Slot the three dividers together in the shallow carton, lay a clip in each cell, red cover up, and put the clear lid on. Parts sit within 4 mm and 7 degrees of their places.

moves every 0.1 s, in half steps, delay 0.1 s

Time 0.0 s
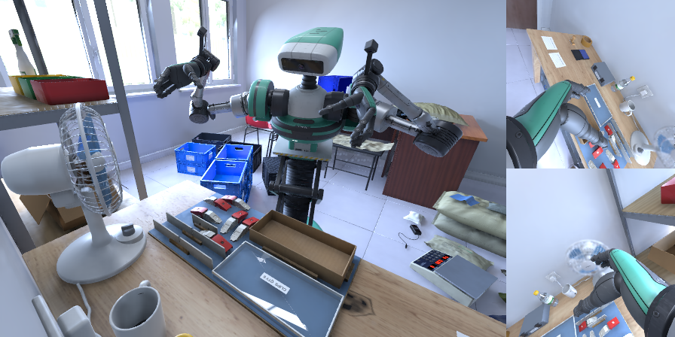C525 R448519427523543413403503476097t515488623i521606624m504606625r487607622l472604602e437557533 L556535393416545470452466581096t515512623i521394624m504394625r487393622l472396602e652555429

hold
R500492502 L500492502
R502478504e503492492 L502478502e486502501
R501462506498500500500e505484488 L502462504498500500500e477498506
R501448506e507468491 L502450504e477486510
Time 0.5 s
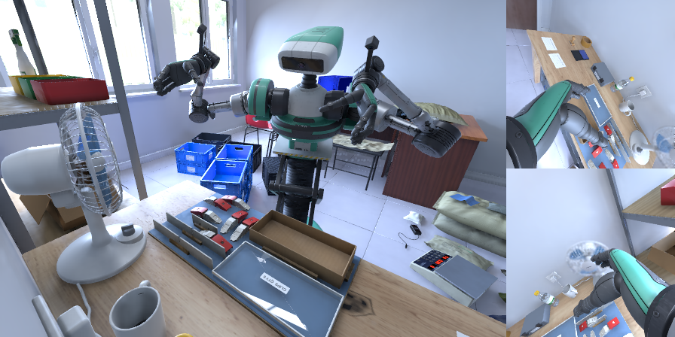C525 R448516428523543413403503476097t515488623i521606624m504606625r487607622l472604602e437556532 L556531393416545470452466581096t515512623i521394624m504394625r487393622l472396602e651555429

R502446504e505458490 L502444504e473480507
R500444500e505456488 L500444500e475474508
R500454498e507464491 L498454498e483474512
R498458498e509468491 L500460498e488474515
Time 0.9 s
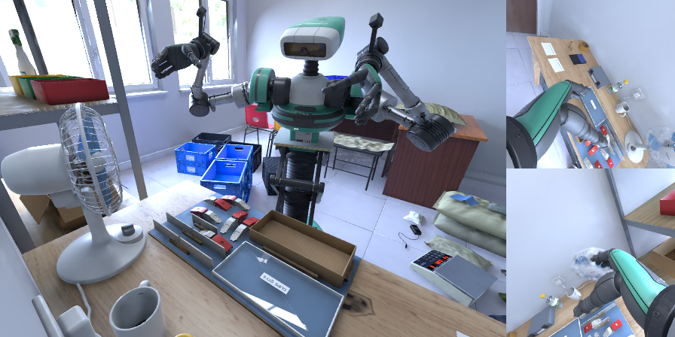C525 R448504429523542412403503476097t515488623i521606624m504606625r487607622l472604602e438547530 L556520394416545469452467581096t515512623i521394624m504394625r487393622l472396602e645550430

R500456498e509470487 L500458500e485474513
R500458498e509470487 L500458500500500502500e483474512
R500462498e511474487 L498460500e481478512
R498464498e514478483 L498464498e479482514
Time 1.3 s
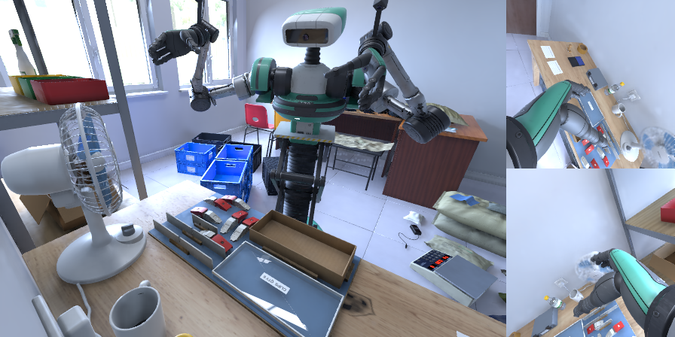C525 R448495428523542412403503476097t515488623i521606624m504606625r487607622l472604602e440540527 L556511394416544469453466581096t515512623i521394624m504394625r487393622l472396602e642545433

R498472498e515484485 L500472496e478486516
R498486496e516498483 L500486498502500498500e476500516
R500498498502500500500e512508485 L500498498e479510508
Le488510503
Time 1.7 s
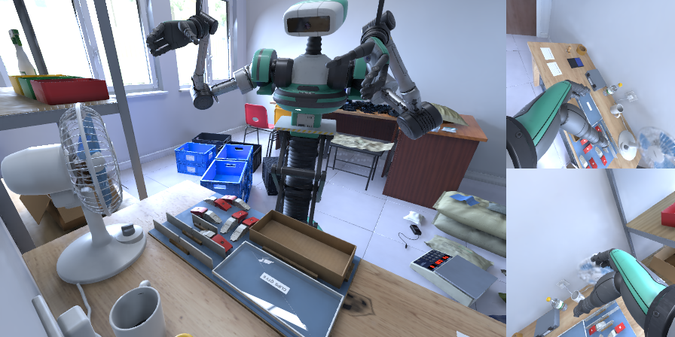C525 R448490428523543413403503475097t515488623i521606624m504606625r487607622l472604602e443537524 L556506393416545470453466581096t515512623i521394624m504394625r487393622l472396602e637542436

hold
R500496500
hold
B502503497
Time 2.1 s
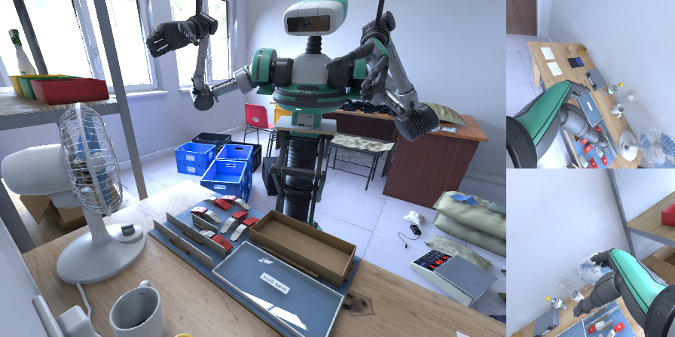C525 R448491427523543413403503475097t515488623i521606624m504606625r487607622l472604602e444538523 L556507393416545470452466581096t515512623i521394624m504394625r487393622l472396602e636544437

B507510489
B515521478
B524532467
B531541458
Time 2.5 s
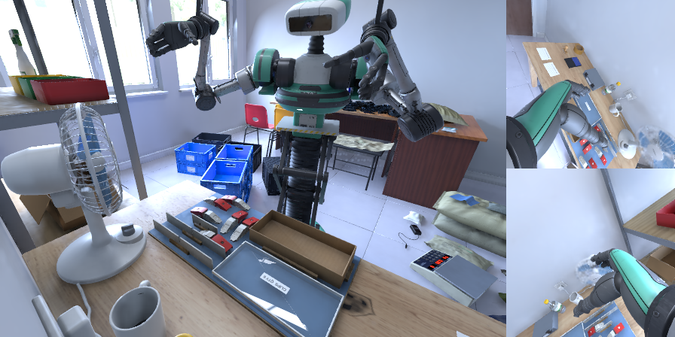C525 R447490429520543412402503480097t515488623i521606624m504606625r487607622l472604602e447538523 L553506389415546473456467583096t515512623i521394624m504394625r487393622l472396602e636544430

B536546452
B538549448
B539549447
B537547449
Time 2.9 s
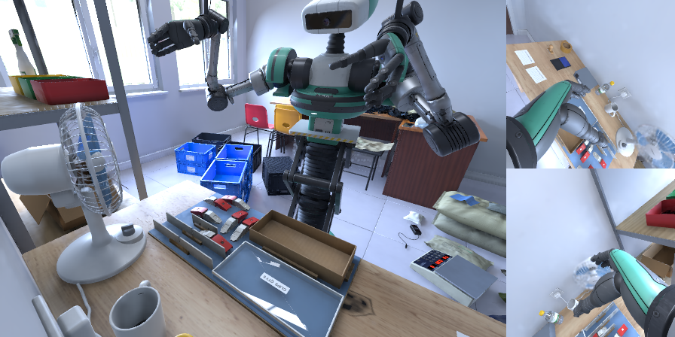C525 R449490424507543410400503494097t515488623i521606624m504606625r487607622l472604602e461538519 L549507370412545486468466589096t515512623i521394624m504394625r487393622l472396602e636544402

B533542454
B527536462
B520527472
B511516484
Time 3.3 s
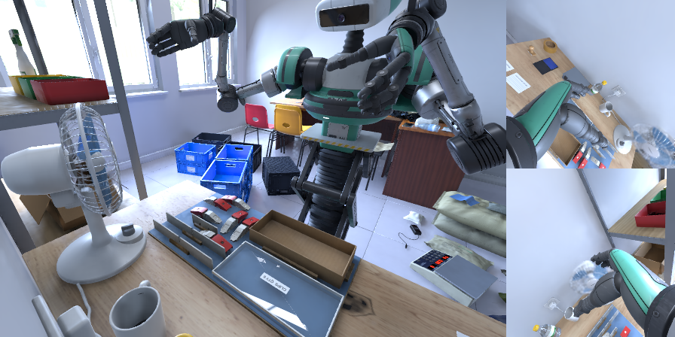C525 R449490421495544410400503507097t515488623i521606624m504606625r487607622l472604602e473538515 L541507354411545497480466592096t515512623i521394624m504394625r487393622l472396602e631544375

hold
hold
hold
hold
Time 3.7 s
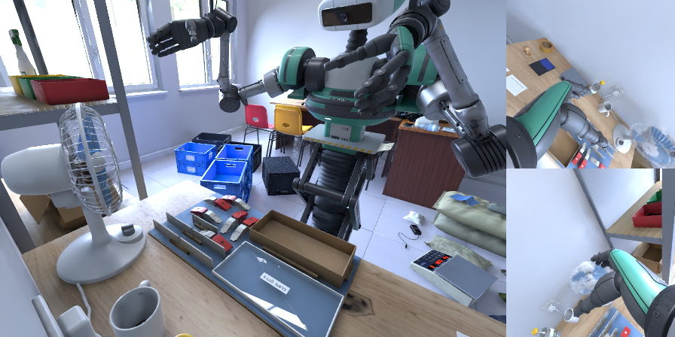C525 R449490422494543410400503508097t515488623i521606624m504606625r487607622l472604602e476538513 L540506354411545499482466592096t515512623i521394624m504394625r487393622l472396602e630544369

hold
hold
hold
hold
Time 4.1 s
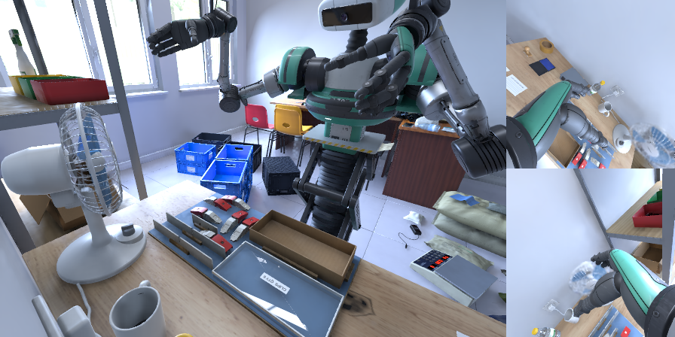C525 R449490421494543410400503508097t515488623i521606624m504606625r487607622l472604602e476538513 L540507353411545499481466592096t515512623i521394624m504394625r487393622l472396602e630544369

hold
Ri499500500m500496500
Ri497500500m500476497r500484501l500495502
Ri496500500m501450480r500456492l502471507
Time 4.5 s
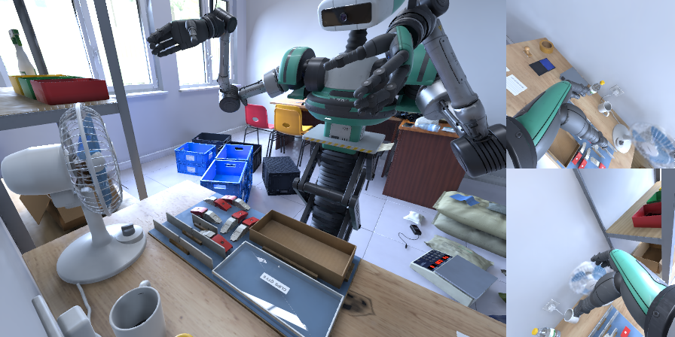C525 R449490422494543410400503508097t515488623i521606624m504603625r487606622l472604602e476538513 L540506354411545499481466592096t515512623i521394624m504394625r487393622l472396602e630543369

Ri495500500m502446456r502438465l506442491
Rm502467457r503453448l507442463
Rm501488474l505468455
Rr501497481l501493468
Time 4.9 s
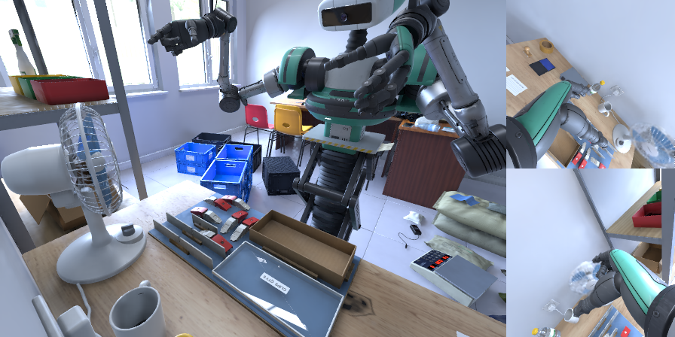C525 R449490422494543410400503508073t515488623i515605624m506545581r490540579l479539582e476538513 L540506354411545499481466592096t515512623i521394624m504394625r487393622l472396602e630543369

Rm500499495r500500495l500500490
Rr500501495l500501495
Rr500500498l501500498 Li500499500
Rr500500498 Lt500505498i500494497m500497498r500499500
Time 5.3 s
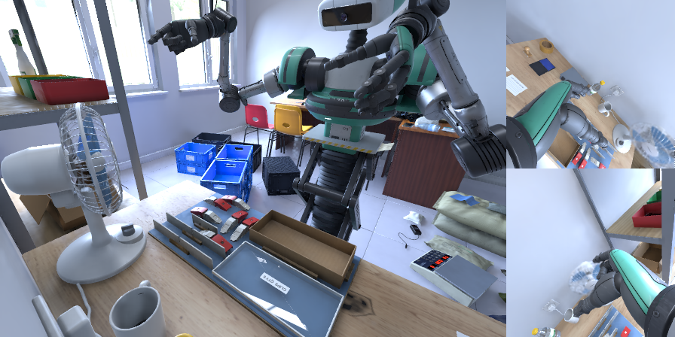C525 R449490422494543410400503508073t515488623i515605624m506544575r490540567l479539561e476538513 L540506354411545499481466592096t515512623i521394624m504394625r487393622l472396602e630543369

Rr500500499l500500499 Lt499512494i500487493m500490494r500494497l500497498
Lt499518489i500481488m500486491r500490494l500493495
Lt501519485i500481486m500480486r500481487l498485488
Lt499512490i500487488m500486489r500486489l498484486
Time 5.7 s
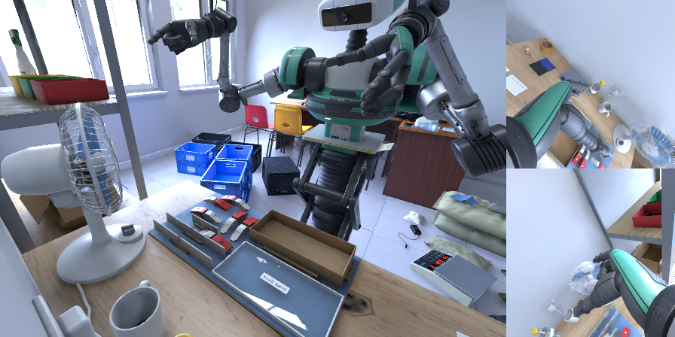C525 R449490422494543410400503508073t515488623i515605624m506544574r490540566l479539560e476538513 L540506354411545499481466592096t514527615i521380617m504382618r487385617l472392600e630543369

Lt500506494m500491493
Lt500502498m500497497r500494494
Lr500495496l499496495
hold
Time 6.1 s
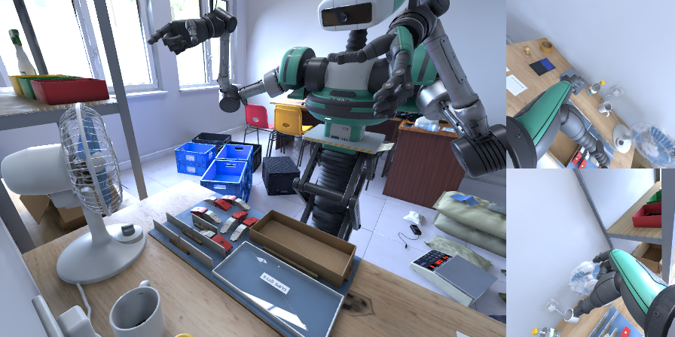C525 R449490422494543410400503508073t515488623i515605624m506544574r490540566l479539560e476538513 L540506354411545499481466592096t515536607i521371608m504370608r487372606l470378587e630543369

hold
R513528491506490503500t500504501i500491502 L505526492494512497500t500496504i500504504m500503504r500504503l501503504
R526558480512480505500t500509502i500485502 L508554485488526495500t500495505i500506505m500505505r500505504
R535580471513474507500t500511501i500484501 L510570481487532493500i500505504m500505504r500505504
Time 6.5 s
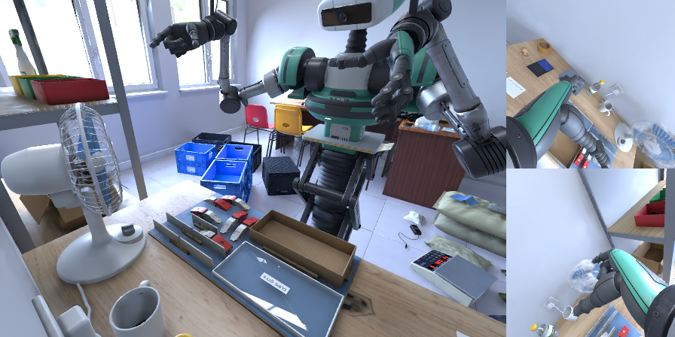C525 R450494420497546411400501504067t515490624i515600625m506544574r490540566l479539560e477539514 L540510353412547503486469594096t515534609i521373610m504371610r487371606l470378587e632545370

R539588468515470510500t500513500i500489500 L512570481487534493500t500498500m500501500r500503503
R541592470517468510500t500510500i500489500 L512572481485534492500t500494503i500504502m500502500
R541592470517468508500t500511500i500488500 L510572481485534492500t500499500i500501500m500501500
R541592470517468508500t500512500i500489500 L508572479485534492500t500498501i500503501m500502501
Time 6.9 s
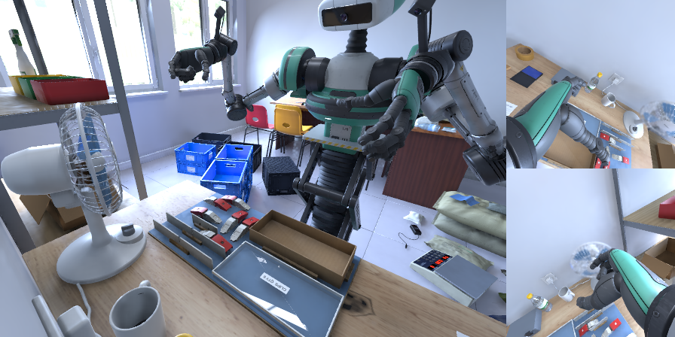C525 R459513414513556418402496482044t515505625i515583626m506544574r490540566l479539560e482549518 L543526349417553519509479597096t515529612i521378613m504375612r487375610l471380589e646552376

R541592468517468508500t500510500i500488500 L508572479485534492500t500494503i500504502m500503501
R542592466517468510500t500510500i500488500e512510517 L510572479485534492500t500491505i500506503m500503502e539500516
R542594466517468510500t500509500i500489500e509506513 L510570481485534490500t500493504
R539594468517468508500t500510500i500494500 L510570483485534490500i500502501
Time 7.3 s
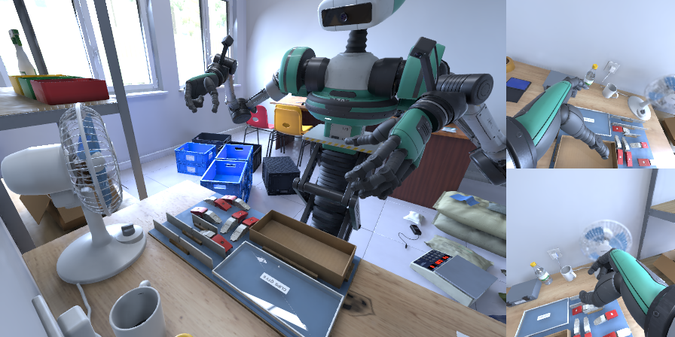C525 R469534408527566430409493459024t515518625i515568626m506544574r490540566l479539560e487553521 L545542345427561533533489594096t515522616i521383615m504378614r487376610l471380589e656554380

R541592468517468508500t500511500i500496500 L508572483487534493500t500509495i500493497m500498499
R541592468517468508500t500503499i501494499 L506572480487534493500t500510495m500497499
R541592468517468510500t501512496i502485495m500500498r500501498l500501498 L506572480485534492500i500494497
R542592466517468510500t500503500i500501500m500499500r500501500l501500500 L506570482483534492500t500503499
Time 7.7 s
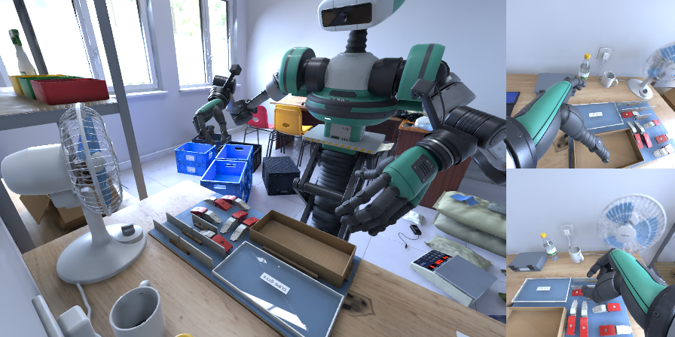C525 R478554402537576447422495438010t515527624i516560625m506544574r490540566l479539559e488555521 L547557342441569543555495584096t515529613i521377613m504376614r487376610l471380589e658554382

R542590466517470508500t500507499i500497499m500500499r500500499l501500500 L504570482485534492500
R539582470515472508500t500511497i501493497m500500497r500500497l500500498 L500572482485534492500
R533568475511476507500t499497501i499504501m500500501r500500501l500500501 L498572482485534492500
R519540486506486505500t499495502i498509502m500500502l500500501 L494570481483534492500
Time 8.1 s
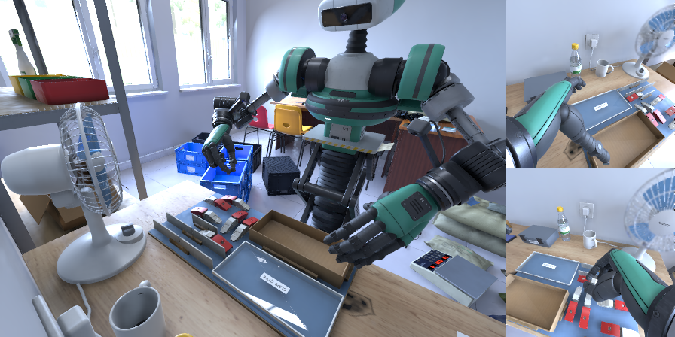C525 R487573396542584465438499422000t516538622i517552622m506544572r490540564l479539558e488558514 L548573338457576548574500568096t515530612i521376612m504376614r487376610l471380589e654556381

R506512497502496500500i498510503m500500502r500500502 L492570481483534492500
R500500502 L490570483485534492500
L488570483485534492500
L486566483485532492500
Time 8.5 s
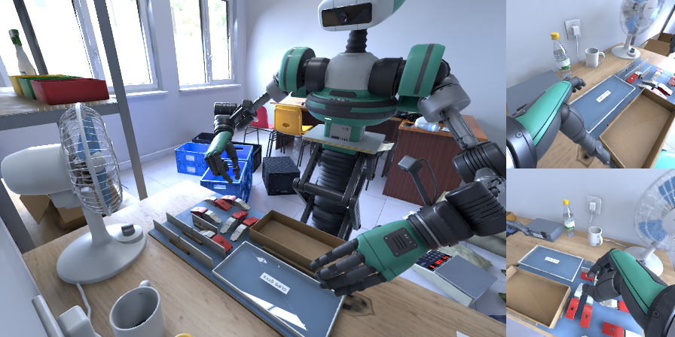C525 R489576395543585468441500419007t515531624i515562625m506544574r490540566l479539559e488559512 L547589334474584548588501547096t515530612i521376612m504376614r487376610l471380589e644557379

L485558485487528493500
L491534491490516495500
hold
L502498500498500500500
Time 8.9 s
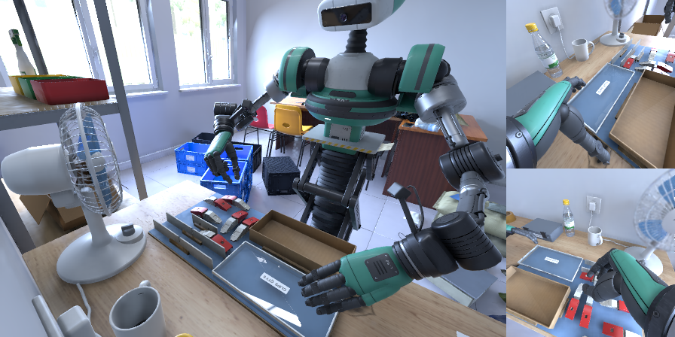C525 R489576395543585468441500420007t515531624i515562626m506544574r490540566l479539559e489559512 L545599331485588545595500532096t515530612i521376612m504376614r487376610l471380589e633556376

hold
R496502498 L500500500
R479516488500502500500
R458530474502504502500
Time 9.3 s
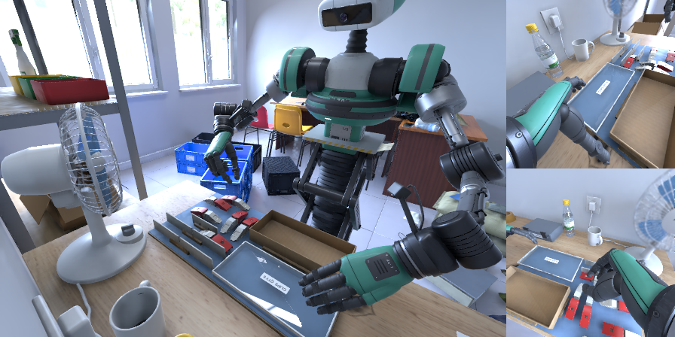C525 R488577395543585468440500420007t515531624i515562626m506544574r490540566l479539559e489559512 L545599331485588545595500532096t515530612i521376612m504376614r487376610l471380589e633556376

R439544464502508502500
R428552457500510502500
R424556454500510502500
R422556454502510502500
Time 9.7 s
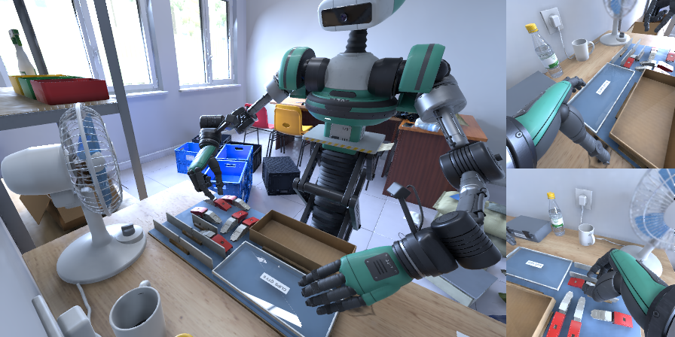C525 R475587387540585467436500423007t515531624i515562626m506544574r490540566l479539559e489561505 L545599331485588545595500532096t515530612i521376612m504376613r487376610l471380589e633556376

R422556454502510502500
R424556454500510502500
R434550459500508502500
R447540469500506504500
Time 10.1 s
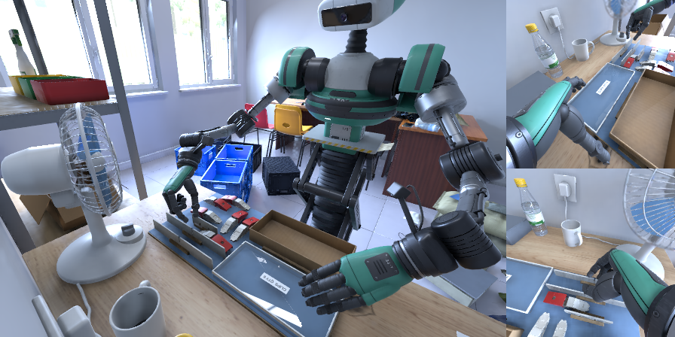C525 R459599377538586466432501427007t515531624i515562626m506544574r490540566l479539559e490561492 L545599331485588545595500532096t515530612i521376612m504376614r487376610l471380589e633556376

R468522481500506504500
hold
hold
R500498502500500500500
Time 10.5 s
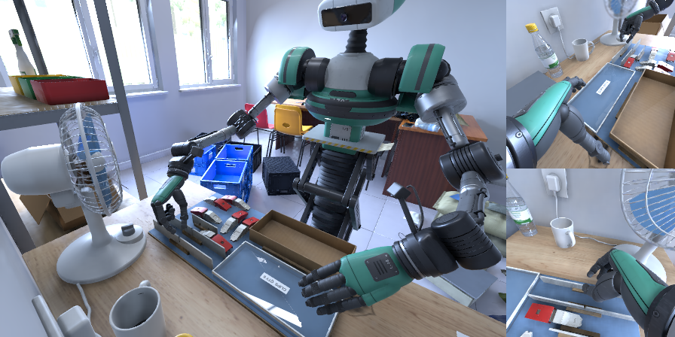C525 R453603374536587465430500429007t515531624i515562626m506544574r490540566l479539559e491560484 L545599331485588545595500532096t515530612i521376612m504376613r487376610l471380589e633556376

hold
hold
R502518498
R504536496
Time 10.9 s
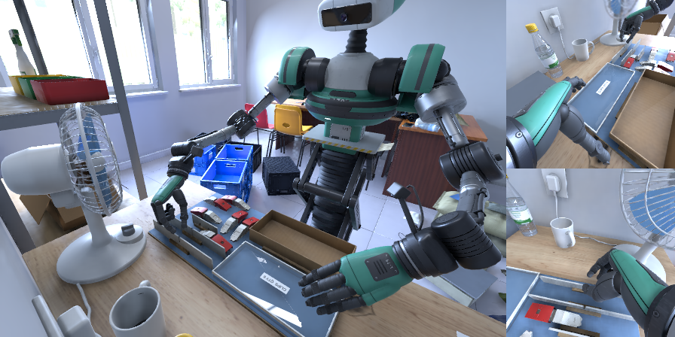C525 R453603374536586465430500429007t515531624i515562626m506544574r490540566l479539559e491560484 L545599331485588545595500532096t515530612i521376612m504376614r487376610l471380589e633556376

R506544497
R504538496
R502522498
R502506500
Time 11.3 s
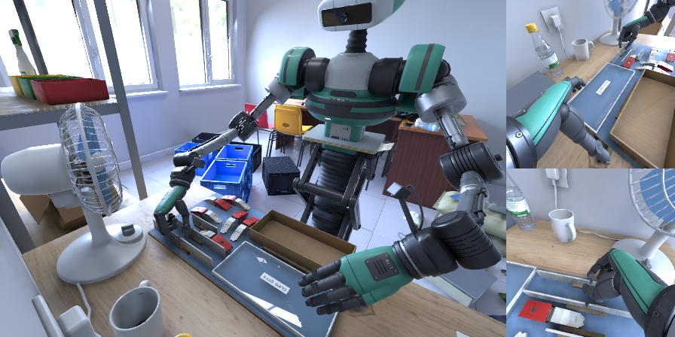C525 R454612373536586465430500429007t515531624i515562626m506544574r490540566l479539559e493561482 L545599331485588545595500532096t515530612i521376612m504376614r487376610l471380589e633556376

hold
hold
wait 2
Rt501506500i501495500
hold
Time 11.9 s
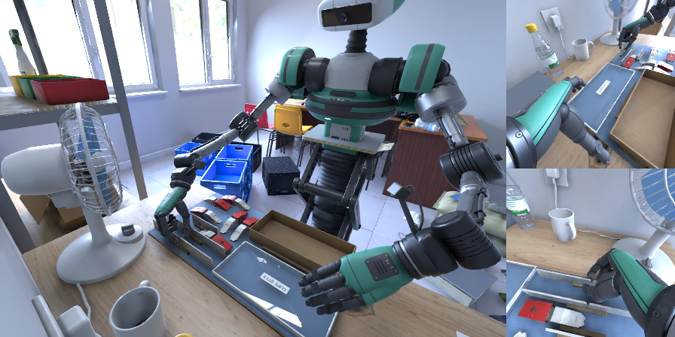C525 R454612373536587465430500429007t515531624i515562626m506544574r490540566l479539559e493561482 L545599331485588545595500532096t515530612i521376612m504376614r487376610l471380589e633556376

Rt500506500i500494500
Rt500505500i501494500
Rt500504500i501494500
Rt500505500i501495500
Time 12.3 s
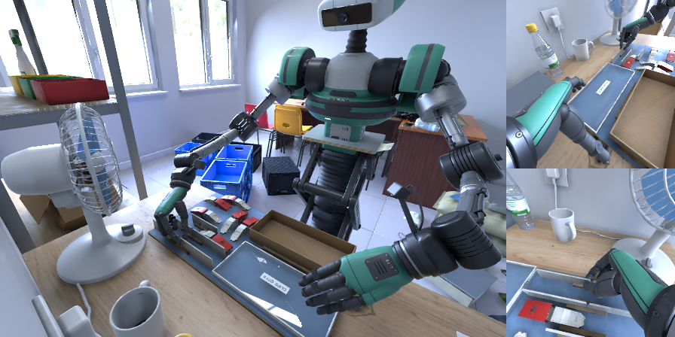C525 R454612373536587465430500429000t515539625i516555626m506544574r490540566l479539559e493561482 L545599331485588545595500532096t515530612i521376612m504376614r487376610l471380589e633556376

Rt500503499i500496499
Rt501507497i501492497m500500498r500500498l500500499
Rt501510496i501491496m500500497r500500497l501500497
Rt501512496i501493497m500500497
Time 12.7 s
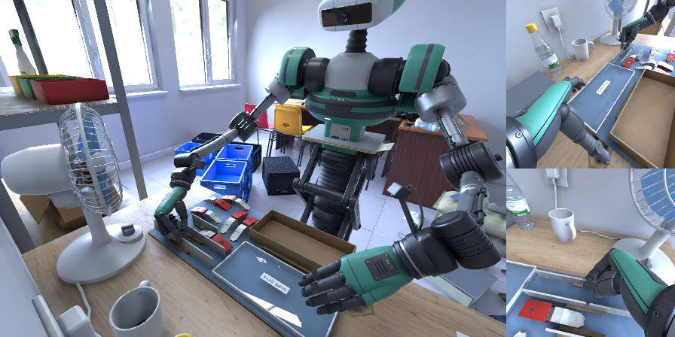C525 R454612373536587465430500429000t515538625i517551625m506544573r490540565l479539559e493561482 L545599331485588545595500532096t515530612i521376612m504376614r487376610l471380589e633556376

Rt501511496i501495497m500500497r500500497l501501497
R502486500m500500497r500500497
R502460500i501495498m500500497l500500498
R502436500m500500497r500500497l500500498
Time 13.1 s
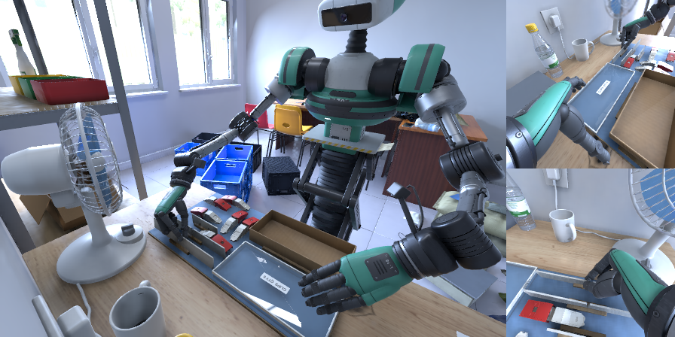C525 R454610373536586465430500429000t515537625i517550625m506544569r490540561l479540555e493561482 L545599331485588545595500532096t515530612i521376612m504376613r487376610l471380589e633556376

R504422500
R522426502502500500500i501496498m500500497r500501497l500501498
R550440503502498500500
R578462506500496500500t502511497i501496498m500500497l500501498
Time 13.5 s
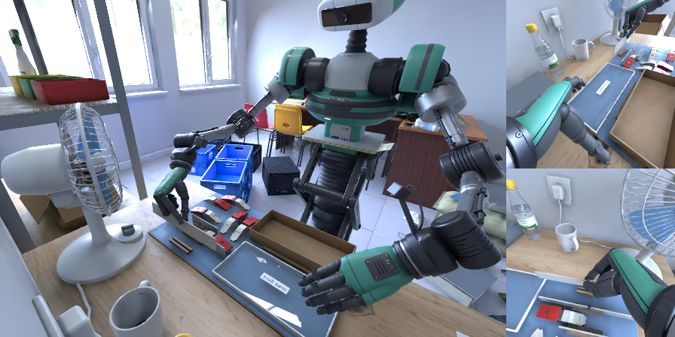C525 R458595373535587465430500429000t515538625i517550625m506544566r491541558l479540553e490559485 L545599331485588545595500532096t515530612i521376612m504376614r487376610l471380589e633556376

R598484506500494500500i500496498m500501498r499501499
R608500507500494500500e515520528
R610504507500494498500
R608504507500494498500i501496498r500501499l500501499
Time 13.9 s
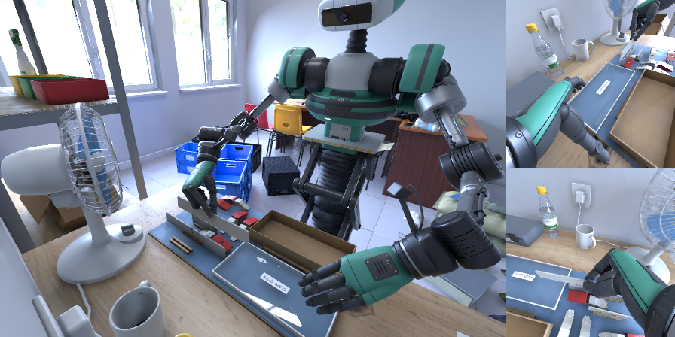C525 R478592374536587466432500426000t515537625i517550625m506545563r490542557l478541551e492563491 L545599331485588545595500532096t515530612i521376612m504376613r487376610l471380589e633556376

R608504505500494498500
R608504505500494500500
R610504505500494500500
R610502505500494500500
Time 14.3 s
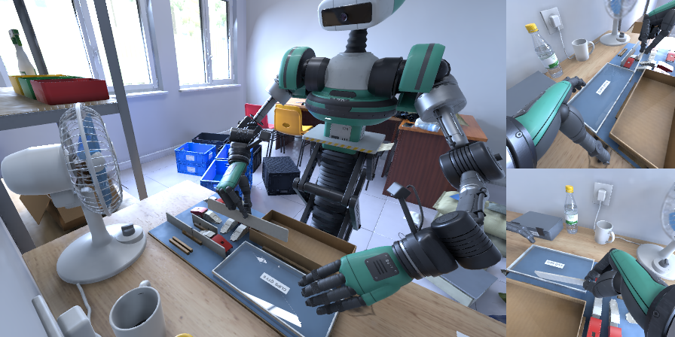C525 R501593376538587468435500424000t515537625i517550625m506545563r490542556l478542551e498568494 L545599331485588545595500532096t515530612i521376612m504376613r487376610l471380589e633556377

R610502507
R608504507500494500500
R608504505500494500500
R602504504500494498500
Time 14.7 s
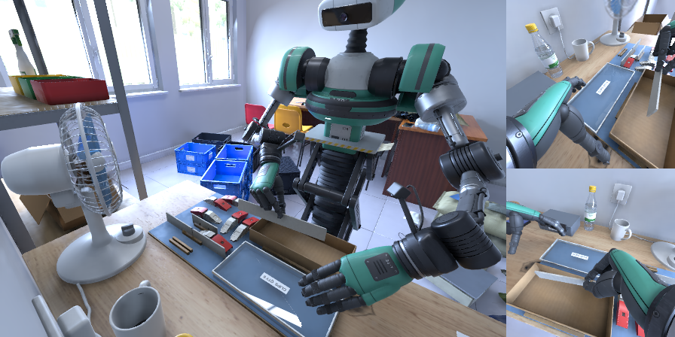C525 R524593377539587469438499421000t515538625i517550625m506545563r490542556l478542551e505573493 L545599331485588545595500532096t515530612i521376612m504376613r487376610l471380589e633556377

R590502505e529514487
R564500504500496500500e519510490
R530500503e511504493
Rt502512496i500496498r500501500
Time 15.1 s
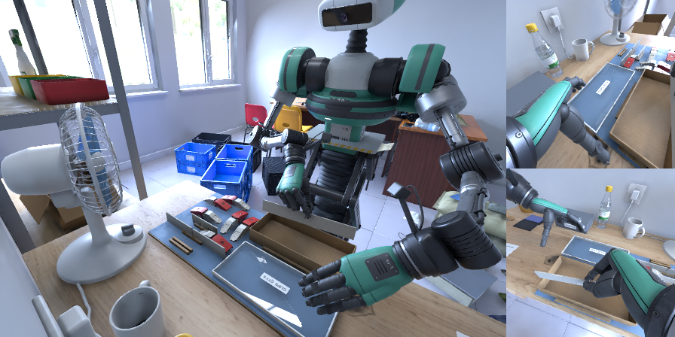C525 R541594378540587470441500420000t515537625i517550625m506545563r490542556l478542551e512577491 L545599331485588545595500532096t515530612i521376612m504376613r487376610l471380589e633556376

hold
hold
R496514496504498496500
R495528493509498495500
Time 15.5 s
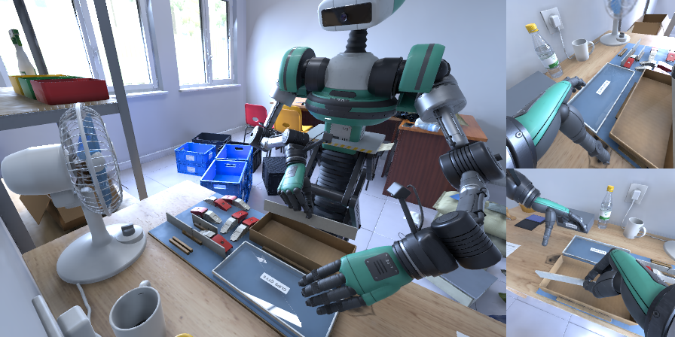C525 R541594378540587471441500419000t515538625i517551625m506545563r490543556l478542551e512577491 L545599331485588545595500532096t515530612i521376612m504376613r487376610l471380589e633556376

R495530493509498495500
R496524496506498497500
R496518498
R498516500
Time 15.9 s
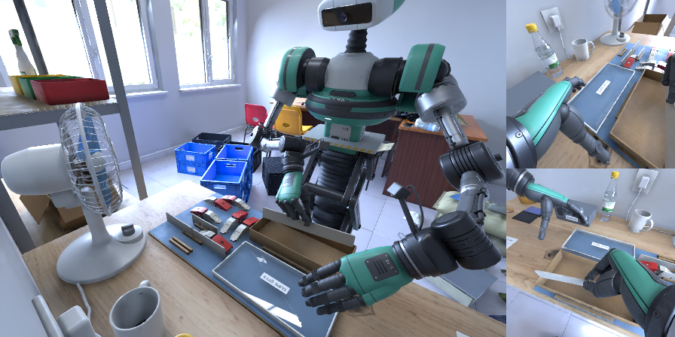C525 R540600377544587476442507419000t515538625i517551625m506545563r490543556l478542551e512577489 L545599331485588545595500532096t515530612i521376612m504376614r487376610l471380589e633556376

R500522500500502500500
R500530500500506500500
R498536498500508500500
R498534498500506500500
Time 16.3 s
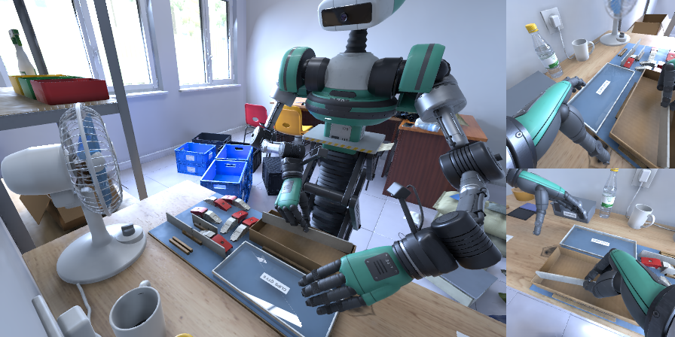C525 R540605377543587475440507420000t515538625i517551625m506545563r490543556l478542551e514578490 L545599331485588545595500532096t515530612i521376612m504376613r487376610l471380589e633556376

R500522500500504500500
hold
hold
hold
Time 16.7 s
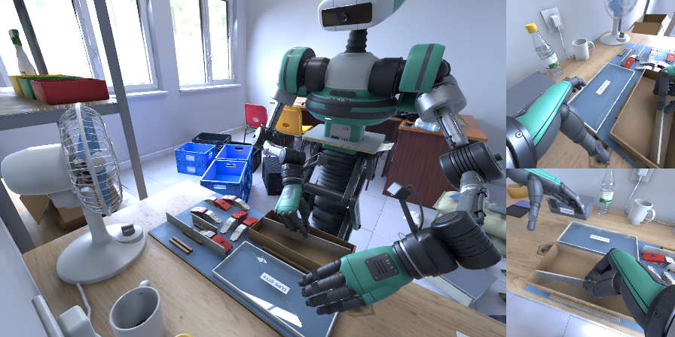C525 R540609376542587474438507422000t515538625i517551625m506545563r490543556l478542551e516578491 L545599331485588545595500532096t515530612i521376612m504376614r487376610l471380589e633556376

R500500502498512500500
R500502502498522502500
R502504500498518502500
R502506500
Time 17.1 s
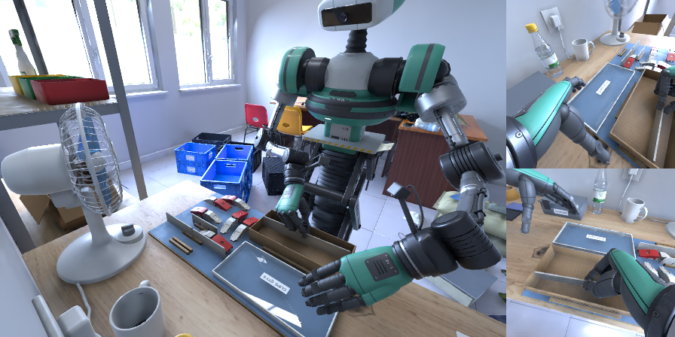C525 R540609376539587469431506428000t515538625i517551625m506545563r490543556l478542551e518580492 L545599331485588545595500532096t515530612i521376612m504376613r487376610l471380589e633556377

R500508500500502500500
R500506500
R500504500
hold
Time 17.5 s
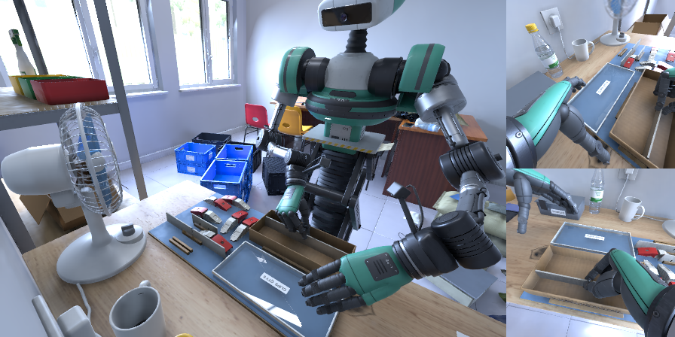C525 R540610376539587468430505429000t516538625i517551625m506545563r490543556l478542551e520580492 L545599331485588545595500532096t515530612i521376612m504376614r487376610l471380589e633556376

hold
Rt501506498i500498499
Rt500499500i500501500
hold
Rt500499500i500502501
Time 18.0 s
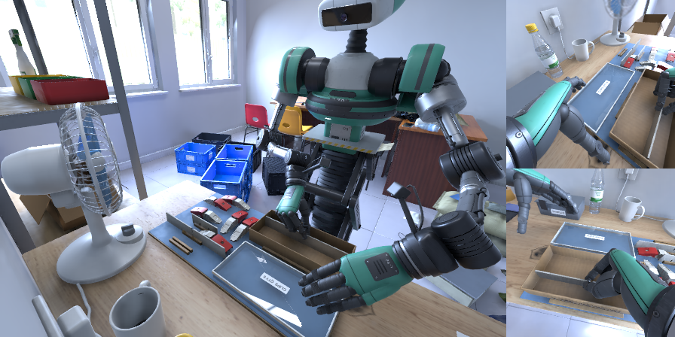C525 R540610376539587468430505429000t515536625i517550625m506545563r490543556l478542551e520580492 L545599331485588545595500532096t515530612i521376612m504376613r487376610l471380589e633556377

Rt500499500i499504501
Rt500499499i499505501
Rt500497499i498510500m500499504r500498503l500498503
Ri499511500m500499507r500497504
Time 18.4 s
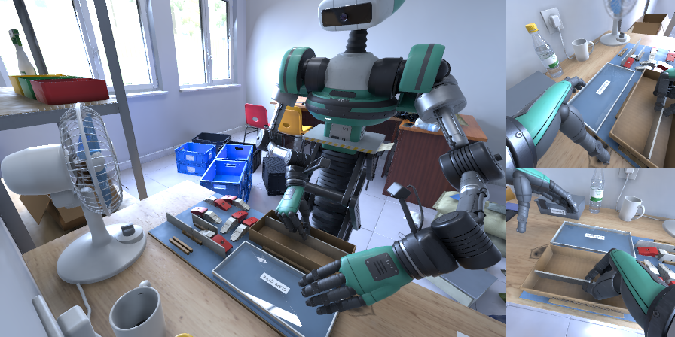C525 R540611376539587469430505429000t515534625i517551625m506545563r490543556l478542551e520580492 L545599331485588545595500532096t515530612i521376612m504376613r487376610l471380589e633556376

Rt500499500i499505500m500498507r500498507l501498506
Rt500502500m500498504l500500504
Rt500504500i500498500m500499503r500500504l500500502
Rt500504500l500500502
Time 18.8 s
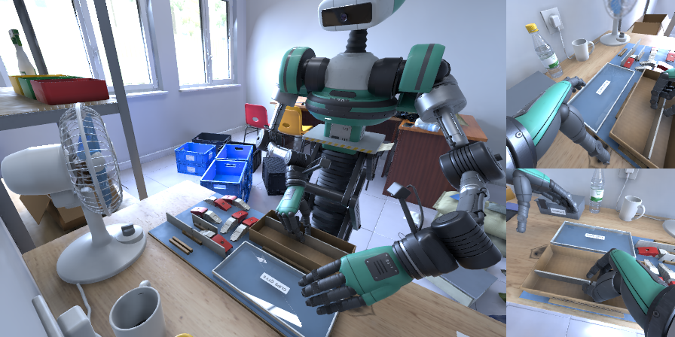C525 R540611376539587469430505429004t515533624i515559626m506542571r490540563l478540556e520580492 L545599331485588545595500532096t515530612i521376612m504376614r487376610l471380589e633556376

Rm500501502r500500502
hold
Rm500501502l500500501
Rt500498500i500502500r500500501
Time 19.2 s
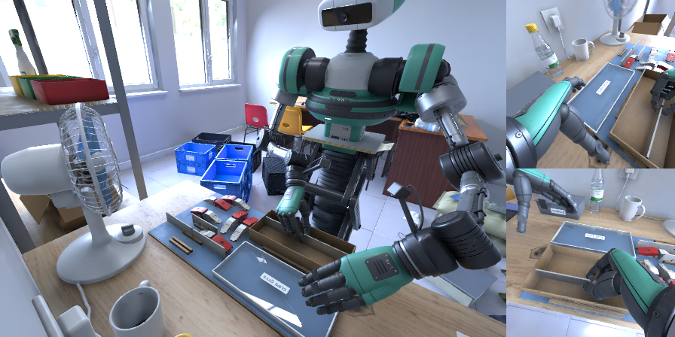C525 R540611376539587469430505429000t515536624i516558626m506543573r490540565l478540558e520580492 L545599331485588545595500532096t515530612i521376612m504376614r487376610l471380589e633556376

Rt500497500i500503500l501500501
hold
hold
Rt500499500l500499501
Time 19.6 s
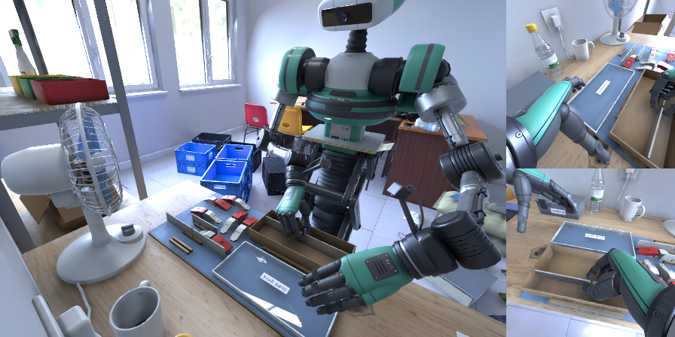C525 R540611376539587469430505429003t515534624i516560626m506544574r490540566l479540559e520580492 L545599331485588545595500532096t515530612i521376612m504376613r487376610l471380589e633556376

hold
hold
hold
R500482500t500498500i499502500
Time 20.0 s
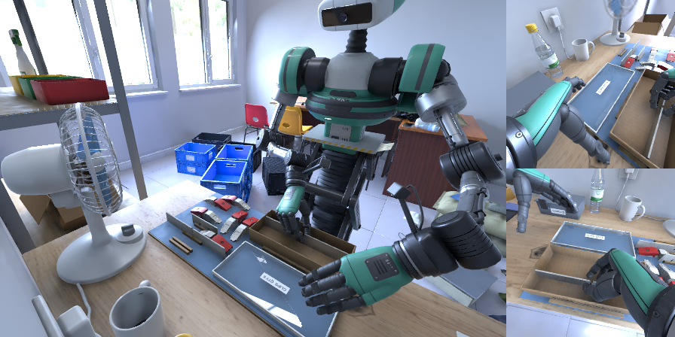C525 R540611376539587469430505429004t515533624i516560626m506544574r490540566l479539560e520580492 L545599331485588545595500532096t515530612i521376612m504376614r487376610l471380589e633556376

R498466500e489496493
R488452501e481492492
R472452503i500501500
R439466506
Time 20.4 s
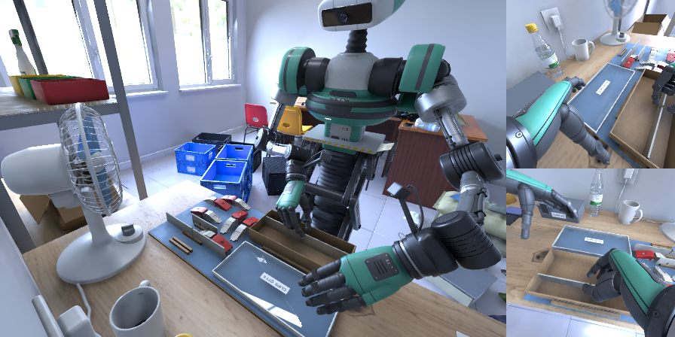C525 R539605376539587468430505429007t515531624i515562626m506544575r490540566l479539560e518579491 L545599331485588545595500532096t515530612i521376612m504376613r487376610l471380589e633556376

R409486507498500502500
R393498508
R391500509
R393502510498500502500
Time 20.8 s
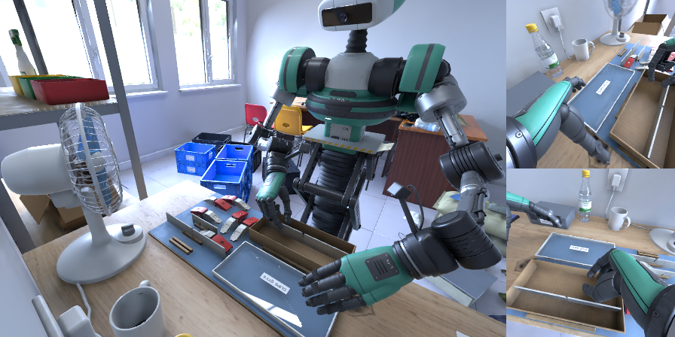C525 R522601378538587468430504429007t515531624i515562626m506544575r490540566l479539560e510576494 L545599331485588545595500532096t515530612i521376612m504376614r487376610l471380589e633556376

R395502508e454472518
R395502508
R391500507498500502500
R393502508
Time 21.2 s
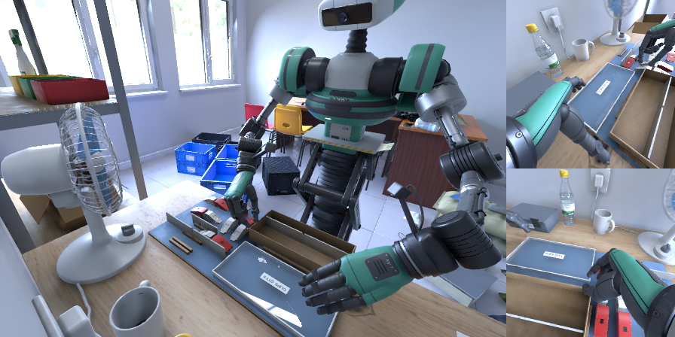C525 R500601379537587467430503429007t515531624i515562626m506544575r490540566l479539560e501571497 L545599331485588545595500532096t515530612i521376612m504376614r487376610l471380589e633556377

R393500508498500502500
R395500510
R397502510498500502500
R407502507
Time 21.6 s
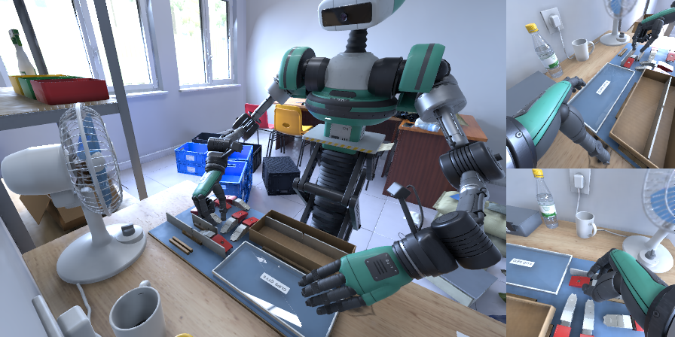C525 R477602381537587466430502429007t515531624i515562626m506544575r490540566l479539560e494565498 L545599331485588545595500532096t515530612i521376612m504376613r487376610l471380589e633556377

R421500506
R455500504500500502500
hold
R500500500
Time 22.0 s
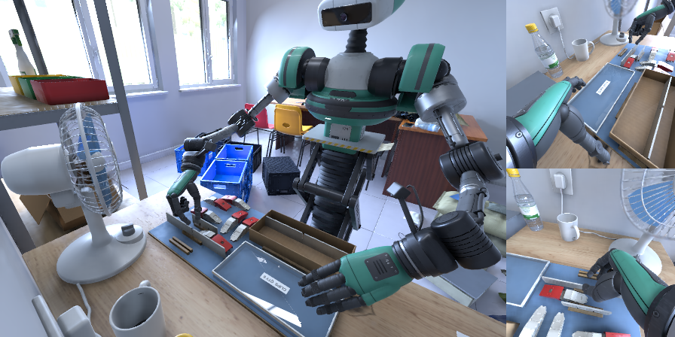C525 R460602382536587465430500429007t515531624i515562626m506544575r490540566l479539560e490561496 L545599331485588545595500532096t515530612i521376612m504376614r487376610l471380589e633556377

hold
R502502500
R502514500500502500500
R502528500
R504532500
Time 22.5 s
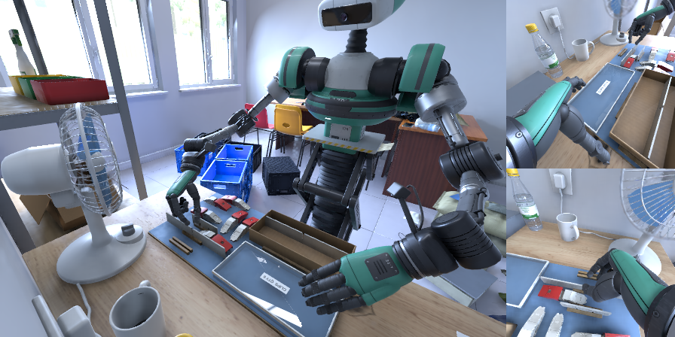C525 R460603382535587465430500429007t515531624i515562626m506544575r490540566l479539560e491562496 L545599331485588545595500532096t515530612i521376612m504376614r487376610l471380589e633556377

R502530500
R502528498
R502524498
R502514498
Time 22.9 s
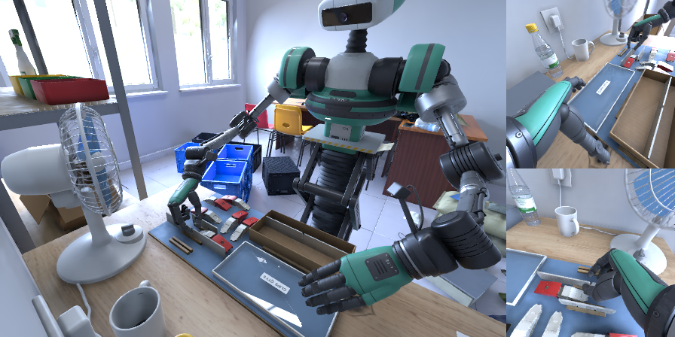C525 R461610382535587465429500429007t515531624i515562626m506544575r490540566l479539560e492563495 L545599331485588545595500532096t515530612i521376612m504376614r487376610l471380589e633556377

hold
hold
R500498502
Rt500503500i500497500
Rt500505500i501495500
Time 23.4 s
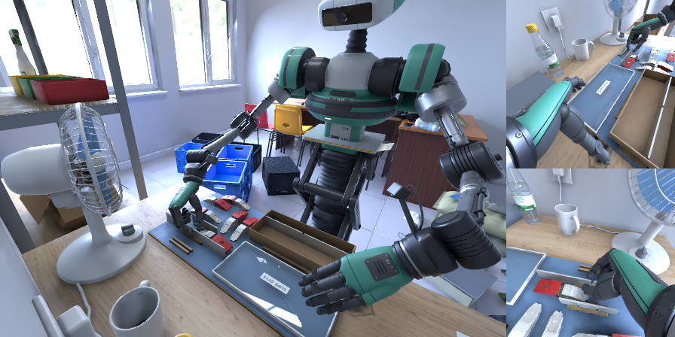C525 R461612382535587465429500429007t515531624i515562626m506544575r490540566l479539560e493564494 L545599331485588545595500532096t515530612i521376612m504376614r487376610l471380589e633556377

Ri501494500
Rt500504500i501494500
Rt500504500i500494500
Rt500504500i500494499
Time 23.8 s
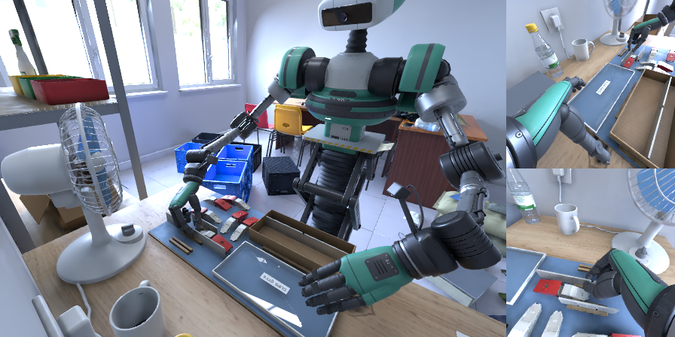C525 R461612382535587465429500429000t515537624i516555626m506544575r490540566l479539560e493564495 L545599331485588545595500532096t515530612i521376612m504376614r487376610l471380589e633556377

Rt500504500
Rt500503499i501496499
Rt501507497i502492497m500500497r500500498l500501498
Rt501509496i502489496r500500497l501500497
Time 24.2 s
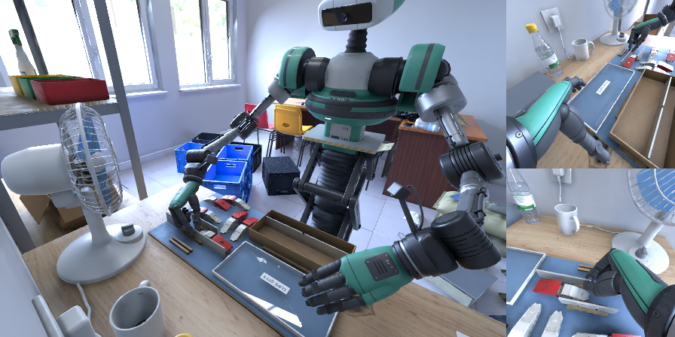C525 R461612382535587465429500429000t515538625i516553626m506544574r490540566l479539560e493564495 L545599331485588545595500532096t515530612i521376612m504376613r487376610l471380589e633556377

Rm500500497l501501497
R500496500t501510497m500500497r500500497l501501497
R500472500m500500497r500500497
R500446500m500500497r500500497l500500498
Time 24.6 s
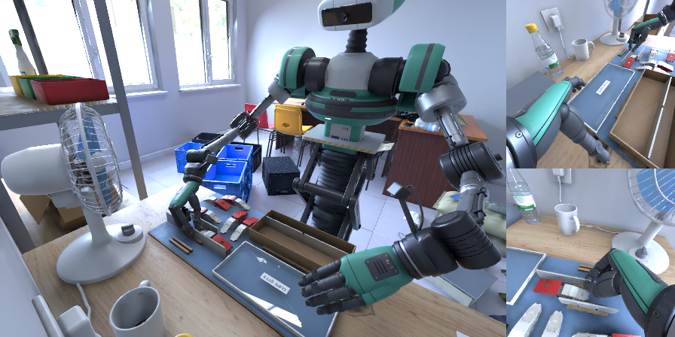C525 R461611382535587465429500429000t515539624i517552625m506544570r490540562l479540556e493564495 L545599331485588545595500532096t515530612i521376612m504376614r487376610l471380589e633556377

R504428500m500500497r500500497l500500498
R512424499
R535432495500498500500t501509497m500500497r500501497l500501498
R563450488500496500500e495496506
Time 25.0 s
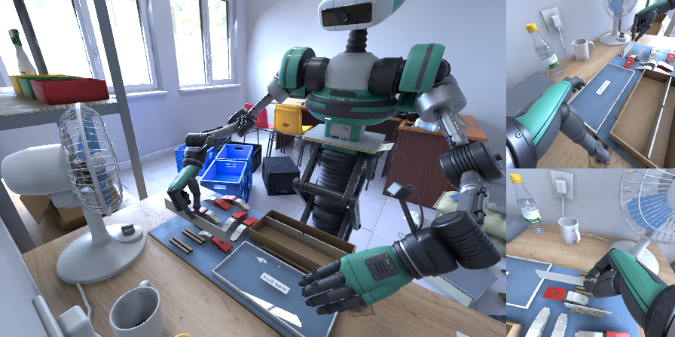C525 R463597381535587465429500429000t515539624i517552626m506544567r490540559l479540554e490561496 L545599331485588545595500532096t515530612i521376612m504376614r487376610l471380589e633556377

R588476485500494500500m500500497l500501498
R600492482500494500500m500501498r499501498
R606502480500494500500
R608504480500494500500
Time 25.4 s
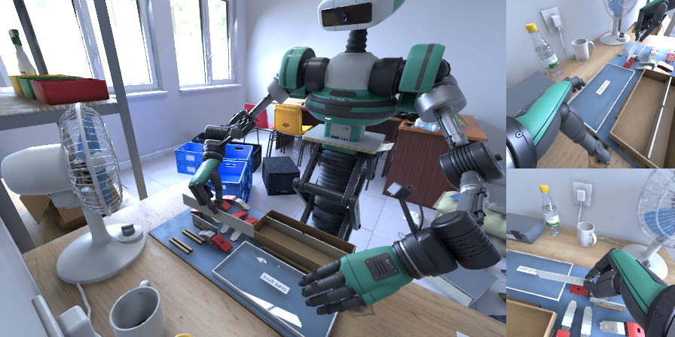C525 R481592378536587466432500427000t515539624i517552626m506544563r490542557l478541551e491563497 L545599331485588545595500532096t515530612i521376612m504376613r487376610l471380589e633556376

R606504480500494498500
R606504480500494498500r500502499
R606504482500494500500
R606504482500492500500
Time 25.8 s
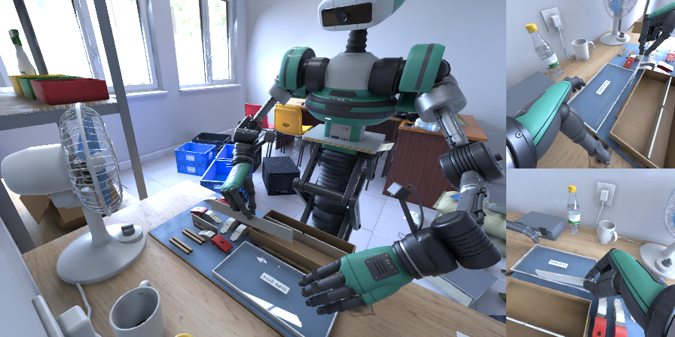C525 R504593374538587468435500424000t515539624i517552626m506545563r490543556l478541551e498568493 L545599331485588545595500532096t515530612i521376612m504376614r487376610l471380589e633556376

R606504480500492500500
R604504480500494500500
R594502483500496500500
R578502488500496500500
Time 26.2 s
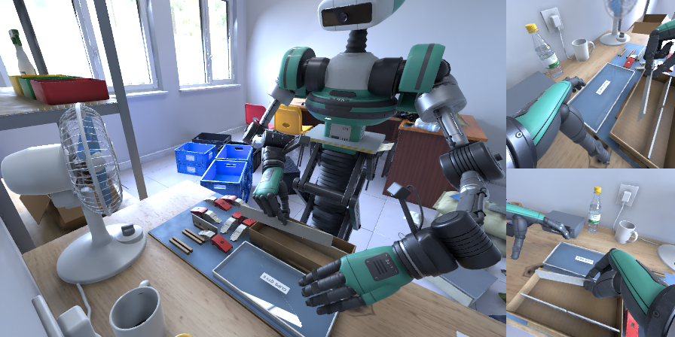C525 R527594370539587469439500421000t515539624i517552626m506545563r490543556l478541551e506573487 L545599331485588545595500532096t515530612i521376612m504376614r487376610l471380589e633556376

R545500492e514504485
R514500497
hold
hold
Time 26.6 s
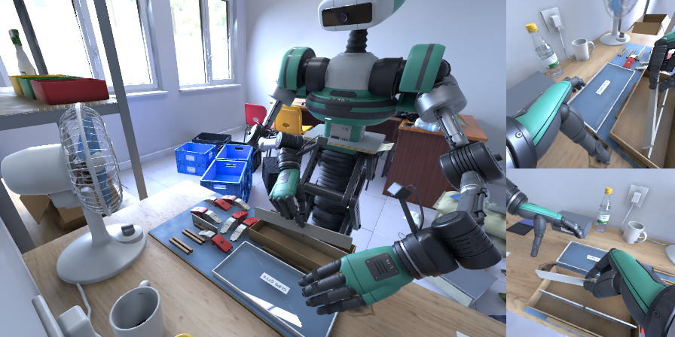C525 R535594369539587470440500420000t515539624i517552626m506545563r490543556l478541551e510574483 L545599331485588545595500532096t515530612i521376612m504376614r487376610l471380589e633556376

R498514500500498498500
R498528498500496498500
R498532498500496500500
R498526500500496500500
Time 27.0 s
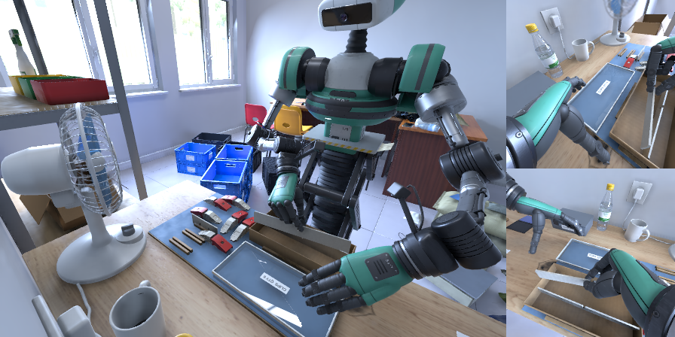C525 R534598369541587471441500419000t515539624i517552626m506545563r490543556l478541551e510574484 L545599331485588545595500532096t515530612i521376612m504376614r487376610l471380589e633556376

R500520500
R500516500500500500500
R502522502500504500500
R502530502500506500500
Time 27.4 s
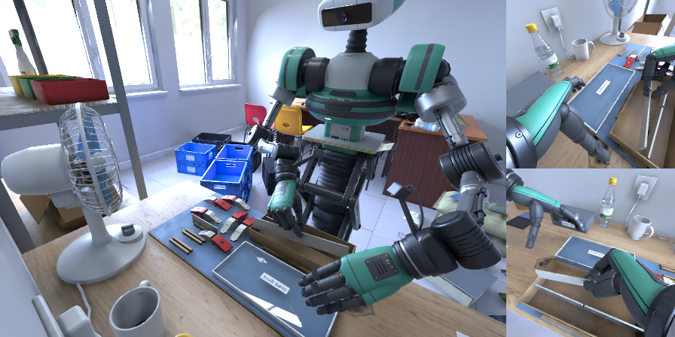C525 R534602368541587471442500418000t515539624i517552626m506545563r490543556l478541551e510575485 L545599331485588545595500532096t515530612i521376612m504376614r487376610l471380589e633556376

R502536502500506500500t502510497i501491497
R500534502500506500500
R500522502
R500508502500502502500
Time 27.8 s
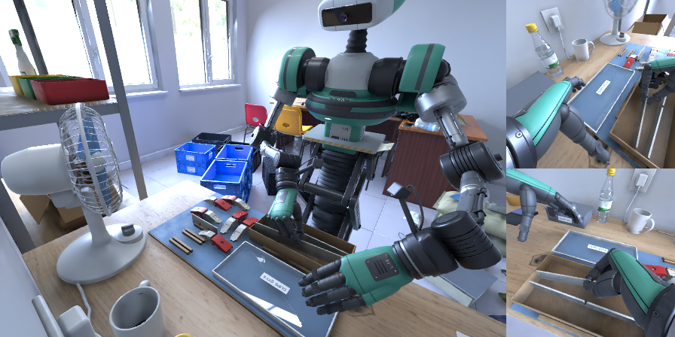C525 R535609369540586470439501421000t516539624i516552626m506545563r490543556l478541551e513577487 L545599331485588545595500532096t515530612i521376612m504376614r487376610l471380589e633556376

hold
R500498500
hold
hold
R500500502496514498500
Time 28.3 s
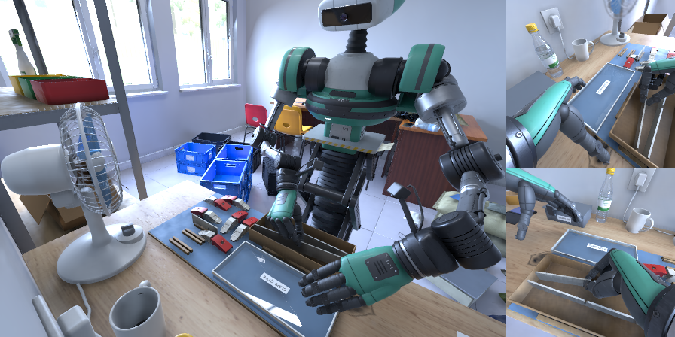C525 R534610369539587469439500421000t516539624i516552626m506545563r490543556l478541551e514577487 L545599331485588545595500532096t515530612i521376612m504376614r487376610l471380589e633556376

R500502502494526497500
R502504502496524498500
R500504500498514500500
R500506500498506500500
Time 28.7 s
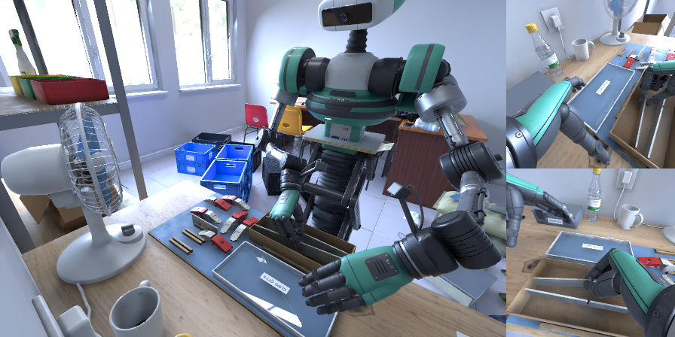C525 R535610369536585462428499431000t515539624i516552626m506545563r490543556l478541551e519579488 L545599331485588545595500532096t515530612i521376612m504376613r487376610l471380589e633556376

R500508500
hold
hold
R502500502500502500500
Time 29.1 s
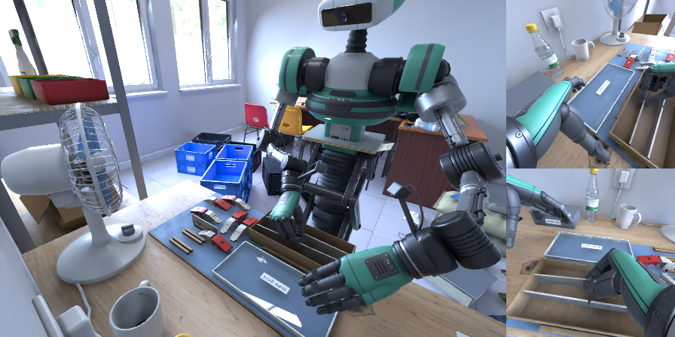C525 R534611369535585461427498432000t516539624i516552626m506545563r490543556l478541551e520580488 L545599331485588545595500532096t515530612i521376612m504376613r487376610l471380589e633556376

R502496504500506500500e500500500
R502494504500506500500
R502492502500506500500
R502494502500504500500
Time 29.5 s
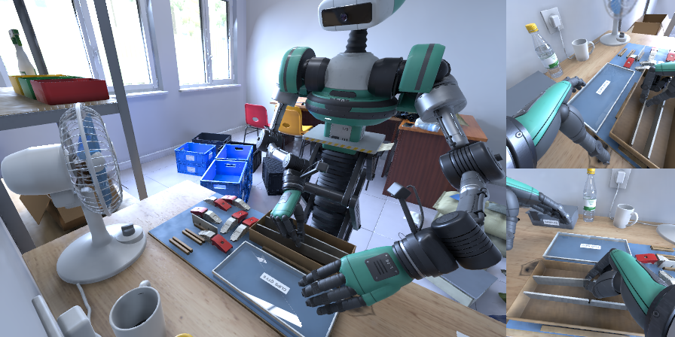C525 R535610369534585459425498434000t515539624i516552626m506545563r490543556l478541551e520580489 L545599331485588545595500532096t515530612i521376612m504376613r487376610l471380589e633556376

R500496500
hold
hold
R500502500498504504500
R500506500495508506500e502500500
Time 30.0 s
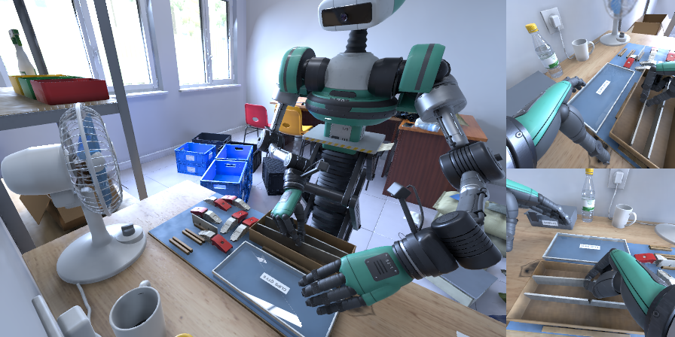C525 R535610369533585459424498435000t515539624i516552626m506545563r490543556l478541551e521580489 L545599331485588545595500532096t515530612i521376612m504376614r487376610l471380589e633556376

R502508500e492498499
R500506500e486496497
R500504500e490496497
hold
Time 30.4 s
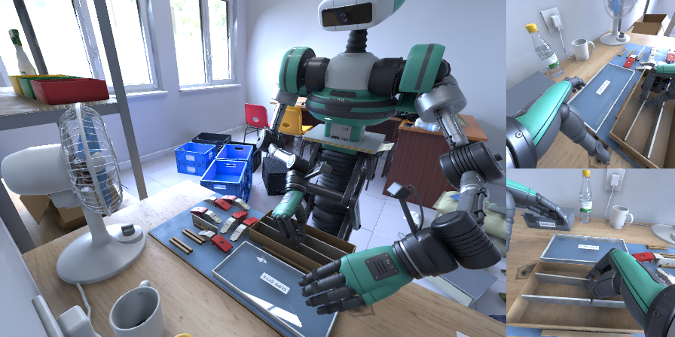C525 R535611369529585456422495438000t515539624i516552626m506545563r490543556l478541551e520580489 L545599331485588545595500532096t515530612i521376612m504376614r487376610l471380589e633556376

hold
hold
R500500502500498502500
R500496502500496502500
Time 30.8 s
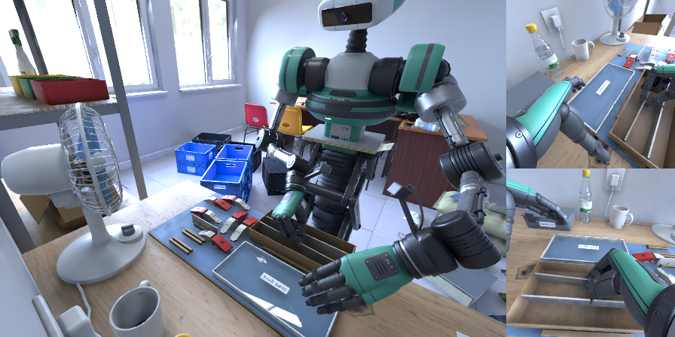C525 R535611369530585456422495438000t516539624i516552626m506545563r490543556l478541551e520579488 L545599331485588545595500532096t515530612i521376612m504376613r487376610l471380589e633556377

R500494502500494502500
R500490502498494502500
hold
hold
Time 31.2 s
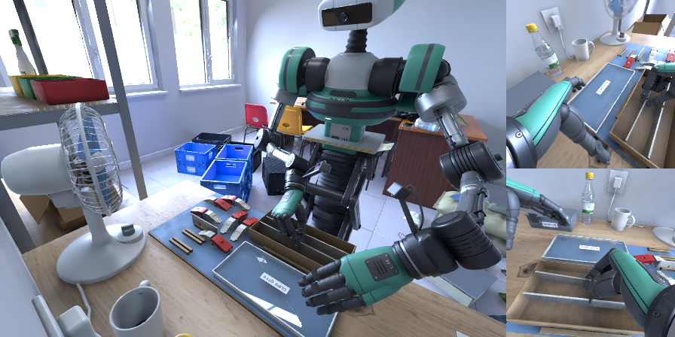C525 R535610369530585457424493435000t516539624i516552626m506545563r490543556l478541551e518579489 L545599331485588545595500532096t515530612i521376612m504376614r487376610l471380589e633556377

hold
R498504498502494502500
R496508498504490502500
R496508498504492502500
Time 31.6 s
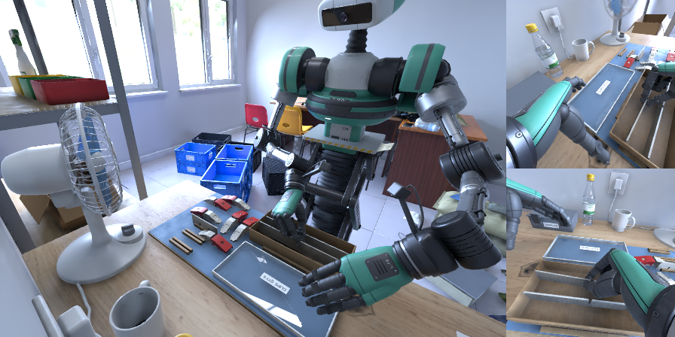C525 R535610369530585457425493434000t516539624i516552626m506545563r490543556l478541551e518579489 L545599331485588545595500532096t515530612i521376612m504376614r487376610l471380589e633556377

R500508500
hold
hold
R500504502
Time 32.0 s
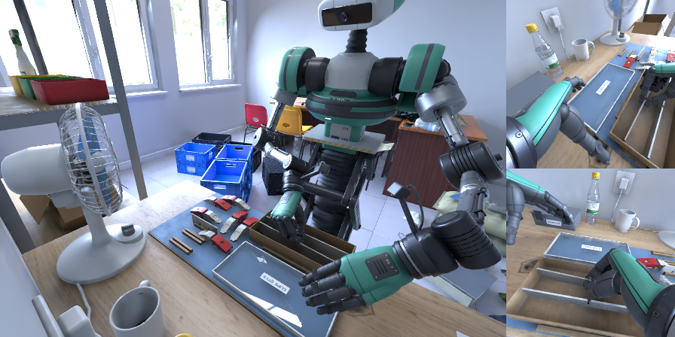C525 R535611369531586459428493431000t516539624i516552626m506545563r490543556l478541551e516578488 L545599331485588545595500532096t515530612i521376612m504376614r487376610l471380589e633556377

hold
hold
R500502502500492502500
R500500504500486502500
R500502504500488502500
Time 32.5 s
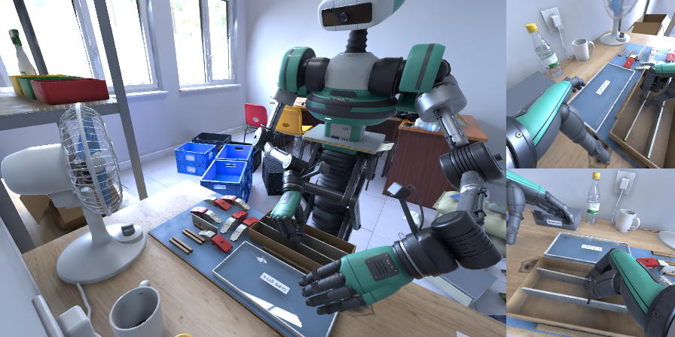C525 R535611369531586460429493430000t516539624i516552626m506545563r490543556l478541551e516578489 L545599331485588545595500532096t515530612i521376612m504376613r487376610l471380589e633556377

R500506502
hold
Rt499509497
hold
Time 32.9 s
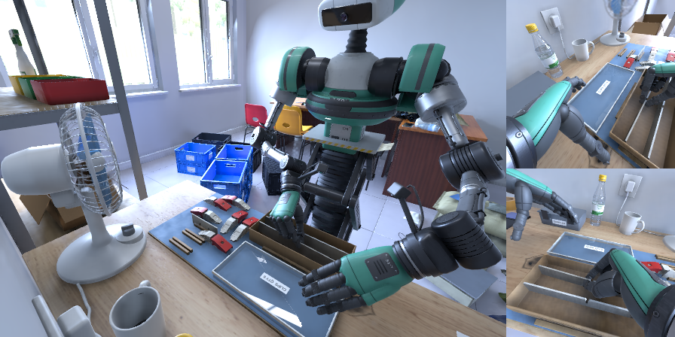C525 R535611369532586461433492426000t517539624i516552626m506545563r490543556l478541551e514577489 L545599331485588545595500532096t515530612i521376612m504376613r487376610l471380589e633556377

hold
R500502502
R500498504
R500496502500502500500
R500496502500504500500
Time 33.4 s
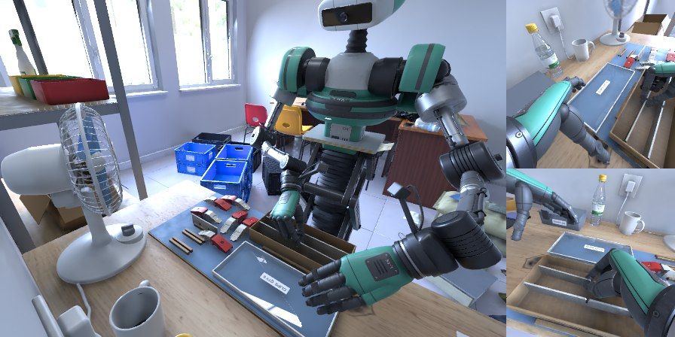C525 R535611369532586461433492426000t516539624i516552626m506545563r490543556l478541551e514577489 L545599331485588545595500532096t515530612i521376612m504376614r487376610l471380589e633556377

R498496502
R498496502
hold
hold
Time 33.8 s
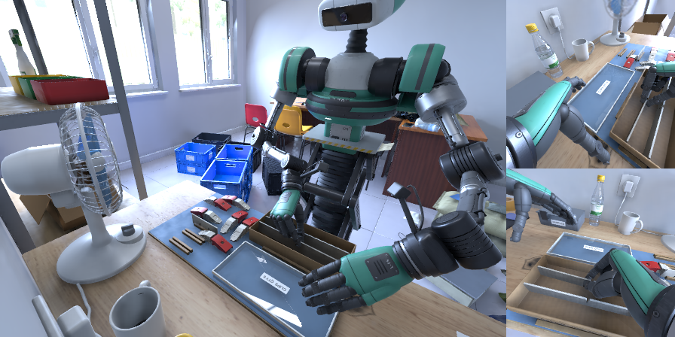C525 R535610369532586461432492427000t516539624i516552626m506545563r490543556l478541551e514578489 L545599331485588545595500532096t515530612i521376612m504376613r487376610l471380589e633556377

R498498502500496500500
R498496502500492500500
R498496500500492500500
hold
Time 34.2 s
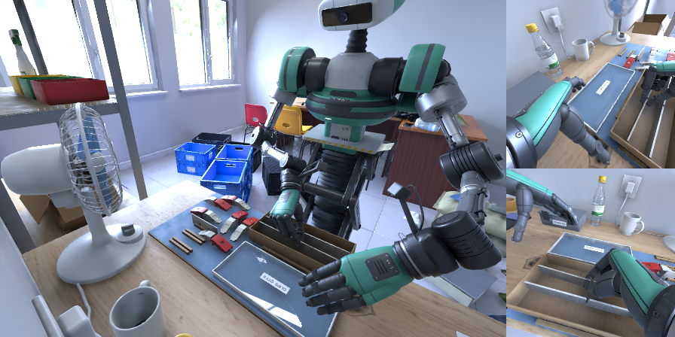C525 R535610369533586462434492425000t516539624i516552626m506545563r490543556l478541551e513577489 L545599331485588545595500532096t515530612i521376612m504376614r487376610l471380589e633556377

R500500502
hold
R500500502
hold
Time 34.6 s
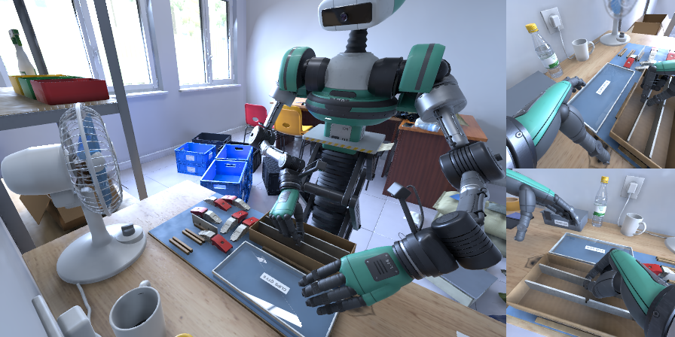C525 R535610369534586462435492424000t516539624i516552626m506545563r490543556l478541551e512577489 L545599331485588545595500532096t515530612i521376612m504376614r487376610l471380589e633556377

R500504502
R500506502500498500500
R498508502
R498506502
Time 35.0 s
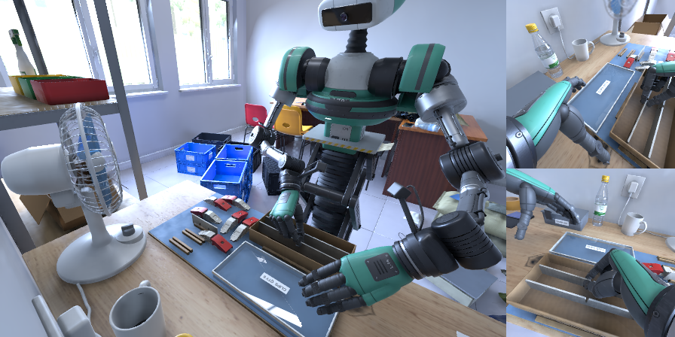C525 R535611370534586462436492424000t516539624i516552626m506545563r490543556l478541551e513577489 L545599331485588545595500532096t515530612i521376612m504376614r487376610l471380589e633556377

hold
hold
R498500500502502500500
R498498500502506500500
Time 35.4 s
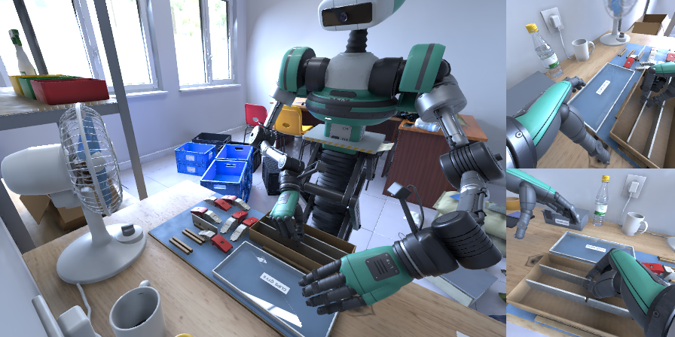C525 R535611370534586462436492424000t516539624i516552626m506545563r490543556l478541551e512577489 L545599331485588545595500532096t515530612i521376612m504376613r487376610l471380589e633556377

R498498500500508500500
R500496500500508500500
R500494500500508500500
R498492500500506500500
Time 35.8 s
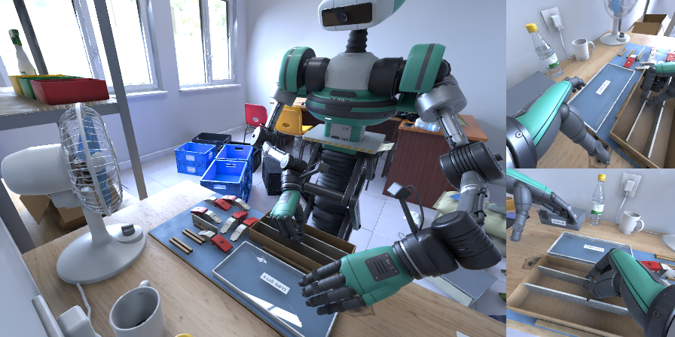C525 R535610369532586461432492427000t516539624i516552626m506545563r490543556l478541551e514578489 L545599331485588545595500532096t515530612i521376612m504376614r487376610l471380589e633556377

hold
R500498500500502500500t499509497
hold
hold
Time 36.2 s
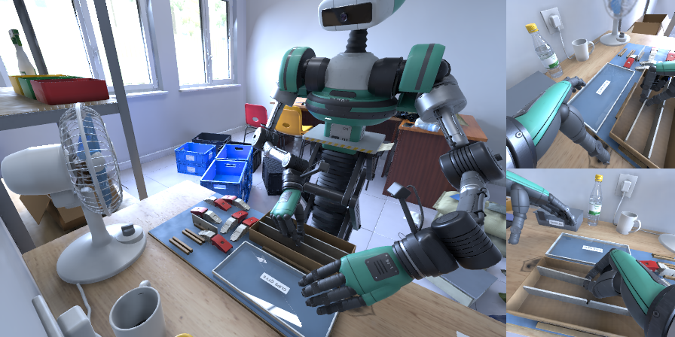C525 R535610369531586460430493429000t515539624i516552626m506545563r490543556l478541551e515578489 L545599331485588545595500532096t515530612i521376612m504376614r487376610l471380589e633556377

R498502500500492500500
R498504500500484500500e474488501
R496506500
R498506502500494500500
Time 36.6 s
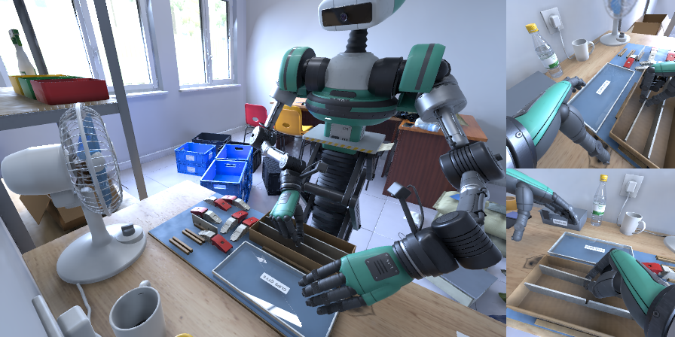C525 R534610369533587463435492424000t515539624i516552626m506545563r490543556l478541551e513577489 L545599331485588545595500532096t515530612i521376612m504376614r487376610l471380589e633556377

hold
hold
hold
Rt499507498i501492498
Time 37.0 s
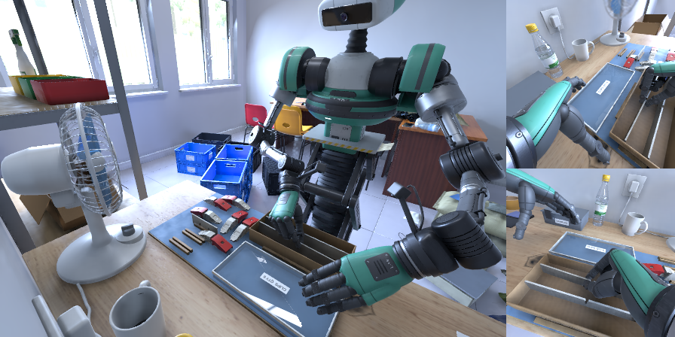C525 R535611369534586463436492424000t516539624i516552626m506545563r490543556l478541551e512576489 L545599331485588545595500532096t515530612i521376612m504376614r487376610l471380589e633556377

Rt500502499i501497499
Rt500499500i500501500
Rt500499500
Rt499500499i499504500
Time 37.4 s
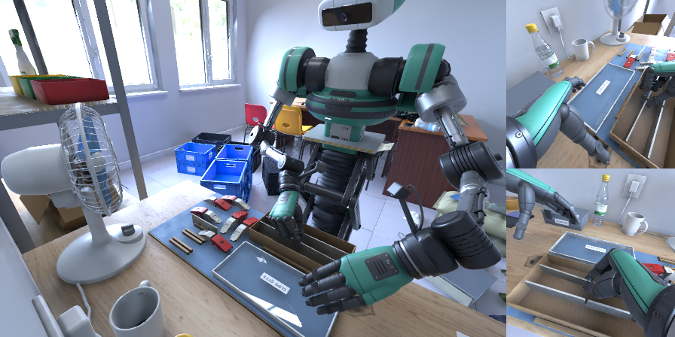C525 R534611369534586463436492424000t516537625i517551626m506545563r490543556l478541551e512576489 L545599331485588545595500532096t515530612i521376612m504376614r487376610l471380589e633556377

Rt500499500i499506501
Ri499507501
R500502500t499500499i499508500
Ri499505500
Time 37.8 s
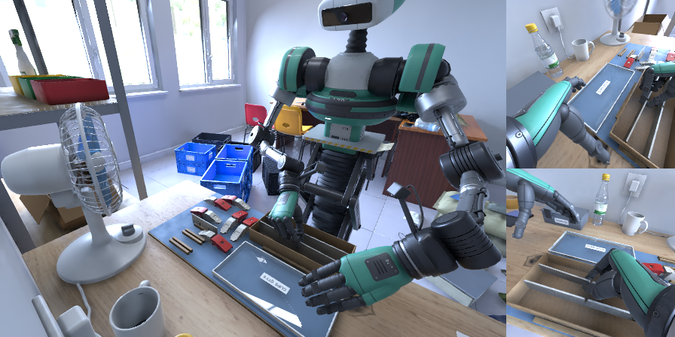C525 R534611369534587463436493424000t516535625i516553626m506545563r490543556l478541551e512576489 L545599331485588545595500532096t515530612i521376612m504376614r487376610l471380589e633556377

Rt500501500i500503499m500499504r500498504l500499502
Rt500501501i500501500m500500504l500498505
Rm500497505r500498507
R500498500m500500507r500500504
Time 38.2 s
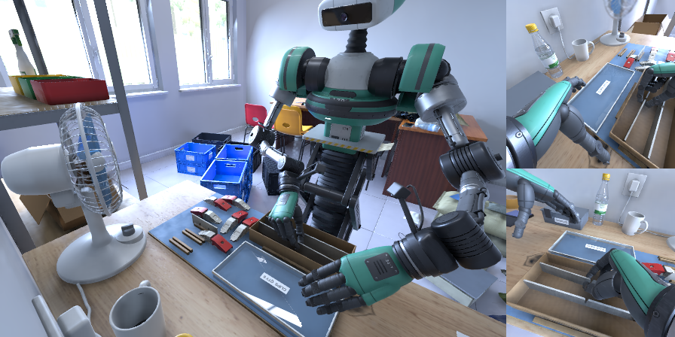C525 R534611369534587463436493424000t516536625i516558626m506544567r490541559l478540555e512576489 L545599331485588545595500532096t515530612i521376612m504376614r487376610l471380589e633556377

Rr500500504l501500502
Rt499500500r500500502
Rt500498500i500501500m500500502r500500502l501500502
Rt500496500i500503500r500500502l500500502
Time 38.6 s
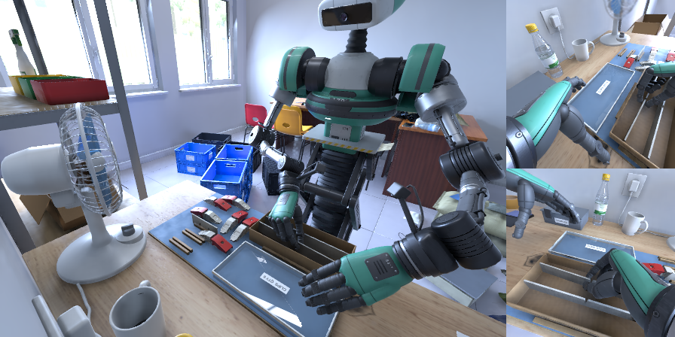C525 R534611369534587463436493424000t515537625i516558626m506544573r490541564l479539557e512576489 L545599331485588545595500532096t515530612i521376612m504376614r487376610l471380589e633556377

hold
Rr500499501l500500501
hold
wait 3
R500482500t499498500i499502500
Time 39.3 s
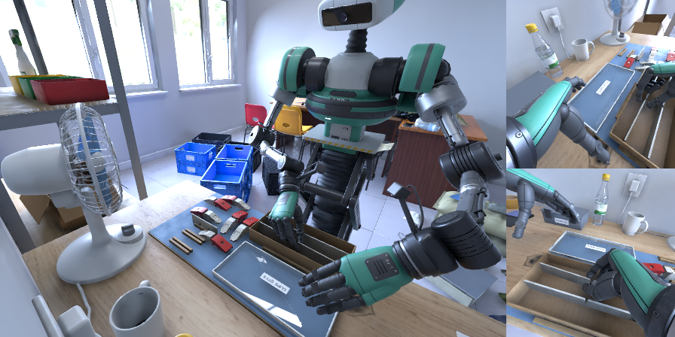C525 R534611369534587463436492424005t515533625i516561626m507543574r490540566l478539559e512576489 L545599331485588545595500532096t515530612i521376612m504376613r487376610l471380589e633556377

R498464502
R485450507502500502500t500499500
R469450513503502506500
R438466520509502511500e459480506
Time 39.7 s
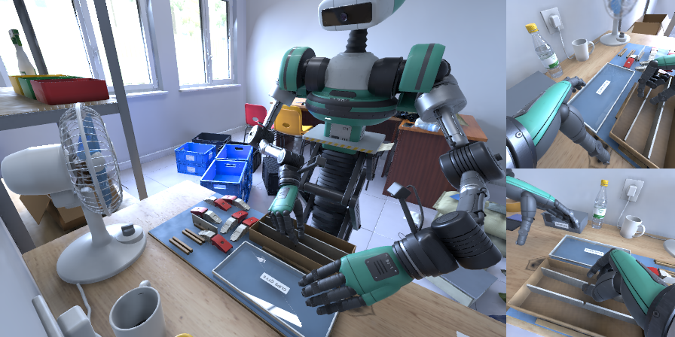C525 R533605370533587463436492424007t515531625i515562626m507543574r490540566l478539559e510576488 L545599331485588545595500532096t515530612i521376612m504376614r487376610l471380589e633556377

R411488527515504514500e450474513
R398500532517504516500e452472517
R396500534516504518500e456472520
R396500534516504518500e460472520
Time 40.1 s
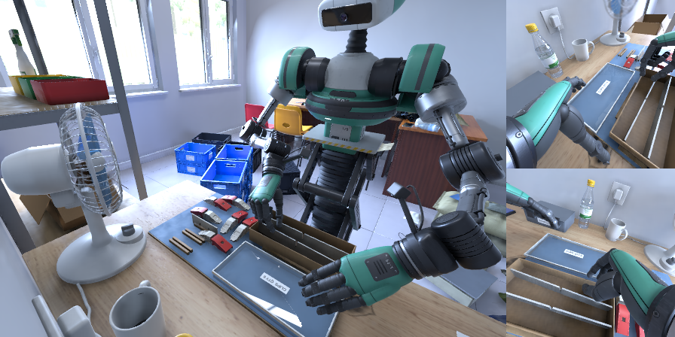C525 R516601375524592470435493425007t515531625i515562626m507543574r490540566l478539559e501571491 L545599331485588545595500532096t515530612i521376612m504376614r487376610l471380589e633556376

R398500534516506518500e462472518
R398502534516506518500
R398502534516504518500
R398502532517504516500
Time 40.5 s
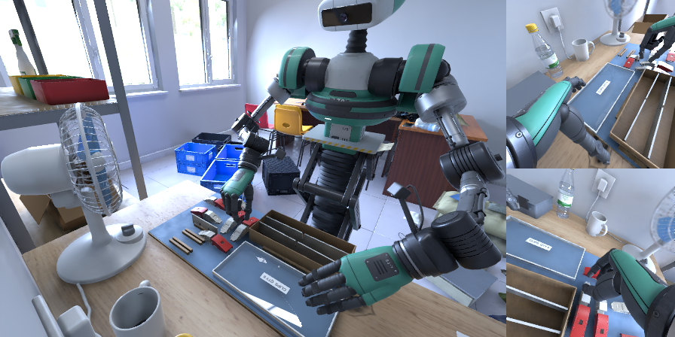C525 R494602383511598481433493426007t515531625i515562626m507543574r490540566l478539559e493565495 L545599331485588545595500532096t515530612i521376612m504376614r487376610l471380589e633556376

R398500532514506517500
R409502529513506515500
R425502525511504513500
R456500514507502509500
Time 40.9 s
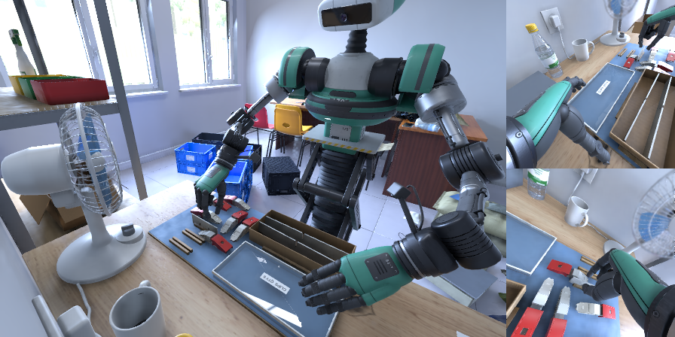C525 R472603390499600491431493428007t515531625i515562626m507543574r490540566l478539559e488560498 L545599331485588545595500532096t515530612i521376612m504376614r487376610l471380589e633556376

hold
hold
R502498500
hold
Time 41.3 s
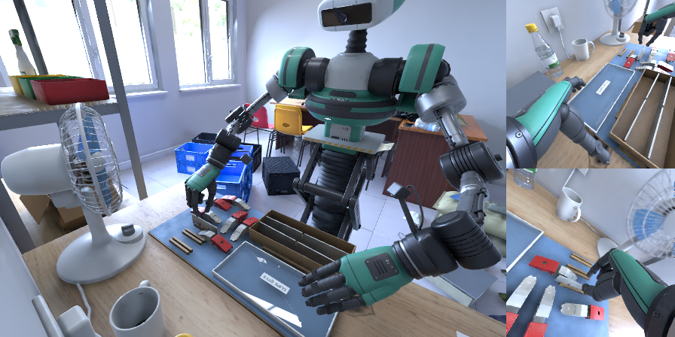C525 R466603392495600494431493428007t515531625i515562626m507543574r490540566l478539559e487559498 L545599331485588545595500532096t515530612i521376612m504376614r487376610l471380589e633556376

hold
R500520502
R500540502502498498500e504502502
R502546500
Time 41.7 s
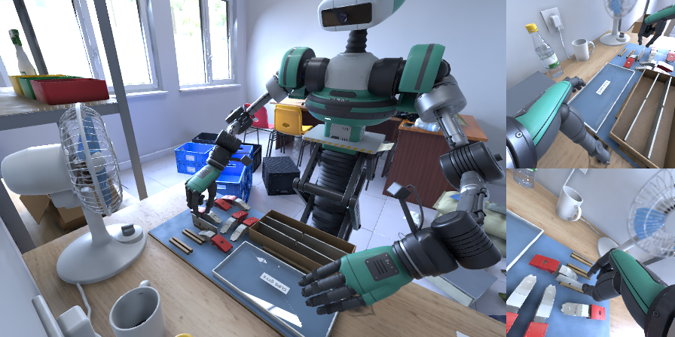C525 R466605392495600495431493428007t515531625i515562626m507543574r490540566l478539559e488559498 L545599331485588545595500532096t515530612i521376612m504376614r487376610l471380589e633556376

R500536500
R502522500
R500506500
hold
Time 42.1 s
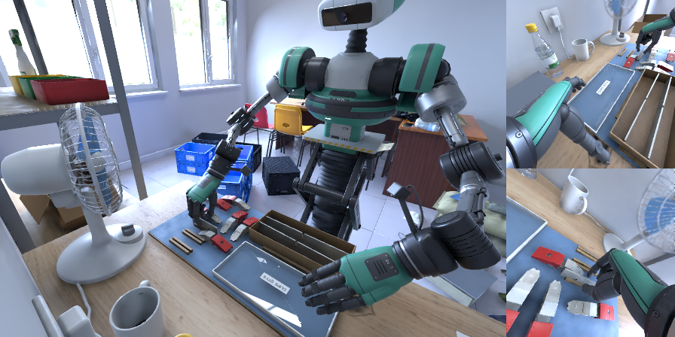C525 R467612392496600495431494427007t515531625i515562626m507543574r490540566l478539559e489560498 L545599331485588545595500532096t515530612i521376612m504376614r487376610l471380589e633556377

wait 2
Rt500504500i501495500
Rt500507500i501493500
Ri501493500
Rt500506499i501493499
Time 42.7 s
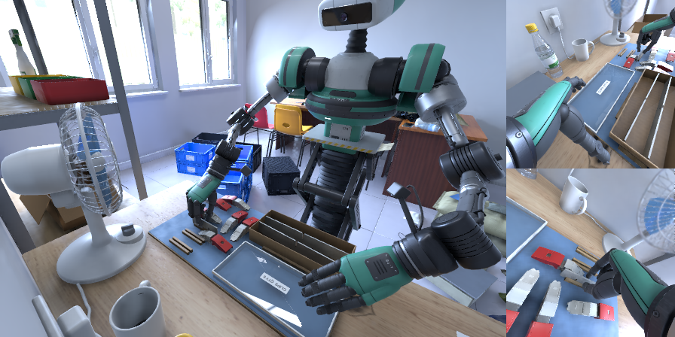C525 R466612392496600495431494427000t515536625i516557626m507543574r490540566l478539559e489560498 L545599331485588545595500532096t515530612i521376612m504376613r487376610l471380589e633556377

Rt500506499i501494499
Rt500503499i500497499
Rt501505498i501494498m500500499r500500499
Rt501507497i501492497m500500497r500500497l501500497
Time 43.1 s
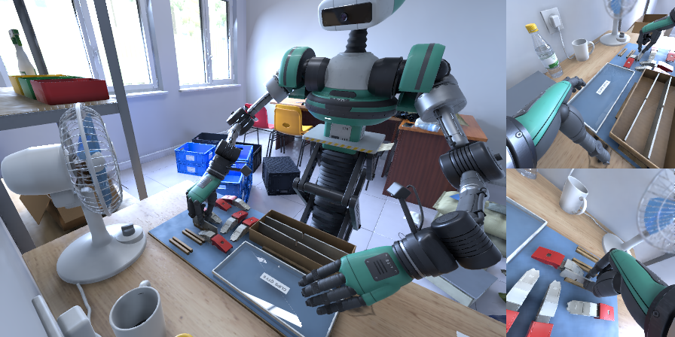C525 R466612392496600495431494427000t515539625i516554626m507543574r490540566l478539559e489560498 L545599331485588545595500532096t515530612i521376612m504376613r487376610l471380589e633556377

hold
Rm500500497r500500497
R500492500500498500500m500500497r500500497l500500498
R500468500500492500500m500500497l500500498
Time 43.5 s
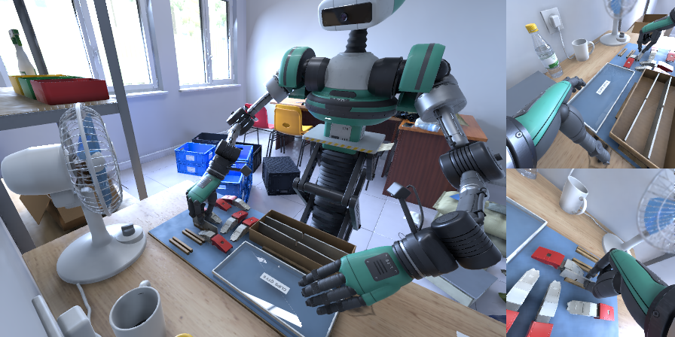C525 R466612392496600495432494427000t515539624i516553625m507544571r490540562l479539556e489560498 L545599331485588545595500532096t515530612i521376612m504376613r487376610l471380589e633556377

R504444500500484502500m500500497r500500497l500501498
R516434498500476502500
R531440495500470500500m500500497r500501498l500501498
R545460488500466500500
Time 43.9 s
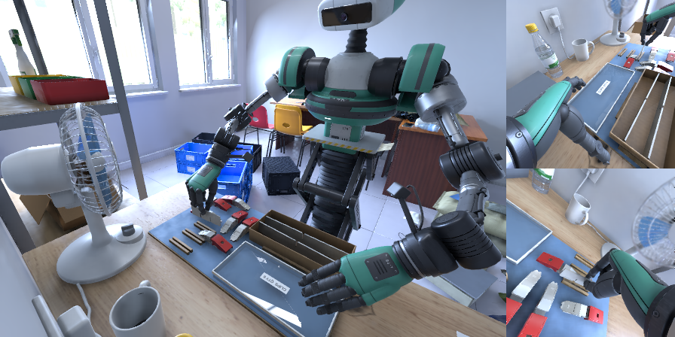C525 R469601391496600495442493419000t515539624i516553625m507544567r490540559l479540554e486557499 L545599331485588545595500532096t515530612i521376612m504376614r487376610l471380589e633556377

R558480486500464500500
R568494485500462498500m500501499r499501499l500501499
R572498483500462498500
R572500481500462500500
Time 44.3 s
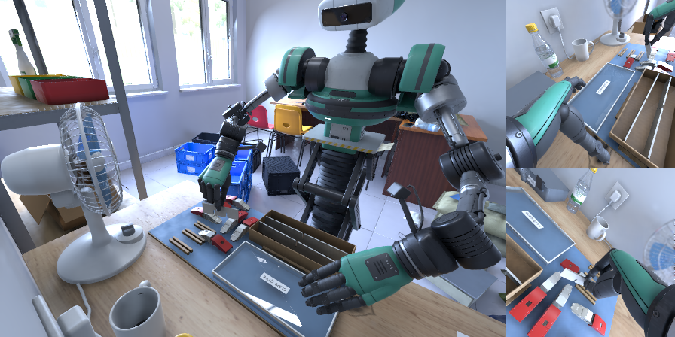C525 R481597388498600494465493406000t515539624i516553625m507544565r490541558l478541552e484555499 L545599331485588545595500532096t515530612i521376612m504376614r487376610l471380589e633556377

R572498481500462500500
R574500483500460498500e498496482
R574500483500460498500
R572500483500462500500
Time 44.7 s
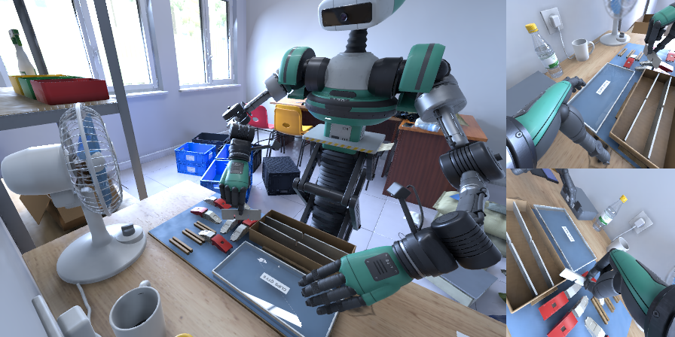C525 R497597385500600493493493400000t515539624i516553625m507545565r490542558l478542552e485555496 L545599331485588545595500532096t515530612i521376612m504376613r487376610l471380589e633556377

R572498483500462500500
R572498483500462498500
R574498481500462498500
R574500481500462500500
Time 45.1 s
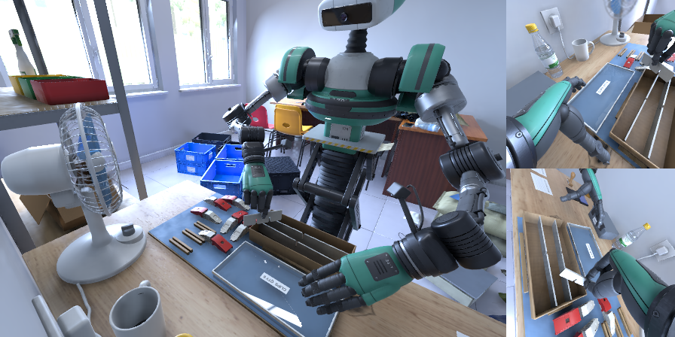C525 R512596381502600494521493402000t515539624i516553625m507545565r490542558l478542552e486555490 L545599331485588545595500532096t515530612i521376612m504376613r487376610l471380589e633556377

R572502483500462500500
R572502483500462498500
R568504481500464498500
R564508480498466500500
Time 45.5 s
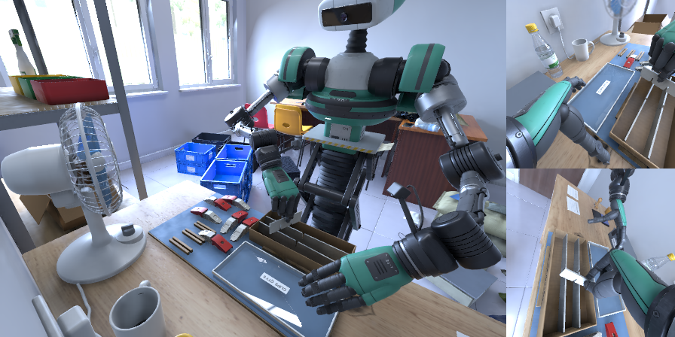C525 R528597377504600495547493412000t515539624i516553625m507545565r490542558l478542552e489556481 L545599331485588545595500532096t515530612i521376612m504376613r487376610l471380589e633556377

R554510485498472500500
R529506493500484500500
R508500499
hold
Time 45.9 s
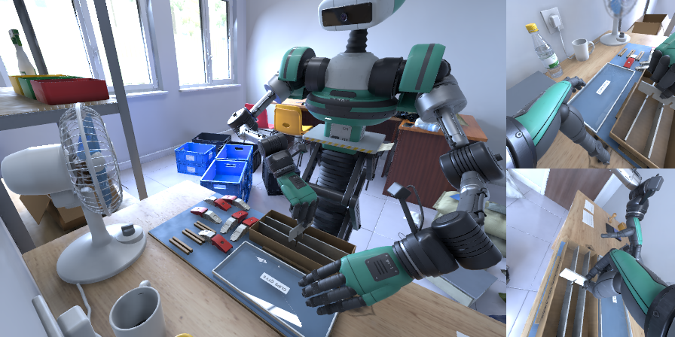C525 R537598374504600495561493421000t515539624i516553625m507545565r490542558l478542552e492557474 L545599331485588545595500532096t515530612i521376612m504376614r487376610l471380589e633556377

hold
R496504498498500498500
R494508495496500496500
R494510495496500496500
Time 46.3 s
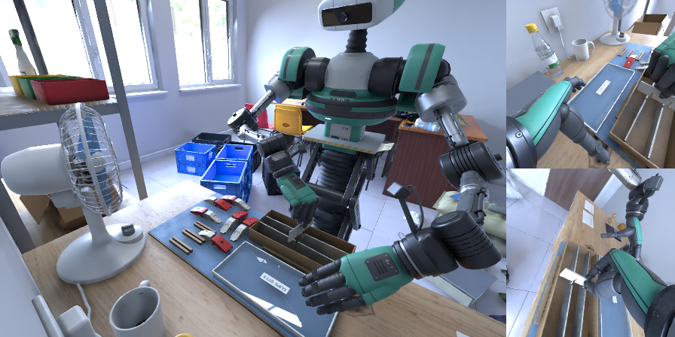C525 R536599374506600494561492421000t515539624i516553625m507545565r490542558l478542552e492557474 L545599331485588545595500532096t515530612i521376612m504376614r487376610l471380589e633556377

R494508495496500496500
R496506498
hold
hold
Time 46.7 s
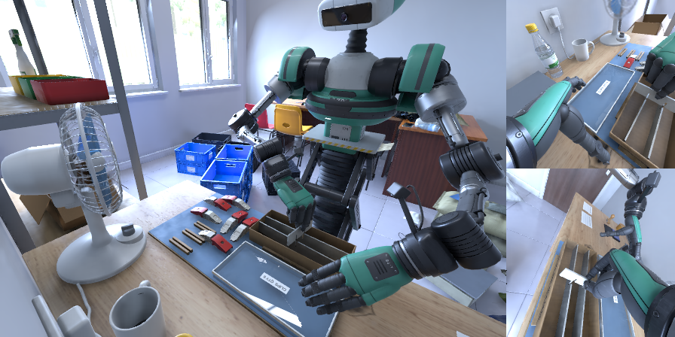C525 R535601373508599492561489421000t515539624i516553625m507545565r490542558l478542552e493558475 L545599331485588545595500532096t515530612i521376612m504376613r487376610l471380589e633556377

hold
R502502500
R502506500
R502510500500498500500
R500512502500496500500
R500514500500486500500
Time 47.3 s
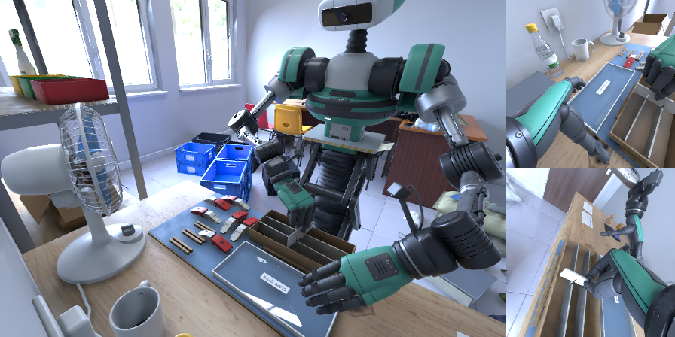C525 R536602373508599492561489422000t515539624i516553625m507545565r490542558l478542552e493558475 L545599331485588545595500532096t515530612i521376612m504376613r487376610l471380589e633556377

R500514500500476500500
R500508500498480498500
hold
R500500500500500500500
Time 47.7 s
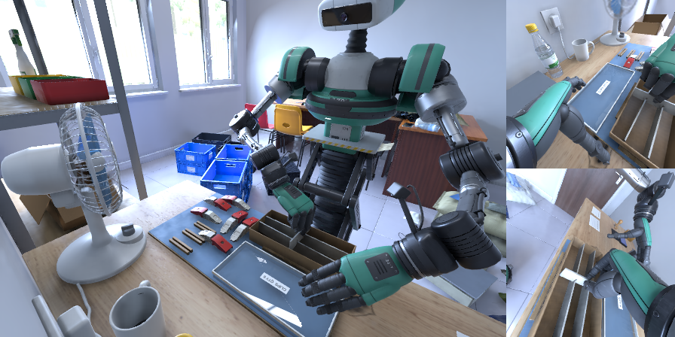C525 R536605373509599493570488430000t515539624i516553625m507545565r490542558l478542552e494558473 L545599331485588545595500532096t515530612i521376612m504376614r487376610l471380589e633556377

hold
R502498500
hold
R500504500500496502500
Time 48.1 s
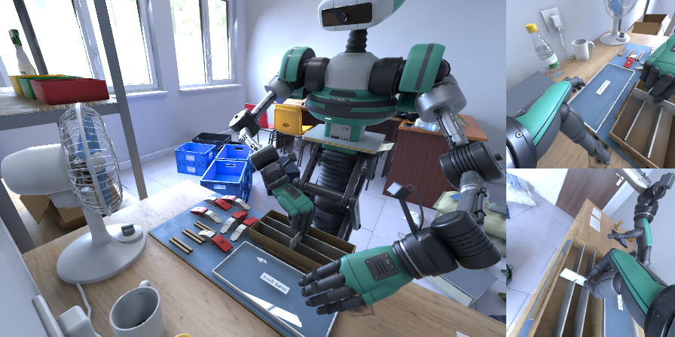C525 R536605373509599493570488430000t515539624i516553625m507545565r490542558l478542552e494558473 L545599331485588545595500532096t515530612i521376612m504376614r487376610l471380589e633556377

R500508500500492502500
R500512500
R500514500
R500516502
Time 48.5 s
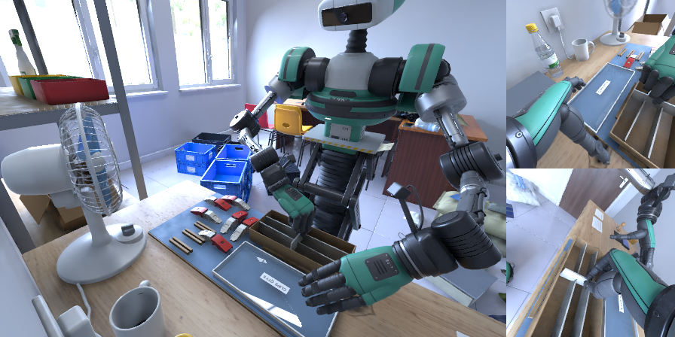C525 R536606373509599493573489433000t515539624i516553625m507545565r490542558l478542552e495558472 L545599331485588545595500532096t515530612i521376612m504376614r487376610l471380589e633556377

R500516502
R500518500
R500518500
hold
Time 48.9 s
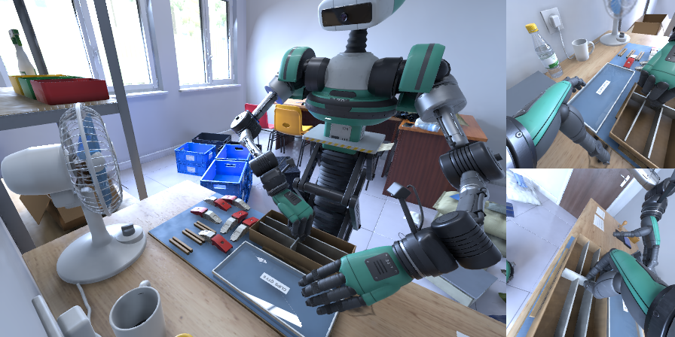C525 R536610373509599493573489432000t515539624i516553625m507545565r490542558l478542552e496559472 L545599331485588545595500532096t515530612i521376612m504376613r487376610l471380589e633556377

hold
hold
Rt501505499i501494498
Rt500502500i500498500
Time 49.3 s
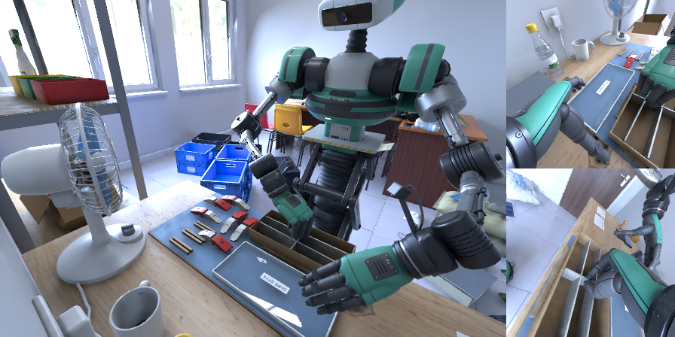C525 R536611373509599493573489432000t515539624i516553625m507545565r490542558l478542552e496560472 L545599331485588545595500532096t515530612i521376612m504376614r487376610l471380589e633556377

Rt500499500i500501500
Rt500499500i500501500
Rt500498500i500503500
R500502500t500498500i499507501
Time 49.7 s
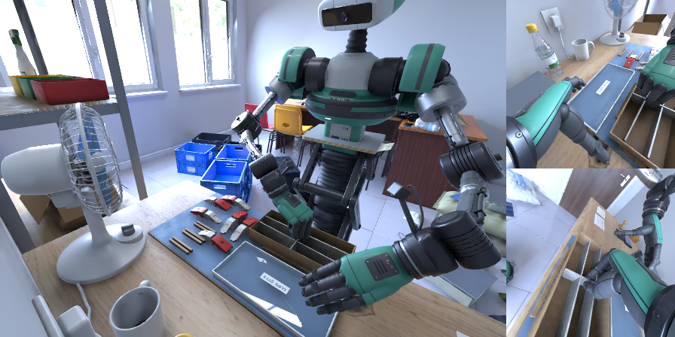C525 R536611373509599493573489432000t515537624i517552626m507545565r490542558l478542552e496560472 L545599331485588545595500532096t515530612i521376612m504376614r487376610l471380589e633556377

Rt500496499i498509500
Ri498510499
Rt501498500i500505498m500499503r500500502l500499502
Ri500502499m500501504r500499504l500498504
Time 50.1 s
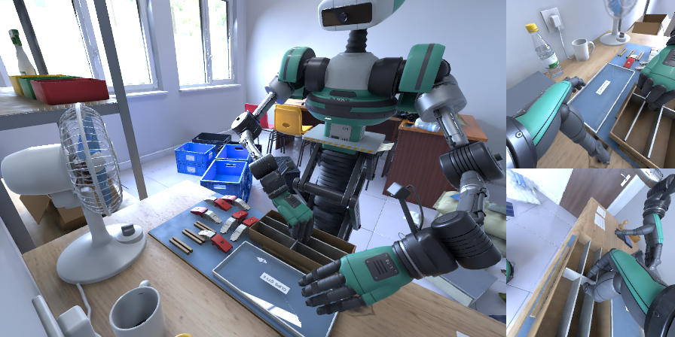C525 R536611373509599493573489432004t515534623i515560625m507545565r490542558l478542552e496560472 L545599331485588545595500532096t515530612i521376612m504376614r487376610l471380589e633556377

Rt500500501m500499506l500500503
Rm500499505l501499504
Rr500500502l501499503
Rm500500502l501499503
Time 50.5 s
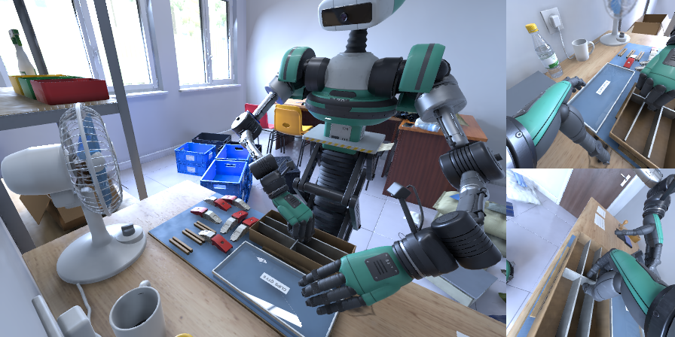C525 R536611373509599493573489432004t515533624i516561625m507543571r490541562l478540557e496560472 L545599331485588545595500532096t515530612i521376612m504376614r487376610l471380589e633556377

Rm499500502r500500502
R500496500r500500502
R500484500r500500502l500500501
R498470504r500500502
R483468514502496502500
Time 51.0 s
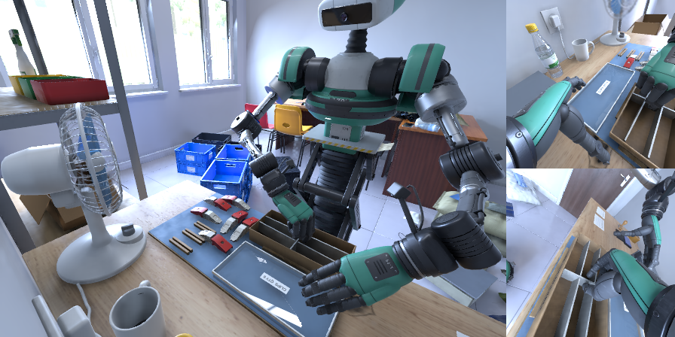C525 R536609373509599493573489433004t515533625i516561625m506543574r490540565l478539559e496559472 L545599331485588545595500532096t515530612i521376612m504376613r487376610l471380589e633556377

R465474527505494507500e473480513
R450486537505492507500e468478521
R441496544507490509500
R441502546507488509500
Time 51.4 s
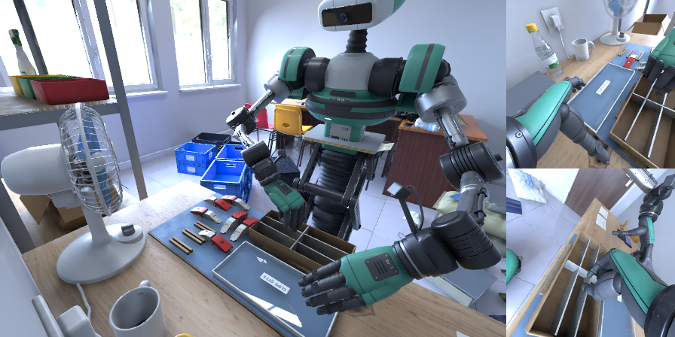C525 R528605379505600496576494436004t515533625i516561625m506543574r490540566l478539560e491556475 L545599331485588545595500532096t515530612i521376612m504376614r487376610l471380589e633556376

R448504541505490507500
R463514527504494504500
R481524512504496502500
R494524501
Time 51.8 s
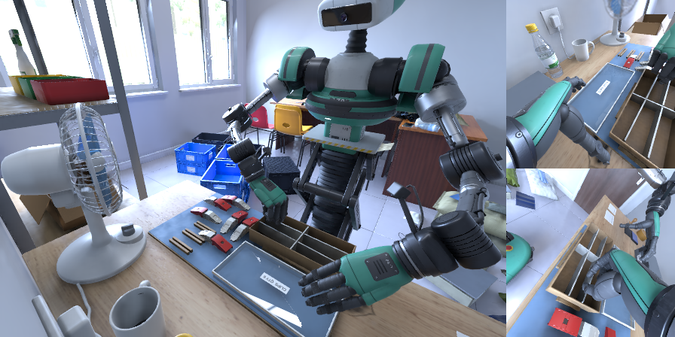C525 R518607387501600500580499440004t515533625i516561625m506543574r490540566l478539560e487554481 L545599331485588545595500532096t515530612i521376612m504376614r487376610l471380589e633556376

R496516496
R497508494
R495502493
R495500493
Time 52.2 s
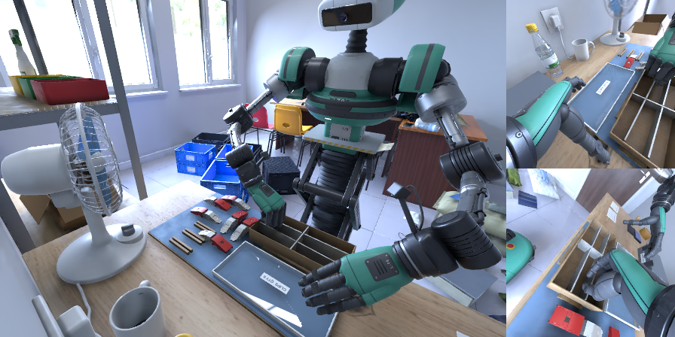C525 R517610386500600501581500441004t515533625i516561625m506543574r490540566l478539560e488555480 L545599331485588545595500532096t515530612i521376612m504376613r487376610l471380589e633556376

R495498493
hold
hold
hold
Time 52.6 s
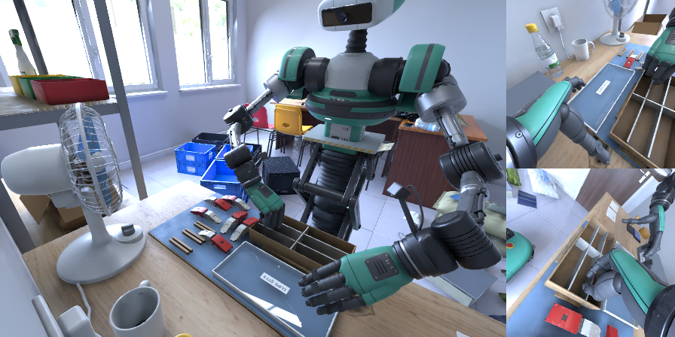C525 R516610385500600501581500441004t515533625i516561625m506543574r490540566l478539560e488554479 L545599331485588545595500532096t515530612i521376612m504376614r487376610l471380589e633556376

hold
hold
hold
hold
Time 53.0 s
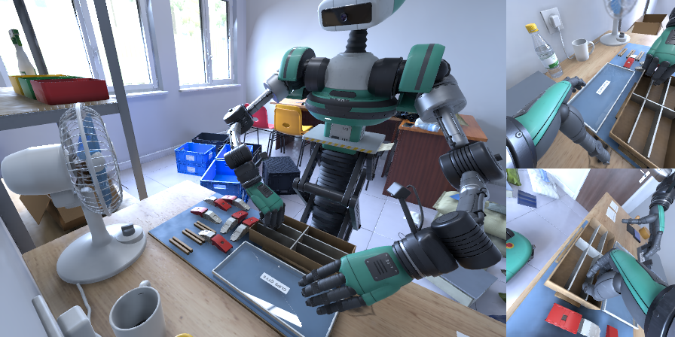C525 R516610385500600501581500441004t515533625i516561625m506543574r490540566l478539560e488554479 L545599331485588545595500532096t515530612i521376612m504376614r487376610l471380589e633556376

R504488504t500497500i500502501
R505474511t500492500i499507500
R495456512500504498500t500488500i499511500
R483450512500508496500t500491500
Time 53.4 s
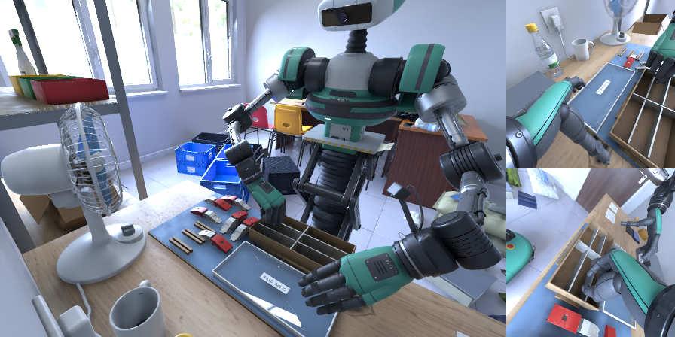C525 R517606386500600500580500441011t515529625i515565625m506543574r490540566l478539560e487554480 L545599331485588545595500532096t515530612i521376612m504376614r487376610l471380589e633556376

R471464513501518490500
R460484516504528484500
R454498520504534480500
R450502519504534480500
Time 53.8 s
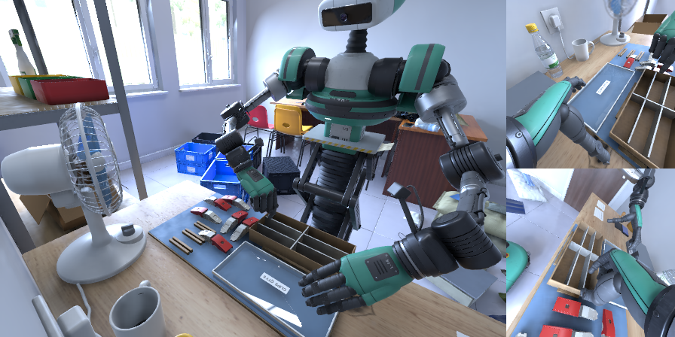C525 R510600389509600501570495429022t515522625i515573625m506543574r490540566l478539560e484552486 L545599331485588545595500532096t515530612i521376612m504376614r487376610l471380589e633556376

R448504521504534480500
R448504521504534480500
R450504521504534480500
R450504521502532482500e494494540
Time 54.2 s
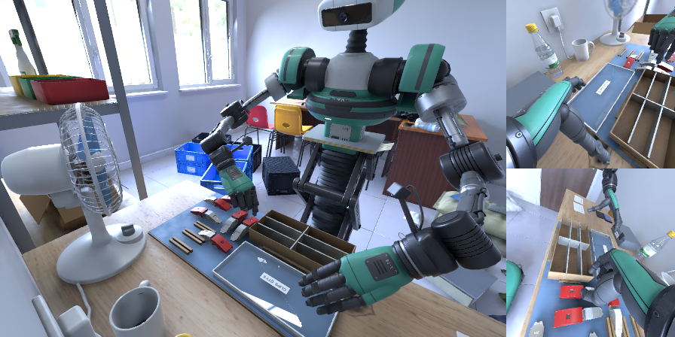C525 R500601393524597500549488413022t515521625i515573625m506543574r490540566l478539560e483552495 L545599331485588545595500532096t515530612i521376612m504376614r487376610l471380589e633556376

R448504521502532482500e494492538
R448504523504534480500
R449504523504534480500
R450504521504534482500
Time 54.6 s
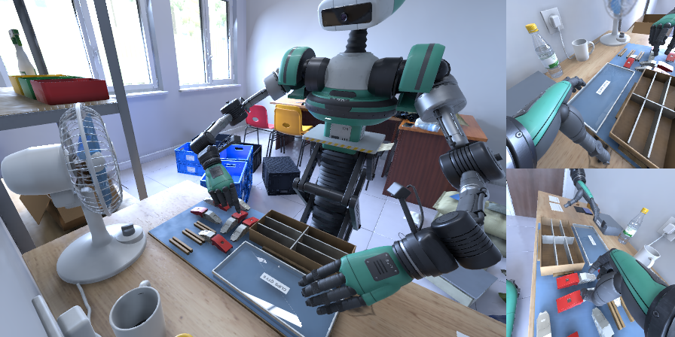C525 R489602398536593495524485404022t515521625i515573625m506543574r490540566l478539560e482551502 L545599331485588545595500532096t515530612i521376612m504376614r487376610l471380589e633556377

R450504521504534482500
R448504523504534480500
R449504523502532480500
R449504523502532482500
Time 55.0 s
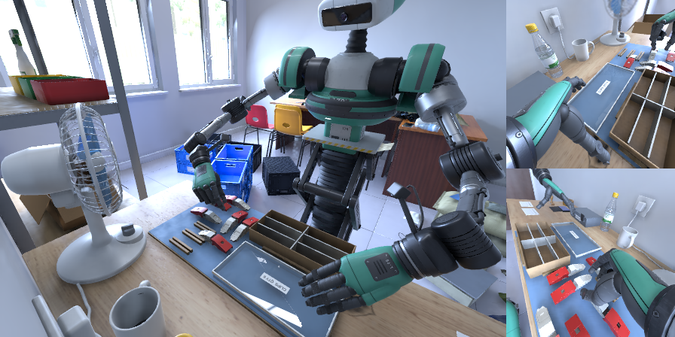C525 R479602402546588487497486401022t515521625i515573625m506543574r490540566l478539560e482551509 L545599331485588545595500532096t515530612i521376612m504376614r487376610l471380589e633556377

R450506521504534482500
R450504521504534480500
R451504523504534480500
R451504523504534482500
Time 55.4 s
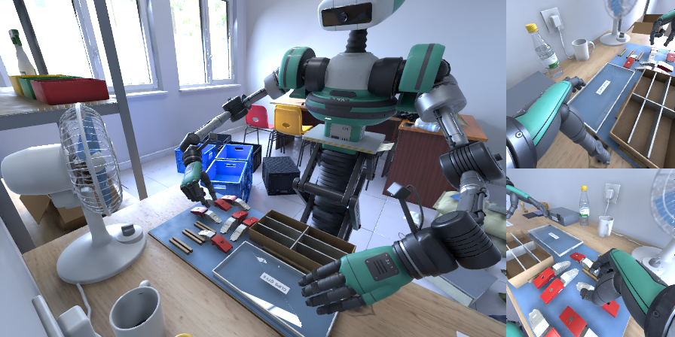C525 R468603406554581476472491405022t515521625i515573625m506543574r490540566l478539560e482550514 L545599331485588545595500532096t515530612i521376612m504376614r487376610l471380589e633556377

R450504521504534482500e496486520
R454506522504530482500
R471502513501520488500
R491500505
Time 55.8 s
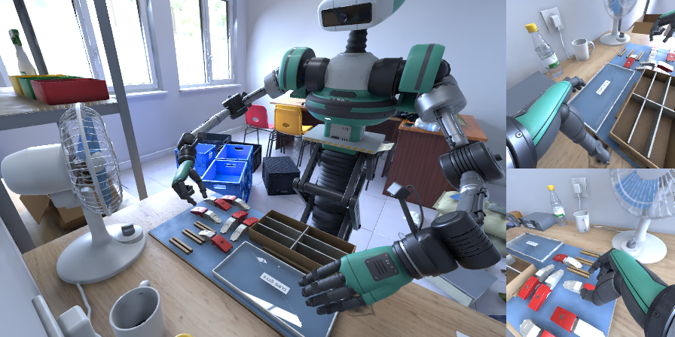C525 R458604410557575466450498414022t515521625i515573625m506543574r490540566l478539560e482548518 L545599331485588545595500532096t515530612i521376612m504376614r487376610l471380589e633556376

hold
hold
hold
hold
R506518501
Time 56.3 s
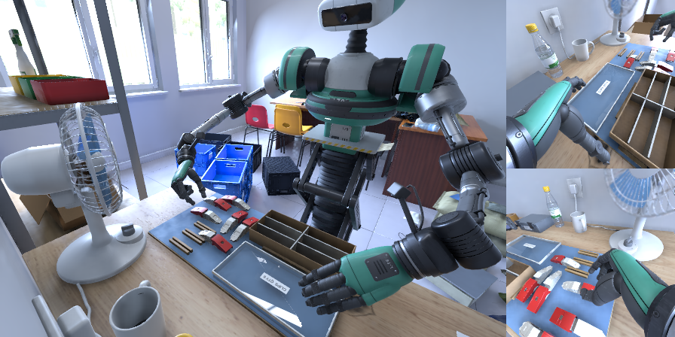C525 R458604411557574465449499414022t515521625i515573625m506543574r490540566l478539560e482547519 L545599331485588545595500532096t515530612i521376612m504376614r487376610l471380589e633556376

R510536499500498502500
R508542499
R504536498
R500530500
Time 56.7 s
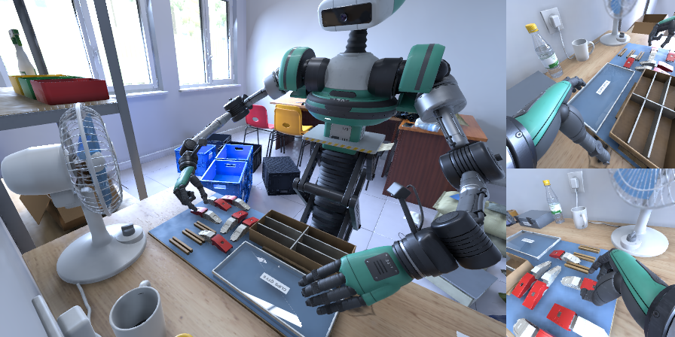C525 R459611410557575465449498414022t515521625i515573625m506543574r490540566l478539560e484550518 L545599331485588545595500532096t515530612i521376612m504376613r487376610l471380589e633556376

R500526500
R500514502
hold
hold
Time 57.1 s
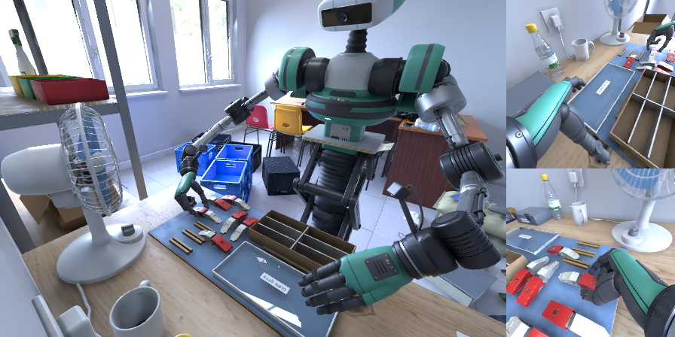C525 R459615411557575465449498414022t515521625i515573625m506543574r490540566l478539560e485553516 L545599331485588545595500532096t515530612i521376612m504376614r487376610l471380589e633556376

R500500500
Rt500504500i500497500
Rt500506500i500495500
Rt500506500i500495500
Rt500505500i500495500
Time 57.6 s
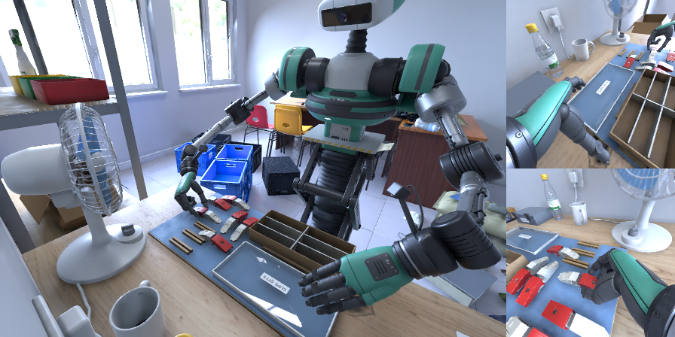C525 R459615411557575465449498414016t515526625i515570625m506543574r490540566l478539560e485553516 L545599331485588545595500532096t515530612i521376612m504376614r487376610l471380589e633556376

Rt500505500i500495500
Rt500502499i500498499
Rt501506498i501494498m500500499r500500499l501500499
Rt501510497i501490497m501500497r500500497l501500497
Rt501511497i501489497
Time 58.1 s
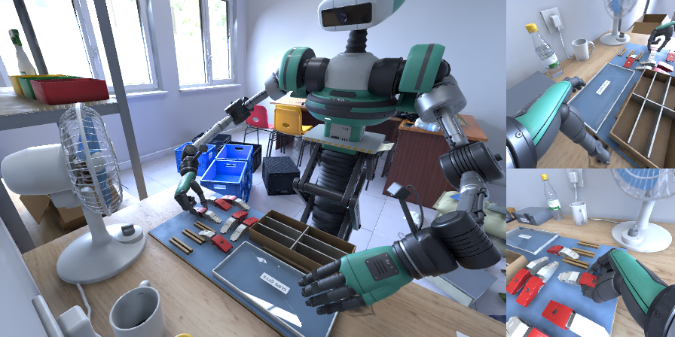C525 R459615411557575465449498414013t515528624i515567625m506543573r490540566l478539559e485553516 L545599331485588545595500532096t515530612i521376612m504376614r487376610l471380589e633556376

Rm500500497r500500497l501500497
Rm500500497r500500497l501501498
Rm500500497l501500498
Rm500500497r500500497l500500498
R500494500
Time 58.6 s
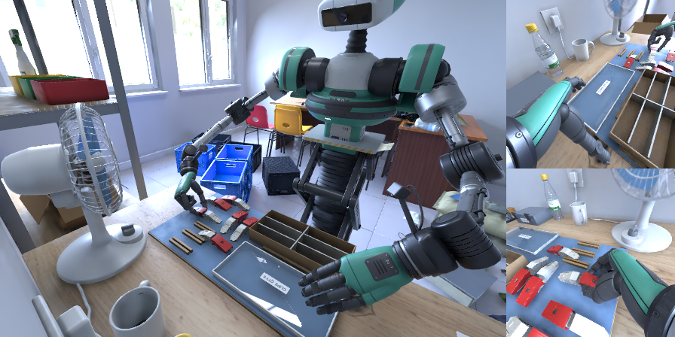C525 R459615411557575465449498414012t515529624i515567625m507543568r490540561l479540555e485553516 L545599331485588545595500532096t515530612i521376612m504376614r487376610l471380589e633556376

R500472500m500500497r500501497l500500498
R502446500
R511422495504502504500m500501497r500501498l500501498
R525412486507502509500
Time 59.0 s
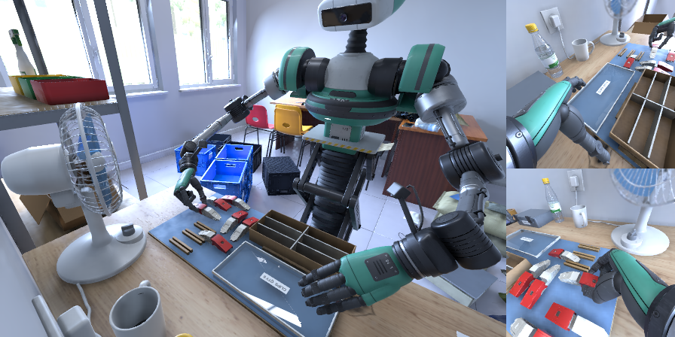C525 R459610410556575465449498414012t515529624i515567625m507543565r490541558l479540553e484551518 L545599331485588545595500532096t515530612i521376612m504376614r487376610l471380589e633556376

R555434467507502511500
R581466450509504513500m500501499r500501499l500501499
R596486439509504513500
R599492437509504513500
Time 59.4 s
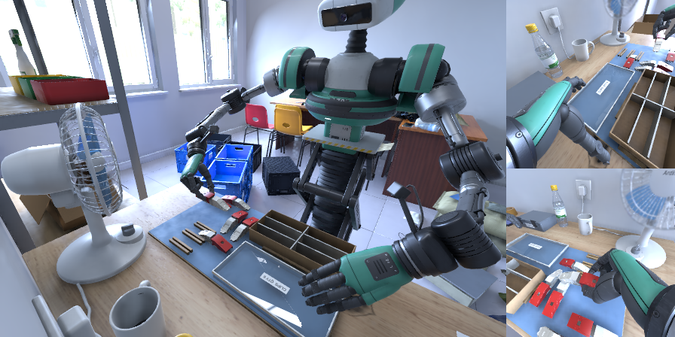C525 R470597404550581468448499415012t515529624i515567625m507544563r490541557l478541552e480542520 L545599331485588545595500532096t515530612i521376612m504376613r487376610l471380589e633556376

R598496439507504511500r499501499
R594494439507504511500e510536441
R594494439507504513500
R595492437507504513500
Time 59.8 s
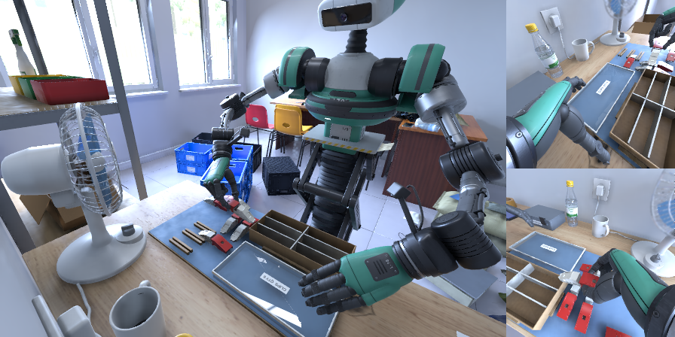C525 R490596391542586472446499416013t515529624i515567625m507545563r490542556l478542551e481548511 L545599331485588545595500532096t515530612i521376612m504376614r487376610l471380589e633556376

R596494439509504513500
R596492439509504513500
R598494439507504513500
R598494439507504513500e544522402
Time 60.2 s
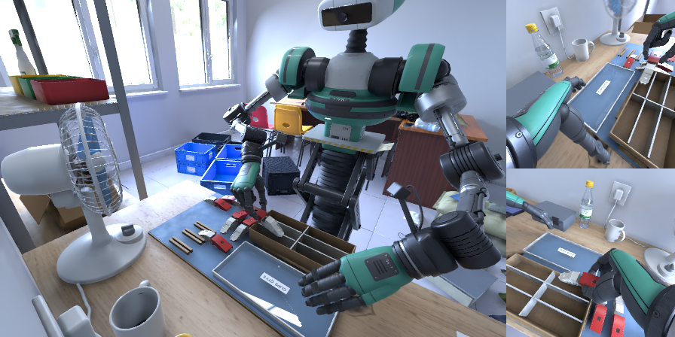C525 R510595378533591477444499417013t515529624i515567625m507545563r489543556l478542551e487557493 L545599331485588545595500532096t515530612i521376612m504376614r487376610l471380589e633556377

R596496439509504513500e548512398
R594496439509502511500e556508401
R581500448507502509500e554504417
R564502462503502508500e544500438
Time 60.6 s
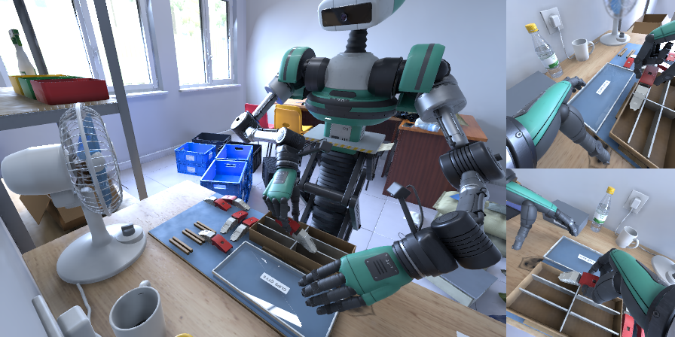C525 R530594366524595482442499418013t515529624i515567625m507545563r489543556l478542551e497561472 L545599331485588545595500532096t515530612i521376612m504376614r487376610l471380589e633556377

R534502479501502506500
L500498502
R500500502
R500498502
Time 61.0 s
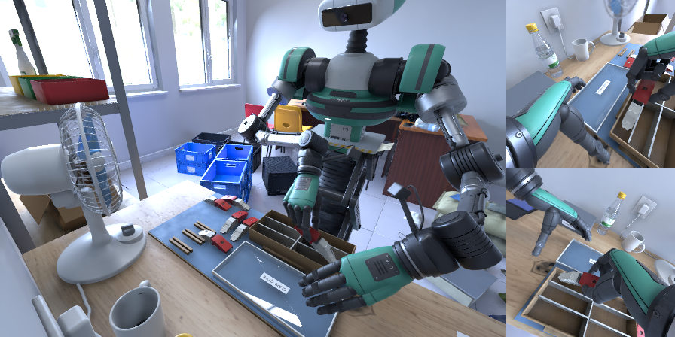C525 R539594360520597483441498419013t515529624i515567625m507545563r489543556l478542551e504561464 L545599331485588545595500532096t515530612i521376612m504376614r487376610l471380589e633556376

Rt499510497
hold
R500504498498500498500
R500518496495500493500
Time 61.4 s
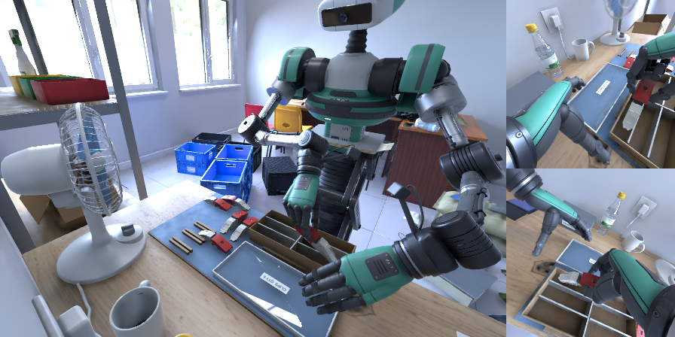C525 R539594360520597483441498419013t514529624i515567625m507545563r489543556l478542551e503561464 L545599331485588545595500532096t515530612i521376612m504376613r487376610l471380589e633556376

R501532494495500493500
R502538496
R504536496t502510498
R506530499
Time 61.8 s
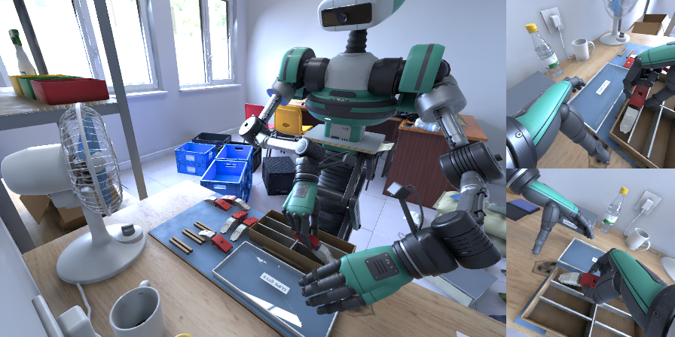C525 R539600359523595481441498419013t513529624i515567625m507545563r489543556l478542551e505563466 L545599331485588545595500532096t515530612i521376612m504376614r487376610l471380589e633556376

R504522498
R502516498
R502512498
hold
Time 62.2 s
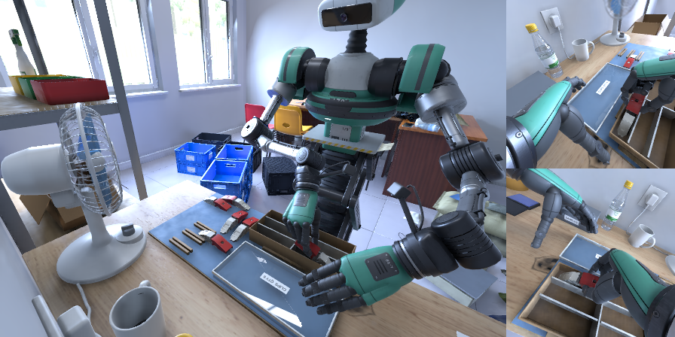C525 R540605359523595481441498419013t514529624i515567625m507545563r489543556l478542551e506564466 L545599331485588545595500532096t515530612i521376612m504376614r487376610l471380589e633556376

hold
hold
Rt501506499i501494499
Rt500501500i500499500
Rt500499500i500501500
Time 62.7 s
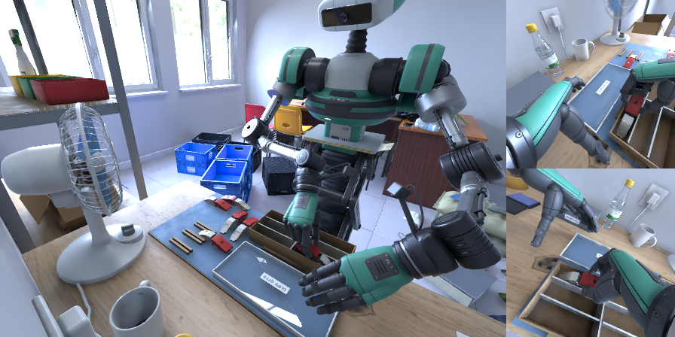C525 R540606359523595481441498419013t514528624i515567625m507545563r489543556l478542551e507565466 L545599331485588545595500532096t515530612i521376612m504376614r487376610l471380589e633556376

R500500500t500499500i500501500
Rt500498500i500502500
Rt500498500i500502500
Rt500498500i500502500
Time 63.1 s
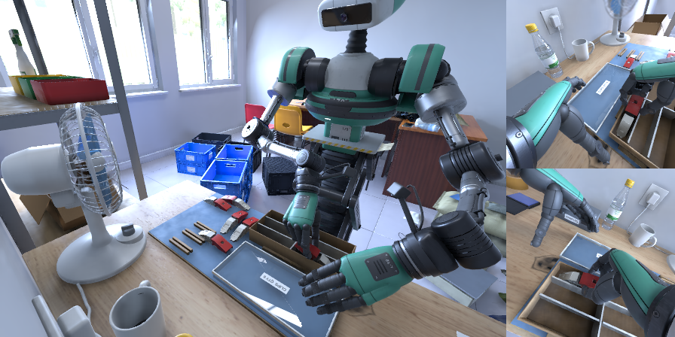C525 R540606359523595481441498419016t514526624i515569625m507545563r489543556l478542551e507565466 L545599331485588545595500532096t515530612i521376612m504376614r487376610l471380589e633556376

Rt500497500i500501500m500499505r500498503l500499501
Rt501497500m500498507r500498506l501498505
Rm500498508r500499505l501499504
Rm500500506r500500503
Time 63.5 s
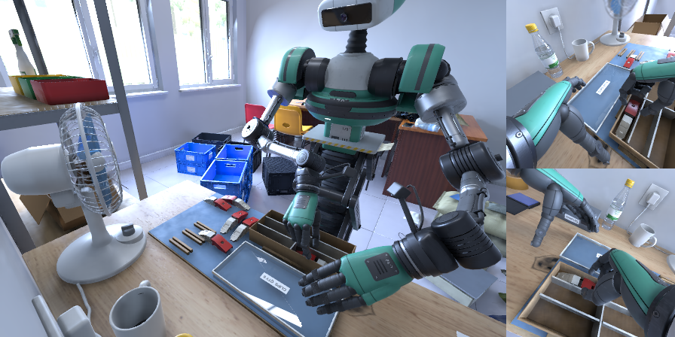C525 R540606359523595481441498419019t514523624i515571625m507543568r490541560l478540554e507565466 L545599331485588545595500532096t515530612i521376612m504376613r487376610l471380589e633556376

Rm500500502r500500502l501498503
Rm500500502l501498503
Rm500500502r500500502
Rr500500502
R498490502t500499500i500501500r500500502l500501501
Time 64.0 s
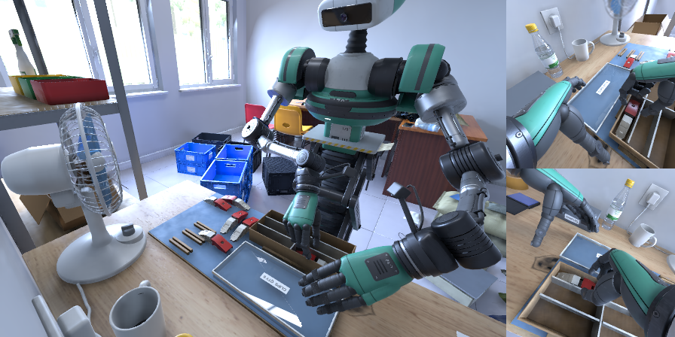C525 R540606359523595481441498419020t515523624i515571625m507543573r490541563l479538558e507565466 L545599331485588545595500532096t515530612i521376612m504376613r487376610l471380589e633556376

R496468504r500500502
R479454506498500498500i500501500l500501501
R446462515e462482522
R417482524e450482539
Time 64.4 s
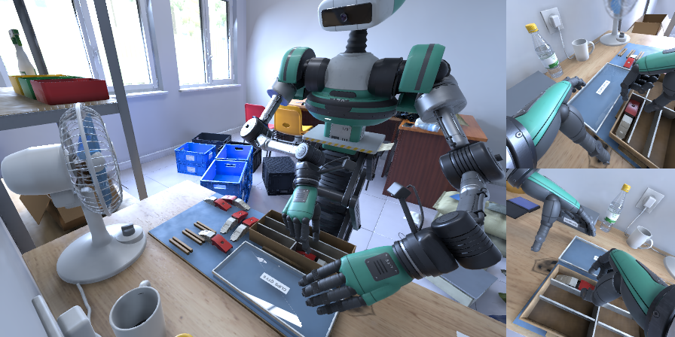C525 R539601359524595480441498419021t515522624i515572625m507543574r490541565l479539559e505564466 L545599331485588545595500532096t515530612i521376612m504376614r487376610l471380589e633556376

R401496528e449484549
R397508530500500498500e455486552
R395510530e459484552
R397510530e461482550
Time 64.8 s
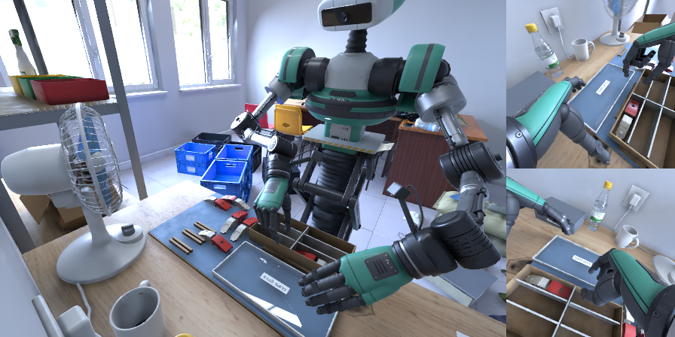C525 R519599365525595480441498419021t515522624i515572625m507543574r490541566l479539559e495560476 L545599332485588545595500532096t515530612i521376612m504376614r487376610l471380589e633556377

R397510530498500500500e465480547
R397510528498500498500
R397510530
R401510528
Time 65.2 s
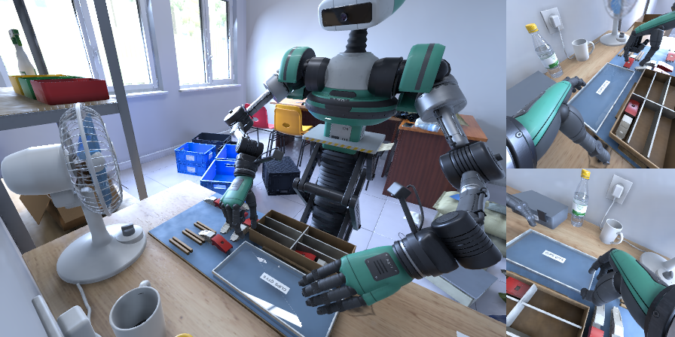C525 R497601371526594479441498419021t515522624i515572625m507543574r490541566l479539559e487556486 L545599331485588545595500532096t515530612i521376612m504376613r487376610l471380589e633556377

R413506526
R436504518
R467502511
R492500503
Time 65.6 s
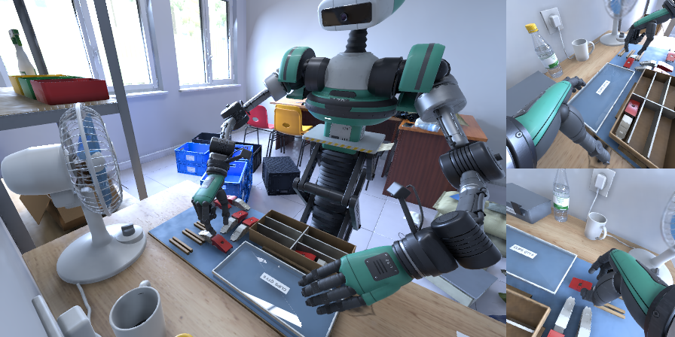C525 R479603376526594479441498419021t515522624i515572625m507543574r490541566l479539559e483552491 L545599332485588545595500532096t515530612i521376612m504376614r487376610l471380589e633556377

R500500500500502500500
hold
hold
R504520500
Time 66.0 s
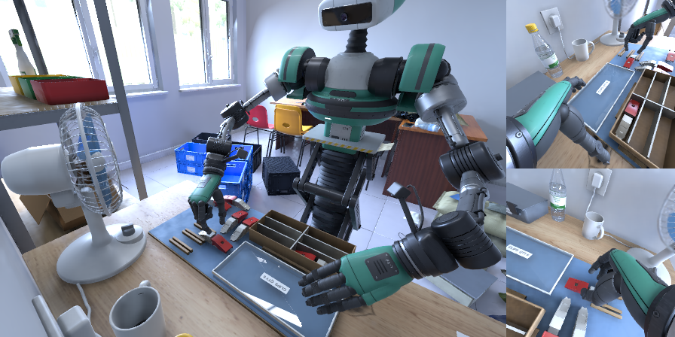C525 R478603376526594479440498420021t515522624i515572625m507543574r490541566l479539559e483552491 L545599331485588545595500532096t515530612i521376612m504376614r487376610l471380589e633556377

R506538501498500498500
R504544500
R500534498
R500530500
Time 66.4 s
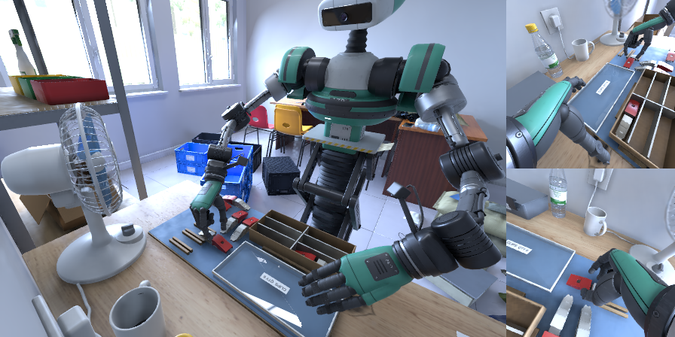C525 R479609376527594478440498420021t515522624i515572625m507543574r490541566l479539559e485554491 L545599331485588545595500532096t515530612i521376612m504376614r487376610l471380589e633556377

R500524500
R500514500
R502504500
hold
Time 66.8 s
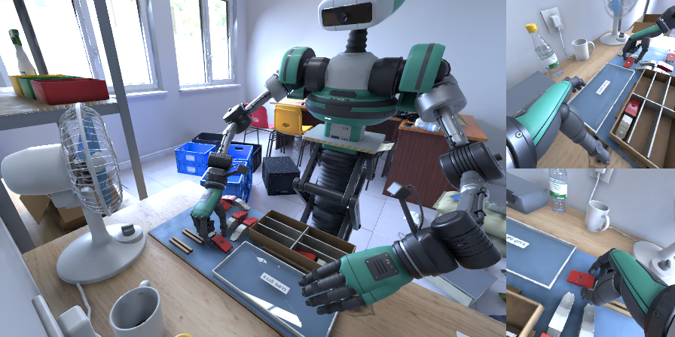C525 R479615376527594478440498420021t515522624i515572625m507543574r490541566l479539559e486556490 L545599331485588545595500532096t515530612i521376612m504376613r487376610l471380589e633556377

hold
Rt500503500i500498500
Rt500505500i500495500
hold
Rt500504500i500495500
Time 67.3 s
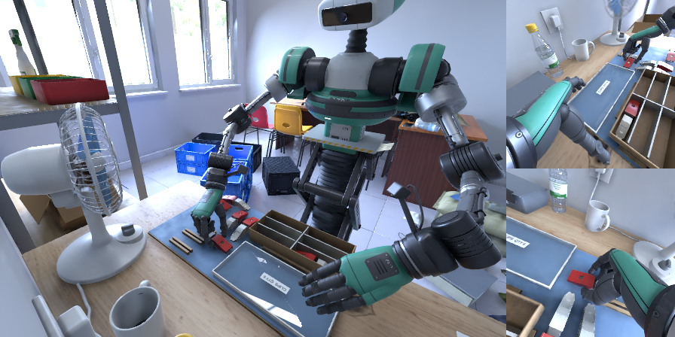C525 R479615376527594478440498420018t515524624i515570625m507543574r490541566l479539559e486556490 L545599331485588545595500532096t515530612i521376612m504376614r487376610l471380589e633556377

Rt500504500i500495500
Rt501500500i500499500
Rt501504499i501496499
R500500500t501508498i502492498m500500497r500500497l500500498
Rt501512497i502489497l501500497
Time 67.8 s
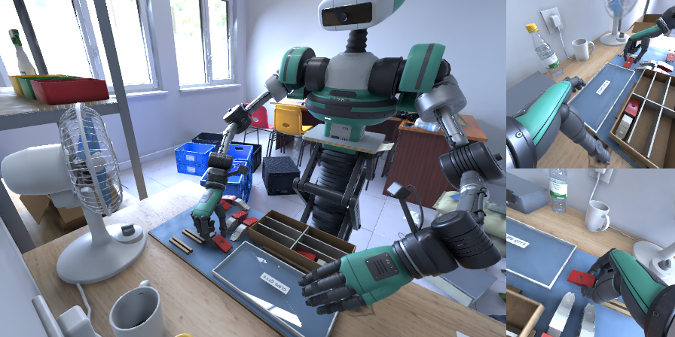C525 R479615376527594478440498420014t515526625i515567626m507543574r490541566l479539559e486556491 L545599331485588545595500532096t515530612i521376612m504376614r487376610l471380589e633556377

Rm500500497r500500497
Ri501489497m500500497r500500497l501501497
Rm500500497
Rm500500497r500500497l500500498
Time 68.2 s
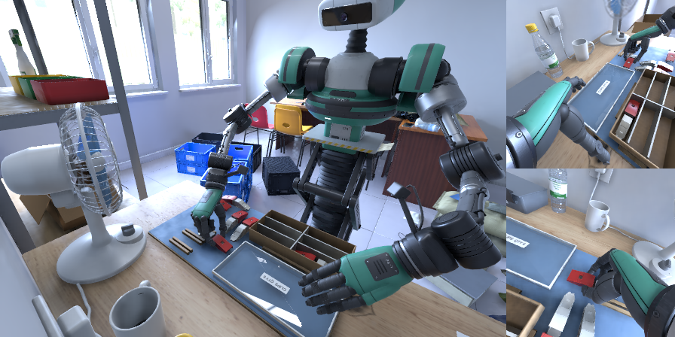C525 R479615376527594478440498420012t515528624i516566625m507543570r490541562l479539556e486556490 L545599331485588545595500532096t515530612i521376612m504376614r487376610l471380589e633556377

R500494500m500500497r500501497l500500498
R500474500e488486501
R500448500m500500497r500501497l500501498
R506426501498500496500
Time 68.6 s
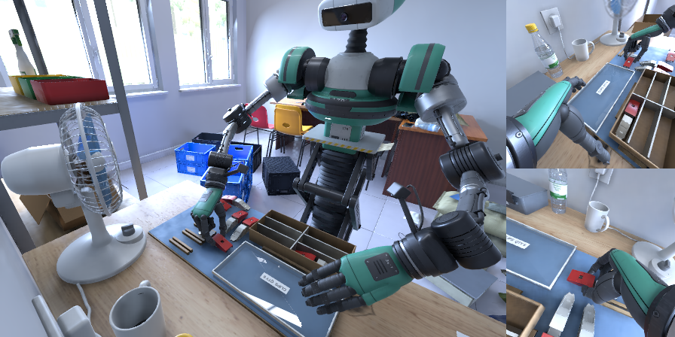C525 R479613376527594478440498420012t515528624i515566625m507543566r490541559l479540553e485555491 L545599331485588545595500532096t515530612i521376612m504376613r487376610l471380589e633556377

R516418500495500491500
R549436493491498487500m500501498r500501499l500501499
R582464486489498485500
R600486482489500485500
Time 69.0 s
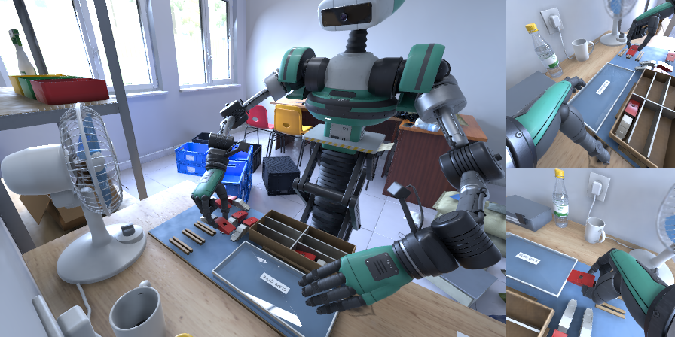C525 R483598375532591474440498420012t515528624i515566625m507544564r490542557l478541552e483552493 L545599332485588545595500532096t515530612i521376612m504376613r487376610l471380589e633556377

R602492480489500487500
R604498482489500487500
R602498482491500487500e528530485
R602496482491500487500e530530483
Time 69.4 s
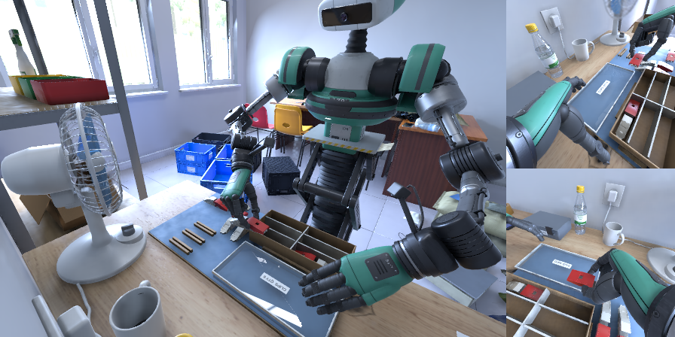C525 R505595371541585468440498420013t515528624i515566625m507544563r490542556l478542551e488558491 L545599331485588545595500532096t515530612i521376612m504376614r487376610l471380589e633556377

R602496482489500487500e536532481
R604498482489500487500
R604498482491500487500
R602498482491500487500
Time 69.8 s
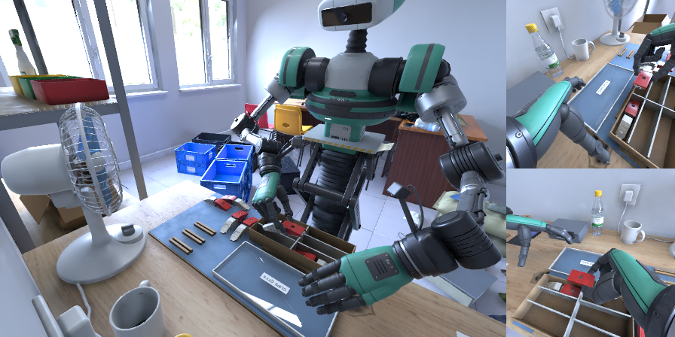C525 R527595367548579462440498420013t515528624i515566625m507544563r490542556l478542551e495565487 L545599331485588545595500532096t515530612i521376612m504376614r487376610l471380589e633556377

R598500482491500487500
R584502484491500489500
R565504488493500491500e535518487
R537504494
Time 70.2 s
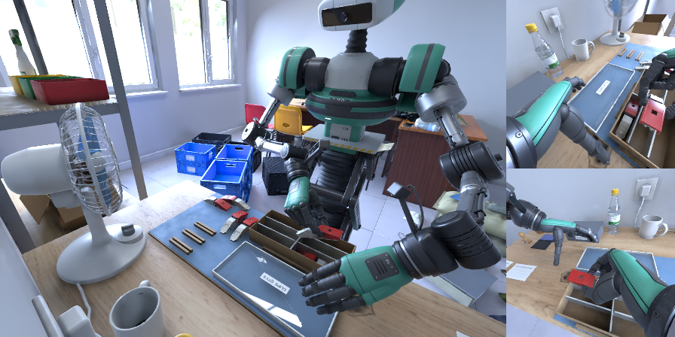C525 R548594363555572457440499420013t515528624i515566625m507544563r490542556l478542551e507572483 L545599331485588545595500532096t515530612i521376612m504376614r487376610l471380589e633556377

hold
hold
R498498502
hold
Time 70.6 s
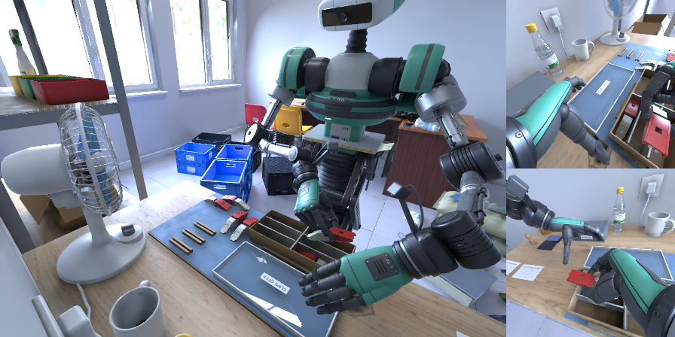C525 R553595362557570456440499420013t515528624i515566625m507544563r490542556l478542551e509573482 L545599331485588545595500532096t515530612i521376612m504376614r487376610l471380589e633556377

hold
hold
R498514500
R496530498498498500500
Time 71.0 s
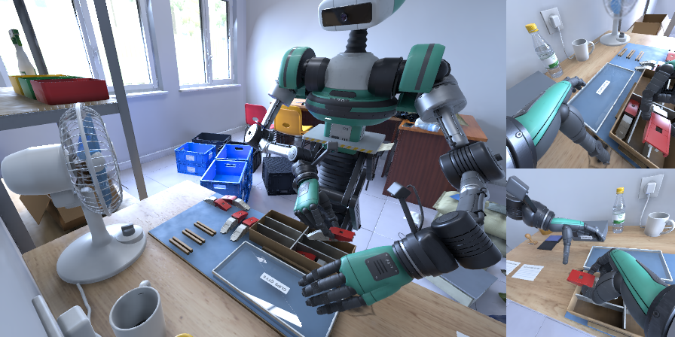C525 R553595362557570456440499420013t515528624i515566625m507544563r490542556l478542551e509573482 L545599331485588545595500532096t515530612i521376612m504376614r487376610l471380589e633556377

R496540500
R496542504
R498534504
R498524504
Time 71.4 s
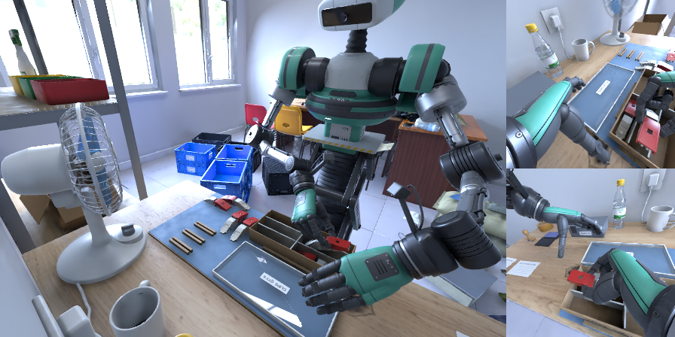C525 R552603362557569456441498420013t515528624i515566625m507544563r490542556l478542551e510574484 L545599331485588545595500532096t515530612i521376612m504376614r487376610l471380589e633556377

R498518502
R498516502
hold
R500504502
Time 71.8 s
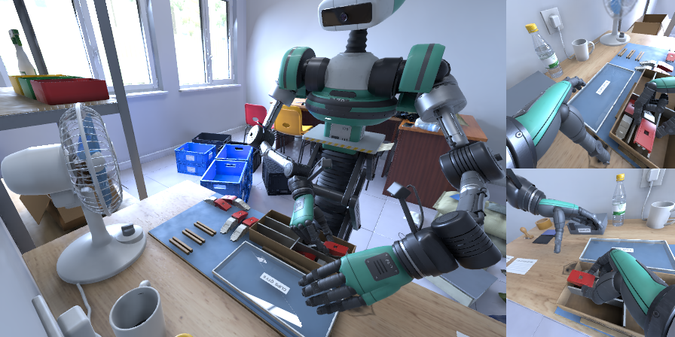C525 R551607363557569456441498420013t515528624i515566625m507544563r490542556l478542551e511575485 L545599331485588545595500532096t515530612i521376612m504376614r487376610l471380589e633556377

R500500500
hold
hold
hold
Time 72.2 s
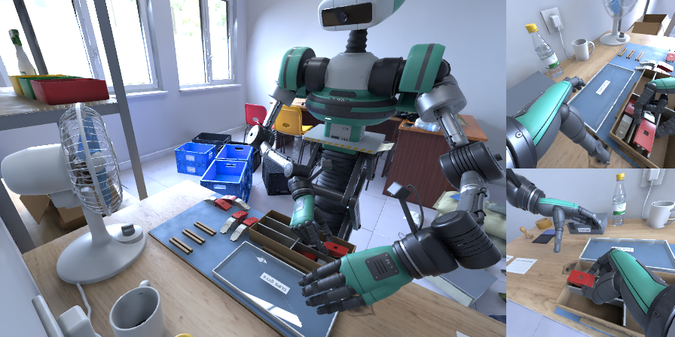C525 R551607363557569456441498420013t515528624i515566625m507544563r490542556l478542551e511575485 L545599331485588545595500532096t515530612i521376612m504376614r487376610l471380589e633556377

Rt500506499i500495499
Rt499500500i500499500
Rt500499500i500501500
Rt500498500i500502500
Ri500502500
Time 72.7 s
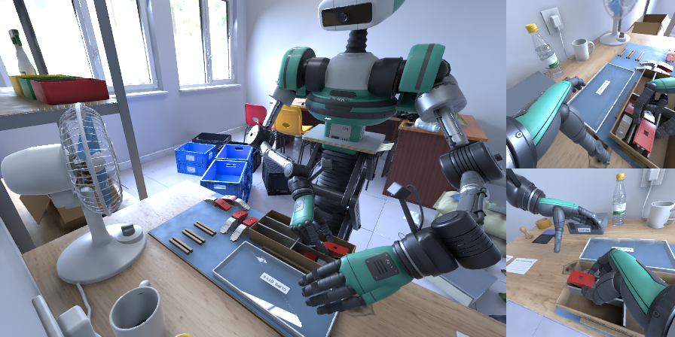C525 R551607363557569456441498420015t515526624i515567625m507544563r490542556l478542551e511575485 L545599331485588545595500532096t515530612i521376612m504376614r487376610l471380589e633556377

Rt500498500i500502500
Rm500500502r500499502l500499501
Rt500498500i500502500m500499506l501498503
Rm499500507r500499506l501498506
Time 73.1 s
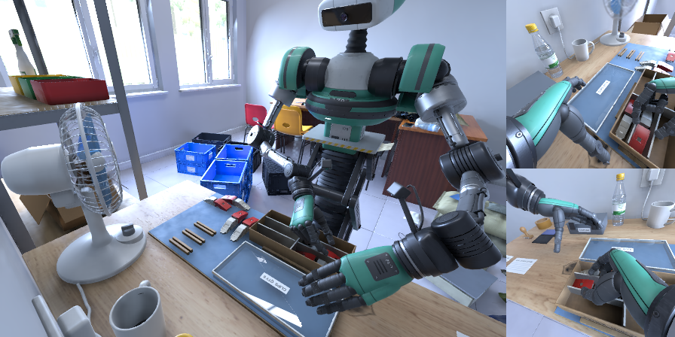C525 R551607363557569456441498420018t515524624i515569625m507544564r490542557l478541552e511575485 L545599331485588545595500532096t515530612i521376612m504376614r487376610l471380589e633556377

Rm499500506r500499504l500500504
Rm500500502l500500502
Rm500500502r500500502l500500502
Rm500500502r500500502
Rr500500502
Rm500500502r500500502l501500502
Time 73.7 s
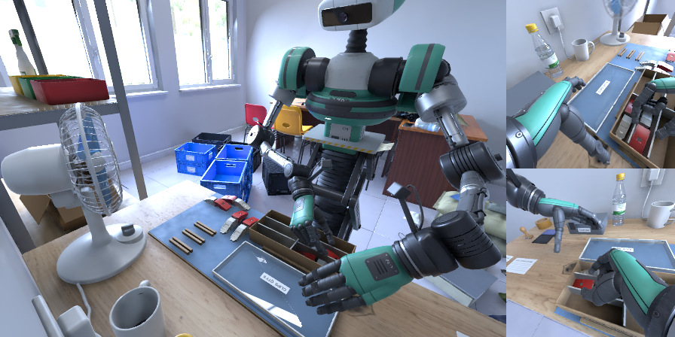C525 R551607363557569456441498420020t515523624i515571625m506543572r490541563l478539558e511575485 L545599331485588545595500532096t515530612i521376612m504376613r487376610l471380589e633556377

R500488502500508500500t500498500i500501500m500500502r500500502
R500466504502520500500m500500502
R493456511502530500500e533518513
R480462522502536500500e534518521
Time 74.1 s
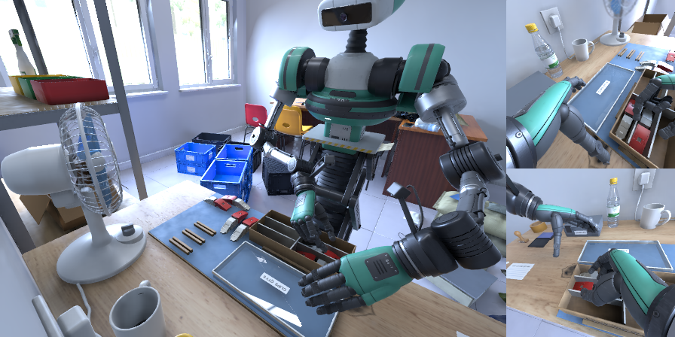C525 R551603363553570452434499425021t515522624i515572626m506543574r490541566l479539560e514577485 L545599331485588545595500532096t515530612i521376612m504376613r487376610l471380589e633556377

R465478531500538500500e533518531
R452492538500540500500e529516537
R446502543502540500500
R443506545502538500500
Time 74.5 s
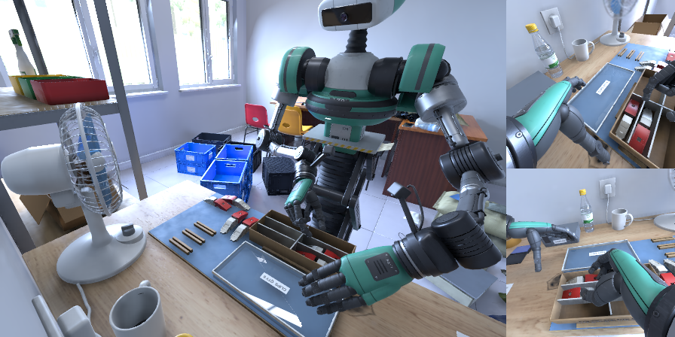C525 R542599369538570440416499446022t515521624i515572626m506543574r490541566l479539560e520580491 L545599331485588545595500532096t515530612i521376612m504376613r487376610l471380589e633556377

R445508545502538500500
R445508545502540500500
R445506545502540500500e522506526
R445506545502538500500e516504522
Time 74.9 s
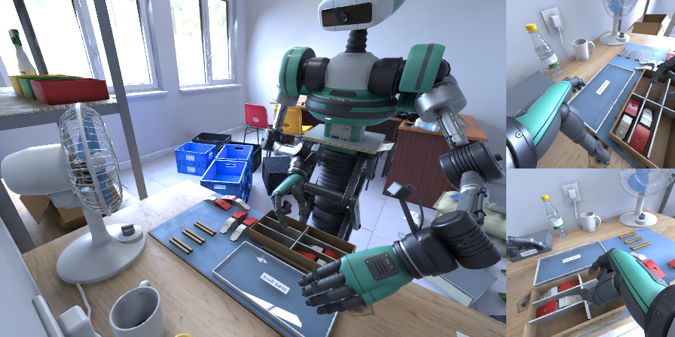C525 R530600378520571433404500472022t515521624i515572626m506543574r490541566l479539560e526582499 L545599331485588545595500532096t515530612i521376612m504376613r487376610l471380589e633556377

R446506543502538500500e518504518
R446508543502538500500e521504514
R446506543502540500500e519504510
R446506543502540500500
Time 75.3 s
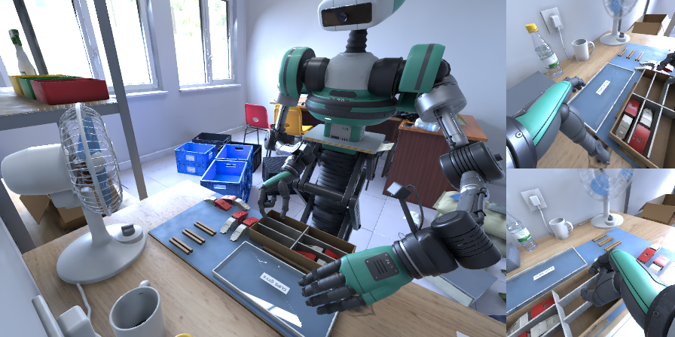C525 R517602387501572431400500499022t515521624i515572626m506543574r490541566l479539560e529583503 L545599331485588545595500532096t515530612i521376612m504376614r487376610l471380589e633556377

R446506541502538500500
R446506541504538500500e508500499
R446506541504538500500e487498493
R446504541502538500500e485498492
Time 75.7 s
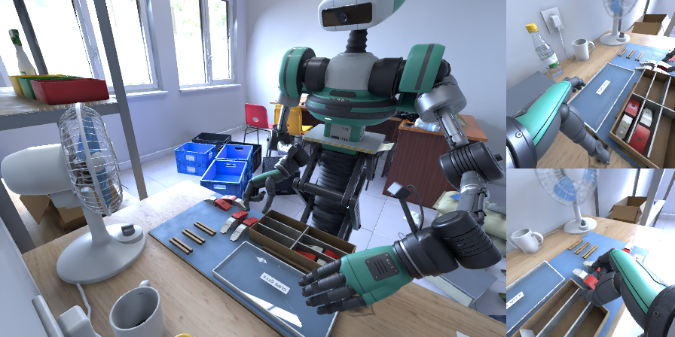C525 R505603396481573435404500527022t515521624i515572626m506543574r490541566l479539560e532584505 L545598331485588545595500532096t515530612i521376612m504376614r487376610l471380589e633556376

R446506541502538500500e497500492
R448506539502538500500e505500488
R461504528502528500500
R481502514502514500500
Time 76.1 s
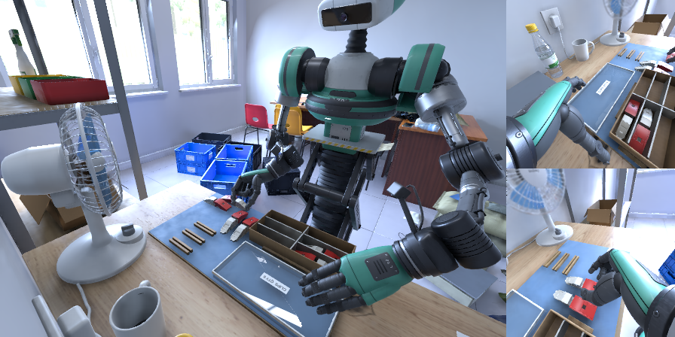C525 R493604405465574443414499552022t515521624i515572626m506543574r490541566l479539560e531583503 L545599331485588545595500532096t515530612i521376612m504376613r487376610l471380589e633556377

hold
hold
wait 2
R501516494
R501532490500498502500e490498497
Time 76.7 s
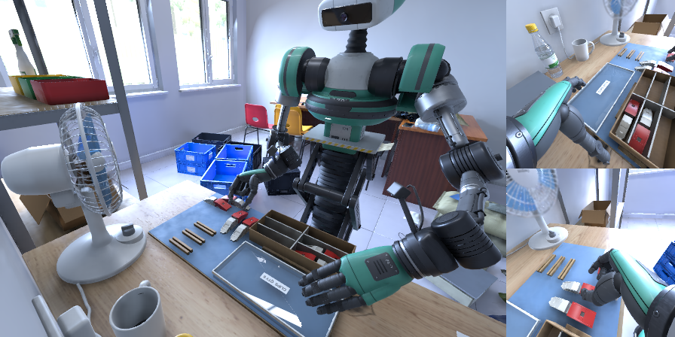C525 R492604406463575445416499554022t515521624i515572626m506543574r490541566l479539560e531583502 L545599331485588545595500532096t515530612i521376612m504376614r487376610l471380589e633556377

R501538492e486498499
R500534496
R500530498
R502524500
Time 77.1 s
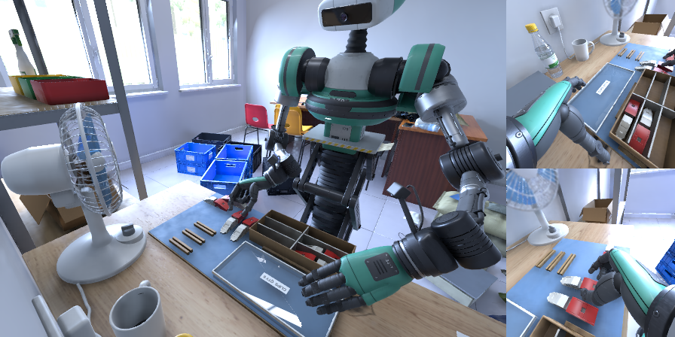C525 R492611404462574444416498554022t515521624i515572626m506543574r490541566l479539560e530583502 L545599331485588545595500532096t515530612i521376612m504376614r487376610l471380589e633556377

R502514500
hold
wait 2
Rt501505500i500495500
hold
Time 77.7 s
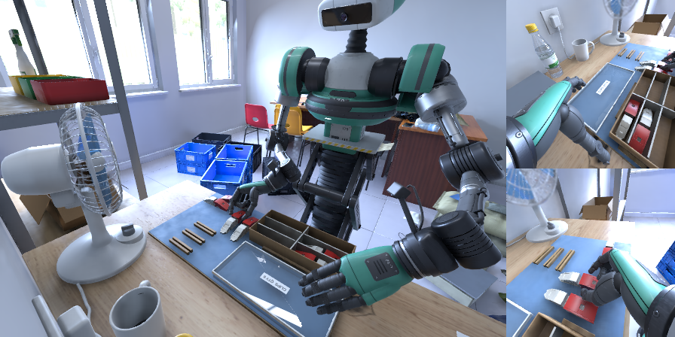C525 R492615404463574444416498554022t515521624i515572626m506543574r490541566l479539560e530583502 L545599331485588545595500532096t515530612i521376612m504376613r487376610l471380589e633556377

Rt500505500i500494500
Rt500504500i500494500
Rt500504500i500494500
Rt500502499i500497499
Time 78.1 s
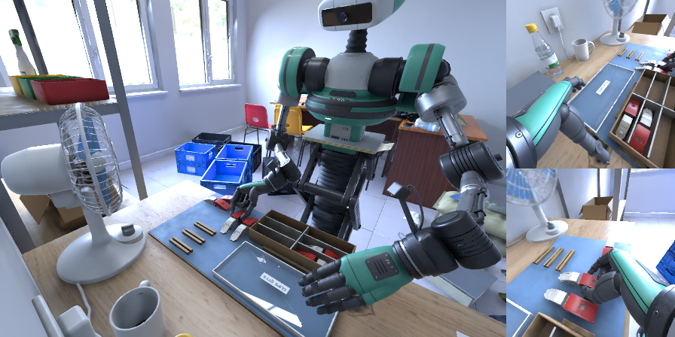C525 R492615404463574444416498554014t515526624i515567626m506543574r490541566l479539560e530583502 L545599331485588545595500532096t515530612i521376612m504376614r487376610l471380589e633556377

Rt501507498i501493497m500500498r500500499l500500498
Rt501511497i502489496m500500497r500500497
Rt501512497m500500497l501500497
Rm500500497r500500497
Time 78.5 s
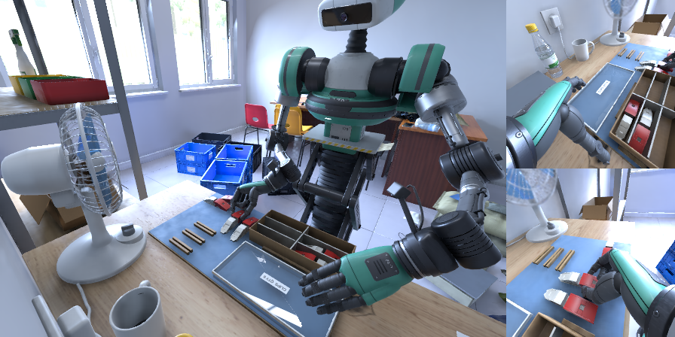C525 R492615404463574444416498554013t515527624i515565625m506543572r490541564l479539558e530583502 L545599331485588545595500532096t515530612i521376612m504376613r487376610l471380589e633556377

Rm500500497r500500497l501500498
Rm500500497l500500498
Rm500500497r500500497l500500498
R500484502
R500460502m500500497r500501497l500501498
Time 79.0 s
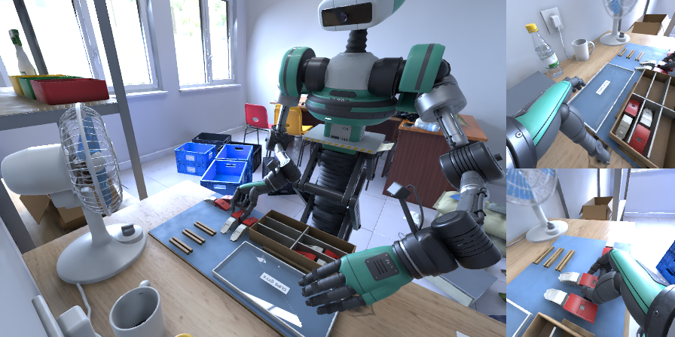C525 R492615404463574444416498554013t515527624i516565625m506544568r490540560l479540555e530583502 L545599331485588545595500532096t515530612i521376612m504376613r487376610l471380589e633556377

R500440500502494500500
R500432500506480501500e471494511
R506436497510468503500m500501498r499501498l500501498
R519450490512464503500
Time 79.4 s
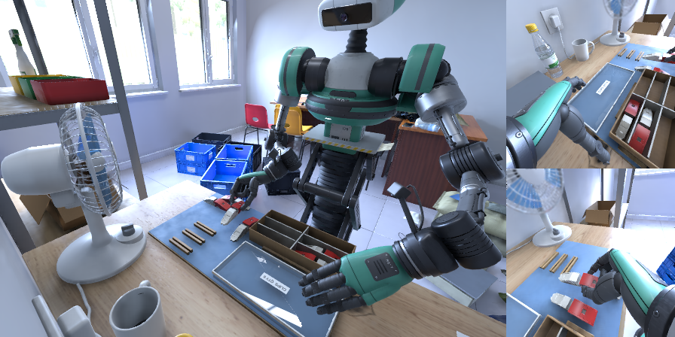C525 R492604404466575444412497548013t515527624i516565625m507544565r491541558l479541553e528583503 L545599331485588545595500532096t515530612i521376612m504376613r487376610l471380589e633556377

R532466483514464503500
R540478478514462503500
R549488473512462501500
R555494471512462501500
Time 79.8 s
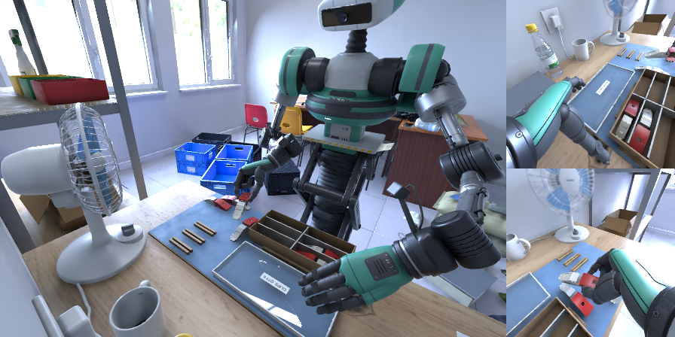C525 R499596401480580444403491522013t515527624i516565625m507545563r490542556l478541551e523582504 L545599332485588545595500532096t515530612i521376612m504376614r487376610l471380589e633556377

R557494469512462503500e485496486
R557494469512464503500e484494482
R557496469512464501500
R557496469512462501500
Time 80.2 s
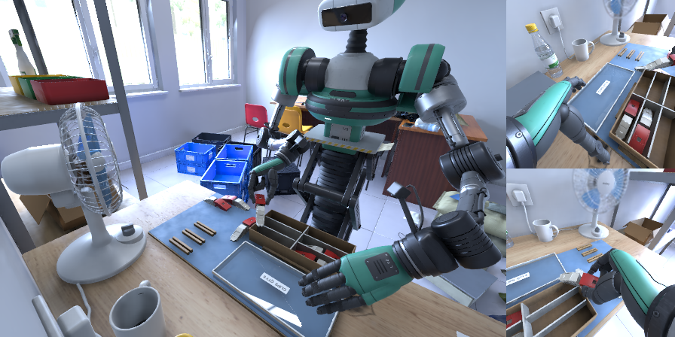C525 R511595395493585448401489495013t515527624i516565625m507545563r490542556l478541551e520581502 L545599331485588545595500532096t515530612i521376612m504376614r487376610l471380589e633556377

R557494469514462501500
R559494470514462501500
R559494468512464501500
R559496468512464503500e492494463
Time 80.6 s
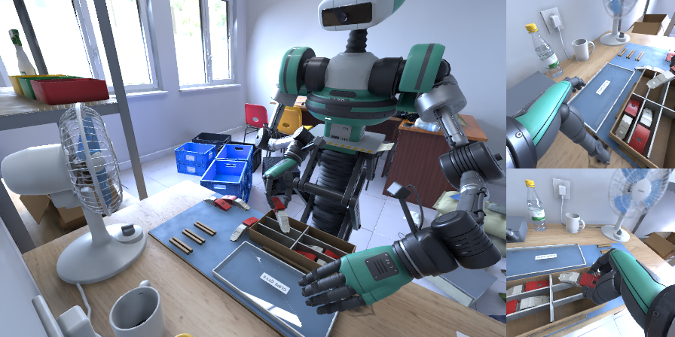C525 R524594389505590456406489467013t515527624i516565625m507545563r490542556l478541551e519580496 L545599332485588545595500532096t515530612i521376612m504376614r487376610l471380589e633556377

R557494467512462503500e490492459
R557494467512462501500e494492459
R559496468512462501500e500492458
R559496468512464501500e503490454
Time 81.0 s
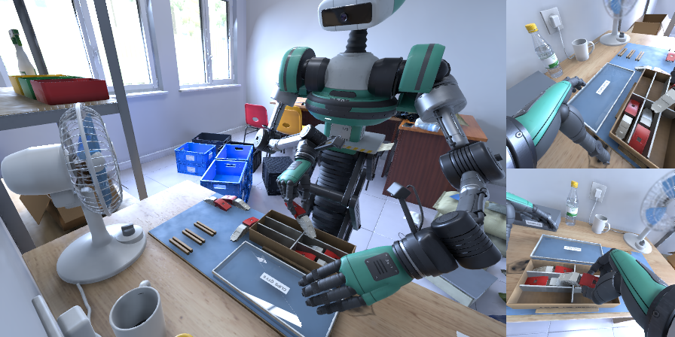C525 R537594382514593467419492442013t515527624i516565625m507545563r490542556l478541551e518579488 L545599331485588545595500532096t515530612i521376612m504376614r487376610l471380589e633556377

R557498469512464501500
R555500471512466501500
R540500478508474501500
R521500490
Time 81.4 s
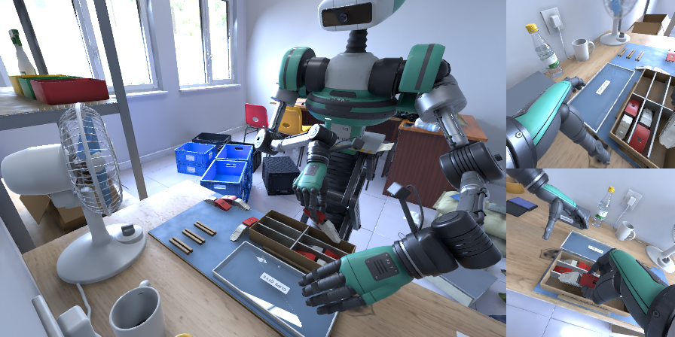C525 R549594376520596480437497423013t515527624i516565625m507545563r490542556l478541551e519577478 L545599331485588545595500532096t515530612i521376612m504376613r487376610l471380589e633556377

R504500498500496500500
R498500502500500500500
hold
hold
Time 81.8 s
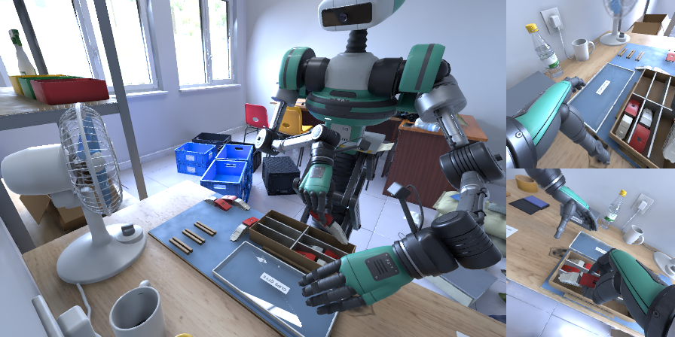C525 R552594375521596483441498419013t515527624i516565625m507545563r490542556l478541551e519576476 L545599331485588545595500532096t515530612i521376612m504376614r487376610l471380589e633556376

R498514498501502494500
R496528496503504490500
R498538496t502511497r500501500
R502538496500502498500
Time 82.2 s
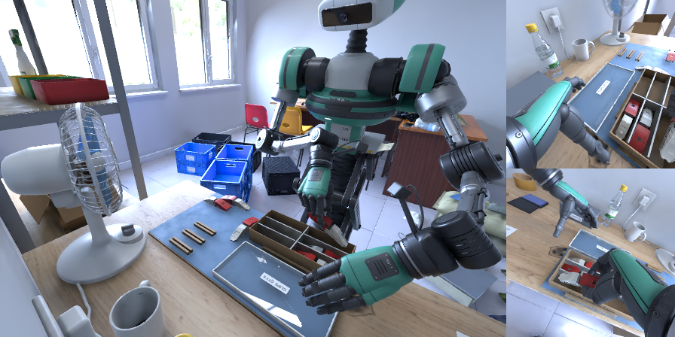C525 R551597375524596484440501420013t515527624i516565625m507545563r490542556l478541551e520577477 L545599331485588545595500532096t515530612i521376612m504376613r487376610l471380589e633556377

R502532496
R502524498
R502518498
R502514498
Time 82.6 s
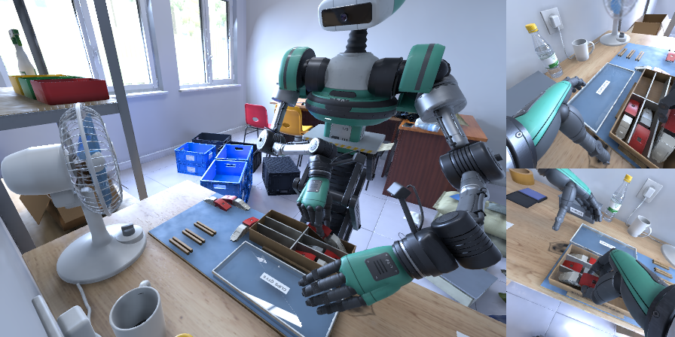C525 R552604374525596484439502420013t516527624i516565625m507545563r490543556l478541551e521578478 L545599331485588545595500532096t515530612i521376612m504376614r487376610l471380589e633556377

R502508500
hold
R500500500
hold
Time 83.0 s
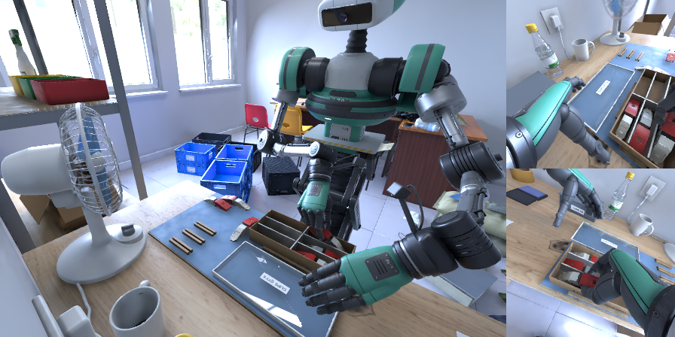C525 R552606374525596483439502420013t516527624i516565625m507545563r490543556l478541551e522578479 L545599331485588545595500532096t515530612i521376612m504376613r487376610l471380589e633556377

Rt501508498i501493498
Rt500503500i500498500
Rt500499500i500501500
Rt500499500i500501500
Rt500498500i500501500
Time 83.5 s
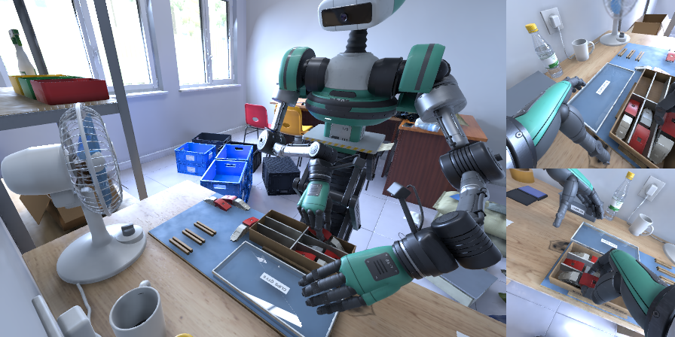C525 R552606374525596483439502420015t516526624i515567625m507545563r490543556l478541551e522578478 L545599331485588545595500532096t515530612i521376612m504376613r487376610l471380589e633556377

Rt500498500i500502500
Rt500498500i500502500
Rt500498500i500502500m500499502r500499502l500499501
Ri500502500m500499506r500499504l500499503
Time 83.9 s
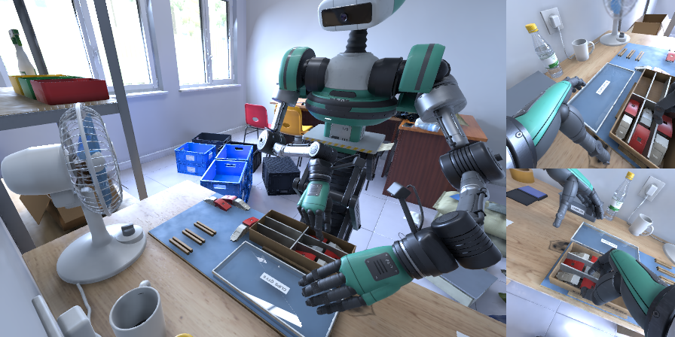C525 R552606374525596483439502420018t516524624i515569625m507545563r490543556l478541551e522578478 L545599331485588545595500532096t515530612i521376612m504376613r487376610l471380589e633556377

Rt500498500r500499503l500499503
Ri500502500m500500506r500499506l501499505
Rm500500505
Rm500500504r500499505l500500503
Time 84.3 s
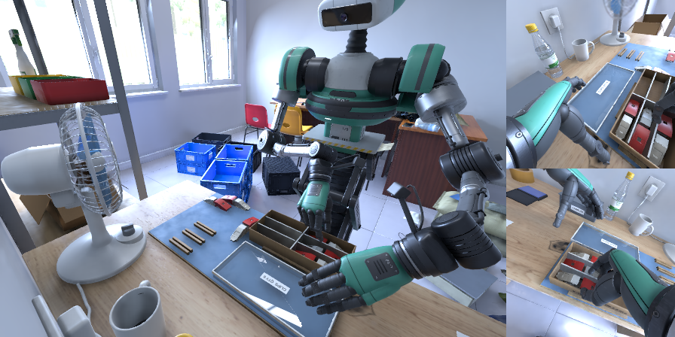C525 R552606374525596483439502420021t515522624i515571625m507543570r490541562l478540556e522578478 L545599331485588545595500532096t515530612i521376612m504376614r487376610l471380589e633556377

Rm500500503r500500502l500500502
Rr500500502l500500502
R500496502
R498474504496500498500e488496501
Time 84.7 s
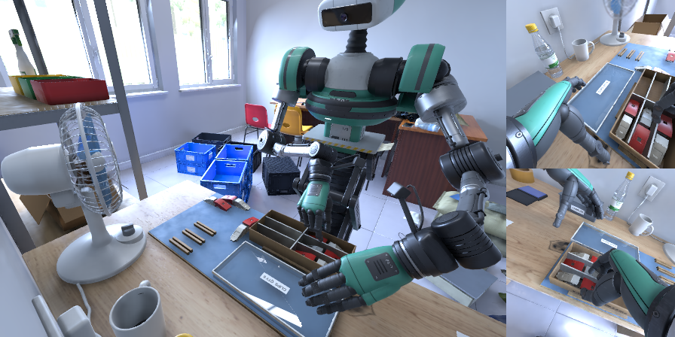C525 R552606374525596483439502420021t515522624i515572625m507543574r490540566l478540559e522578478 L545599331485588545595500532096t515530612i521376612m504376614r487376610l471380589e633556377

R489454509492498495500
R465458531491498493500
R439476552489498493500
R421492565489496493500
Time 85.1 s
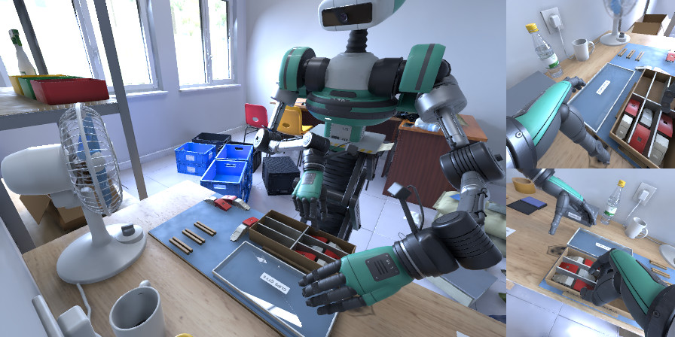C525 R547598378528594479440500420021t516522624i515572625m507543574r490540566l478540559e518577482 L545599331485588545595500532096t515530612i521376612m504376613r487376610l471380589e633556377

R417504570489496493500
R417508572489496493500e441470613
R417508570489498493500e443458611
R415510570489498493500e447446607
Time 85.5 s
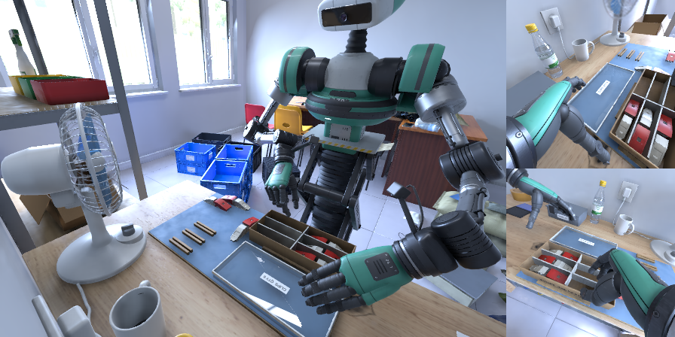C525 R530599392534590471442496419021t516522624i515572625m507543574r490540566l478540559e506574504 L545599332485588545595500532096t515530612i521376612m504376614r487376610l471380589e633556377

R417512570489496493500e452434604
R417510570489496493500e452422596
R417508570489498493500e455410586
R417508568489498493500
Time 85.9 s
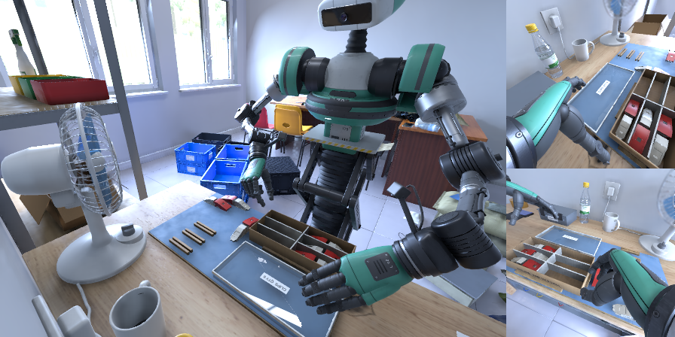C525 R512601407539585465443492418021t516522624i515572625m507543574r490540566l478540559e495561526 L545599332485588545595500532096t515530612i521376612m504376614r487376610l471380589e633556377

R417508568489496493500
R419510568489496491500
R423508565489496491500
R445506547
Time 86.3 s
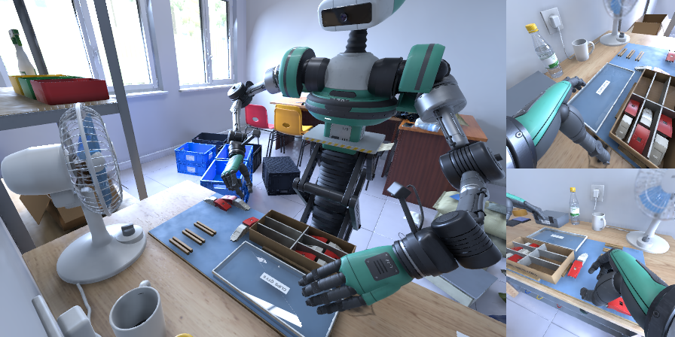C525 R495603421544579459444488418021t516522624i515572625m507543574r490540566l478540559e486538539 L545599332485588545595500532096t515530612i521376612m504376613r487376610l471380589e633556377

R463502527496500498500
R481502514496500498500
R481500512e489468489
R483502514498498498500e491472491
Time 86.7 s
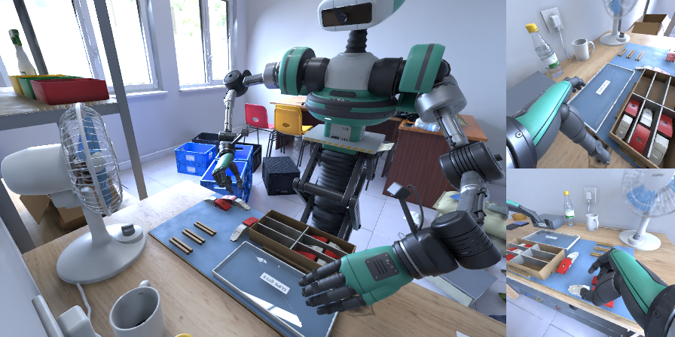C525 R487603427546577456444486418021t516522624i515572625m507543574r490540566l478540559e482524538 L545599331485588545595500532096t515530612i521376612m504376614r487376610l471380589e633556377

R478500518
R484504517498498498500
R493502509
hold
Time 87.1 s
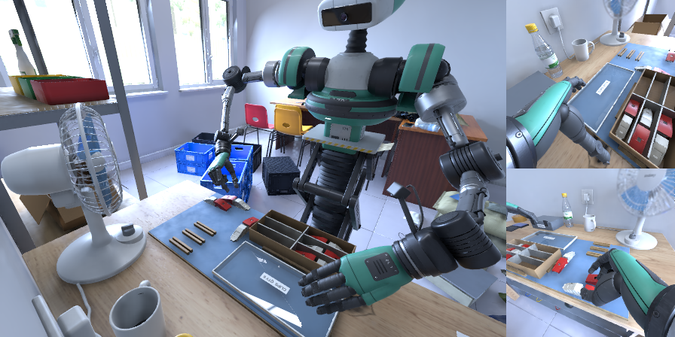C525 R484603430547576455445486418021t516522624i515572625m507543574r490540566l478540559e480520537 L545599332485588545595500532096t515530612i521376612m504376614r487376610l471380589e633556377

hold
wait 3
R502498498
hold
hold
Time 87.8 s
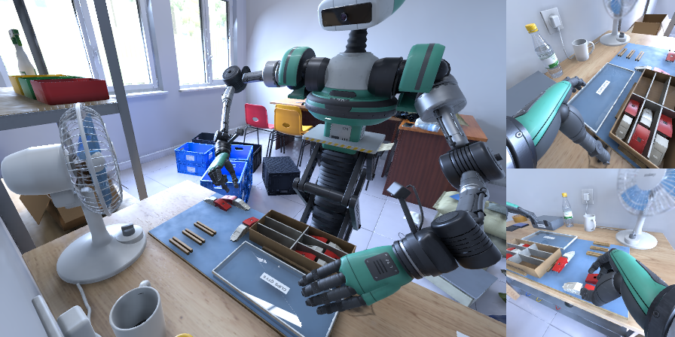C525 R484603430547576455445486418021t516522624i515572625m507543574r490540566l478540559e480520537 L545599332485588545595500532096t515530612i521376612m504376614r487376610l471380589e633556377

hold
R502520500
R504538500
R504540500
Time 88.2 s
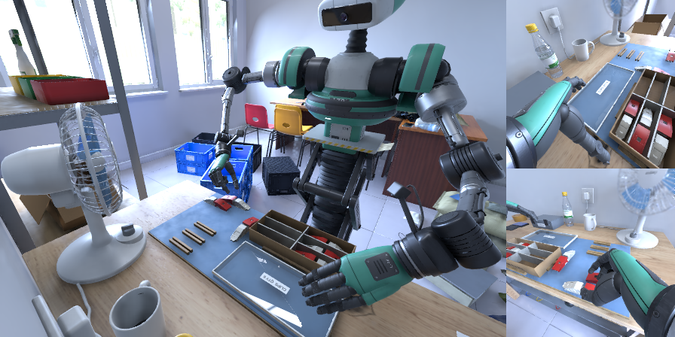C525 R484606430547576455445486418021t516522624i515572625m507543574r490540566l478540559e480521537 L545599331485588545595500532096t515530612i521376612m504376614r487376610l471380589e633556377

R500534500
R498530500500500500500
R500524500
R500514500
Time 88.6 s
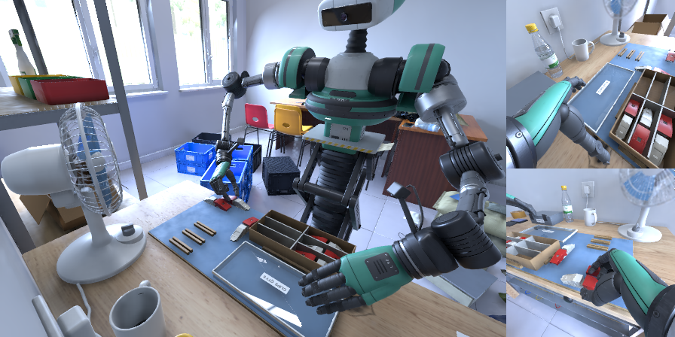C525 R485613430547576455445486418021t516522624i515572625m507543574r490540566l478540559e480526535 L545599331485588545595500532096t515530612i521376612m504376614r487376610l471380589e633556377

hold
hold
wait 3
R498498502
hold
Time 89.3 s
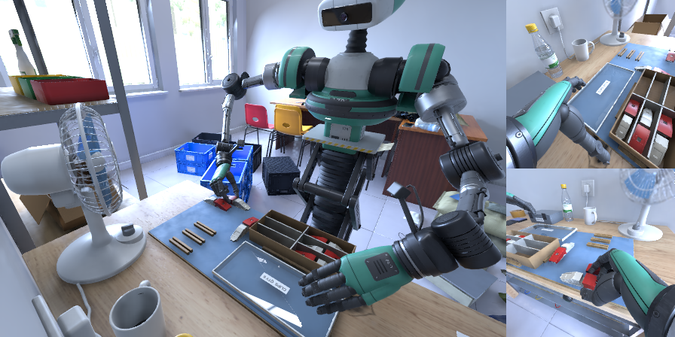C525 R485615430547576455445486418021t516522624i515572625m507543574r490540566l478540559e480527534 L545599331485588545595500532096t515530612i521376612m504376613r487376610l471380589e633556377

hold
R500500500
hold
Rt499502500i499498500
Rt499504500i499496500
Ri500496500
Rt500504500i500495500
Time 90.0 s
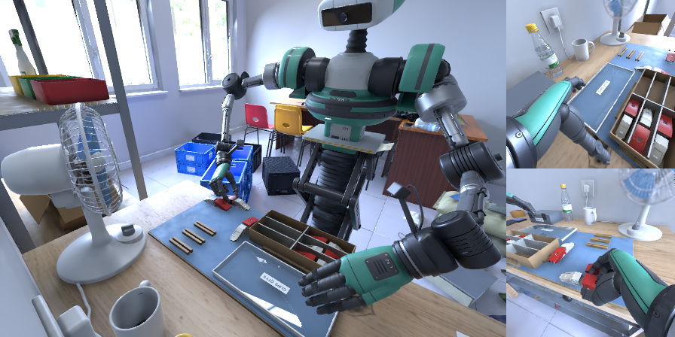C525 R484614430547576455445486418019t515524624i515570625m507543574r490540566l478540559e480527534 L545599331485588545595500532096t515530612i521376612m504376614r487376610l471380589e633556377

Rt500503500i500495500
Rt500503500i500495500
Rt500502500i500497499
Rt500506499i501493498m500500498r500500498l501500499
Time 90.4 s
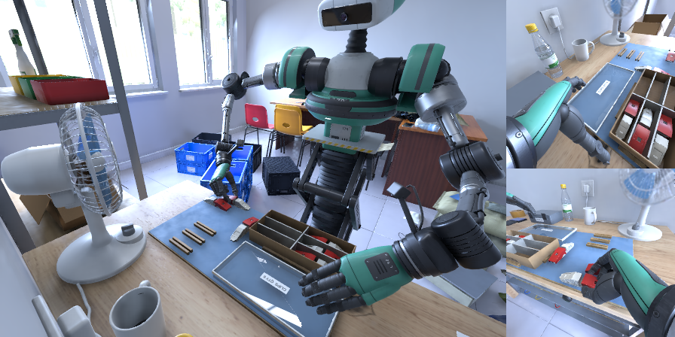C525 R484614430547576455445486418014t515526624i515567626m507543574r490540566l478540559e480527534 L545599331485588545595500532096t515530612i521376612m504376613r487376610l471380589e633556377

Rt501511497i502489497m500500497r500500497l501500497
Rm500500497
Rt501512497i501489497m500500497r500500497l501500498
Ri501489497m500500497r500500497l500500498
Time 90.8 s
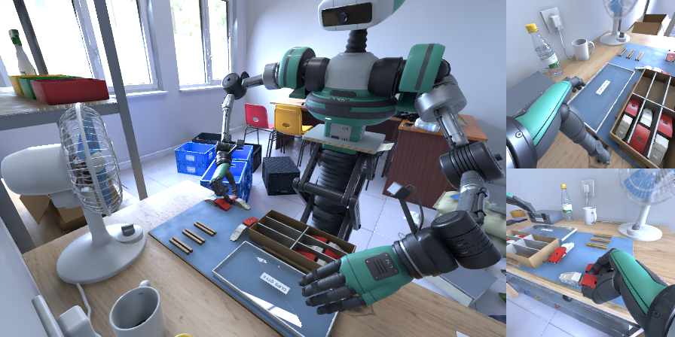C525 R484614430547576455445486418013t515527624i515566625m507543572r490540563l479540557e480527534 L545599331485588545595500532096t515530612i521376612m504376614r487376610l471380589e633556377

Rm500500497l500500498
Rm500500497r500500497l500500498
hold
R500496500m500500497r500501497l500501498
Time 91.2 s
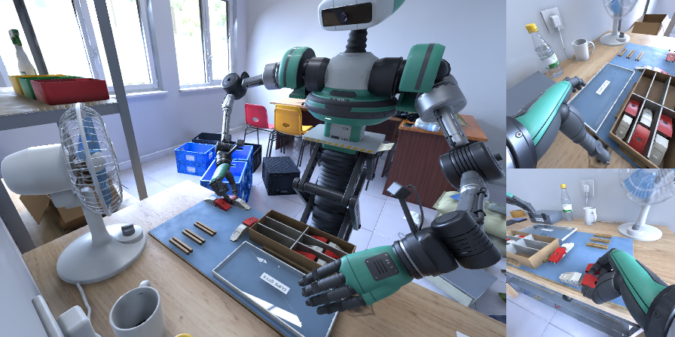C525 R484614430547576455445486418013t515527624i515566625m507544567r490540560l479540554e480527534 L545599331485588545595500532096t515530612i521376612m504376613r487376610l471380589e633556377

R500476500
R500452500m500500497r500501498l500501498
R504428498504500504500
R509422495509500511500
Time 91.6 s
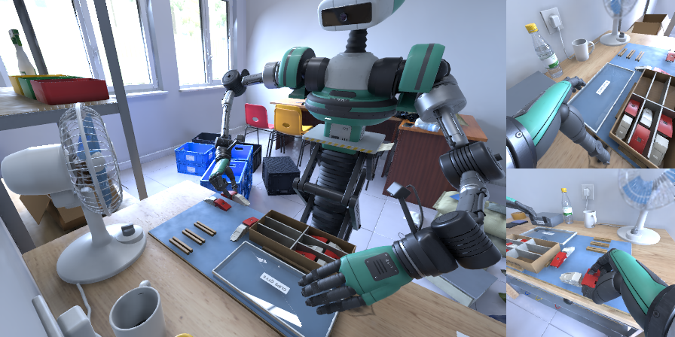C525 R484608430547576455445486418013t515527624i515566625m507544564r490541557l478541552e480524536 L545599331485588545595500532096t515530612i521376612m504376614r487376610l471380589e633556377

R514442485509500511500m500501499r499501499l500501499
R516472479505500509500
R514486475503502506500
R514490475503502506500
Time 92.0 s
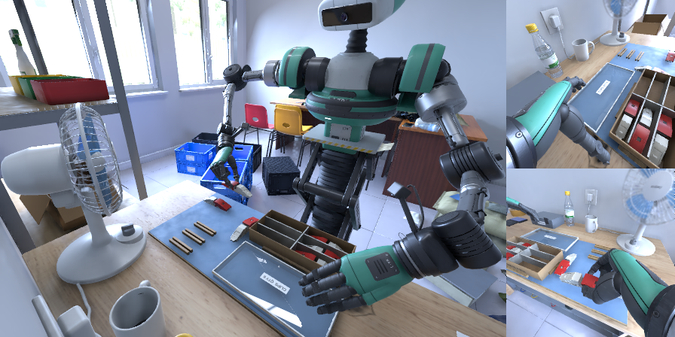C525 R486598427541582460446487417013t515527624i515566625m507544563r490542556l478542551e481518538 L545599331485588545595500532096t515530612i521376612m504376614r487376610l471380589e633556377

R514488475503502506500e501524494
R516488475503500506500e500524496
R524490464507502509500
R535486433509502515500
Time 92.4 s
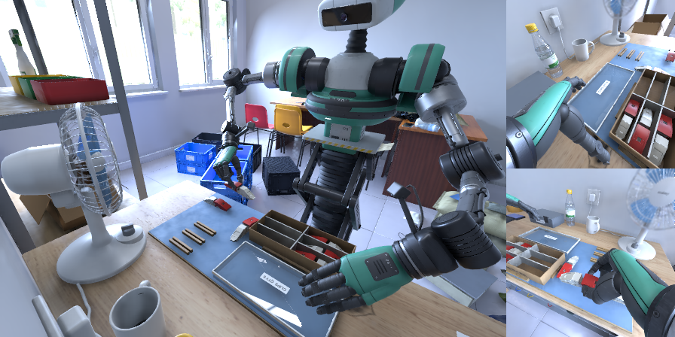C525 R489596421537585462446487417013t515527624i515566625m507545563r490542556l478542551e480522537 L545599332485588545595500532096t515530612i521376612m504376614r487376610l471380589e633556377

R548490416512502517500
R553490411512502519500
R553490411512502519500e506588402
R553490413512504519500e511578389
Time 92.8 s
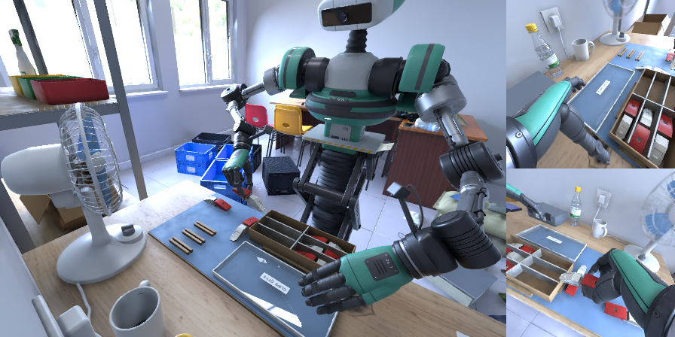C525 R499594404526592469446487417013t515527624i515566625m507545563r490542556l478542551e480540525 L545599331485588545595500532096t515530612i521376612m504376613r487376610l471380589e633556377

R551490413512504519500e518566381
R551494413512502517500
R546496420513502515500
R540500438509502513500
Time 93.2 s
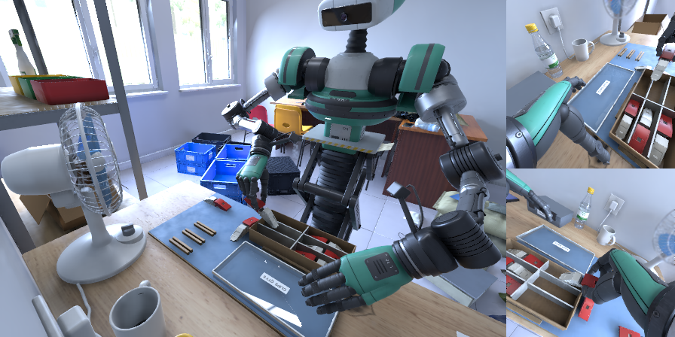C525 R509593386513597478447488416013t515527624i515566625m507545563r490542556l478542551e484554500 L545599331485588545595500532096t515530612i521376612m504376613r487376610l471380589e633556377

R526500458505502511500
R512500483
hold
hold
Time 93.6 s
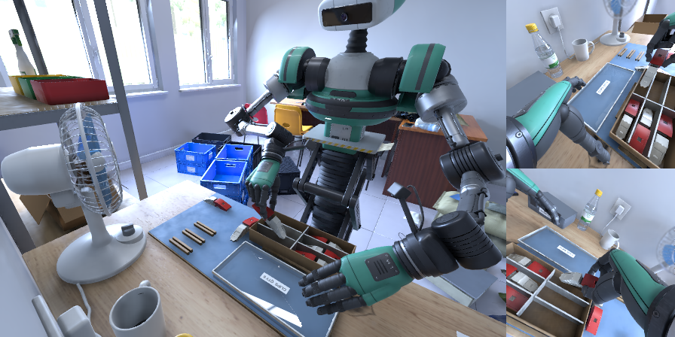C525 R514593379507598481447488416013t515527624i515566625m507545563r490542556l478542551e488558487 L545599331485588545595500532096t515530612i521376612m504376614r487376610l471380589e633556377

hold
hold
R498514496501498492500
R499530494500498484500
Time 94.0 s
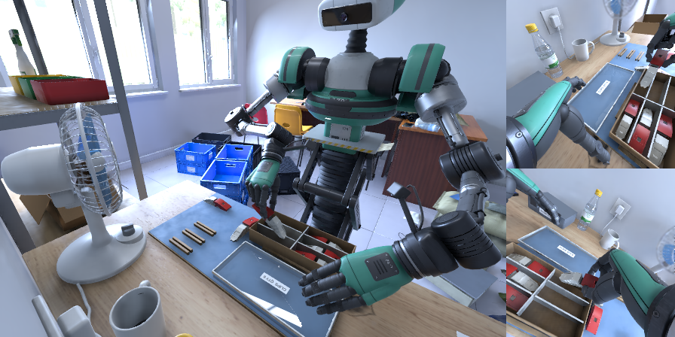C525 R514593379508598481447488416013t515527624i515566625m507545563r490542556l478542551e488558487 L545599331485588545595500532096t515530612i521376612m504376613r487376610l471380589e633556377

R501540494499498488500
R502540496
R504536496
R504526498
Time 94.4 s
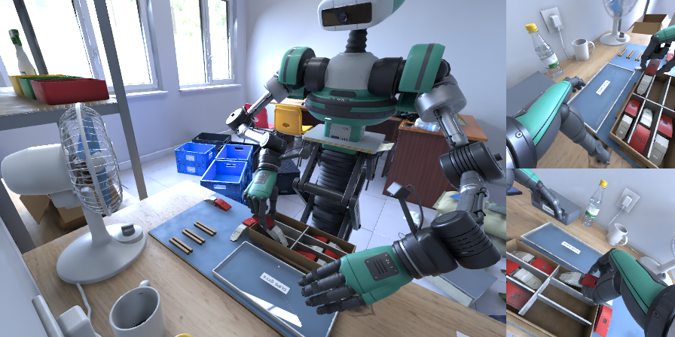C525 R514602378515597481447492416013t515527624i515566625m507545563r490542556l478542551e490560488 L545599331485588545595500532096t515530612i521376612m504376614r487376610l471380589e633556377

R504520498e502502498
R502516498
R500510498
hold
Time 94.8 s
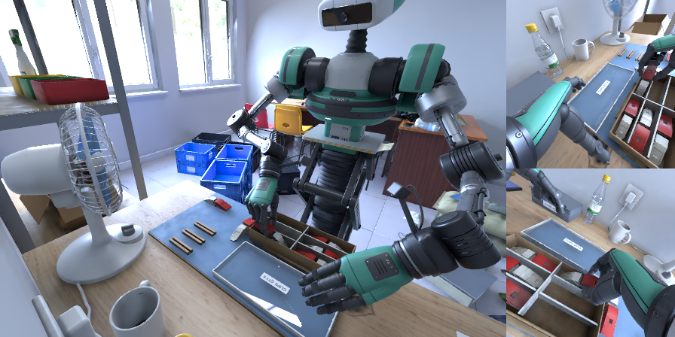C525 R515606377514597481447491416013t515527624i515566625m507545563r490542556l478542551e491561488 L545599331485588545595500532096t515530612i521376612m504376614r487376610l471380589e633556377

hold
hold
Rt501506499i501494499
Rt499500500i500499500
Rt500499500i500501500
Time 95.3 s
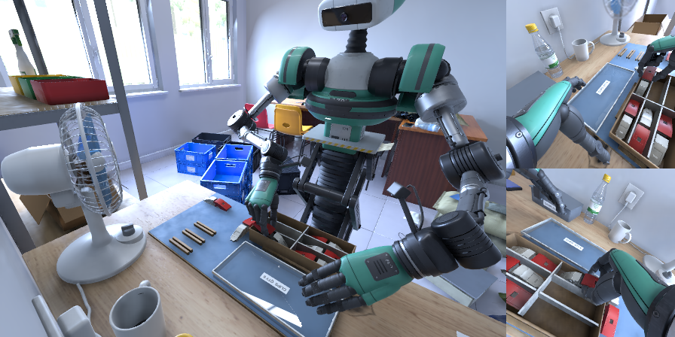C525 R515606377515597481447491416014t515527624i515566625m507545563r490542556l478542551e491561488 L545599331485588545595500532096t515530612i521376612m504376614r487376610l471380589e633556377

Rt500498500i500502500
Rt500498500i500502500
Rt500498500i500502500
Ri500502500m500499503r500499502l500499501
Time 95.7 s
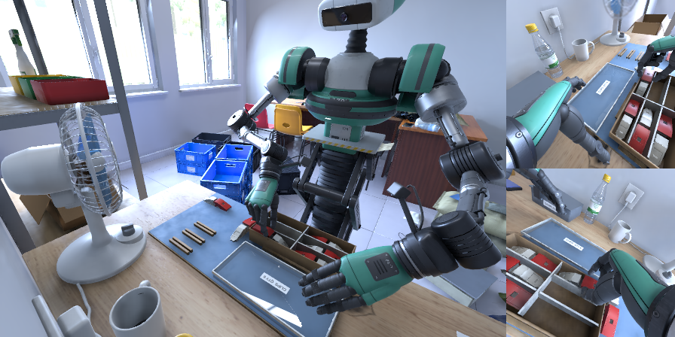C525 R515606377515597481447491416017t514525624i515568625m507545563r490542556l478542551e491561488 L545599331485588545595500532096t515530612i521376612m504376614r487376610l471380589e633556377

Rm500499506l501497503
Ri500501500m500498507r500499506l500499504
Rt501499500m499500506r500499504l501499503
Rm499500505l500501504
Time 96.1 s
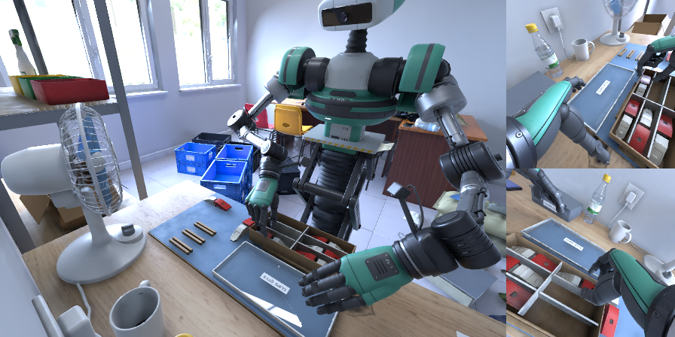C525 R515606377514597481447491416018t514524624i515570626m507543569r490540560l478540554e491561488 L545599331485588545595500532096t515530612i521376612m504376614r487376610l471380589e633556377

Rm500501503r500500502l501499504
Rm500500502r500500502l501499504
Rm500501502r500500502
Rr500500502
R498486502t500498500i500502500r500500502
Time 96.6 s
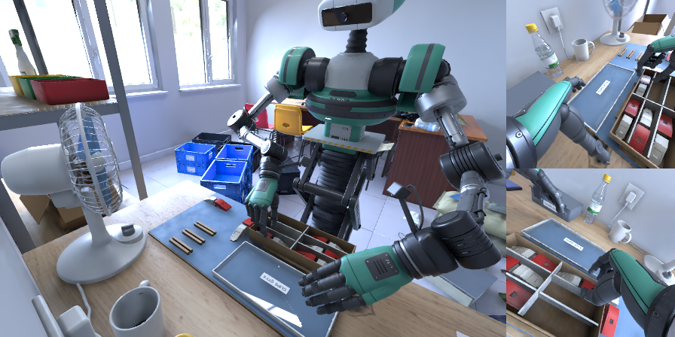C525 R515606377514597481447491416019t515523624i515571626m506543573r490540564l479539559e491561488 L545599331485588545595500532096t515530612i521376612m504376614r487376610l471380589e633556377

R495462506500500498500
R482454520500502496500i500501500
R459466544501502494500
R441486565499502494500
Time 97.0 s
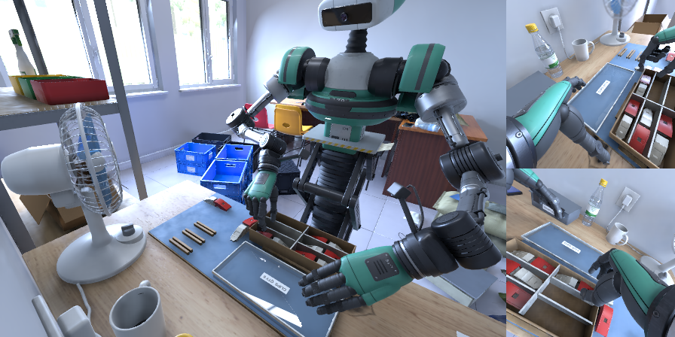C525 R513600379516597481446492416022t515521624i515572626m506544574r490540566l479539560e489559489 L545599331485588545595500532096t515530612i521376612m504376613r487376610l471380589e633556377

R430500576499500494500e465460589
R428508579501500494500e469452591
R428510579501500494500e475446588
R430510578499502494500e482442585
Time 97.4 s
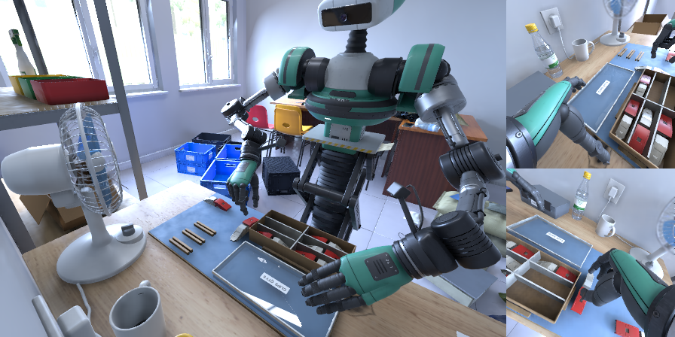C525 R500599394520596481445494416022t515521624i515572626m506544574r490540566l479539560e482551507 L545599332485588545595500532096t515530612i521376612m504376613r487376610l471380589e633556377

R430512578499502492500
R430510578501500492500
R428510577501500494500
R433510572501500494500
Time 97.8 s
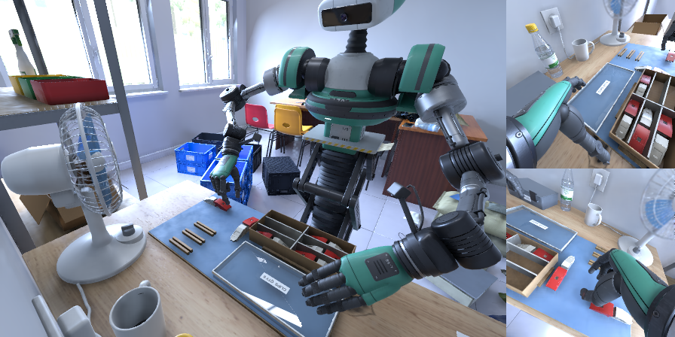C525 R485601410524595480444496417022t515521624i515572626m506544574r490540566l479539560e479538524 L545599331485588545595500532096t515530612i521376612m504376614r487376610l471380589e633556377

R442508563500502496500
R459506544500502496500
R482502520
R495500506500500500500
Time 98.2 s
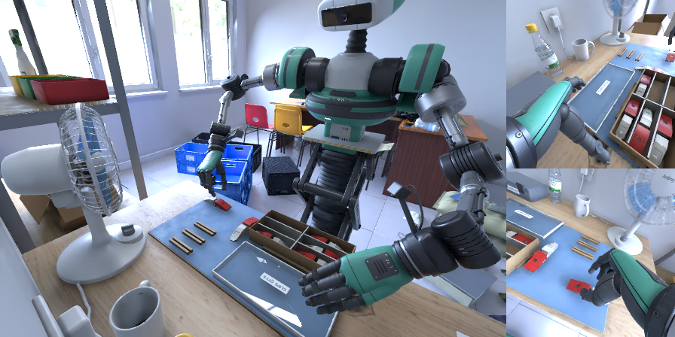C525 R473603423527594479443498418022t515521624i515572626m506544574r490540566l479539560e479527532 L545599332485588545595500532096t515530612i521376612m504376614r487376610l471380589e633556377

hold
hold
R504518498
R506538497
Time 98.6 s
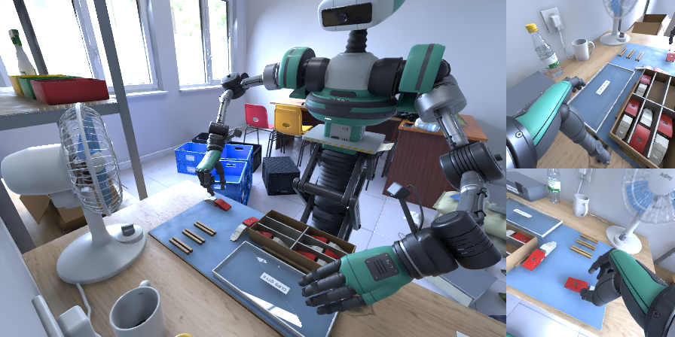C525 R472603424527594479443498418022t515521624i515572626m506544574r490540566l479539560e479527533 L545599331485588545595500532096t515530612i521376612m504376613r487376610l471380589e633556376

R506542497
R502534498
R500530500
R500526502
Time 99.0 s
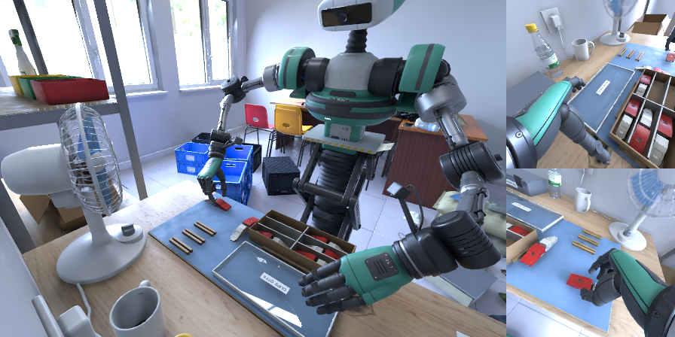C525 R473611423527594479443498418022t515521624i515572626m506544574r490540566l479539560e479531531 L545599331485588545595500532096t515530612i521376612m504376614r487376610l471380589e633556377

R502514500
R500504500
R500500500
hold
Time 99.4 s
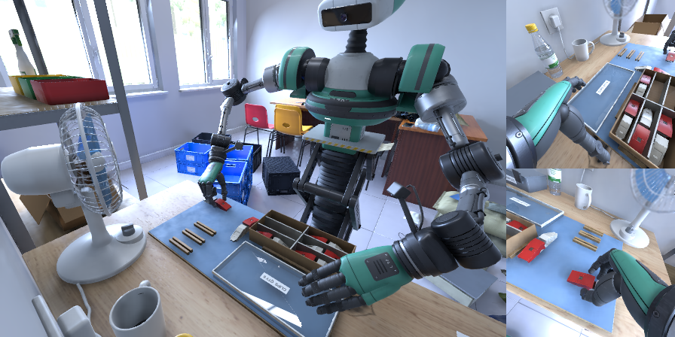C525 R473614423527594479443498418022t515521624i515572626m506544574r490540566l479539560e480533530 L545599331485588545595500532096t515530612i521376612m504376614r487376610l471380589e633556376

Rt500503500i500496500
Rt500505500i500494500
Rt500505500i500494500
Rt500504500i500494500
Rt500504500i500494500
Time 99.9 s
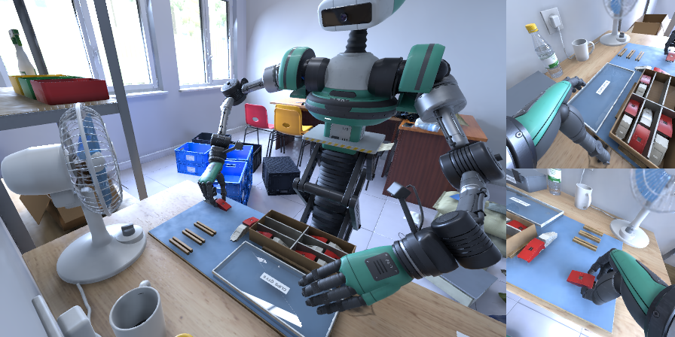C525 R473614423527594479443498418016t515525624i515567626m506544574r490540566l479539560e480533530 L545599331485588545595500532096t515530612i521376612m504376614r487376610l471380589e633556376

Rt500502500i500496499
Rt500506499i501493498m500500498r500500499l500500499
Rt501511497i502489496m500500497r500500497l501500497
Rt501512497m500500497
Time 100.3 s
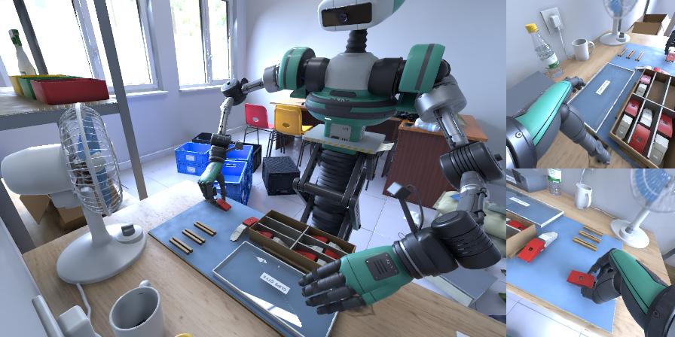C525 R473614423527594479443498418014t515526625i515565626m506544574r490540565l479539559e480533530 L545599331485588545595500532096t515530612i521376612m504376613r487376610l471380589e633556376

Rt501513497i502488497m500500497r500500497
Rm500500497r500500497l501500497
Rm500500497
Rm500500497r500500497
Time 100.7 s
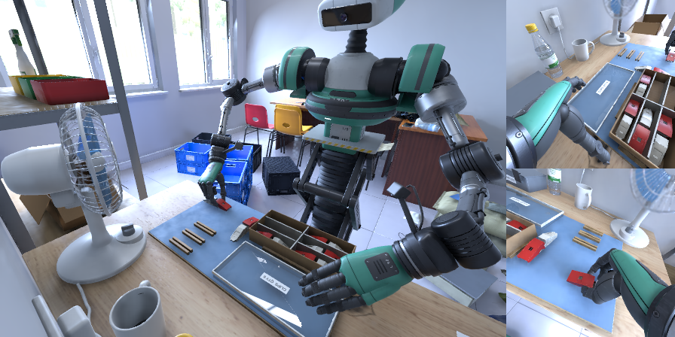C525 R473614423527594479443498418013t515527624i516564626m506544570r490540562l479539556e480533530 L545599331485588545595500532096t515530612i521376612m504376614r487376610l471380589e633556377

R500494500m500500497r500501497l500500498
R500472500
R500446500m500500497r500501498l500501498
R506424497496500496500
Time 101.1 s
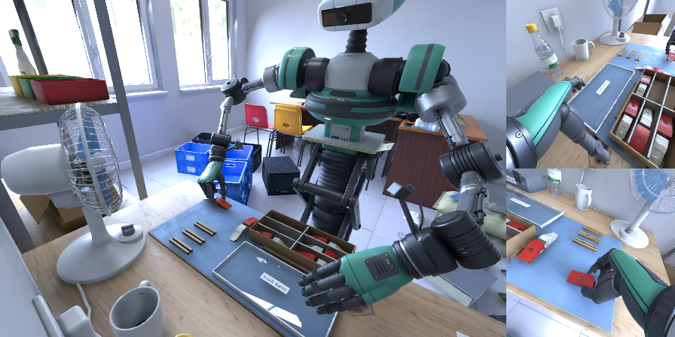C525 R473612423527594479443498418013t515527624i516564626m506544566r490540558l479539553e480532531 L545599331485588545595500532096t515530612i521376612m504376614r487376610l471380589e633556376

R519416488493500489500
R546436466489500485500m500501498r499501499l500501499
R570466447488500483500
R583488434488502483500
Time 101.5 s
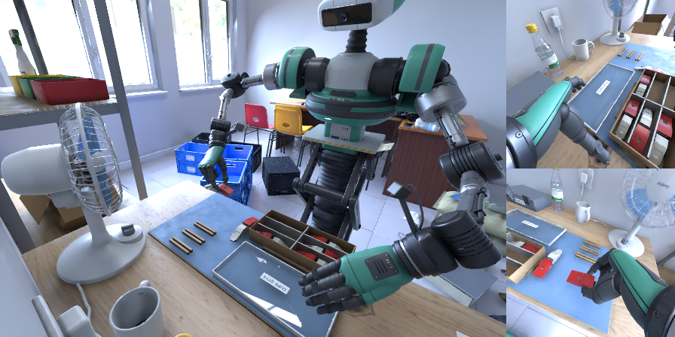C525 R478597420533591475443498418013t515527624i516564626m507545564r490541557l479540552e479526533 L545598332485588545595500532096t515530612i521376612m504376614r487376610l471380589e633556377

R585494432490502483500r500502499l500501499e500558458
R587496432489502485500
R585496434489502485500
R585496434489502485500
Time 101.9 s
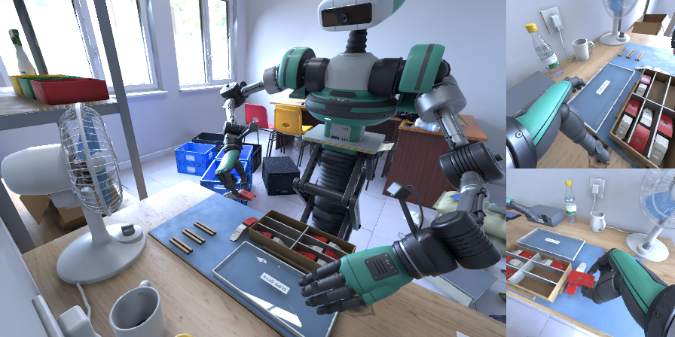C525 R496595405543584467442498419014t515527624i516564626m507545563r490543556l478542551e479538524 L545599331485588545595500532096t515530612i521376612m504376614r487376610l471380589e633556376

R583496434487502487500
R585498434487502487500
R583500436489502485500
R570500445491500487500
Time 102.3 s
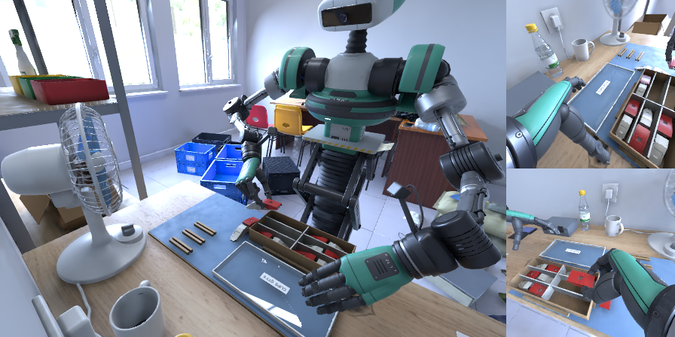C525 R514594391551576460441498420014t515527624i516564626m507545563r490543556l478542551e485554513 L545599331485588545595500532096t515530612i521376612m504376614r487376610l471380589e633556376

R554502457493500491500e528536461
R530504477e516518477
Re507506493
hold
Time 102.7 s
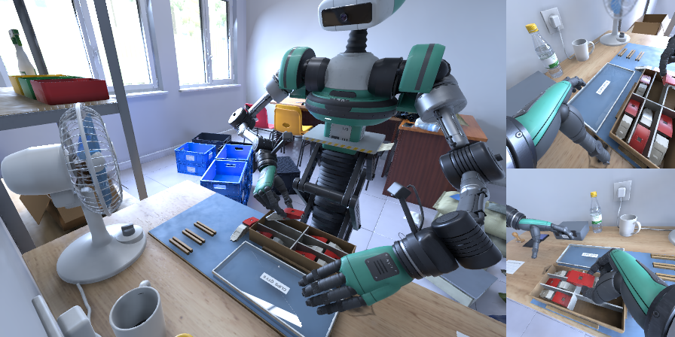C525 R527594381556570457440498420014t515527624i516564626m507545563r490543556l478542551e491562504 L545599331485588545595500532096t515530612i521376612m504376614r487376610l471380589e633556377

hold
Rt502513497
hold
R500504500500502498500
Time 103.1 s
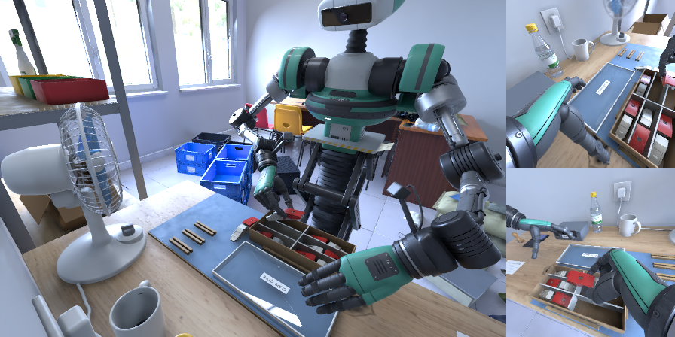C525 R526595382556570457440498420014t515527624i516564626m507545563r490543556l478542551e491562504 L545599332485588545595500532096t515530612i521376612m504376614r487376610l471380589e633556377

R496518498500504498500
R494532497502506500500
R494538501
R496538504
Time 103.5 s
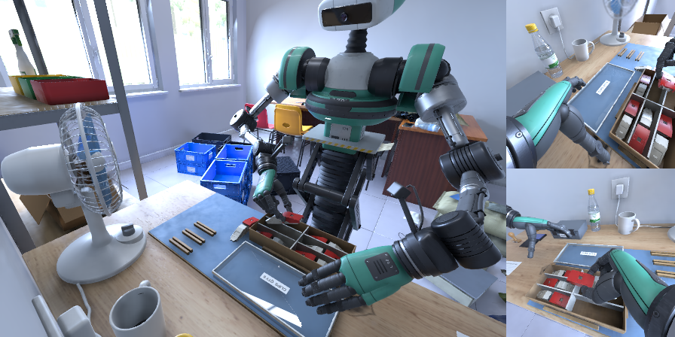C525 R526598381556570456438499421014t516527625i516565626m507545563r490543556l478542551e492564505 L545599332485588545595500532096t515530612i521376612m504376614r487376610l471380589e633556377

R498532504
R498524502
R498518502
R498514502
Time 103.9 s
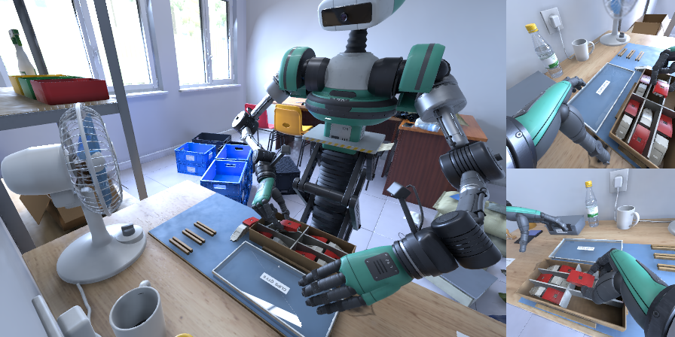C525 R525605382555571456438499422014t516527625i516565626m507545563r490543556l478542551e494565505 L545599331485588545595500532096t515530612i521376612m504376614r487376610l471380589e633556377

hold
R500502500
hold
hold
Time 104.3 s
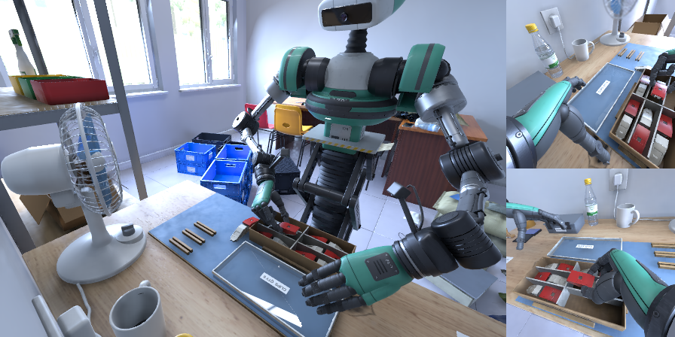C525 R525607382555571456438499422014t516527625i516565626m507545563r490543556l478542551e495566505 L545599331485588545595500532096t515530612i521376612m504376614r487376610l471380589e633556377

Rt502512497i501489497
Rt500506499i500495499
Rt499500500i501500500
Rt500499500i501501500
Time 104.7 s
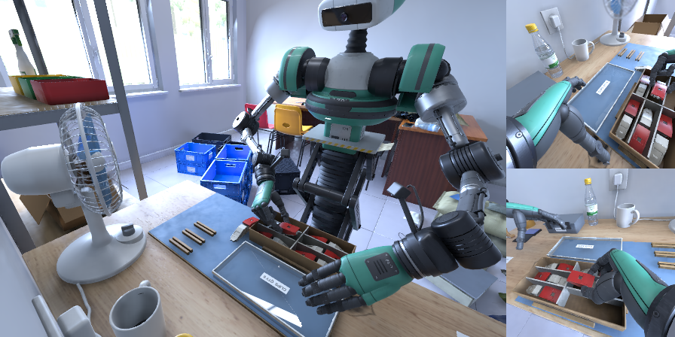C525 R525607382555571456438499422014t516527625i515565626m507545563r490543556l478542551e495566505 L545599331485588545595500532096t515530612i521376612m504376614r487376610l471380589e633556377

Rt500498500i500501500
Rt501498500i500502500
Rt501498500i500502500
Rt500499500i500502500m500500501
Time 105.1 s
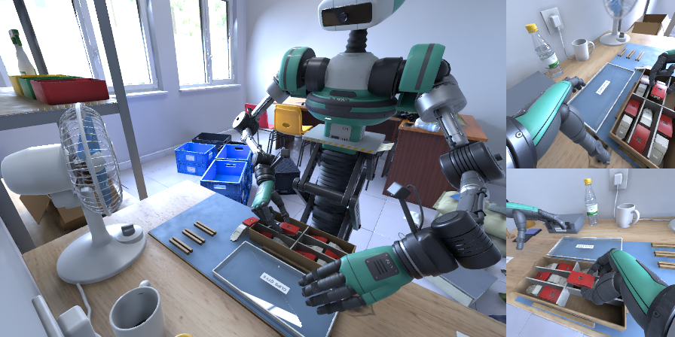C525 R525607382555571456438499422017t516524625i516567626m507545563r490543556l478542551e495566505 L545599331485588545595500532096t515530612i521376612m504376613r487376610l471380589e633556377

Rt499500500m500499505r500499502l500499501
Rt499501500m500500506r500498506l501498505
Rm500500506r500499504l500499504
Rm500500502r500497504l501499506
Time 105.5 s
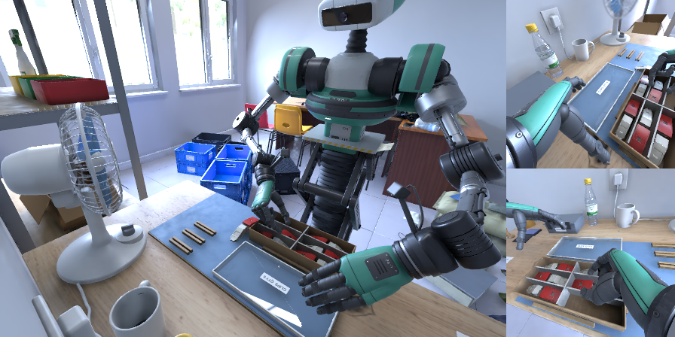C525 R525607382555571456438499422019t515524625i516569626m507544567r490542558l478540552e495566505 L545599331485588545595500532096t515530612i521376612m504376614r487376610l471380589e633556377

Rm500500502r500499505
Rt500501500i499499500m500500502l501499504
R502490502500508500500t500496500i499505500r500501503l500500502
R502476502502524498500t500490500i500510500m500500502r500500502l500500501
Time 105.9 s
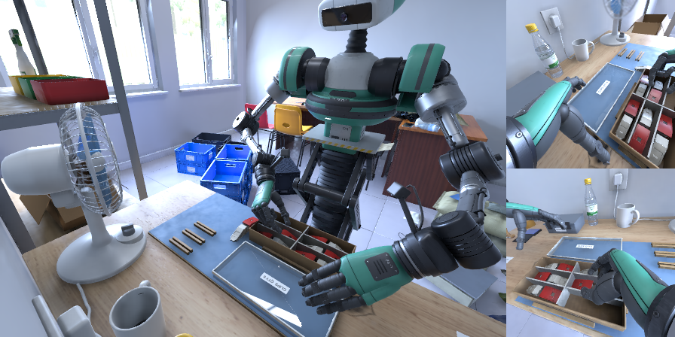C525 R525607382555571456438499422018t515524625i516569626m507545570r490540564l479539558e495566505 L545599331485588545595500532096t515530612i521376612m504376614r487376610l471380589e633556377

R502468504502536498500t500485499i500515499m500500502e541532510
R497468508502538498500t500482499i500517499e546532506
R491474509502538498500t500486500i500514500m500499502e546530504
R487484511502540498500t500491500i500508500e548530503
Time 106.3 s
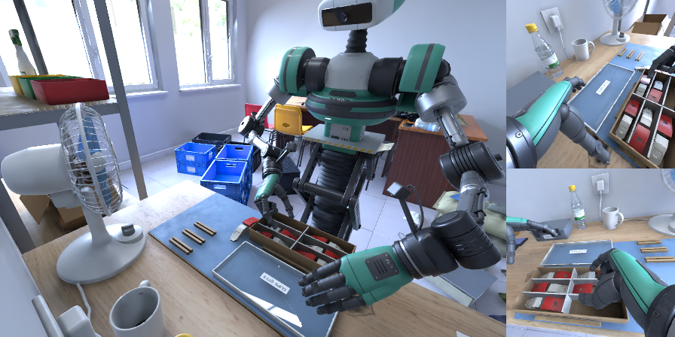C525 R524602382545571446423501436040t515510624i515584625m507545573r490540566l479539559e502571507 L545599331485588545595500532096t515530612i521376612m504376614r487376610l471380589e633556377

R483492514502540498500
R478496516502538498500
R474500518502538498500
R474504520502538498500
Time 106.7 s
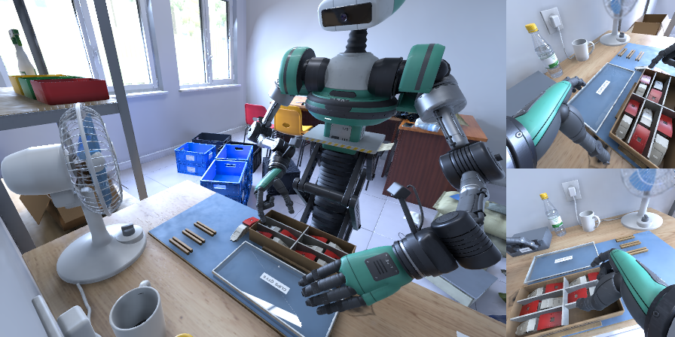C525 R520599385530571437408503460052t515501624i515592625m507544574r490540566l479539559e511577508 L545599331485588545595500532096t515530612i521376612m504376614r487376610l471380589e633556377

R474506522502540498500
R474508520504540498500e533512491
R472506519504538498500e529510487
R472506519502538498500e530510485
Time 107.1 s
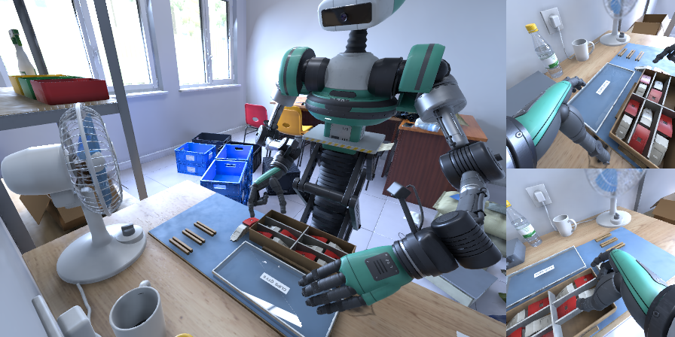C525 R514600389512572432401505488052t515501624i515592625m507544574r490540566l479539559e520580508 L545599331485588545595500532096t515530612i521376612m504376614r487376610l471380589e633556377

R472508519502538498500
R472506517502538498500
R472506517504538498500
R472506517504538498500
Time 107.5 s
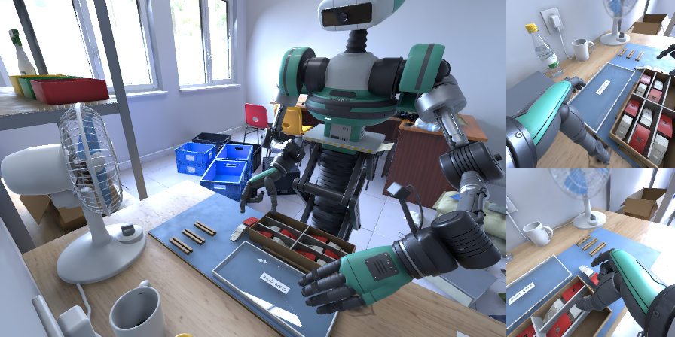C525 R507602393494574432401507515052t515501624i515592625m507544574r490540566l479539559e526582504 L545599332485588545595500532096t515530612i521376612m504376614r487376610l471380589e633556377

R472506517502538498500e513504471
R472506517502538498500e495500469
R472506515502538498500e495498467
R470506515504538498500e507498465
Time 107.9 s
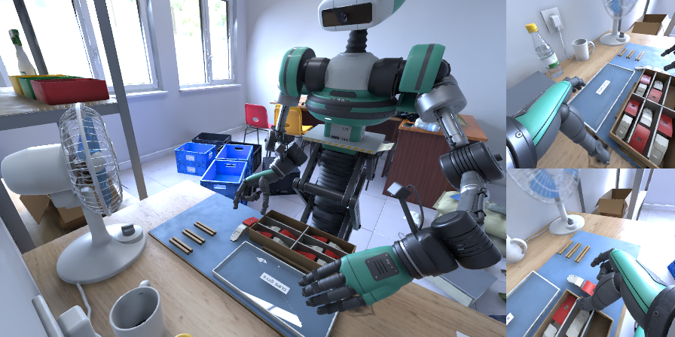C525 R500603397477575438410507542052t515501624i515592625m507544574r490540566l479539559e529583499 L545599331485588545595500532096t515530612i521376612m504376614r487376610l471380589e633556376

R479506512504528498500
R491502507
R500500502500502500500
hold
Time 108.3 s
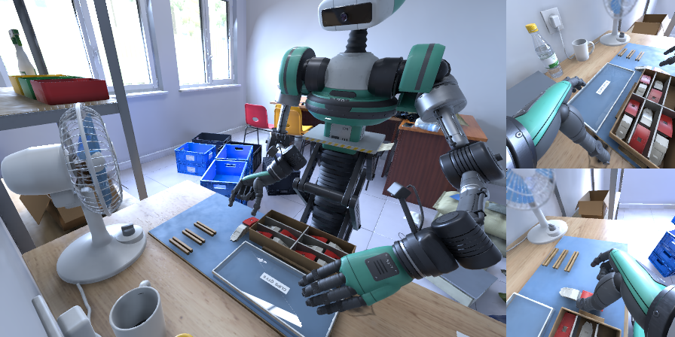C525 R496604399466577445419507559052t515501624i515592625m507544574r490540566l479539559e530583493 L545599331485588545595500532096t515530612i521376612m504376614r487376610l471380589e633556377

R500500500
R500510496
R501528490
R501536490500502500500
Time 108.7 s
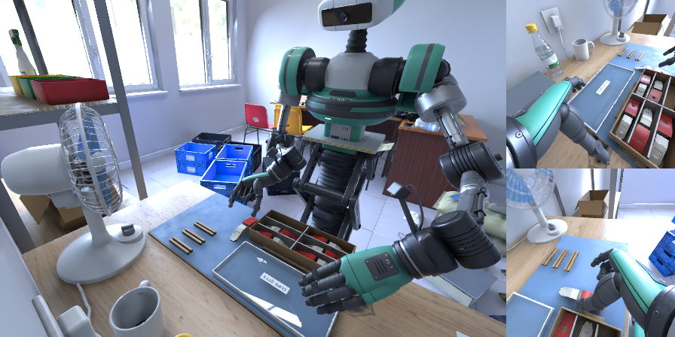C525 R496606399466576445419507559052t515501624i515592625m507544574r490540566l479539559e531583493 L545599331485588545595500532096t515530612i521376612m504376613r487376610l471380589e633556377

R501534494
R500530498
R500526500
R500518502
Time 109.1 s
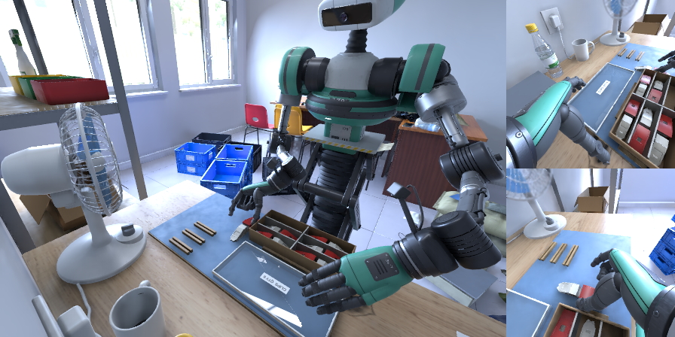C525 R496613398466576445420507560052t515501624i515592625m507544574r490540566l479539559e532583493 L545599331485588545595500532096t515530612i521376612m504376614r487376610l471380589e633556377

hold
hold
Rt500501500
Rt500506500i500495500
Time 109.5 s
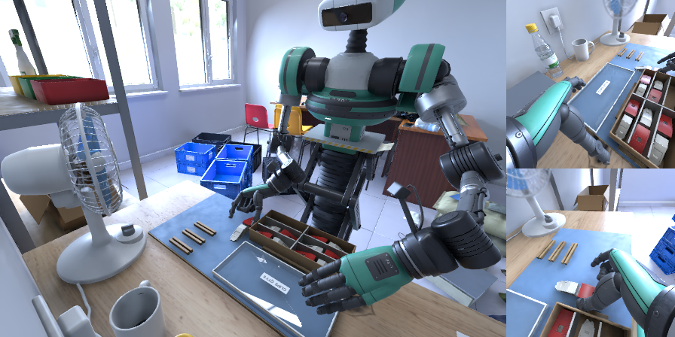C525 R496615398466576445420507560052t515501624i515592625m507544574r490540566l479539559e532583493 L545599331485588545595500532096t515530612i521376612m504376614r487376610l471380589e633556377

hold
Rt500506500i500495500
Rt500505500i500495500
Rt500505500i500495500
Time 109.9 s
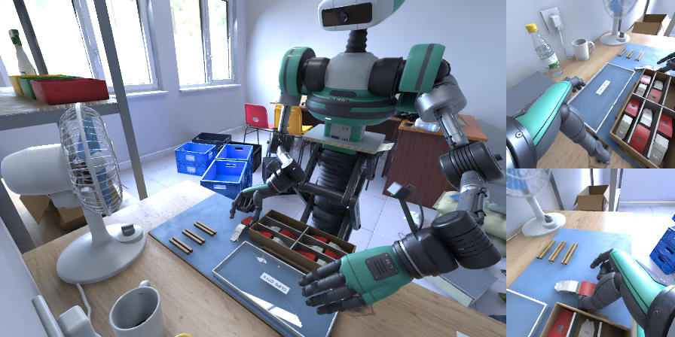C525 R496615398466576445420507560043t515507624i515587625m507544574r490540566l479539559e532583493 L545599331485588545595500532096t515530612i521376612m504376614r487376610l471380589e633556377

Rt500505500i500495500
Rt500504500i500495500
Rt500504500i500495500
Rt500504500i500495500
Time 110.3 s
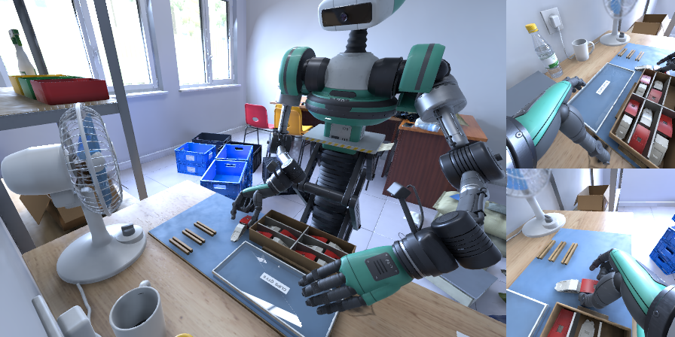C525 R496615398466576445420507560035t515513624i515580625m507544574r490540566l479539559e532583493 L545599331485588545595500532096t515530612i521376612m504376613r487376610l471380589e633556377

Ri500495500
Rt500504500i500495500
Rt500504500i500495500
Rt500504500i500495500
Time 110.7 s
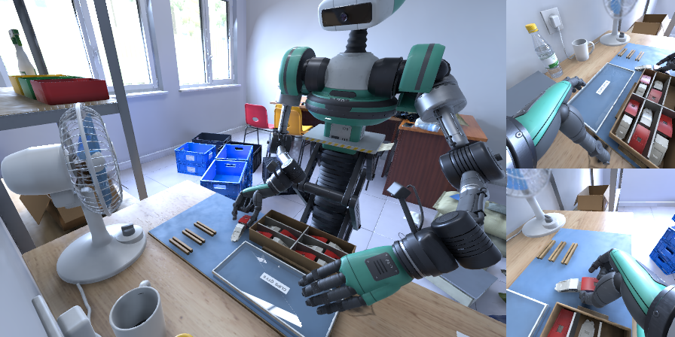C525 R496615398466576445420507560028t515517624i515574626m507544574r490540566l479539559e532583493 L545599331485588545595500532096t515530612i521376612m504376614r487376610l471380589e633556377

Rt500504500i500495500
Rt500504500i500495500
Rt500504500i500495500
Rt500504500i500495500
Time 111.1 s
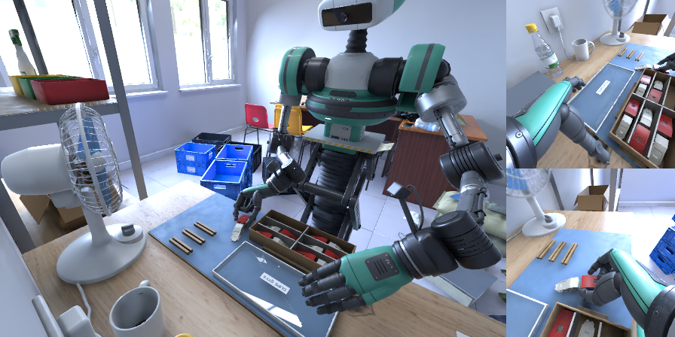C525 R496615398466576445420507560020t515521624i515568626m507544574r490540566l479539559e532583493 L545599331485588545595500532096t515530612i521376612m504376614r487376610l471380589e633556377

Rt500504500i500494500
Rt500501500i500498499
Rt501505499i501494498m500500499r500500499l500500499
Rt501510498i501490497m500500497r500500497l501500497
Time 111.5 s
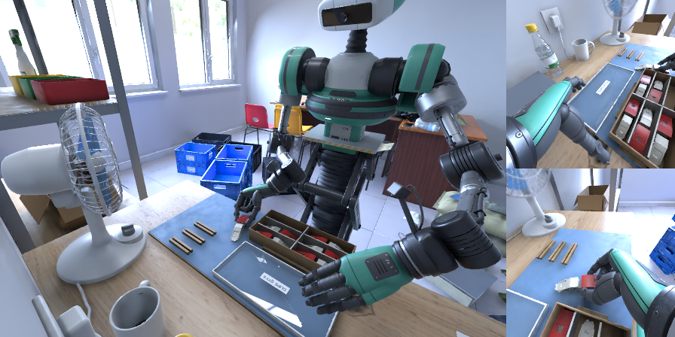C525 R496615398466576445420507560017t515522625i515565626m507544574r490540566l479539559e532583493 L545599331485588545595500532096t515530612i521376612m504376613r487376610l471380589e633556377

Rt501512497i501490497
Rt500512497i501489497m500500497r500500497l501501497
Rm500500497r500500497l501500498
Rm500500497r500500497l500500498
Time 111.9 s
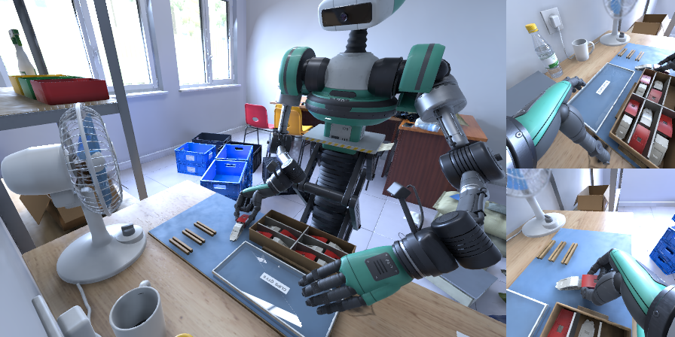C525 R496615398466576445420507560015t516524624i515564625m507544571r490540563l479540556e532583493 L545599331485588545595500532096t515530612i521376612m504376614r487376610l471380589e633556377

Rm500500497r500500497l500500498
hold
R502484500m500500497r500501497l500501498
R502460500e490498497
R500446500502492502500m500500497l500501498
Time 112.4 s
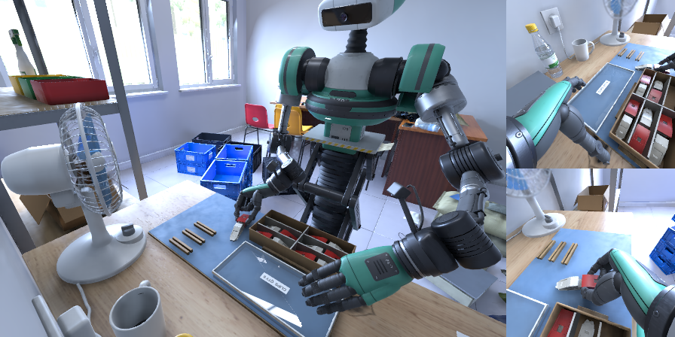C525 R496614398466577445420507560015t515524624i515564625m507544567r490540559l479540553e532583493 L545599331485588545595500532096t515530612i521376612m504376614r487376610l471380589e633556377

R498448500508480503500i502489497m500500497r499501499
R500454500514470503500
R502458500514466505500m500501498r500501499l500501499
R508464499514466505500
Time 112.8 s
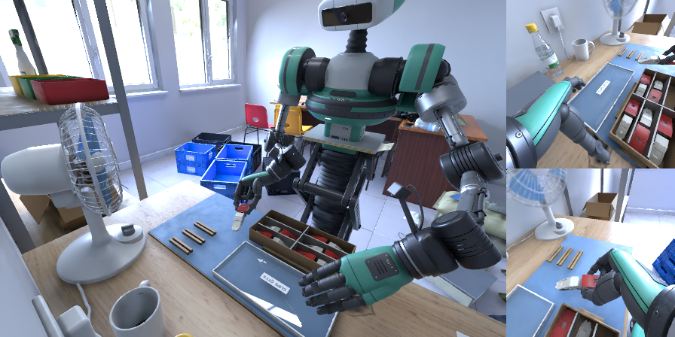C525 R496603398472579445413503549015t515524624i515564625m507544563r490541557l478541552e528583494 L545599331485588545595500532096t515530612i521376612m504376614r487376610l471380589e633556377

R514470497516466504500
R520476496516466504500r499502499
R524484496514466505500e473492511
R527488495514466505500e473492509
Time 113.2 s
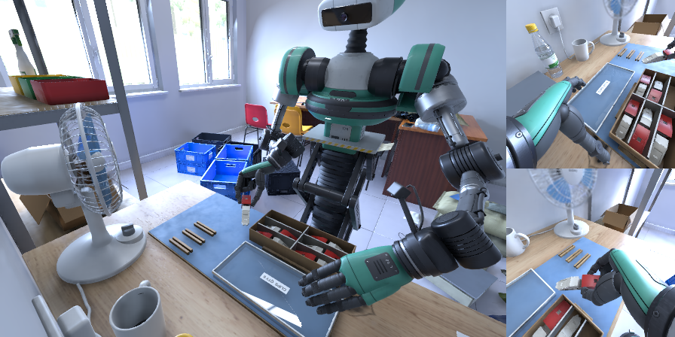C525 R499597397483584448403496526016t515524624i515564625m507545562r490542556l478542551e522581497 L545599331485588545595500532096t515530612i521376612m504376614r487376610l471380589e633556377

R529490495514466503500e477492506
R533490493514466503500
R537492494514466505500
R537492494516466506500
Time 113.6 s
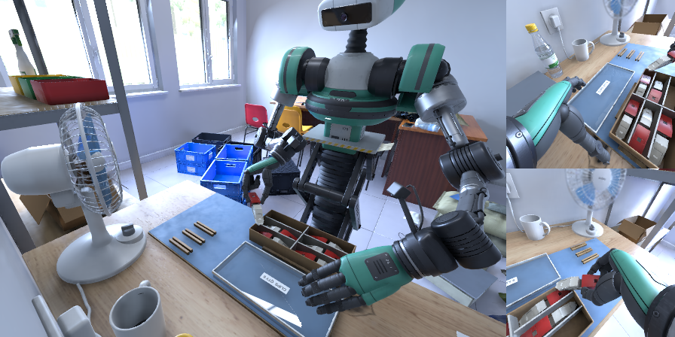C525 R506595396492588454400491500016t515524624i515564625m507545562r489543556l478542551e517580499 L545599332485588545595500532096t515530612i521376612m504376614r487376610l471380589e633556377

R537492494516466504500
R537492494514466503500
R537494494514466503500
R537496494514466503500e481492490
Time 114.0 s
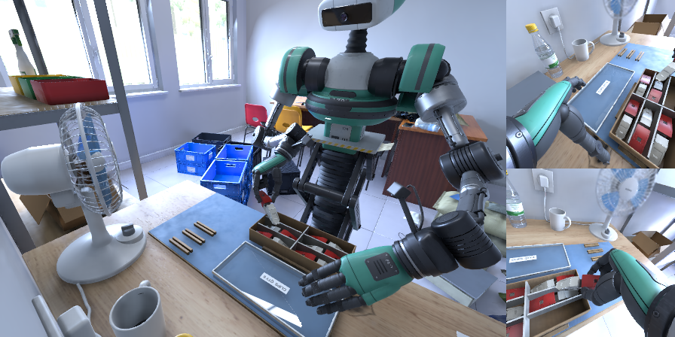C525 R514594395499593463404489475016t515524624i515564625m507545562r489543556l478542551e515579498 L545599331485588545595500532096t515530612i521376612m504376614r487376610l471380589e633556377

R537496494514466503500e479490488
R539498494516466504500
R539500492516466504500
R529502495510474503500
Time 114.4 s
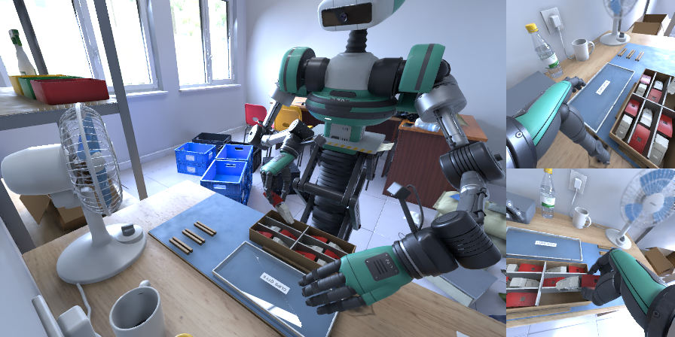C525 R522593394504596473414490451016t515524624i515564625m507545562r489543556l478542551e511577495 L545599331485588545595500532096t515530612i521376612m504376613r487376610l471380589e633556377

R514500497
R504500500502496500500
hold
hold
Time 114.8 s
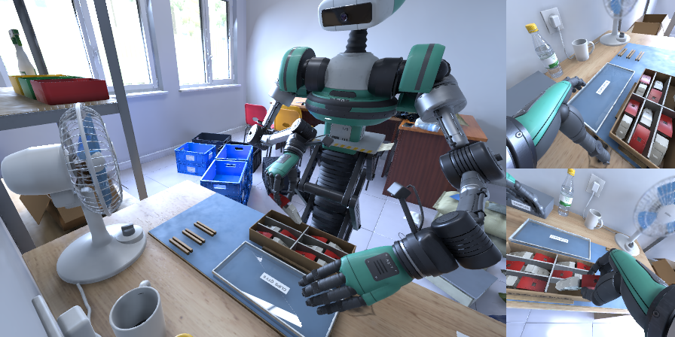C525 R526593394506598479420492440016t515524624i515564625m507545562r489543556l478542551e510576494 L545599331485588545595500532096t515530612i521376612m504376614r487376610l471380589e633556377

R498502500498502500500
R496514500496502500500
R496528500494502499500
R498536500
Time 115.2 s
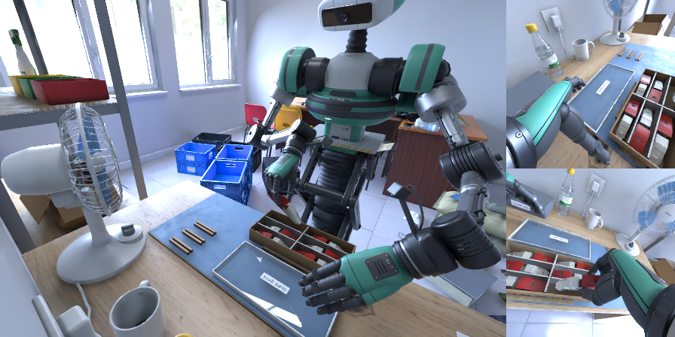C525 R526595394506597478420491441016t515524624i515564625m507545562r489543556l478542551e510577494 L545599331485588545595500532096t515530612i521376612m504376614r487376610l471380589e633556377

R502536498
R504532496
R502524496
R502518498
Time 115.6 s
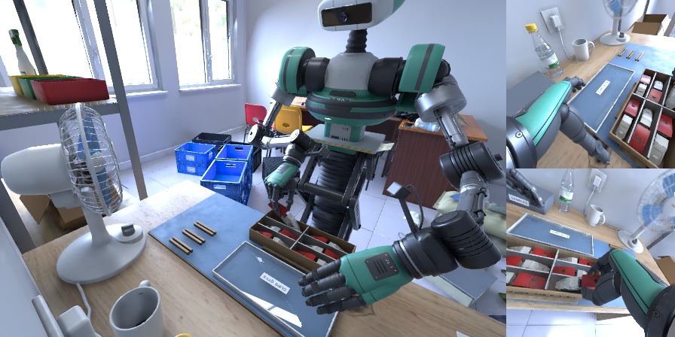C525 R526602393506597476420490441016t515524624i515564625m507545562r489543556l478542551e512577497 L545599332485588545595500532096t515530612i521376612m504376613r487376610l471380589e633556377

R502514498
R502508500
hold
hold
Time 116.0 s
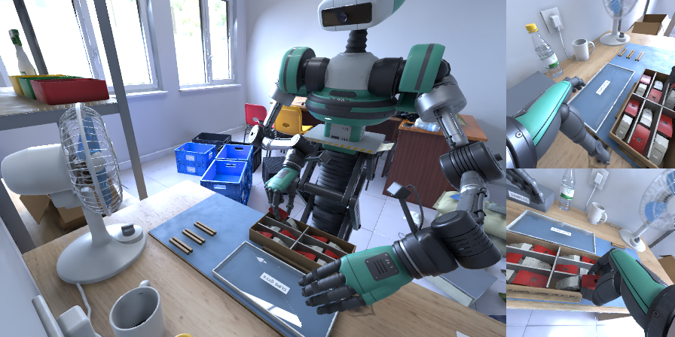C525 R526605393506597476420490441016t515524624i515564625m507545562r489543556l478542551e512578498 L545599331485588545595500532096t515530612i521376612m504376614r487376610l471380589e633556377

R500500500
Rt499508499i501492498
Rt500503499i500497499
Rt500499500i500501500
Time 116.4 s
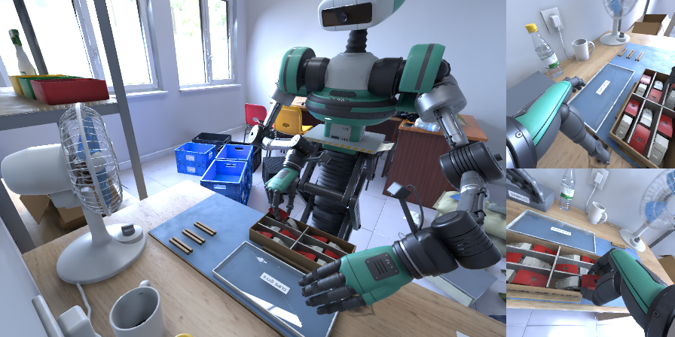C525 R526605393506597476420490441016t515524624i515564625m507545562r489543556l478542551e512578498 L545599331485588545595500532096t515530612i521376612m504376613r487376610l471380589e633556377

Ri500501500
Rt500498500i500502500
Rt500498500i500502500
Rt500498500i500502500
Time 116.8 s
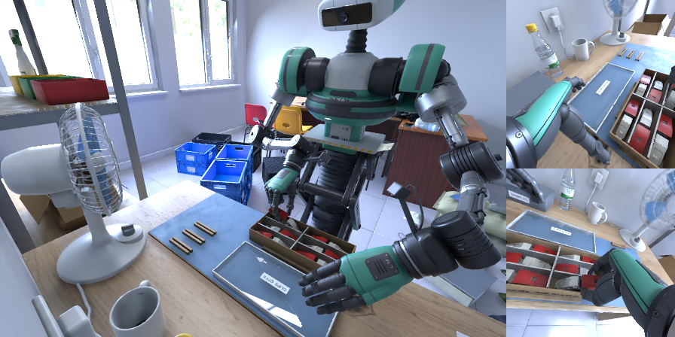C525 R526606393506597476420490441019t515522624i515566625m507545562r489543556l478542551e512578498 L545599331485588545595500532096t515530612i521376612m504376613r487376610l471380589e633556377

Rt500499500i500504500m500499504r500499502l500499501
Rt500501500i500504500m500499506r500498506l501498505
Rm499500507r500499504l500498504
Rm499500506r501497504l501498504
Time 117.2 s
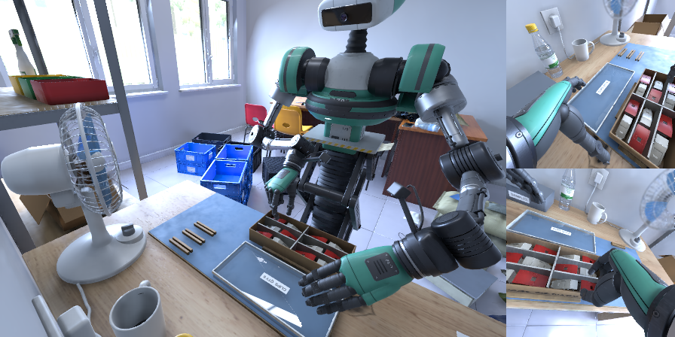C525 R526605393506597476420490441022t515521624i515570625m507544566r490542558l478541552e512578498 L545599331485588545595500532096t515530612i521376612m504376614r487376610l471380589e633556377

Rm500500506r501498504l501498503
Rm500499504l501499503
R500496500498498498500t500497500i500503500m500500502r500500502 L498500502498498500500
R496476502493494491500t500494500i500506500m500500501r500500502l500500501 L481502506493490493500
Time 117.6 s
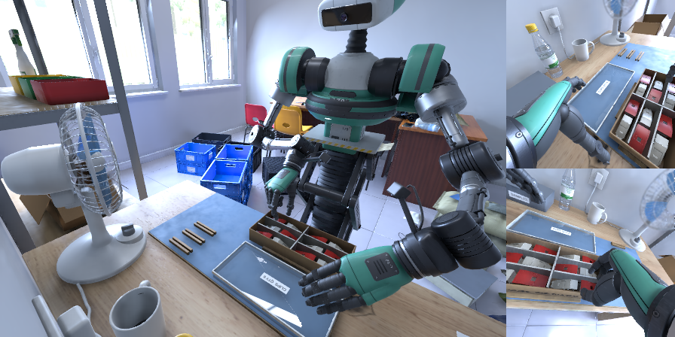C525 R526605393506597476420490441021t515522624i515572625m506543573r491539564l479538557e512578498 L545599331485588545595500532096t515530612i521376612m504376614r487376610l471380589e633556377

R488456503488488483500l500500501e469484525 L465502513487480489500
R467454505484484476500r499501501e454474542 L452502517483474486500
R447466507482480474500l500501501e446466555 L452502519481472486500
R429482507480480474500r500501501e443456565 L450504519481472486500
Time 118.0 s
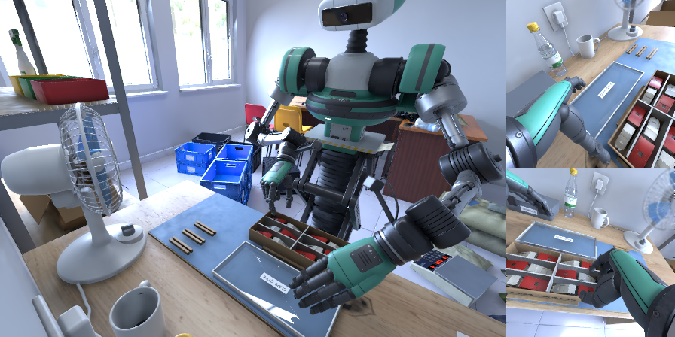C525 R524599393518594470423494436029t515516624i515577625m506543574r490540565l479538559e507575503 L539599333486592536590497543096t515530612i521376612m504376613r487376610l471380589e634557377

R417492506478480474500 L452504519481472488500
R413496506481480472500 L452502517481472488500
R413498508481480472500 L452504517481472486500
R417496506480482474500 L450504515481472486500
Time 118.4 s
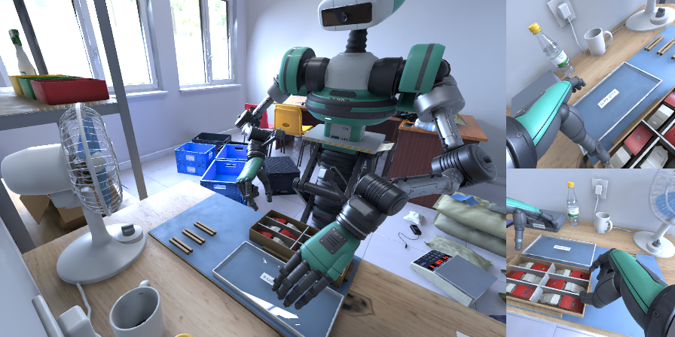C525 R508596394541583462433499426030t515516624i515578625m506543574r490540566l479539559e495564515 L529600336489597520579496561096t515530612i521376612m504376613r487376610l471380589e630558378

R427498505484486478500 L450504517481474486500
R454498501489494487500 L452504517481474486500
R484498500 L456504516481474486500
L473500509487484493500
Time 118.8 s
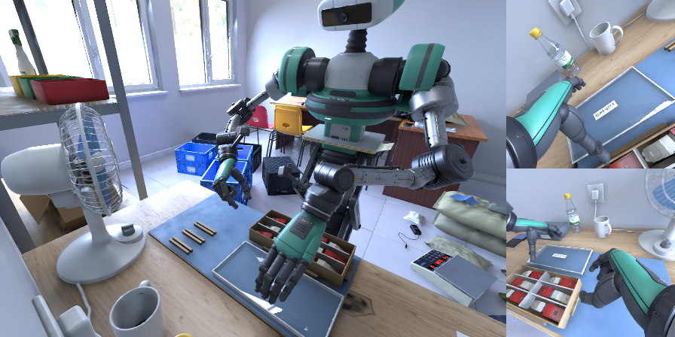C525 R494595395556571458440499420030t515516624i515578625m506543574r490540566l479539559e487555519 L519601339497600506565498576096t515530612i521376612m504376613r487376610l471380589e618559381

hold
R502500500 L502500498
hold
hold
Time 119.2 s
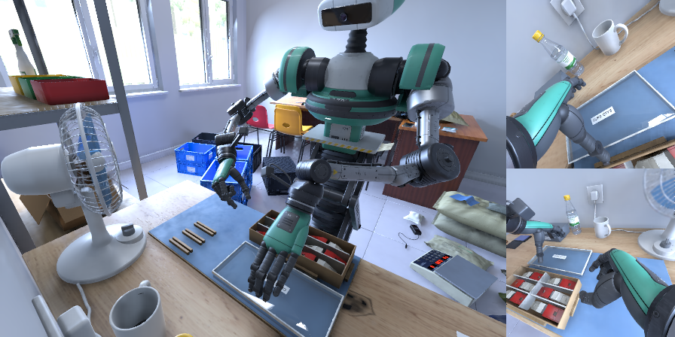C525 R494595395556571457440499420030t515516624i515578625m506543574r490540566l479539559e487555519 L515601340500600500559501580096t515530612i521376612m504376613r487376610l471380589e613559382

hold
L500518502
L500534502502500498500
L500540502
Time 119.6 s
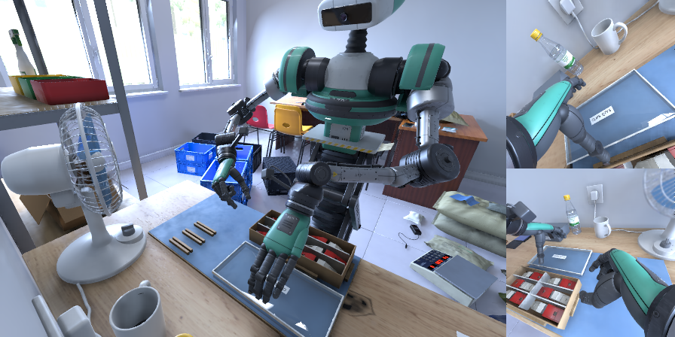C525 R494595395556571457440500420030t515516624i515578625m506543574r490540566l479539559e487555519 L515604340500600500560500580096t515530612i521376612m504376613r487376610l471380589e613559382

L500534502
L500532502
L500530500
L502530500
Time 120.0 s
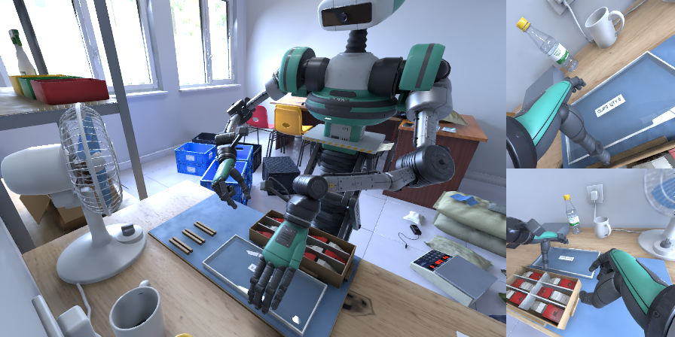C525 R494595395556571457440500420030t515516624i515578625m506543574r490540566l479539559e487555519 L515611341501600501560499580096t515530612i521376612m504376613r487376610l471380589e612560384

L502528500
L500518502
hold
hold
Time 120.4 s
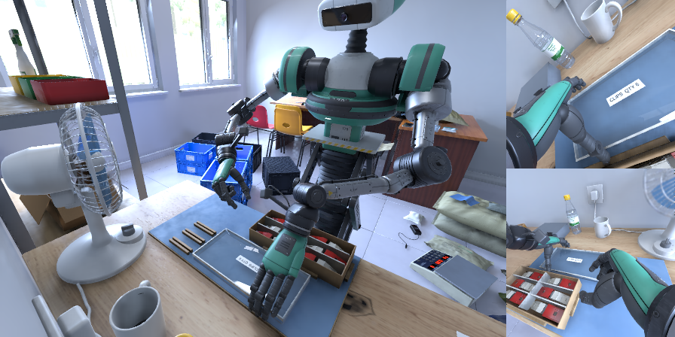C525 R494595395556571457440500420030t515516624i515578625m506543574r490540566l479539559e487555519 L515616341501600501560499580096t515530612i521376612m504376613r487376610l471380589e611562386

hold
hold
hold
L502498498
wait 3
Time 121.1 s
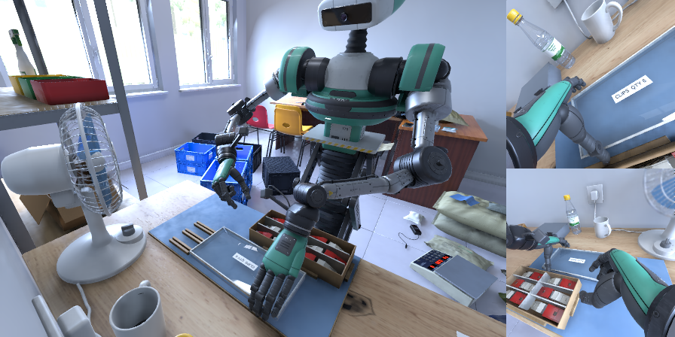C525 R494595395556571457440500420030t515516624i515578625m506543574r490540566l479539559e487555519 L515616341501600501560499580096t515530612i521376612m504376613r487376610l471380589e612562386

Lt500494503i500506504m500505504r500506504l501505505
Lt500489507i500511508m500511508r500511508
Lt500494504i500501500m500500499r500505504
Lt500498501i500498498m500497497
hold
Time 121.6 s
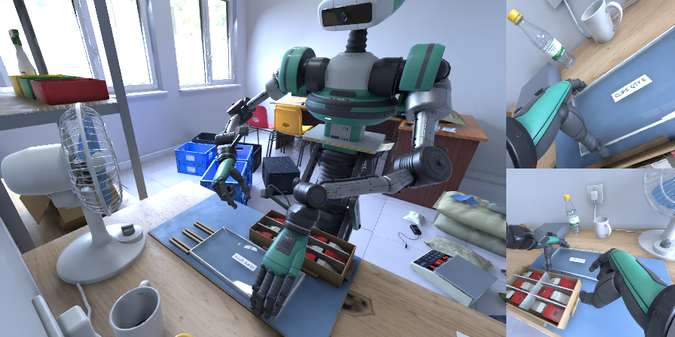C525 R494595395556571457440500420030t515516624i515578625m506543574r490540566l479539559e487555519 L516616341501600501560499580096t515526616i521382616m504381617r487383616l472385594e612562386

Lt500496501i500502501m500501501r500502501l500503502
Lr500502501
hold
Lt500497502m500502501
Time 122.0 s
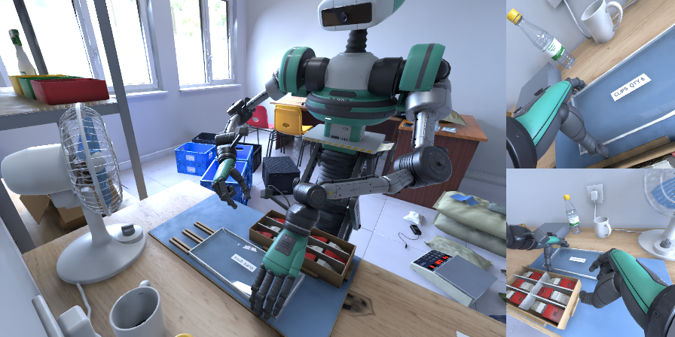C525 R494595395556571457440500420030t515516624i515578625m506543574r490540566l479539559e487555519 L515616341501600501560499580096t515523616i521382616m504380616r487382615l472388596e612562386

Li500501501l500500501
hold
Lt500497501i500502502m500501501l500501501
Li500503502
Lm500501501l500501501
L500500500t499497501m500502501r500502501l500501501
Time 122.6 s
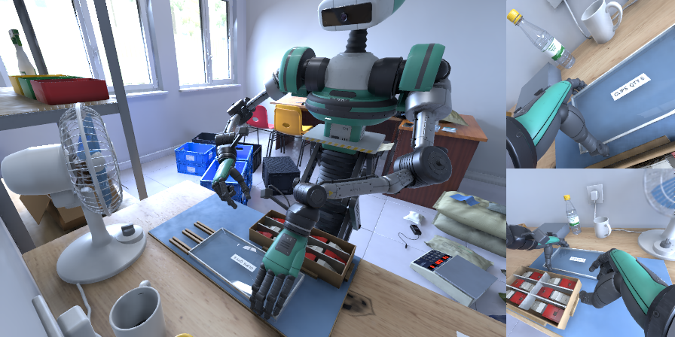C525 R494595395556571457440500420030t515516624i515578625m506543574r490540566l479539559e487555519 L515616341501600501560499580096t516522617i521382617m504382618r487382615l472388597e612562386

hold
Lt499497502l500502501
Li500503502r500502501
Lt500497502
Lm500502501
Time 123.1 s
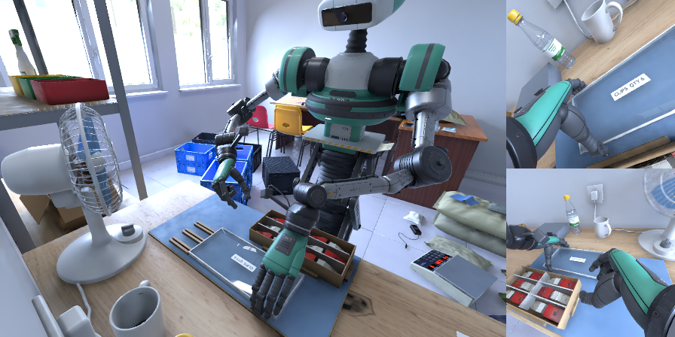C525 R494595395556571457440500420030t515516624i515578625m506543574r490540566l479539559e487555519 L515616341501600500560499580096t515522617i521383617m504383618r487383616l472391599e612562386

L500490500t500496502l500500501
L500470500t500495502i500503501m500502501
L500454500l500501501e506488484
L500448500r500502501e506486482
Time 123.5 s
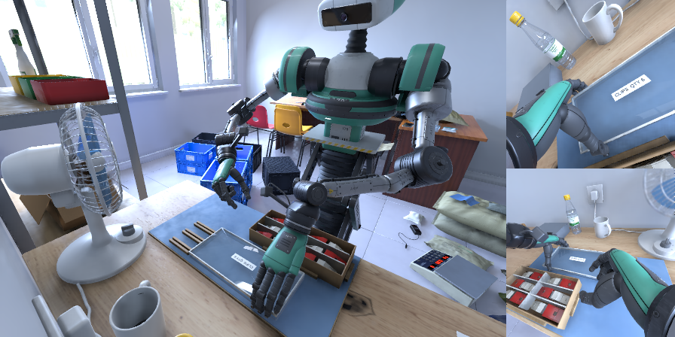C525 R494595395556571457440500420030t515516624i515578625m506543574r490540566l479539560e487555519 L515613341501600500560499580096t515522618i521384618m504384619r487384616l472391599e612561385

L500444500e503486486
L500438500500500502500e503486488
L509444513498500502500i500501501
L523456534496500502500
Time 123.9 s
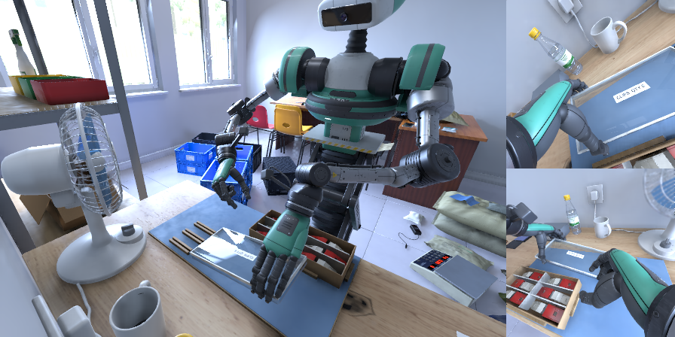C525 R494595395556571457440500420030t515516624i515578625m506543574r490540566l479539559e487555519 L515602341500600500560500580096t515521618i521385618m504384619r487384616l472391599e613558382

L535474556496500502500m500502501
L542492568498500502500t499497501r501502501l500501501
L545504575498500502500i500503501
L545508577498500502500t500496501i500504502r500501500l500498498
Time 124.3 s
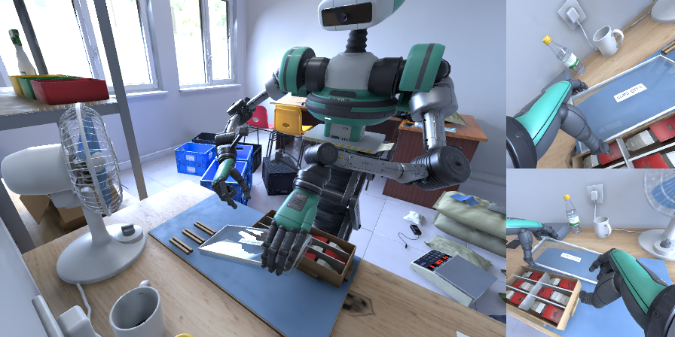C525 R494595395556571457440500420030t515516624i515578625m506543574r490540566l479539559e487555519 L521595351498600497559503580096t515519619i521385619m504385620r487385617l472392599e621561383

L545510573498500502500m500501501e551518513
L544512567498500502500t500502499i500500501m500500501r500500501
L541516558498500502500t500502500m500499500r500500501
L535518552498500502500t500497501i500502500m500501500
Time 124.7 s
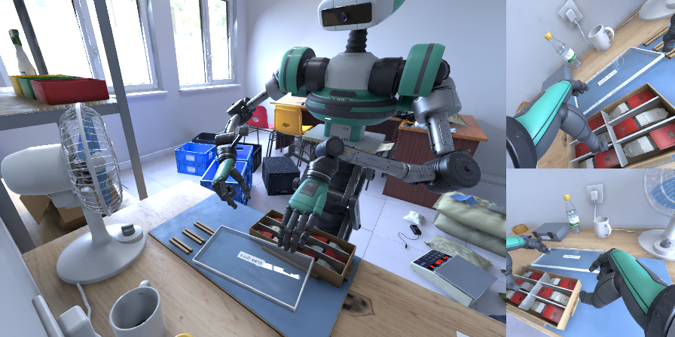C525 R494595395556571457440500420030t515516624i515578625m506543574r490540566l479539559e487555519 L531597366496600495559507580096t515516620i521388621m504386621r487386617l472392600e632566386

L525514537t500502500i500500499m500501501
Li500499499
hold
hold
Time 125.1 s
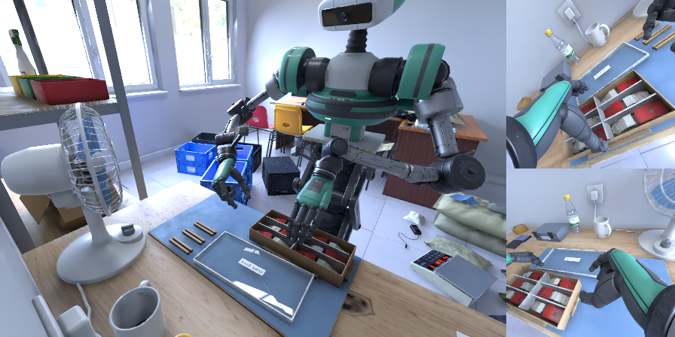C525 R494595395556571457440500420030t515516624i515578625m506543574r490540566l479539559e487555519 L536600374495600494559508580096t515518620i521388620m504387621r488386618l472392600e638568389

hold
R498502502 L481500488t500504497i500495497m500494496r500495496l499492493
R496502502 L460500476502498498500t501510494i500489492m500490492r500494495l498487489
L441502462504496498500t500510494i500490493m500490492r500493494
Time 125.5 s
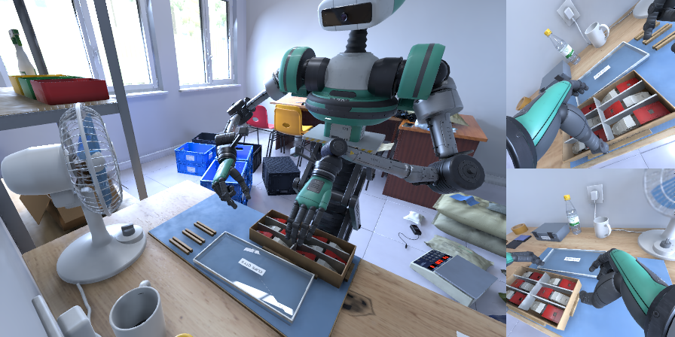C525 R494595395556571457440499420030t515516624i515578625m506543574r490540566l479539559e487555519 L534600373495600494559508580096t515520619i521386619m504386621r487385617l472391599e636568388

R498500500500498498500 L430502455504496498500t498506496r500493495l499493493
L424502452504496496500t500503498
R500500500500500500500 L422500452504496496500m500499500
L422500450502496498500t501501499
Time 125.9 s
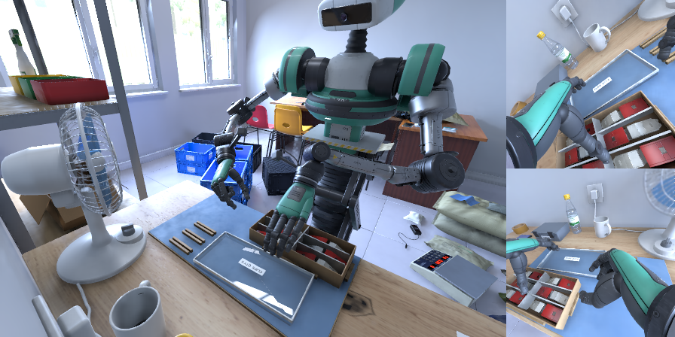C525 R494595395557570458441500419030t515516624i515578625m506543574r490540566l479539559e487554519 L521601364498600497557504582096t514529613i521376612m504376613r487376610l471380589e621566388

L426502453502496498500
L438502460e432466499
L451500467502498500500e446468499
L472500481
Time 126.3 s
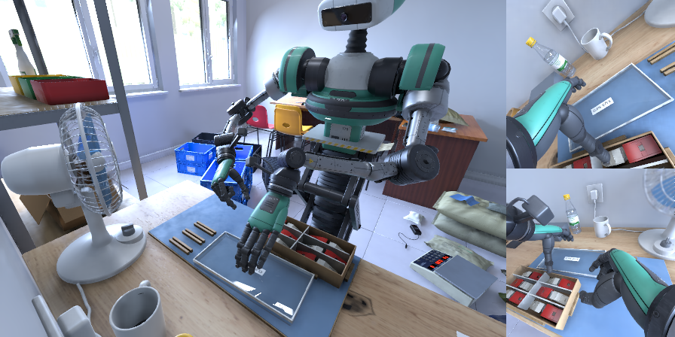C525 R493595395557571458440500420030t515516624i515578625m506543574r490540566l479539559e487555519 L506601354500600500555500584096t515530612i521376612m504375613r487376610l471380589e604560388

L491500493
hold
hold
L502518500
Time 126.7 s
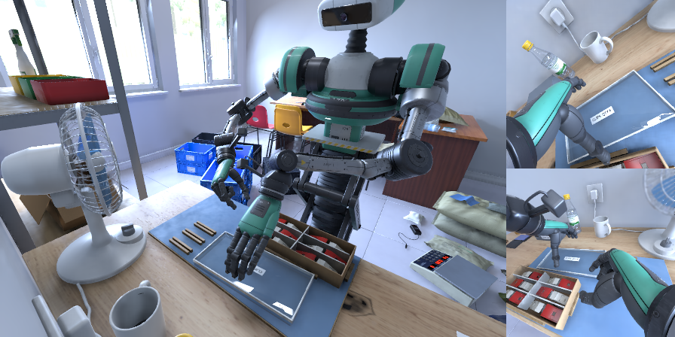C525 R494595395557571458440500420030t515516624i515578625m506543574r490540566l479539559e487555519 L502601352500600500555500584096t515530612i521376612m504375613r487376610l471380589e600558388

L502534500498498500500
L502538500
L500534500
L500532500
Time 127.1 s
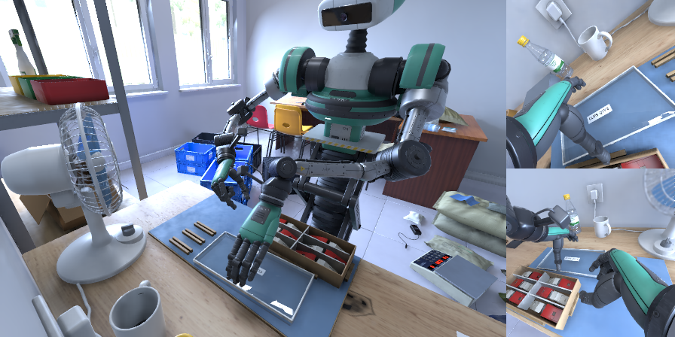C525 R494595395557571458440500420030t515516624i515578625m506543574r490540566l479539559e487555519 L502607352500600499554500584096t515530612i521376612m504375613r487376610l471380589e600559389

L500530500
L500530500
L500528500
L500518500
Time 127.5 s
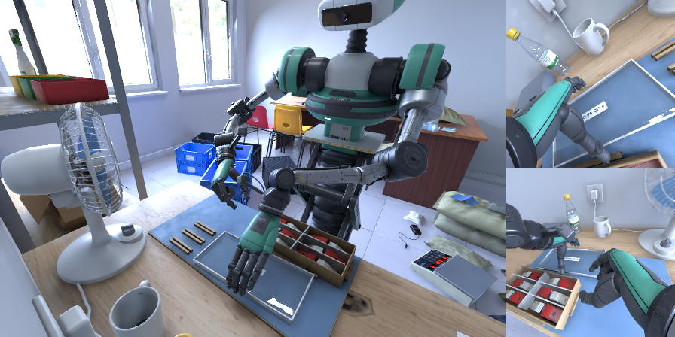C525 R494595395557571458440500420030t515516624i515578625m506543574r490540566l479539559e487555519 L502613351500600499554500584096t515530612i521376612m504375613r487376610l471380589e599560391

hold
hold
hold
Lt500494503i500506504m500506504r500506504l501503503
Lt500489507i500511508m500511508r500511508l501508507
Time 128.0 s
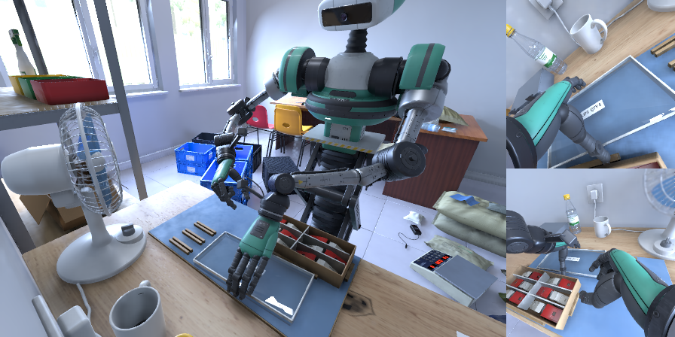C525 R494595395557571458440500420030t515516624i515578625m506543574r490540566l479539560e487555519 L502616351500600499554501584096t515530612i521376612m504376614r487376610l471380589e599560391

Lt500495504i500501500m500501500r500505504l501505505
Lt500498501i500499499m500498498r500502501l500503503
Lr500500499
Lt500497501i500502501m500501500r500501501l500502502
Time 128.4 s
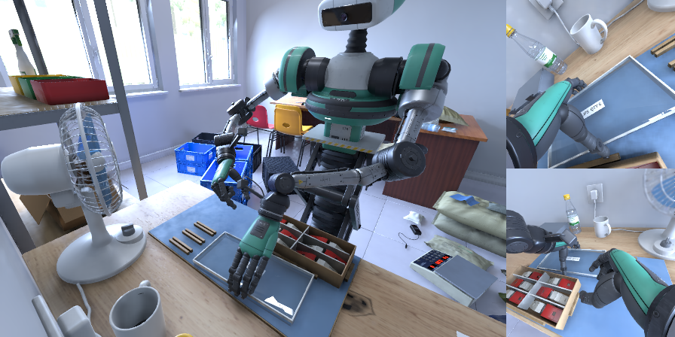C525 R494595395557571458440500420030t515516624i515578625m506543574r490540566l479539559e487555519 L502616351500600499554501584096t516525616i521380615m504379616r487382615l472386595e599560391

Lt500497501m500502501r500501500
Lt500497502i500503502m500502502l500502502
Lt500497501r500501501
Lm500501501r501500500
Lt499496502m500502501l500501501
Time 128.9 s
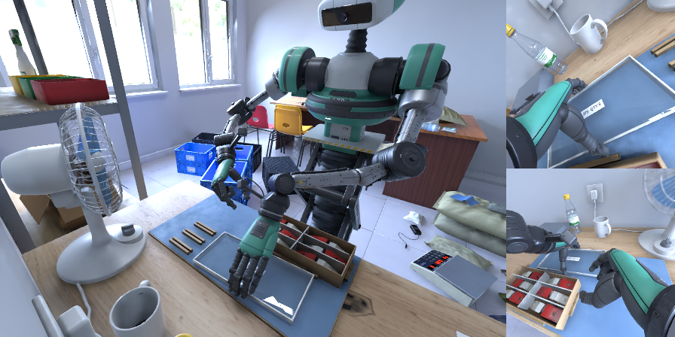C525 R494595395557571458440500420030t515516624i515578625m506543574r490540566l479539559e487555519 L502616351500600499554501584096t516523617i521382616m504381617r487382615l472388597e599560391

Li500503502r500502501
Lr499501501l500501501
Lt501496502m500502501l500501501
Lr500502501
Li500503502l500501501
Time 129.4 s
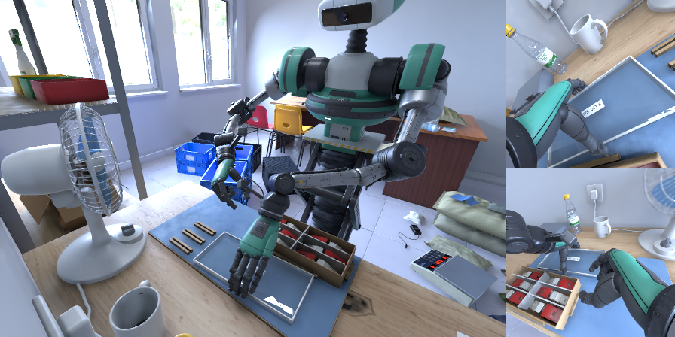C525 R494595395557571458440500420030t515516624i515578625m506543574r490540566l479539559e487555519 L502616351500600499554501584096t515522618i521383617m504383618r487382615l472390598e599560391

Lt500496502l500501501
Li500504502m500502501
Lt499495501l500501501
hold
L500502502t500495502m500502501
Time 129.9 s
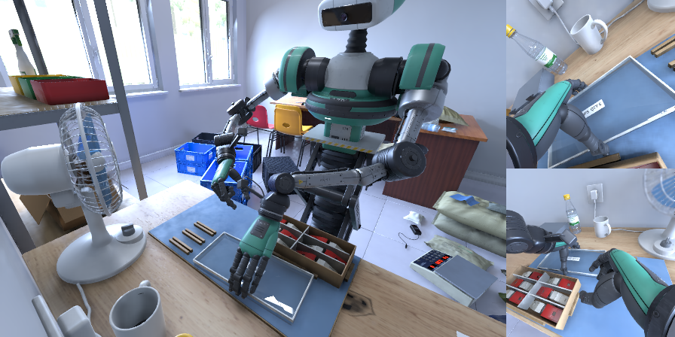C525 R494595395557571458440500420030t515516624i515578625m506543574r490540566l479539559e487555519 L502616351500600499554501584096t515521618i521383618m504384619r487383616l472391599e599560391

hold
hold
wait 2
L500500500
L502484500
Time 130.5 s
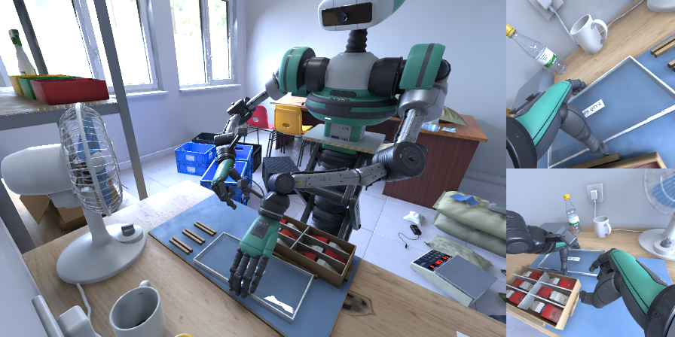C525 R494595395557571458440500420030t515516624i515578625m506543574r490540566l479539559e487555519 L502616352500600499554501584096t515520619i521384618m504384619r487384616l472391599e599561392

L502468500
L504456498
L509454495
L521454490500502500500
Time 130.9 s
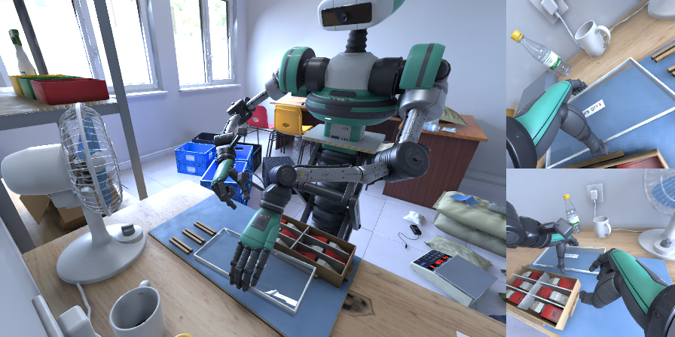C525 R494595395557570458440500420030t515516624i515578625m506543574r490540566l479539560e487555519 L503609351500600499554501584096t515520619i521384618m504384620r487384616l472391599e600560390

L534456483498504502500e537496473
L544458480e547498472
L548458485498502502500e549500477
L552466501498502502500
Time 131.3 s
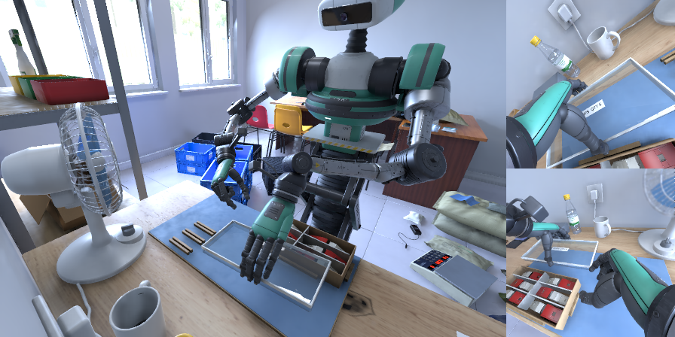C525 R494595395557571458440500420030t515516624i515578625m506543574r490540566l479539559e487554519 L510600348499600498555502583096t515520619i521384618m504384620r487384616l472391599e607560386

L554474519496504502500
L552488541
L549500555498502500500
L548506563498504502500
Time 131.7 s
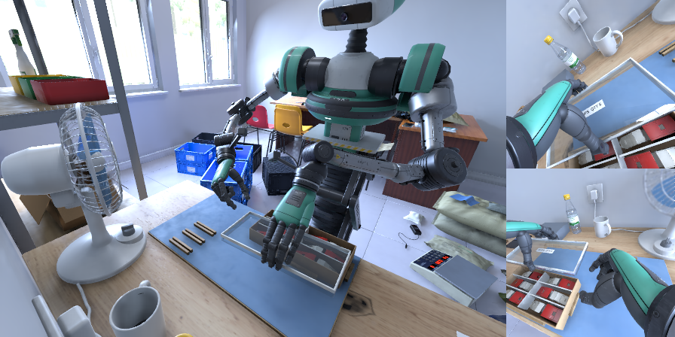C525 R494595395557570458440500420030t515516624i515578625m506543574r490540566l479539559e487554519 L521596354497600495557505582096t515520619i521384618m504384620r487384616l472391599e620562384

L546508563498504502500
L544512561498502500500
L542514558498502500500i500502501m500502501l500501500e543512510
L539516552498502502500e541508508
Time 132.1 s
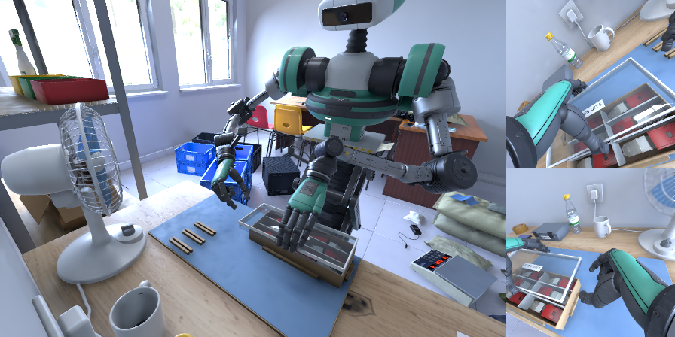C525 R494595395557570458440500420030t515516624i515578625m506543574r490540566l479539559e487554519 L531598367496600493558508581096t515520619i521384618m504384620r487384616l472392600e631567387

L532516543
L518510526500502500500t500495501i500503501m500503501l500500501
hold
hold
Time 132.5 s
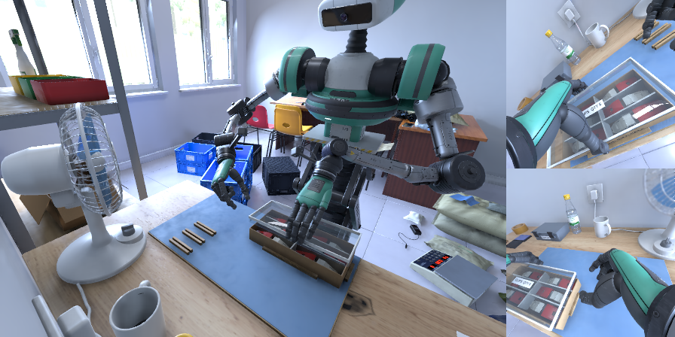C525 R494595395557571458440500420030t515516624i515578625m506543574r490540566l479539559e487555519 L536600374495600492560509580096t516519619i521385618m504385620r487384616l472392600e638568389

hold
hold
hold
L504510502498500504500
L508520505495502508500
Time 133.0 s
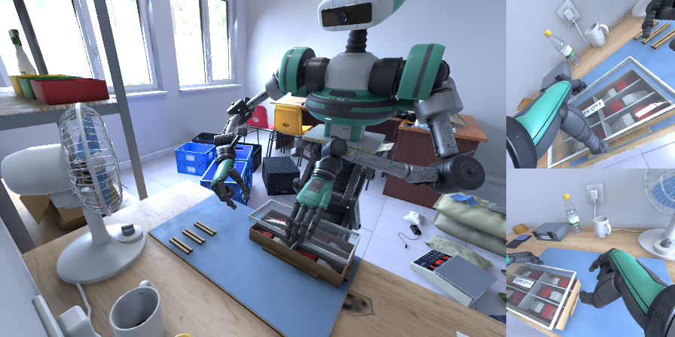C525 R494595395557571458440500420030t515516624i515578625m506543574r490540566l479539559e487555519 L536601374495600493560509580096t516517619i521384618m504385620r487384616l472393600e638568389

L506522505495502506500
L502518500
L496514496
L495508493502500498500
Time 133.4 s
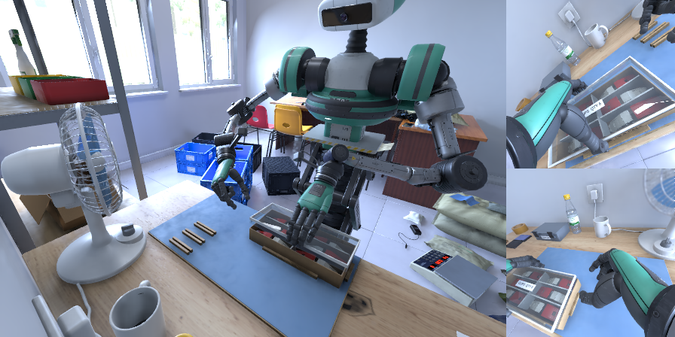C525 R494595395557571458440500420030t515516624i515578625m506543574r490540566l479539559e487555519 L537605374491599490560513579096t516517619i521384618m504385620r487384616l472393600e641569390

hold
L498500498
Lt498498501i500503502m501503501
hold
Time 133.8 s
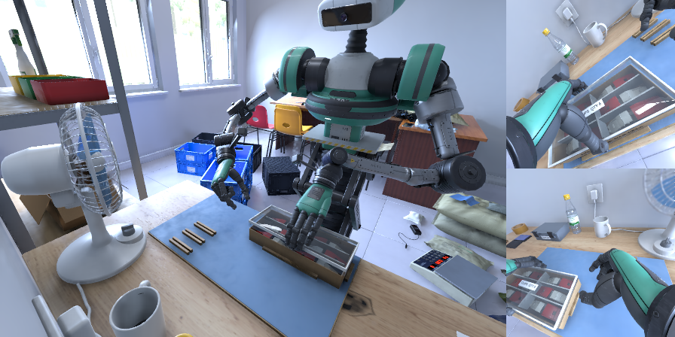C525 R494595395557571458440500420030t515516624i515578625m506543574r490540566l479539559e487555519 L536606374492599491560512579096t516517619i521385618m504385620r487384616l472393600e640569390

hold
L498502498502500498500
L498504498502500496500
Lt500496502m500502501
hold
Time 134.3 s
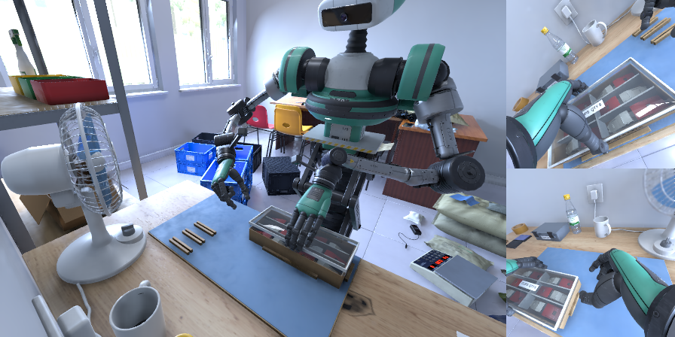C525 R494595395557571458440500420030t515516624i515578625m506543574r490540566l479539559e487555519 L536606373493599492560510579096t515519619i521386619m504386621r487384616l472393600e639569390

hold
Lt500496501m500501500
Lt500497501i500501500m499500500
Lt500499500m499500500
L498502498t500501500i500499500m500499500r500499500
Lt500502499i500498499m501499499r500498499l500499499
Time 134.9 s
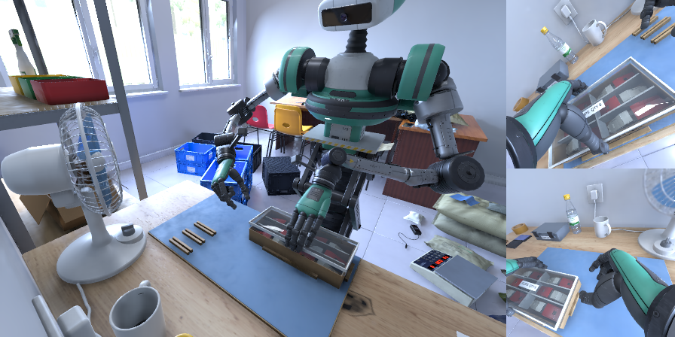C525 R494595395557571458440500420030t515516624i515578625m506543574r490540566l479539559e487555519 L536606373494599492560510579096t516520619i521386619m503386621r487384616l472393600e639569390

Lt500502499i500498499m501498499r500497498l500497498
Lt500502498i500498498m500497498r500497497
Lt502503498i500498498m500497498r500498498l500497498
Lt499502499m500499499r500501500
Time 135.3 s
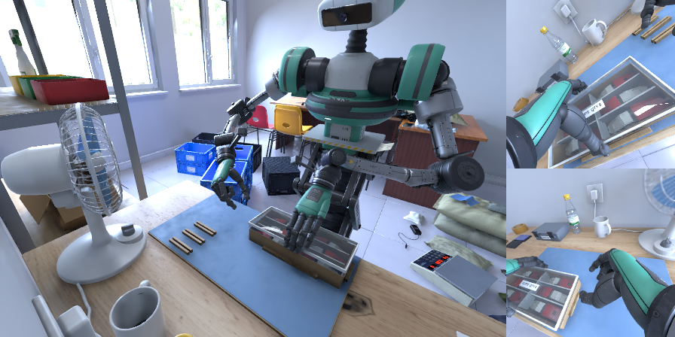C525 R494595395557571458440500420030t515516624i515578625m506543574r490540566l479539559e487555519 L536607373494599492560510579096t516523618i521383618m504384620r487381614l472390599e639569390

hold
Lr500501501l500495496
Li500500501m500499500
Ll500497497
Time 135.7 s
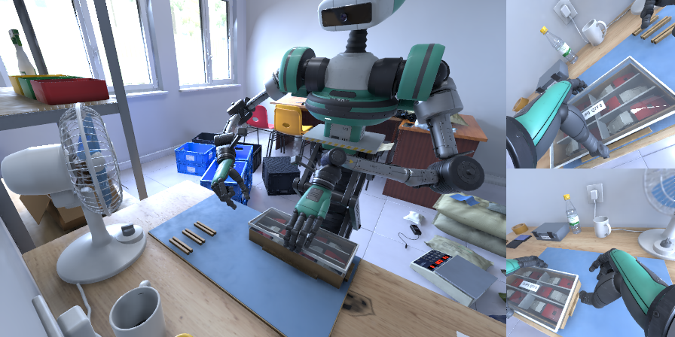C525 R494595395557571458440500420030t515516624i515578625m506543574r490540566l479539559e487555519 L536607373494599492560510579096t515524617i521382616m504383619r487382614l472388597e639569390

hold
Li500501500
hold
Lt500501499i500499499m500499499r500498499l500498499
Lt500503497i500497497m500497497r500497498l500497498
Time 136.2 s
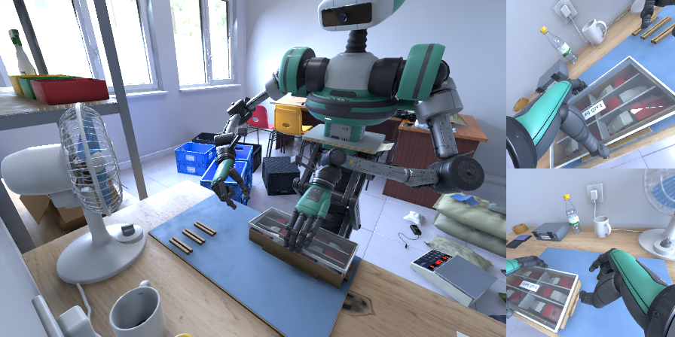C525 R494595395557571458440500420030t515516624i515578625m506543574r490540566l479539559e487555519 L536607373494599492560510579096t515525617i521383617m504382619r487382614l472385594e639569390

Lr500497498
hold
L500500500i500499500
hold
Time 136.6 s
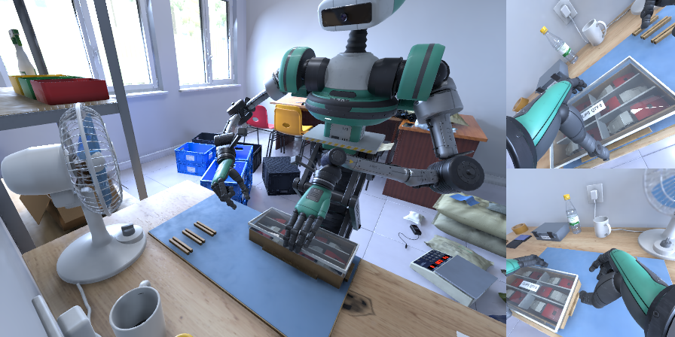C525 R494595395557571458440500420030t515516624i515578625m506543574r490540566l479539559e487555519 L536607373494599492560510579096t515527614i521379615m504379616r487378612l472383592e639569390

hold
L500506500
L500512500
L500510500
L498504498
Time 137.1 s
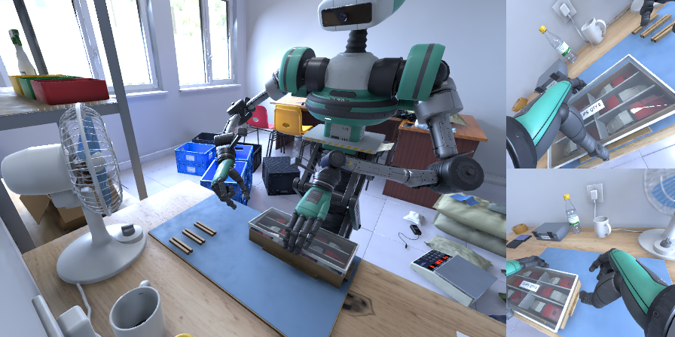C525 R494595395557571458440500420030t515516624i515578625m506543574r490540566l479539559e487555519 L535608373494599492560510579096t515527614i521379615m504379616r487378612l472383592e639569391

L496500496
L496498496
hold
hold
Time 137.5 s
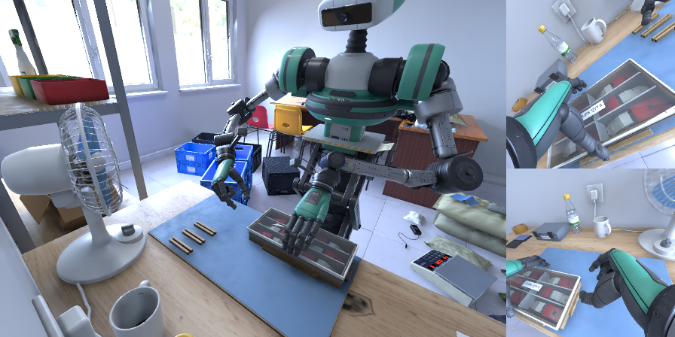C525 R494595395557571458440500420030t515516624i515578625m506543574r490540566l479539559e487555519 L535608372494599492560510579096t515527614i521379615m504379616r487378612l472383592e639569391

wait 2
L500488500504500496500
L502478502509500493500
L502472502511498491500
L502474502509498493500
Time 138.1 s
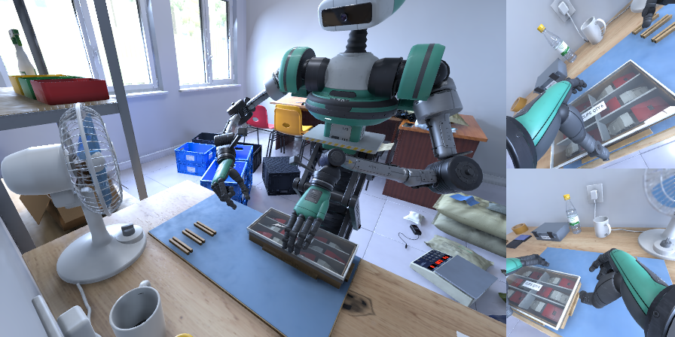C525 R494595395557571458440500420030t515516624i515578625m506543574r490540566l479539559e487555519 L535606373496600495560506579096t515527614i521379615m504379616r487378612l472383592e637569390

L500482502505500494500
L500492500502500498500
hold
hold
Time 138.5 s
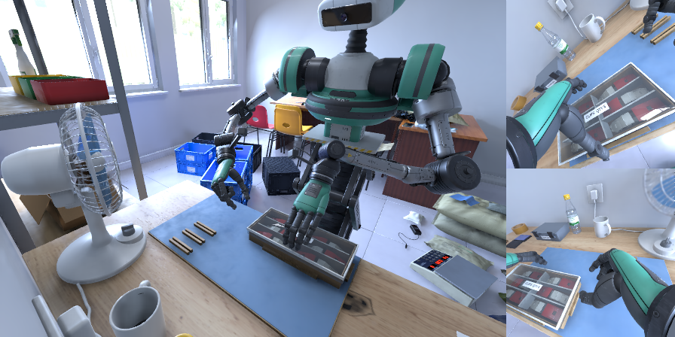C525 R494595395557571458440500420030t515516624i515578625m506543574r490540566l479539559e487555519 L535603373500600499560501580096t515527614i521379615m504379616r487378612l472383592e635568389

Lt500497502i500504503m500502502r500503502l500503503
Lt500492505i500509506m500508506r500509506l500509507
Lt500488507i500513508m500512508r500512508l500512509
Li500513507m500513507r500512507l500510507
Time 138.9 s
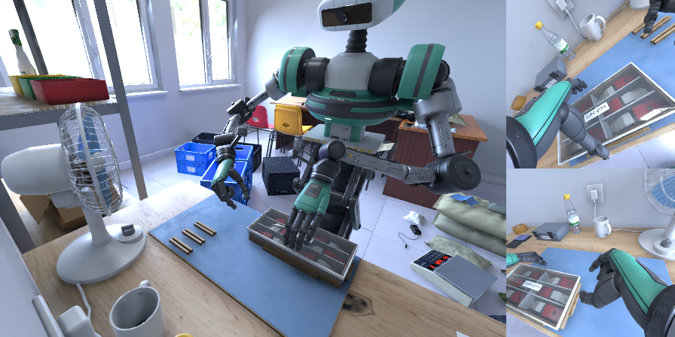C525 R494595395557571458440500420030t515516624i515578625m506543574r490540566l479539559e487555519 L535603373500600499560500580096t515524616i521383618m504382618r487382615l472387596e635568389

Lt501494504i500507504m500506503r500505503l500505503
Li500504502m500505502r500505501l500502501
Lt500496502
Lt500495502i500502501m500501501
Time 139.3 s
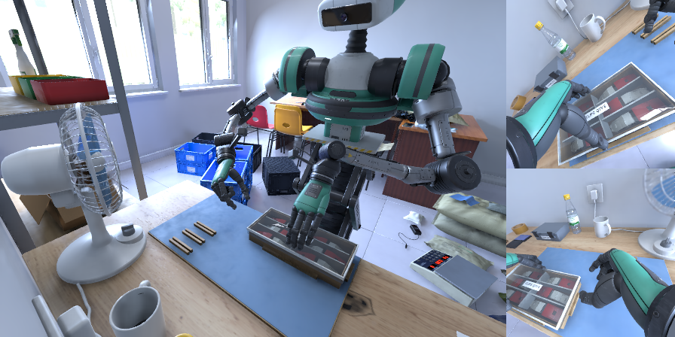C525 R494595395557571458440500420030t515516624i515578625m506543574r490540566l479539559e487555519 L535603373500600499560500580096t515514622i521395624m504393625r487393621l472397602e635568389

Lt500497501i500501500m500501500l500498499
Li501500500l500502502
Li500498500
Ll500501501
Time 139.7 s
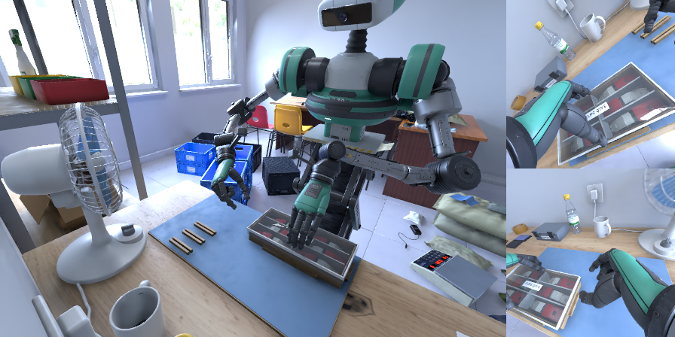C525 R494595395557571458440500420030t515516624i515578625m506543574r490540566l479539559e487555519 L535603373500600499560500580096t515510624i521399626m504395626r487395621l472396602e635568389

hold
L500504500
L500508500
L500508502
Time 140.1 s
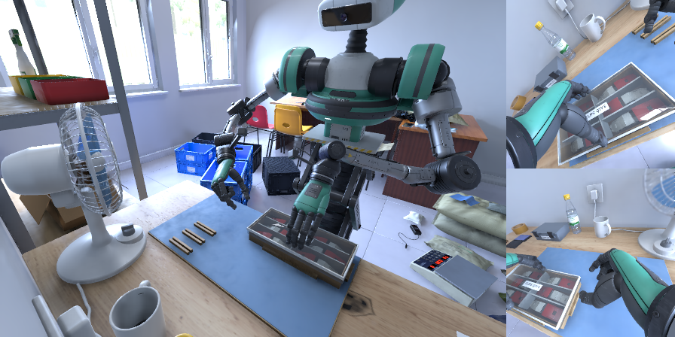C525 R494595395557571458440500420030t515516624i515578625m506543574r490540566l479539559e487555519 L535603373500600499560501580096t515510624i521396625m504396625r487395621l472397603e635568389

L500508502
L500508500
L500508500
L500508500i500501500
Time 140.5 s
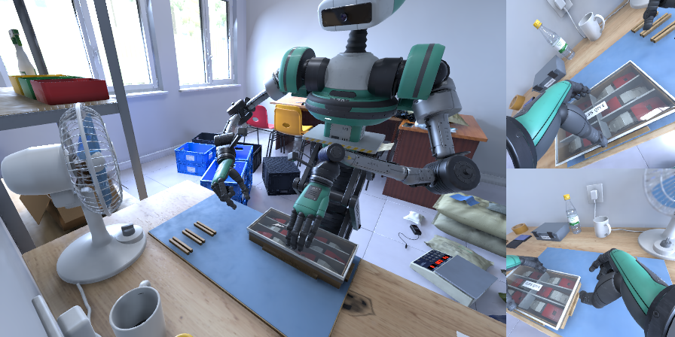C525 R494595395557571458440500420030t515516624i515578625m506543574r490540566l479539559e487555519 L535605373500600499560501580096t515510624i521396624m504396625r487395621l472397603e635569389

hold
Li500499500
Li500499500
R498498502t500497500i500503500 L502504500t500502500i500498500m500497501r500498500l500499499
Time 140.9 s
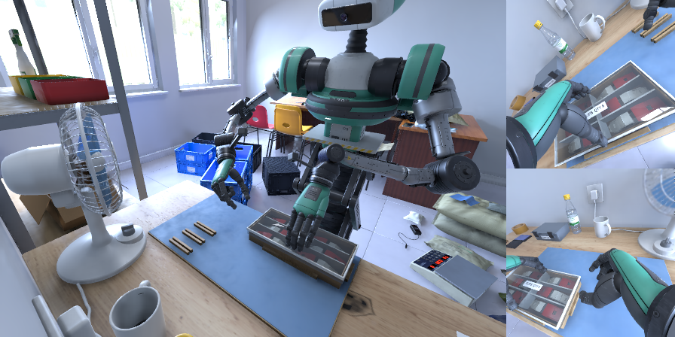C525 R494595395557571458440500420030t515516624i515578625m506543574r490540566l479539559e487555519 L535605373499600498560502580096t515510624i521395624m504396625r487395621l472397603e636569389

R492486517502500502500t500491500i500509500 L504486498508504503500t500508496i500493496m500490497r500492497l500494496
R486472537t500486500i500514500 L504466496513508509500t500513493i500487493m500488494r500490495l500488491e522484484
R483460555504500504500t500483500i500516500 L511448491517510514500t501515491i500488492m500483489r500488492l499484487
R480452564504500504500t500485500i500512500 L519444488517510516500t500511494i500487491m500489492
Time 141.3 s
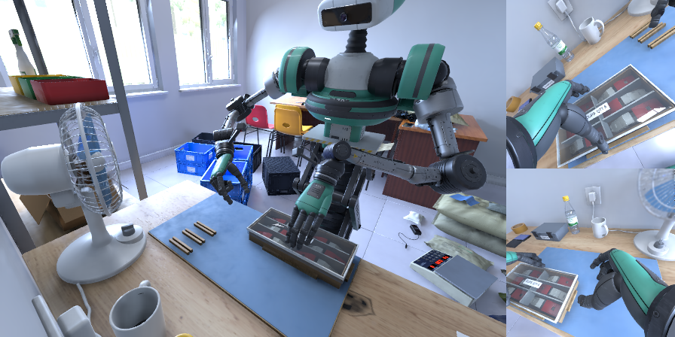C525 R491592400556572458440500420047t515505624i515589626m506543574r490540566l479539560e486551523 L536600373495600504562500578096t515521618i521389622m504386621r487387617l472390598e638568388

R482456561504498504500t500490500i500509500 L534448481518512518500t501507496i500494494r500492495
R485464547 L547452474520514520500t499503498i500495496m500499499l499497497
R491480525 L560458466522514522500t497500499l499497497
R497494508502500500500 L566462460522512522500t499500499
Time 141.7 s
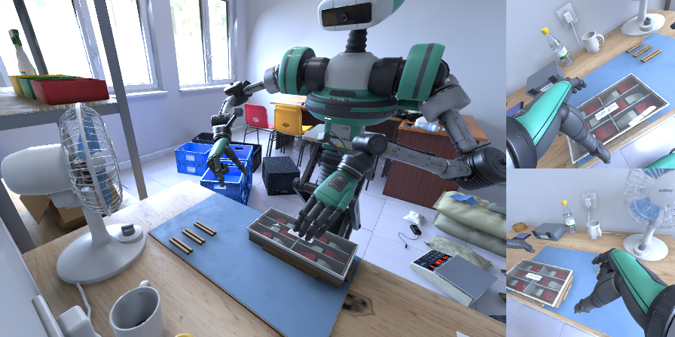C525 R487583412554574460440499420065t515492624i515601625m506543574r490540566l479539560e482536534 L543589369483597519569499572096t515529614i521379614m504377615r487377611l472384593e650562385

L568464458522512522500
L566466460522514520500
L560470466520512518500
L547474472517510516500e548450503
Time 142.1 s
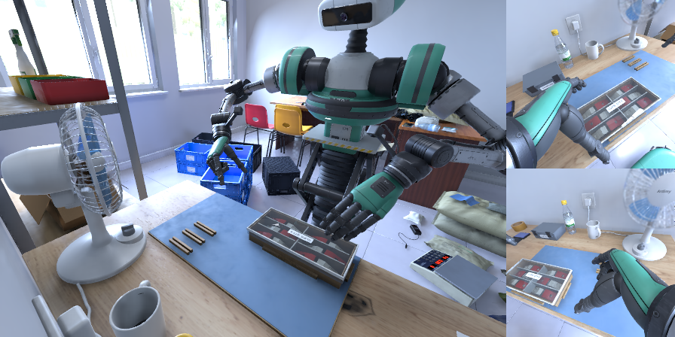C525 R487583412554574460440500420065t515492624i515601625m506543574r490540566l479539560e482534534 L557582361471589535576499565096t515529613i521378614m504377615r487377611l472383592e669550385

L528484485e528470501
L509494495e510490501
L500502502502500500500
R500498500
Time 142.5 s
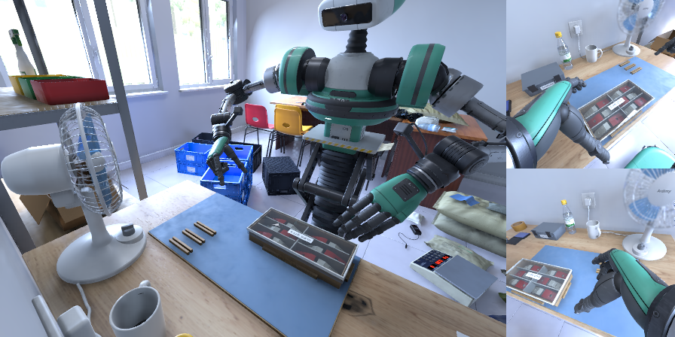C525 R487583412554574460440500420065t515492624i515601625m506543574r490540566l479539560e482534534 L562579358467585541578500562096t515529613i521378614m504377615r487377611l472382592e675544385

L500500500
hold
hold
hold
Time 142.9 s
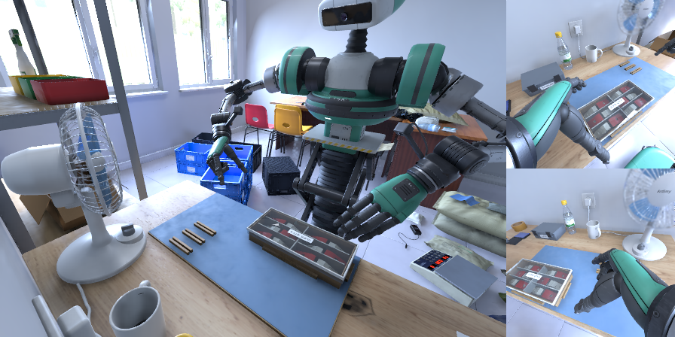C525 R487583412554574460440500420065t515492624i515601625m506543574r490540566l479539560e482534534 L562579358467585541578500562096t515529613i521378614m504377615r487377611l472382592e675544385

hold
hold
hold
hold
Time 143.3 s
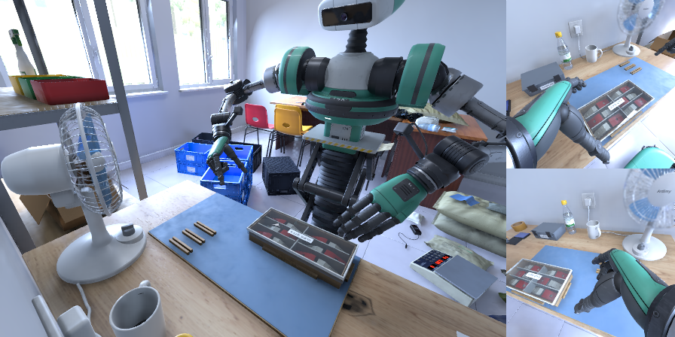C525 R487583412554574460440500420065t515492624i515601625m506543574r490540566l479539560e482534534 L562579358467585541578500562096t515529613i521378614m504377615r487377611l472382591e675544385

done
